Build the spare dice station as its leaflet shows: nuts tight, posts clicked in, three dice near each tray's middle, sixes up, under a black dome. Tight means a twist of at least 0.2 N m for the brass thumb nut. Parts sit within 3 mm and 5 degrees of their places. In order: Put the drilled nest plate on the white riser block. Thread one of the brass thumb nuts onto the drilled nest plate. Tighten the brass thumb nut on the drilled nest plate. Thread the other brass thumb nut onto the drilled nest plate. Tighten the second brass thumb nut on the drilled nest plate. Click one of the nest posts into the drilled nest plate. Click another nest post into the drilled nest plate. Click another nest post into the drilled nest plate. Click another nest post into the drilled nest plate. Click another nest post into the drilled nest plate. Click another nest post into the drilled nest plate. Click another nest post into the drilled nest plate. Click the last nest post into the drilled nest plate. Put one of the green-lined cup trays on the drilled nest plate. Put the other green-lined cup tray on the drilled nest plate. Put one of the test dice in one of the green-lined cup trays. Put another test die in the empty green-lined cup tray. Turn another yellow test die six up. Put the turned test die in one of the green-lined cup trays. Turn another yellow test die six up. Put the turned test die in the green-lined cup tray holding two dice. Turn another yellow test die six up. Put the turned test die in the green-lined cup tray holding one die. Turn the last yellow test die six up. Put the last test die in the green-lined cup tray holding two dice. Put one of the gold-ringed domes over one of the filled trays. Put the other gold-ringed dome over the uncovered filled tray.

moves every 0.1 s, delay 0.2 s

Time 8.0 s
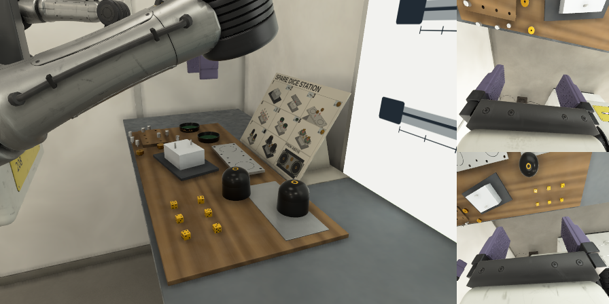C522 R488526430500600500535500406094e503494351 L419537501500600500535500406094e338490508

hold
R500498500 L500498500
R500494500e500494500 L500494500e500494500
R500489500e500489500 L500489500e500488500
R500484500e500483500 L500484500e500483500
R500480500e500480500 L500480500e500481500
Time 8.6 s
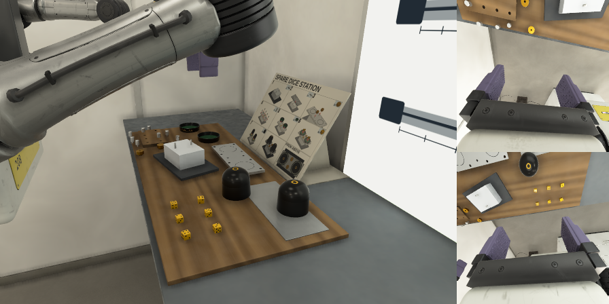C522 R488524430500600500535500406094e503493351 L419535501500600500535500406094e338489508

R500475500e499477500 L500475500e500478500
R500474500e499477501 L500474500e500477499
R500477500e499478501 L500477500e500478500
R500480500e500479500 L500480500e500479500
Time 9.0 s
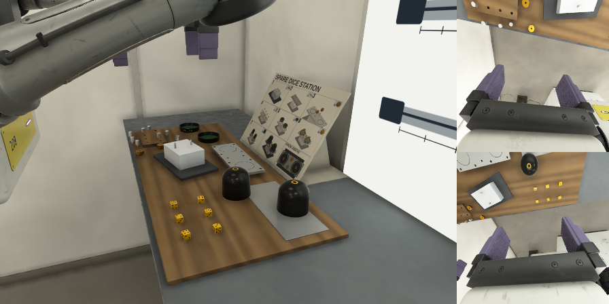C522 R488514430500600500535500406094e502484351 L419526501500600500535500406094e338480508

R500480500e500480500 L500480500e500480500
R500480500e500481500 L500481500e500480500
R500480500e500480500 L500480500e500480500
R500479500e500479500 L500479500e500480500
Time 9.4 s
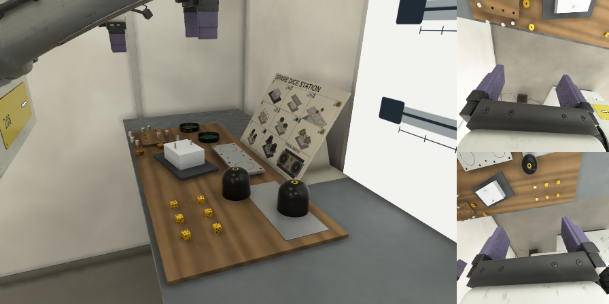C522 R488505430500600500535500406094e502475351 L419517501500600500535500406094e338471508

R500480500e500480500 L500480500e500480500
R500480500e500480500 L500480500e500480500
R500482500e500481500 L500481500e500480500
R500481500e500481500 L500481500e500481500
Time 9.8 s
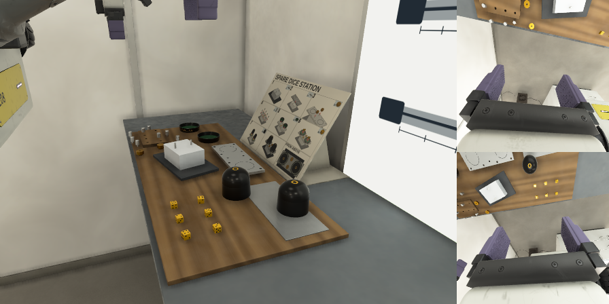C522 R488496430500600500535500406094e502466351 L419508501500600500535500406094e338462508

R500481500e500481500 L500481500e500481500
R500481500e500481500 L500481500e500481501
R500480500e500480500 L500480500e500480500
R500480500e500480500 L500481500e500480500
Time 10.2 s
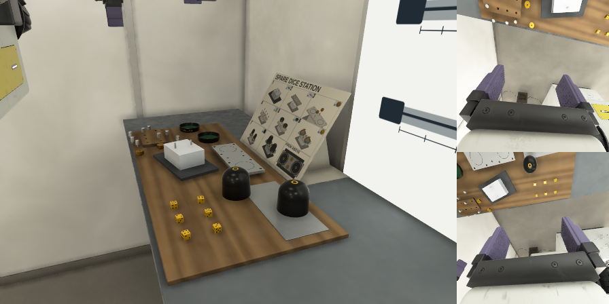C522 R488487430500600500535500406094e502458351 L419499501500600500535500406094e338454508

R500480500e500480500 L500480500e500480500
R500482500e501481500 L500482500e500481501
R500486500e501482500 L500486500e500481502
R500491500e501488500 L500491500e500487501
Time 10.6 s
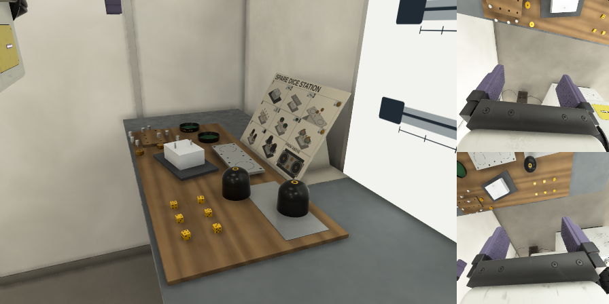C522 R488479430500600500535500406094e502449351 L419491501500600500535500406094e338445508

hold
hold
hold
hold
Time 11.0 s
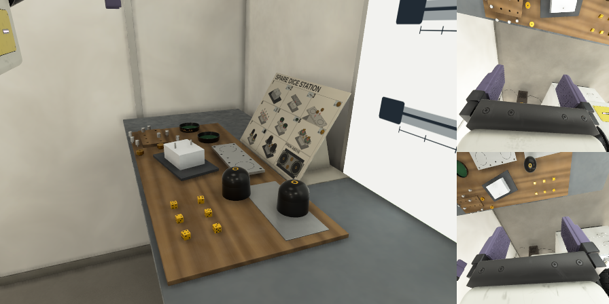C522 R488476430500600500535500406094e503444351 L419488501500600500535500406094e338440508

hold
B500500498
B500503489
B500507474
B500511457
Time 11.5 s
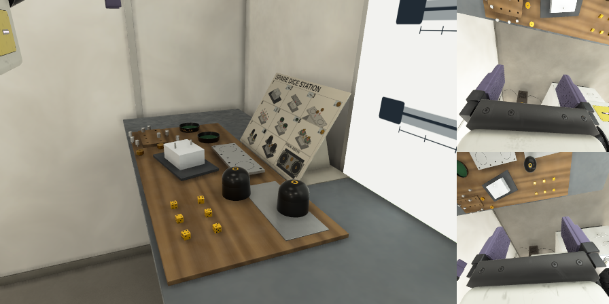C522 R488476430500600500535500406094e503444351 L419488501500600500535500406094e338440508

B500514444
B499516436
B498517434
B497516437
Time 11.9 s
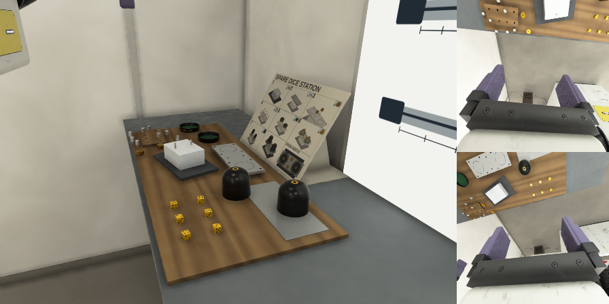C522 R492476422500600500524500403094e498444342 L432488501500600500524500403094e352440518

B497514445
B497510458
B498506474
hold
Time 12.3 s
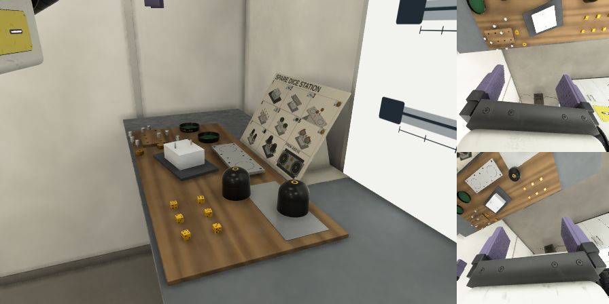C522 R496476408500600500505500400094e486444328 L452488497500600500505500400094e377440528

hold
hold
hold
hold
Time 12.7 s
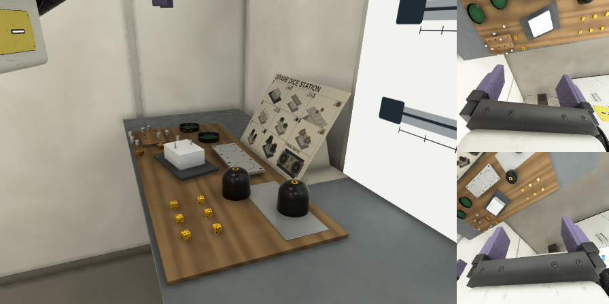C522 R496475405500600500501500400094e483444326 L457487496500600500501500400094e382440530

hold
R500499500 L500501500
R500495500e500495500 Le501497501
R500490500e500490500 Le501493502
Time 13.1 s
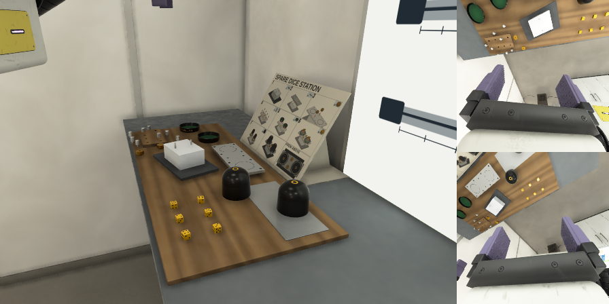C522 R496475405500600500501500400094e483444326 L456488495500600500501500400094e382440530

R500486500e500486500 Le501490502
R500485500e500484500 Le502489503
R500483500e500482500 Le502488503
R500482500e500482500 Le503487503
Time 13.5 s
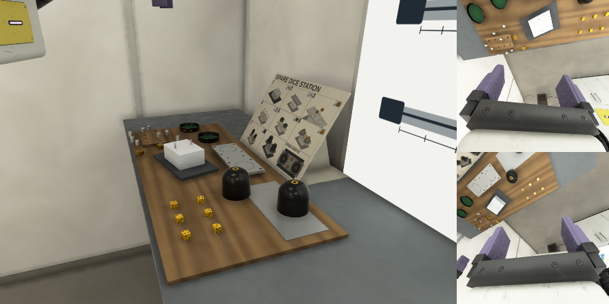C522 R496471405500600500501500400094e483440326 L456488496500600500501500400094e383437531

R500483500e500483500 Le503488503
R500485500e500485500 Le502489502
R500489500e500489500 L500499500e502491501
R500493500e500493500 Le501494501
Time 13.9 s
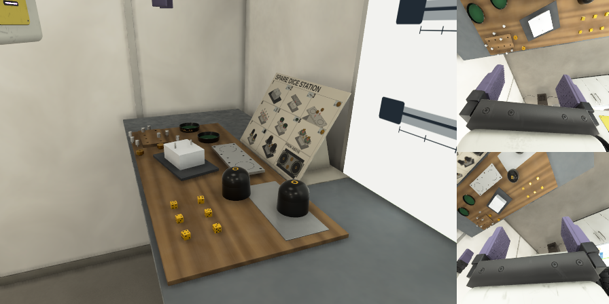C522 R496463405500600500501500400094e483432326 L456488496500600500501500400094e384432532

R500497500
hold
hold
R500499500
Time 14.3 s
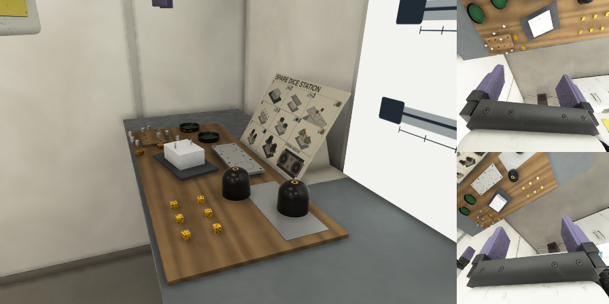C522 R496461405500600500501500400094e483429326 L456488496500600500501500400094e385429532

hold
L500501500
L501503500500501500500
L504509499500503500500
L512521499500508500500
L519534498500512500500
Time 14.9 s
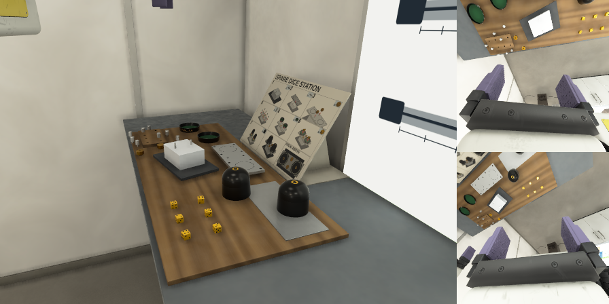C522 R496461405500600500501500400094e483429326 L457488496500600500500500400094e385430533

L524546497500516500500
L527552497500519500500
L525550498500517500500
L522544497500515499500e520592499
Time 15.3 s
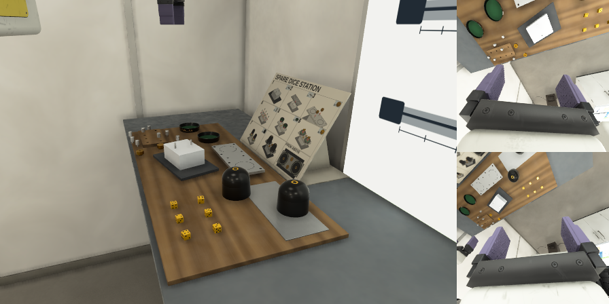C522 R496461405500600500501500400094e483429326 L464502495500600500483500401094e395443537

L523544497500515499500e519574491
L528549498501518500500
L530556497501520500500
L530558496501520499500
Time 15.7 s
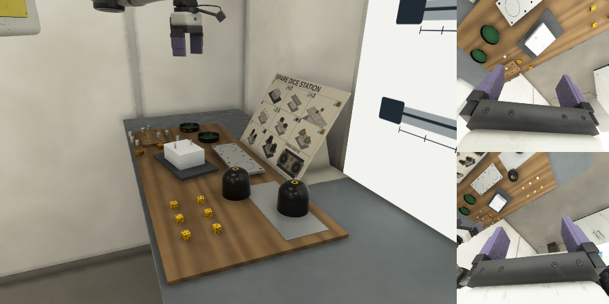C522 R496461405500600500501500400094e483429326 L474522494500600499460499408094e405480538

L530557497501520499500
L530557497500521500500
L531557497500521500500
L531557497501520499500e520533473
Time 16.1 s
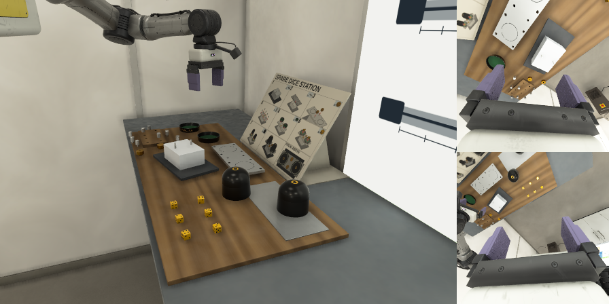C522 R496460405500600500501500400094e483429326 L487547493500600500435500424094e415502530

L530556497501520499500e521531471
L528553497500519499500
L525545498500516499500
L518534500501512499500
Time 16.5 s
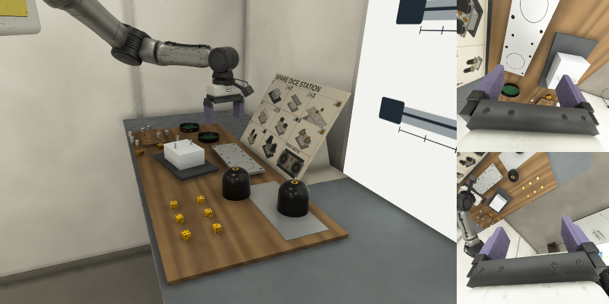C522 R496460405500600500501500400094e483429326 L500572491499600500415499448094e424517518

L511525500501507499500
L505520501500503499500
L502516501
L500511500
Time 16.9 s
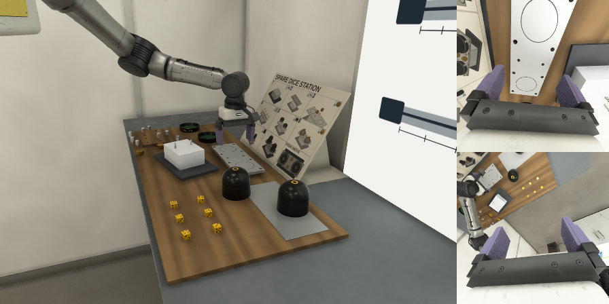C522 R496461405500600500501500400094e483429326 L508589491499600500407500464094e431523509

L500506500
hold
hold
hold
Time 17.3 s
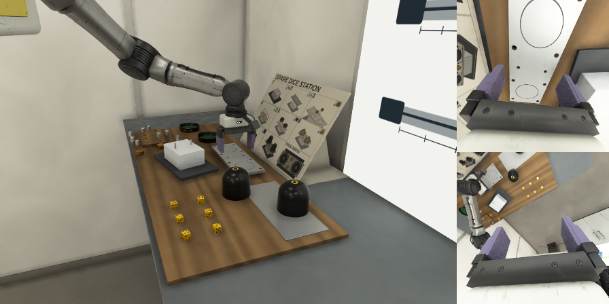C522 R496461405500600500501500400094e483429326 L509594491500600500406500465094e432525507

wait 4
L500502501
L500505501
L500508501
L500510501
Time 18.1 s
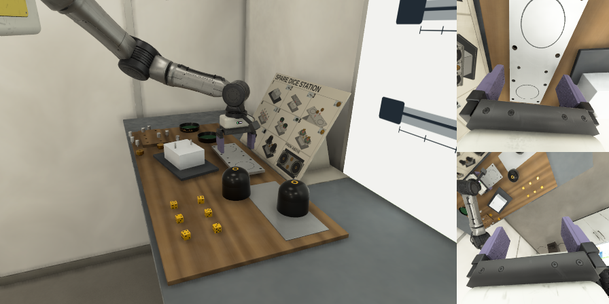C522 R496461405500600500501500400094e483429326 L509594491500600500406500465094e432525507

L500509501
L500507500
L500509500
L500511500
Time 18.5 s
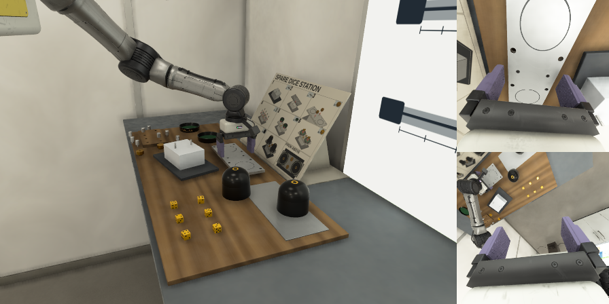C522 R496461405500600500501500400094e483429326 L509598491500600500406500465094e432526506

L500510500
L500506500
hold
hold
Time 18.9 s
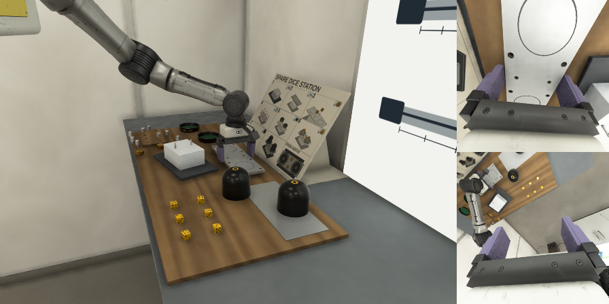C522 R496461405500600500501500400094e483429326 L509602491500600500406500465094e433528504

L500500500501500500486
hold
L500500500500500500500
L500500500
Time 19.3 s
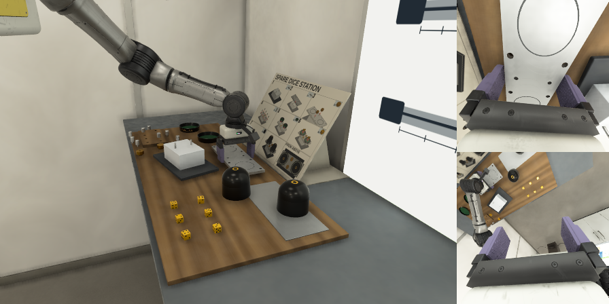C522 R496461405500600500501500400094e483429326 L509603491500600501406500465094e433528504

hold
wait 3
L500496500
L500489500
L500475501
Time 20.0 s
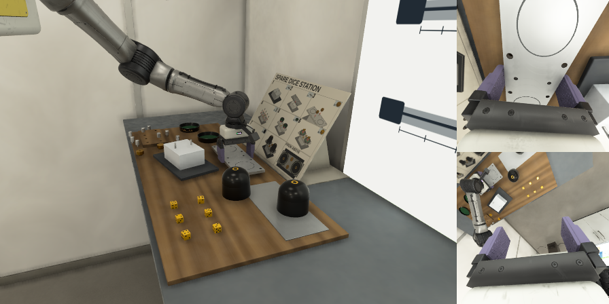C522 R496461405500600500501500400094e483429326 L509603491500600500406500465091e433528504

L498464501
L488462499500498500500
L476467497500496500500
L459475496500493500500
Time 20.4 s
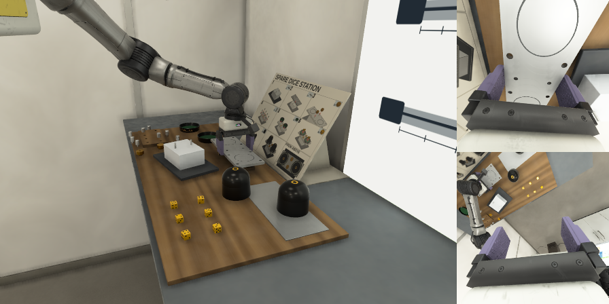C522 R496460405500600500501500400094e483429326 L508594491500600500406500465091e431525508

L447481495500491501500
L440484494500491501500
L441486494500491501500
L449489495500492501500
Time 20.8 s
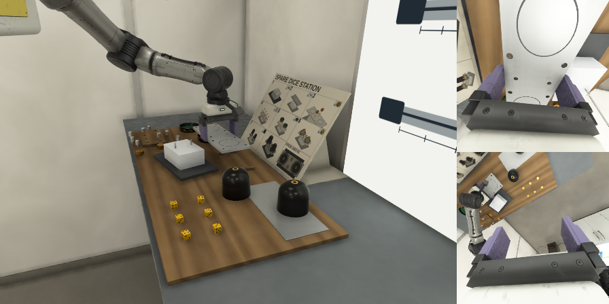C522 R496461405500600500501500400094e483429326 L492582489500600501410501456091e418519519

L459494496500494500500
L475504497500496500500
L488512499
L497512500
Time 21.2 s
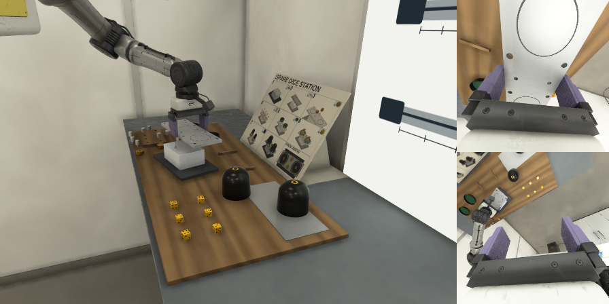C522 R496461405500600500501500400094e483429326 L470578487500600501416501446091e403509528

L500507500
L500502500
hold
hold
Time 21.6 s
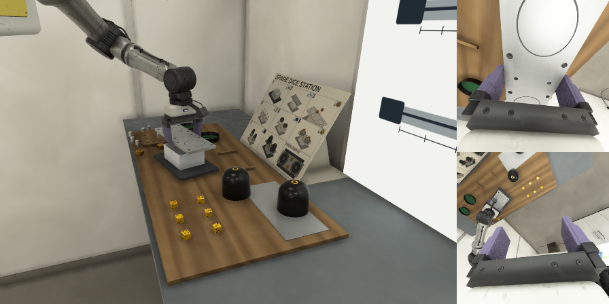C522 R496461405500600500501500400094e483429326 L467583486499600501417500444091e402511527

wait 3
L500500500
L500501500499500500500
L500501500
L500501501
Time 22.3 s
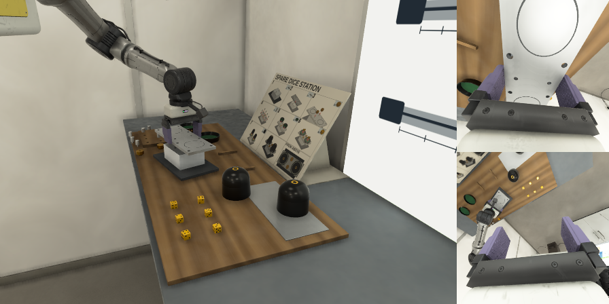C522 R496461405500600500501500400094e483429326 L466584486500600501417500444091e401511527

L500502501
L500503500
L501504500
L501504500
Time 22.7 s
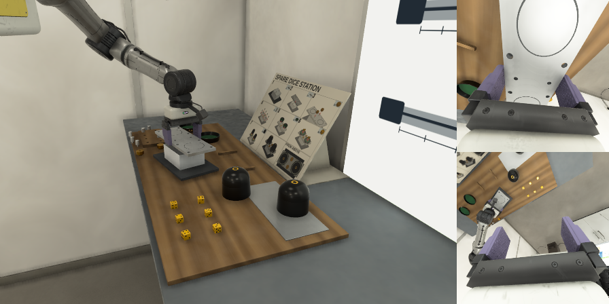C522 R496461405500600500501500400094e483429326 L466585486500600500417500444091e401511527

L501503501
L500503501
L500504501
L500503500
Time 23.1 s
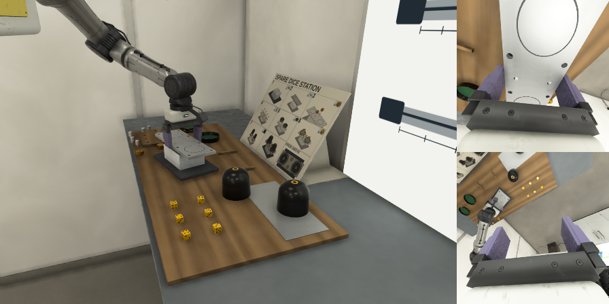C522 R496461405500600500501500400094e483429326 L466588486499600500417500444091e401513526

L500502500
hold
hold
L501501500500500500510
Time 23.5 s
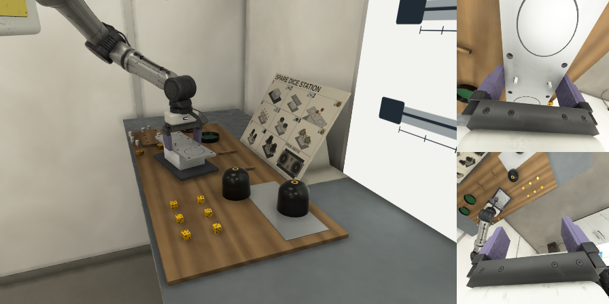C522 R496461405500600500501500400094e483429326 L466589486500600500417500444091e401514526

hold
L500500500
L500496501
L500492501
L498490503
L495491506
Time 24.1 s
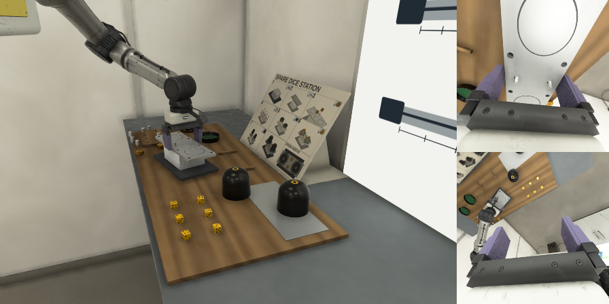C522 R496461405500600500501500400094e483429326 L466588487500600501417500444094e401513526

L488494516
L480497527500500500460
L472497538500500500460
L468496544500500500460
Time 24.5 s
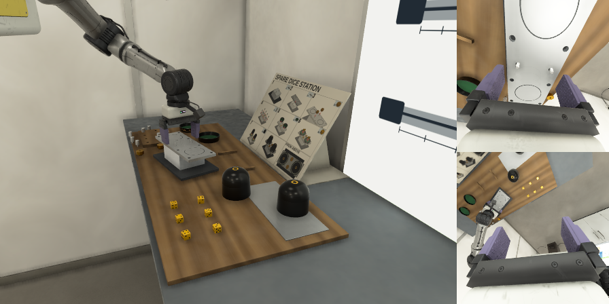C522 R496461405500600500501500400094e483429326 L463585491500600501417500444094e399508529

L466496547
L467496546
L472499539499500500460
L479504530499500500465
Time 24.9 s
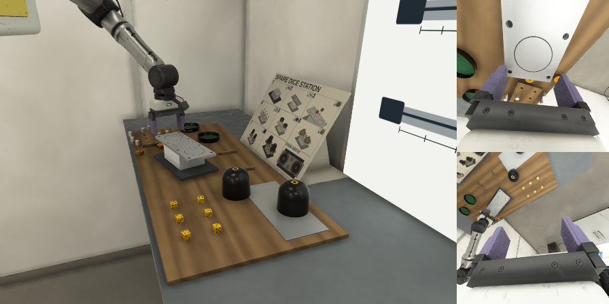C522 R496461405500600500501500400094e483429326 L449584510500600501417500444082e395485537

L486515518
L492525509
L496531502
L499530500
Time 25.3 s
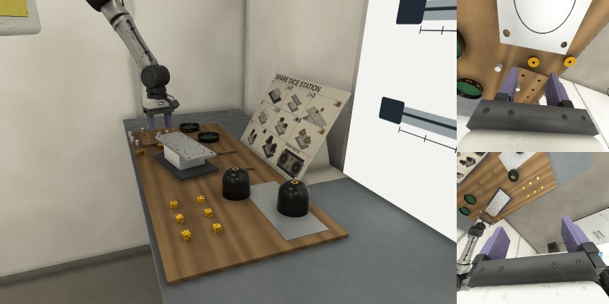C522 R496461405500600500501500400094e483429325 L441588522500600500417500445046e397473539

L501521500
L500511500
L501504501
hold
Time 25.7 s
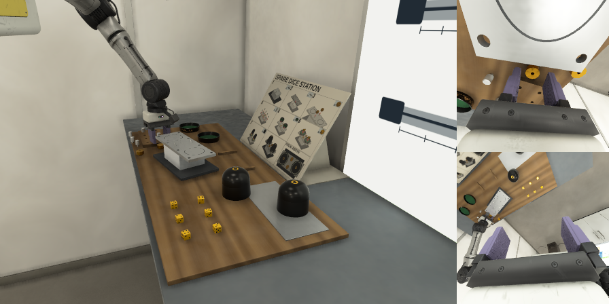C522 R496461405500600500501500400094e483429326 L440599522500600500417500444042e392487537

L500500500
hold
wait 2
L500502500
L500504500
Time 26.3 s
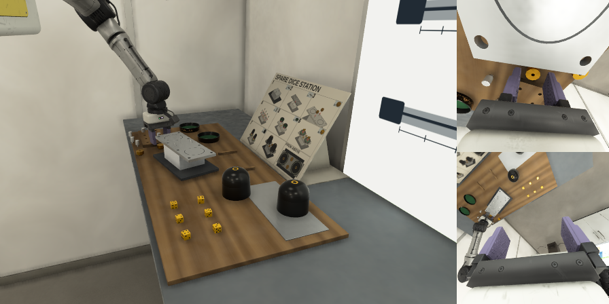C522 R496461405500600500501500400094e483429326 L440599522500600500417500444042e392488537

L500509499
L500512499500500500473
L499511499
L500506500
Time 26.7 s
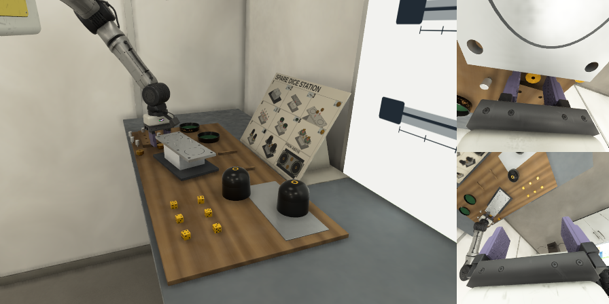C522 R496461405500600500501500400094e483429326 L440602522500600500417500445042e392491536

L501503501
hold
hold
hold
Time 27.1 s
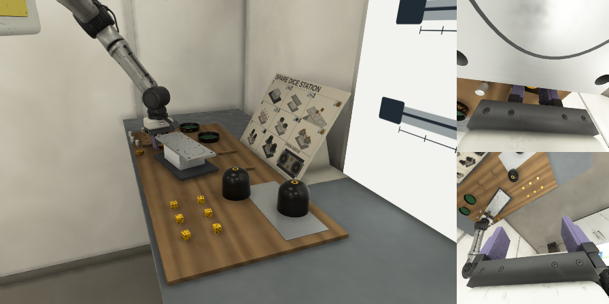C522 R496460405500600500501500400094e483429326 L440604522500600500417500445026e391494535

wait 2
L500497500
L500491500
L501477500500497500500
L502465498500492500500
L506459495500483500500
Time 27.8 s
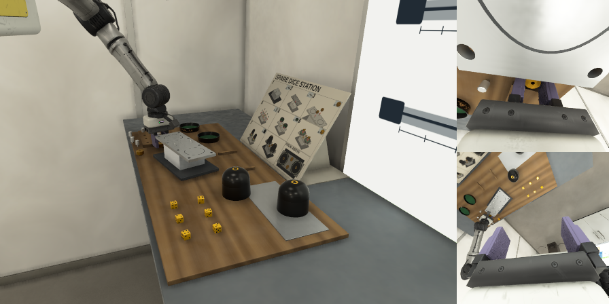C522 R496461405500600500501500400094e483429326 L440602522500600500417500444025e391492536

L509462491500472500500
L513473487500461500500
L514485485499454501500
L515494484499450500500
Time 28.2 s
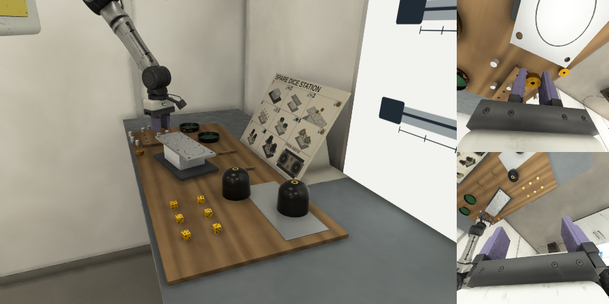C522 R496460405500600500501500400094e483429326 L443585519501600501440501420025e396476539

L516497484500449500500
L517498484500450500500
L516498484500450500500
L516499484500450500500
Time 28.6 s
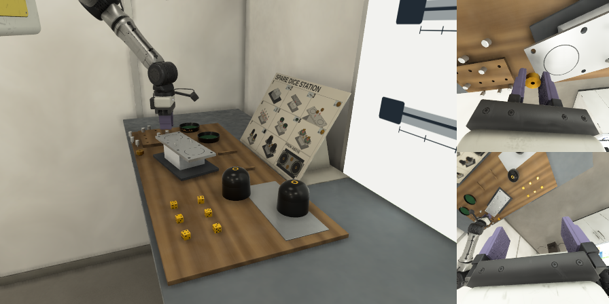C522 R496461405500600500501500400094e483429326 L450582512500600500510500400025e396480539

L516498484500450499500e493534490
L516498484500450500500e493535489
L515499484500450500500
L516498484500449500500
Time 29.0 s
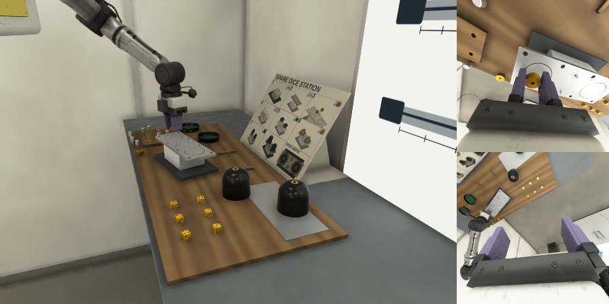C522 R496460405500600500501500400094e483429326 L457581505500600500575500434025e393493536

L516498484500449500500
L516498484501450500500
L516499484501450500500
L516499485500451500500
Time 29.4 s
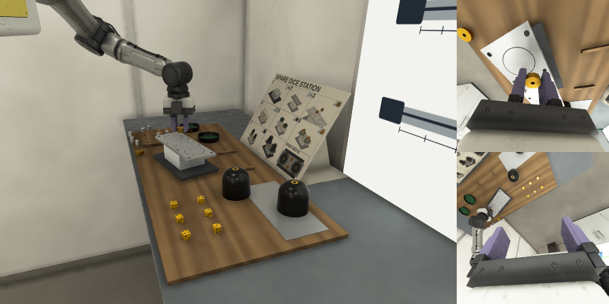C522 R496460405500600500501500400094e483429326 L464581498500600500600500504025e392508529

L514498486500455500500
L511498489500464500500
L508500492500474500500
L505504495500485500500e500518483
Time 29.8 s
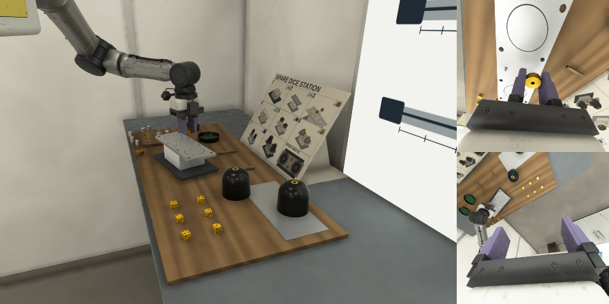C522 R496460405500600500501500400094e483429326 L470580492500600500574500567025e393523519

L502507498501494500500e497515485
L500507499e497509491
L500505501e499503497
hold
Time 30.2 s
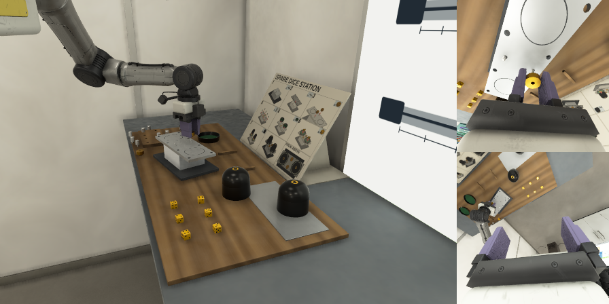C522 R496460405500600500501500400094e483429326 L472582490500600500559500580025e394531512

hold
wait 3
L500500499
L500501499
L500502499
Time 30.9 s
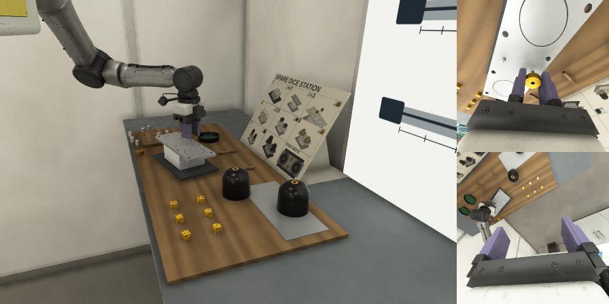C522 R496461405500600500501500400094e483429326 L472583490500600500560500580025e393532511

L500502500
L500502500500499499500
L500503500
L500504499
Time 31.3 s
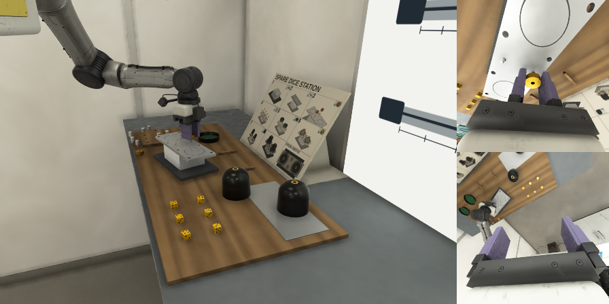C522 R496461405500600500501500400094e483429326 L472584490500600500560500580025e393532511

L501505500e499505495
L501504500e498508492
L500503500e498508491
L500500500e501498502
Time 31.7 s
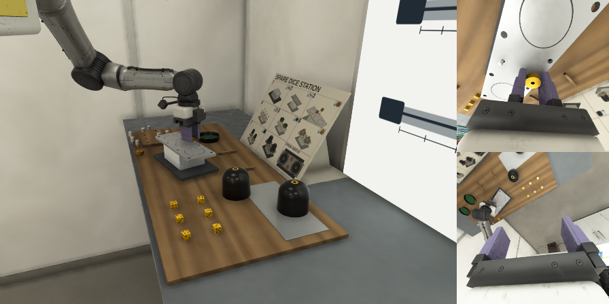C522 R496461405500600500501500400094e483429326 L472585490500600500559500581025e393533510

L500500500500500500500
hold
hold
hold
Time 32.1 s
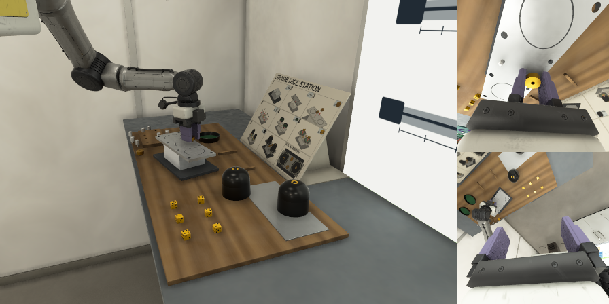C522 R496461405500600500501500400094e483429326 L472585490500600500559500581025e393534510

hold
L500500500500514500500
L500500500500529500500
L500500500500543500500
L500500500500553500500
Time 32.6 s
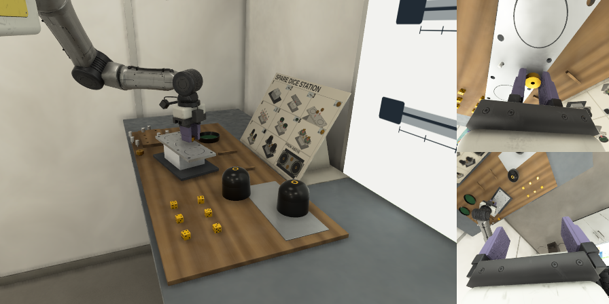C522 R496461405500600500501500400094e483429326 L472585490500600500570500571025e393533511

L500500500500557500500
L500500500500558500500
L500500500500559500500
L500500500500559500500
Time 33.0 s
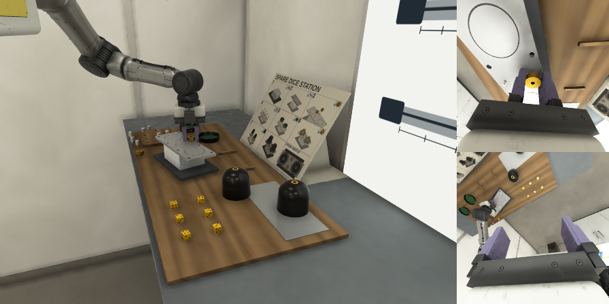C522 R496461405500600500501500400094e483429326 L472585490500600500600500501025e397524518

L499500500500558500500
L499500500500558500500
L499500500500559500500
L499500500500559500500
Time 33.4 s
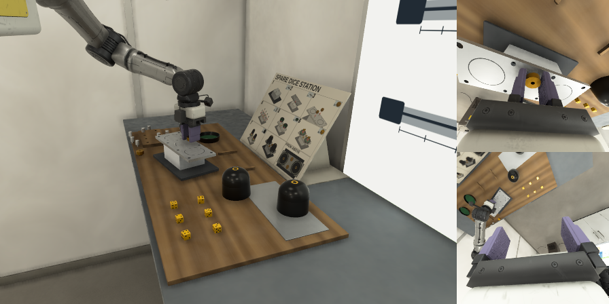C522 R496460405500600500501500400094e483429326 L472585490500600500564500423025e402516524

L499500500500558500500
L499499500501558500500
L499499500501559500500
L499499501500559500500
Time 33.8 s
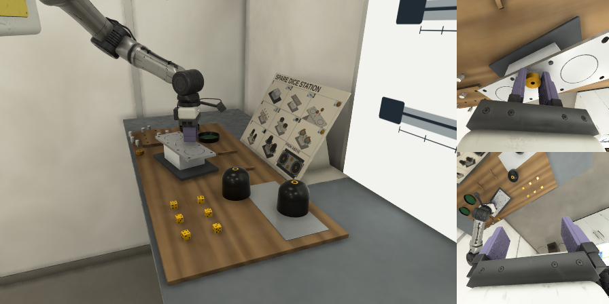C522 R496460405500600500501500400094e483429326 L472586490500600500482500402025e405510527

L499499501500559500500
L499499501501559500500
L499499501501558500500
L499499501501558500500
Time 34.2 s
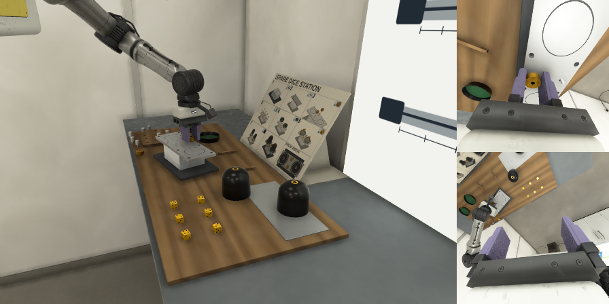C522 R496460405500600500501500400094e483429326 L472586490500600499412500452025e408506529

L500499501500558500500
L500499501500559500500
L500499501500559500500
L500499501500559500500
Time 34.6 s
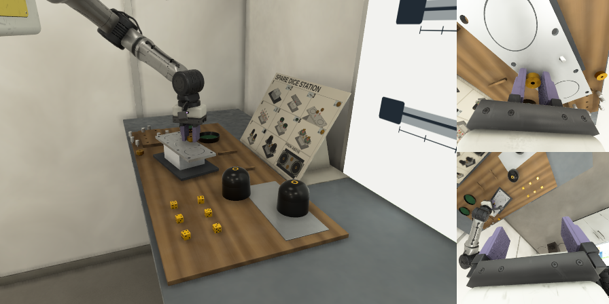C522 R496460405500600500501500400094e483429326 L472586490500600500407500537025e411503530

L500499501500558499500
L500499501500558499500
L500499501500559500500
L500499501500557500500
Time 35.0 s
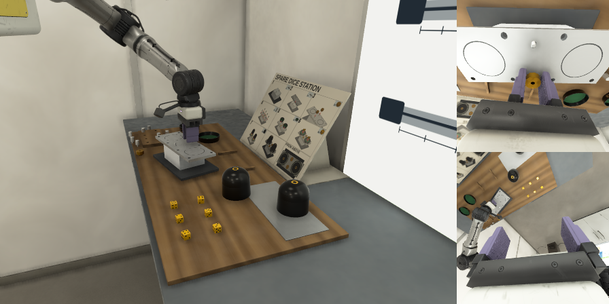C522 R496460405500600500501500400094e483429326 L472586490500600500469500595025e413500531

L500499501500546500500
L500499500500534500500
L500499500500518500500
L500499500500506500500
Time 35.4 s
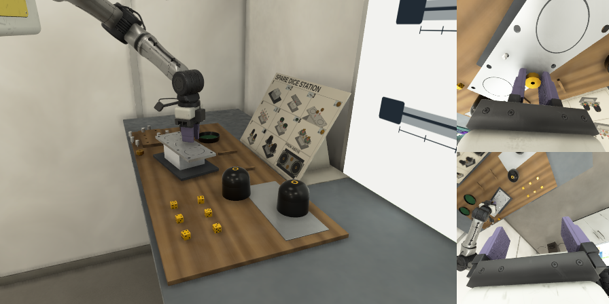C522 R496460405500600500501500400094e483429326 L472586490500600500543500590025e415498531

hold
hold
L500499500500500500510
L500499500500500500509
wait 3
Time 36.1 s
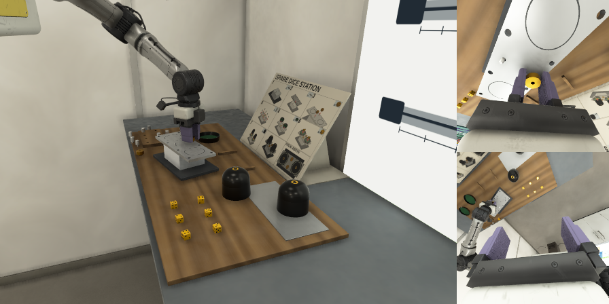C522 R496461405500600500501500400094e483429326 L472586490500600500552500585025e415498531

hold
L500500500500493500500
L500500500500480500500
L500500500500465500500
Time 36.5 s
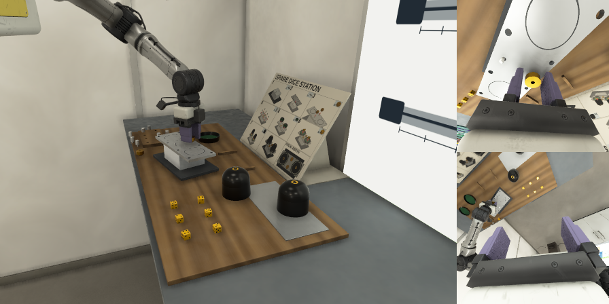C522 R496461405500600500501500400094e483429326 L472585490500600500552500585034e415498531

L500500500500452500500
L500500500500445500500
L500500500500443500500
L500500500500442500500
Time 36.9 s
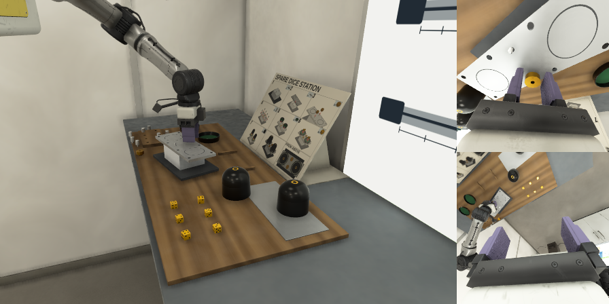C522 R496461405500600500501500400094e483429326 L472585490500600500506500600034e414499531

L500500500500442500500
L500500500500443500500
L500500500500442500500
L500500500500442500500
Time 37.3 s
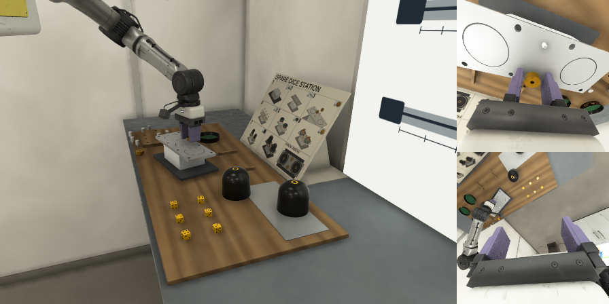C522 R496461405500600500501500400094e483429326 L472585490500600500428500569034e412501531

L500500500500443500500
L500500500500443500500
L500500500500442500500
L500501500500442500500
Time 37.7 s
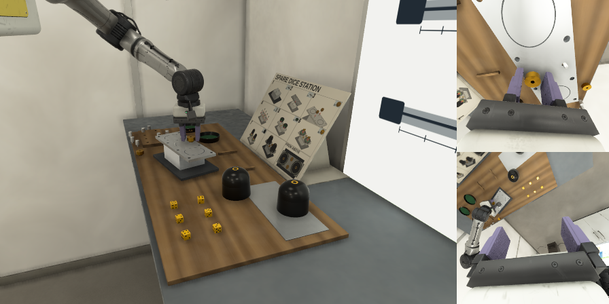C522 R496461405500600500501500400094e483429326 L472585490500600500401500490034e410504530

L500501500500442500500
L500500500500442501500e496507497
L500500499500442500500
L500500500500442500500
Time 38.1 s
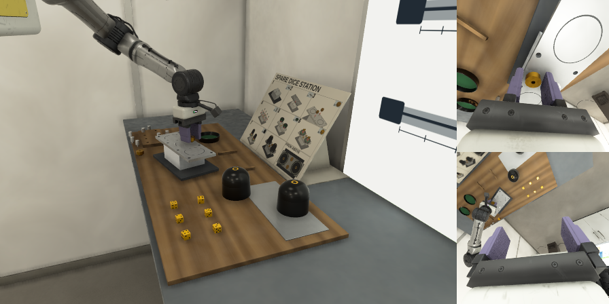C522 R496461405500600500501500400094e483429326 L472586490500600500444500417034e407507529

L499500500500442500500
L500500500500442500500
L500500500500443500500
L500500500500443500500
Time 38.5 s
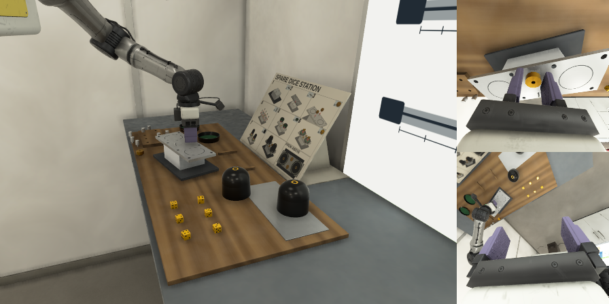C522 R496461405500600500501500400094e483429326 L472585490500600500527500404034e404511527

L500500500500442500500
L500500500500442500500
L500500500500443500500
L500500500500443500500
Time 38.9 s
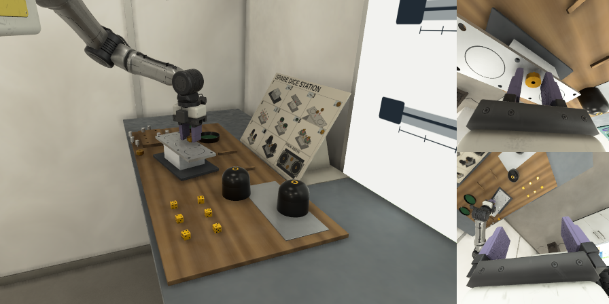C522 R496460405500600500501500400094e483429326 L472585490500600500591500459034e400518523

L500501499500442500500
L500501499501442500500e491522480
L500500500501443500500
L501499500500449500500e491528470
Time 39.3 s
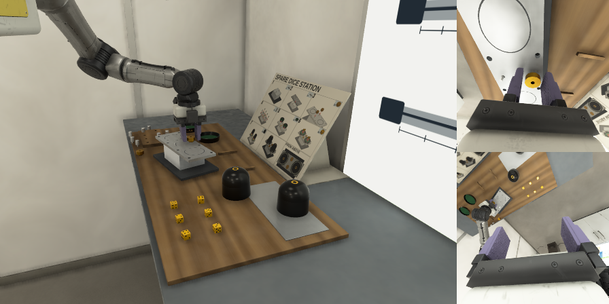C522 R496460405500600500501500400094e483429326 L472585490500600499590500543034e395527516

L501500499500461500500e491534459
L500501499500475500479e494528463
L499501500501489500500
hold
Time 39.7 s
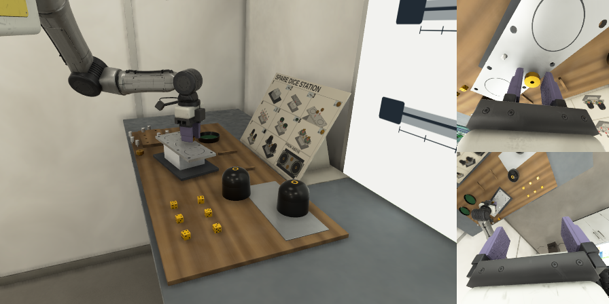C522 R496461405500600500501500400094e483429326 L472585490500600500537500593034e391539503

hold
hold
L501500500
hold
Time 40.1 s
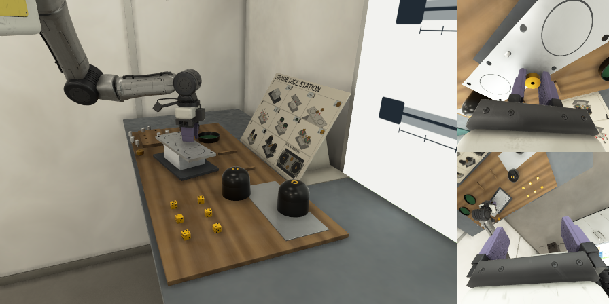C522 R496461405500600500501500400094e483429326 L472585490500600500528500596025e391542498

hold
L501500500500513500500e500503495
L501500500500528500500
L501500500500542500500
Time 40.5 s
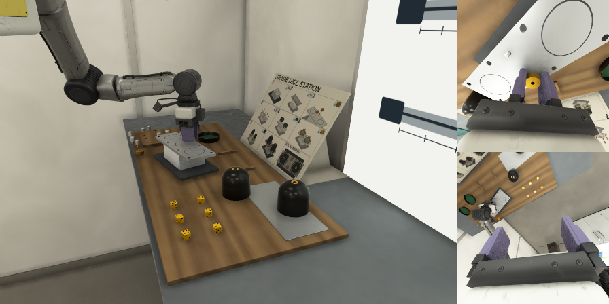C522 R496461405500600500501500400094e483429326 L472585490500600500530500595024e391542498

L501500500500552500500
L501500499500556500500
L501500499500558500500
L500500499500557500500
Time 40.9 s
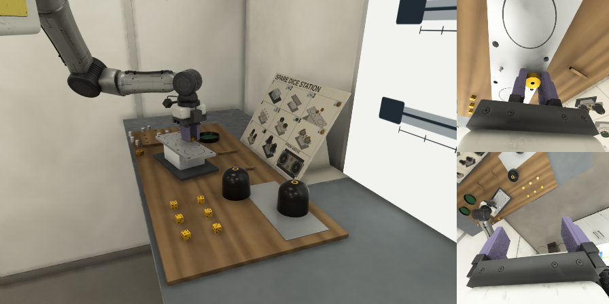C522 R496461405500600500501500400094e483429326 L472585490500600500583500557024e392538505

L500500499500557500500
L500500499500557501500
L499500499500557501500
L499500499500557500500
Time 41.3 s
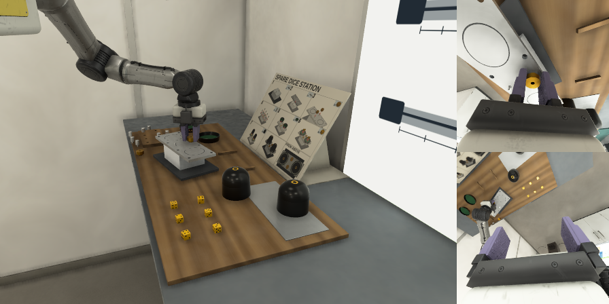C522 R496461405500600500501500400094e483429326 L472586490500600500597500474024e395527516

L499500499500557500500
L499499499500557501500
L498499500500557501500
L498499500500557500500
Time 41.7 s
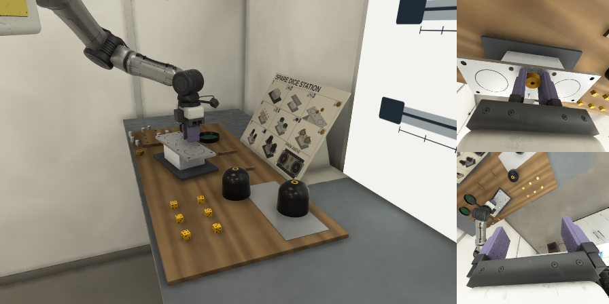C522 R496460405500600500501500400094e483429326 L473586490500600500543500410024e400518523

L498499500501557500500
L498499500501557500500
L498499501500556500500
L498499501501556500500
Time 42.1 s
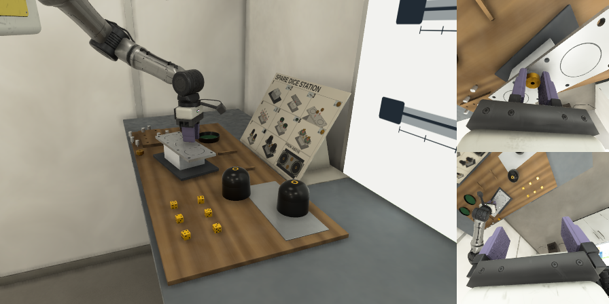C522 R496460405500600500501500400094e483429326 L473586490500600500460500408024e404512526

L499499501501557500500
L499499502501557500500
L499499502501557500500
L499499502501557500500
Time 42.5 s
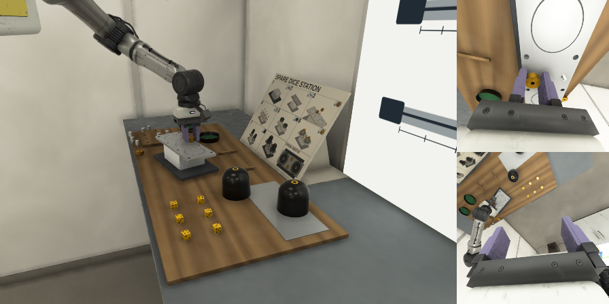C522 R496460405500600500501500400094e483429326 L472586490500600499405500470024e408507529

L500499502501557500500
L500499502500557500500
L500499502500557500500
L500499502501557499500
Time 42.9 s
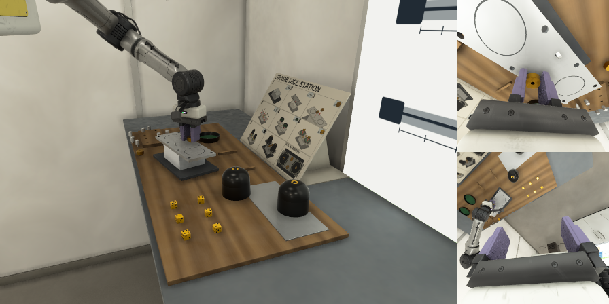C522 R496461405500600500501500400094e483429326 L472586490500600500415500552024e410504530

L501499501500557499500
L501499501500557500500
L501499501500555500500
L501499501500545500500
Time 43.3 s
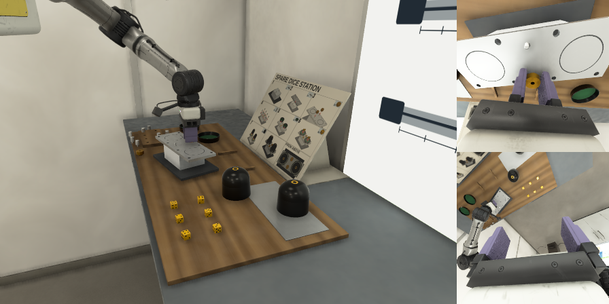C522 R496461405500600500501500400094e483429326 L472586490500600500484500599024e412501531

L501499500500532500510
L501499500500518500500
hold
hold
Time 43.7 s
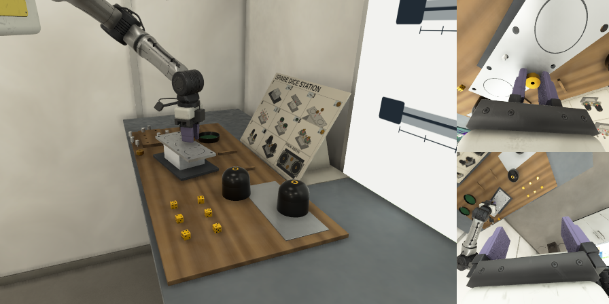C522 R496461405500600500501500400094e483429326 L472586490500600500542500591024e414499531

hold
hold
hold
hold
L500500500500486500500
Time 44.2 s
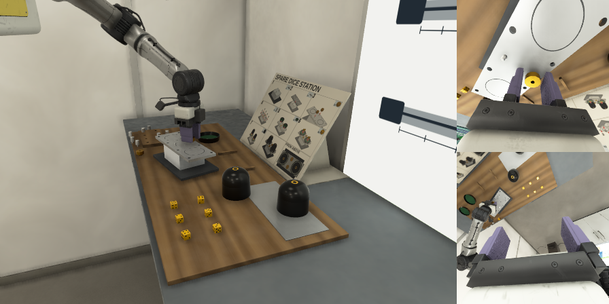C522 R496461405500600500501500400094e483429326 L472585490500600500544500590034e414499531

L500500500500471500500
L499500500500457500500
L500500500500446500500
L500500500500441500500e499503499
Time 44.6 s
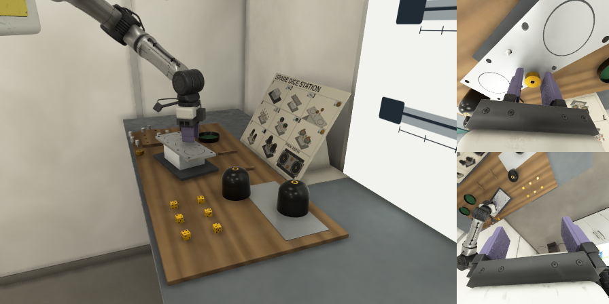C522 R496461405500600500501500400094e483429326 L472585490500600500516500599034e414499531

L500500500500441500500
L500500500500441500500
L500500500500440500500
L500500500501441500500
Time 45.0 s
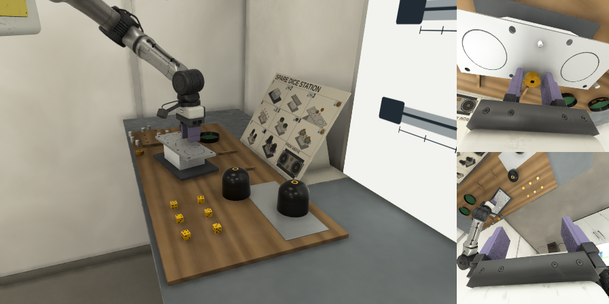C522 R496461405500600500501500400094e483429326 L472585490500600500435500576034e412501531

L500500500501441500500
L500500500500440500500
L500500500500440500500
L500501500500441500500
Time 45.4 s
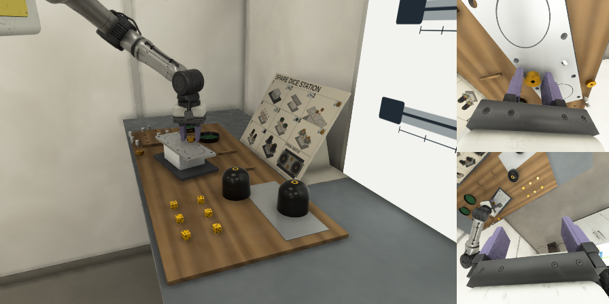C522 R496460405500600500501500400094e483429326 L472585490500600500400500497034e410504530

L500501500500441500500
L500500500500441500500
L500500500500441500500
L500500500500440500500
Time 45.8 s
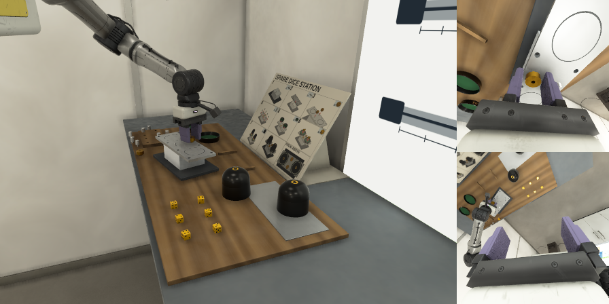C522 R496461405500600500501500400094e483429326 L472585490500600500440500420034e408507529

L500500500500440500500
L500500499500441500500
L500500500500441500500
L500500500500441500500
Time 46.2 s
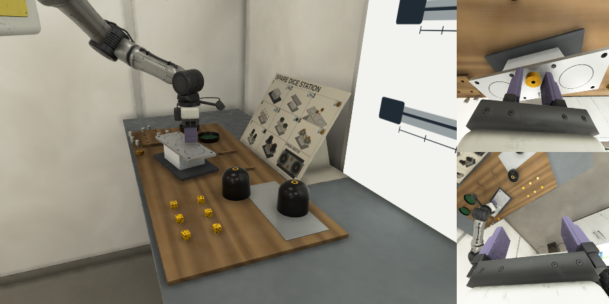C522 R496461405500600500501500400094e483429326 L472585490500600500525500403034e404512526

L500500500500441500500
L500500499500440500500
L500500500501440500500
L500500500501441500500
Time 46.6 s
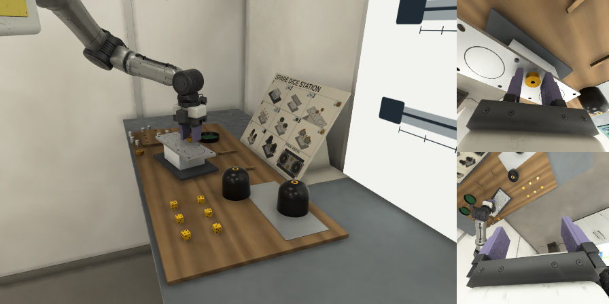C522 R496461405500600500501500400094e483429326 L472585490500600499591500459034e400519522

L500500500500441500500
L499501500500441500500
L500501500500443500500
L500500499500453500500
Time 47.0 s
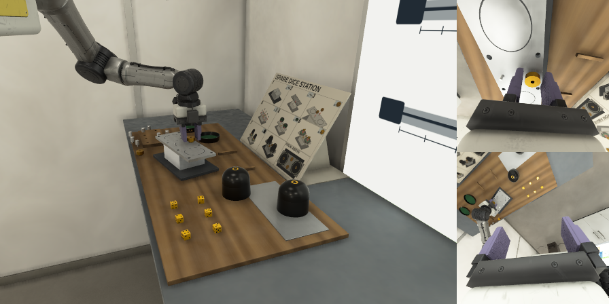C522 R496460405500600500501500400094e483429326 L472585490500600500589500546034e395529515

L501500499501466500479e494523472
L500500500501482500500
hold
hold
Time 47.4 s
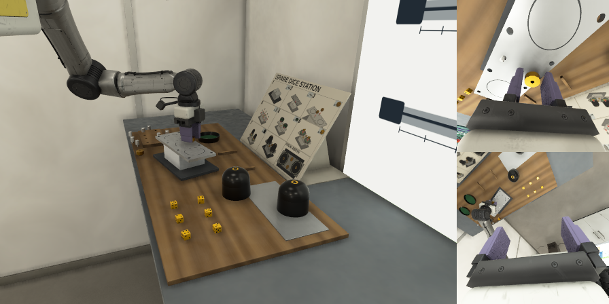C522 R496461405500600500501500400094e483429326 L472585490500600500545500589034e391539503

hold
hold
hold
hold
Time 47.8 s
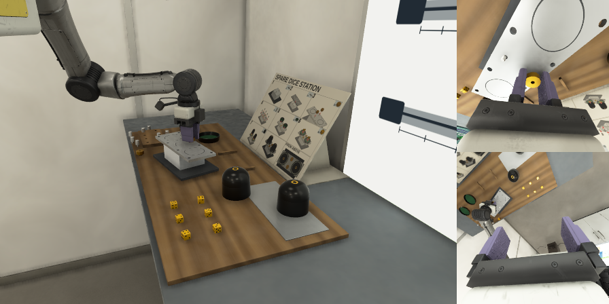C522 R496461405500600500501500400094e483429326 L472585490500600500544500590024e391540501

L500500500500514500500
L501500500500529500500
L501500500500543500500
L501500500500553500500
L500500500500558500500
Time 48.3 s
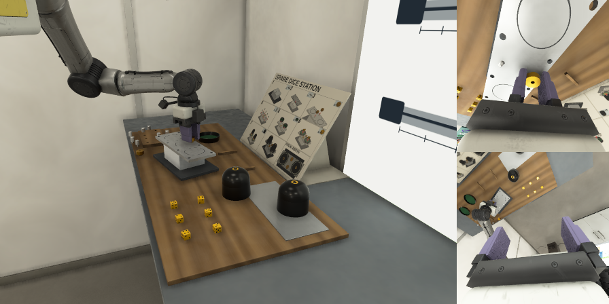C522 R496461405500600500501500400094e483429326 L472585490500600500568500573024e392538504

L500500499500558500500
L500500499500558500500
L500500499500559500500
L500500499500559500500
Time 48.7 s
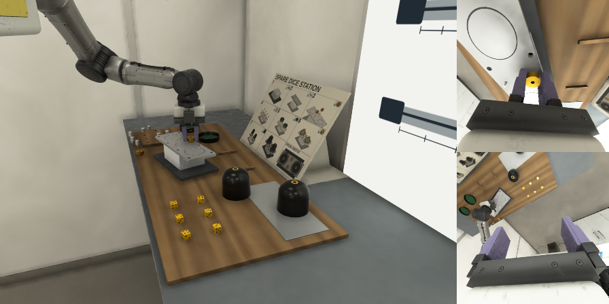C522 R496461405500600500501500400094e483429326 L472585490500600500600500496024e395528515

L499500499500558500500
L499500500500558500500
L499500500500559500500
L499500500500559500500
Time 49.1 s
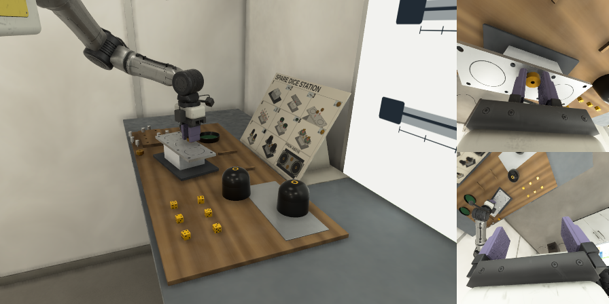C522 R496460405500600500501500400094e483429326 L472585490500600500561500421024e400519523

L499500500500559500500
L499500500500558500500
L499500500500558500500
L499500501501559500500
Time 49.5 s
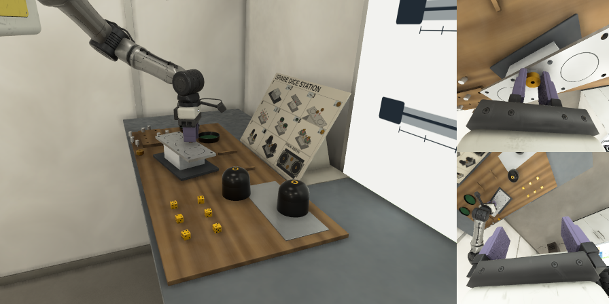C522 R496460405500600500501500400094e483429326 L472585490500600500477500403024e404512526

L499500501501559500500
L499500501500558500500
L499500501500558500500
L499500501500559500500
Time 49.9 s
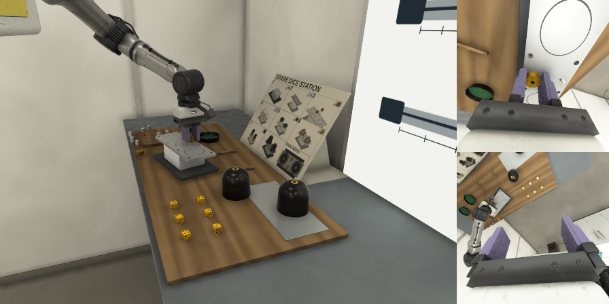C522 R496460405500600500501500400094e483429326 L472586490500600500410500456024e408507529

L499499501500559500500
L500499501500559500500
L500499501500559500500
L500499501500558500500
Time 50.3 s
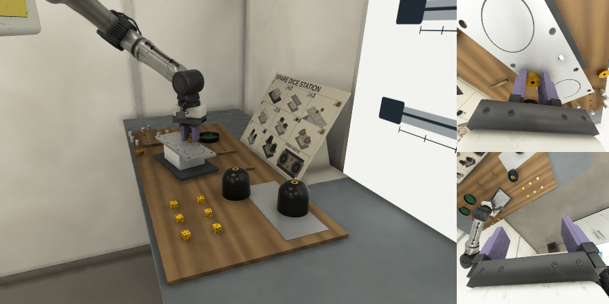C522 R496461405500600500501500400094e483429326 L472586490500600500409500541024e410504530

L500499501500558500500
L500499501500559500500
L500499501500557500500
L501499501500546500500
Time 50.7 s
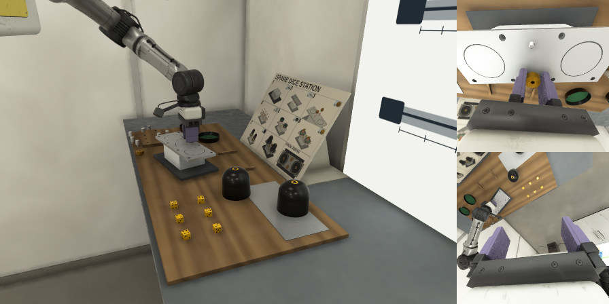C522 R496461405500600500501500400094e483429326 L472586490500600500473500596024e412501531

L501499500500534500510
L500499500500518500500
L500499500500506500500
hold
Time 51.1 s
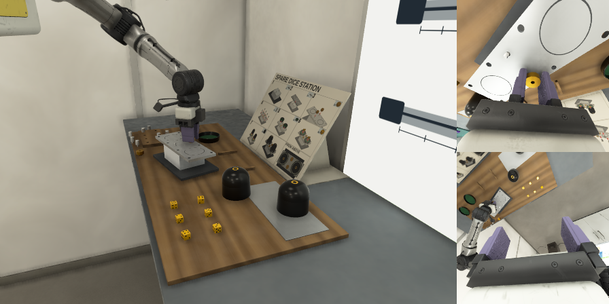C522 R496461405500600500501500400094e483429326 L472586490500600500535500594024e414499531

hold
hold
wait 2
L500500500500486500500
L500500500500471500500
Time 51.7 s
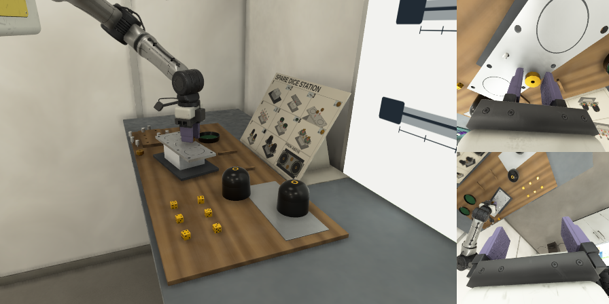C522 R496461405500600500501500400094e483429326 L472585490500600500536500593034e414499531

L500500500500457500500
L500501500500447500500
L500501500500443500500
L500500500500442500500
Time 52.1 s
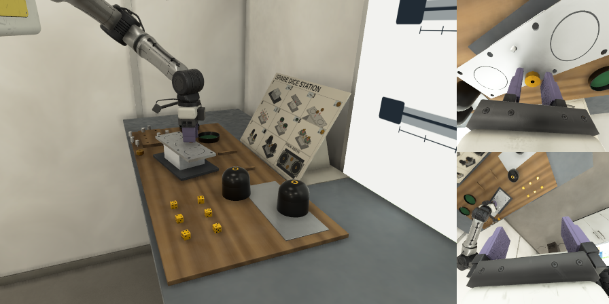C522 R496461405500600500501500400094e483429326 L472585490500600500498500600034e413500531

L500500500500442500500
L500500500500441500500
L500500500500441500500
L500500500501442500500
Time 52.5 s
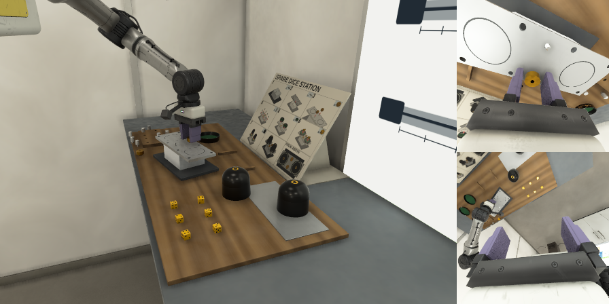C522 R496461405500600500501500400094e483429326 L472585490500600500423500563034e411502530

L500500500501442500500
L500500499500442500500
L500500500500441500500
L500500500500441500500
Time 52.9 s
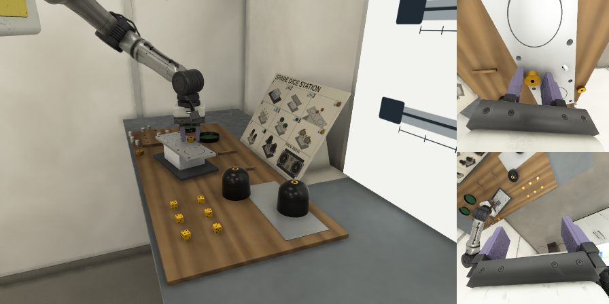C522 R496461405500600500501500400094e483429326 L472585490500600500402500481034e409505529

L500500500500442500500
L500500500500442500500
L500500500500442500500
L500500500500441500500
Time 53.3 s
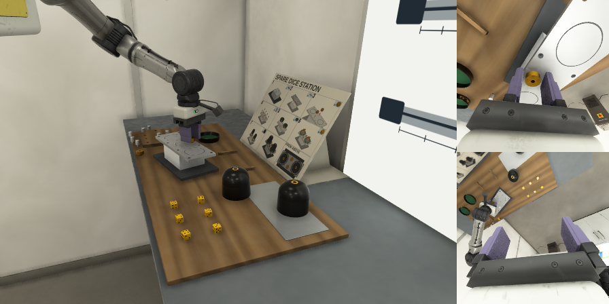C522 R496461405500600500501500400094e483429326 L472585490500600500453500412034e406509528

L500500500500441500500
L500500500500442500500
L500501500500442500500
L500501500500442500500
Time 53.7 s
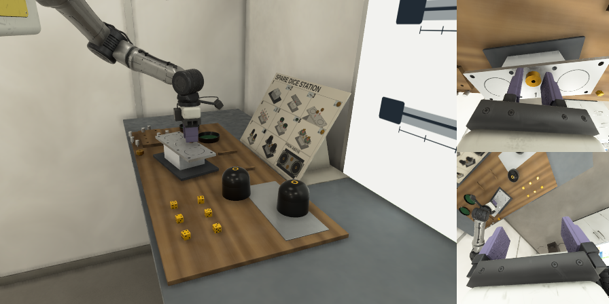C522 R496461405500600500501500400094e483429326 L472585490500600500538500408034e402515525

L500500499501441500500
L500500499501441500500
L500500500500442500500
L500500500500442500500
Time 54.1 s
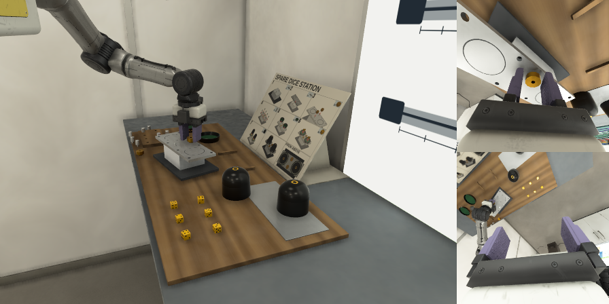C522 R496461405500600500501500400094e483429326 L472585490500600500596500470034e398523520

L500500500500442500500
L500501499500443500500
L500501500500448500500
L500500500501454500500e496519475
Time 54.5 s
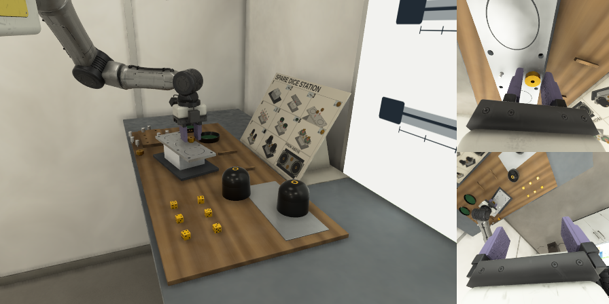C522 R496460405500600500501500400094e483429326 L472585490500600500584500555034e393533510

L501499500501458500500e498527458
L502499500500462500500e502539431
L500501498500465500500e510539415
L500501499501466500500e520530414
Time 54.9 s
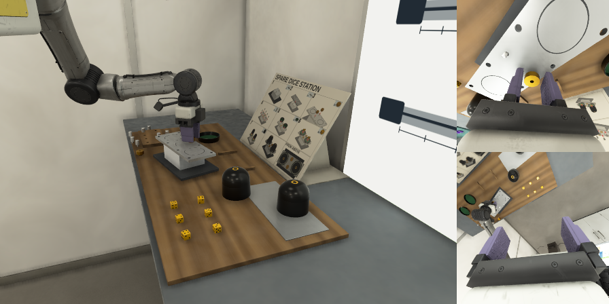C522 R496460405500600500501500400094e483429326 L472585491500600500526500596034e391544495

L500500500501468500500e527518421
L500500500501471500479e530509432
L500500499501482501500e521502458
hold
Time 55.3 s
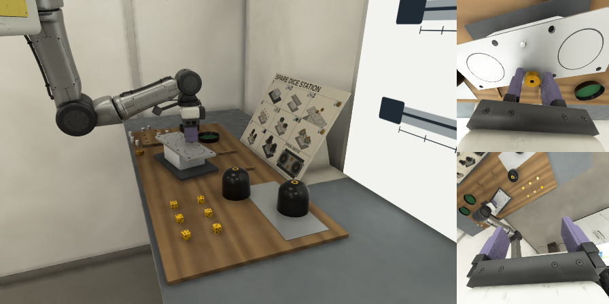C522 R496461405500600500501500400094e483429326 L472585490501600499475501597034e398557460

L501499502501500500500
L501500501
hold
hold
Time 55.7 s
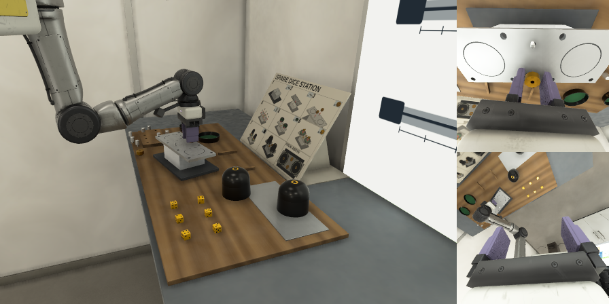C522 R496461405500600500501500400094e483429326 L472585490500600500460500592026e404558449

hold
L500500500500513500500e499500502
L500500501500528500500
L501500501500541500500
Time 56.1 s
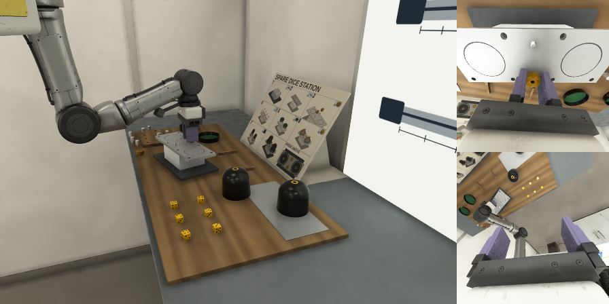C522 R496461405500600500501500400094e483429326 L472585490500600500462500592024e404558449

L501500501500551500500e482497539
L501500500500556500500
L501500500500557500500
L501500500500557500500e485488547
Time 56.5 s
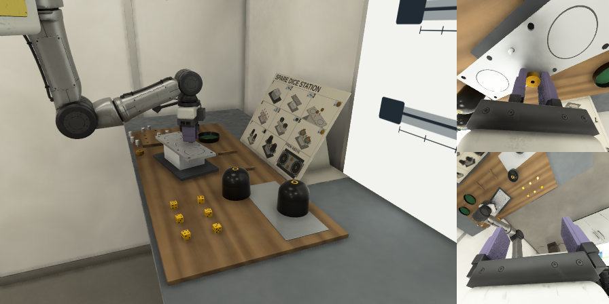C522 R496461405500600500501500400094e483429326 L472585490500600500526500596024e399557459

L500500500500557500500
L500500500500557500500
L500500500500557500500
L500500500500557500500
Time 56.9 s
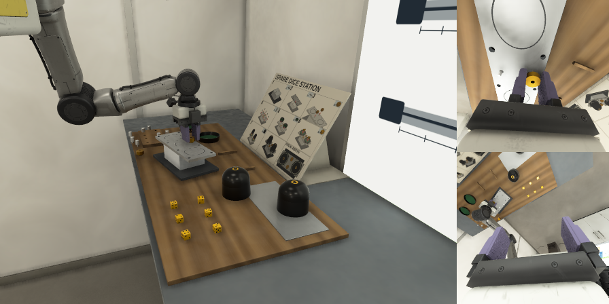C522 R496461405500600500501500400094e483429326 L472585490500600500590500544024e392552478

L500500500500557500500
L500500500500556500500
L500500500500556500500
L499500500500557500500
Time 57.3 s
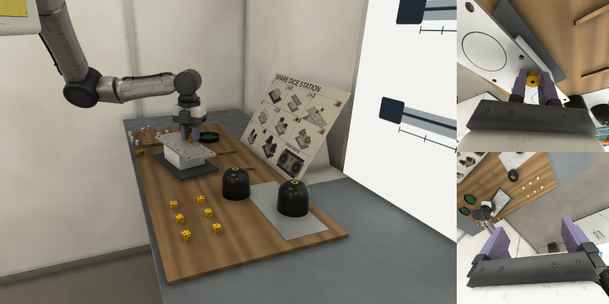C522 R496461405500600500501500400094e483429326 L472585490500600500592500461024e391544496

L499500500500557500500
L499500500500557500500
L499500500500556500500
L499500500500556500500
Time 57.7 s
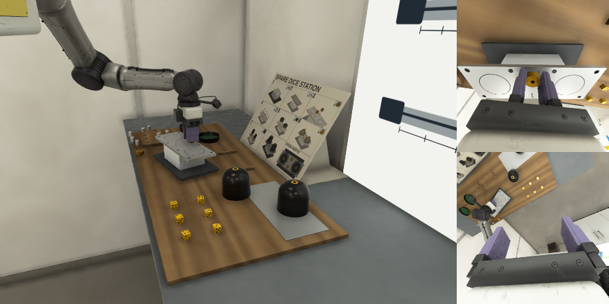C522 R496460405500600500501500400094e483429326 L472586490500600500531500405024e393533510

L499500500500557500500
L499499500501557500500
L499499501501557500500
L499499501500557500500
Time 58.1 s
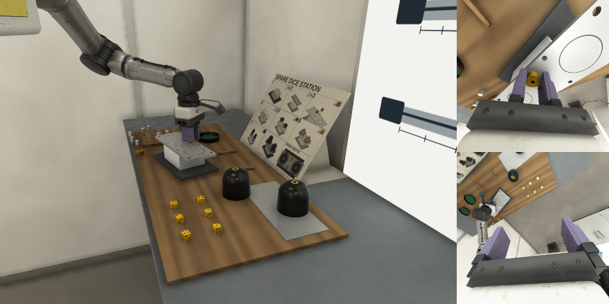C522 R496460405500600500501500400094e483429326 L472586490500600500449500414024e398523519

L499499501501557500500
L499499501501556500500
L499499501501556500500
L500499501500557500500
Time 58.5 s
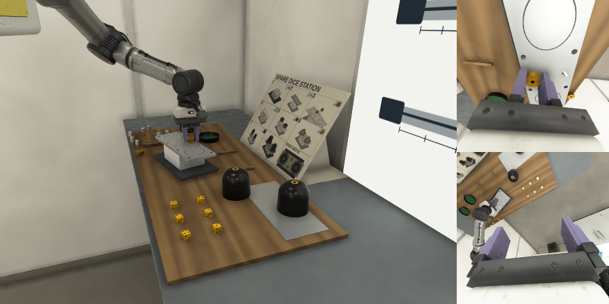C522 R496460405500600500501500400094e483429326 L472586490500600500402500482024e403514525

L500499501500557500500
L500499501500557500500
L500499501500556500500
L500499501500551500500
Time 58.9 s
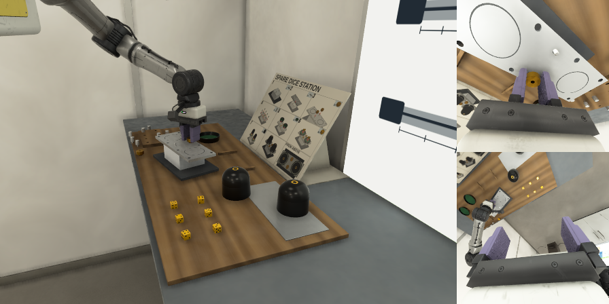C522 R496460405500600500501500400094e483429326 L472586490500600500421500562024e406509528

L500499501500544500500
L500499501500536500500
L500499501500530500500
L500499501500524500500
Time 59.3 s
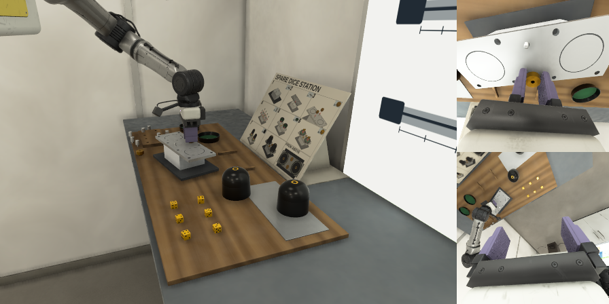C522 R496460405500600500501500400094e483429326 L472586490500600500481500598024e409505529

L500499501500519500500
L500499500500514500500
L500499500500510500500
hold
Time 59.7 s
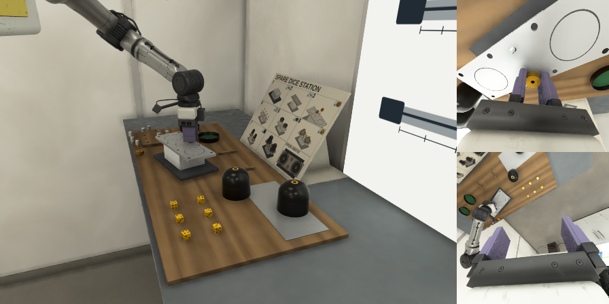C522 R496460405500600500501500400094e483429326 L472586490500600500513500599024e410504530

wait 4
L500498500
hold
hold
L501498500500505499500
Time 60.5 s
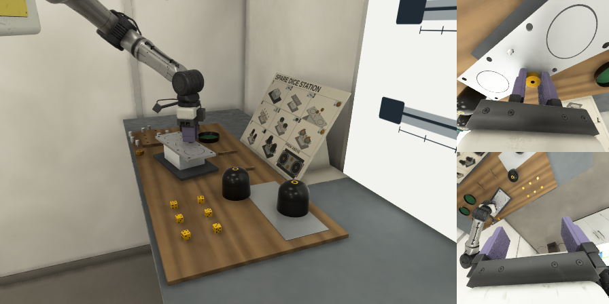C522 R496461405500600500501500400094e483429326 L472586490500600500518500598024e410504530

L501498500500508499500
L500498500500510500500
L500498500500509500500
L500498500500506500500
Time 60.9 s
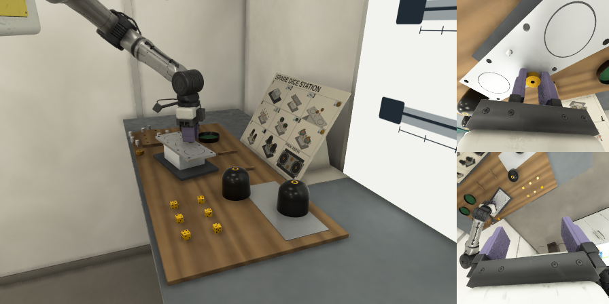C522 R496461405500600500501500400094e483429326 L472586490500600500524500597024e410503530

L500498500500504500500
hold
hold
hold
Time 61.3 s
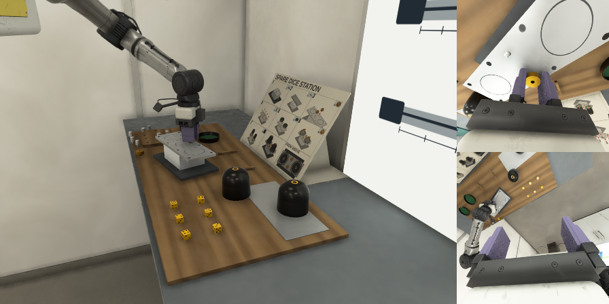C522 R496461405500600500501500400094e483429326 L472586490500600500530500596024e411503530

hold
L501497500
hold
hold
L501497500500502500510
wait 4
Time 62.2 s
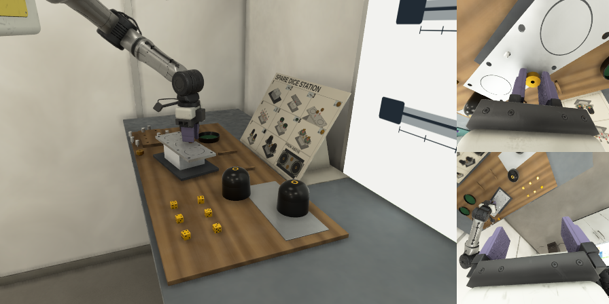C522 R496461405500600500501500400094e483429326 L472586490500600500530500595026e411503530

L498501500500500500500
L499498500
L500493500
L499487501500499500500
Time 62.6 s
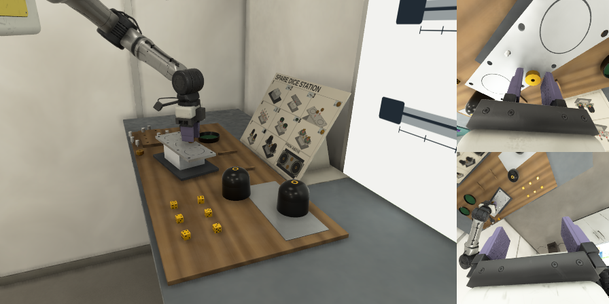C522 R496461405500600500501500400094e483429326 L472585490500600500531500595034e411503530

L498482501500496500500
L495484502500488500500
L491493503500477500500
L487501504500467500500
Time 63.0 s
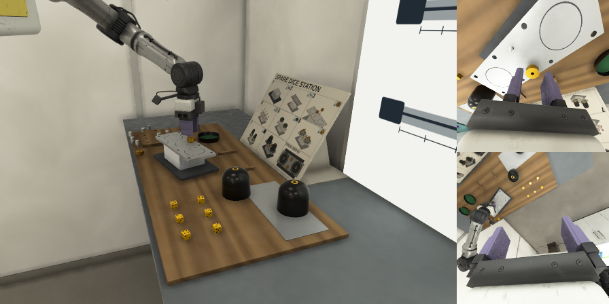C522 R496461405500600500501500400094e483429326 L472579490501600500526500596034e410499532

L483503506500458500500
L481503507500453500500
L481504507500451500500e486493504
L481504507499451500508e488493503
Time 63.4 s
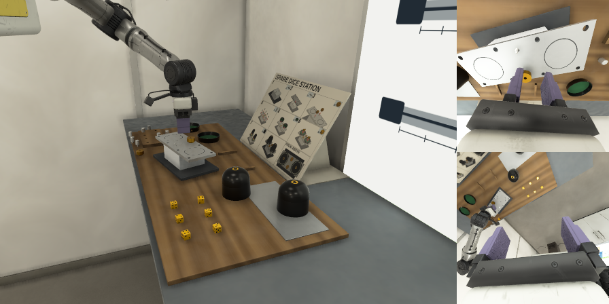C522 R496461405500600500501500400094e483429326 L465578492501600500473500596034e406496534

L481504506499451500500
L481504507500451500500
L481504507500451500500
L481504507500451500500
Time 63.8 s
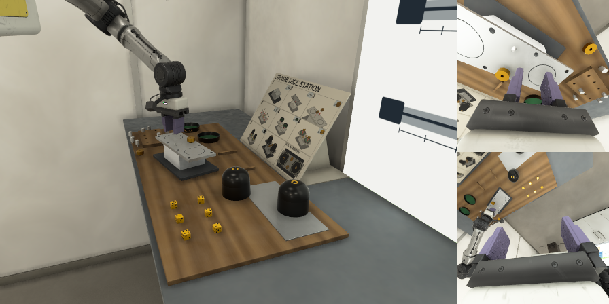C522 R496461405500600500501500400094e483429326 L457580495501600500415501553035e401492536

L481504507500451500500
L481504507500451500500
L481504506499451500500
L481504507499451501500
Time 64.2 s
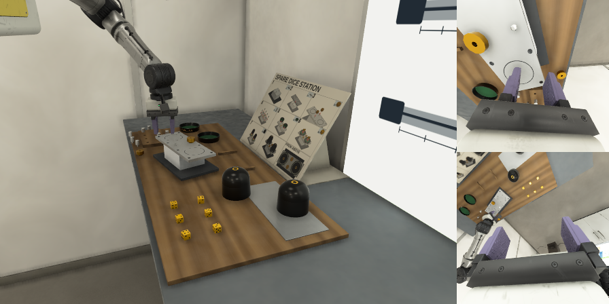C522 R496461405500600500501500400094e483429326 L449582498501600500402501482042e397486537

L481504507500451501500
L481503507500451500500
L480503506500451500500
L481504507500451500500
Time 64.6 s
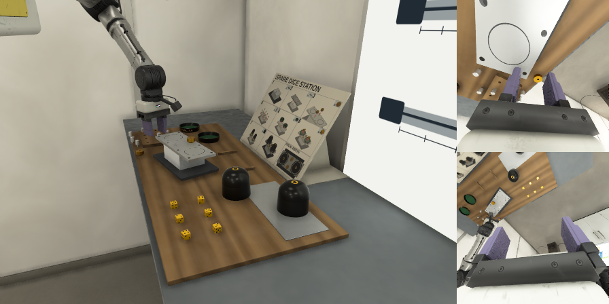C522 R496461405500600500501500400094e483429326 L440584501500600500439500421042e396481538

L481504507500451500500
L481504507500451500500
L481504506500452500500
L484507506500458500500
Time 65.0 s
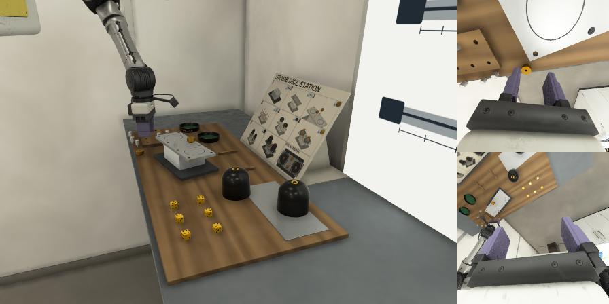C522 R496461405500600500501500400094e483429326 L432585504501600500508500400042e396475539

L487513505500466500500
L491520503500477500500
L495525501499488500500
L498523500
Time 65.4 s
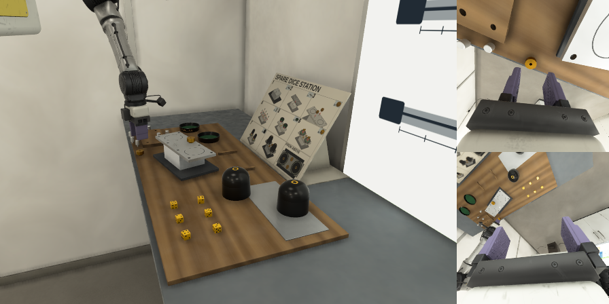C522 R496460405500600500501500400094e483429326 L426590506500600500561500421042e396474539

L500515500500499500500
L500507500
hold
hold
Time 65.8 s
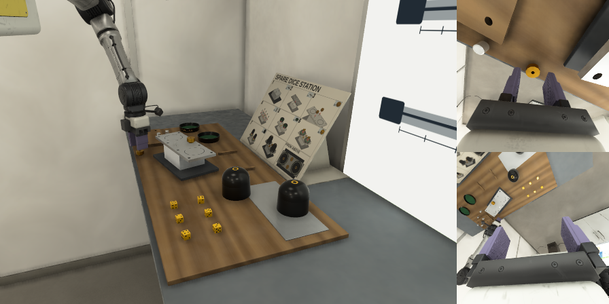C522 R496461405500600500501500400094e483429326 L425598506500600500567500425042e391484538

hold
hold
hold
L500502500
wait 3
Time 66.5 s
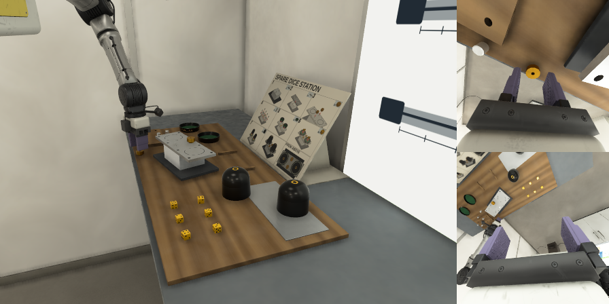C522 R496461405500600500501500400094e483429326 L425599507500600500567500425042e391485538

L501502500
L500505500
L500510499
L500513500500500500473
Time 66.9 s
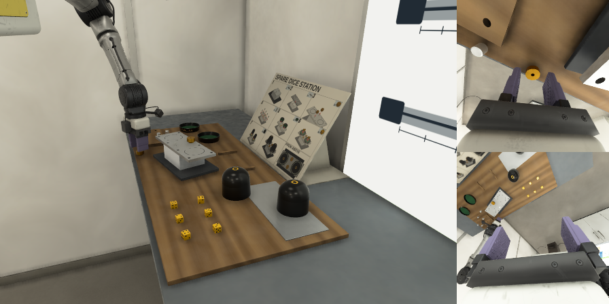C522 R496461405500600500501500400094e483429326 L425600506501600500566500425042e390485537

L500511500
L500506500
L500503500
hold
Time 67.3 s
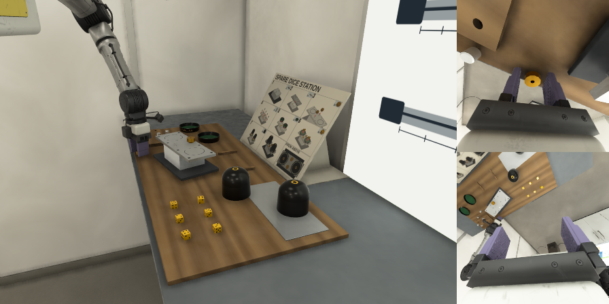C522 R496461405500600500501500400094e483429326 L425604506500600500566499425042e389490536

hold
hold
hold
hold
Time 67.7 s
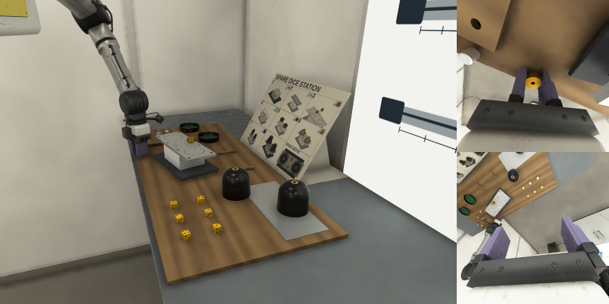C522 R496461405500600500501500400094e483429326 L425605506500600500566500425025e388491536

L500496500
L500490500
L500477500
L501466499500498501500
L506460497500492501500
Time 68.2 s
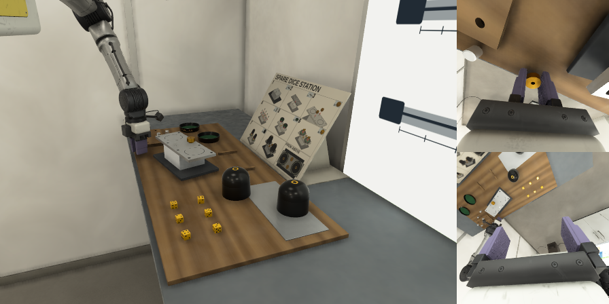C522 R496461405500600500501500400094e483429326 L425601506501600500567500425024e389489536

L511462493500484500500
L520472486500473500500
L528484481500462500500
L532492477500455500500
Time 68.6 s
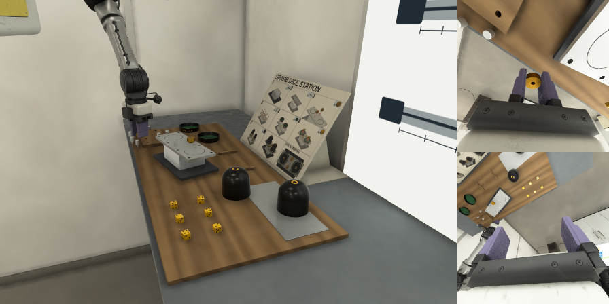C522 R496461405500600500501500400094e483429326 L428585504500600500579500438024e396473539

L534496476500451500500
L536497476500450500500
L536497476500451499500
L535496477500452499500
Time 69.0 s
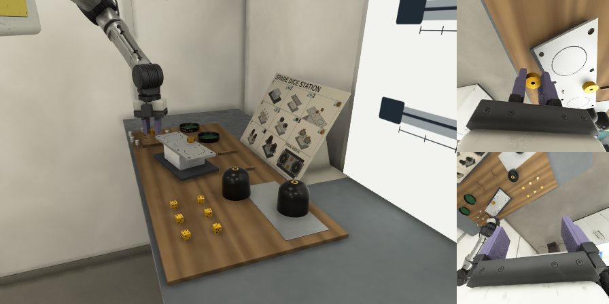C522 R496461405500600500501500400094e483429326 L442582495499600500600501502024e394484538

L532497478500455500500e497558474
L526498482500464500500e494555471
L518500487501475500500e489552467
L509503494501486500500e489539472
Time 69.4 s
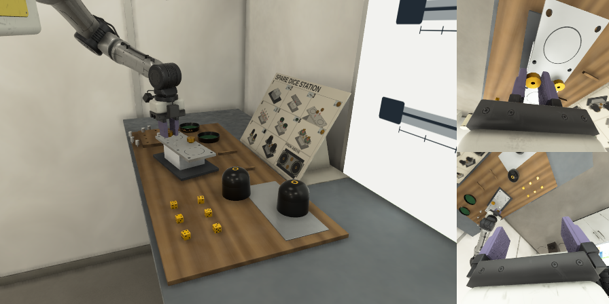C522 R496460405500600500501500400094e483429326 L457580485500600499576501566024e392507529

L503507497500494500500e492523482
L501507501e494512490
L500505501e495508493
Le497505496
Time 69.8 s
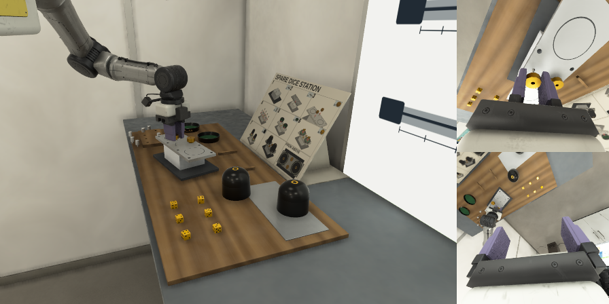C522 R496461405500600500501500400094e483429326 L461582482500600500562501579024e388524518

hold
hold
hold
hold
L500501500
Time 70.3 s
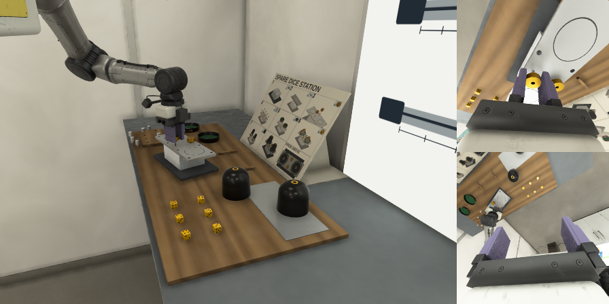C522 R496460405500600500501500400094e483429326 L461583482500600500562500578024e387527516

L501502500e498505495
Le496508492
L500502499e495508491
L500503500e496508492
L500504500e496508492
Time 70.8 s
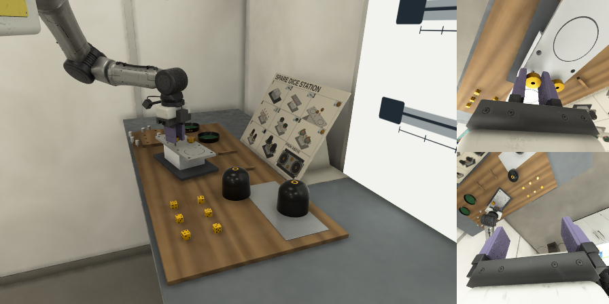C522 R496460405500600500501500400094e483429326 L461583482500600500562500578024e386528514

L500504500e496508491
L500505500e496508491
L500506501e496509491
L500503501e496508491
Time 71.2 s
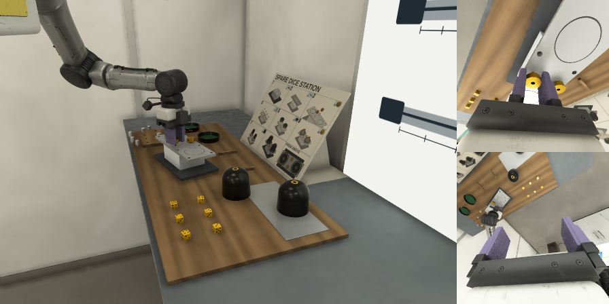C522 R496460405500600500501500400094e483429326 L461585482500600500562501578024e385532511

L500500501e501498502
hold
hold
hold
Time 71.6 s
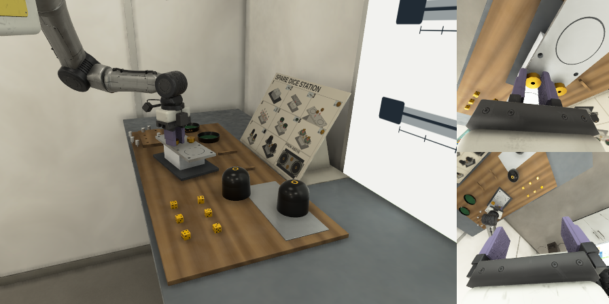C522 R496460405500600500501500400094e483429326 L461586482500600500562500578024e384534508

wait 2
L500500501501513500500e499502497
L500500501501528500500
L501500501500542500500
L501500501500552500500
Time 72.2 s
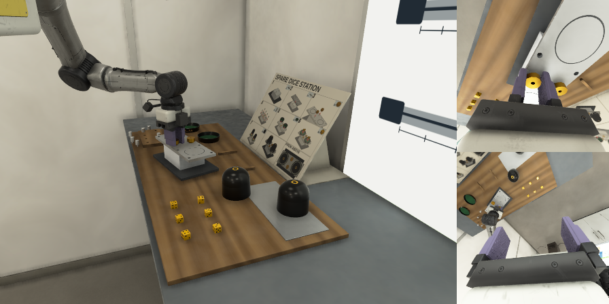C522 R496460405500600500501500400094e483429326 L461586482500600500568500574024e384533509

L501500501500556500500
L501500502500557500500
L501500502500557500500
L501500502500557500500
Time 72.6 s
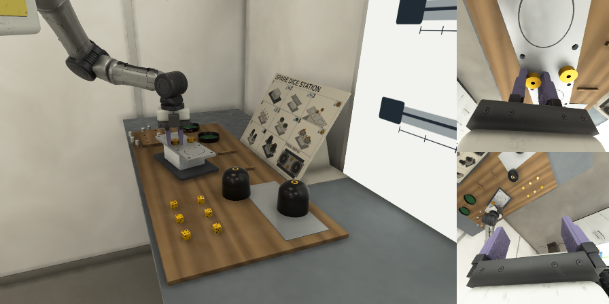C522 R496461405500600500501500400094e483429326 L461586482500600500599500511024e389525517

L501500502500558500500
L502499501500558500500
L502499501500557500500
L502499501500557500500
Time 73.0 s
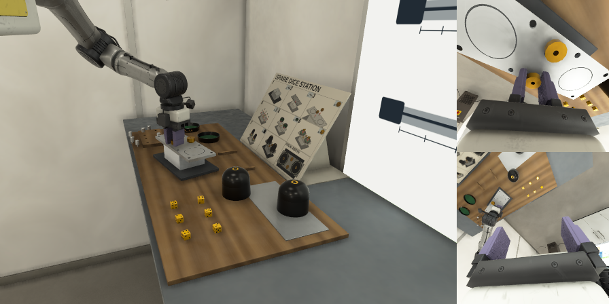C522 R496461405500600500501500400094e483429326 L460586482500600500573500432024e395516524

L502499501500557500500
L502499501500557500500
L502499501500558500500
L502499501500558500500
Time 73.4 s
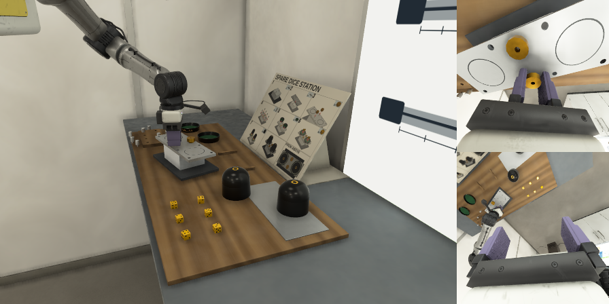C522 R496461405500600500501500400094e483429326 L460586482500600500496500400024e400509528

L502499500500557500500
L502499500500557500500
L502499500500557500500
L501499500500557500500
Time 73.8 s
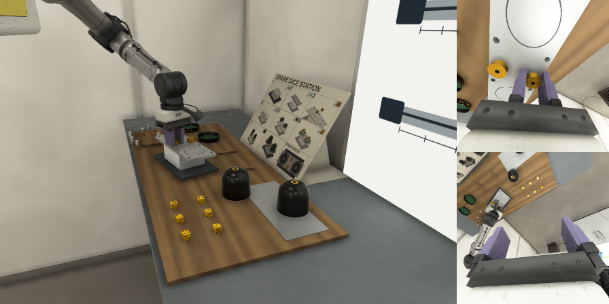C522 R496461405500600500501500400094e483429326 L460586482500600500422500438024e404505530

L501499500500557500500
L501499500500557500500
L501499500500557500500
L501499500501557500500
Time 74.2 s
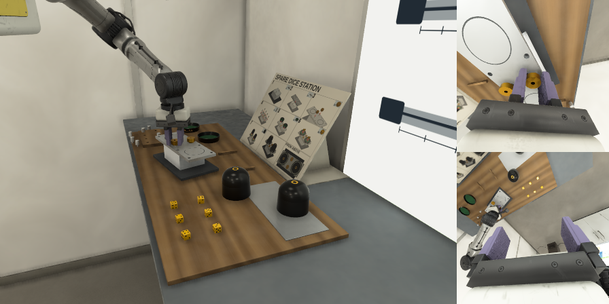C522 R496461405500600500501500400094e483429326 L461586482500600500402500518024e407502531

L501499500501557500500
L500499500500558500500
L500499500500557500500
L500499501501557500500
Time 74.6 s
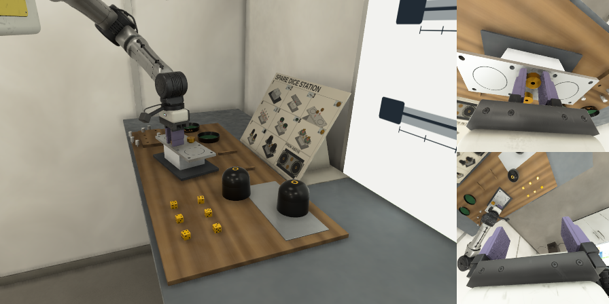C522 R496461405500600500501500400094e483429326 L461586482500600500449500586024e410500532

L500499501500557500500
L500499501500554500500
L500499501501537500500
L500499501501519500500
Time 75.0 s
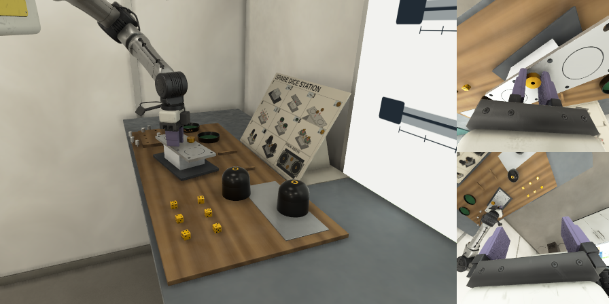C522 R496461405500600500501500400094e483429326 L461586482500600500532500595024e412497532

L500499501500511500500e504496501
L500499501500509500500
L501499501500509500500e511490501
L501499501500508500510e519482501
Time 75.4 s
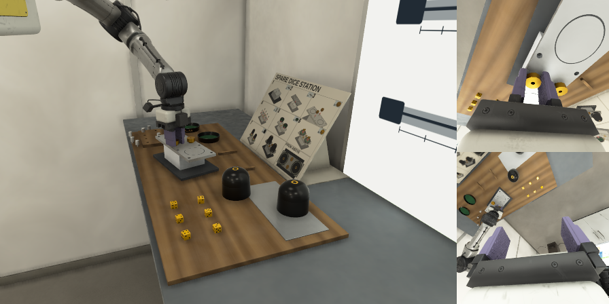C522 R496461405500600500501500400094e483429326 L461586482500600500566500575024e413496532

L501499501500506500500e516484501
hold
hold
hold
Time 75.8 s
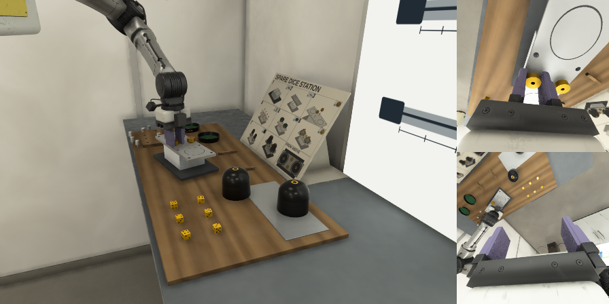C522 R496461405500600500501500400094e483429326 L461586482500600500574500567024e419491533

L500500500
hold
hold
L499500500500486500500
L499500500500471500500
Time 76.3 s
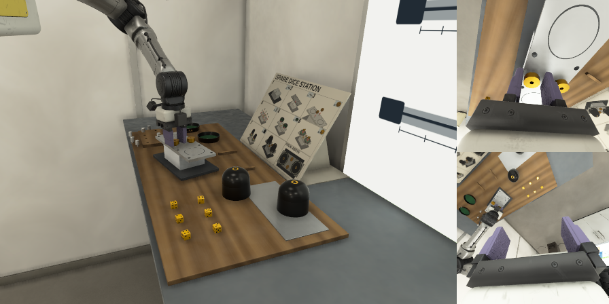C522 R496461405500600500501500400094e483429326 L461586482500600500575500566034e419491533

L500500500500457500500
L500500500501446500500
L500500500501441500500
L500500499500441500500
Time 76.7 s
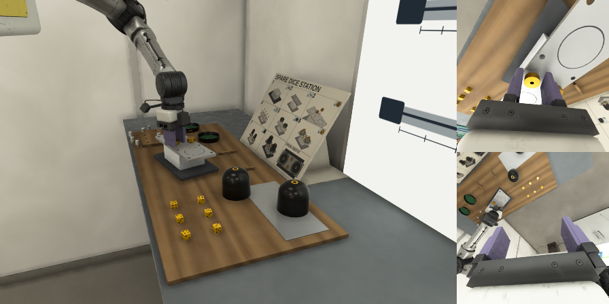C522 R496461405500600500501500400094e483429326 L461586483500600500544500590034e418491533

L500500500500441500500
L500500500500441500500
L500500500500440499500
L500500500500440499500
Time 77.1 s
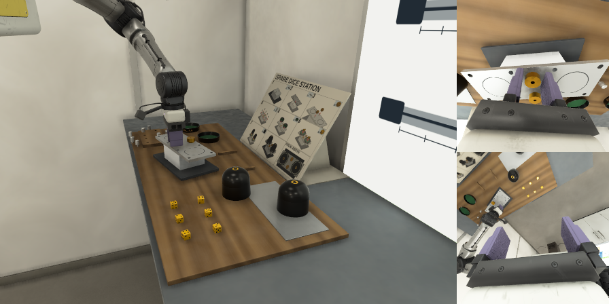C522 R496461405500600500501500400094e483429326 L461586482500600500458500591034e416493533

L500500500500441500500
L500500500500441500500e499502499
L500500500500441500500
L501500500500440500500
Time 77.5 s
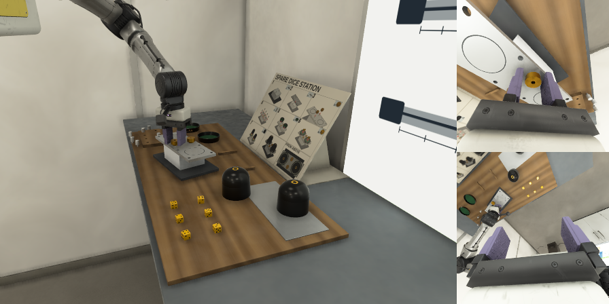C522 R496461405500600500501500400094e483429326 L461586482500600500403500524034e414495533

L500500500500440500500
L500500500500441500500
L500500500500441500500
L500500500500441500500
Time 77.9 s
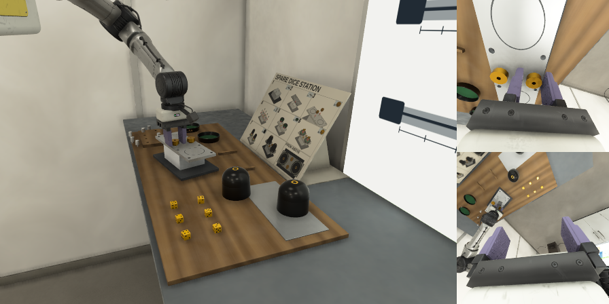C522 R496461405500600500501500400094e483429326 L461586482500600500421500439034e413496532

L500500500500441500500
L500500500500440500500
L499500500500441500500e497503499
L499500500500441500500
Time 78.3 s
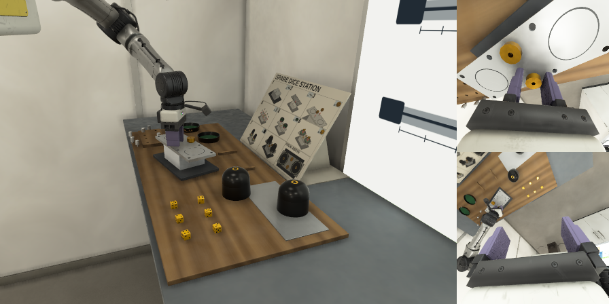C522 R496461405500600500501500400094e483429326 L461586482500600500498500400034e410499532

L500500500500441500500
L500501499500440500500
L500500500500440499500
L500500500500441499500
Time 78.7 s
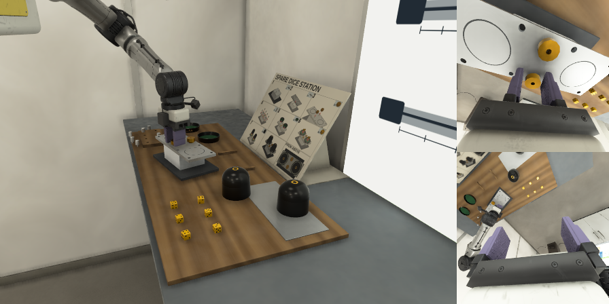C522 R496460405500600500501500400094e483429326 L461586483500600500576500435034e408501531

L500500500500441500500
L500500500500444500500e496506498
L500500500500459500500
L500500501500475500500
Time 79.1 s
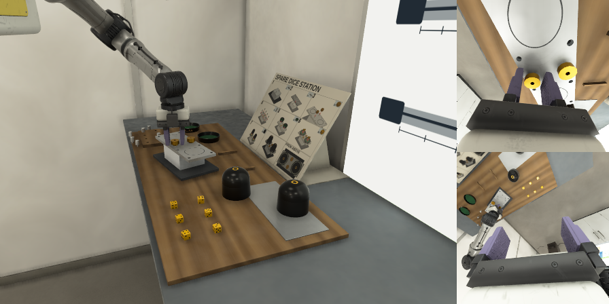C522 R496461405500600500501500400094e483429326 L461586482500600500598500519034e405504530

L501500499500483500500e492510496
L501500499500487500479e483520491
L499501500500493500500
hold
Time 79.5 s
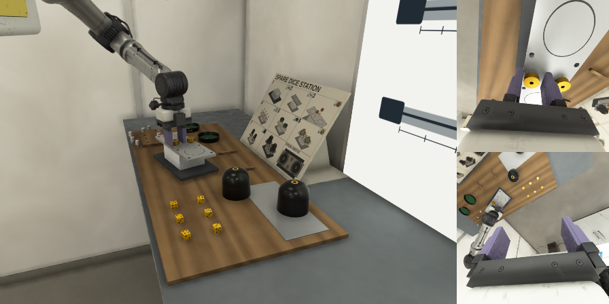C522 R496460405500600500501500400094e483429326 L461586483500600500579500561034e403506530

hold
L500499500500500500500
hold
hold
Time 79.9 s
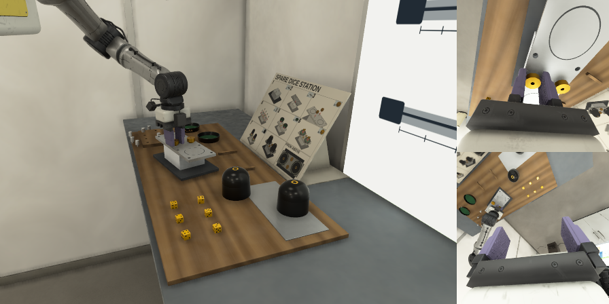C522 R496461405500600500501500400094e483429326 L461586482500600500575500566025e400510528

hold
L501499501500513500500
L501499501500529500500
L501499501500543500500
L501499500500553500500
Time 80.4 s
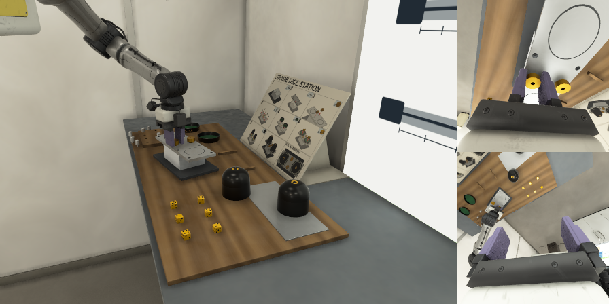C522 R496461405500600500501500400094e483429326 L461586482500600500579500561024e400509528

L501499500500558500500
L501499500500559500500
L501499501500559500500
L501499501500559500500
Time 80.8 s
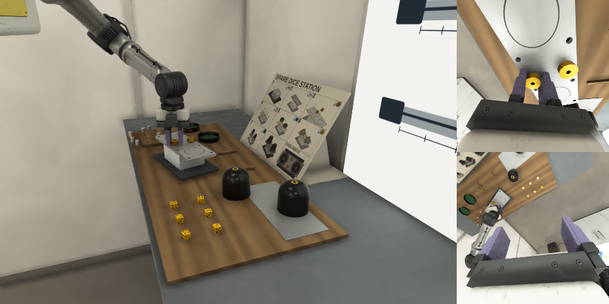C522 R496461405500600500501500400094e483429326 L461586482500600500600500491024e403506530

L501499501500559500500
L501499501500559500500
L501499501500558500500
L501499501500558500500
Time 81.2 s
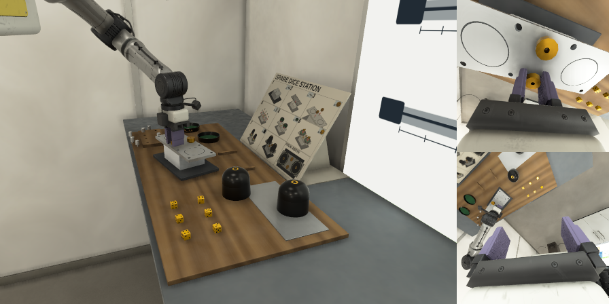C522 R496461405500600500501500400094e483429326 L461586482500600500556500417024e406503531

L501499501500559500500
L501499501500559500500
L501499501500559500500
L501499501500558500500
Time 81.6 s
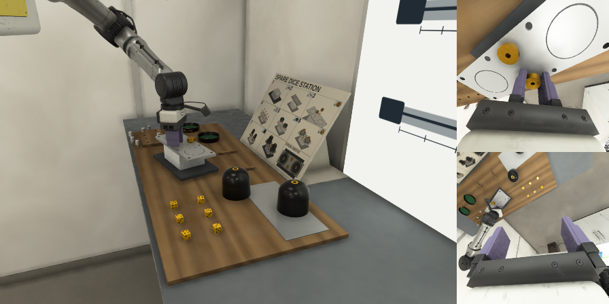C522 R496461405500600500501500400094e483429326 L461586482500600500472500404024e409501531

L501499501500558500500
L501499501500559500500
L501499501500559500500
L501499501500559500500
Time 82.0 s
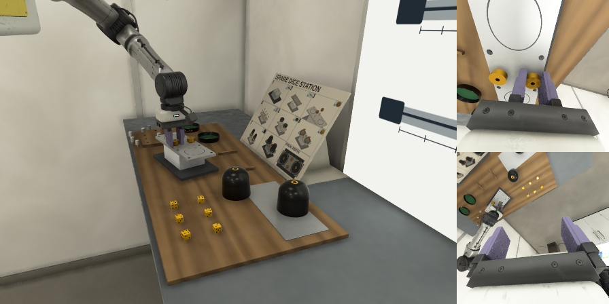C522 R496461405500600500501500400094e483429326 L461586482500600500408500460024e411498532

L501499501500559500500
L501499501500559500500e507493501
L501499501500558500500
L501499501500558500500
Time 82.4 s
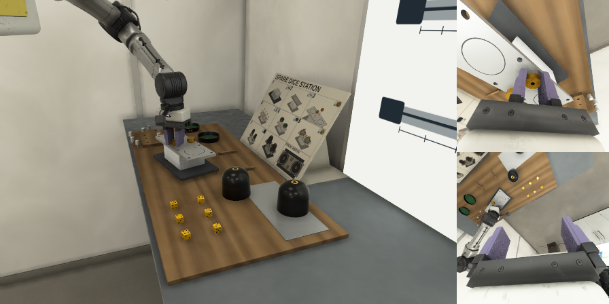C522 R496461405500600500501500400094e483429326 L461586482500600500411500546024e412497532

L501499501500559500500
L501498501500559500500
L501498501500559500500
L501498501500557500500
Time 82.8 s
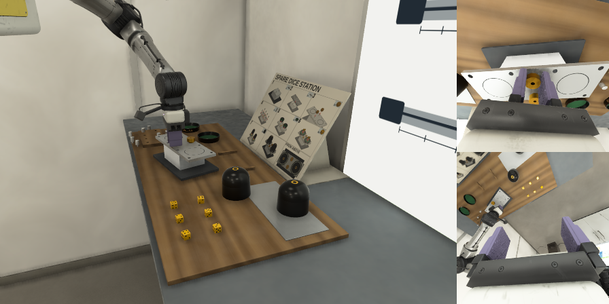C522 R496461405500600500501500400094e483429326 L461586482500600500479500598024e415494533

L501498501500546500500
L501498501500533500510
L501498501500518500500
hold
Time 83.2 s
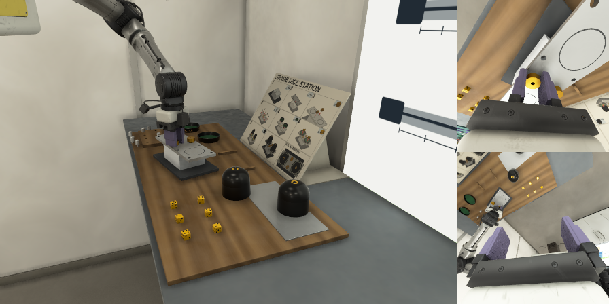C522 R496461405500600500501500400094e483429326 L461586482500600500556500583024e416493533

L501498501500501500500
hold
hold
hold
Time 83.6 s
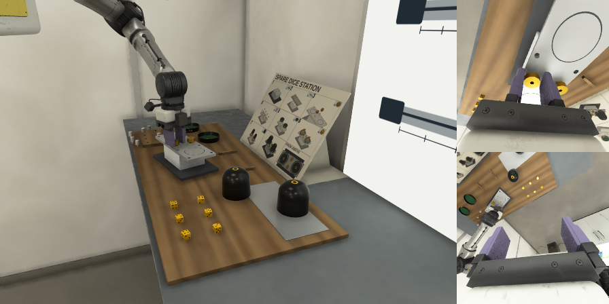C522 R496460405500600500501500400094e483429326 L461586483500600500569500573034e416493533

hold
L500500500500486500500
L500500499500471500500
L500501499500457500500
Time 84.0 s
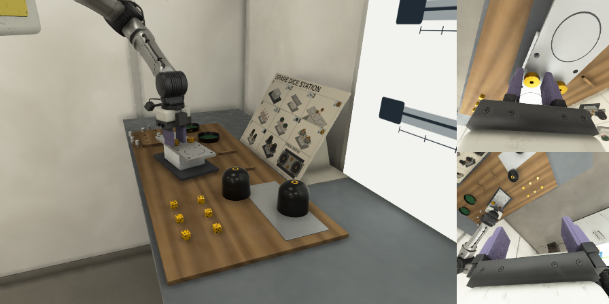C522 R496461405500600500501500400094e483429326 L461586483500600500569500573034e416493533

L500501500500446500500
L500500500501441500500
L500500500501441500500
L500500500500441500500
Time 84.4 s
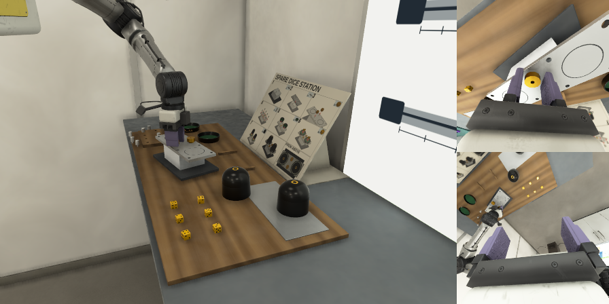C522 R496461405500600500501500400094e483429326 L461586482500600500515500599034e415494533

L500500501500441500500e498501500
L500500500500441500500
L500500500500440499500
L499500500500440500500
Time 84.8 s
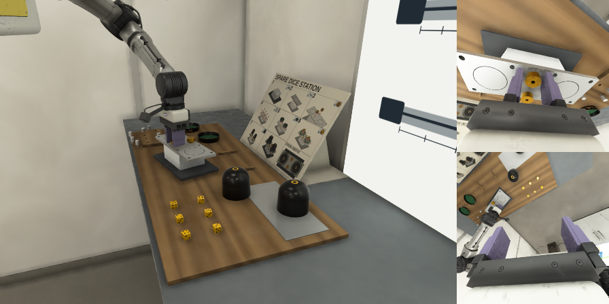C522 R496461405500600500501500400094e483429326 L461586482500600500432500574034e414495532

L500500500500441500500
L501500500500441500500
L500500500500441500500
L499500500500440500500
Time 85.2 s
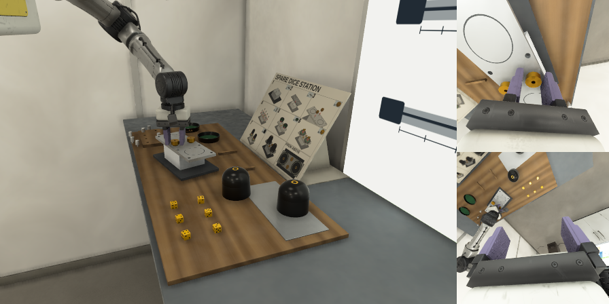C522 R496461405500600500501500400094e483429326 L461586482500600500400500493034e412497532

L500500499500440500500
L500500499500441500500
L500500500500441500500
L500500501500441500500e497503499
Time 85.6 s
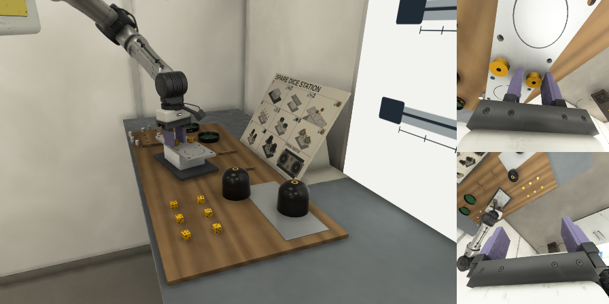C522 R496461405500600500501500400094e483429326 L461586482500600500443500418034e409500532

L500500500500441500500
L501500500500440500500
L500500500500440500500
L500500500500441500500
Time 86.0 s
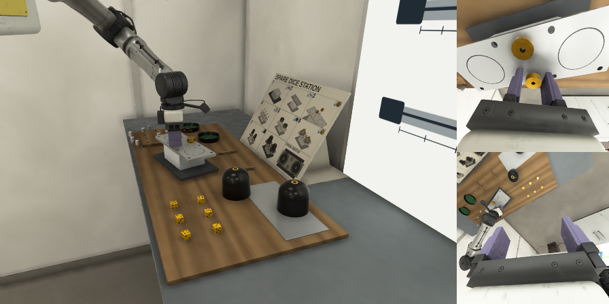C522 R496460405500600500501500400094e483429325 L461586482500600500528500404034e407502531

L500500500500441500500
L500500500501441500500
L500500500501441500500
L500500499500441500500e493508497
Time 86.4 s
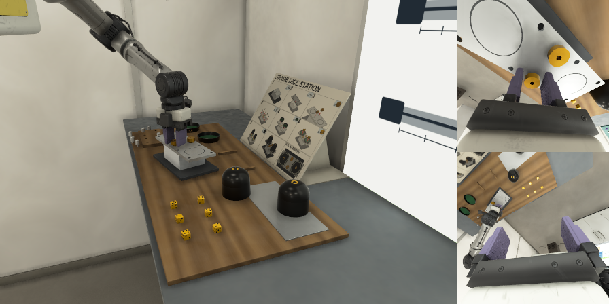C522 R496461405500600500501500400094e483429326 L461586483500600500593500462034e404505530

L500500500500443499500
L500500500500456499500
L500500499500470500500e484519490
L500500500500480500479e478527484
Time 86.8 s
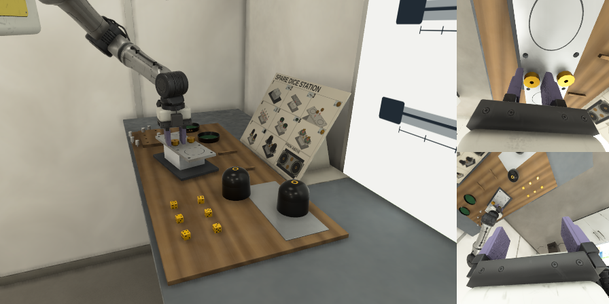C522 R496461405500600500501500400094e483429326 L461586483500600500588500547034e401509528

hold
L499500501501498500500
hold
hold
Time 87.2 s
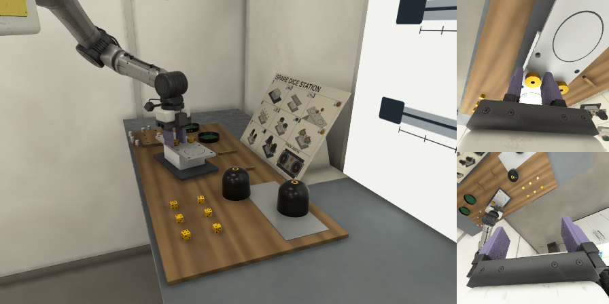C522 R496461405500600500501500400094e483429326 L460586482500600500569500573034e394517524

hold
hold
hold
L501500500500513500500e496506496
L501500500500529500500
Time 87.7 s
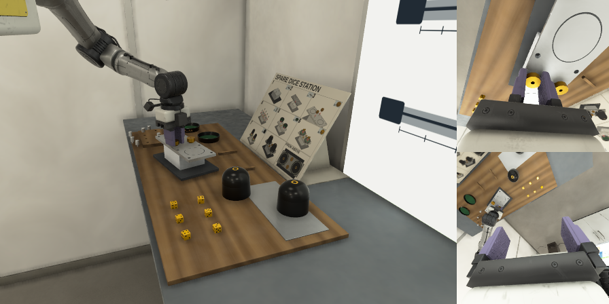C522 R496461405500600500501500400094e483429326 L461586482500600500569500573024e394517524

L501500500500543500500
L501500500500553500500
L501500500500558500500
L501500500500560500500
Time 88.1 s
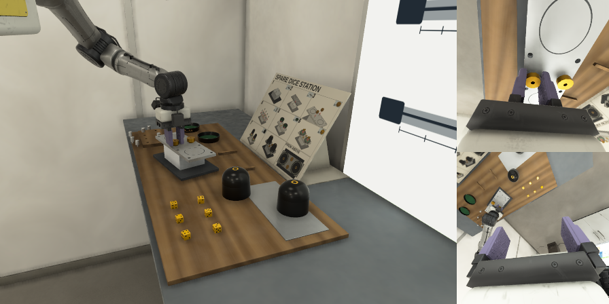C522 R496461405500600500501500400094e483429326 L461586482500600500591500542024e395516524

L501500500500560500500
L501500500500559501500
L501500500500559501500
L501500500500559501500
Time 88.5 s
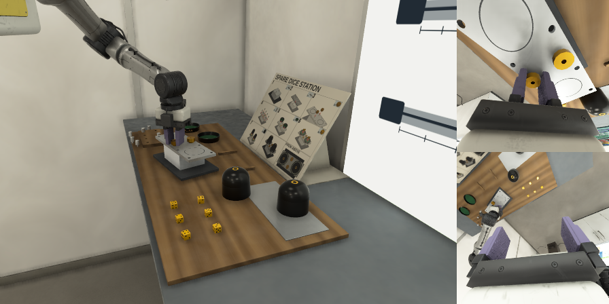C522 R496461405500600500501500400094e483429326 L461586482500600500590500457024e400509528

L501500501500559500500
L501500501500559500500
L501500501500559500500
L501500501500559500500
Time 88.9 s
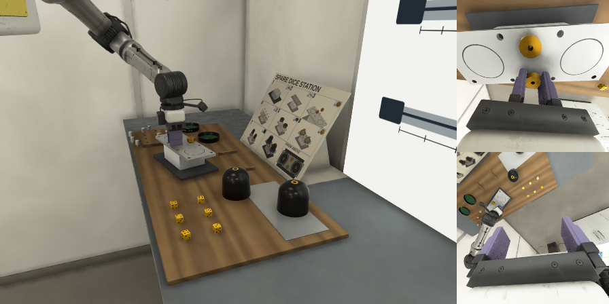C522 R496461405500600500501500400094e483429326 L461586482500600500524500403024e404505530

L501500501501559500500
L501500501501559500500
L501500501501559500500
L501500501501559500500
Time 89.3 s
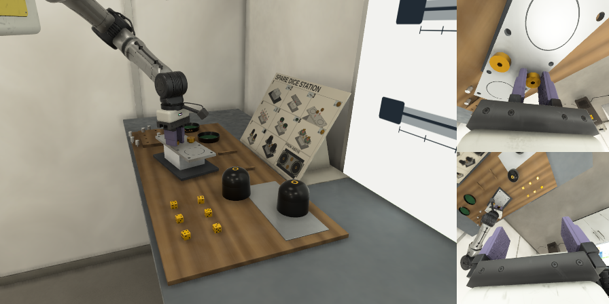C522 R496461405500600500501500400094e483429326 L461586482500600500441500420024e407502531

L501500501501559500500
L501500501501559500500
L501500501500559500500
L501499501500559500500
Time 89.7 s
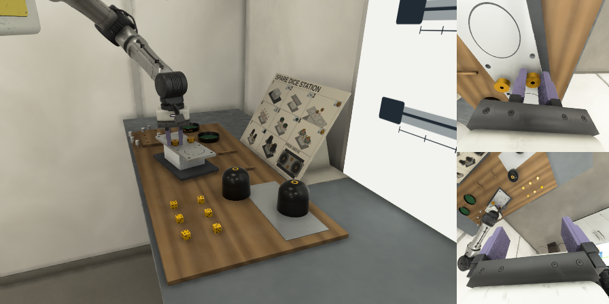C522 R496461405500600500501500400094e483429326 L461586482500600500400500495024e409500532

L501499501500559500500
L501499501500559500500
L501499501500559500500
L501499501500559500500
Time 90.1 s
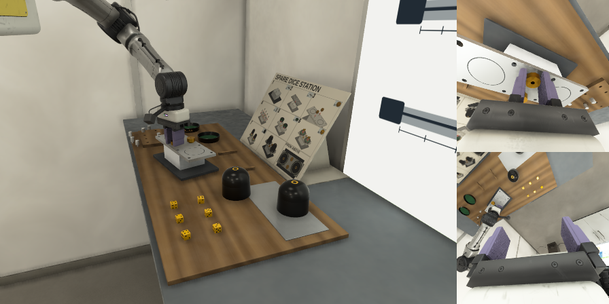C522 R496461405500600500501500400094e483429326 L461586482500600500432500574024e411498532

L502499501500559500500e508493501
L502499501500557500500
L502499501500547500500
L501499501500534500510
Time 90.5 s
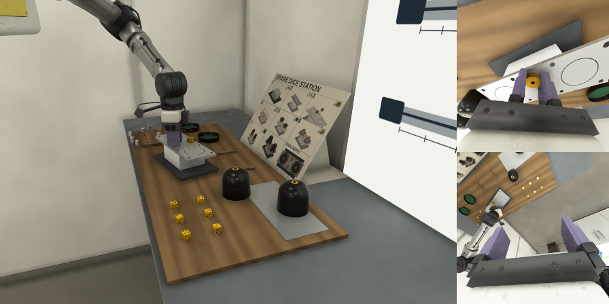C522 R496461405500600500501500400094e483429326 L460586482500600500514500599024e414495533

L501499501500518500500
L501499501500506500500
hold
hold
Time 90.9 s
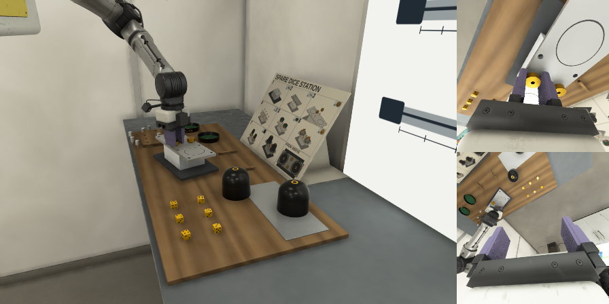C522 R496461405500600500501500400094e483429326 L461586482500600500562500579028e415494533

hold
hold
L500500499500487500500
L500500499500471500500
L500500500500457500500
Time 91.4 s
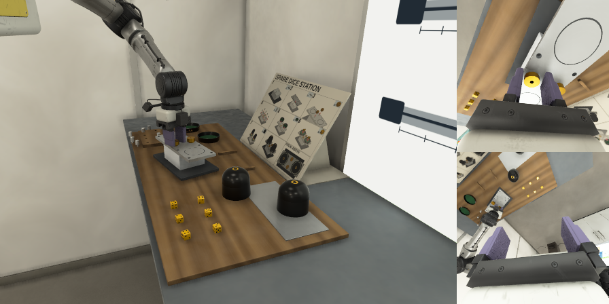C522 R496461405500600500501500400094e483429326 L461586483500600500562500578034e415494533

L500500501500447500500
L500500500500443500500
L500500500500442500500
L500500500500441500500
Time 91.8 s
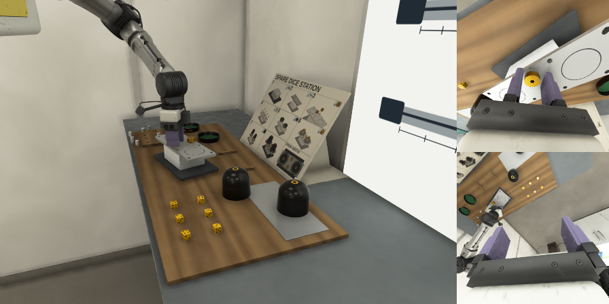C522 R496461405500600500501500400094e483429326 L461586483500600500507500600034e414495533

L500500500500441500500
L500500500501442500500
L500500500501442500500
L500500500500441500500e498502499
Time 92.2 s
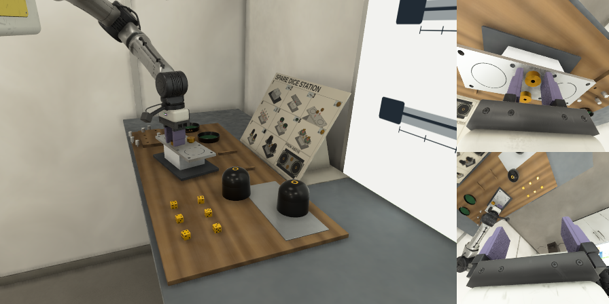C522 R496461405500600500501500400094e483429326 L461586482500600500427500569034e412497532

L500500500500441500500
L501500500500442499500
L499501499500442500500
L499500499500442500500
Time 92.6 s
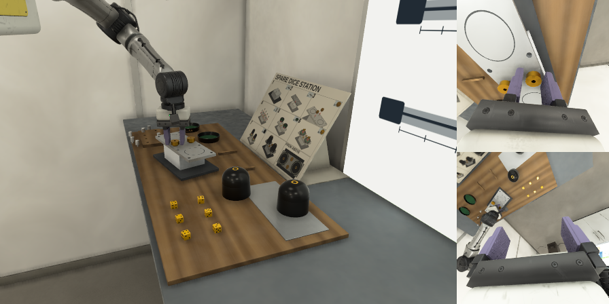C522 R496460405500600500501500400094e483429326 L461586483500600500401500488034e410499532

L500500500500441500500
L500500500500441500500
L500500501500441500500
L500500500500442500500
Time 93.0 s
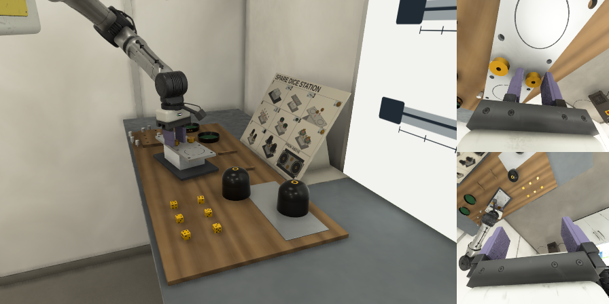C522 R496461405500600500501500400094e483429326 L461586482500600500446500416034e408501531

L500500500500442500500
L500500500500441500500
L500500500500442500500
L500500500500442500500e494508497
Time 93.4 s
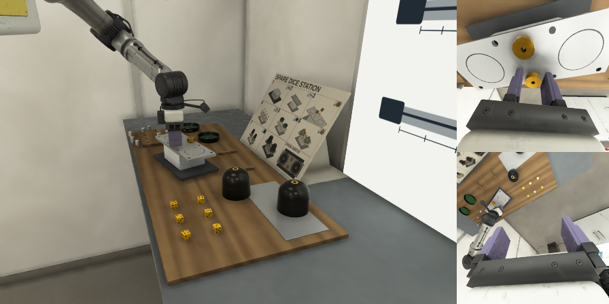C522 R496461405500600500501500400094e483429326 L461586482500600500530500405034e405504530

L500500500500441500500
L501500500501441500500
L500501499501442500500
L500501499500442499500
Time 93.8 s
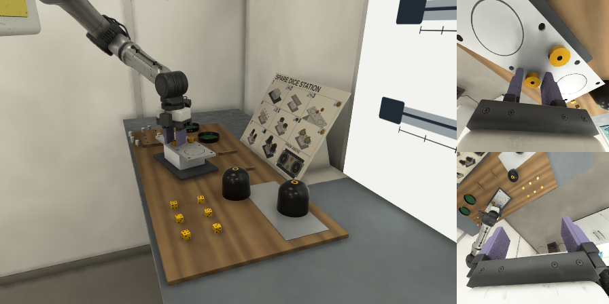C522 R496461405500600500501500400094e483429326 L461586483500600500593500463034e401508529

L499500500500443499500e489512493
L500500500500453500500e488515491
L501500500500465500500e482524483
L501500499500470500500e474538471
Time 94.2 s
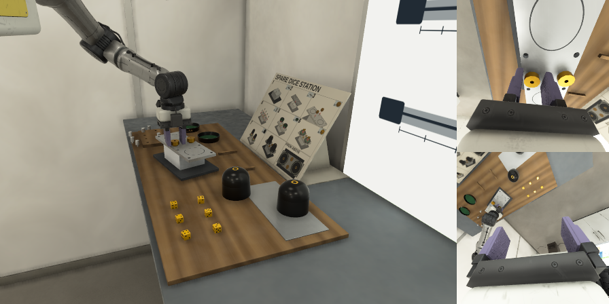C522 R496460405500600500501500400094e483429326 L461586482500600500588500547034e396514526

L500500499500470500500e467554451
L500501499500470500500e467562432
L499501500501469500500e476558420
L500500500501469500500e489549416
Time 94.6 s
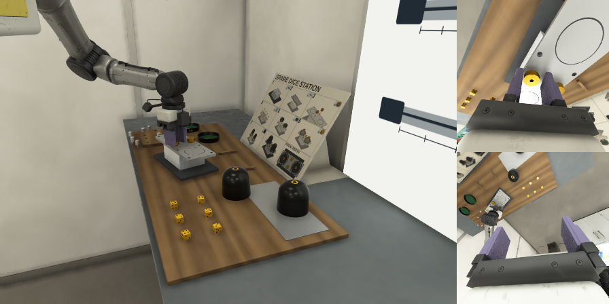C522 R496461405500600500501500400094e483429326 L461585482500600500554500584034e386530513

L500500500501469500500e500540416
L500501499501470500500e510530420
L501500499501477500479e513519438
L501500499501489500500
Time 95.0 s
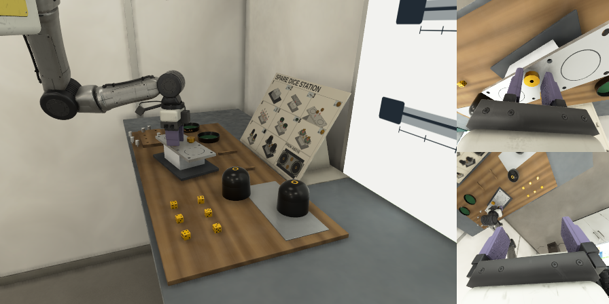C522 R496461405500600500501500400094e483429326 L461586483500600499510500599034e380551478

L502499500501497500500
L501499501
hold
hold
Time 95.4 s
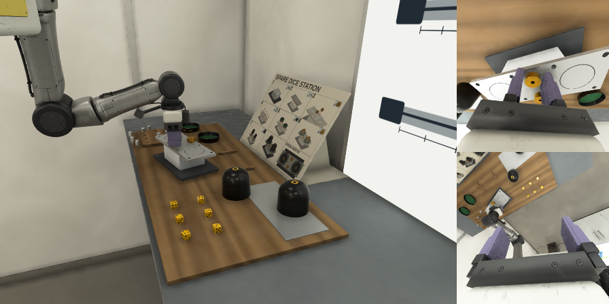C522 R496461405500600500501500400094e483429326 L461586482500600500488500599029e383556462

hold
hold
L501500501500513500500e500499503
L501500501500528500500
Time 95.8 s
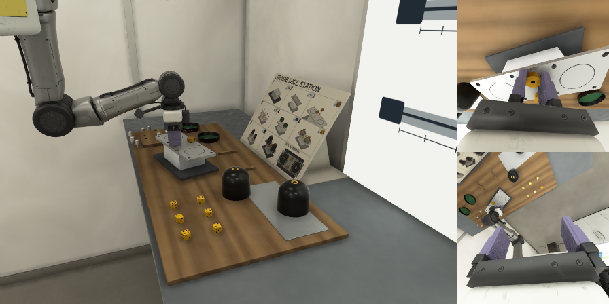C522 R496461405500600500501500400094e483429326 L461586482500600500488500599024e383556462

L501500501500542500500
L501500501500552500500e491487546
L501500501500556500500
L501500501500557500500
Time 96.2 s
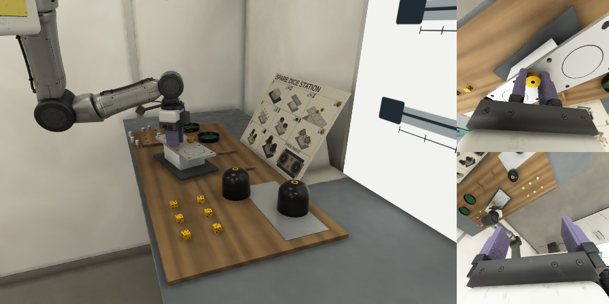C522 R496461405500600500501500400094e483429326 L461586482500600500535500594024e382554468

L501500501500558500500e500476550
L501500501500558500500
L501500501500557500500
L501500501500557500500
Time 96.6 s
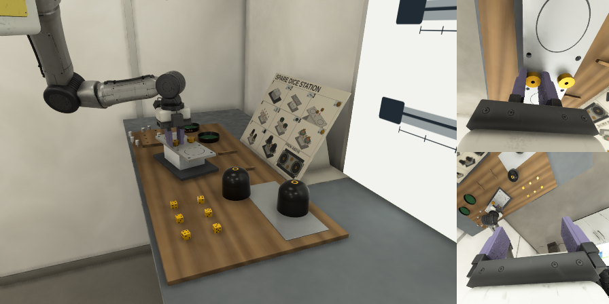C522 R496461405500600500501500400094e483429326 L461586482500600500593500536024e380546489

L501500501500557500500
L501499501500557500500
L501499501500557500500
L502499501500557500500
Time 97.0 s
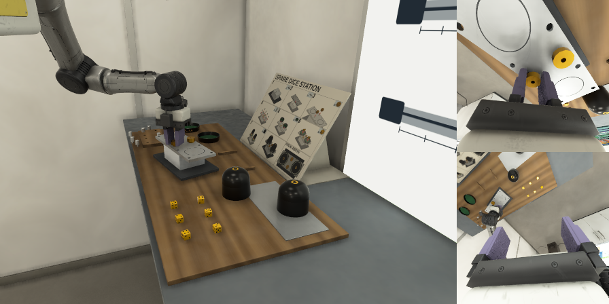C522 R496461405500600500501500400094e483429326 L461586482500600500589500454024e383535506

L502499501500558500500
L502499501500558500500
L502499501500557500500
L502499501500557500500
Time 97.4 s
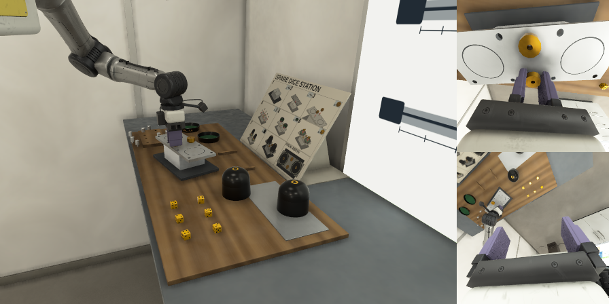C522 R496461405500600500501500400094e483429326 L460586482500600500523500403024e389524519

L502499501500557500500
L502499501500557500500
L502499501500557500500
L501499500500557500500
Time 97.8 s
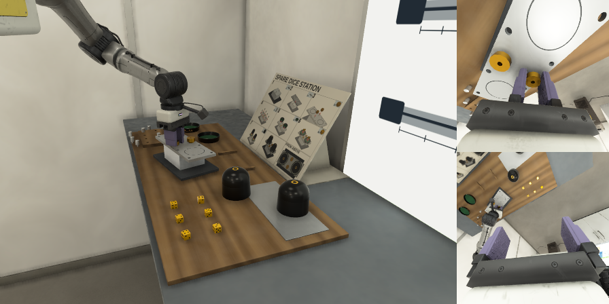C522 R496461405500600500501500400094e483429326 L461586482500600500442500418024e396514525

L501499500500557500500
L501499500500557500500
L501499500500557500500
L501499500500557500500
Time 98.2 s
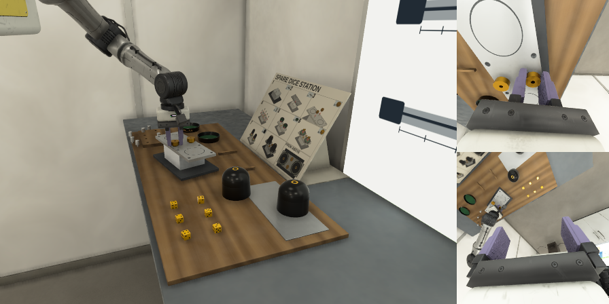C522 R496461405500600500501500400094e483429326 L461586482500600500401500490024e401508529

L501499500500557500500
L501499500500557500500
L501499500500556500500
L501499501500555500500
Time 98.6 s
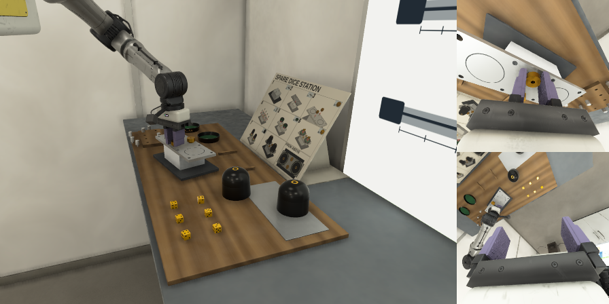C522 R496461405500600500501500400094e483429326 L461586482500600500427500569024e405504530

L501499501500551500500
L501499501500544500500
L501499501500536500500
L501499501500530500500
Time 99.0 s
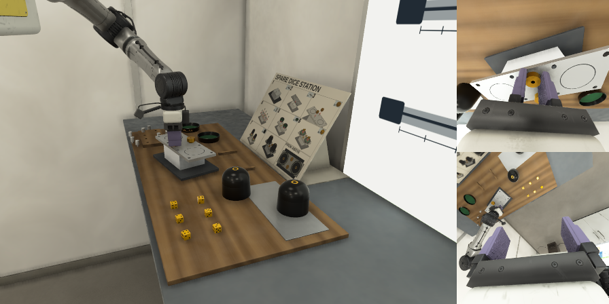C522 R496461405500600500501500400094e483429326 L461586482500600500497500600024e408501531

L501499501500524500500
L501499501500519500500
L501499501500514500500
L501499501500509500500
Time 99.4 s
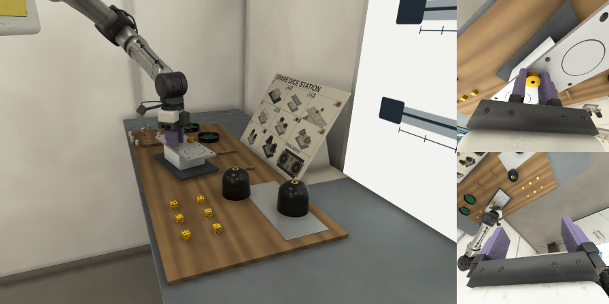C522 R496461405500600500501500400094e483429326 L461586482500600500537500593024e409500532

L501499501500505500500
hold
hold
L500499501500502500510
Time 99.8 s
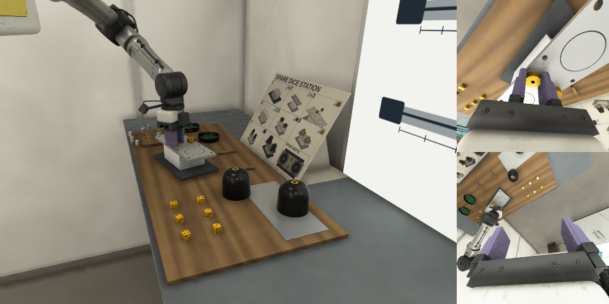C522 R496461405500600500501500400094e483429326 L461586482500600500546500589024e410500532

hold
hold
hold
hold
hold
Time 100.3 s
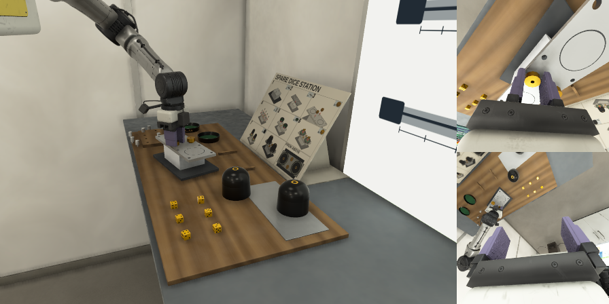C522 R496460405500600500501500400094e483429326 L461586482500600500547500588033e409499532

L500497500
L500492500
L500487502501498500500
L499482507501495500500
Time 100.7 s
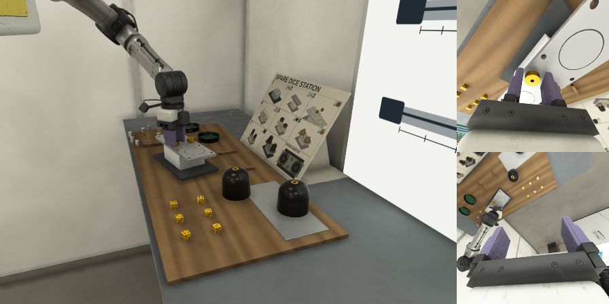C522 R496461405500600500501500400094e483429326 L461585482500600500548500588034e409499532

L498485517500487500500
L496495532500475500500
L494504546500464500494
L493507556500456500500
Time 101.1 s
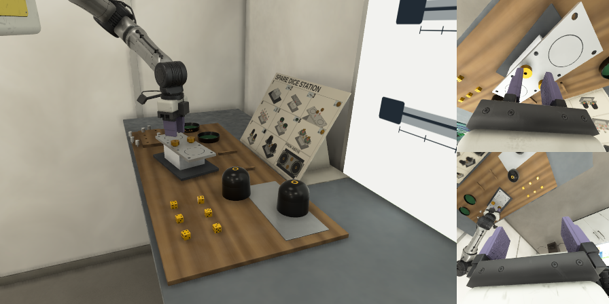C522 R496460405500600500501500400094e483429325 L460579488500600500534500594034e408493534

L493507561500452500500
L493506563500451500500
L492507562500452499500
L492507559501454499500
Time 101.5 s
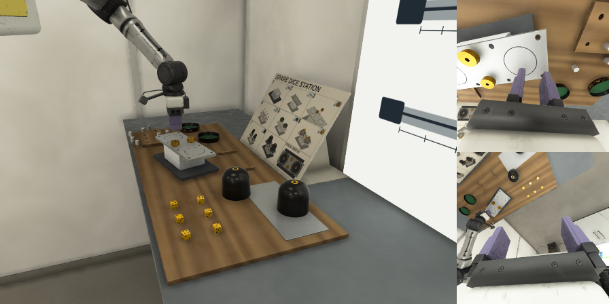C522 R496461405500600500501500400094e483429326 L457582512500600500468500595028e402482538

L493509550501461500500
L496513537500471500500
L498520522500483500500
L499526509500492500500
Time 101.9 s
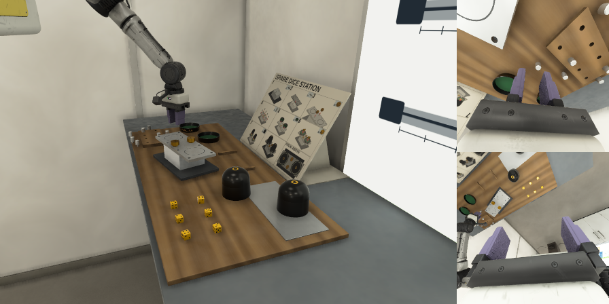C522 R496461405500600500501500400094e483429325 L454585536500600500418500557028e400477539

L499524502
L499516500
L500508500
hold
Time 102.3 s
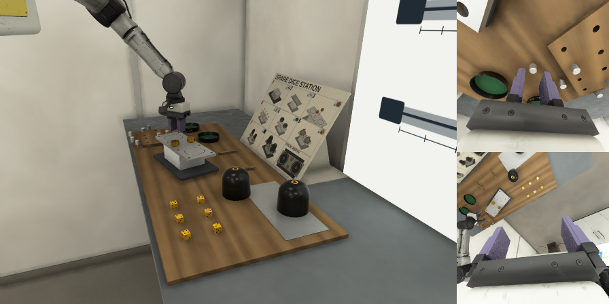C522 R496461405500600500501500400094e483429326 L453595540500600500412500547028e401485537

hold
hold
L500500500
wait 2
L500502500
L500505500
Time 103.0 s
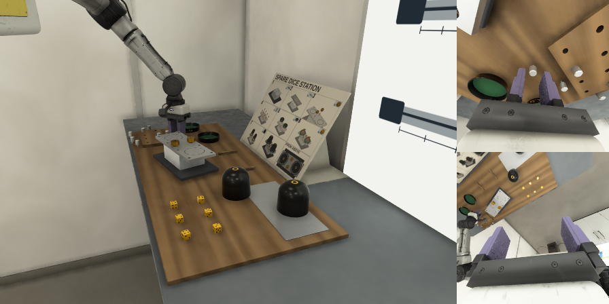C522 R496461405500600500501500400094e483429326 L453596540500600500412500548028e401487537

L500511499
L499514499500500500478
L499512499
L500507500
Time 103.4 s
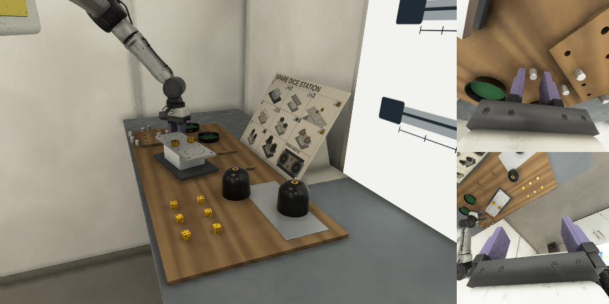C522 R496461405500600500501500400094e483429326 L453600540500600500412500548028e402489536

hold
hold
L500500500
hold
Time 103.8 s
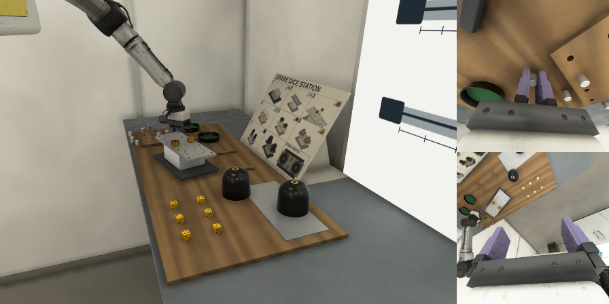C522 R496461405500600500501500400094e483429326 L453602540500600500412500548013e402492535

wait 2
L500497500
L500491500
L500479500
L500467500
L501461497
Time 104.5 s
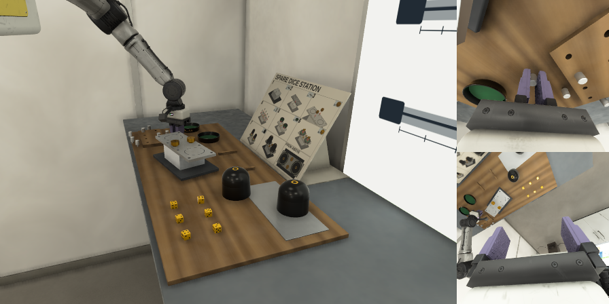C522 R496461405500600500501500400094e483429326 L453599539500600500412500548013e402491536

L502462492
L505472479
L509484466500499500500
L512493452
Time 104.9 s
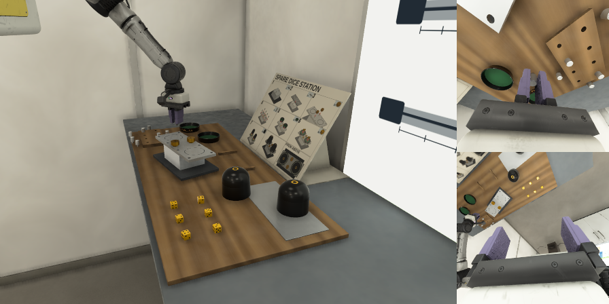C522 R496461405500600500501500400094e483429326 L454583537500600501412500548013e400477539

L514496444
L515497441
L515497440500499500500
L515497440
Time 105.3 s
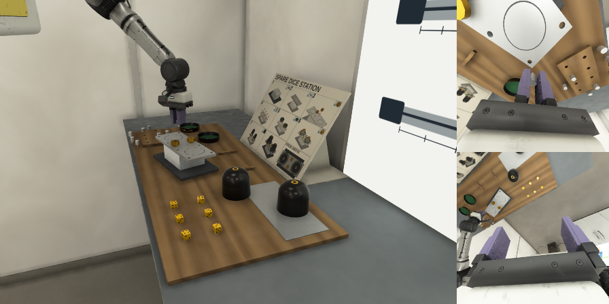C522 R496461405500600500501500400094e483429326 L459580516500600501412500547013e401479538

L515497440499499500500
L515497441
L515497441500499500500
L514497441
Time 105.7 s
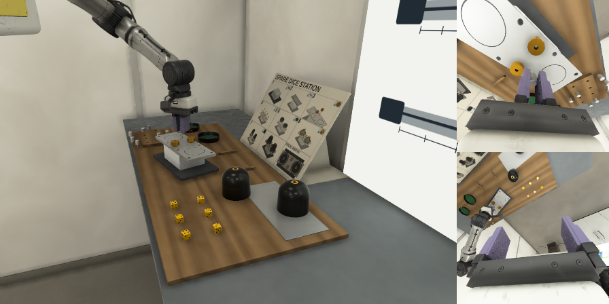C522 R496460405500600500501500400094e483429326 L466579490500600500411500545013e407494534

L514498444
L511500454
L508504466500499501500
L505511480
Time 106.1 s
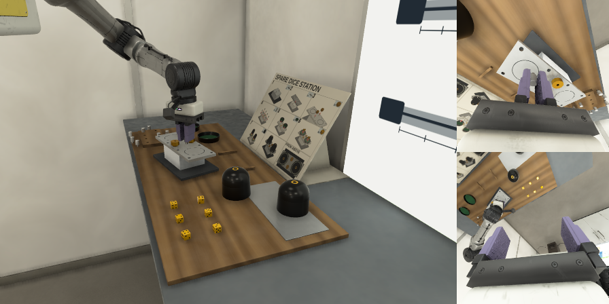C522 R496460405500600500501500400094e483429326 L472577465500600500411500545013e416511524

L502515491
L500513498
L500508500
hold
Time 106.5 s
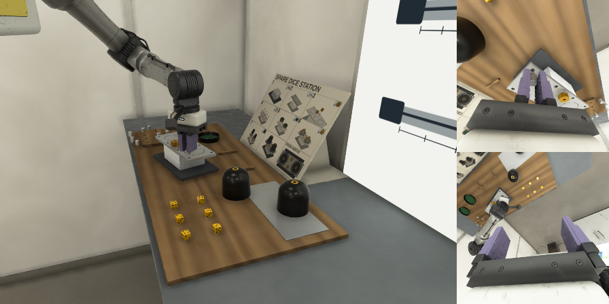C522 R496461405500600500501500400094e483429326 L474582458499600501410499544013e421519517

L500501500
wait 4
L500501501
L500502501500497499500
L500503500500494499500
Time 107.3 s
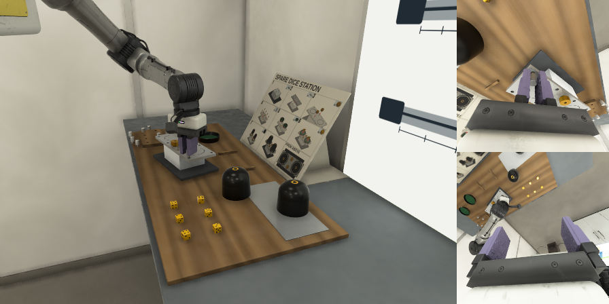C522 R496461405500600500501500400094e483429326 L474584458499600501410499544013e421520517

L500503499500488500500
L500503500500483500500
L500502500500482500500
L500501500500483500500
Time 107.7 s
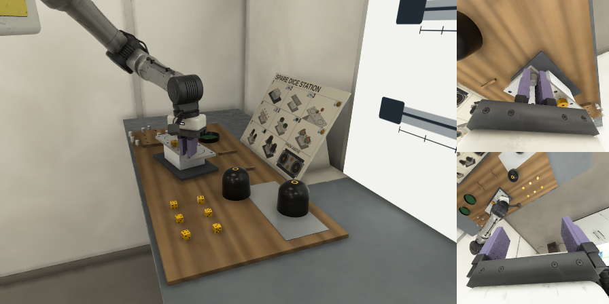C522 R496461405500600500501500400094e483429326 L474585458500600501406500535013e420521516

L500501500500489500500
hold
L500500500
hold
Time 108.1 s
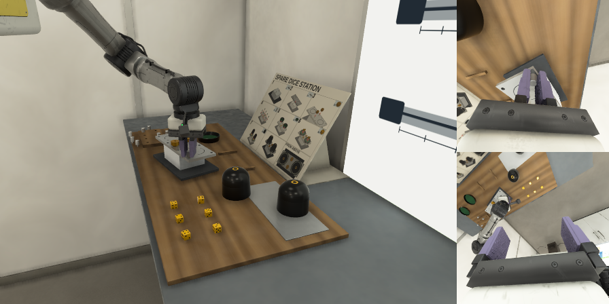C522 R496461405500600500501500400094e483429326 L474585458500600500401500512013e419523515

hold
L500501500
L500503500
L500505500
L500505500
L500506500
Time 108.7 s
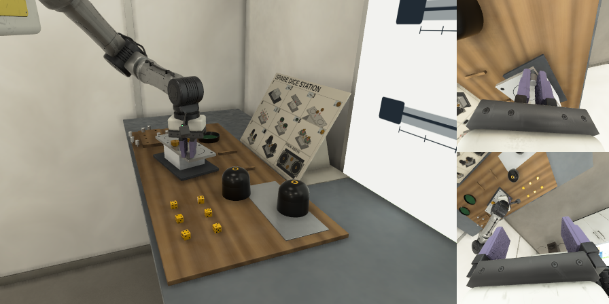C522 R496461405500600500501500400094e483429326 L474586458500600500401500512013e419523515

L500507500
hold
hold
L500504500
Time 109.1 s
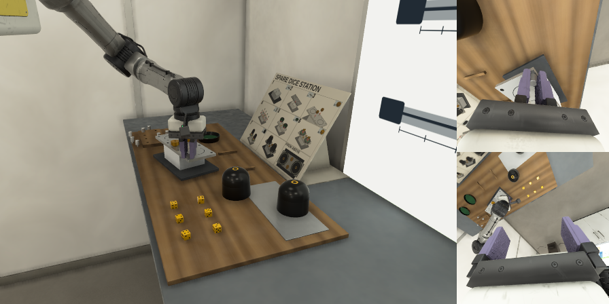C522 R496461405500600500501500400094e483429326 L474586458500600500401500512013e419523515

L500501500
L500500500
hold
R500500500
hold
L500500500500500500510
L500500500500500500509
hold
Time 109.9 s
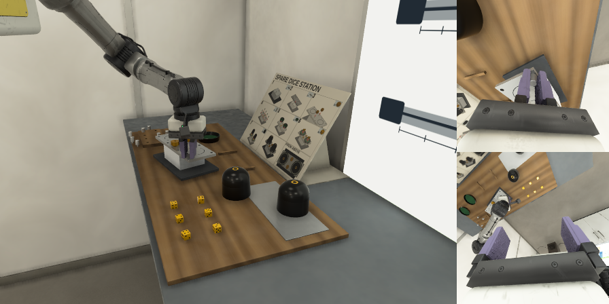C522 R496461405500600500501500400094e483429326 L474586458500600500401500512013e419523515

hold
L500499500
L500495500
L499489501500499500500
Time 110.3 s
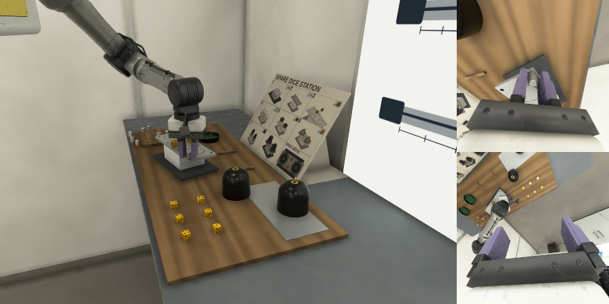C522 R496461405500600500501500400094e483429326 L474586458500600500401500512022e419523515

L497484504500497500500
L493482508500494500500
L484489520500485500500
L475498532500476500506
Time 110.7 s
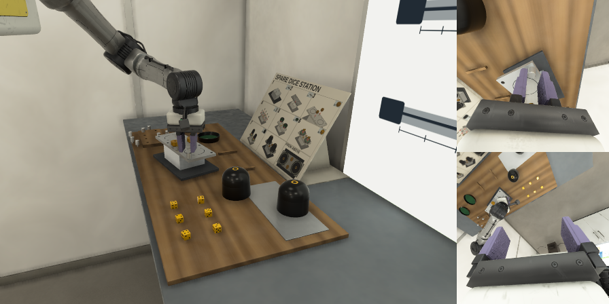C522 R496461405500600500501500400094e483429326 L473581459500600500400500509022e418521517

L466503542500469500500
L461504547500464500500
L459505550500462500500
L460505550499462500500
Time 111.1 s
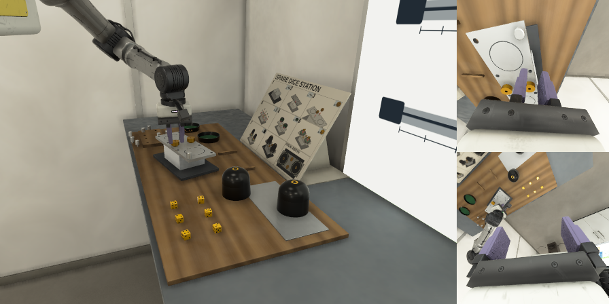C522 R496461405500600500501500400094e483429326 L461580473500600500405500470026e407512526

L460504550499462500500
L460504551500462500500
L460504550500462501500
L460504550500462501500
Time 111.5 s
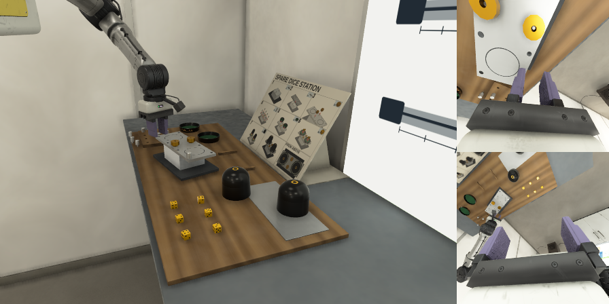C522 R496461405500600500501500400094e483429325 L443582495500600500436500423028e396488537

L460504550500462500500
L460504549500462500500
L461504548500463500500
L463504545500465500500
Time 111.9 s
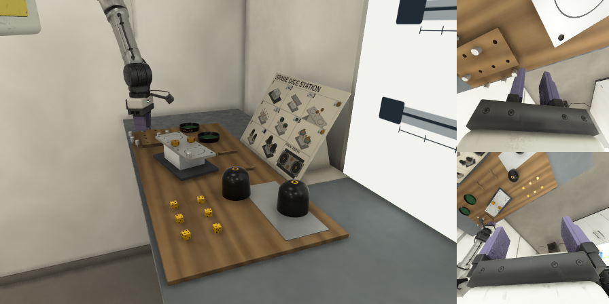C522 R496461405500600500501500400094e483429325 L426584517500600500488500401028e400465540

L471508535500472500500
L480514524500481500500
L489523512500490500500
L495527505
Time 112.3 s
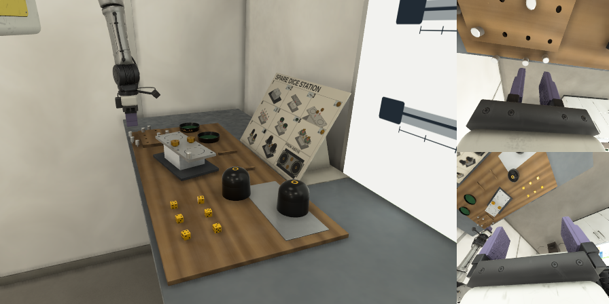C522 R496461405500600500501500400094e483429325 L412587534500600500534500406028e401459540

L499521501
L501512500
hold
L500502500
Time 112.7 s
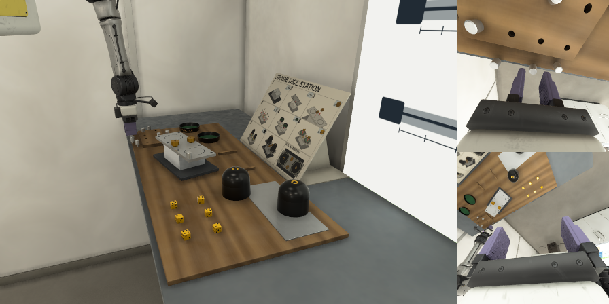C522 R496461405500600500501500400094e483429326 L409596536500600500539499408028e397469540

hold
L500500500
hold
hold
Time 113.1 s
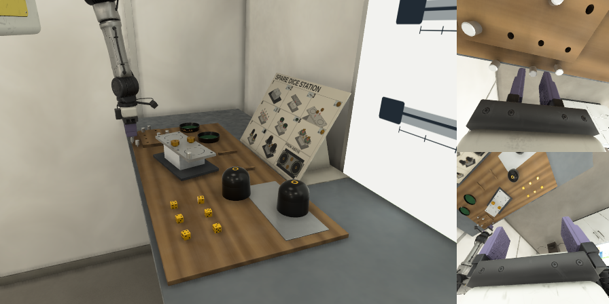C522 R496461405500600500501500400094e483429326 L410597536500600500539500408028e396470540

L500502500500499500500
L500504500
L501508500
L501511500500500501478
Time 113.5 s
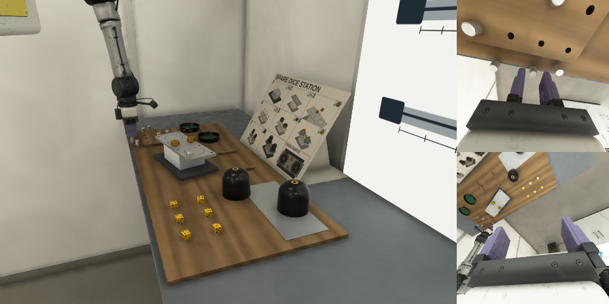C522 R496461405500600500501500400094e483429326 L410597536500600500540500408028e396470540

L501509500
L501506501
hold
hold
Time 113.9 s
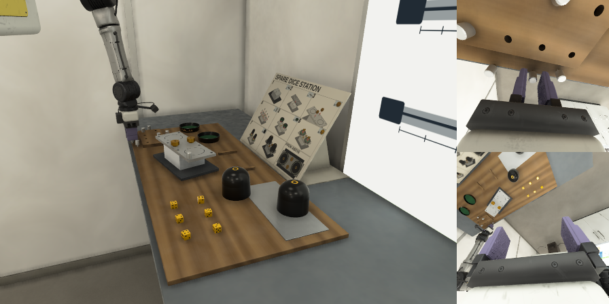C522 R496461405500600500501500400094e483429326 L410601537499600500540500408018e394474539

hold
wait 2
L501496500
L501490500
L501478499
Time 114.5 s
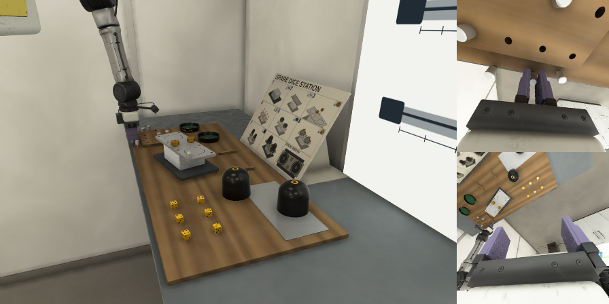C522 R496461405500600500501500400094e483429326 L410601537499600500540500408013e394475539

L502468498
L508467493
L517472485
L528481473
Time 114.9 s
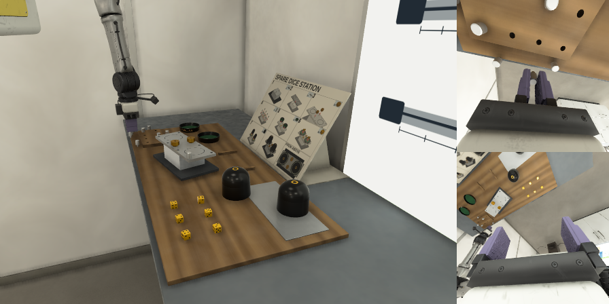C522 R496461405500600500501500400094e483429326 L411591536499600500540500408013e398466540

L538488466500500500500
L544492461
L546492459
L547492458
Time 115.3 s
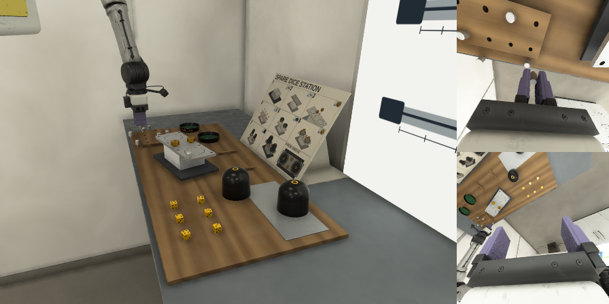C522 R496461405500600500501500400094e483429326 L425583524499600500540500408013e401460540

L548492459
L548493459
L547493459
L547492459
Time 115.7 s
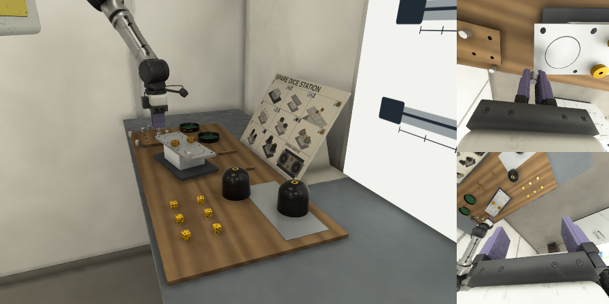C522 R496461405500600500501500400094e483429326 L445579506499600500540500408013e398473539

L548492459
L548492459
L547492459500499499500e535548472
L545493460e539539471
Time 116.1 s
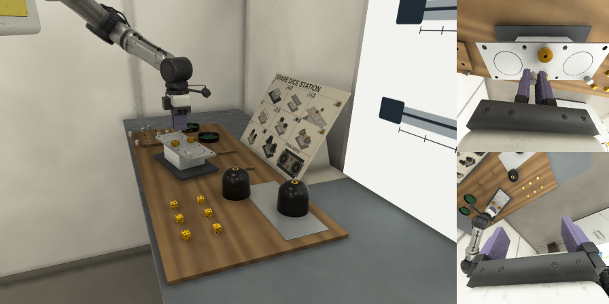C522 R496461405500600500501500400094e483429326 L466576489499600500540500408013e401499533

L542494464
L533500471
L523508480
L511517490
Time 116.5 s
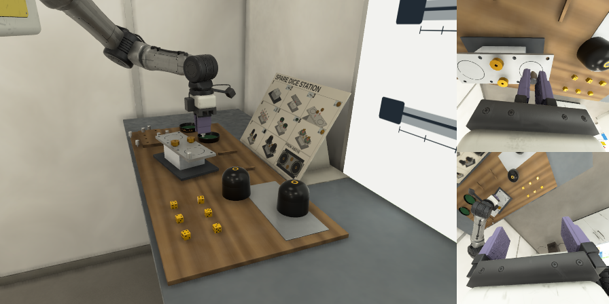C522 R496461405500600500501500400094e483429326 L485573472500600500541500409013e417517521

L504522496
L500519499
L500511500
L500505500
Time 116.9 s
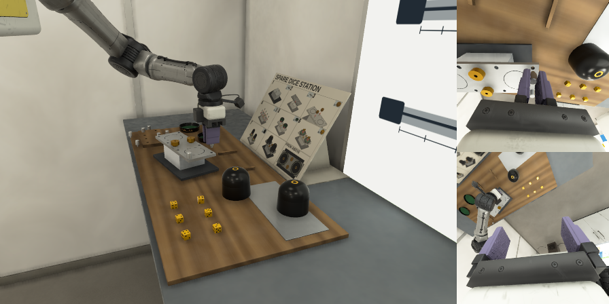C522 R496461405500600500501500400094e483429326 L490581468500600500541500409013e423524514

hold
hold
hold
hold
L499501500
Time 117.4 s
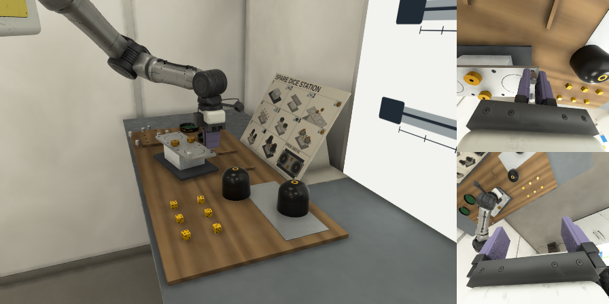C522 R496461405500600500501500400094e483429326 L490583468500600500541500409013e422525513

hold
L499502500501503500500
L500503501501507500500
L500503500500512500500
L500502500499516500500
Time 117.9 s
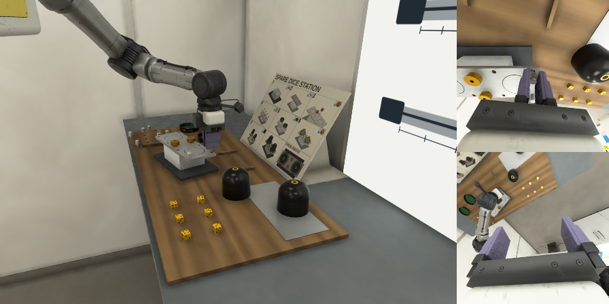C522 R496461405500600500501500400094e483429326 L490583468500600501538500407013e422525513

L500502500500518500500
L500501500500518500500
L500500500500511500500
hold
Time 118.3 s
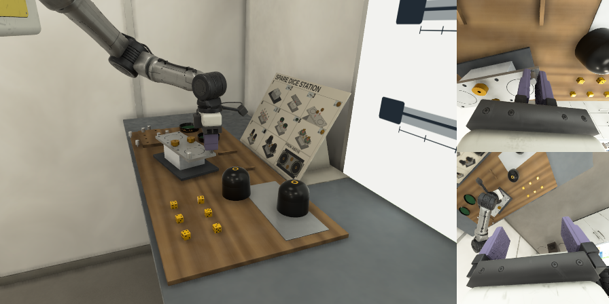C522 R496461405500600500501500400094e483429326 L490584468500600500514500401013e423523513

hold
L500503500
L500505500
L500505500
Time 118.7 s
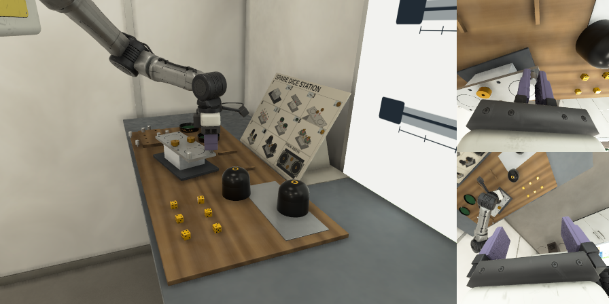C522 R496461405500600500501500400094e483429326 L490584468500600500508500400013e423523514

L500505500
L500507500
L500508500
hold
hold
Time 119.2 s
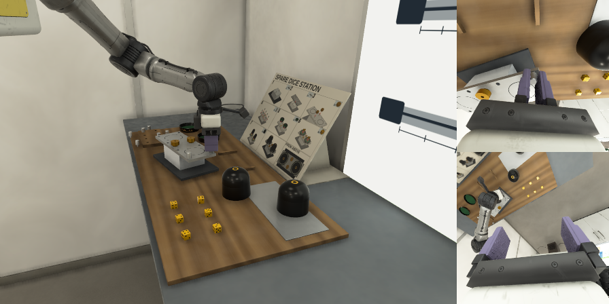C522 R496461405500600500501500400094e483429326 L490585468500600500508500400013e423523513

L500504500
L500502500
L500501500
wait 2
L500501500500500501510
L500501500500500501509
hold
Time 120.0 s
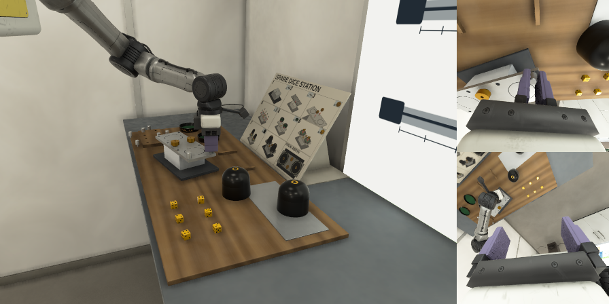C522 R496461405500600500501500400094e483429326 L490586468500600500508500400013e423523513

hold
hold
hold
L500497500
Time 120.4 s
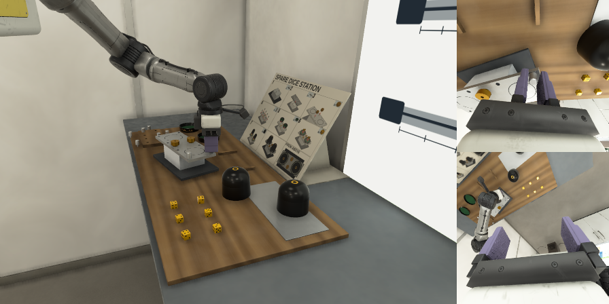C522 R496461405500600500501500400094e483429326 L490586468500600500508500400022e424523513

L500493500
L500490500
L500489500
L500491500
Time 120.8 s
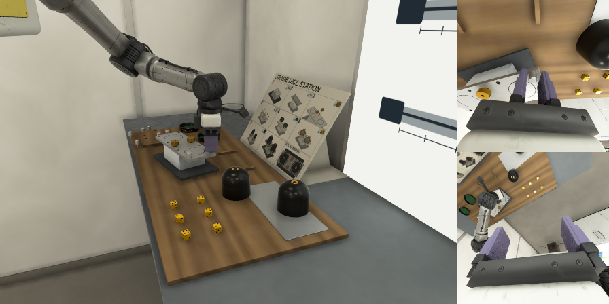C522 R496461405500600500501500400094e483429326 L490584468499600500508500400022e424523514

hold
hold
L500500500
hold
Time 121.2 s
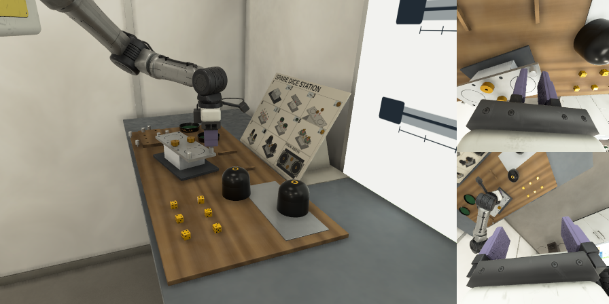C522 R496461405500600500501500400094e483429326 L490581468500600500508500400022e424522515

R500499500
R500495500e500495500 L500501500e500496499
R500490500e500489500 Le500492497
R500486500e500485500 Le499490496
R500485500e500485500 Le499490495
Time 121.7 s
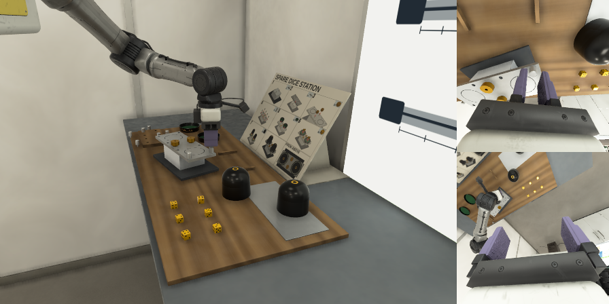C522 R496459405500600500501500400094e483428326 L490581468500600500508500400022e424521514

R500485500e500485500 Le499490495
R500487500e500487500 L500500500e499491496
R500491500e500491500 L500499500e499494497
R500496500e500495500 Le499497499
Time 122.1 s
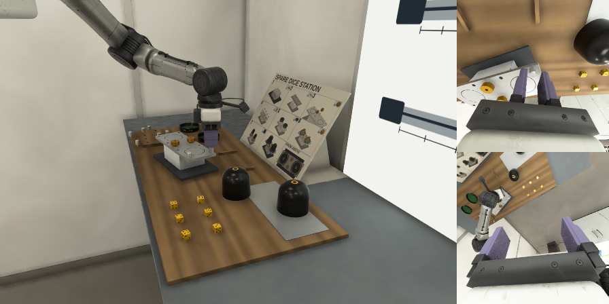C522 R496452405500600500501500400094e483422326 L490581468499600500508500400022e424517513

L500500500
hold
hold
L500494500
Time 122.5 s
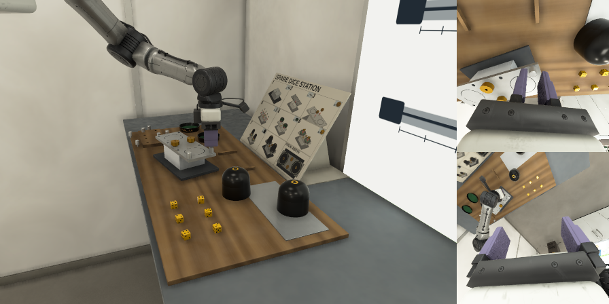C522 R496451405500600500501500400094e483419326 L490581468499600500508500400022e423515512

L499489501
L497490504500497499500
L492494509500493500500
L480500519500485500500
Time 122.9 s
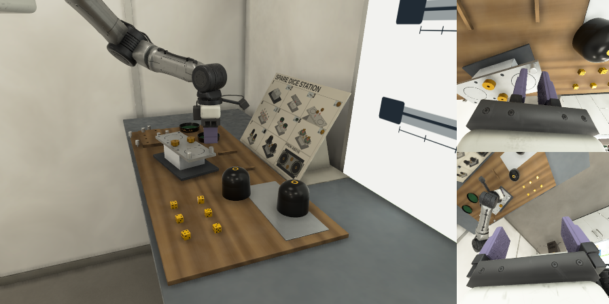C522 R496451405500600500501500400094e483419326 L489578468500600500509500400022e423514512

L469504530500476500500
L460506540500469500500
L456506544500466500506
L454506546500464500500
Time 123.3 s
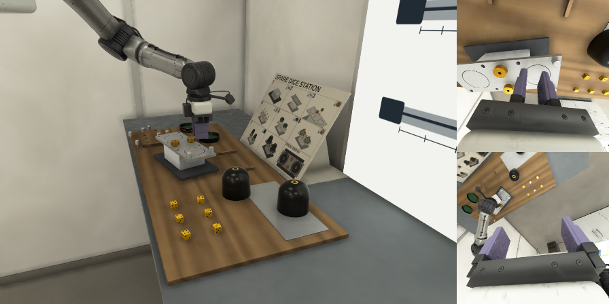C522 R496451405500600500501500400094e483419325 L479578478500600500536500407022e415511519

L454507546500464500500
L454507546500464500500
L454506546500463500500
L454506546500463500500e487450518
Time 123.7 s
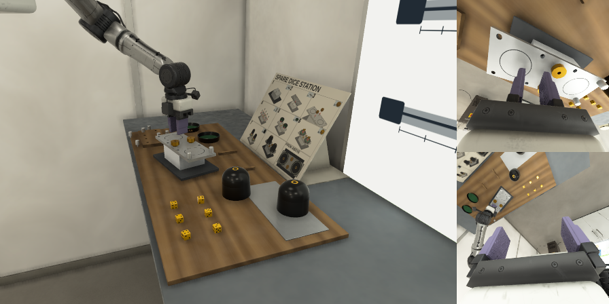C522 R496451405500600500501500400094e483419325 L459581498500600500579500438028e397497530

L455507546500464500500
L455506547500464500500
L454506546500463500500
L454506546500463500500
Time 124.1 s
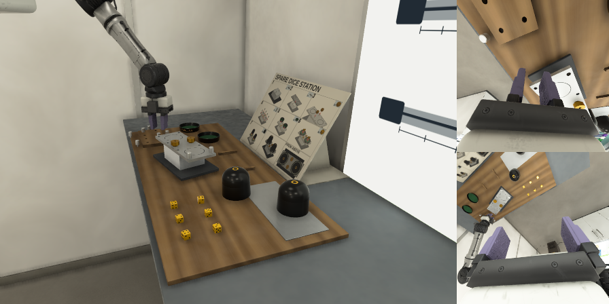C522 R496451405500600500501500400094e483419325 L439584518500600500599500489028e391477537

L455506544500464500500
L458506541500467500500
L462505537500471500500
L467506533500475500500
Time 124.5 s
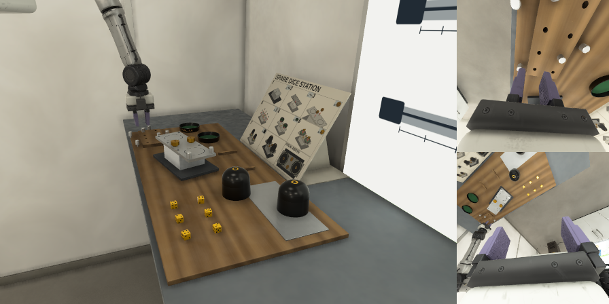C522 R496451405500600500501500400094e483419325 L419587537500600500591500542028e396463540

L474508527501479500500
L480511521501483500500
L488516512500490500500
L494518505499496500500
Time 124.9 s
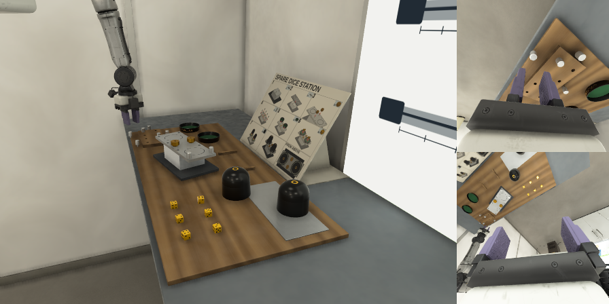C522 R496451405500600500501500400094e483419325 L406590550501600501570499571028e394463540

L498514501
L500508501
L501503501501500500500
hold
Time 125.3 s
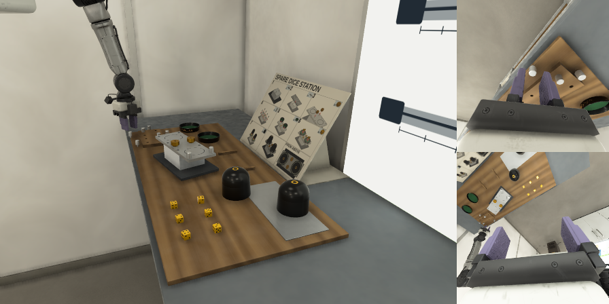C522 R496451405500600500501500400094e483419325 L403596553501600500565500576028e387471538

hold
L500502500
L500504500
L499508499
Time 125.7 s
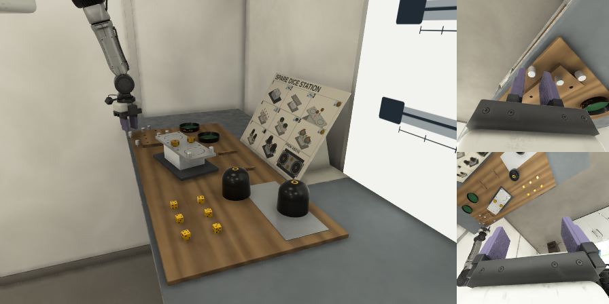C522 R496451405500600500501500400094e483419326 L404597553501600500565499576028e386472538

L499511499500500500478
L499510499
L500506500
hold
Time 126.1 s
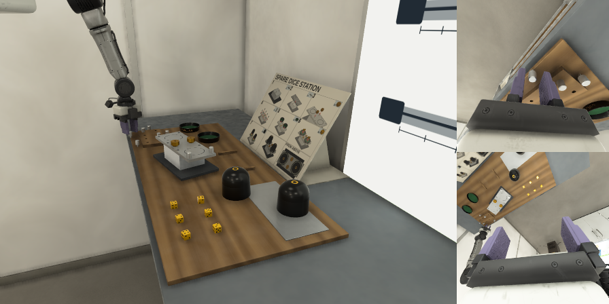C522 R496451405500600500501500400094e483419326 L403601553501600500565499576028e384476537

L500501500
hold
hold
hold
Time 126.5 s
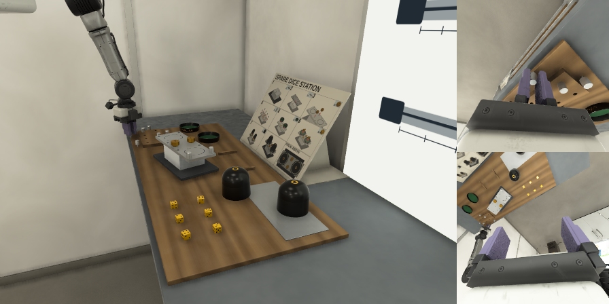C522 R496451405500600500501500400094e483419326 L403602553501600500565499576013e383478536

hold
L500495500
L500491499
L504490497500504500500
L508491493500509500500
L518490483499520500500
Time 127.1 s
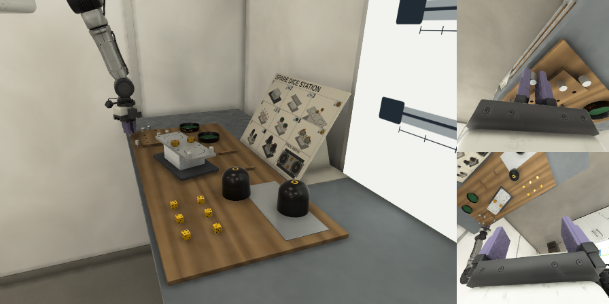C522 R496451405500600500501500400094e483419326 L403600552501600501565499576013e384475537

L529487474499531501500
L537485466500540501500
L542483461500545500500
L544482460500547500500
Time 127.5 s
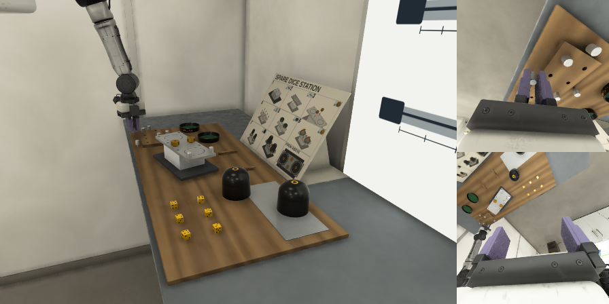C522 R496451405500600500501500400094e483419326 L411595546500600500584500554013e390470538

L544482460500548500500
L543482459499549500500
L544482459499549500500
L545482459500548500500
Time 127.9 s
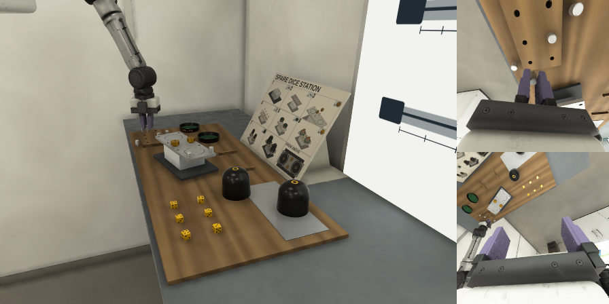C522 R496451405500600500501500400094e483419326 L430587529500600500599500487013e393469539

L544482459500548500500
L543483459500548500500
L544483460499549500500
L545482460500549500500
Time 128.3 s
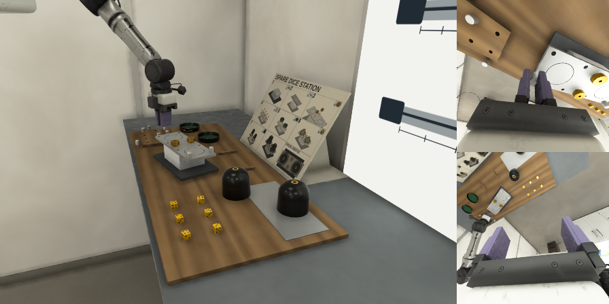C522 R496451405500600500501500400094e483419326 L449579511500600500564500423013e394478537

L544482460500548500500
L539485463500543500500
L533490469500537500500
L523504479500526500500
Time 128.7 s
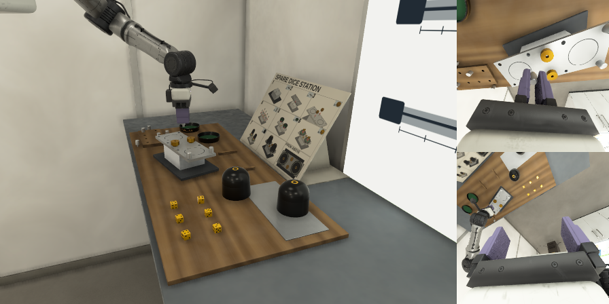C522 R496451405500600500501500400094e483419326 L468571494500600500497500400013e403493531

L513517488500515499500
L504527495500506499500
L501530499
L500523500
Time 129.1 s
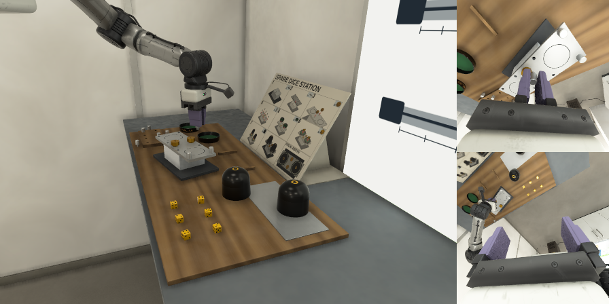C522 R496451405500600500501500400094e483419326 L479572484500600500457500410013e412503525

L500513500500500500500
L500505501
hold
hold
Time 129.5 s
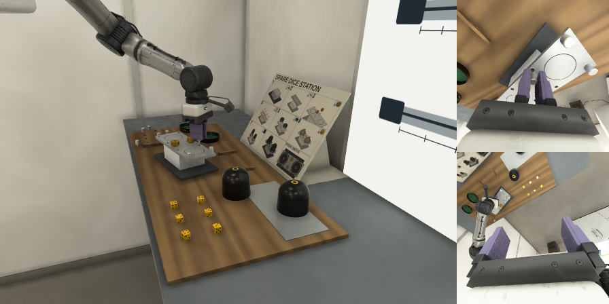C522 R496451405500600500501500400094e483419326 L479582483500600500456500410013e413507521

L500500500
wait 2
L500501500
L501502500
L501503499500503500500
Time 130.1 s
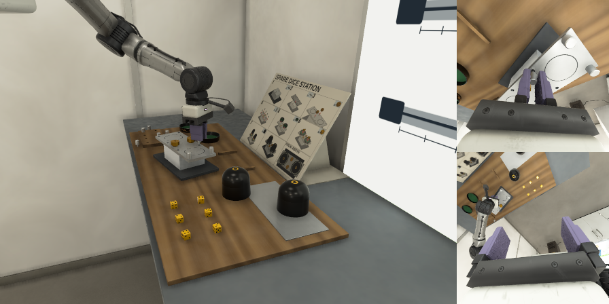C522 R496451405500600500501500400094e483419326 L479583484500600500456500410013e413508521

L500503499500507500500
L500503500500512500500
L500503501500516500500
L500502500500518500500
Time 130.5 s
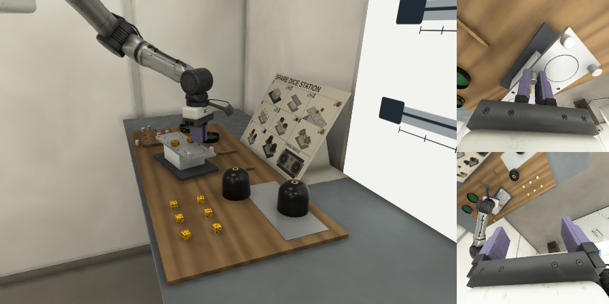C522 R496451405500600500501500400094e483419326 L479584483500600500449500414013e413508521

L500502499500518500500
L500501500500511500500
hold
hold
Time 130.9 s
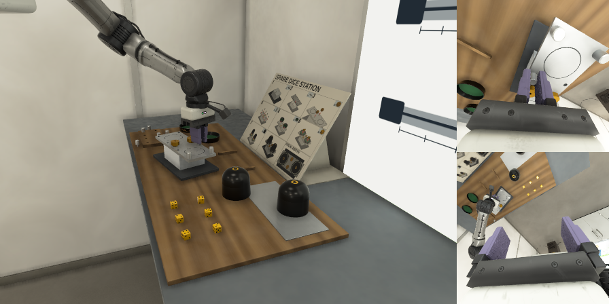C522 R496451405500600500501500400094e483419326 L479585484500600500429500429013e414507521

L500501500
L500503500
L500504500
L500504500
L500506500
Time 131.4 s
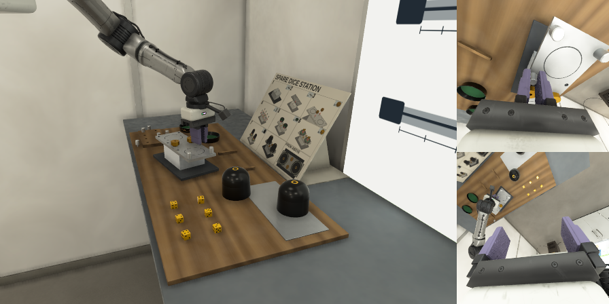C522 R496451405500600500501500400094e483419326 L479585484500600500429500430013e414507521

L500507499
hold
hold
L500503499
L500500499
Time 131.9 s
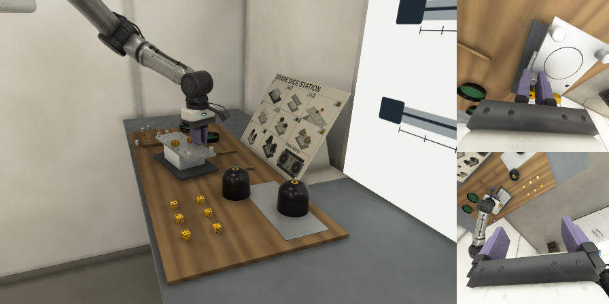C522 R496451405500600500501500400094e483419326 L479586484500600500429500430013e414507521

hold
hold
L500500499499500500510
L500500499499500500509
L500500499500500500500
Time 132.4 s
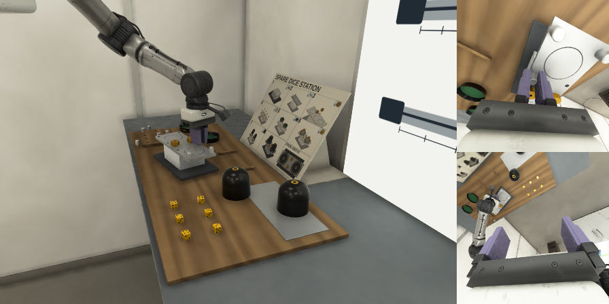C522 R496451405500600500501500400094e483419326 L479586484500600500429500430013e414507521

hold
hold
hold
L500499501
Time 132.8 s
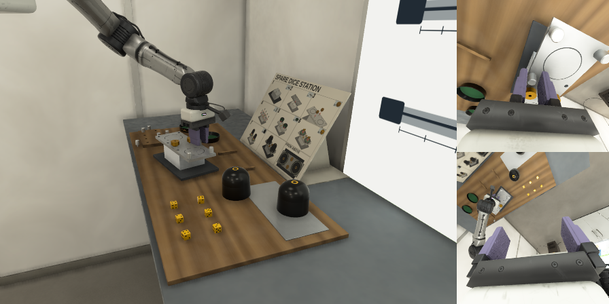C522 R496451405500600500501500400094e483419326 L479586483500600500429500430022e414507521

L500494501
L500489501
L498484504
L493483509
L484491522
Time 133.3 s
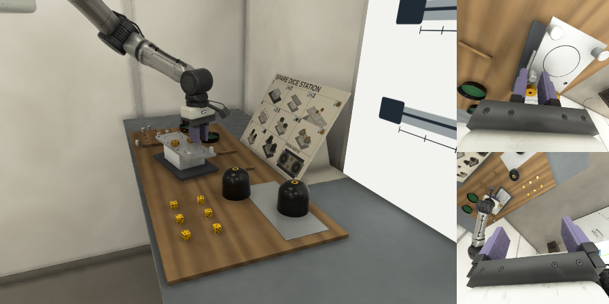C522 R496451405500600500501500400094e483419326 L479583484500600500429500430022e414506522

L476501534500500500506
L468507544
L464508549
L463508552
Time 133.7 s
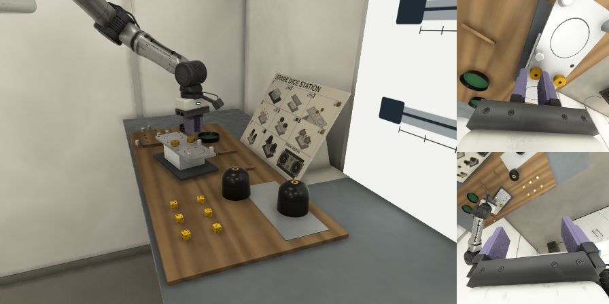C522 R496451405500600500501500400094e483419325 L473579492500600500429500430022e409498528

L463508552
L462508552
L462508552
L463508551
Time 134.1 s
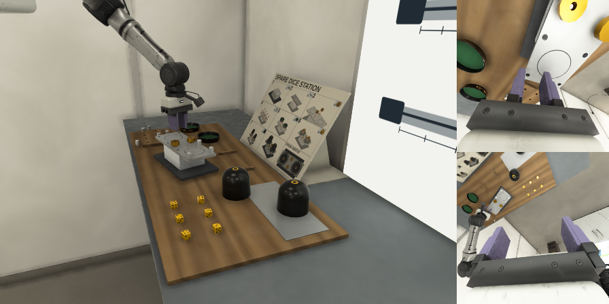C522 R496451405500600500501500400094e483419325 L457583514500600500429500430028e400482536

L465508549
L470510541
L478512530
L487516517
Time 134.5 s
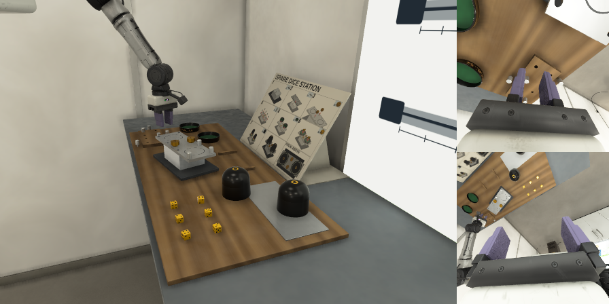C522 R496451405500600500501500400094e483419325 L441587536500600500429500430028e397471538

L494519507
L498516501
L500509500
L501504501
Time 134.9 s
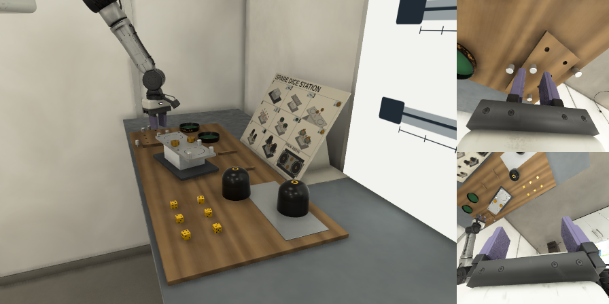C522 R496451405500600500501500400094e483419325 L434593545500600500429500430028e395475538

hold
hold
hold
L500502500
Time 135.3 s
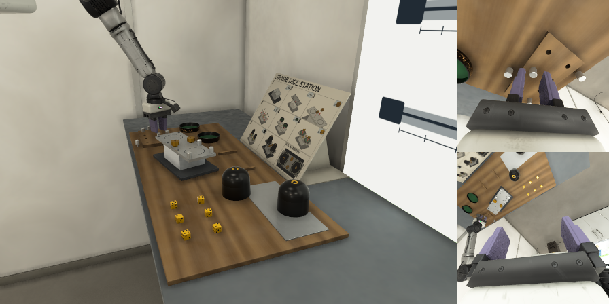C522 R496451405500600500501500400094e483419326 L434596545500600500429500430028e395478537

L500505500
L499509501
L499512502500500500478
L499510501
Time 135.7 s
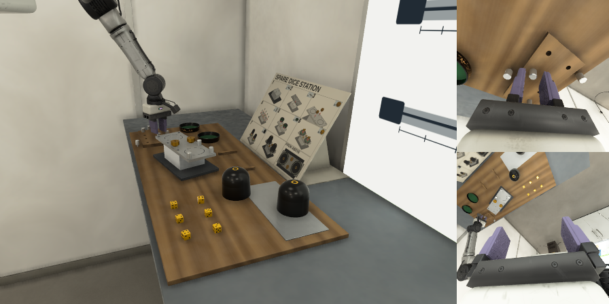C522 R496451405500600500501500400094e483419326 L434597545500600500429500430028e395479537

L499507500
hold
hold
hold
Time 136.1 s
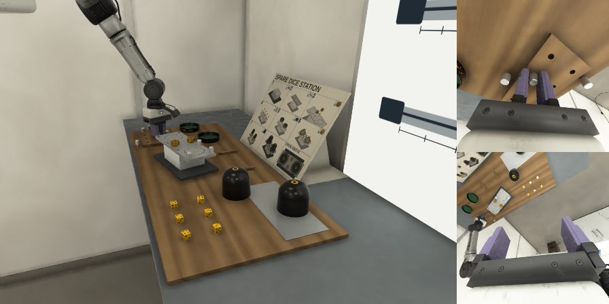C522 R496451405500600500501500400094e483419326 L434601546500600500429500430014e395484535

hold
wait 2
L500496500
L500491500
L501479500
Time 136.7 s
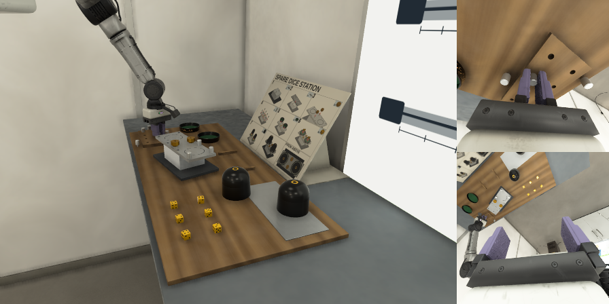C522 R496451405500600500501500400094e483419326 L434601546500600500429500430013e395484535

L501469498
L505466491499501500500
L508472480499502501500
L513481466500503501500
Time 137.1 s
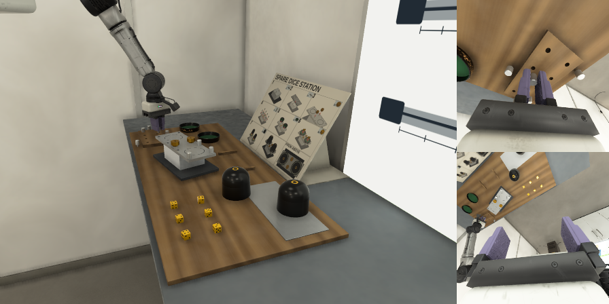C522 R496451405500600500501500400094e483419325 L434593545500600500429501430013e395475538

L518489454500503500500
L522493447499503500500
L524493444499504500500
L524493443500505500500
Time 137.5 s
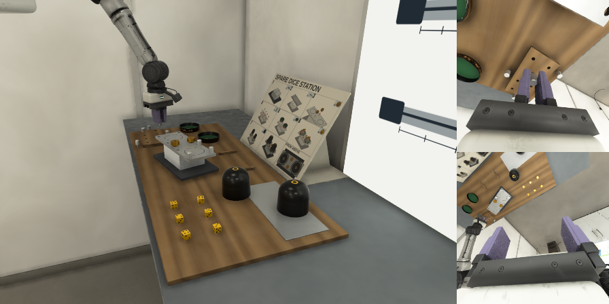C522 R496451405500600500501500400094e483419326 L439584532500600500426500433013e397468539

L523494443500504500500
L523494443500504500500
L523493443500504500500
L523493444500504500500
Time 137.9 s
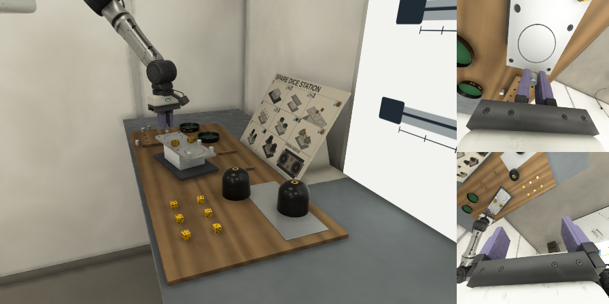C522 R496451405500600500501500400094e483419326 L450581507500600500422500437013e398478537

L522494447499504500500e517537482
L518498456499504500500e517532483
L514502467e514527484
L507509480500501500500
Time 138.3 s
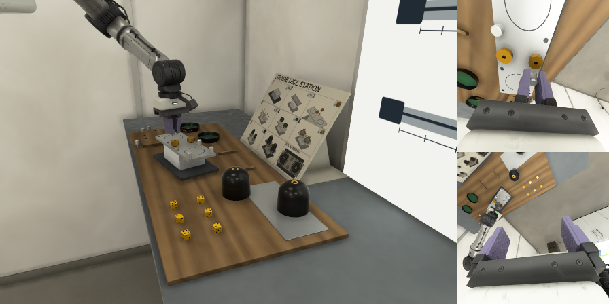C522 R496451405500600500501500400094e483419326 L460578483499600500418499442013e404495530

L503514491
L500513498
L500508500
L500504501
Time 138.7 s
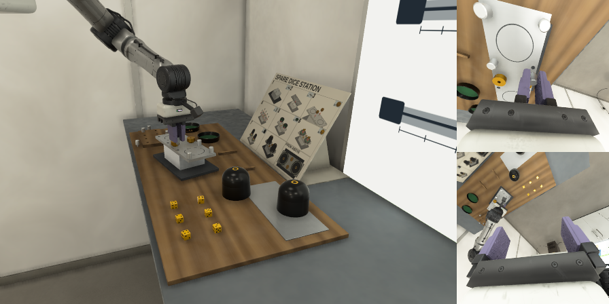C522 R496451405500600500501500400094e483419326 L464581473499600500417499444013e408504524

hold
hold
hold
hold
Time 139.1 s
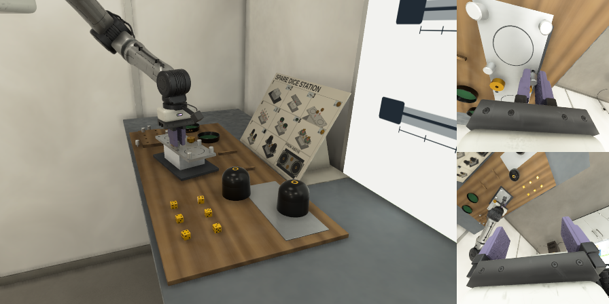C522 R496451405500600500501500400094e483419326 L464583474500600500417499444013e408506524

L500501499
L500502499500501500500
L500503499500503500500
L500503500500506500500
L500503500500512500500
L500503500500517500500
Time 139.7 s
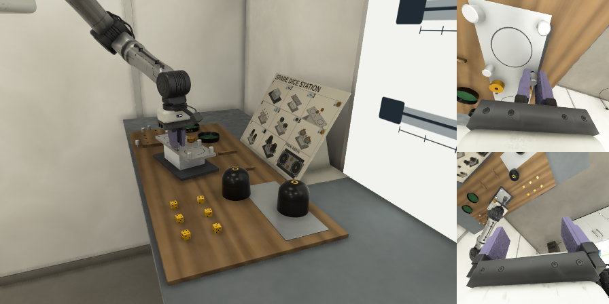C522 R496451405500600500501500400094e483419326 L464584473500600500415499447013e408506523

L500502500500518500500
L500502500500517500500
L500501500500511500500
hold
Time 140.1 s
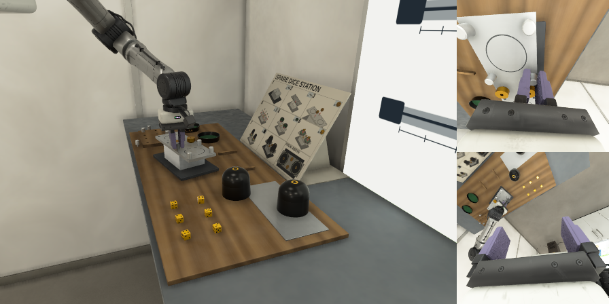C522 R496451405500600500501500400094e483419326 L464585473500600500405500469013e409505524

hold
L500502500
L500504500
L499505500
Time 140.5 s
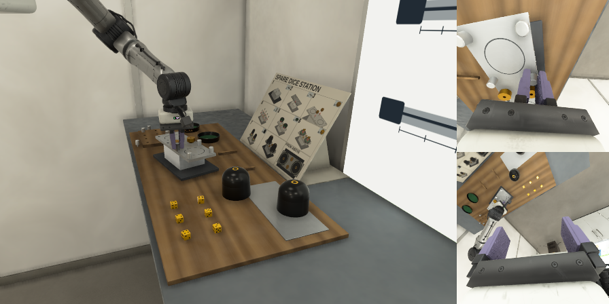C522 R496451405500600500501500400094e483419326 L464585473500600500403500475013e409505524

L500504500500500499500
L500506500
L499507500
hold
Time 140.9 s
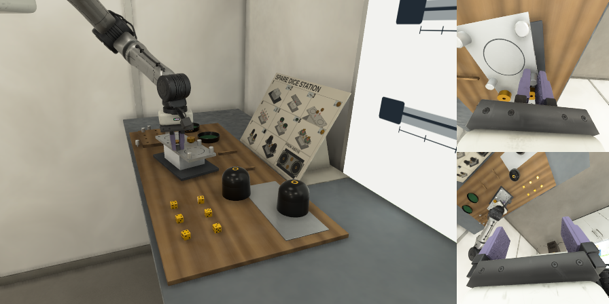C522 R496451405500600500501500400094e483419326 L464586473500600500403500475013e409505524

hold
L499503499
L499500499
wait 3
L499500499500500500510
L499500499500500500509
hold
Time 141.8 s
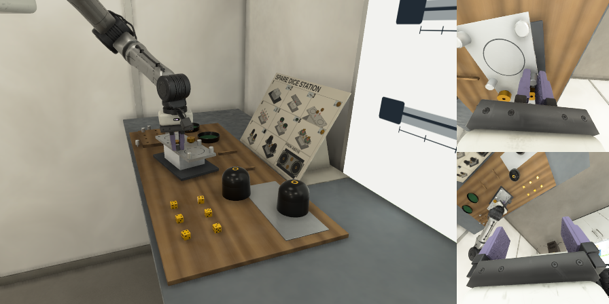C522 R496451405500600500501500400094e483419326 L464586473500600500403500475013e409505524

hold
hold
hold
L501499500
L500494500
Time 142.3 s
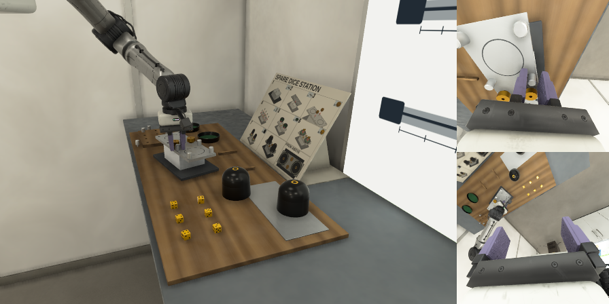C522 R496451405500600500501500400094e483419326 L464586473500600500403500475022e409505524

L500489501
L498484504
L493482509
L484490519
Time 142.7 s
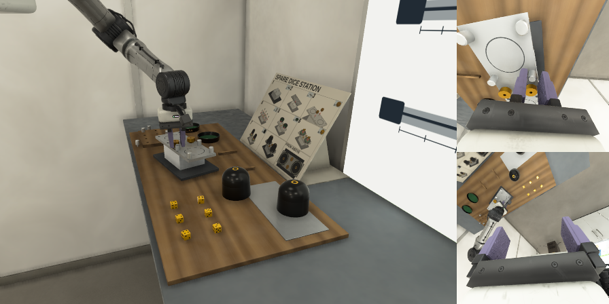C522 R496451405500600500501500400094e483419326 L464583473500600500403500475022e409504524

L475499530500500500506
L466504539
L461505546
L460506548
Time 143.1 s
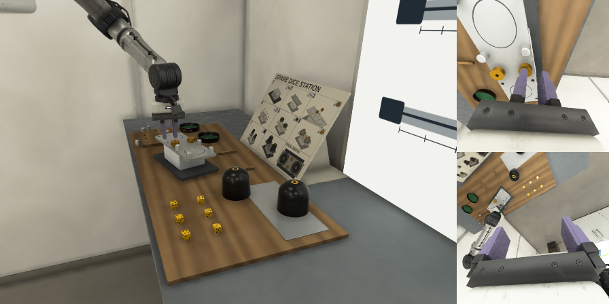C522 R496451405500600500501500400094e483419326 L455580483501600500403501475022e405494530

L460506548
L459506548
L459505549
L460505547
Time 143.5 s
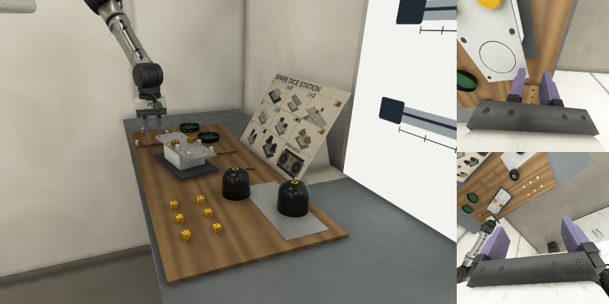C522 R496451405500600500501500400094e483419325 L438582504501600500403501475028e398476537

L464506543
L472510533
L481516522
L489523511
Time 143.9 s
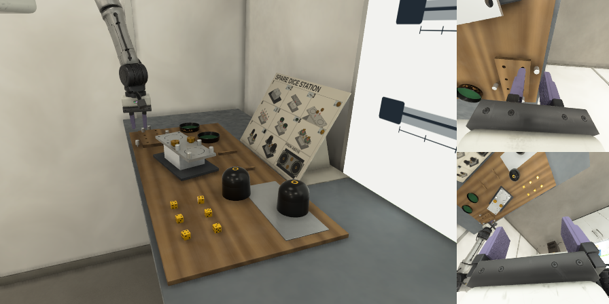C522 R496451405500600500501500400094e483419325 L421585523501600500403500475028e396463539

L496526504
L500520500
L501512500
L500505501
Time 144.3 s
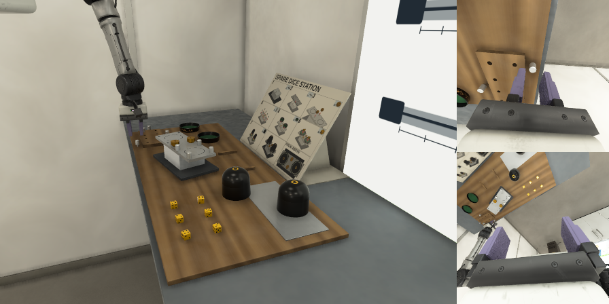C522 R496451405500600500501500400094e483419326 L417595527500600499403500475028e395469539

hold
hold
hold
L500502500
L500504500
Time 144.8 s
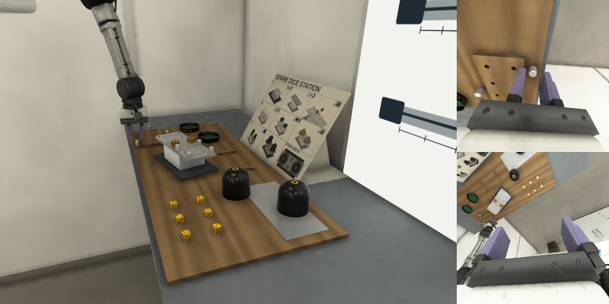C522 R496451405500600500501500400094e483419326 L417597527500600500403500475028e394473538

L500508500
L500511500500500501478
L500510499
L500506500
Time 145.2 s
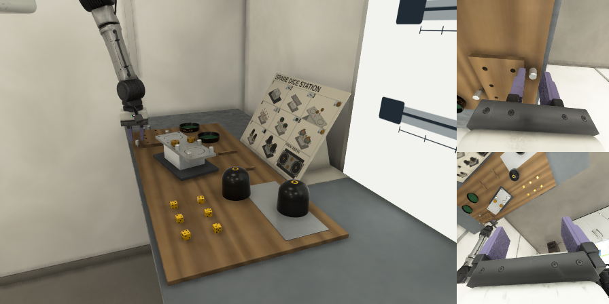C522 R496451405500600500501500400094e483419326 L417599528500600500403500475028e394475538

hold
L500501501
L500501500
hold
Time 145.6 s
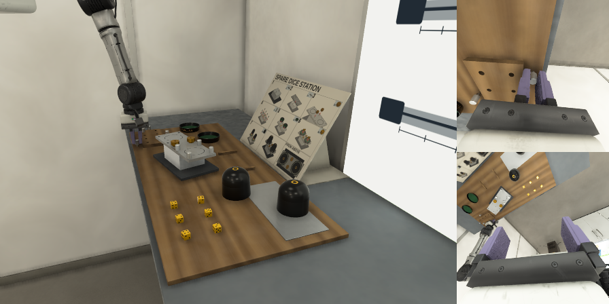C522 R496451405500600500501500400094e483419326 L417601527500600500403500475013e393478537

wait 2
L500496500
L500490500
L501476500
L503466498
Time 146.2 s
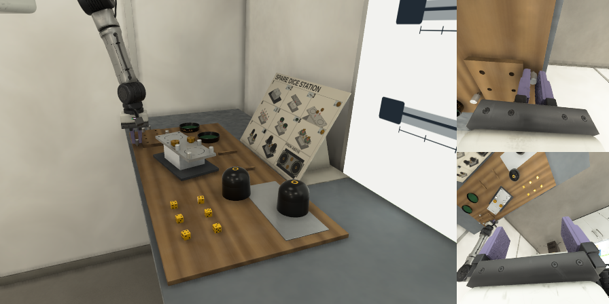C522 R496451405500600500501500400094e483419326 L417600527500600500403500475013e393477537

L513465493
L524472486
L538481478
L548487472500501500500
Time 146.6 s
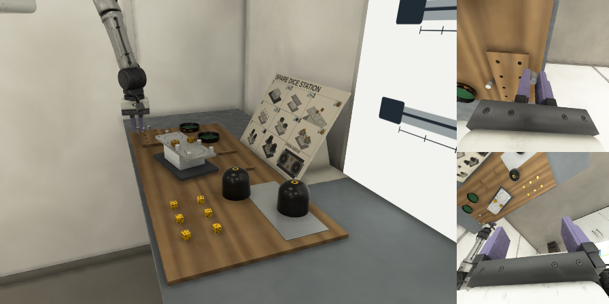C522 R496451405500600500501500400094e483419326 L421587526500600500403500475013e396465539

L554489469
L557490469
L557490468
L555490469
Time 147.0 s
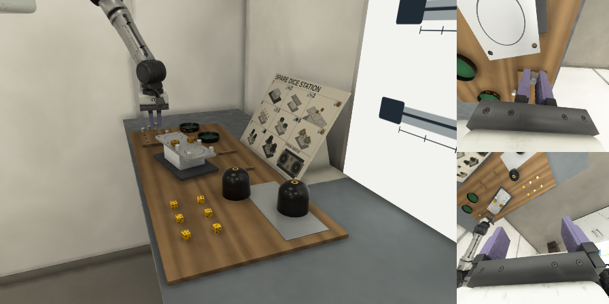C522 R496451405500600500501500400094e483419326 L442581514499600500403500476013e398469539

L547493473
L537498479
L523507488
L511514494
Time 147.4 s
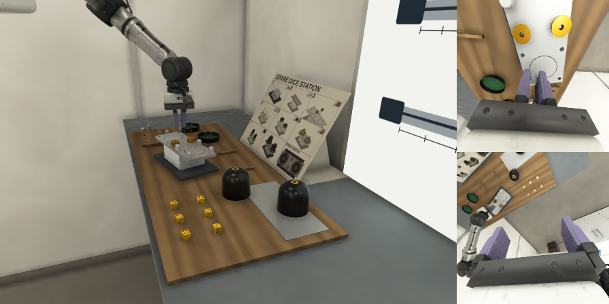C522 R496451405500600500501500400094e483419326 L464577501499600500403499476013e403485535

L503514498
L501509500
L500504501
hold
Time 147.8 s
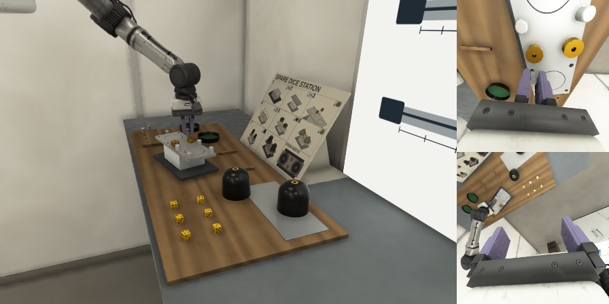C522 R496451405500600500501500400094e483419326 L469582499500600500403500476013e407493531

hold
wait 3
L501501500
L501502500500498500500
L500503500500494500500
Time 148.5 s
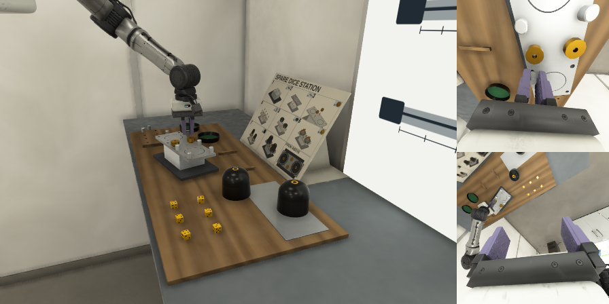C522 R496451405500600500501500400094e483419326 L469583499500600500403500476013e407494531

L499503500500488500500
L500503500500483499500
L500502500500481500500
L500502500500483500500
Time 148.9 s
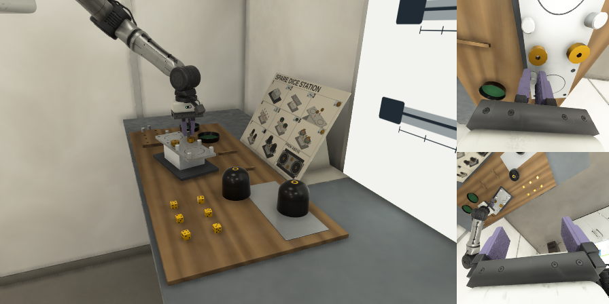C522 R496451405500600500501500400094e483419326 L469584499500600500407500464013e407495530

L500501500500489500500
hold
hold
L500501500
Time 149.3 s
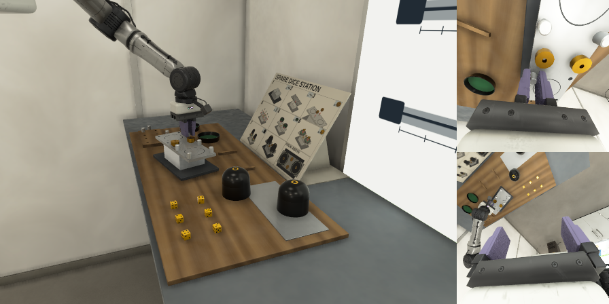C522 R496451405500600500501500400094e483419326 L469585499500600500416500445013e406496530

L500503500
L500505500
L500505500
L500506500
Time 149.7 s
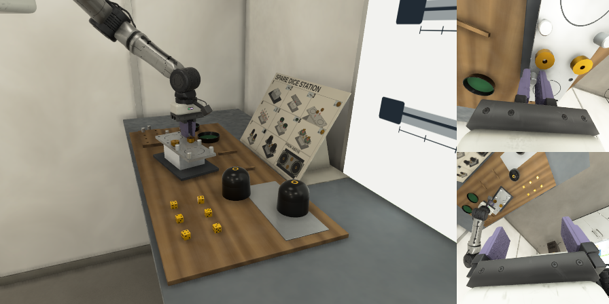C522 R496451405500600500501500400094e483419326 L469585499500600500416500445013e406496529

L500507500
L499508499
L500506500
L500504500
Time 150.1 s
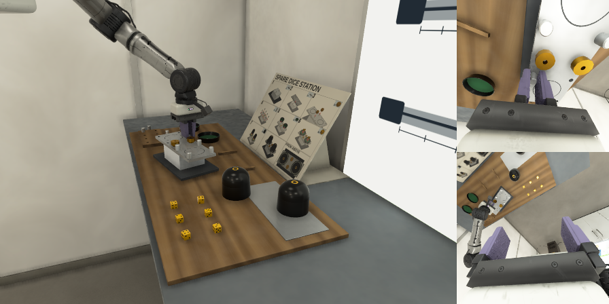C522 R496451405500600500501500400094e483419326 L469586499500600500416500445013e406497529

L500501500
L500500500
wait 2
L500500500500500500510
L500500500500500500509
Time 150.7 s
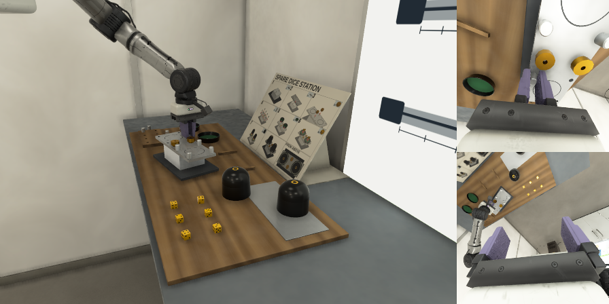C522 R496451405500600500501500400094e483419326 L469586499500600500416500445013e406497529

hold
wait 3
L500499500
L500495500
L499491501
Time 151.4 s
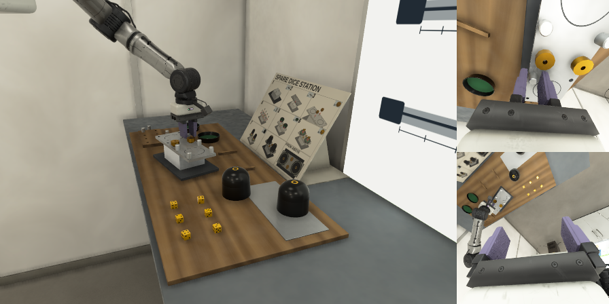C522 R496451405500600500501500400094e483419326 L469586499500600500416500445022e406497529

L498491505
L494494510
L488500524
L481504538500500500506
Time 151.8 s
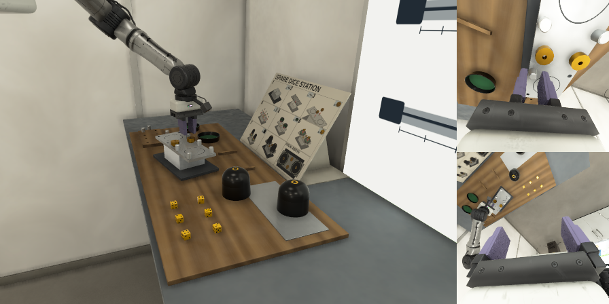C522 R496451405500600500501500400094e483419326 L469583500500600500416500445022e405494530

L475506550
L472507556
L471508558
L471508557
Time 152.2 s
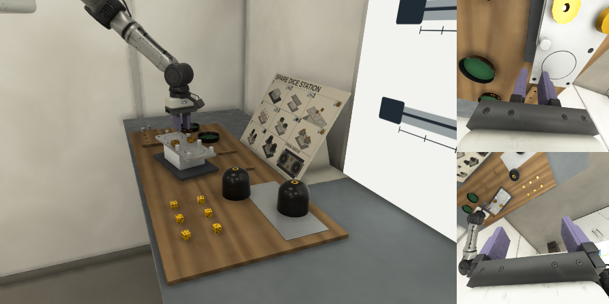C522 R496451405500600500501500400094e483419326 L461584515500600500416500445024e401485535

L471507556
L473507555
L477509546
L483511534
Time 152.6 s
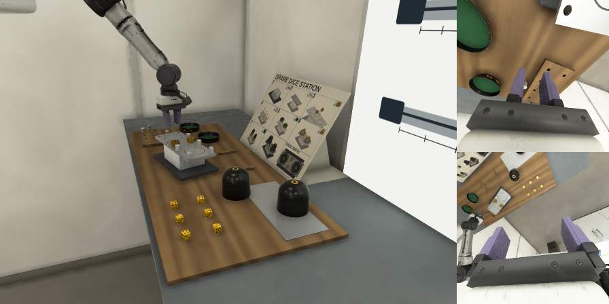C522 R496451405500600500501500400094e483419325 L448587540500600500416500445028e398476537

L490516519
L495519508
L498516501
L500510500
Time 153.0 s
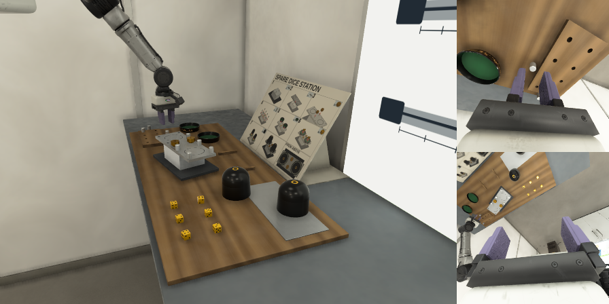C522 R496451405500600500501500400094e483419326 L440592556500600500416500445028e396479536

L501504501
hold
L500500500
hold
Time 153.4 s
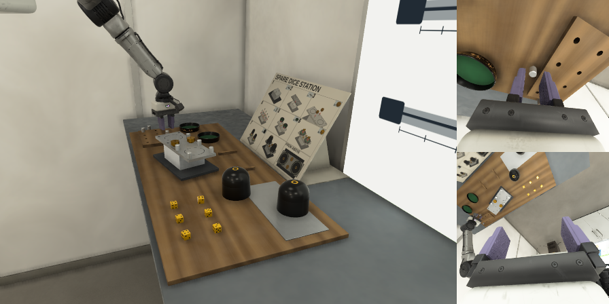C522 R496451405500600500501500400094e483419326 L440597556500600500416500445028e396485535

hold
L500502500
L500504500
L500508499
L500511499500500500478
L500510499
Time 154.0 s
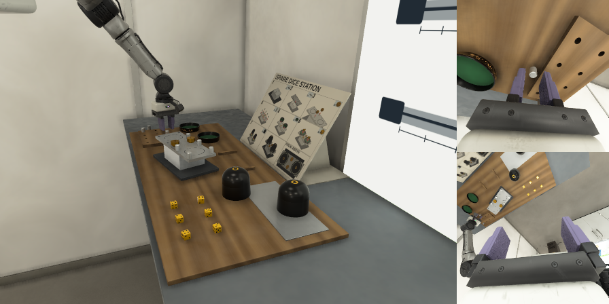C522 R496451405500600500501500400094e483419326 L440598556500600500416500445028e396486535

L500506500
hold
hold
hold
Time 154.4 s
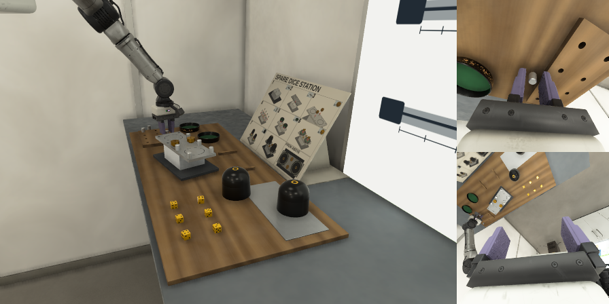C522 R496451405500600500501500400094e483419326 L440602556500600500416500445022e397490533

hold
hold
hold
L500496500
L500490499
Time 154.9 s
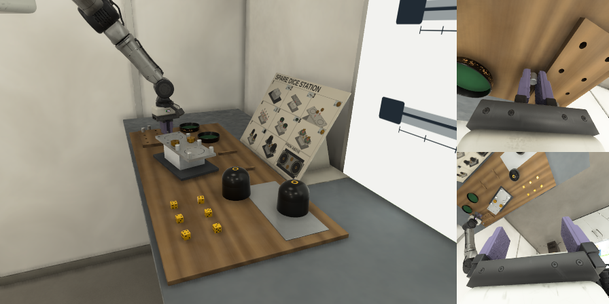C522 R496451405500600500501500400094e483419326 L440602556500600500416500445013e397490533

L501480497
L502473492
L504474480499500500500
L506480467
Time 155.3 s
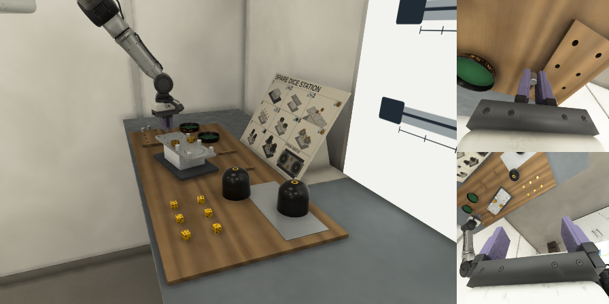C522 R496451405500600500501500400094e483419326 L440595555500600501416500445013e396485535

L508485454
L511486446
L511487442
L511488442
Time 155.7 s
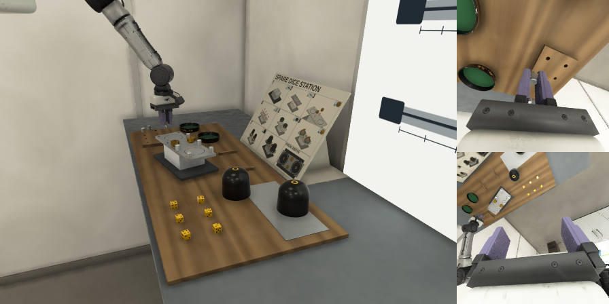C522 R496451405500600500501500400094e483419326 L443587539500600500416500445013e397474538

L511488441
L512487442
L511487444500499500500
L510489446
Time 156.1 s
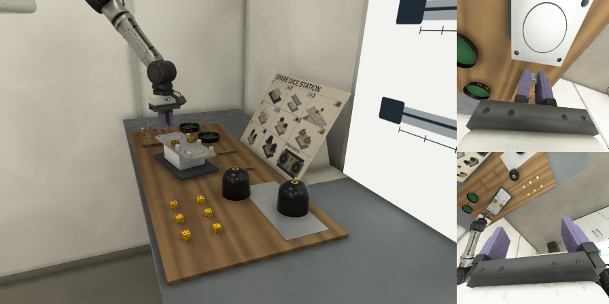C522 R496451405500600500501500400094e483419326 L448581514500600500416500445013e398474538

L509494455
L507500467e507522492
L503508481
L501513492
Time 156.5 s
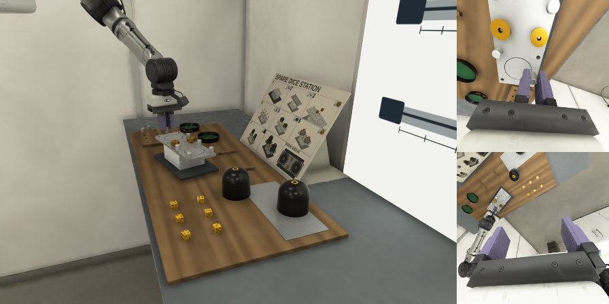C522 R496451405500600500501500400094e483419326 L453577492500600500417500445013e399484535

L500512498
L500508500
hold
hold
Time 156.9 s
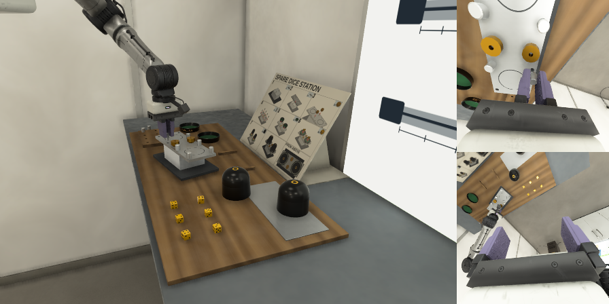C522 R496451405500600500501500400094e483419326 L453582489500600500417500444013e400491532

hold
L500500500
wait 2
L501502500
L501503500
L501503500500497500500
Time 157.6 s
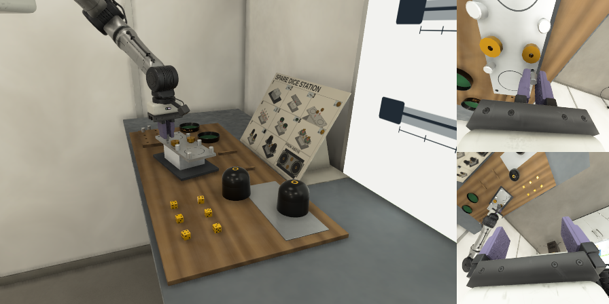C522 R496451405500600500501500400094e483419326 L453582489500600500417500445013e400491532

L500503501500493500500
L500503501500488500500
L500502500500484500500
L500502500500482500500
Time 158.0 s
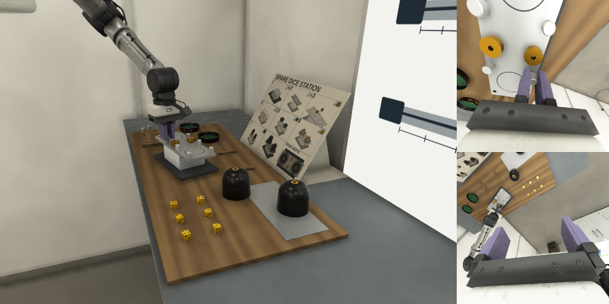C522 R496451405500600500501500400094e483419326 L453584489500600500421500439013e400492532

L500501500500482500500
L500501500500489500500
hold
hold
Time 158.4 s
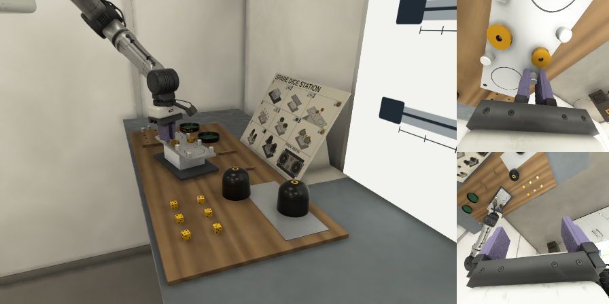C522 R496451405500600500501500400094e483419326 L453585489500600500439500421013e399494531

hold
L500501500
L500503500
L500504500
L500504500
L500505500
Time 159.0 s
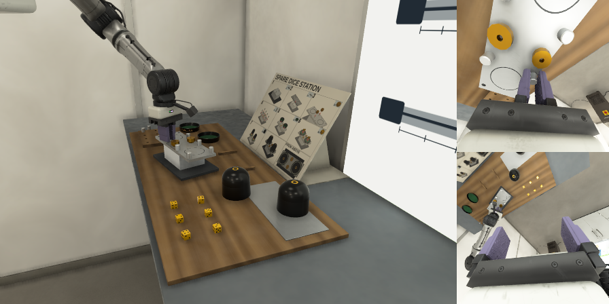C522 R496451405500600500501500400094e483419326 L453585489500600500440500420013e399495531

L500506500
hold
hold
L500502500
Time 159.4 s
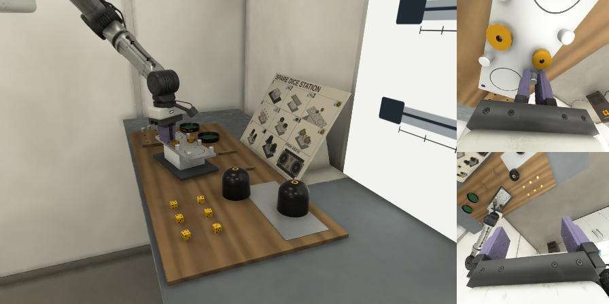C522 R496451405500600500501500400094e483419326 L454586489500600500440500420013e399495531

L500500500
L500499500
hold
hold
L500499500500499500510
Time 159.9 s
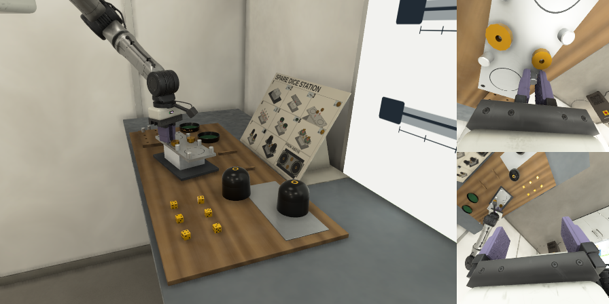C522 R496451405500600500501500400094e483419325 L453586489500600500440500420013e399495531

L500499500500499500509
R500500500
hold
hold
hold
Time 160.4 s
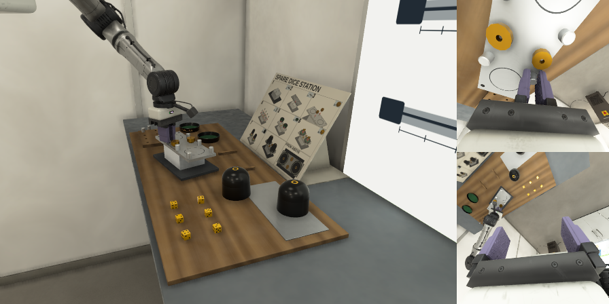C522 R496451405500600500501500400094e483419326 L453586489500600500440500420013e399495531

L500497500
L500493500
L499487502500499500500
L497483505500496500500
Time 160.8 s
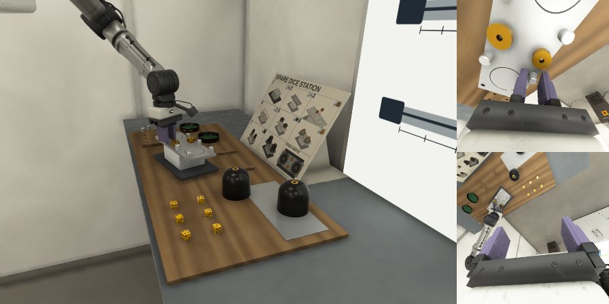C522 R496451405500600500501500400094e483419326 L453585489500600500440500420022e399494531

L492486515500488500500
L486496527500478500500
L479505539500468500506
L474509549500461500500
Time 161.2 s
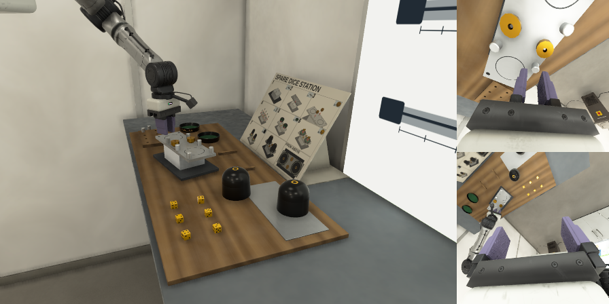C522 R496451405500600500501500400094e483419325 L452579492500600500447500415022e398487534

L472510554499457500500
L471510555500455500500
L471510555500454500500
L471510555500455500500
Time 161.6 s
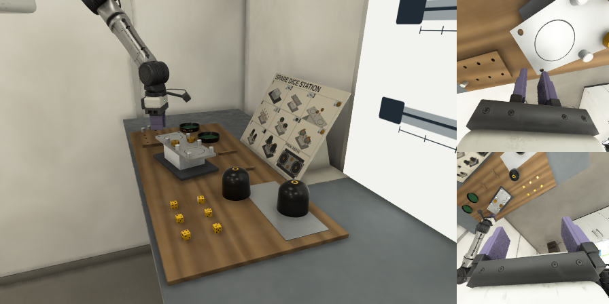C522 R496451405500600500501500400094e483419325 L441582512500600500500500400022e395474538

L471510555500455500500
L470510555500455500500
L471510554500456500500
L473510552500458501500
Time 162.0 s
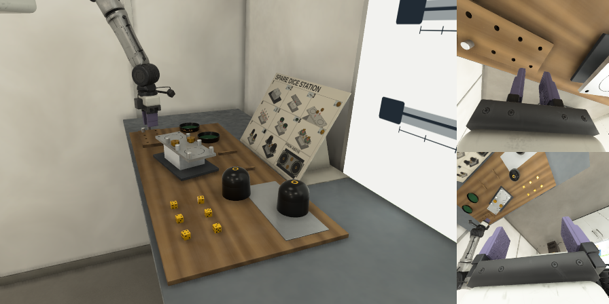C522 R496451405500600500501500400094e483419325 L428587536500600499564499423028e395466539

L478509542500465500500
L483507530500475500500
L490507518500485500500
L496510507500493500500
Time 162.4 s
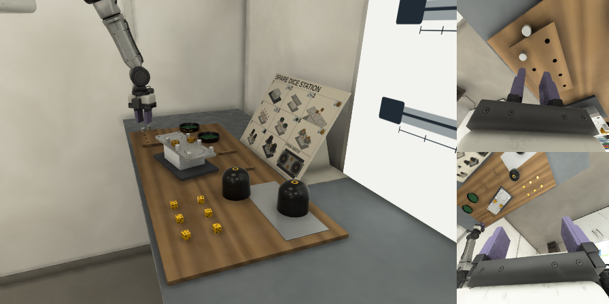C522 R496451405500600500501500400094e483419325 L417591557500600499596499474028e393469539

L499510501
L500508500
L500504500501500500500
hold
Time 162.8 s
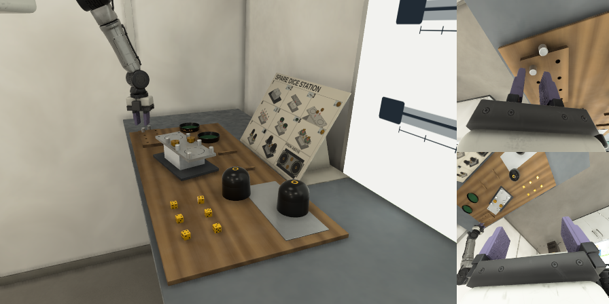C522 R496451405500600500501500400094e483419325 L414595562500600499599500488028e390474538

L500500500
hold
hold
hold
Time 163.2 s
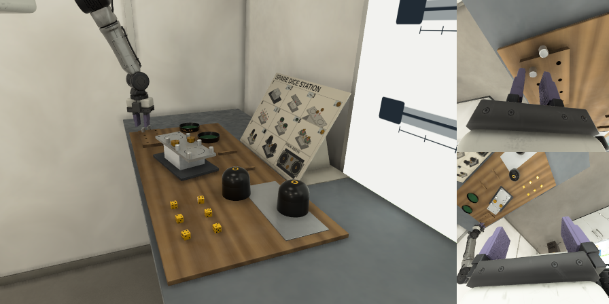C522 R496451405500600500501500400094e483419326 L414596562500600500599500488028e390475537

L500502500
L500505500
L500510500
L501513500500500500478
L500511500
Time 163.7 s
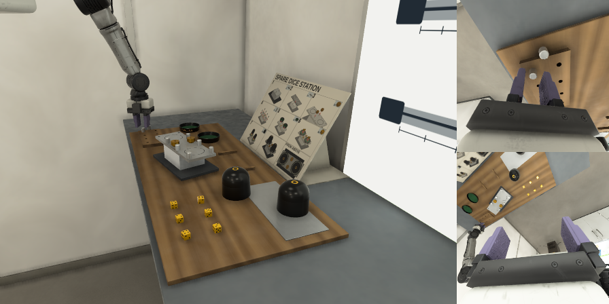C522 R496451405500600500501500400094e483419326 L414597562500600500599500488028e390477537

L500507500
hold
L500501500
hold
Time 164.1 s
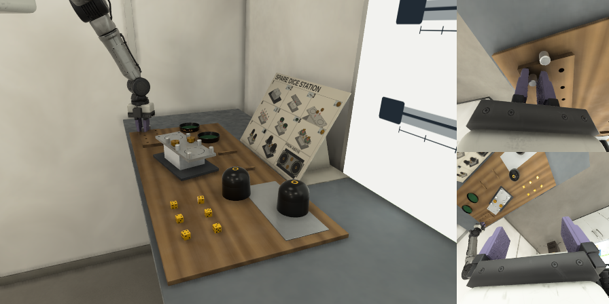C522 R496451405500600500501500400094e483419326 L414601562500600500599500488014e388482536

hold
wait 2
L500496500
L500491499
L503490498
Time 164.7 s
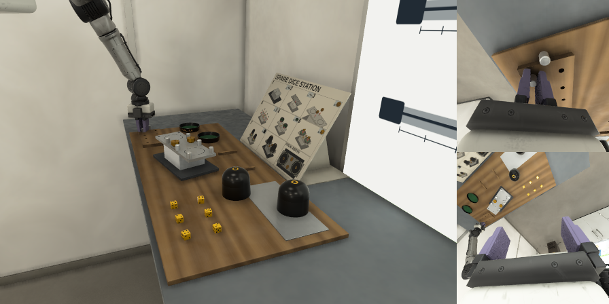C522 R496451405500600500501500400094e483419326 L414601562500600500599500488013e388482535

L507491494499500500500
L515491484
L524489475
L533487466
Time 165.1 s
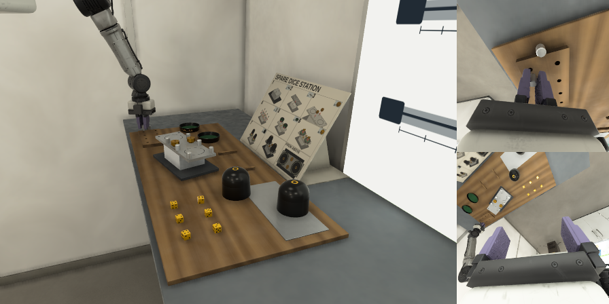C522 R496451405500600500501500400094e483419326 L416597560500600500599500488013e390478537

L537486460
L539485457
L540484457500499500500
L540484458
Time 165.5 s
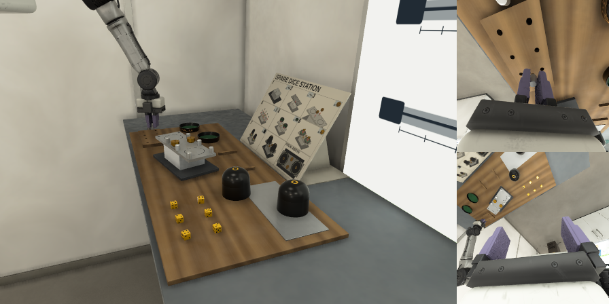C522 R496451405500600500501500400094e483419326 L431591545500600500599500488013e394472538

L539485458
L538485459
L534486463
L526490472
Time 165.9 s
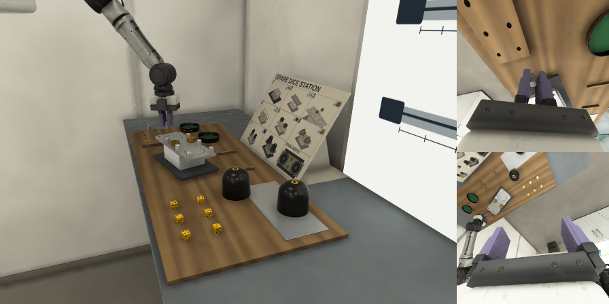C522 R496451405500600500501500400094e483419326 L448584527500600500599500489013e397474538

L517495481
L509501490
L504506496
L501507499
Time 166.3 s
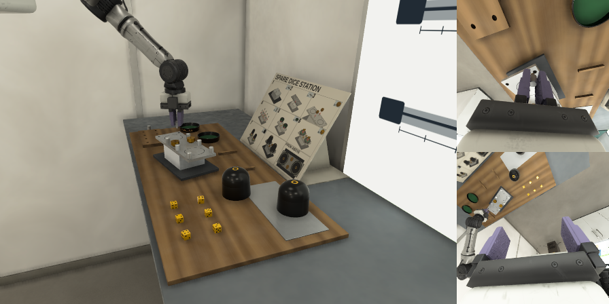C522 R496451405500600500501500400094e483419326 L458581516500600500599500489013e399481536

L500505500
hold
hold
hold
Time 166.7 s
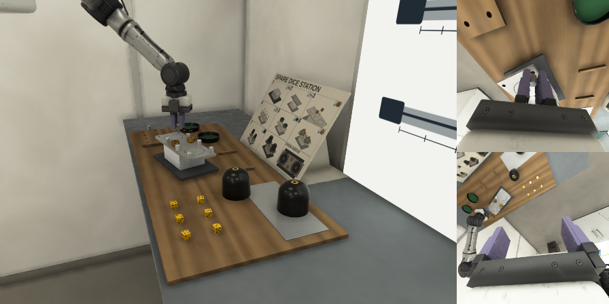C522 R496451405500600500501500400094e483419326 L459583515500600500599500489013e399484535

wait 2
L500501500
L500503500
L500504499500502500500
L500503499500506500500
L500502500500512500500
L500502501500517500500
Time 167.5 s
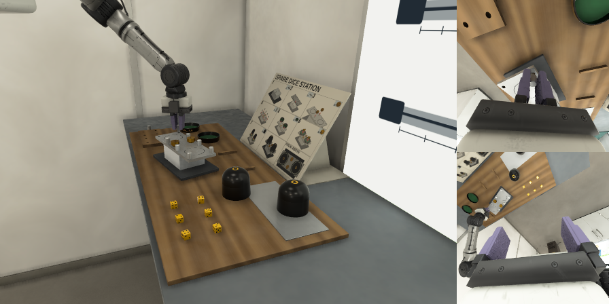C522 R496451405500600500501500400094e483419326 L459584515500600500599500488013e399485535

L500502500500519500500
L500503500500517500500
L500502500500510500500
L500500500500504500500
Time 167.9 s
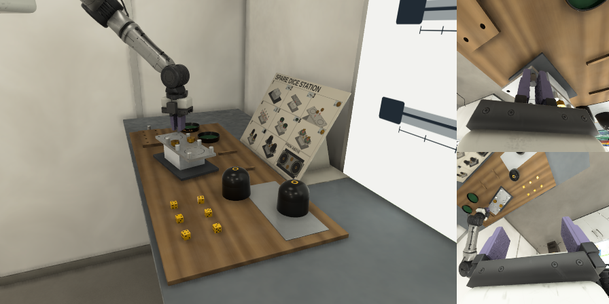C522 R496451405500600500501500400094e483419325 L459585515500600500594500466013e400485534

hold
hold
L500502500
L500504500
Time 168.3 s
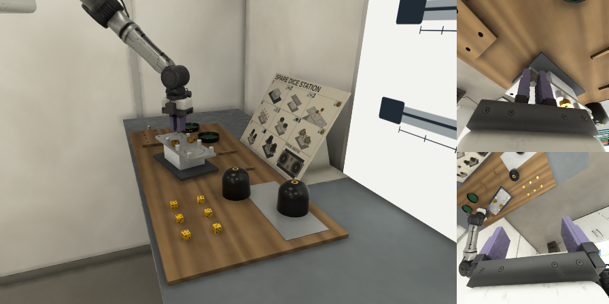C522 R496451405500600500501500400094e483419326 L459585515500600500590500457013e400486534

L500504500
L500504500
L500506500
L499507500
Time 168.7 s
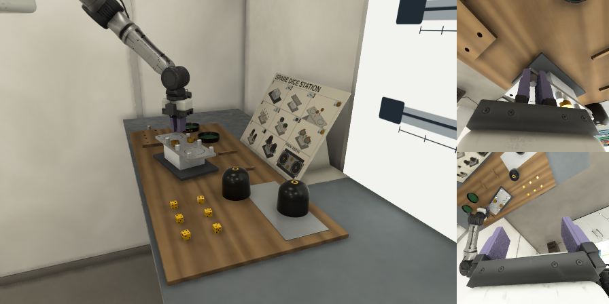C522 R496451405500600500501500400094e483419326 L459586515500600500590500457013e400486534

hold
hold
L500503501
L500501501
L500500501
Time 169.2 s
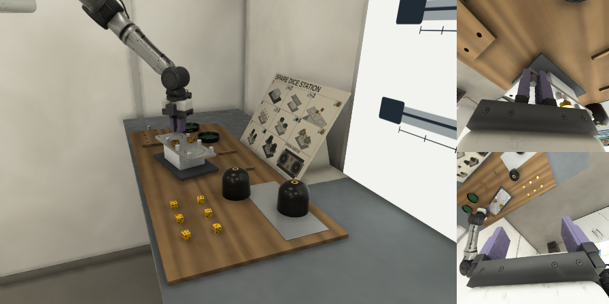C522 R496451405500600500501500400094e483419325 L459586515500600499590500457013e400487534

hold
hold
L500500500500500500510
L500500500500500500509
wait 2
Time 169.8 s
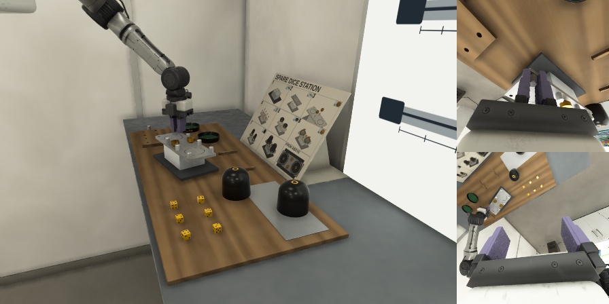C522 R496451405500600500501500400094e483419325 L459586515500600500590500457013e400487534

hold
hold
L500497500
L500492500
L498487503
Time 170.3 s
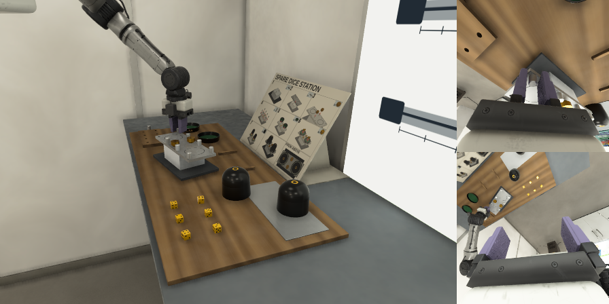C522 R496451405500600500501500400094e483419326 L459586515500600500590500457022e400487534

L496483506
L490487514
L482497525
L474507537500500500506
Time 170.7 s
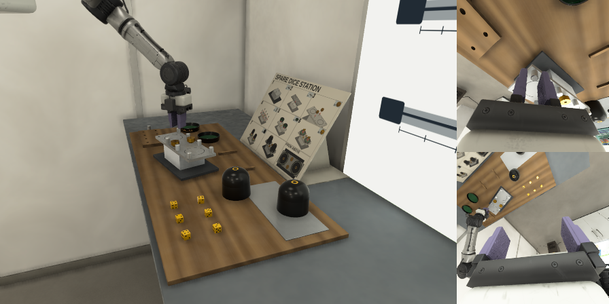C522 R496451405500600500501500400094e483419326 L458581516500600500590500457022e399481536

L468511546
L465512550
L463512551
L463512551
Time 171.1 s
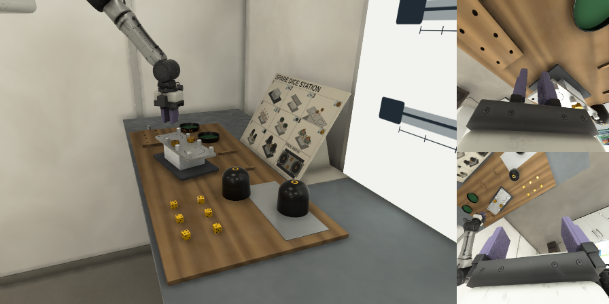C522 R496451405500600500501500400094e483419325 L447583531500600500590500457022e397472538

L464512551
L465512550
L466512547
L471510539
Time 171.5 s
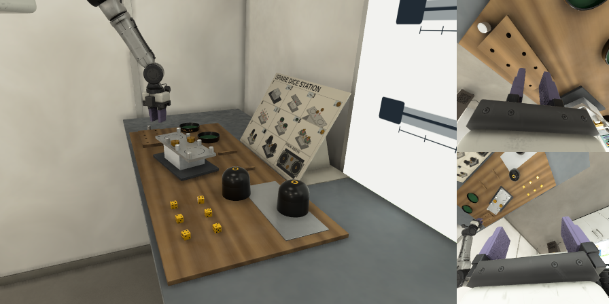C522 R496451405500600500501500400094e483419325 L431588553500600500590500457028e395470539

L479508528
L488508517
L494510508
L499510502
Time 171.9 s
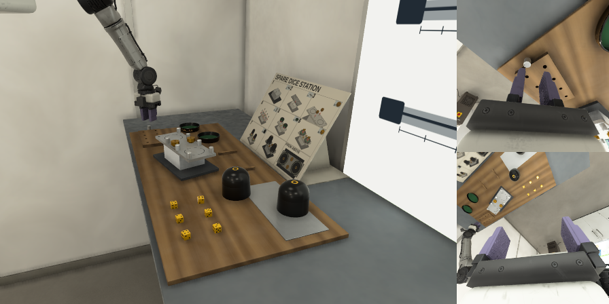C522 R496451405500600500501500400094e483419325 L419592570500600500590500457028e392476537

L501508500
L500505500
hold
hold
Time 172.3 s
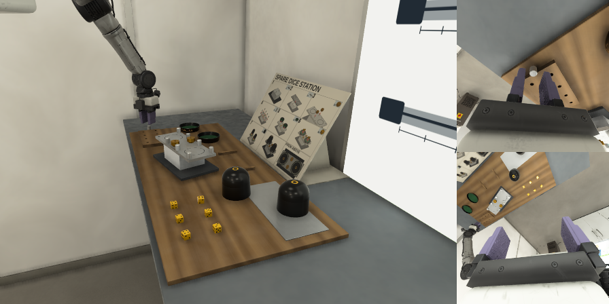C522 R496451405500600500501500400094e483419325 L417596572500600500590500457028e391482536

hold
L500502499
L500504499
L500509499
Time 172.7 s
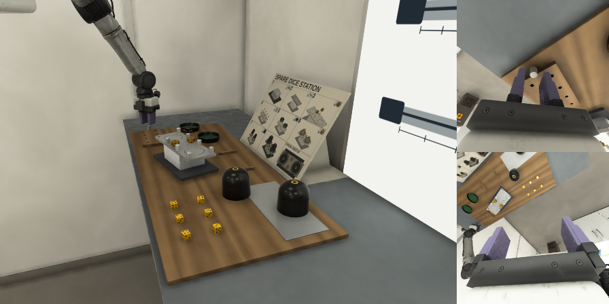C522 R496451405500600500501500400094e483419326 L417597572500600500590500457028e391483535

L500512499500500500478
L500510499
L501506499
hold
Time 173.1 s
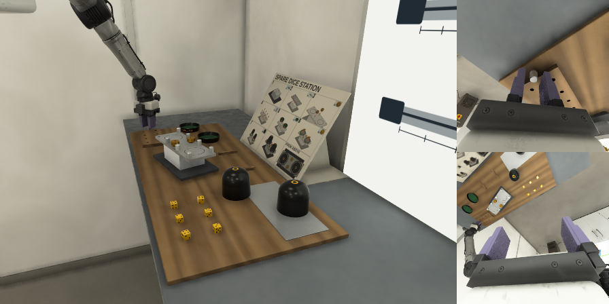C522 R496451405500600500501500400094e483419326 L417601572500600499590500457028e390487534

hold
hold
hold
hold
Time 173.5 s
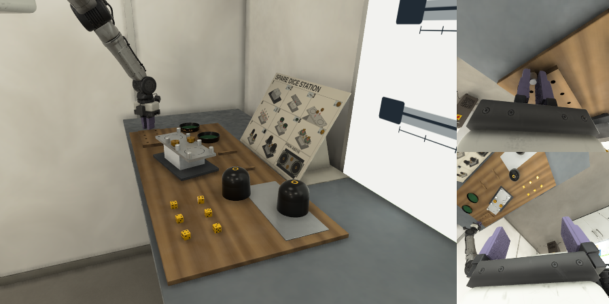C522 R496451405500600500501500400094e483419326 L418602572500600500590500457013e390489533

hold
L500495500
L500490500
L502489496
L505491489500502500500
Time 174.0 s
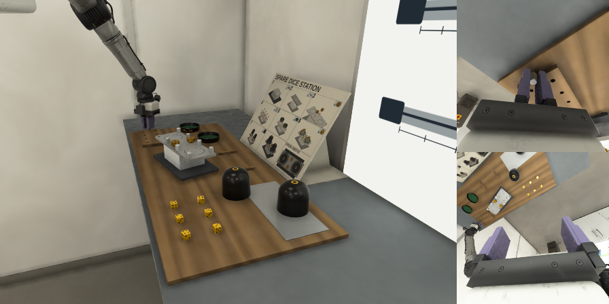C522 R496451405500600500501500400094e483419326 L418600572500600500590500457013e390488534

L509491475500504501500
L513489462500506501500
L518487452500507500500
L520486445499508500500
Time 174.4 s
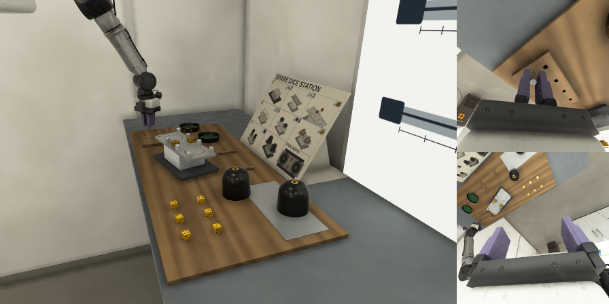C522 R496451405500600500501500400094e483419326 L420596564499600500588501453013e392480536

L521485441499509500500
L522484441500509500500
L522484442500509500500
L522484442499508500500
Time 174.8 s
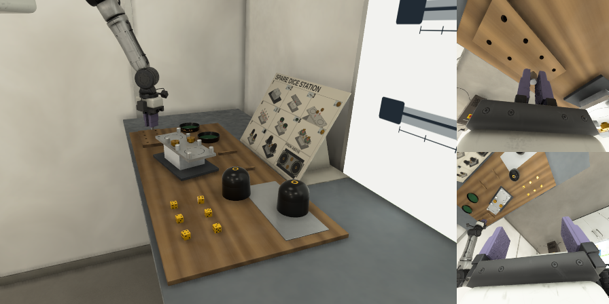C522 R496451405500600500501500400094e483419326 L429590540500600500582501442013e395469539

L521485444499508500500
L520486447500508500500
L516490458500506500500
L512493470500505500500
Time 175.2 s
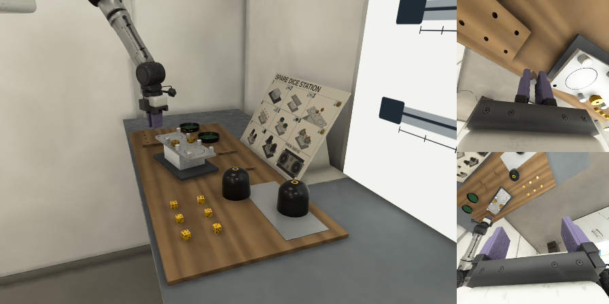C522 R496451405500600500501500400094e483419326 L439583516500600500574500432013e397469539

L506500484
L502505494
L500507499
L500505500
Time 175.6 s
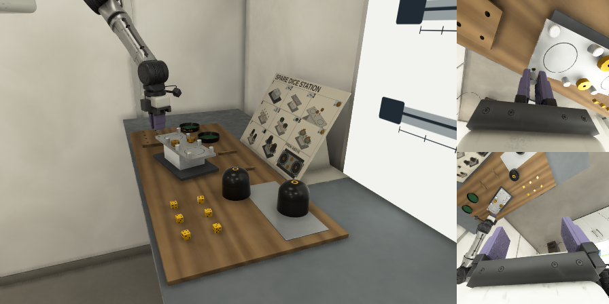C522 R496451405500600500501500400094e483419326 L443581505500600500569501428013e397475537

hold
L500501500
hold
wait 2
L500501500
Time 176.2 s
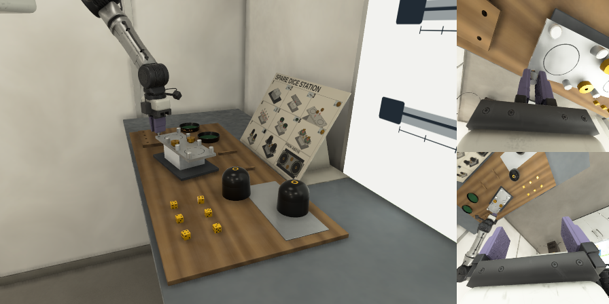C522 R496451405500600500501500400094e483419326 L443583505500600500570500428013e397478537

L499502499500501500500
L499503499500503500500
L500503500500506500500
L500502501500512500500
L500502500500517500500
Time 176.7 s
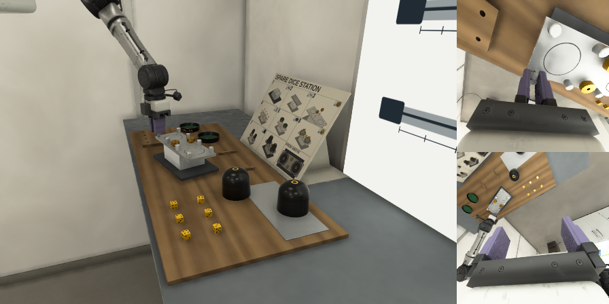C522 R496451405500600500501500400094e483419325 L443584504500600500567500426013e397478537

L500502500500518500500
L500502500500517500500
L500501500500511500500
L500500500
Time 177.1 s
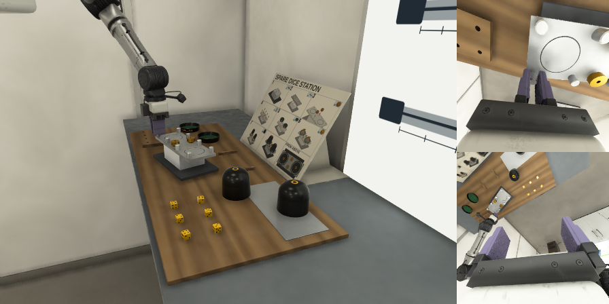C522 R496451405500600500501500400094e483419326 L443585504500600500548500412013e397479537

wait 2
L500501500
L500503500499500500500
L500504500
L500505500
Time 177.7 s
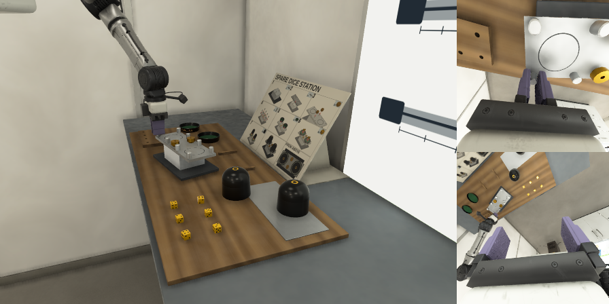C522 R496451405500600500501500400094e483419326 L443585504500600500542500409013e397479537

L500506500
L500507500
hold
hold
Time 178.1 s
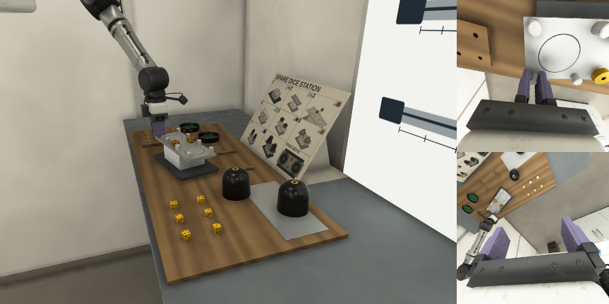C522 R496451405500600500501500400094e483419326 L443586504500600499542500409013e397480536

L500503500
L500500500
hold
hold
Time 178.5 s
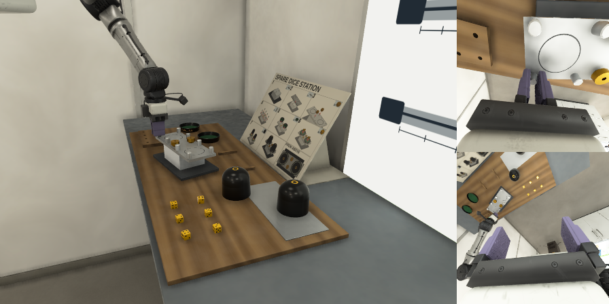C522 R496451405500600500501500400094e483419325 L443586504500600500542500409013e397480536

hold
L500499500500500500510
L500499500500500500509
hold
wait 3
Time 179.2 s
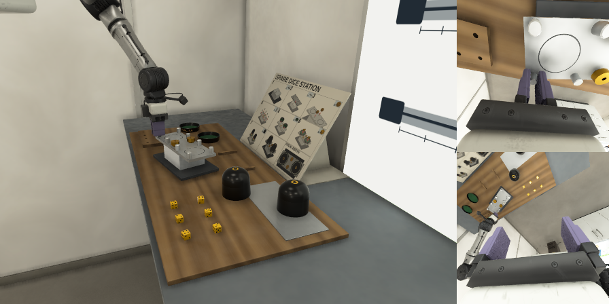C522 R496451405500600500501500400094e483419326 L443586504500600500542500409017e397480536

hold
L500495500
L500489500
L502484503500497500500
L506484506500491500500
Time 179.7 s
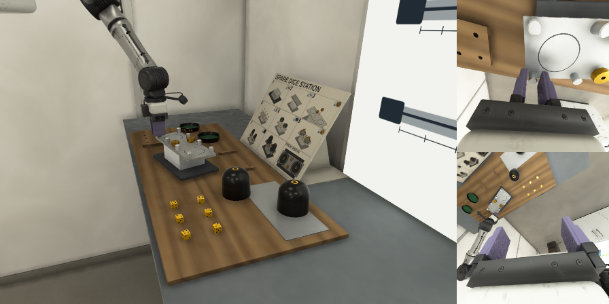C522 R496451405500600500501500400094e483419326 L443585504500600500542500409022e397479537

L514492514500480500500
L522502521500468500540
L528508528500458500540
L532510532500452500540
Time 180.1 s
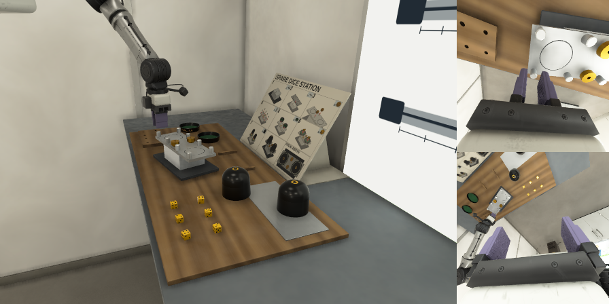C522 R496451405500600500501500400094e483419326 L446579508500600500555500417022e398474538

L534510535500450500540
L534510535501449500540
L534511535501449500540e513527489
L534511534501449500540
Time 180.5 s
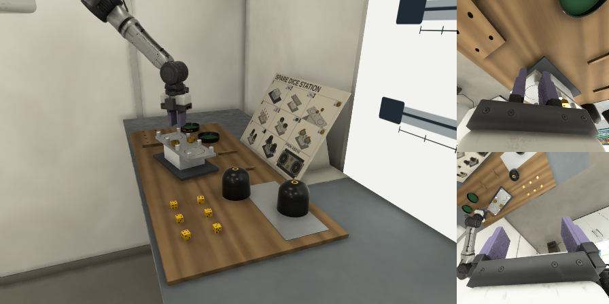C522 R496451405500600500501500400094e483419326 L459583521500600499596500471029e400483535

L534510534501450500540
L532511532501453500538
L526512527501461499500
L520513520501471499500
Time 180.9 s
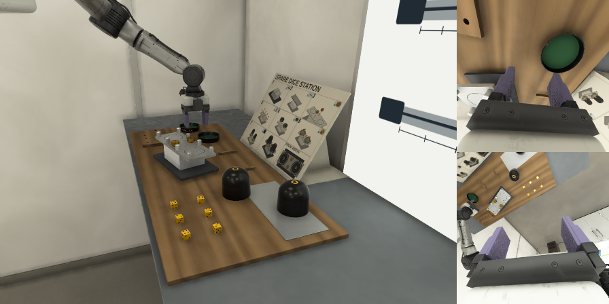C522 R496451405500600500501500400094e483419326 L474588536499600499589501546065e407496530

L511516512501483500500
L505519505501493500500
L501516502501498500500
L500510500
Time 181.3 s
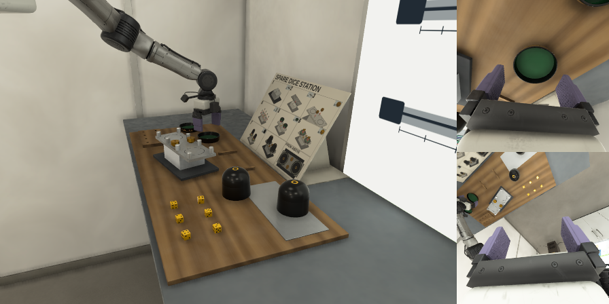C522 R496451405500600500501500400094e483419326 L482593545500600499559501580094e416505522

L500504501
hold
hold
hold
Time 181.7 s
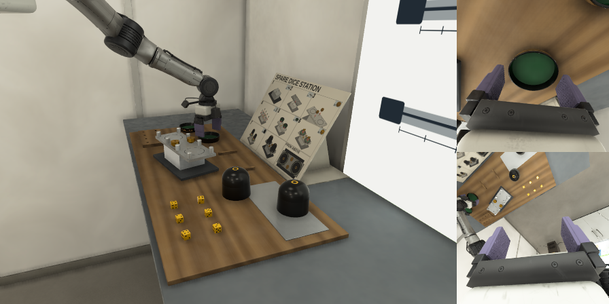C522 R496451405500600500501500400094e483419326 L483598546500600500558500582094e419508519

hold
L500502500
L501505500
L501510500
L501512500
L500511499
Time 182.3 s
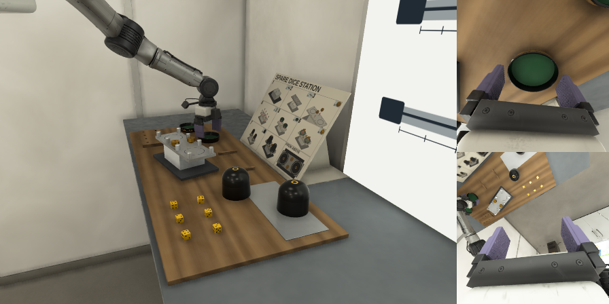C522 R496451405500600500501500400094e483419326 L483599546500600500558500581094e420509518

L500507500
hold
hold
hold
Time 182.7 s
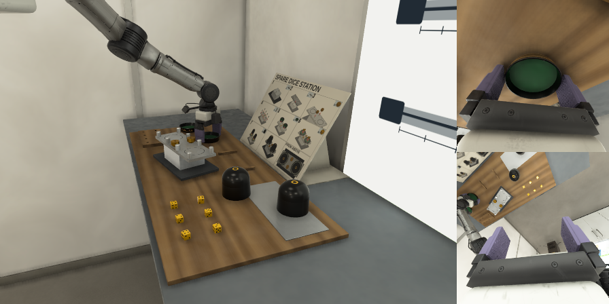C522 R496451405500600500501500400094e483419326 L483604546500600500558500581094e423512515

L500500500500500500486
hold
L500500500
hold
hold
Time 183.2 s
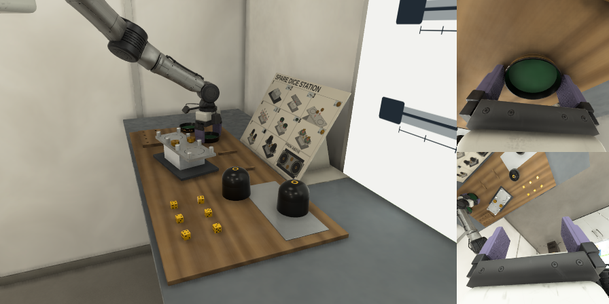C522 R496451405500600500501500400094e483419326 L483604546500600500558500581091e423512515

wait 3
L500496500
L500490500
L500477500500501500500
L499465498500503500500
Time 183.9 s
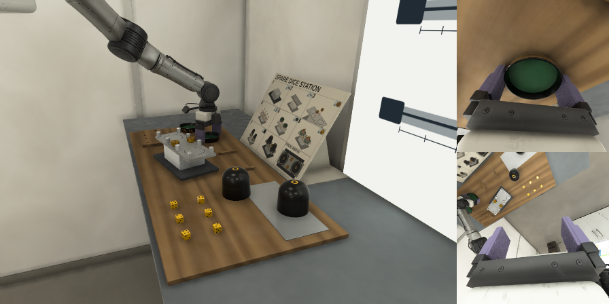C522 R496451405500600500501500400094e483419325 L483603546500600500558500581089e422511515

L499459492500511500500e480471526
L498461484499522500500
L497472475499534500500
L497483467499543501500
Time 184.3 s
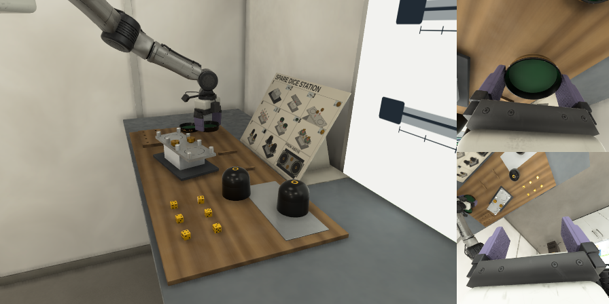C522 R496451405500600500501500400094e483419325 L483590544500600501564499577089e415503524

L496492462500549501500
L497494462500551500500
L496495463499551500500
L497495463499550500500
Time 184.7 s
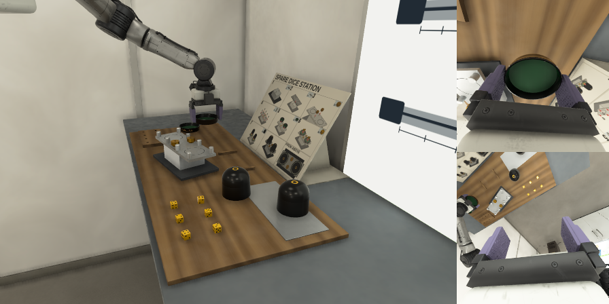C522 R496451405500600500501500400094e483419326 L482581531500600501596500526089e410495529

L497496462500550500500
L497496461500551500500
L496496462500551501500e507498499
L496495463500550501500
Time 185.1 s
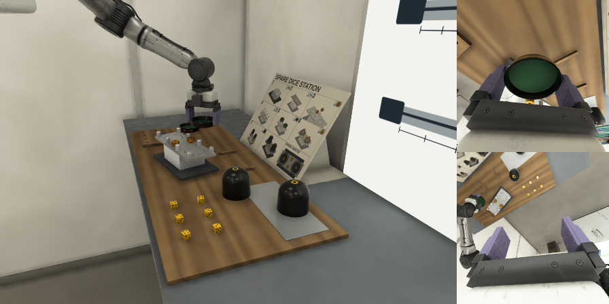C522 R496451405500600500501500400094e483419326 L480579515500600500588500452089e410494530

L497495463500550500500
L497496462499551500500
L497496462499551501500
L497495463500550500500
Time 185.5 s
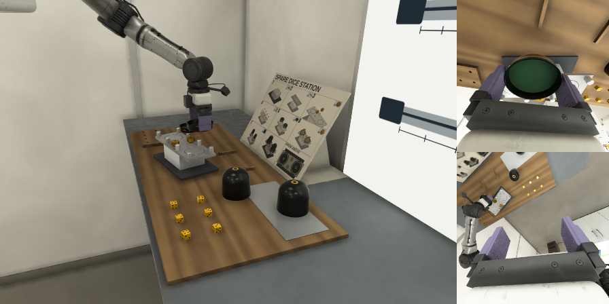C522 R496451405500600500501500400094e483419326 L479577498500600501530500405089e413494529

L496495463500550500500
L496496464500548500500
L498499470500541500500
L498502476500532500500
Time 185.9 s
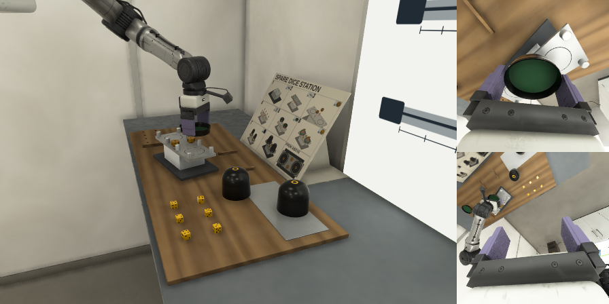C522 R496451405500600500501500400094e483419326 L477575482500600500455500411089e417496527

L498509486500519500500
L499515494500509500500
L500514498
L500508499
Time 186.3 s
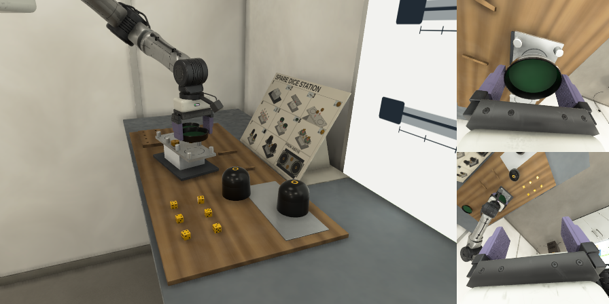C522 R496451405500600500501500400094e483419325 L477576471500600500419500442089e421500524

hold
L500501501
hold
hold
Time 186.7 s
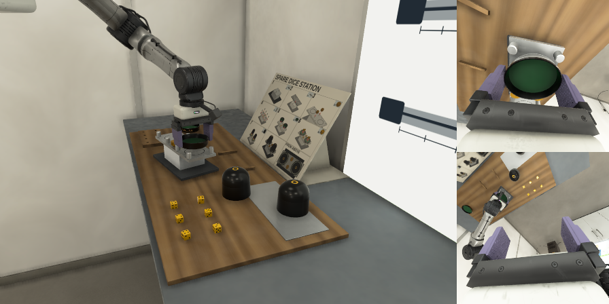C522 R496451405500600500501500400094e483419325 L477580471500600500417500444089e422502522

hold
L501500499
L501501499
L501504500
L500507500
L499510500
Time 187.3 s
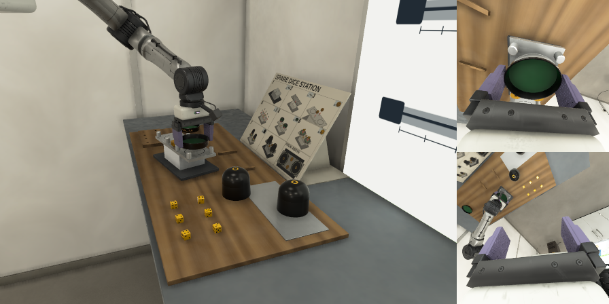C522 R496451405500600500501500400094e483419325 L477581471500600500417500444089e422502522

L500511500
L500508500
L500504500
hold
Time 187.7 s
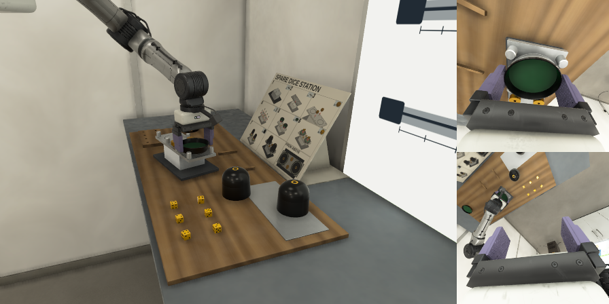C522 R496451405500600500501500400094e483419325 L477585471500600500417500444089e422504521

hold
L500500500
hold
L500500500500500500510
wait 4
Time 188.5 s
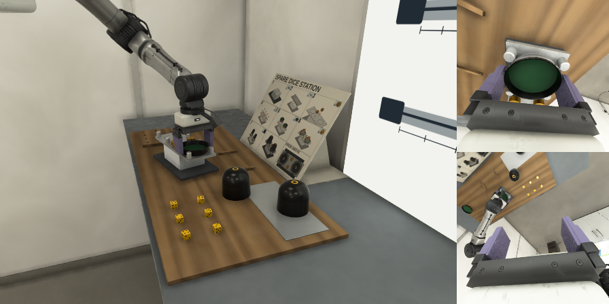C522 R496451405500600500501500400094e483419325 L477586471500600500417500444089e422505520

hold
L500499500
L500495500
L500489500
L500487501
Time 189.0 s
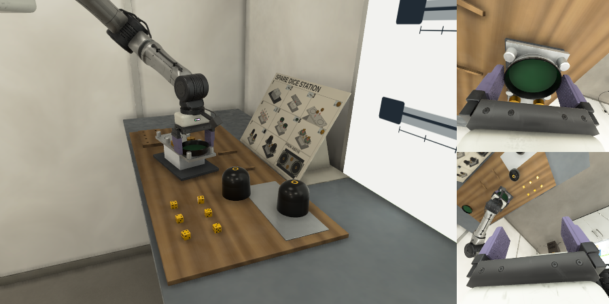C522 R496451405500600500501500400094e483419325 L477586471500600500417500444094e422505520

L500488500
L500492500
hold
hold
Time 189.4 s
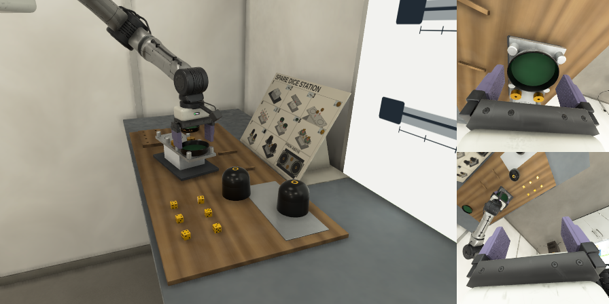C522 R496451405500600500501500400094e483419325 L477581471500600500417500444094e422502522

hold
R500501500
R500503500e500504500 Le503499502
R500507500e500508500 L500499500e503501503
R500510500e500511500 L500499500e500505504
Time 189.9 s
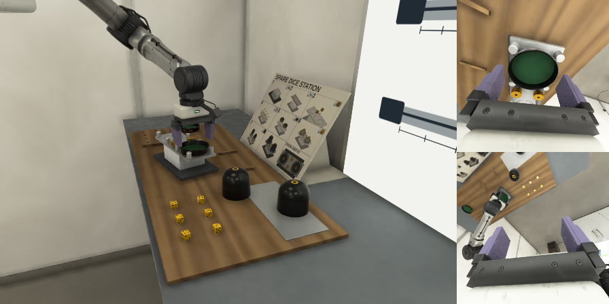C522 R496451405500600500501500400094e483419325 L477580471500600500417500444094e422502522

R500513500e500513500 Le500507504
R500515500e500516500 Le500508504
R500517500e500518500 Le500510505
R500519500e500519500 L500499500e499511505
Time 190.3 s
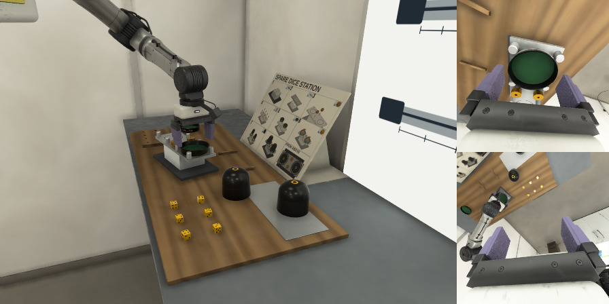C522 R496456405500600500501500400094e483423326 L477580471500600500417500444094e422504524

R500520500e500519500 Le500511505
R500520500e500520500 Le500511505
R500520500e500520500 Le500511505
R500518500e500519500 L500500500e500511504
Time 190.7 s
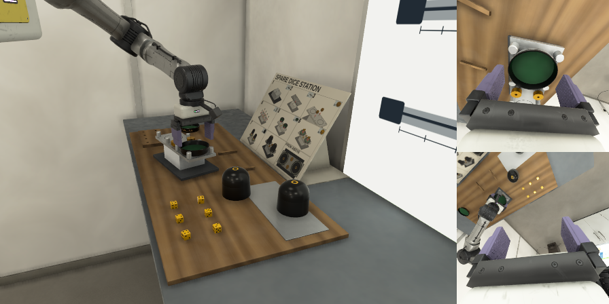C522 R496465405500600500501500400094e483432326 L477580471500600500417500444094e422508526

R500516500e500517500 L500501500e500510503
R500515500e500515500 Le500509503
R500512500e500512500 Le500507502
R500509500e500509500 L500501500e500505502
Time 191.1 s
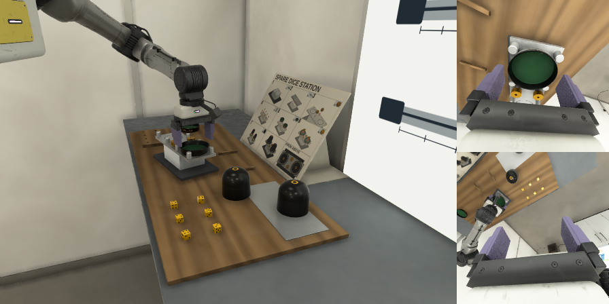C522 R496472405500600500501500400094e483440326 L477580471500600500417500444094e422513528

R500505500 Le500503501
hold
L500500500
R500501500
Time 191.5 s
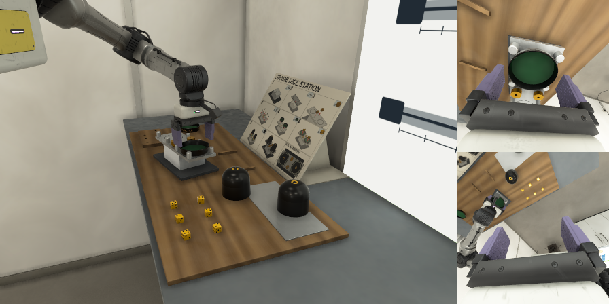C522 R496476405500600500501500400094e483444326 L477580471500600500417500444094e422515528

hold
hold
L500496500
L500490501
L500484504
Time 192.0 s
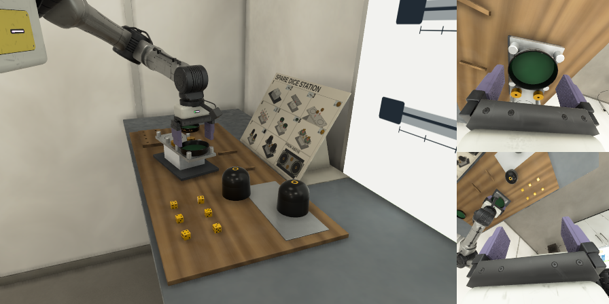C522 R496476405500600500501500400094e483444325 L477580471500600500417500444094e422515528

L499482509
L497489522
L494500536
L492506549
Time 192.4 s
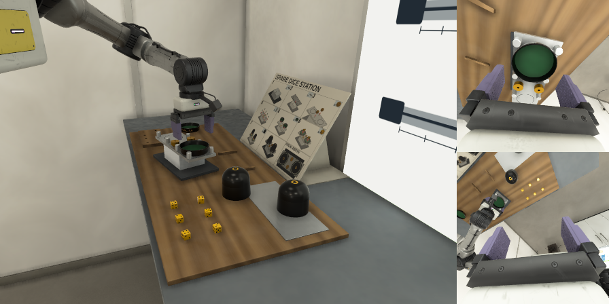C522 R496476405500600500501500400094e483444325 L477574473500600500417501444094e421512530

L491508557
L491508561
L491508561
L491508560
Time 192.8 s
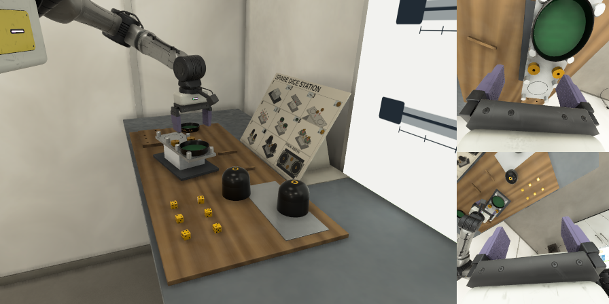C522 R496476405500600500501500400094e483444325 L473575492500600500417500444094e411500536

L491509560
L491509561500500501500
L491508561
L491508561
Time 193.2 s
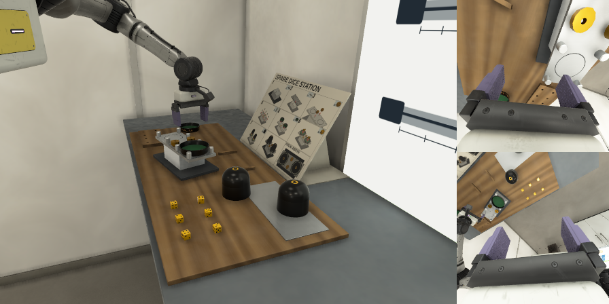C522 R496476405500600500501500400094e483444325 L469579519500600500417500444094e403489539

L491508561
L491508561
L491508559
L491509557
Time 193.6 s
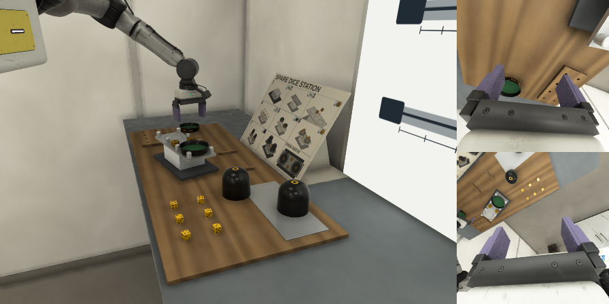C522 R496476405500600500501500400094e483444325 L465583545499600500417499444094e401486539

L492509552
L494513539
L496518526
L498524513
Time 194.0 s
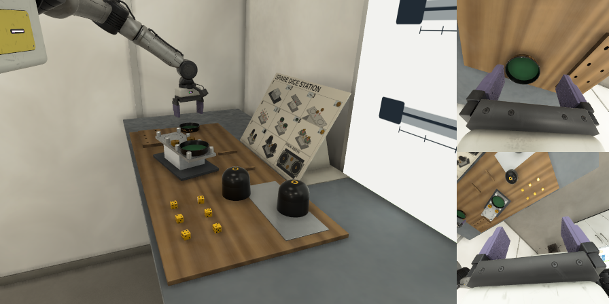C522 R496476405500600500501500400094e483444325 L461586570499600500417499444094e403492539

L500527504
L501521499
L501512498
L500504500
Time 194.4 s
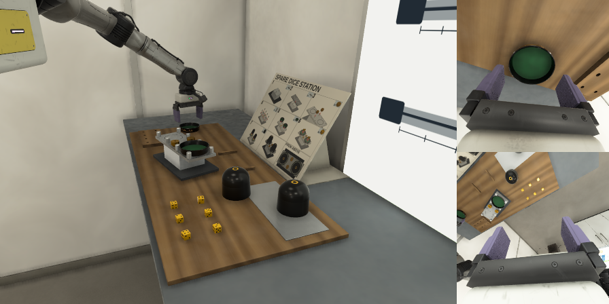C522 R496476405500600500501500400094e483444325 L460596578499600500417499444094e408503536

L500502500
hold
hold
hold
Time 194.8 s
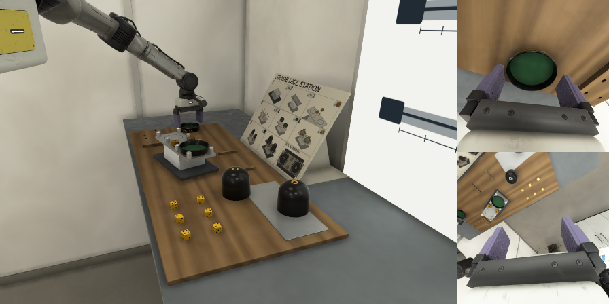C522 R496476405500600500501500400094e483444325 L460599578499600500417500444094e409505535

hold
L500501500
L501504500
L501509500
L501512500
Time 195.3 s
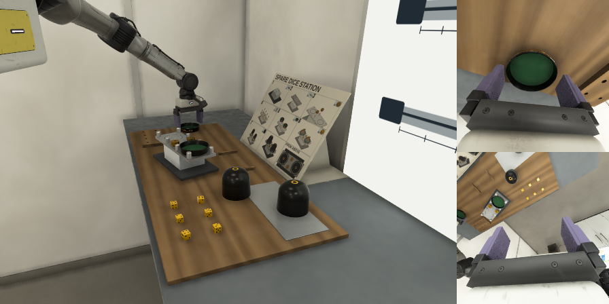C522 R496476405500600500501500400094e483444325 L460599578499600500417500444094e409505535

L501510500
L501506500e505503498
hold
hold
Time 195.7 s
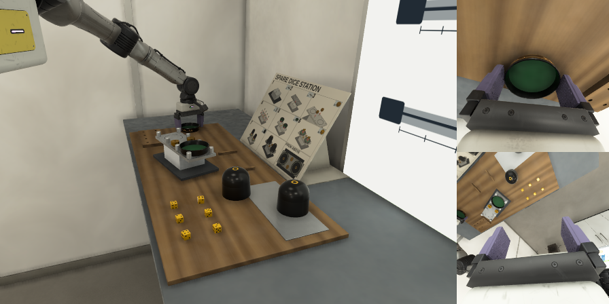C522 R496476405500600500501500400094e483444325 L460603578499600500417499444094e411510533

hold
L500500500500501499486
hold
L500500500500500500500
L500501500
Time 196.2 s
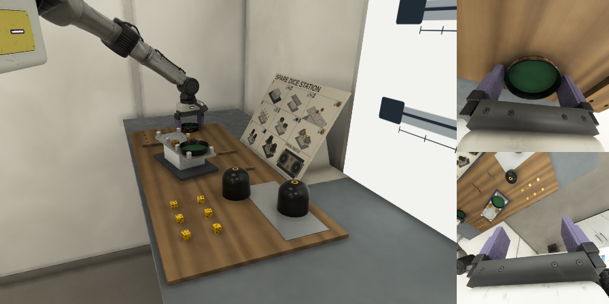C522 R496476405500600500501500400094e483444325 L460604578500600500417500445094e411509533

hold
hold
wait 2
L500496500
L500490499
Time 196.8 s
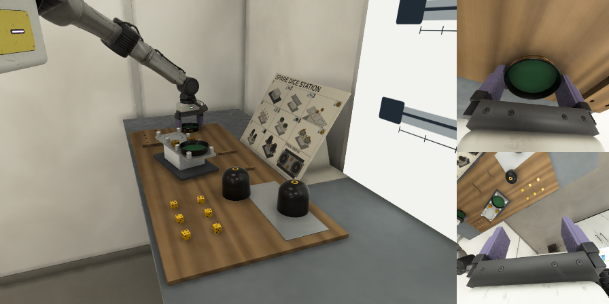C522 R496476405500600500501500400094e483444325 L460604578500600500417500445089e411509533

L499483497
L499479492
L499480480
L498483466
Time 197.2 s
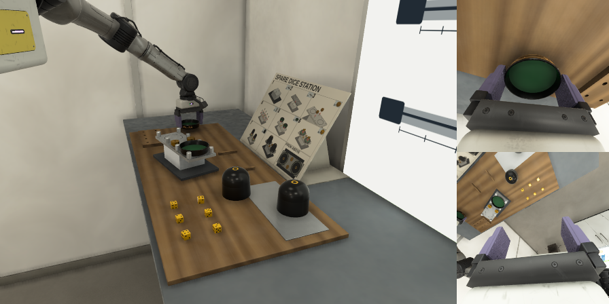C522 R496476405500600500501500400094e483444325 L460599577500600500417500445089e409505535

L496483453
L496481446
L496480443
L496480442
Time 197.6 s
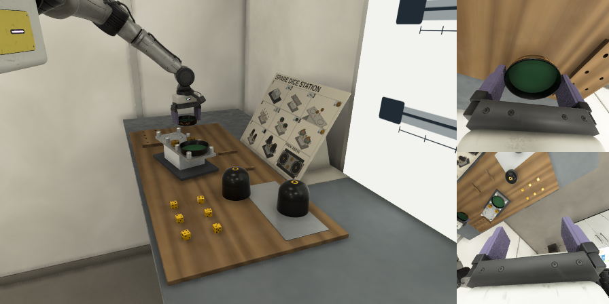C522 R496476405500600500501500400094e483444325 L459590561500600501417501445089e403492539

L496480442
L496480442
L497480441
L497480442
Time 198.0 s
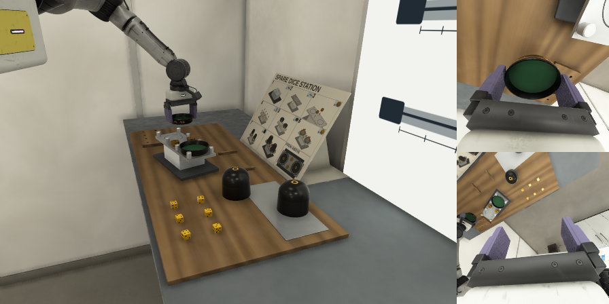C522 R496476405500600500501500400094e483444325 L458582536500600501417500445089e398481540

L497481445
L497484451
L498493462
L499504474
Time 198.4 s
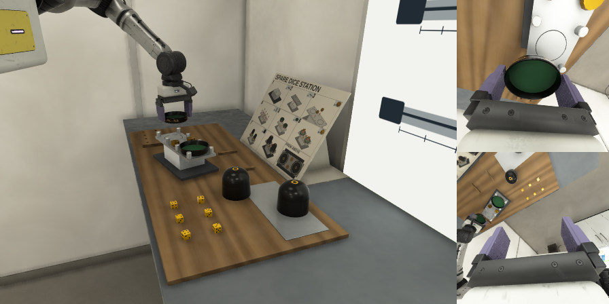C522 R496476405500600500501500400094e483444326 L456573511500600500417500445089e397478540

L499515486
L499521495
L500517499
L500510500
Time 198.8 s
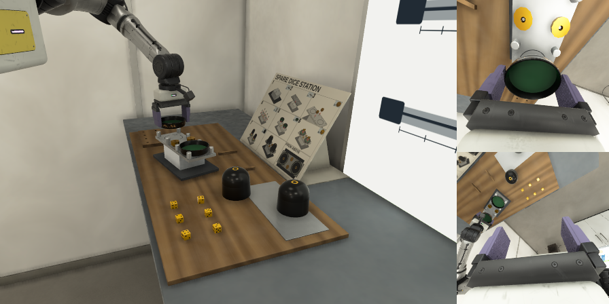C522 R496476405500600500501500400094e483444325 L456576502500600500417500445089e400483540

L500504501
hold
hold
hold
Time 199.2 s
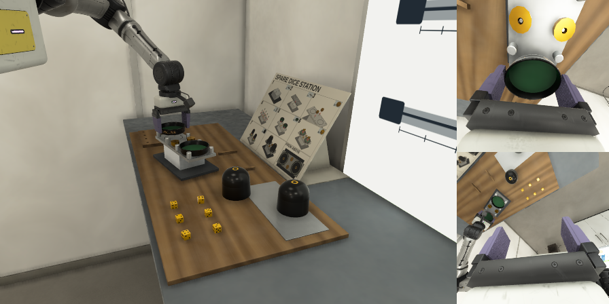C522 R496476405500600500501500400094e483444325 L456580502500600500417500445089e401487539

L501500500
L502501500
L501504499
L500507499
L500510500
L500511500
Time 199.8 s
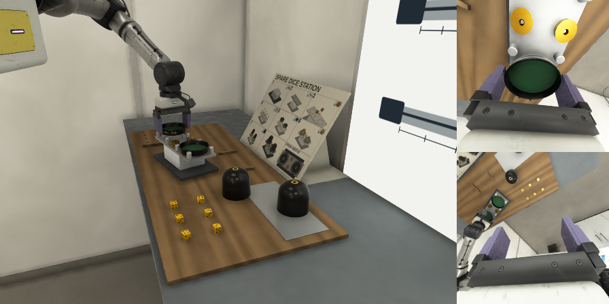C522 R496476405500600500501500400094e483444325 L456581502500600500417500445089e401488539

L500508500
L500505500
hold
hold
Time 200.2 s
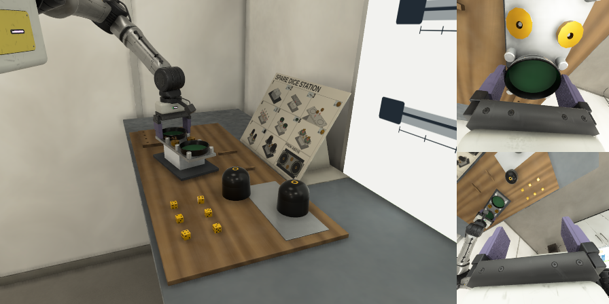C522 R496476405500600500501500400094e483444325 L456585502500600500417500445089e402491539

hold
L500500500500500500510
hold
hold
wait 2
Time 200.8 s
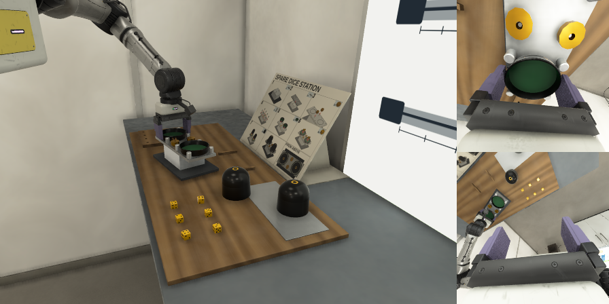C522 R496476405500600500501500400094e483444325 L456586502500600500417500445090e402491539

hold
L500497500
L499493500
L500485499
L502476495500501500500
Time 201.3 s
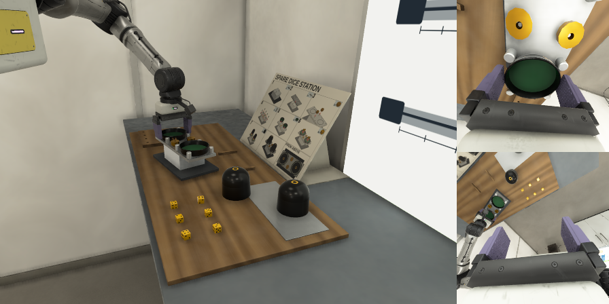C522 R496476405500600500501500400094e483444325 L456585501500600500417500445094e402491539

L507476485500502500500
L512485471500504500500
L516496457499507500460
L519503447500509500460e529546488
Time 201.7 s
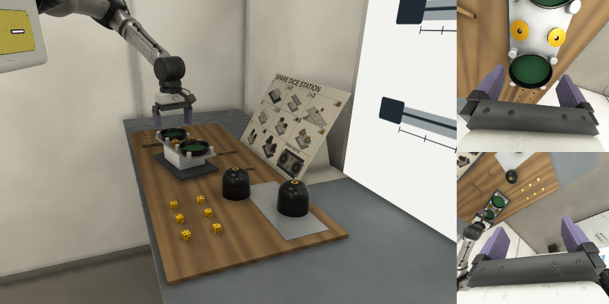C522 R496476405500600500501500400094e483444325 L458576497500600500416500446094e401487539

L521506442500509500460
L523506440500509500460
L522507440500510500460
L522507440500510500460
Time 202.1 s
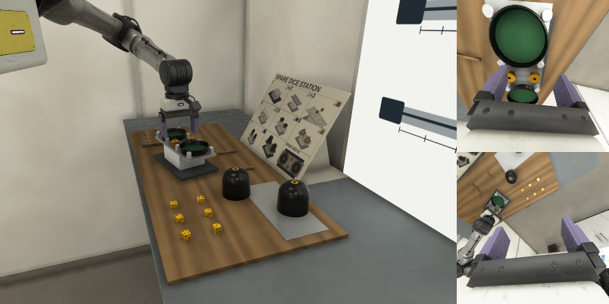C522 R496476405500600500501500400094e483444326 L467577474500600500409500458079e412505535

L522507440500510500463
L522506441500509500500
L520506445500509500500
L518507451500508500500
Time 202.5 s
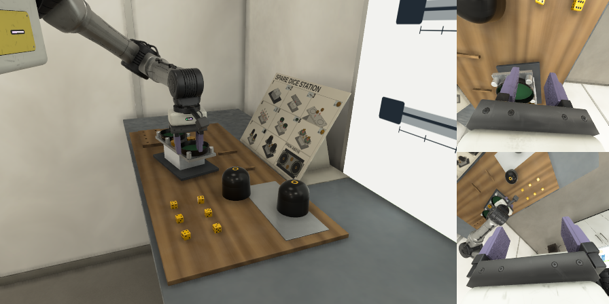C522 R496476405500600500501500400094e483444326 L477580448500600500404500472043e430526519

L514513463500506500500
L508522478499503499500
L503529490499502499500
L500533497
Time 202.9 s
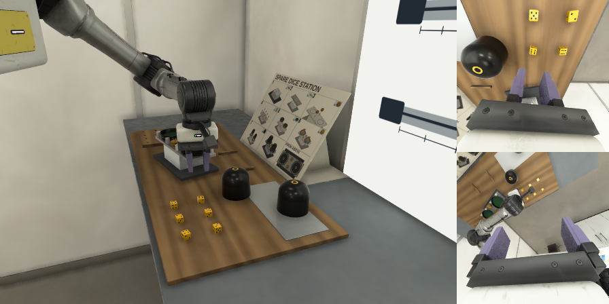C522 R496476405500600500501500400094e483444326 L484585429499600500402500482028e444537502

L500529500500500500500
L500518501
L500509501
hold
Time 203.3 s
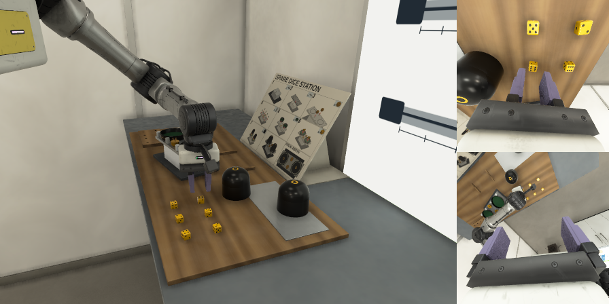C522 R496476405500600500501500400094e483444326 L484597428500600500401500483028e443541498

L500500500
hold
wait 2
L500502500
L500505500500499500500
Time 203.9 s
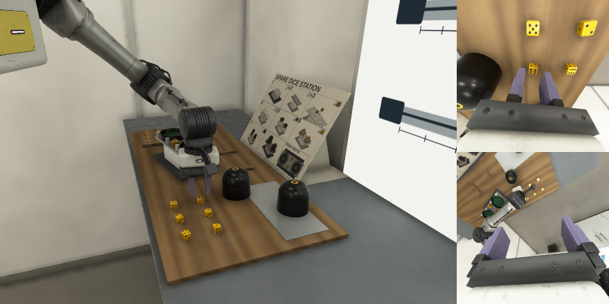C522 R496476405500600500501500400094e483444325 L484599428500600500401500483028e442542497

L500510499500498500500
L501513499500498500481
L500511500
L500506500500499500500
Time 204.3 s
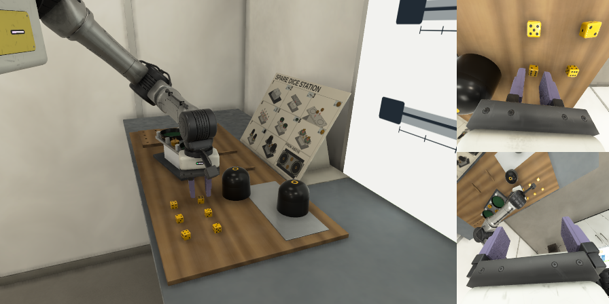C522 R496476405500600500501500400094e483444325 L484601428500600500402500481028e442543497

hold
L500501500
hold
hold
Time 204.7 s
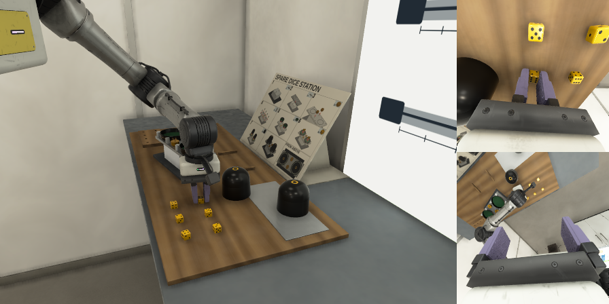C522 R496476405500600500501500400094e483444325 L485604428500600500402500480016e442544496

L500500500500500500494
hold
L500500500500500500504
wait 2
L500496500e503496502
L500489500
L500476501
L500465504500499500500
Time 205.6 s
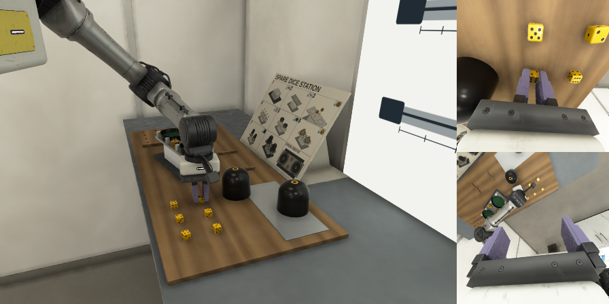C522 R496476405500600500501500400094e483444325 L484603428500600500402500480015e442543496

L499464515500496500500
L497469527500493501500
L494476543500489501500
L493481554500486500500
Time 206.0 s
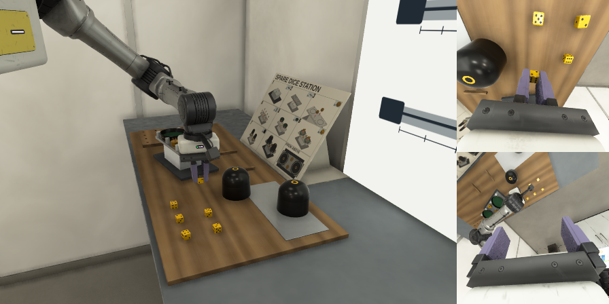C522 R496476405500600500501500400094e483444325 L484589432500600499403500476015e443539501

L493483561500485500500
L493484560501485500500
L494488551501487500500
L495494539500489500500
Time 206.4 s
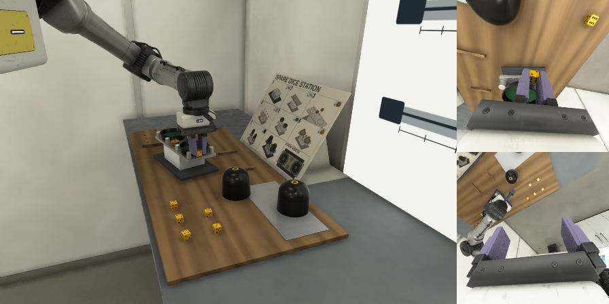C522 R496476405500600500501500400094e483444325 L481580455500600500410500456015e432528517

L497505524500493500500
L499514512
L500514503
L500509500500500500500
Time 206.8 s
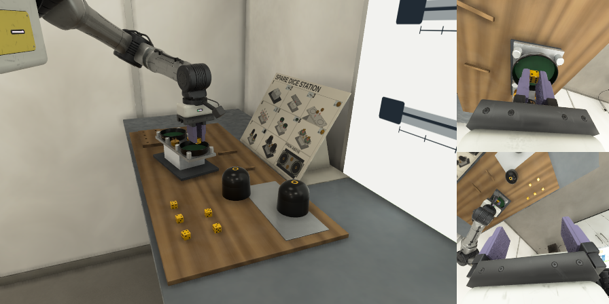C522 R496476405500600500501500400094e483444325 L479580470500600500417500445015e423518527

L500504500
hold
hold
L500502500
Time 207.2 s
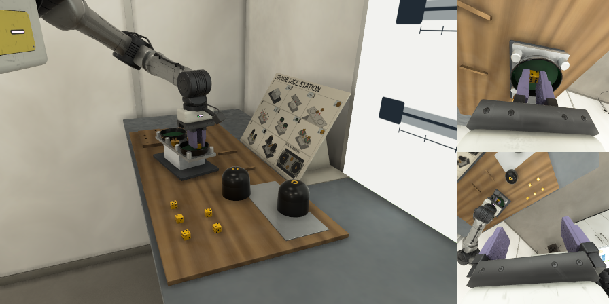C522 R496476405500600500501500400094e483444325 L479583471500600500417500445015e422519527

L500503500
L500503499
L500503499
hold
hold
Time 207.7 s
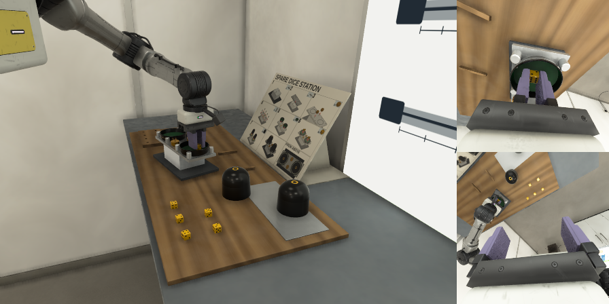C522 R496476405500600500501500400094e483444325 L479584470500600500417500445015e422520526

hold
L500500501500500500510
L500500501500500500505
hold
hold
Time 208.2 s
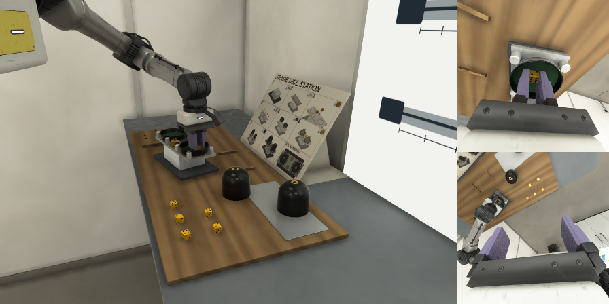C522 R496476405500600500501500400094e483444325 L479585470500600500417500445015e422520526

hold
hold
L501498500
L501494500
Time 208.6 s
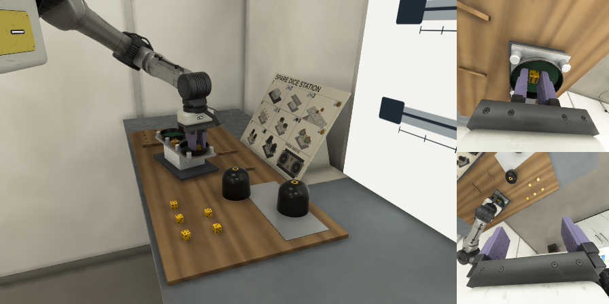C522 R496476405500600500501500400094e483444325 L479585471500600500417500445020e422520526

L500487498
L499478496
L497479488500502500500
L494490477500503501500
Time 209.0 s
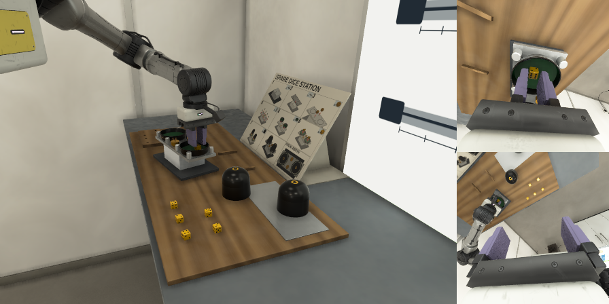C522 R496476405500600500501500400094e483444325 L479580470500600500417500445020e422519527

L492503463500505501508
L490513453500507500500
L488518447500508500500
L486521445500508500500
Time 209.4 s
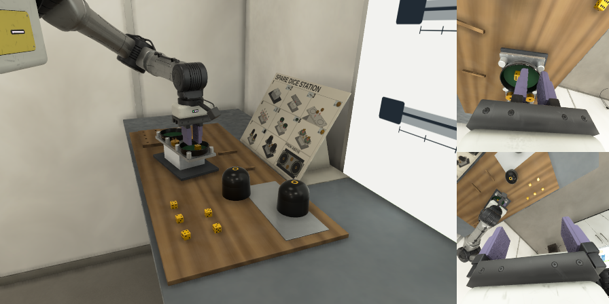C522 R496476405500600500501500400094e483444326 L476578458500600500414500450020e426522524

L487520446500507500500e519530465
L488519449500507500500
L491518456500507500500
L492518466500505500500
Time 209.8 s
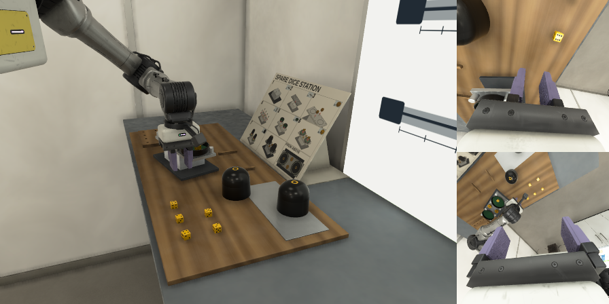C522 R496476405500600500501500400094e483444326 L471586435500600500408500460028e434536510

L494519480
L497520491499501500500
L499517498
L500511500
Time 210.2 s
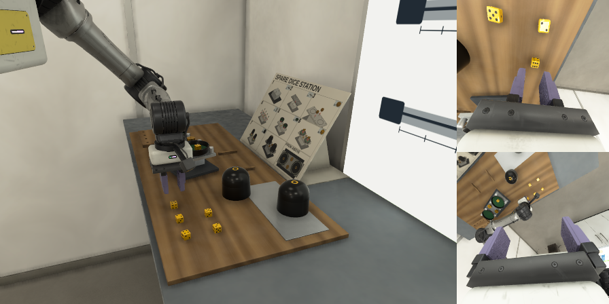C522 R496476405500600500501500400094e483444325 L468595422500600501406500465028e438545498

L500505500
hold
hold
hold
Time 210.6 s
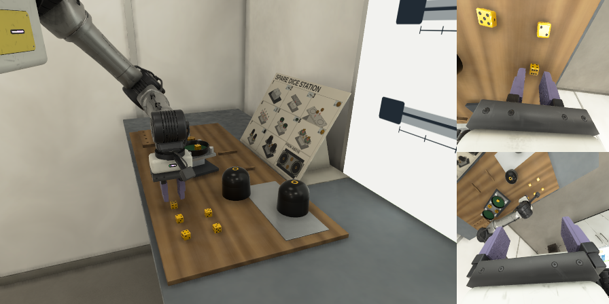C522 R496476405500600500501500400094e483444325 L468599422500600500406500466028e437546497

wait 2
L500502500
L500505500
L500509500
L499512500500500500481
L499511500
L500506500
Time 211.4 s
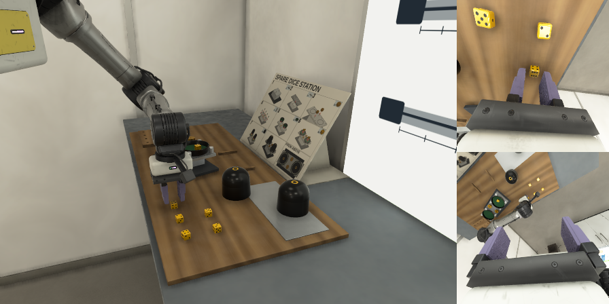C522 R496476405500600500501500400094e483444325 L468601422500600500406500466028e436547497

L500502500
L500501500
hold
hold
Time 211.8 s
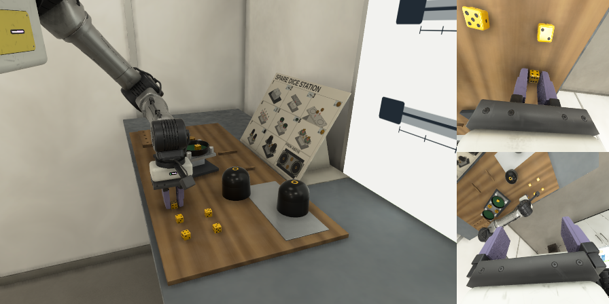C522 R496476405500600500501500400094e483444325 L468604422500600500406500466017e435548496

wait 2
L500497500500500500504
L500492500
L500480500
L500468501
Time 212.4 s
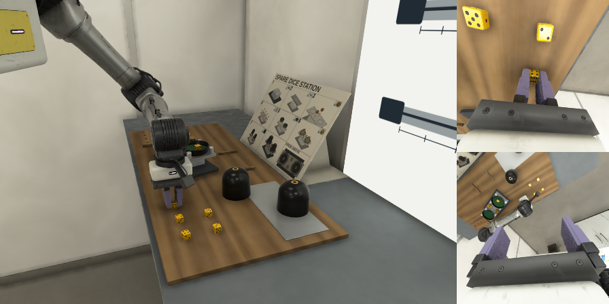C522 R496476405500600500501500400094e483444325 L468603422500600500406500466015e435548496

L500462503
L500462508
L498471519501498501500
L496481532501497501500
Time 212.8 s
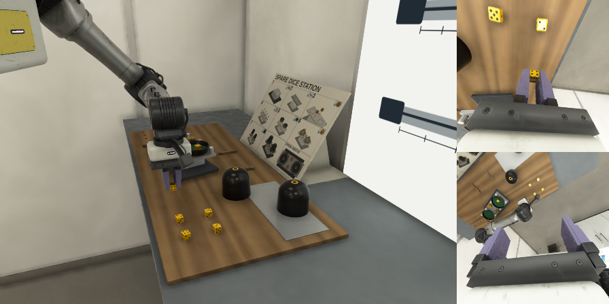C522 R496476405500600500501500400094e483444325 L468589423500600500406500466015e438544498

L494489546500496500500
L494494555500495500500
L493495559500495500500
L493495560500495500500
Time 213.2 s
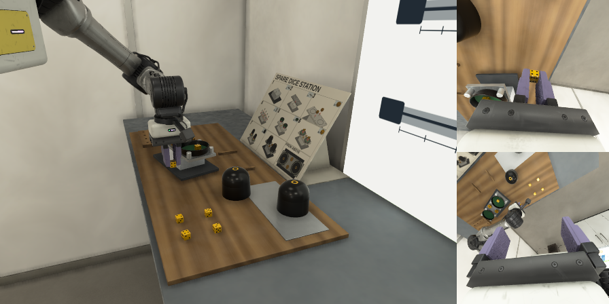C522 R496476405500600500501500400094e483444325 L466582438500600500408500461015e433536510

L493495560500495500500
L493495560500495500500
L494494560500495500500
L494494560500495500500
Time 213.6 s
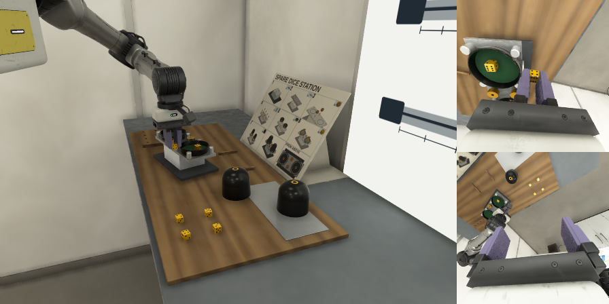C522 R496476405500600500501500400094e483444325 L463579464500600500411500454015e419519528

L493495558500495500500
L493495554500495500500
L495499543501496500500
L497505531501497500500
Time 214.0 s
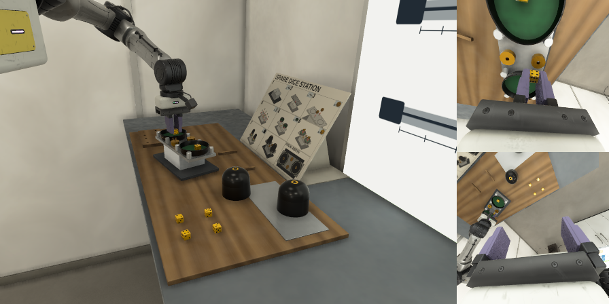C522 R496476405500600500501500400094e483444325 L459577490500600500415500448015e406497538

L498512517
L499515508
L500513502
L500508500
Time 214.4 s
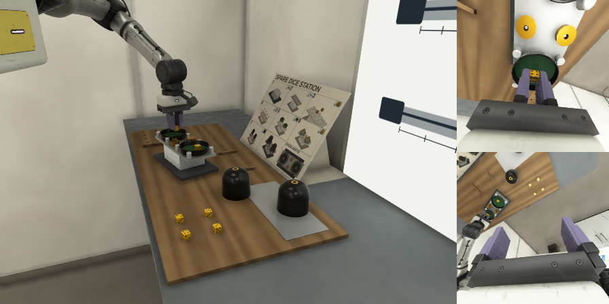C522 R496476405500600500501500400094e483444325 L458580502500600500417500445015e401488539

L500504500
hold
hold
hold
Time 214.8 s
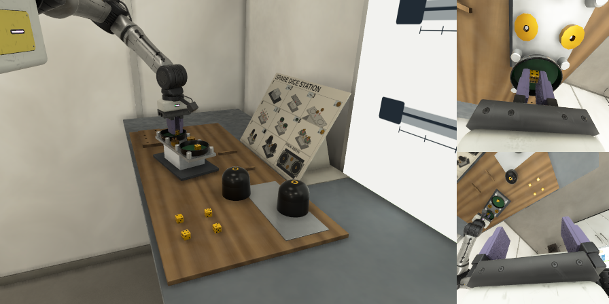C522 R496476405500600500501500400094e483444325 L458583502500600501417500445015e402491539

L500501500
L500502500
L500503499499499500500
L500503499
L500502500500500500500
hold
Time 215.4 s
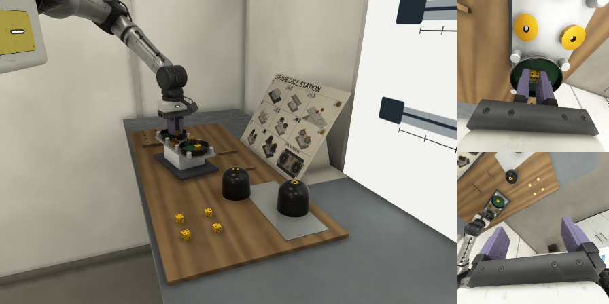C522 R496476405500600500501500400094e483444325 L458584502500600500417500444015e402491539

hold
L500500500500500500510
L500500500500500500505
hold
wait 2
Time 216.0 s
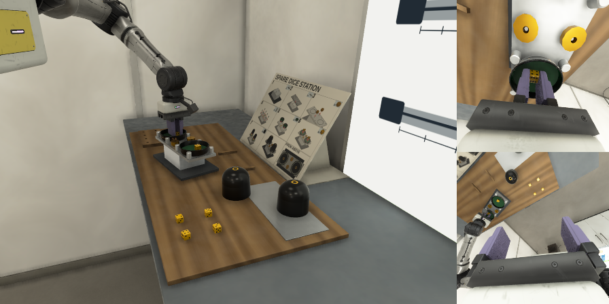C522 R496476405500600500501500400094e483444325 L458585502500600500417500444015e402491539

hold
L500499500
L500495500
L500489499
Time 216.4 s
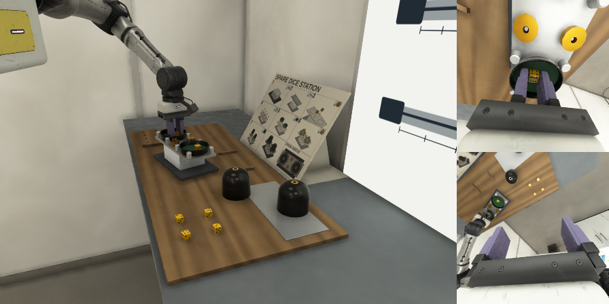C522 R496476405500600500501500400094e483444325 L458584502500600500417500444020e402492539

L502484496499503500500
L505482490498507499500
L510488475497514498500
L515497460495522498508
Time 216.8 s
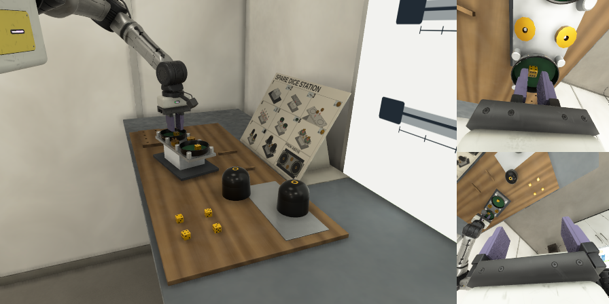C522 R496476405500600500501500400094e483444325 L459579500500600499415500447020e402489539

L519503447492529498500
L522504441491533498500e528542487
L523503439491535499500
L523502438490536500500
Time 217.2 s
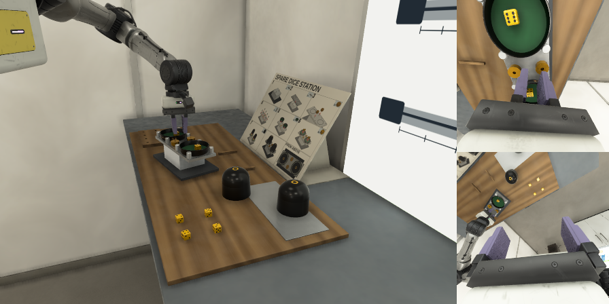C522 R496476405500600500501500400094e483444325 L466578482501599490402499480020e407498537

L521503438490536501500
L521503438491535502500
L521503439491535504500
L521503439492536505500
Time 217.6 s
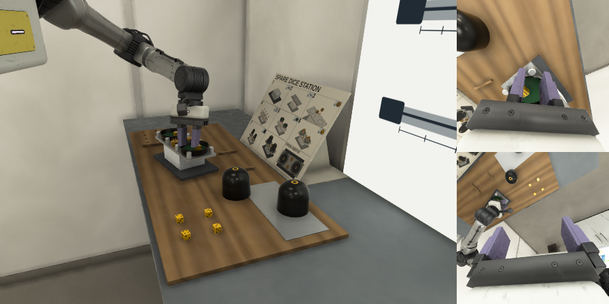C522 R496476405500600500501500400094e483444326 L475579455492597477406500534028e423517527

L521502440493536506500
L520502441494535507500
L518503448495531507500
L515506456496526506500
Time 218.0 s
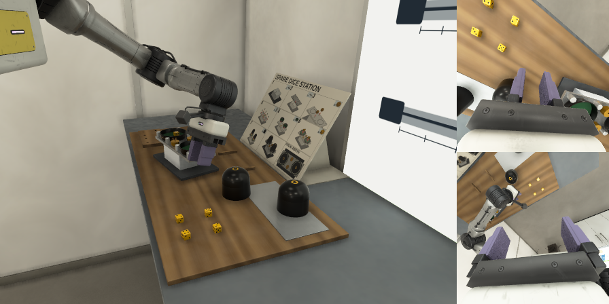C522 R496476405500600500501500400094e483444326 L485580429470592476437499577028e445530507

L510515471498518504500
L505524484499510502500
L502531494499504500500
L500533499
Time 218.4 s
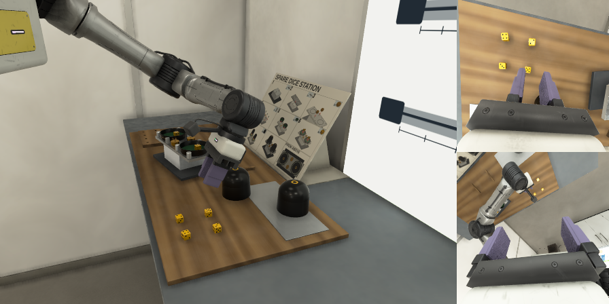C522 R496476405500600500501500400094e483444326 L491585412456588485467499594028e460534485

L500525501
L500514500500500500500
L501505500
hold
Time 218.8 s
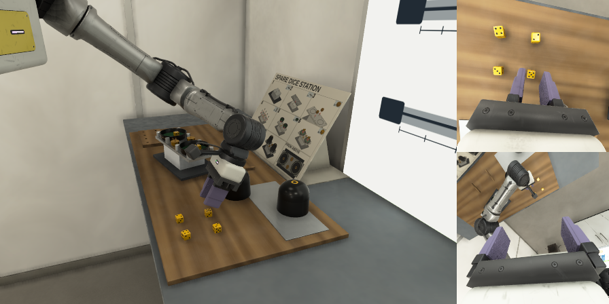C522 R496476405500600500501500400094e483444326 L491597412455588485469500595028e460539479

hold
hold
L500500500
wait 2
L500502500
L500504500
L500509499500499500500
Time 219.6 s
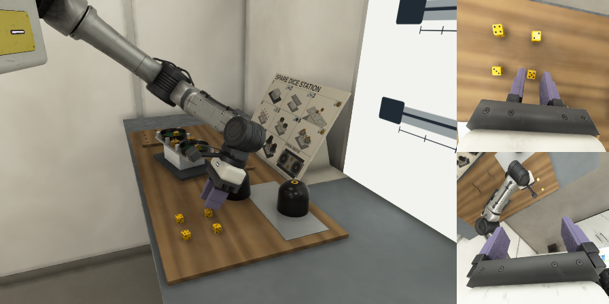C522 R496476405500600500501500400094e483444325 L491598412455588485469500595028e460539479

L500512499500499500481
L500511499500499500500
L500506500
L500503500
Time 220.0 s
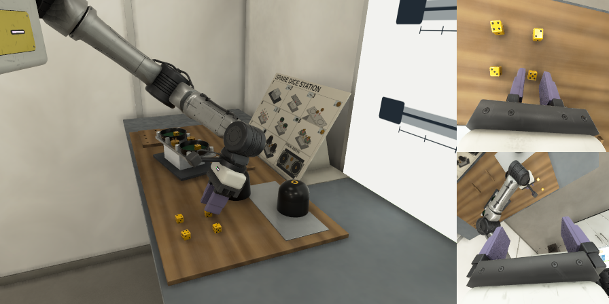C522 R496476405500600500501500400094e483444325 L491601411455588485468500595028e459540478

hold
hold
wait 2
L500499500501500497504
L500497500503500493500
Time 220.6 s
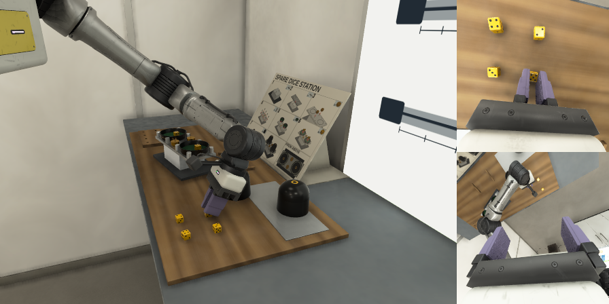C522 R496476405500600500501500400094e483444325 L491603411455588484467500595015e459541477

L499496500506500485500
L499496500508500476500
L498497500511500468500
L498498500513500463500
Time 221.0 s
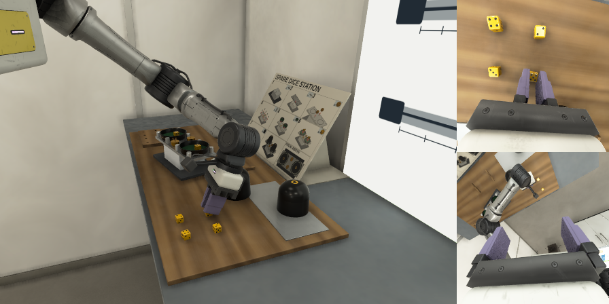C522 R496476405500600500501500400094e483444325 L491602411466593489467499595015e458540480

L498500499513500461500
L499501499513500462500
L500502499511500467500
L500503499508501474500
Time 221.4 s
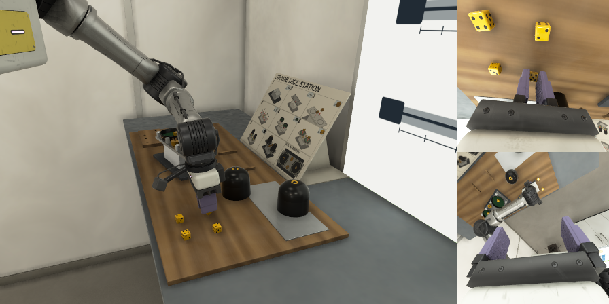C522 R496476405500600500501500400094e483444325 L490601411518598507467499594015e455540484

L500503500505501484500
L500502500503500492500
hold
L500501500501500499511
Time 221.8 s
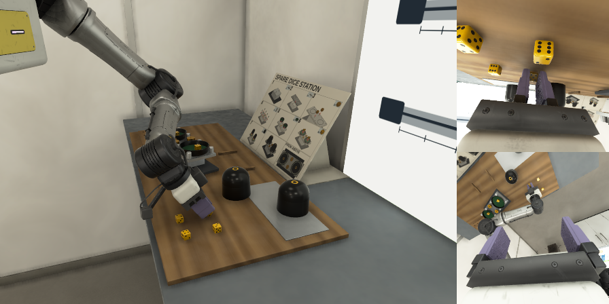C522 R496476405500600500501500400094e483444325 L490602411553583518468500595015e453544481

hold
hold
hold
hold
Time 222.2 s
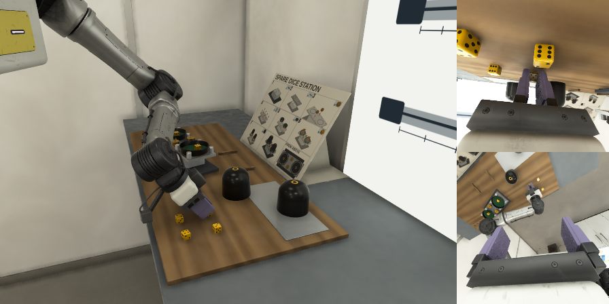C522 R496476405500600500501500400094e483444325 L490602411556580520467500595015e453545480

hold
L501500500499500501500
L503499501497500507500
L505497502496500512500
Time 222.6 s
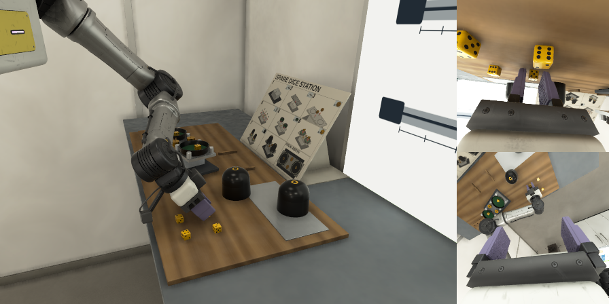C522 R496476405500600500501500400094e483444325 L490602411556581520467499595026e453545480

L507499503495500515500
L506502502495500514500
L503502500497500509500
hold
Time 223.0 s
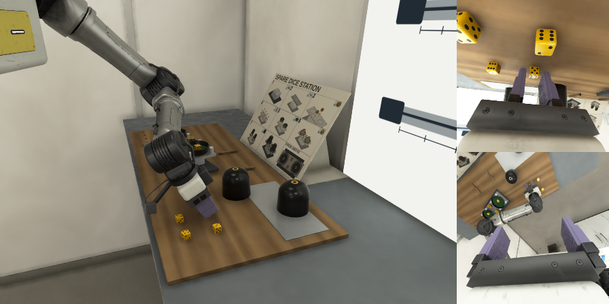C522 R496476405500600500501500400094e483444325 L492602412543589515467500594026e454543482

hold
hold
L499499500500500500483
hold
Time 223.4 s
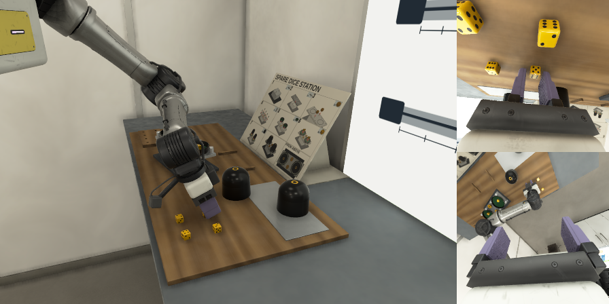C522 R496476405500600500501500400094e483444325 L492602412536593512467500595026e455542483

hold
hold
hold
hold
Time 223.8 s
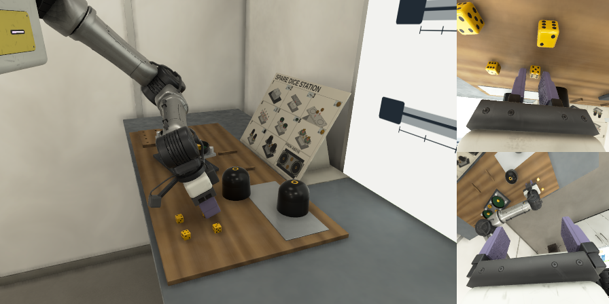C522 R496476405500600500501500400094e483444325 L492602412535593512467500595021e455542483

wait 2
L500496500500500500504
L500490500
L500477500
L500465501500499500500
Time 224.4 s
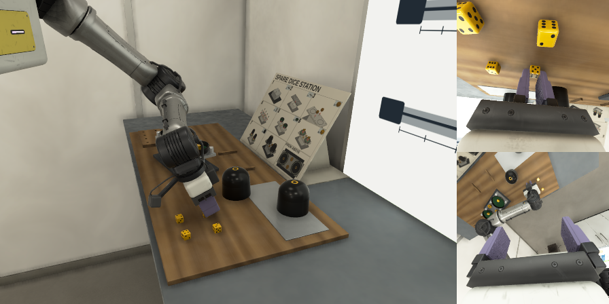C522 R496476405500600500501500400094e483444325 L492601412536593512467500595015e455541483

L499459505500497500500
L497462511500494500500
L491472525500487500500
L486483540500479500500
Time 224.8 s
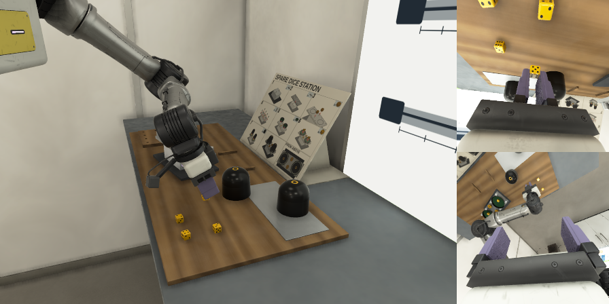C522 R496476405500600500501500400094e483444325 L492588412535593513465500594015e457537486

L481491552501473501500
L478494559501469501500
L477494561500467500500
L476494562500466500500
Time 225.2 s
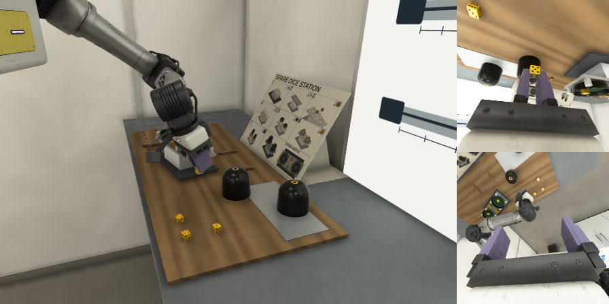C522 R496476405500600500501500400094e483444325 L486579428530593522440500580015e452534497

L476494562501466500500
L476493562501467500500
L476493561500467500500
L476494561500466500500e464465535
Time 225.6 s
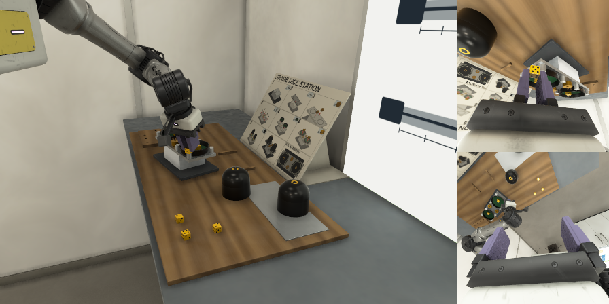C522 R496476405500600500501500400094e483444325 L476576455516593534409500542015e436529514

L476494560500467501500
L476493560500467501500
L477493558500468500500
L479494553500470500500
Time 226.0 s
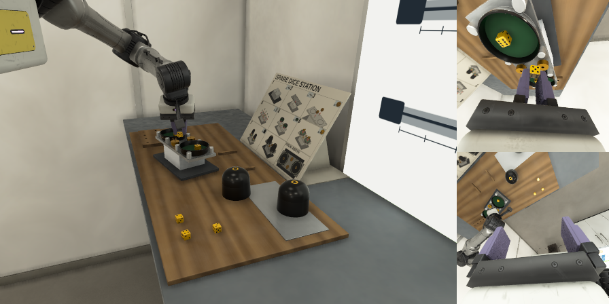C522 R496476405500600500501500400094e483444325 L465573481498593537400500493015e420515529

L483500541500477500500
L489508529500484500500
L494518515500491500500
L497524506
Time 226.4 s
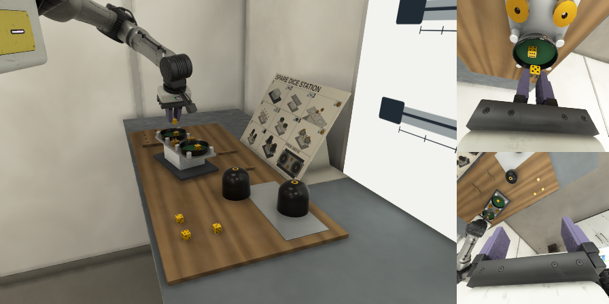C522 R496476405500600500501500400094e483444325 L456571503482593533413500451015e407497537

L499520501
L500512499500500500500
hold
L500501500
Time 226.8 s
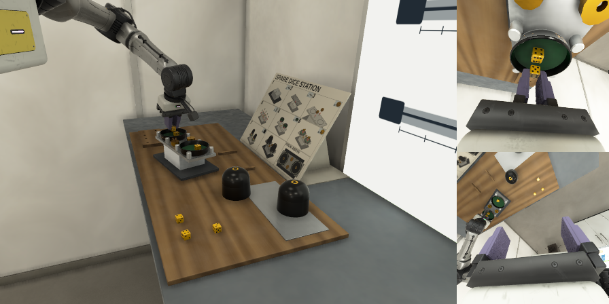C522 R496476405500600500501500400094e483444325 L454580507479593531417500444015e406499537

hold
hold
L500502500
L500503500
L501504500
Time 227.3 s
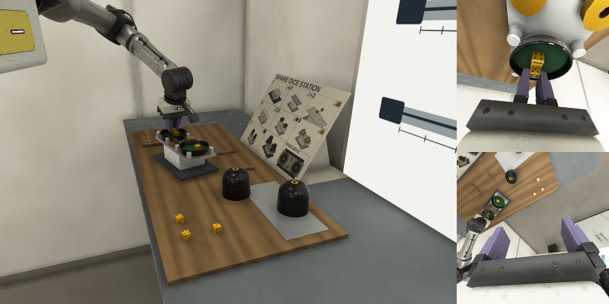C522 R496476405500600500501500400094e483444325 L454581507479593531417500444015e406499537

L501504500
hold
hold
hold
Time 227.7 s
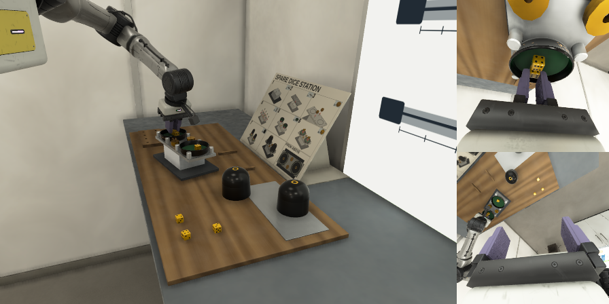C522 R496476405500600500501500400094e483444325 L454583508479593531417500444015e407501537

L500500501500500500510
L500500501500500500505
hold
hold
hold
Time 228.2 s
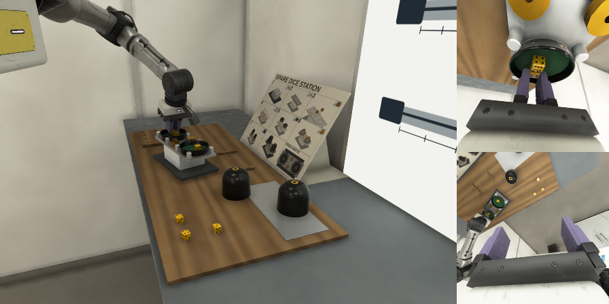C522 R496476405500600500501500400094e483444325 L454583508479593531417500444019e407501537

hold
L500498500
L500494500
L500484499
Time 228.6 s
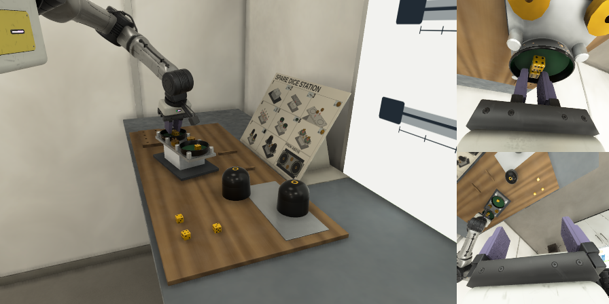C522 R496476405500600500501500400094e483444325 L454583508479593531417500444020e407501537

L500471498
L501468494499497499500
L503475484498493498500
L505488469495488497500
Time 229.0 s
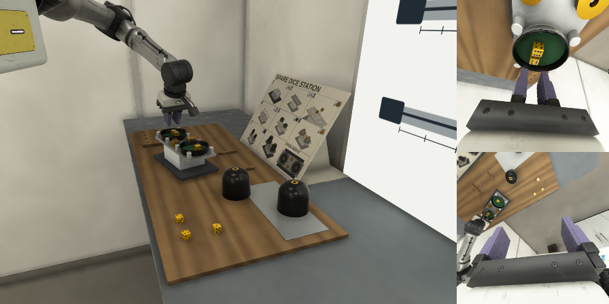C522 R496476405500600500501500400094e483444325 L454574507479593531417500444020e406496538

L507503453493483495500
L508513443492479492508
L509517438492476491500
L510518437492475490500
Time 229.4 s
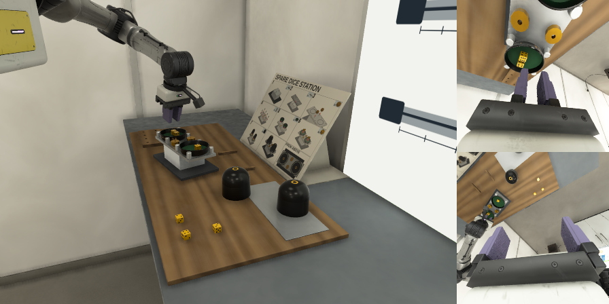C522 R496476405500600500501500400094e483444325 L457571491481596519431500428020e408499537

L511518436493476489500e519543478
L510517437495476488500
L511516438496475488500
L511517438496475488500
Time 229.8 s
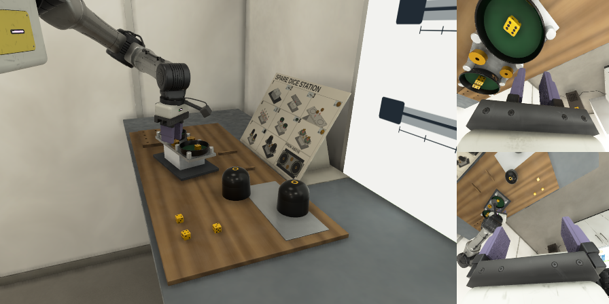C522 R496476405500600500501500400094e483444326 L461578464492600504461500408028e416518529

L511517438498475487500
L511517439499475487500
L511516440500476487500
L511516442502476487500
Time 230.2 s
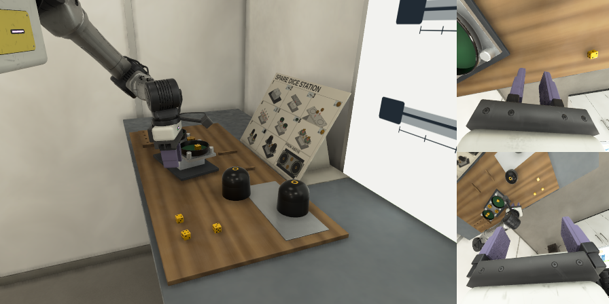C522 R496476405500600500501500400094e483444326 L467586437510599500498501400028e423540512

L510515444503477488500
R500500500 L508513452503481490500
L506510466503486492500e505515459
L504509481502491495500
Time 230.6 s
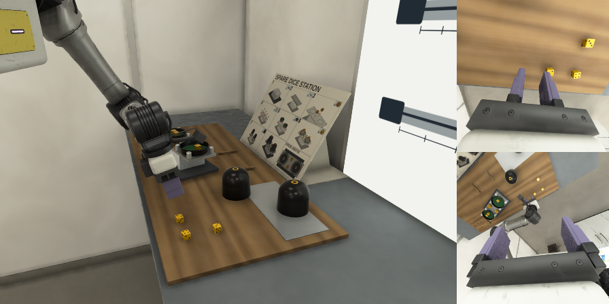C522 R496476405500600500501500400094e483444326 L471592412526596509533500406028e426559485

L502510492
L500511498
L500509501500500500500
hold
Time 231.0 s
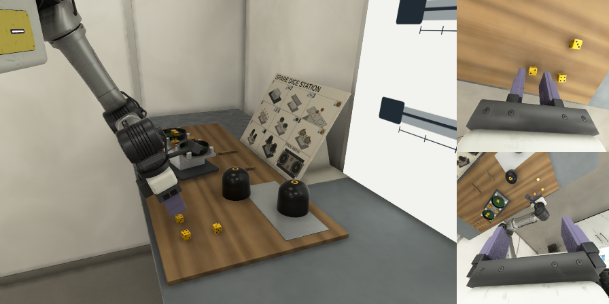C522 R496476405500600500501500400094e483444326 L473597404531594515543500410028e427563472

L500502500
hold
hold
hold
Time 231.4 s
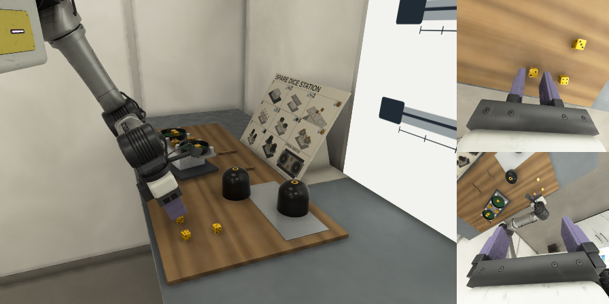C522 R496476405500600500501500400094e483444326 L473598405531594515543500410028e427564472

hold
L500501500
L500504499500499500500
L499508499500498500500
L498511499500497500481
L499509499500497500500
L500506499
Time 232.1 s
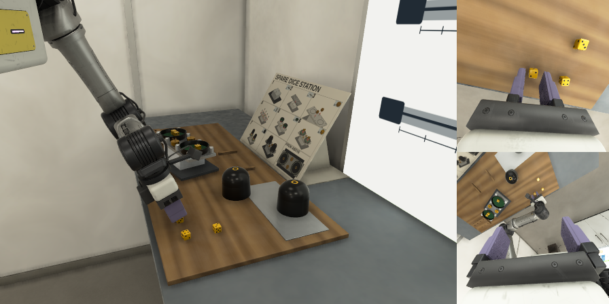C522 R496476405500600500501500400094e483444326 L473600404530594516545500411028e426564472

hold
hold
hold
hold
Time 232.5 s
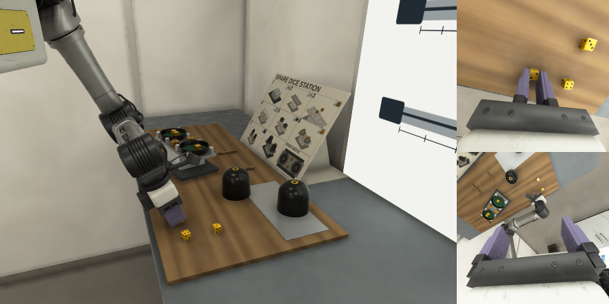C522 R496476405500600500501500400094e483444326 L472603404530594516547500412016e425565471

hold
L500498500499500502500
L500496500497500505500
L501495500492500514500
L501495500488500523500e507497502
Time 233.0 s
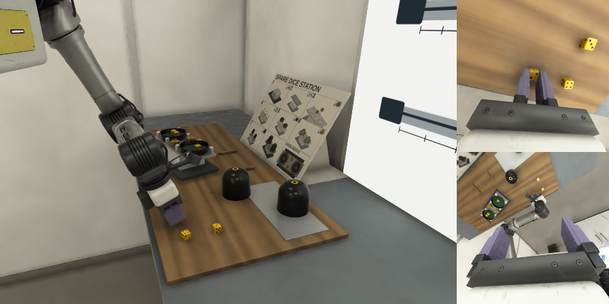C522 R496476405500600500501500400094e483444326 L472603404528595515547500412015e425565471

L502495501485500530500e509497500
L502496501482500534500e509498497
L501498500480500537500e513496496
L501499500481500536500e523489502
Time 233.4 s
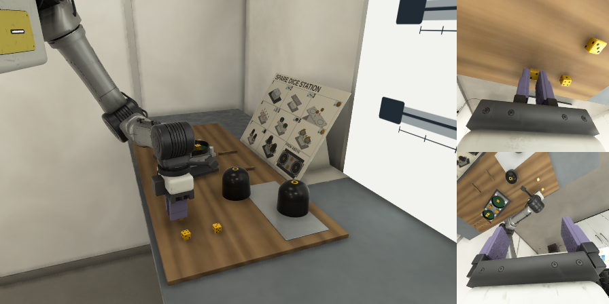C522 R496476405500600500501500400094e483444326 L473601404492600496547500412015e427564471

L502499501484500531500e527485506
L502501502487499524504e522487505
L500503501492499515500
L499503500496500507500
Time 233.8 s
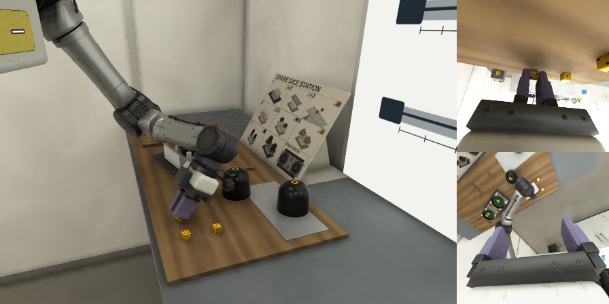C522 R496476405500600500501500400094e483444326 L474600405447580472547500412015e436560472

hold
L500500500500500501511
hold
hold
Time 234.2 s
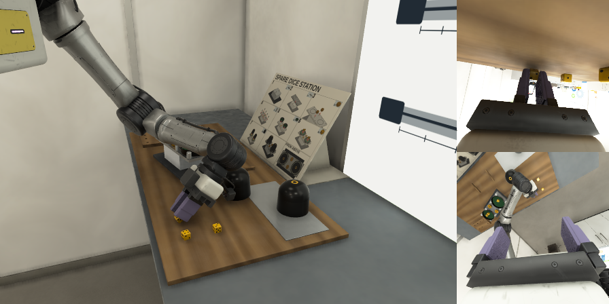C522 R496476405500600500501500400094e483444326 L474601405439572467547500412019e439558471

hold
L500500500501500499500
L499500500503500495500
L499499499505500490500
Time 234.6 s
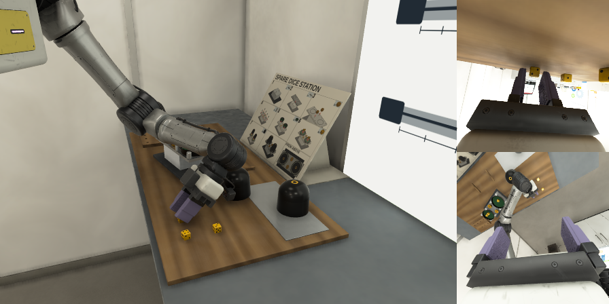C522 R496476405500600500501500400094e483444326 L474601405439572467547500412026e439558471

L498500499508500484500
L497501499510500481500
L497503499509500483500
L499503499507500487500
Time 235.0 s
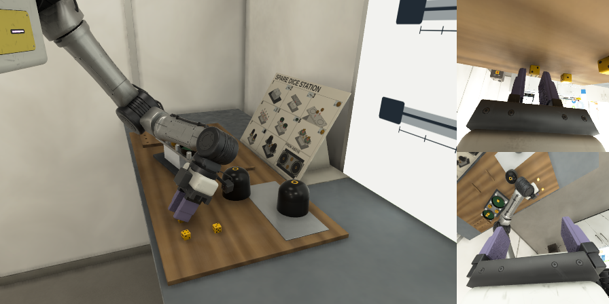C522 R496476405500600500501500400094e483444326 L473601404453585475547500412026e438558474

L500502499503500493500
L500501500501500498500
hold
hold
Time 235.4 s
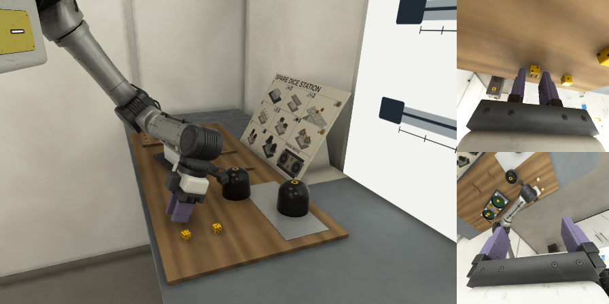C522 R496476405500600500501500400094e483444326 L472602404467593482547500412026e436558476

hold
L500499500500500500483
hold
hold
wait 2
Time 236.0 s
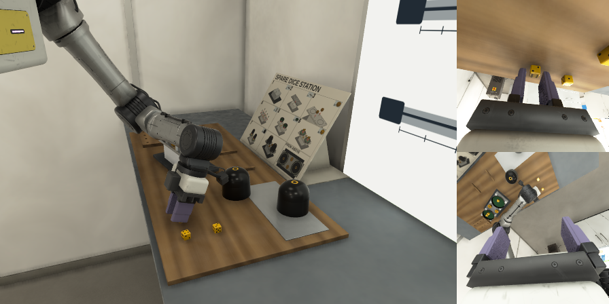C522 R496476405500600500501500400094e483444326 L472602404467593482547500412026e436558476

hold
hold
hold
L500495500
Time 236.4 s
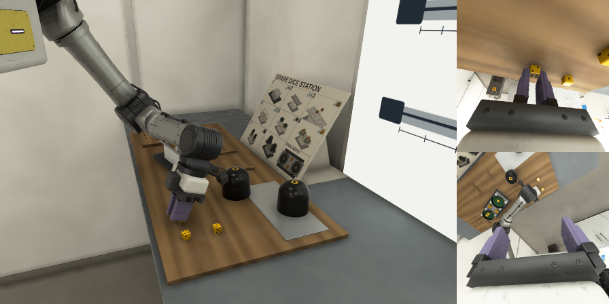C522 R496476405500600500501500400094e483444326 L472602404467593482547500412015e436558476

L499489500
L499479504
L498472510e504492514
L496474524500499500500
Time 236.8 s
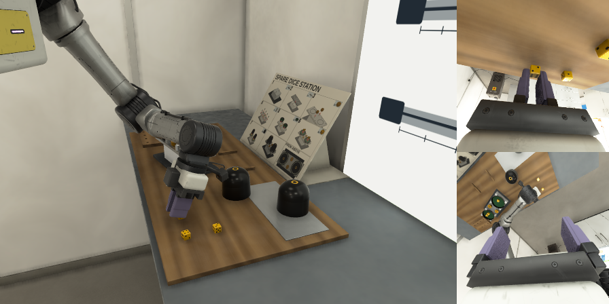C522 R496476405500600500501500400094e483444326 L472599404467593482547500412015e436558476

L492480537
L488485550500499501500
L487487557500498501500
L487487560
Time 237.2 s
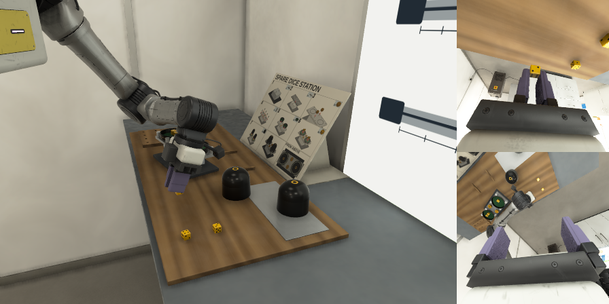C522 R496476405500600500501500400094e483444325 L469588416468593482548500412015e435554486

L487487560500499500500
L487487560500498500500
L486487561500498501500
L486487561500498501500
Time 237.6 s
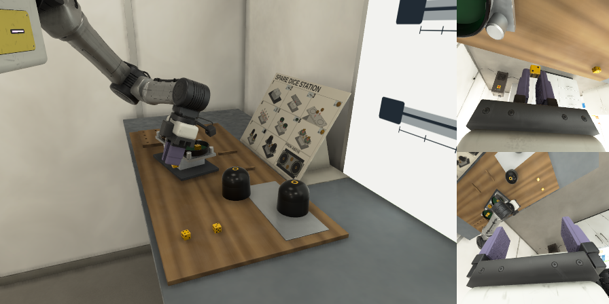C522 R496476405500600500501500400094e483444325 L464582442468593481551500414015e423544507

L487488560
L487487560500498500500
L487487560
L488487558501498500500
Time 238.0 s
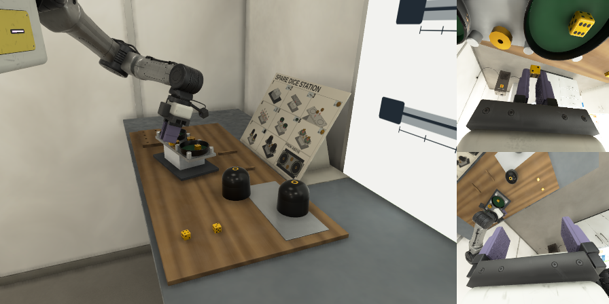C522 R496476405500600500501500400094e483444325 L457577469468593480553500415015e410526526

L489489553
L491497542500499500500
L494506529
L496517514
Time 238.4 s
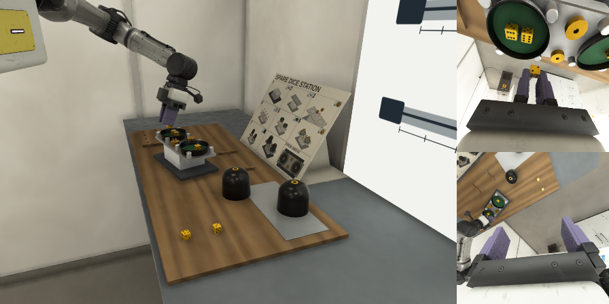C522 R496476405500600500501500400094e483444325 L452572493469593480555500416015e401499538

L498523505
L499520500
L500512500
hold
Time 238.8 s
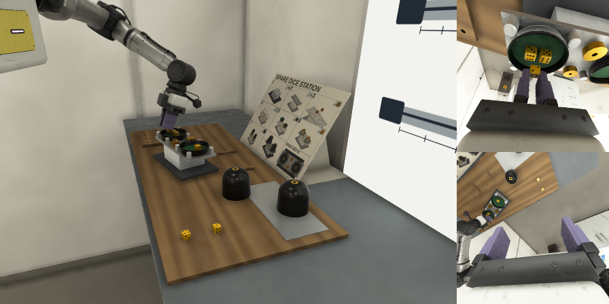C522 R496476405500600500501500400094e483444325 L451579498469593479555500417015e400496538

L500501500
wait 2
L500501500
L500503500
L500503500
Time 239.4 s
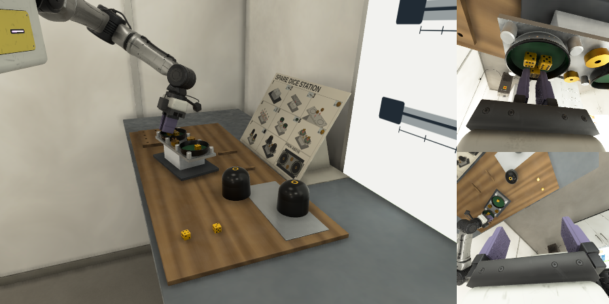C522 R496476405500600500501500400094e483444326 L451581498469593479555500417015e400499538

L500503500
hold
hold
hold
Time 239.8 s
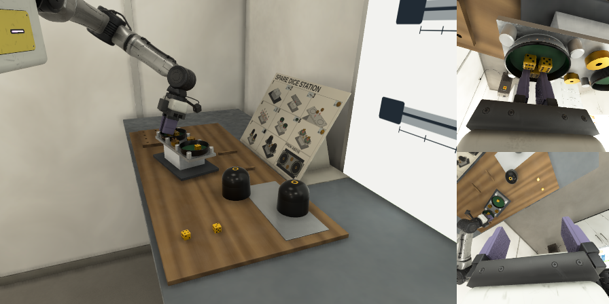C522 R496476405500600500501500400094e483444326 L451582498469593479555500417015e400500537

L500500500500499500510
L500500500500499500505
hold
hold
hold
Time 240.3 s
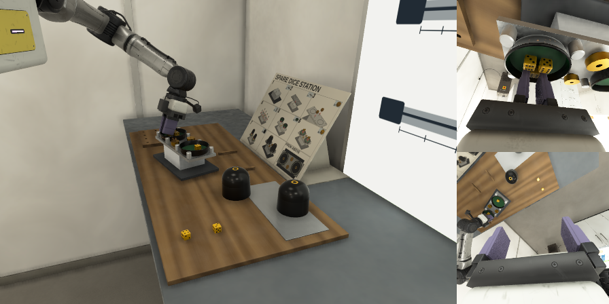C522 R496476405500600500501500400094e483444326 L451583498469593479556500417016e400500537

hold
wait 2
L500498500
L500493500
L501485498
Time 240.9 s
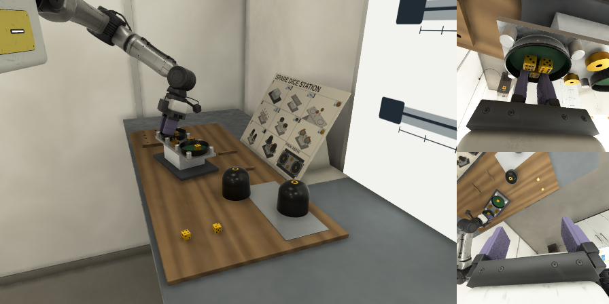C522 R496476405500600500501500400094e483444326 L451583498469593479556500417020e400500537

L503476495501501499500
L507477486502501498500
L511487473503501496500
L516500459504501493500
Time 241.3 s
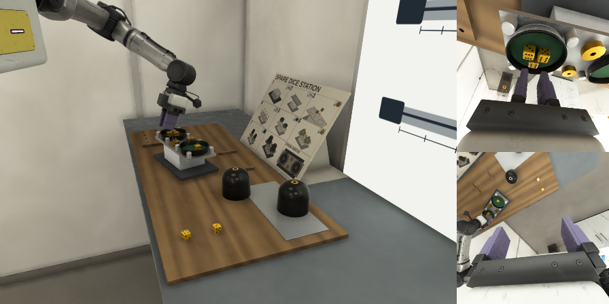C522 R496476405500600500501500400094e483444326 L451576497470593480556500417020e400496538

L521508449505502491500
L524511444506502491508
L524511443506502490500
L524511443506502490500
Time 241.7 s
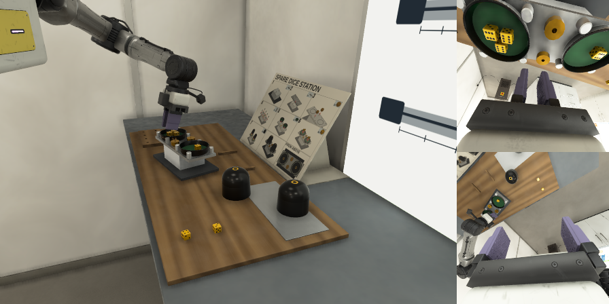C522 R496476405500600500501500400094e483444326 L458575481478597486554500416020e403511534

L524511443506502490500
L525511442505503489500
L524510443505503489500
L523510443506502490500
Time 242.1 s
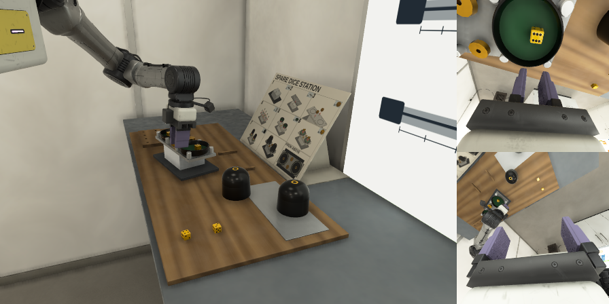C522 R496476405500600500501500400094e483444326 L469579457492600496551501414028e416536518

L524511443506502490500
L524510442505502490500
L524510443505502489500e529515449
L523510444505503489500e528510450
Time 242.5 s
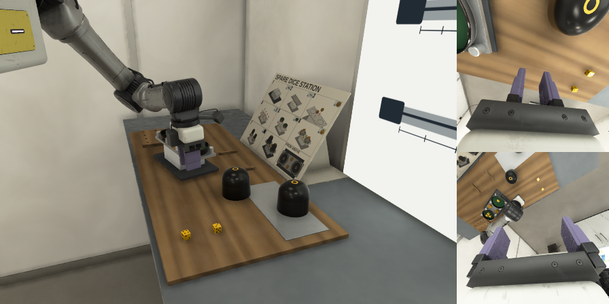C522 R496476405500600500501500400094e483444326 L480584432507600505548501412028e430550496

L523510446505503490500e524507450
L520510452504502491500e519505454
L515512462503501493500e512503464
L510515476502501495500
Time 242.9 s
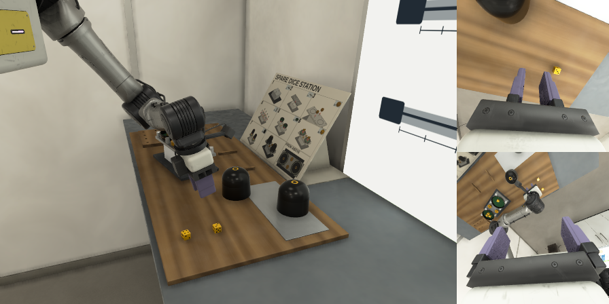C522 R496476405500600500501500400094e483444326 L490588407523597512545501411028e443555474

L505519489
L501518498
L499513501
L500507501
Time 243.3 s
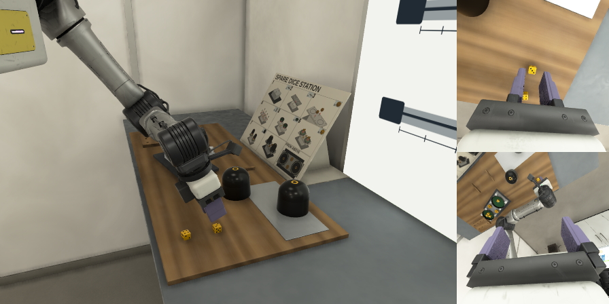C522 R496476405500600500501500400094e483444326 L495594395531594515544500410028e446557462

L500503500
hold
hold
hold
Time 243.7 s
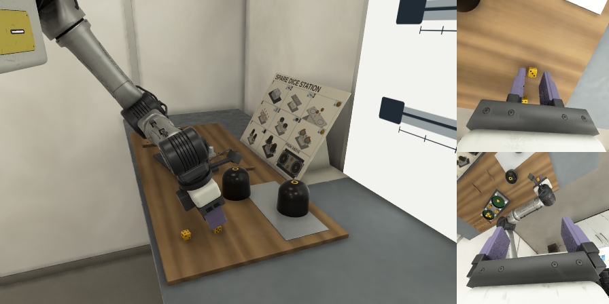C522 R496476405500600500501500400094e483444326 L495598395531594515544500410028e445557461

hold
L500502500
L500505500500501500500
L499509500500502500500
L499512500500502500481
L499510500
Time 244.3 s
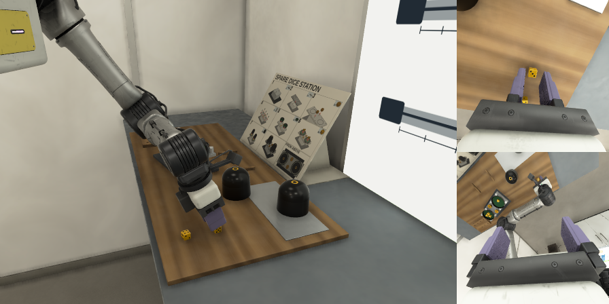C522 R496476405500600500501500400094e483444326 L495599395531594515543500410028e445558461

L499506500500501500500
hold
L500501500
hold
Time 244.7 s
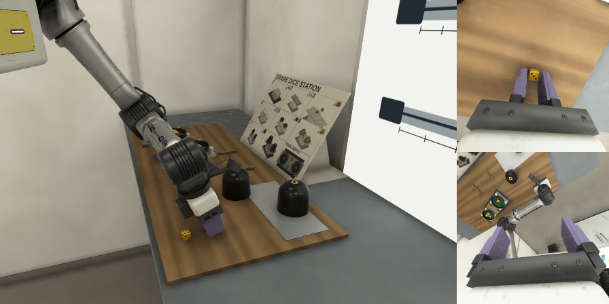C522 R496476405500600500501500400094e483444326 L495603395531594514541500409018e443558462

hold
hold
L500501500500500500504
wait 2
L500499500499500502500
L500497500497500506500
L501495500493500515500
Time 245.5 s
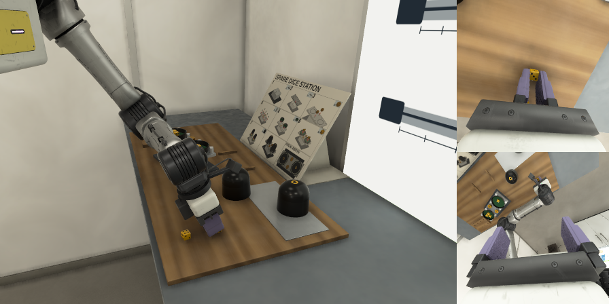C522 R496476405500600500501500400094e483444326 L495603395531594514541500409015e443558462

L501494500490500523500e510494500
L502494500487500531500
L502496501484500536500
L501498500483500538500
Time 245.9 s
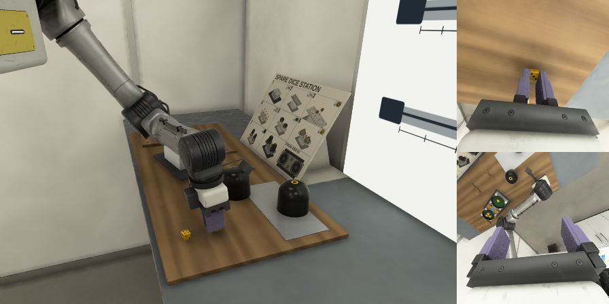C522 R496476405500600500501500400094e483444326 L495601395505600503541500409015e446557462

L501499500484500537500
L501500500486500531500
L501501500489500524500
L500503500493500515500
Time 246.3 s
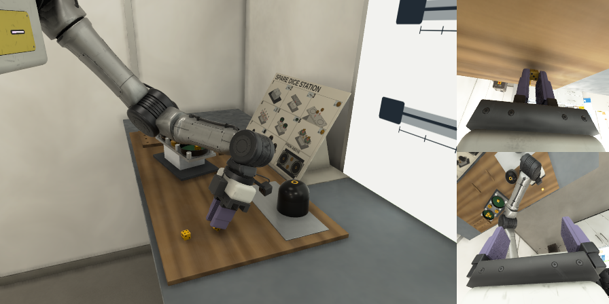C522 R496476405500600500501500400094e483444326 L496600396452585479541500409015e452554455

L500503500497500507500
L500502500499500503500
L500501500500500501511
hold
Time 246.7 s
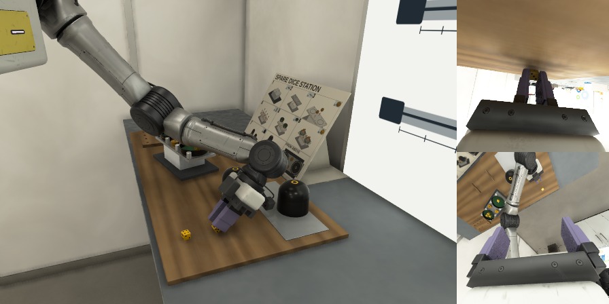C522 R496476405500600500501500400094e483444326 L496601395437572471541500409015e456551449

hold
hold
hold
hold
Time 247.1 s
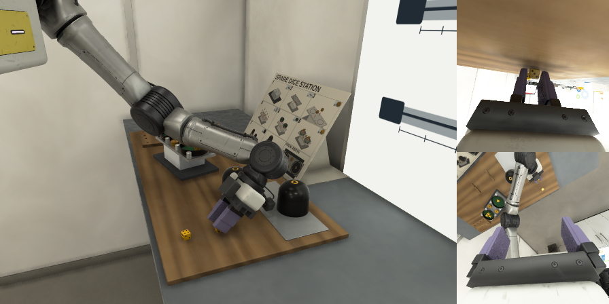C522 R496476405500600500501500400094e483444326 L496602395436572472541500409026e456551449

L500500501500500499500
L499499500502500495500
L498498499505500490500
L497499499507500484500
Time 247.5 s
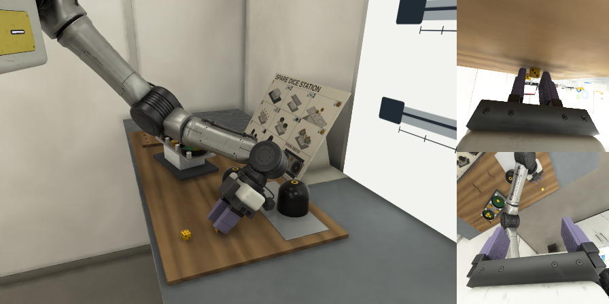C522 R496476405500600500501500400094e483444326 L496602396438573472541500409026e456551449

L497501499509500480500
L498503499508500482500
L499503499505500487500
L500502499503500493500
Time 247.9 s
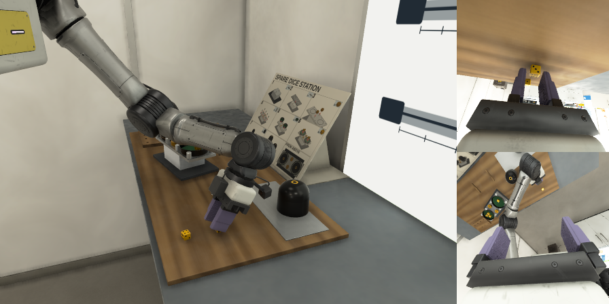C522 R496476405500600500501500400094e483444326 L495601395458589481541500409026e451554455

hold
L500500500
hold
hold
hold
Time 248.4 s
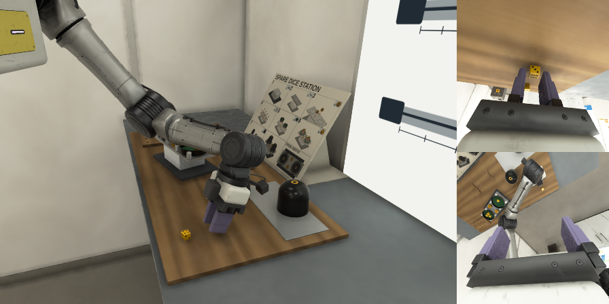C522 R496476405500600500501500400094e483444326 L494602395466593485541500409026e450555457

L500500501500500500483
hold
hold
hold
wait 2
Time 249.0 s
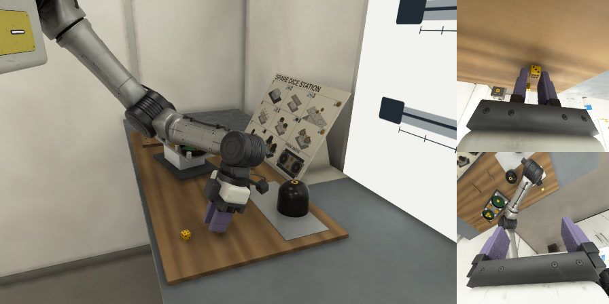C522 R496476405500600500501500400094e483444326 L494602395466593485541500409017e450555457

hold
hold
L500495500
L500491501
L499490505500502500500
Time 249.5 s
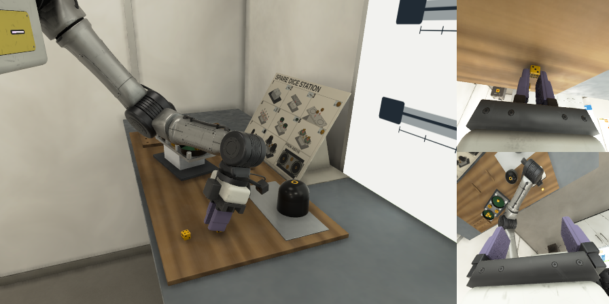C522 R496476405500600500501500400094e483444326 L494602395466593485541500409015e450555457

L497490511500506500500
L494488525500513500500e503493524
L491486539500519500500e508483541
L489483551500524501500e514469556
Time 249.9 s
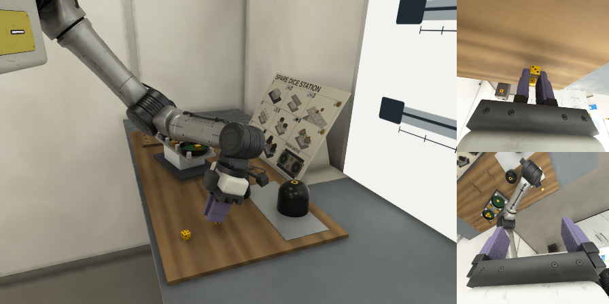C522 R496476405500600500501500400094e483444326 L493597399465593487535500406015e450555459

L487480558500528501500e512463560
L486479561500530501504e507461558
L485479561500530501500e500463554
L486479561500530501500e497460551
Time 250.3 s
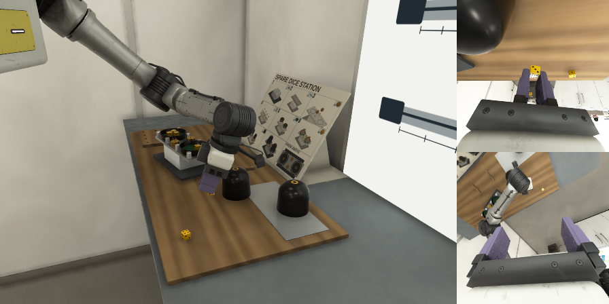C522 R496476405500600500501500400094e483444325 L488590421463593501498500400015e454543481

L486479561500530501500e492460548
L486479561500530501500e484465544
L486479560500529501500e478468542
L487480557501528500500
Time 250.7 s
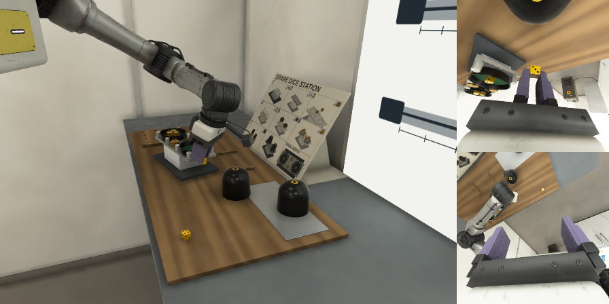C522 R496476405500600500501500400094e483444325 L482581447467593516455500411015e452527503

L489483553501526500500
L492492541500521500500
L494503528500514500500
L497515515501508500500
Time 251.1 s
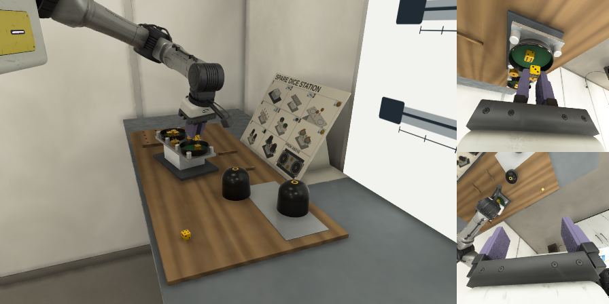C522 R496476405500600500501500400094e483444326 L476573471476593528423500436015e441513520

L499522505
L500519500
L500511500
L500505500
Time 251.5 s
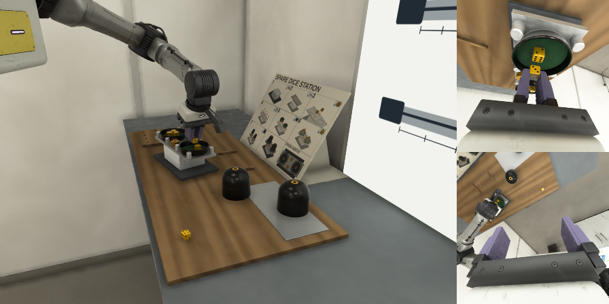C522 R496476405500600500501500400094e483444326 L475580476479593531417500444015e436512524

hold
hold
hold
L500501500
L500502500
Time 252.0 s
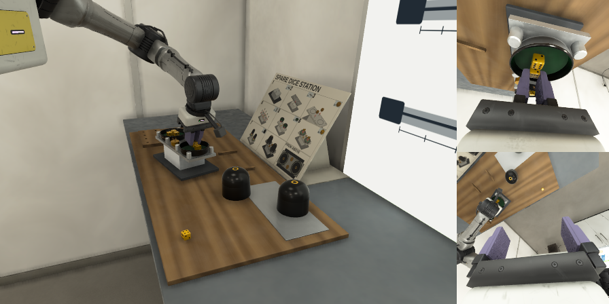C522 R496476405500600500501500400094e483444326 L475582476479593531417500444015e436514523

L500503500
hold
L500501501
hold
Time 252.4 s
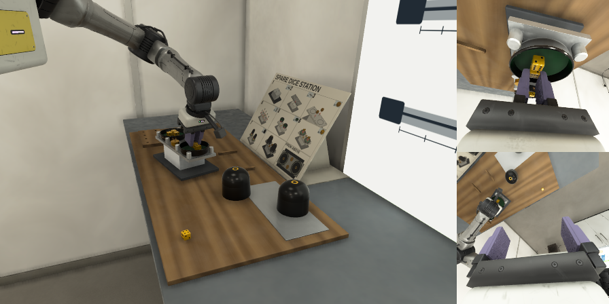C522 R496476405500600500501500400094e483444326 L475582476479593531417500444015e436514523

L500500500
hold
L500500500499500500510
L500500500499500500505
hold
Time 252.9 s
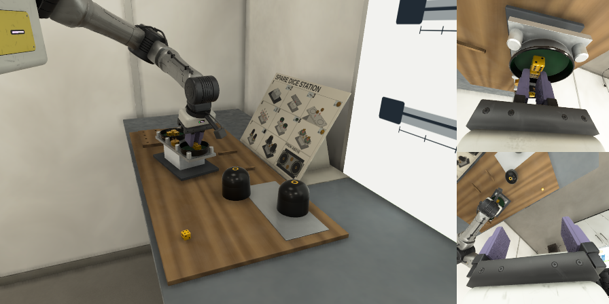C522 R496476405500600500501500400094e483444326 L475583476479593531417500444015e436514523

hold
hold
hold
L500499500
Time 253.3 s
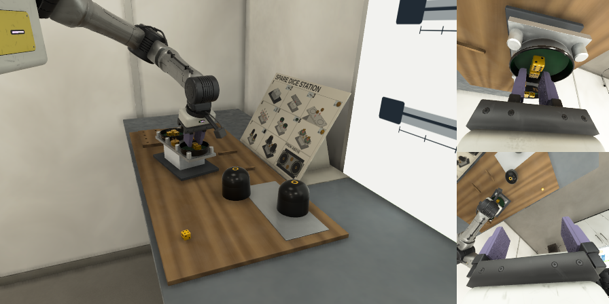C522 R496476405500600500501500400094e483444326 L475583476479593530417500444023e436514523

L500495500
L500489499
L500484495499498500500
L500484488498494499500
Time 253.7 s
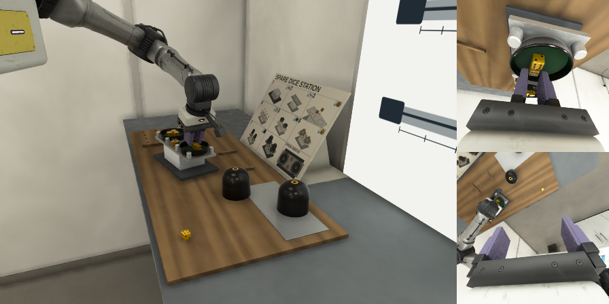C522 R496476405500600500501500400094e483444326 L475581476479593530417500444020e436514523

L501494473495486495500
L501505457491479492508
L500512443489473489500e509520484
L501514436489469486500
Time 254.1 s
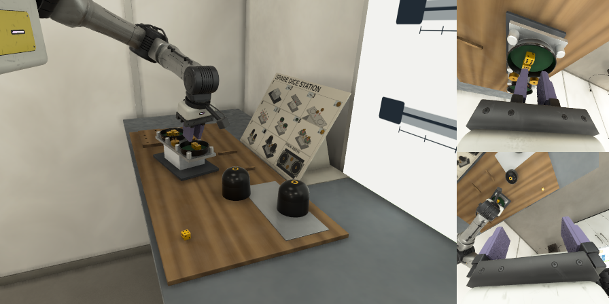C522 R496476405500600500501500400094e483444326 L475577468480595522426500433020e437513523

L503514434491467484500
L502514434492467483500
L503514434494467482500
L504513436496467482500
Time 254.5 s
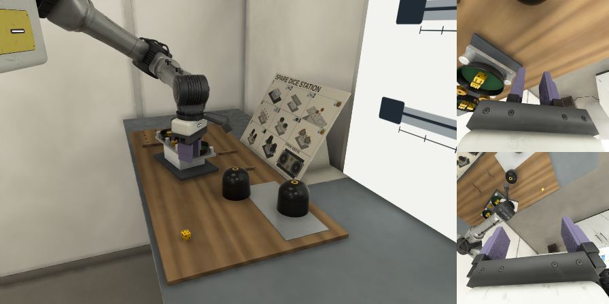C522 R496476405500600500501500400094e483444326 L476583441496600502465501407028e441525514

L503513436499467481500
L503513437502467481500e507542433
L502513440504468482500e506537427
L502511445505470483500e502530426
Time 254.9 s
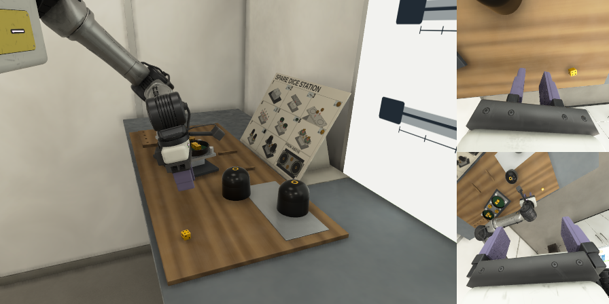C522 R496476405500600500501500400094e483444326 L478588413522597503514500401028e444543493

L501509457505476487500e499520438
L500507470505484491500
L501508485503491495500
L500510495
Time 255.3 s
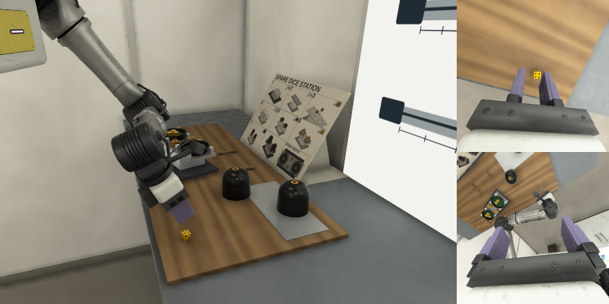C522 R496476405500600500501500400094e483444326 L479593391537590522552500414028e446556464

L500510500
L500507500
hold
hold
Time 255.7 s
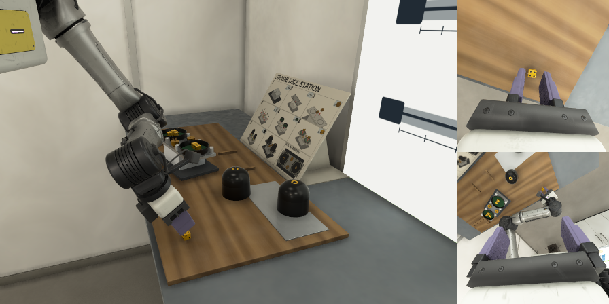C522 R496476405500600500501500400094e483444326 L479597389539589526556500417028e445558457

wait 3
L500502500
L500505501
L501510501
L501513501501500500481
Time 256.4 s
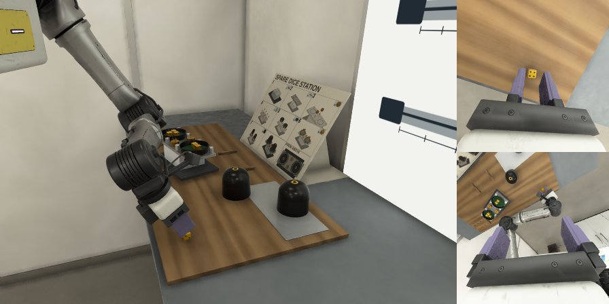C522 R496476405500600500501500400094e483444326 L479598389539589526556500417028e444558457

L500511501
L500507500
hold
hold
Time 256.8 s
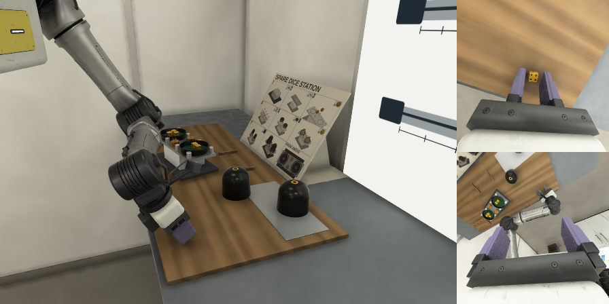C522 R496476405500600500501500400094e483444326 L479602389539588526556500417028e443559457

hold
hold
hold
hold
hold
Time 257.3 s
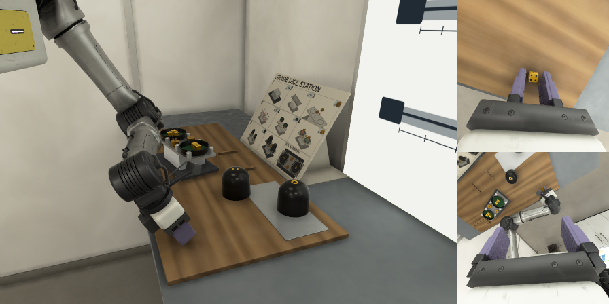C522 R496476405500600500501500400094e483444326 L479603389539588526556500417022e443559457

hold
L500498500498500502500
L500496500496500505504
L501496501491500513500e502498509
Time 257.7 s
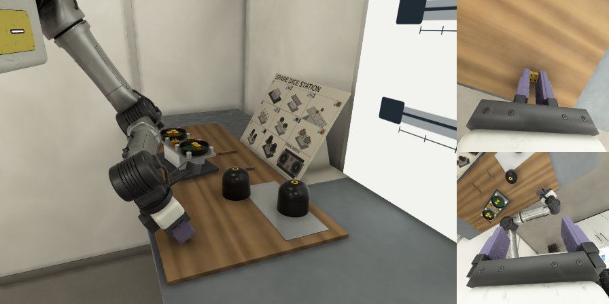C522 R496476405500600500501500400094e483444326 L479603389539588526556500417015e443559457

L501496501486500521500e502497513
L502497501481500528500e500498513
L501498501478500533500
L501500501477500535500
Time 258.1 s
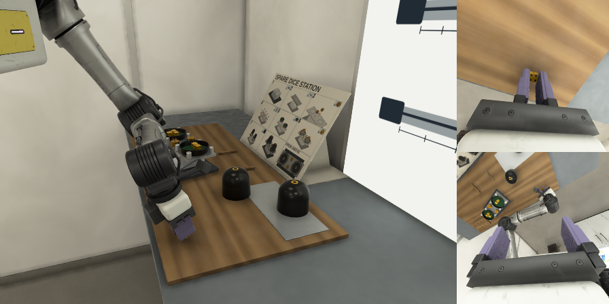C522 R496476405500600500501500400094e483444326 L479601390521597514556500417015e443559460

L501500500478500534500
L500501500481500528500
L500503500485500522500
L500504500491500514500
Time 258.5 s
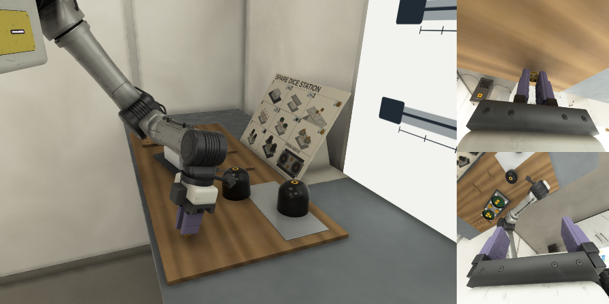C522 R496476405500600500501500400094e483444326 L480601390472594482556500417015e443558463

L500503500495500507500
hold
L500500500500500501511
L500500500
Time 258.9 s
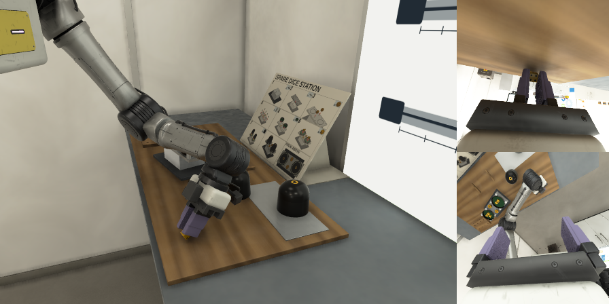C522 R496476405500600500501500400094e483444326 L480602390452581467556499417015e443559461

hold
hold
hold
hold
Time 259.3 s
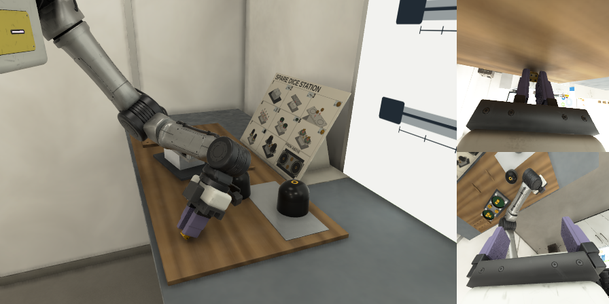C522 R496476405500600500501500400094e483444326 L480602390451581467556500417015e443559461

L500500500501500499500
L498498499504500494500
L496497497507500489500
L495499497508500487500
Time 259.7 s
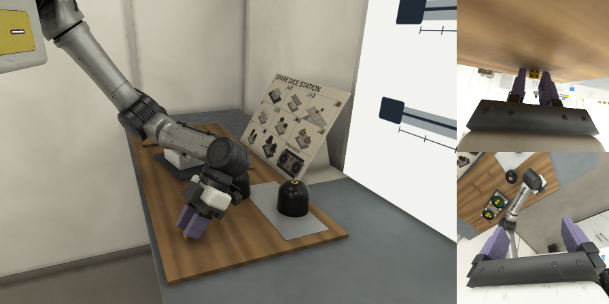C522 R496476405500600500501500400094e483444326 L480602390451581467556500417026e443559461

L496502497508500487500
L498502498505500492500
hold
hold
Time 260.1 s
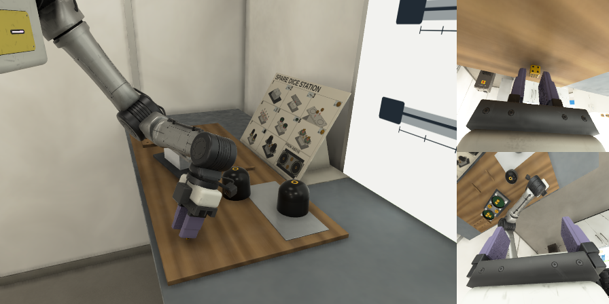C522 R496476405500600500501500400094e483444326 L478602389467592477556500417026e442559462

L499500500500500500483
L499501499
L499501499
hold
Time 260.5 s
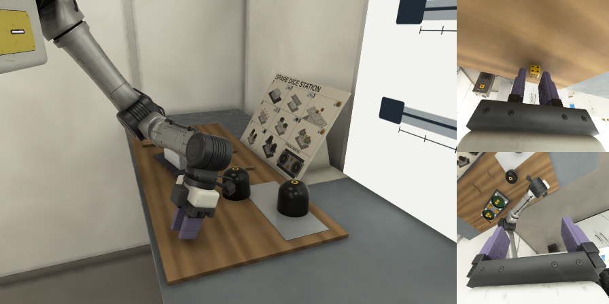C522 R496476405500600500501500400094e483444326 L478602389469593479556500417026e441559462

hold
hold
hold
L500495500500499500504
L500490501
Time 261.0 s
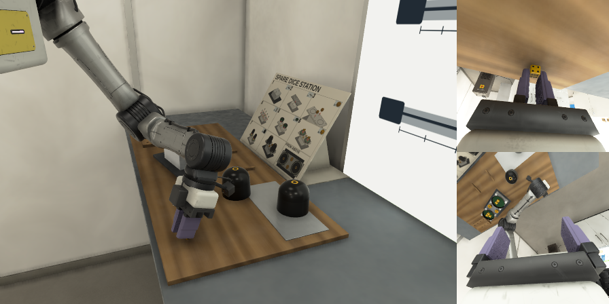C522 R496476405500600500501500400094e483444326 L478602388469593479556500417015e441559462

L500490505
L499491511
L498489524
L497486537
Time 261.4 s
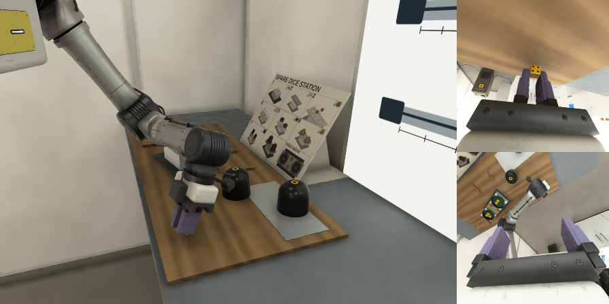C522 R496476405500600500501500400094e483444326 L478599389469593478556499417015e441559463

L496483549e493490542
L496481555
L496479558
L495479558
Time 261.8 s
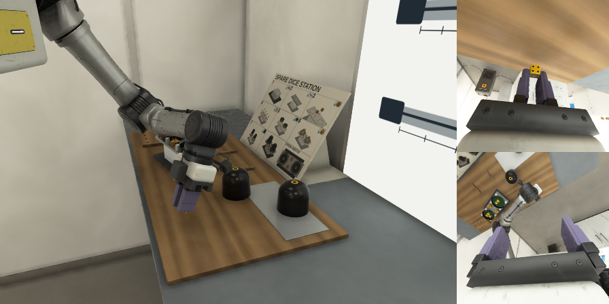C522 R496476405500600500501500400094e483444326 L476593404470593478556499417015e439557477

L495479558501501501500
L496479558
L496480558
L495480558
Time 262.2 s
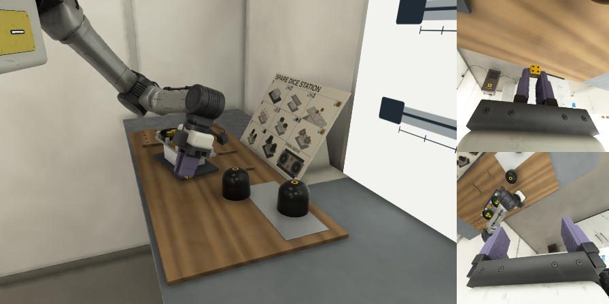C522 R496476405500600500501500400094e483444325 L474584429469593479556500417015e432549497

L496480556
L497483551
L497493539
L498503526
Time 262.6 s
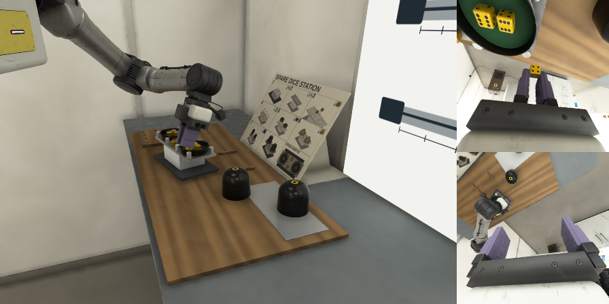C522 R496476405500600500501500400094e483444325 L472575454469593479556500417015e423536515

L499515513
L500522505
L499519501
L500512500
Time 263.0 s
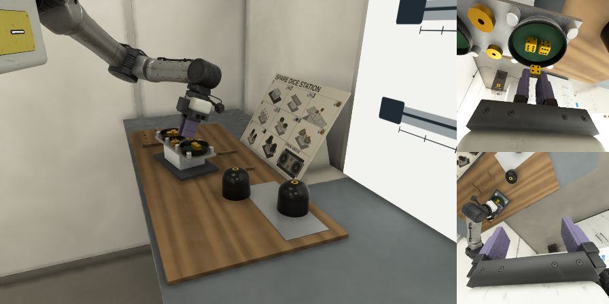C522 R496476405500600500501500400094e483444326 L471575467469593479556500417015e418530522

L500505500
hold
hold
hold
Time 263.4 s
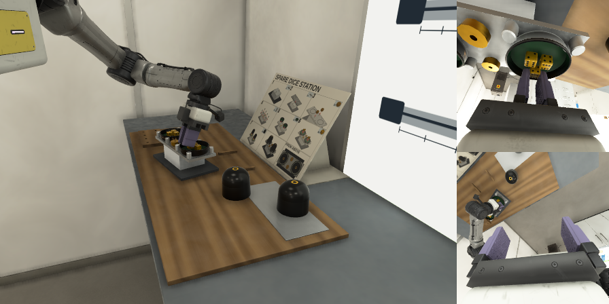C522 R496476405500600500501500400094e483444326 L471581467469593479556500417015e417532521

L501501500
L501503500
L501504499
L501504499
hold
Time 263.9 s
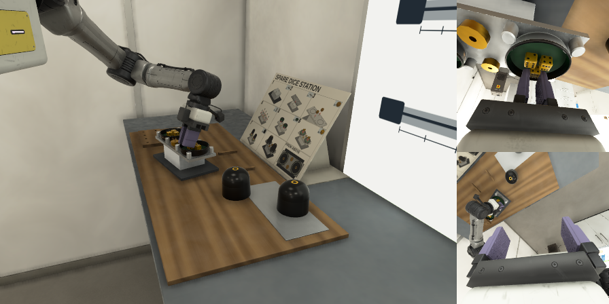C522 R496476405500600500501500400094e483444326 L471582467469593479556500417015e417532521

hold
hold
L500500500500500500510
L500500500500500500505
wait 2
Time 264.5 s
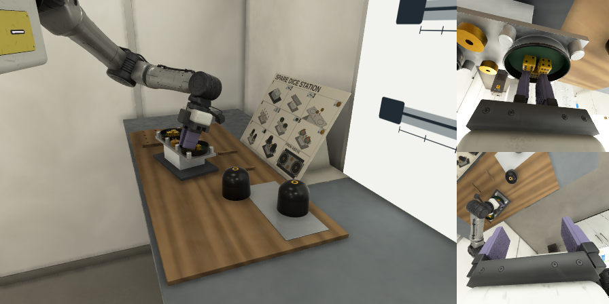C522 R496476405500600500501500400094e483444326 L472583467469593479556500417015e417533520

hold
hold
L500497500
L499492500
L502486499500501499500
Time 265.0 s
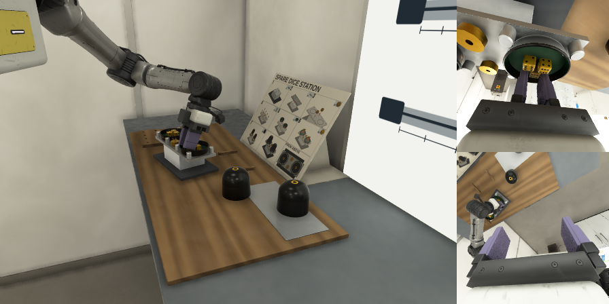C522 R496476405500600500501500400094e483444326 L472583467469593479556500417020e417533520

L506482496501502498500
L515487488502506496540
L526497478504511493540
L537505469505516490540
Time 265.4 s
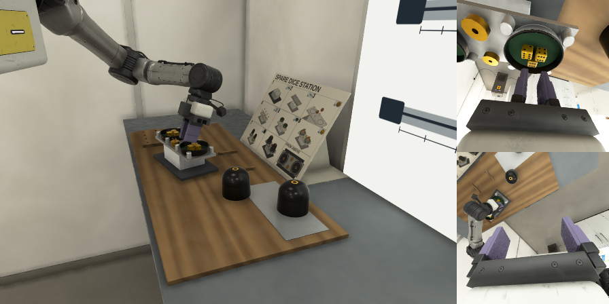C522 R496476405500600500501500400094e483444326 L473576466471594481554500416020e419531521

L545509462505519488540
L548509460505520486540
L548508460504520485540
L541508465503517487540
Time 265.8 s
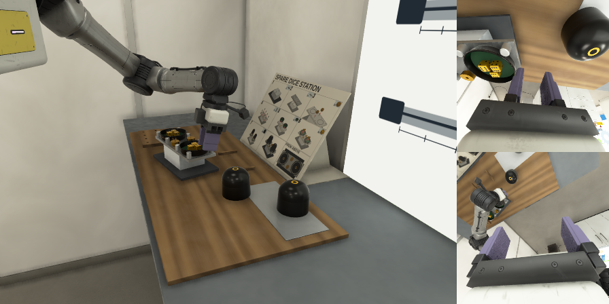C522 R496476405500600500501500400094e483444326 L490579452482598494531500405037e433538509

L531506474502513490540
L519507484501508494535
L509510494500504497500
L502511498
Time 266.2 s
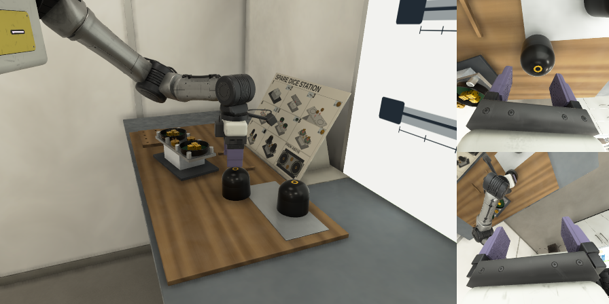C522 R496476405500600500501500400094e483444326 L506582438498600500509500400073e447540495

L499508500
L500505500
hold
hold
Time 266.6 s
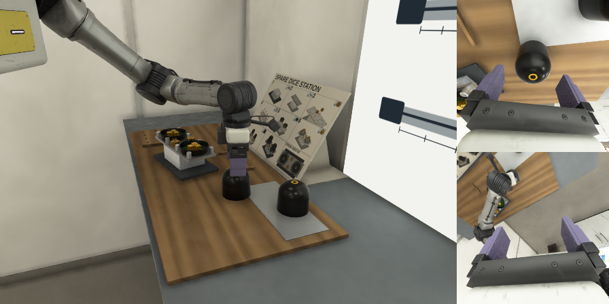C522 R496476405500600500501500400094e483444326 L507586437500600500507500400094e448541493

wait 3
L500502500
L500505500
L500512500
L501518500
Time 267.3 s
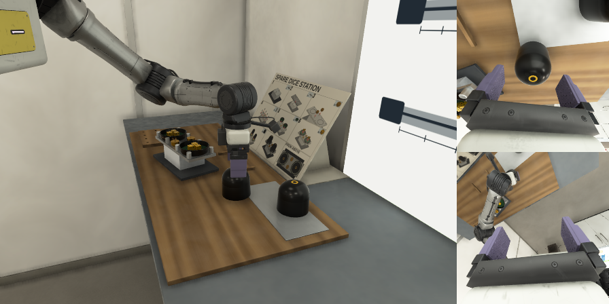C522 R496476405500600500501500400094e483444326 L508586438500600500507500400094e448542493

L501521500
L501520500500500499472
L501514500
L500507500
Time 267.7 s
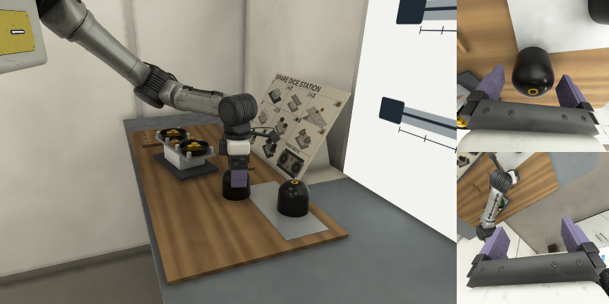C522 R496476405500600500501500400094e483444326 L508594438500600500507500400094e447543491

hold
L500501500
hold
hold
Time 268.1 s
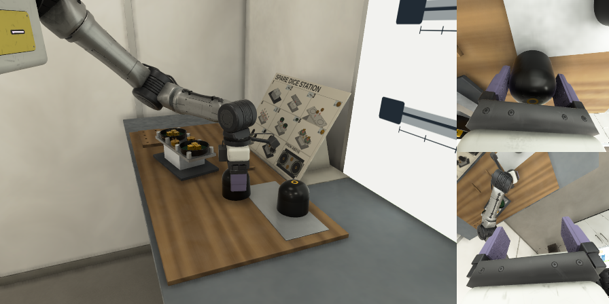C522 R496476405500600500501500400094e483444326 L508597438500600500507500400074e446545490

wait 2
L500496500
L500490500
L501476500
L501463500
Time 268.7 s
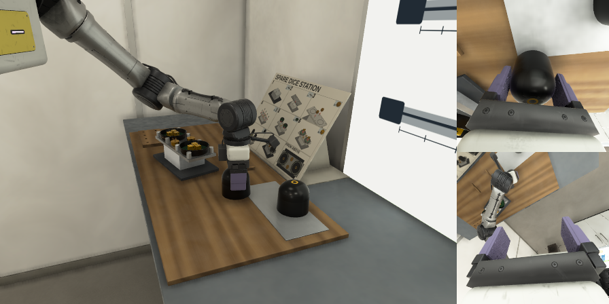C522 R496476405500600500501500400094e483444326 L508596437500600500507500400072e446545490

L500455501e509485509
L498454503e509483511
L493462510500500501500
L485474519
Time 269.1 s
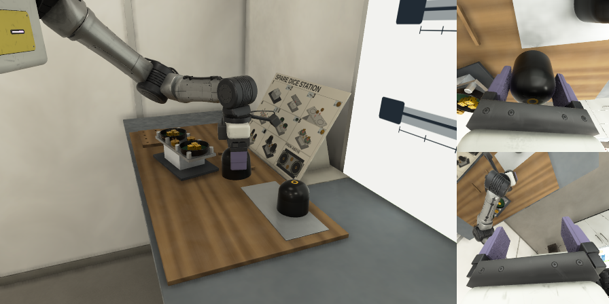C522 R496476405500600500501500400094e483444326 L508580438501600500507500400072e448540493

L474487532
L466495543
L461499549
L460500550
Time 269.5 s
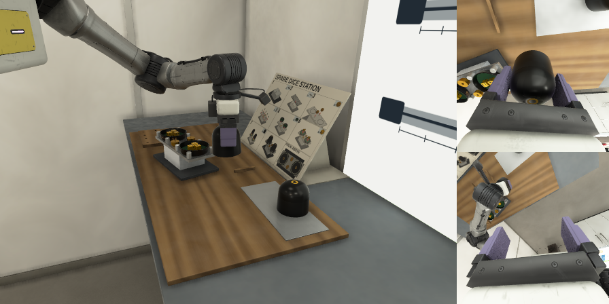C522 R496476405500600500501500400094e483444325 L500570448500600500507500400072e444535503

L460500550
L460499550
L459499551
L459499551
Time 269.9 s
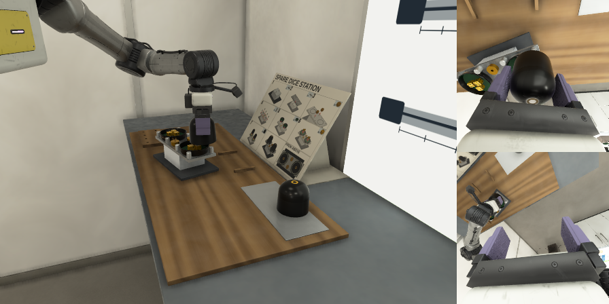C522 R496476405500600500501500400094e483444325 L482570470500600500507500400072e424525523

L460500550
L463499547
L471499538
L479500528
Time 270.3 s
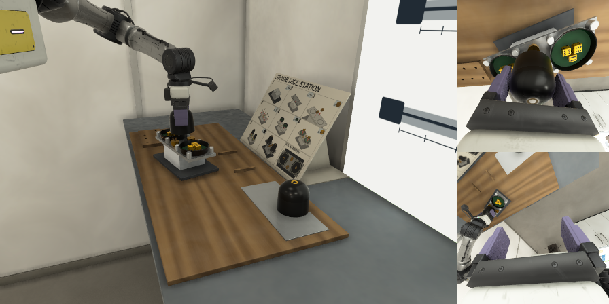C522 R496476405500600500501500400094e483444326 L464570491500600500507500400072e405500537

L488504515
L494506506
L499507502
L500505501
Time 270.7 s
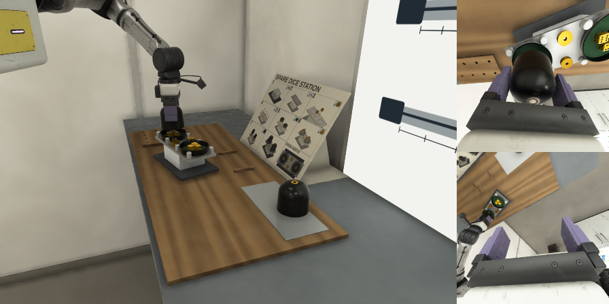C522 R496476405500600500501500400094e483444325 L456570502500600500507500400072e400479540

L500503500
hold
hold
hold
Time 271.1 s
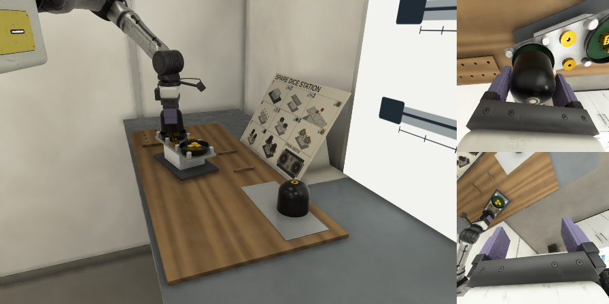C522 R496476405500600500501500400094e483444326 L456572502500600500507500400072e400480540

L500502500
L500504500
L501509500
L501512500
L500510500
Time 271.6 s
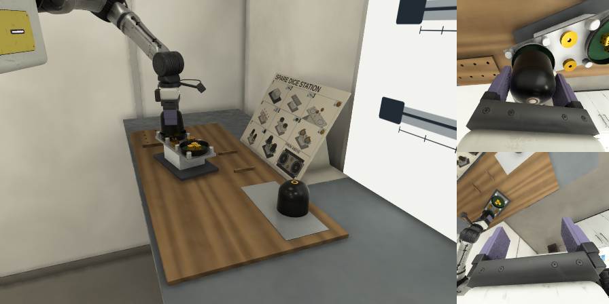C522 R496476405500600500501500400094e483444326 L456574502500600500507500400072e400481540

L500506500
L500503500
hold
hold
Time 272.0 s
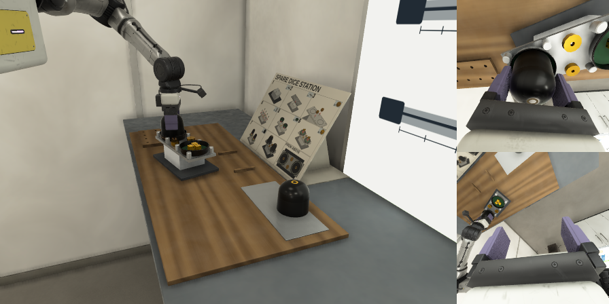C522 R496476405500600500501500400094e483444326 L456577502500600500507500400072e400485540

hold
L500499500500500500514
hold
L500500500
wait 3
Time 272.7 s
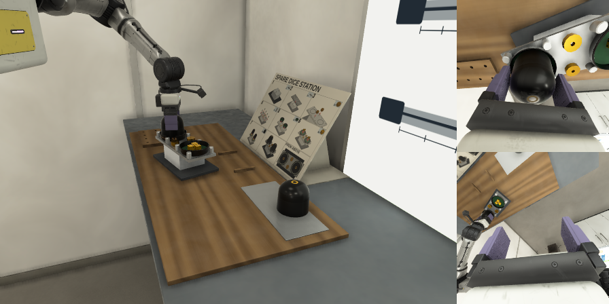C522 R496476405500600500501500400094e483444326 L456577502500600500507500400080e400485540

L500498500
L500493500
L500484500
L501473500
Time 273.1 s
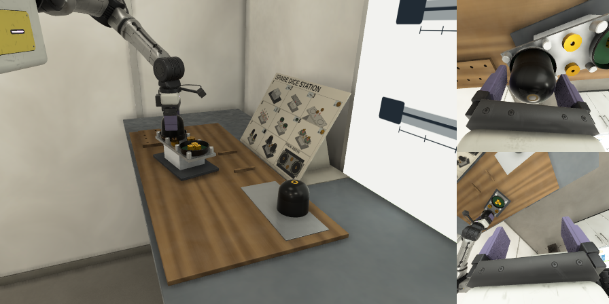C522 R496476405500600500501500400094e483444326 L456577502500600500507500400086e400485540

L506470495
L513478488
L522491477
L533501467
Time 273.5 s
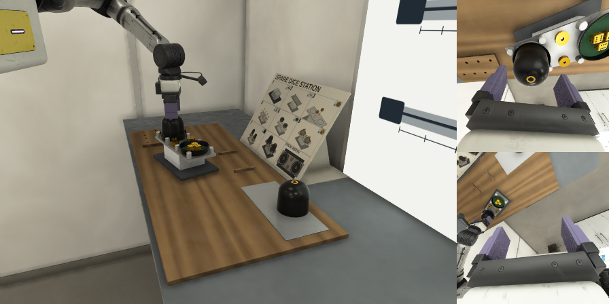C522 R496476405500600500501500400094e483444326 L458566501500600500507500400086e400478540

L541507459500500500508e528582483
L545509455e539578473
L546510455500500500500e545566466
L546510455
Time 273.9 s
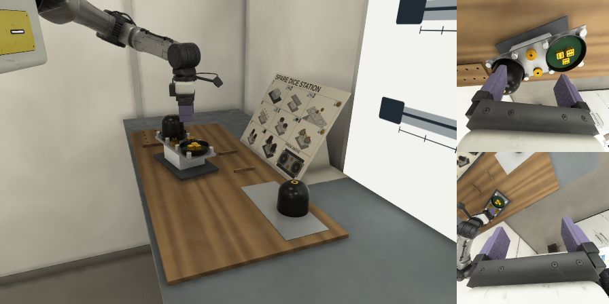C522 R496476405500600500501500400094e483444326 L473567486500600500507500400086e406502536

L545509455
L545509455
L545510455
L545510455
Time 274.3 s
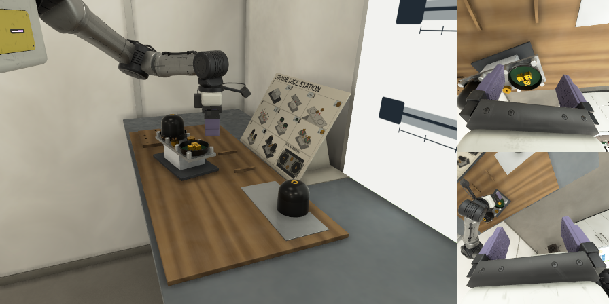C522 R496476405500600500501500400094e483444326 L493571466499600500507500400094e427527520

L545509455
L545509456
L545510456
L545510456
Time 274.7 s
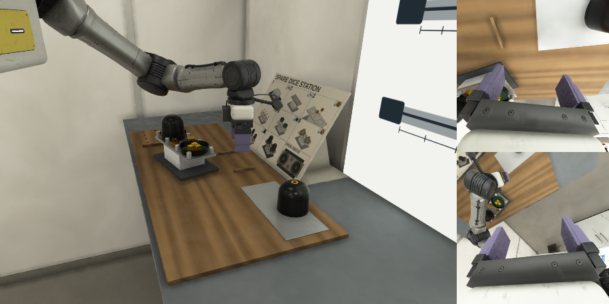C522 R496476405500600500501500400094e483444326 L513575447499600500507500400094e447536500

L545509457
L543509459
L536509465
L526507475
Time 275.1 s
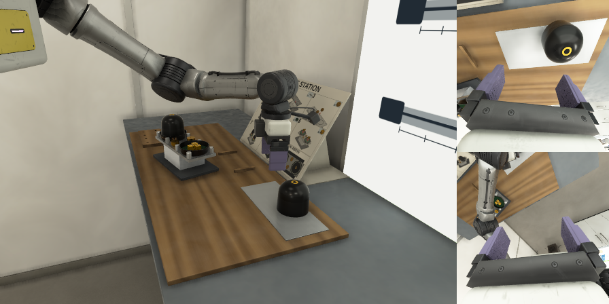C522 R496476405500600500501500400094e483444326 L532578428499600500507500400094e463536477

L515508486
L507511496
L502511500
L500508501
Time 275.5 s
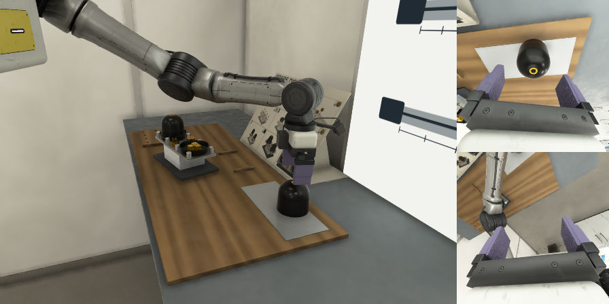C522 R496476405500600500501500400094e483444326 L542582418499600500507500400094e472531459

L500505500
L500503500
L500501500
hold
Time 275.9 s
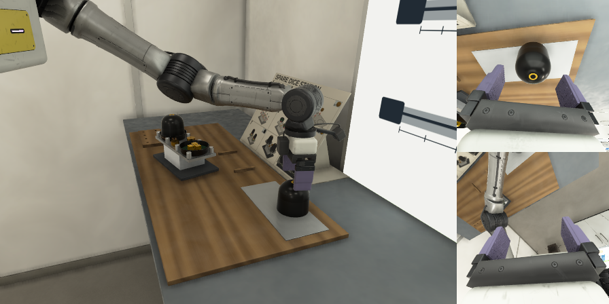C522 R496476405500600500501500400094e483444326 L543585418500600500507500400094e472532458

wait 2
L500502500
L500506500
L499513500
L499518500
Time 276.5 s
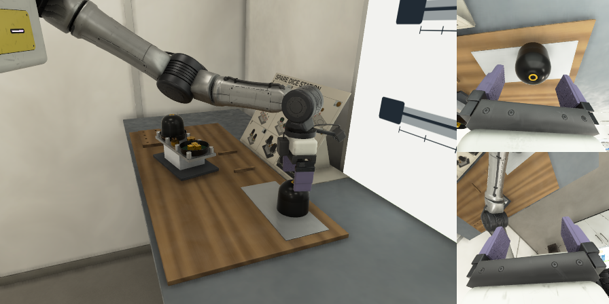C522 R496476405500600500501500400094e483444325 L543585418500600500507500400094e472532458

L499521500
L500520500500500499472
L500514499
L500508499500500500500
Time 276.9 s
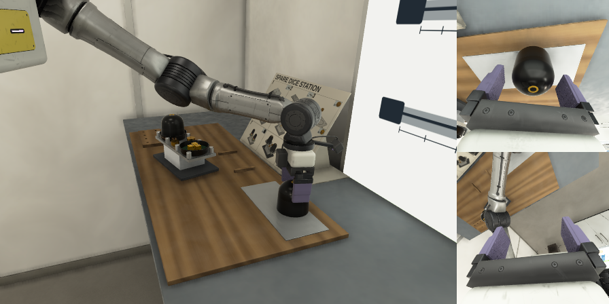C522 R496476405500600500501500400094e483444325 L542593418500600500507500400094e471533455

L500503500
hold
hold
hold
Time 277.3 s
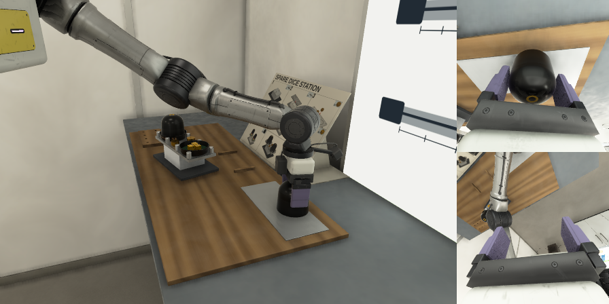C522 R496476405500600500501500400094e483444326 L542596418500600500507500400074e471534454

hold
hold
L500495500
L499489501
L497483503
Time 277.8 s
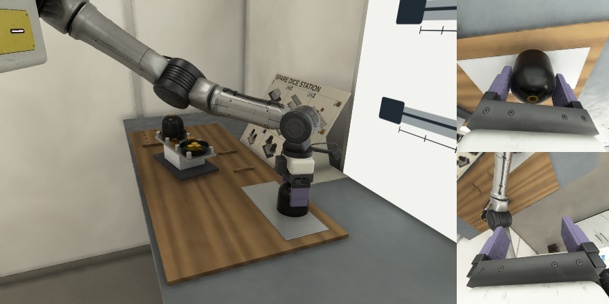C522 R496476405500600500501500400094e483444326 L542596418500600500507500400071e471534454

L492480507e498499522
L482482515
L471485524
L461486532
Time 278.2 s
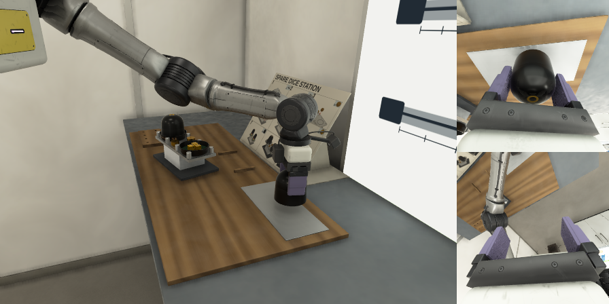C522 R496476405500600500501500400094e483444325 L540589420501600500507500400071e470534459

L456485536
L454484538
L453483539
L453483539
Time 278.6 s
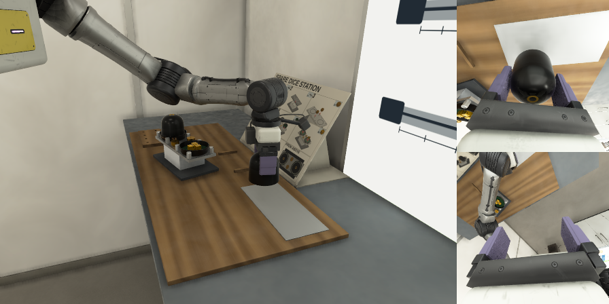C522 R496476405500600500501500400094e483444325 L523582433501600500507500400071e459538480

L453483539
L453483539
L453484538e461480547
L454484538
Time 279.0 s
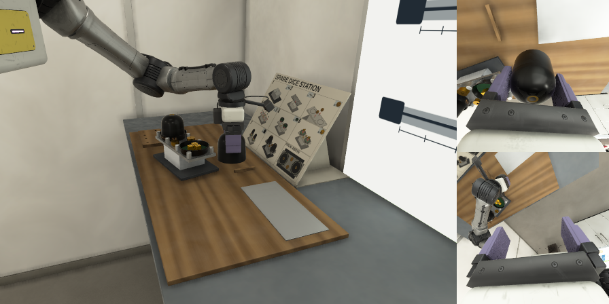C522 R496476405500600500501500400094e483444325 L502574450501600500507500400071e443537502

L456484537
L463489530
L472496523
L484506513
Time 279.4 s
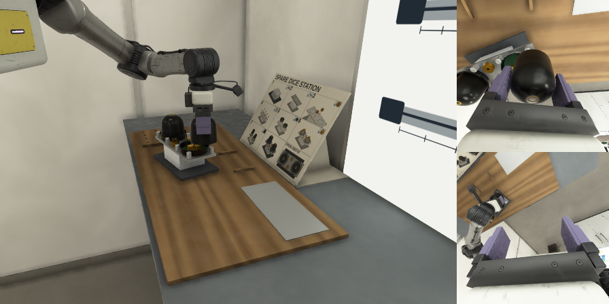C522 R496476405500600500501500400094e483444325 L483568466501600500507500400071e426527520

L493513506
L498512502
L499508501
hold
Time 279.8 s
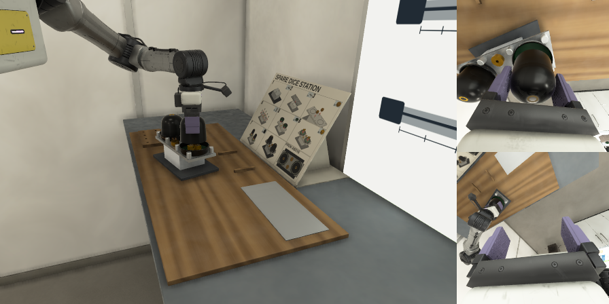C522 R496476405500600500501500400094e483444325 L477571470500600500507500400071e417522527

hold
L501500500
hold
hold
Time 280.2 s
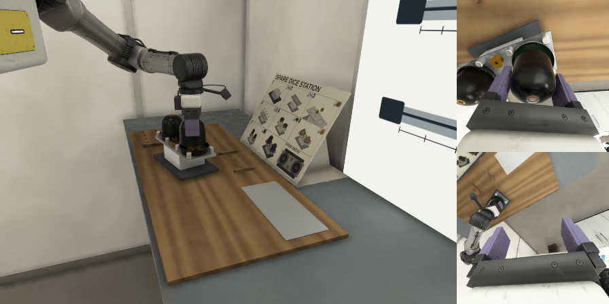C522 R496476405500600500501500400094e483444326 L476572471500600500507500400071e417522527

hold
L500500500
L500502500
L500506500
L500509499
L500509499
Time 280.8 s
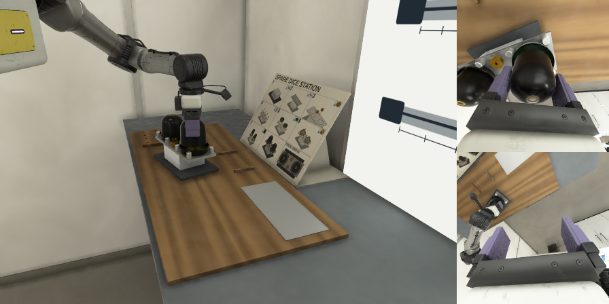C522 R496476405500600500501500400094e483444326 L477573471500600500507500400071e417522527

L500509500
L500507500
hold
L500501500
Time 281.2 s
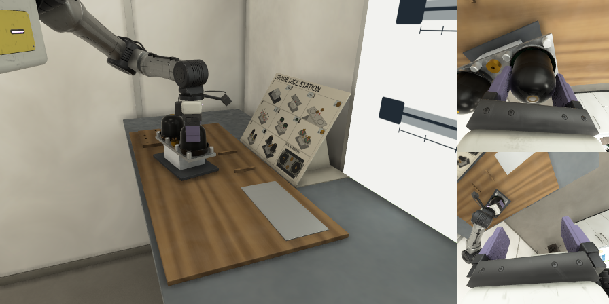C522 R496476405500600500501500400094e483444326 L477577471500600500507500400071e417524526

hold
hold
hold
L500500500500500500515
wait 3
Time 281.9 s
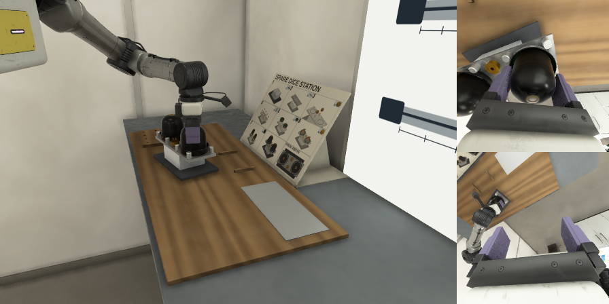C522 R496476405500600500501500400094e483444326 L477577471500600500507500400071e416524526

hold
hold
L500497500
L500493500
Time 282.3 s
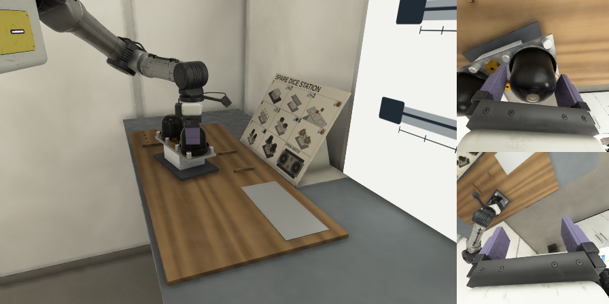C522 R496476405500600500501500400094e483444326 L477577471500600500507500400086e416524526

L500486500
L500477500
L501474499
L503480498
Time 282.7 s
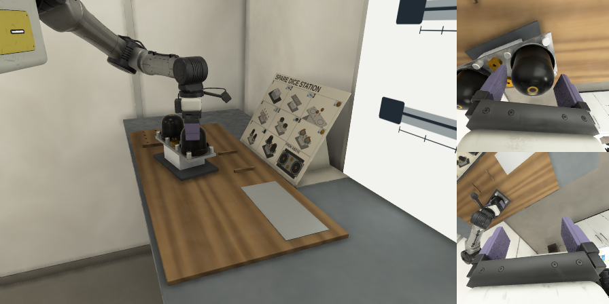C522 R496476405500600500501500400094e483444326 L477573471500600500507500400086e417523526

L509487493
L518491485
L526491478
L533490472
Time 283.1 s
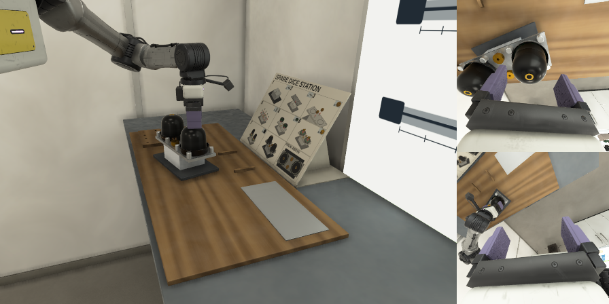C522 R496476405500600500501500400094e483444326 L479565469500600500507500400086e420522526

L536489470
L537488469e544502472
L534489471e542490478
L529490476e535487482
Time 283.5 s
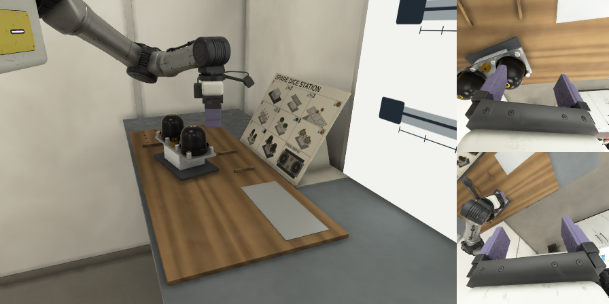C522 R496476405500600500501500400094e483444326 L494560456500600500507500400086e435529515

L520493483e523492486
L511496491
L505498496
hold
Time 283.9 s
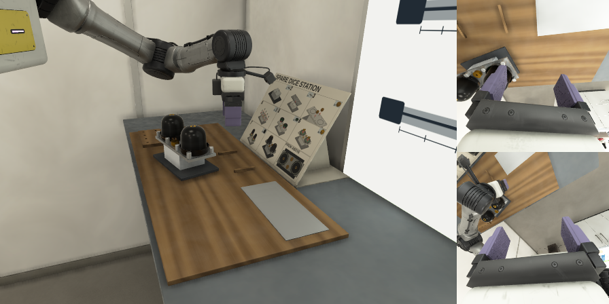C522 R496476405500600500501500400094e483444326 L505557447500600500507500400086e450525507

hold
hold
hold
hold
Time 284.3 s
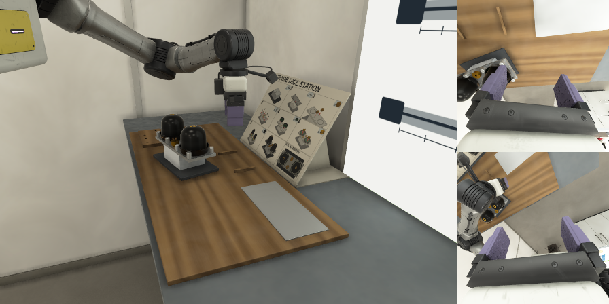C522 R496476405500600500501500400094e483444326 L506556447500600500507500400086e451525506

hold
hold
hold
hold
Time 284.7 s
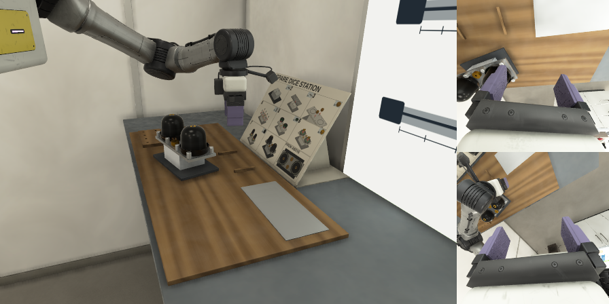C522 R496476405500600500501500400094e483444326 L506556447500600500507500400086e451525506

hold
hold
hold
hold
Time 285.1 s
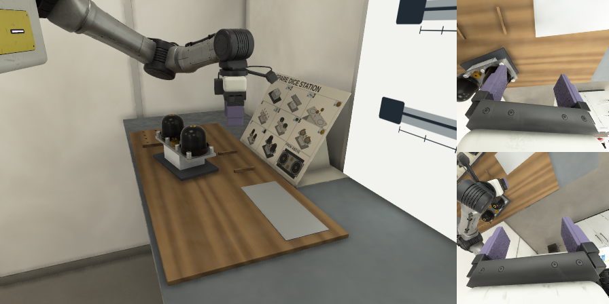C522 R496476405500600500501500400094e483444326 L506556447500600500507500400086e451525506

done
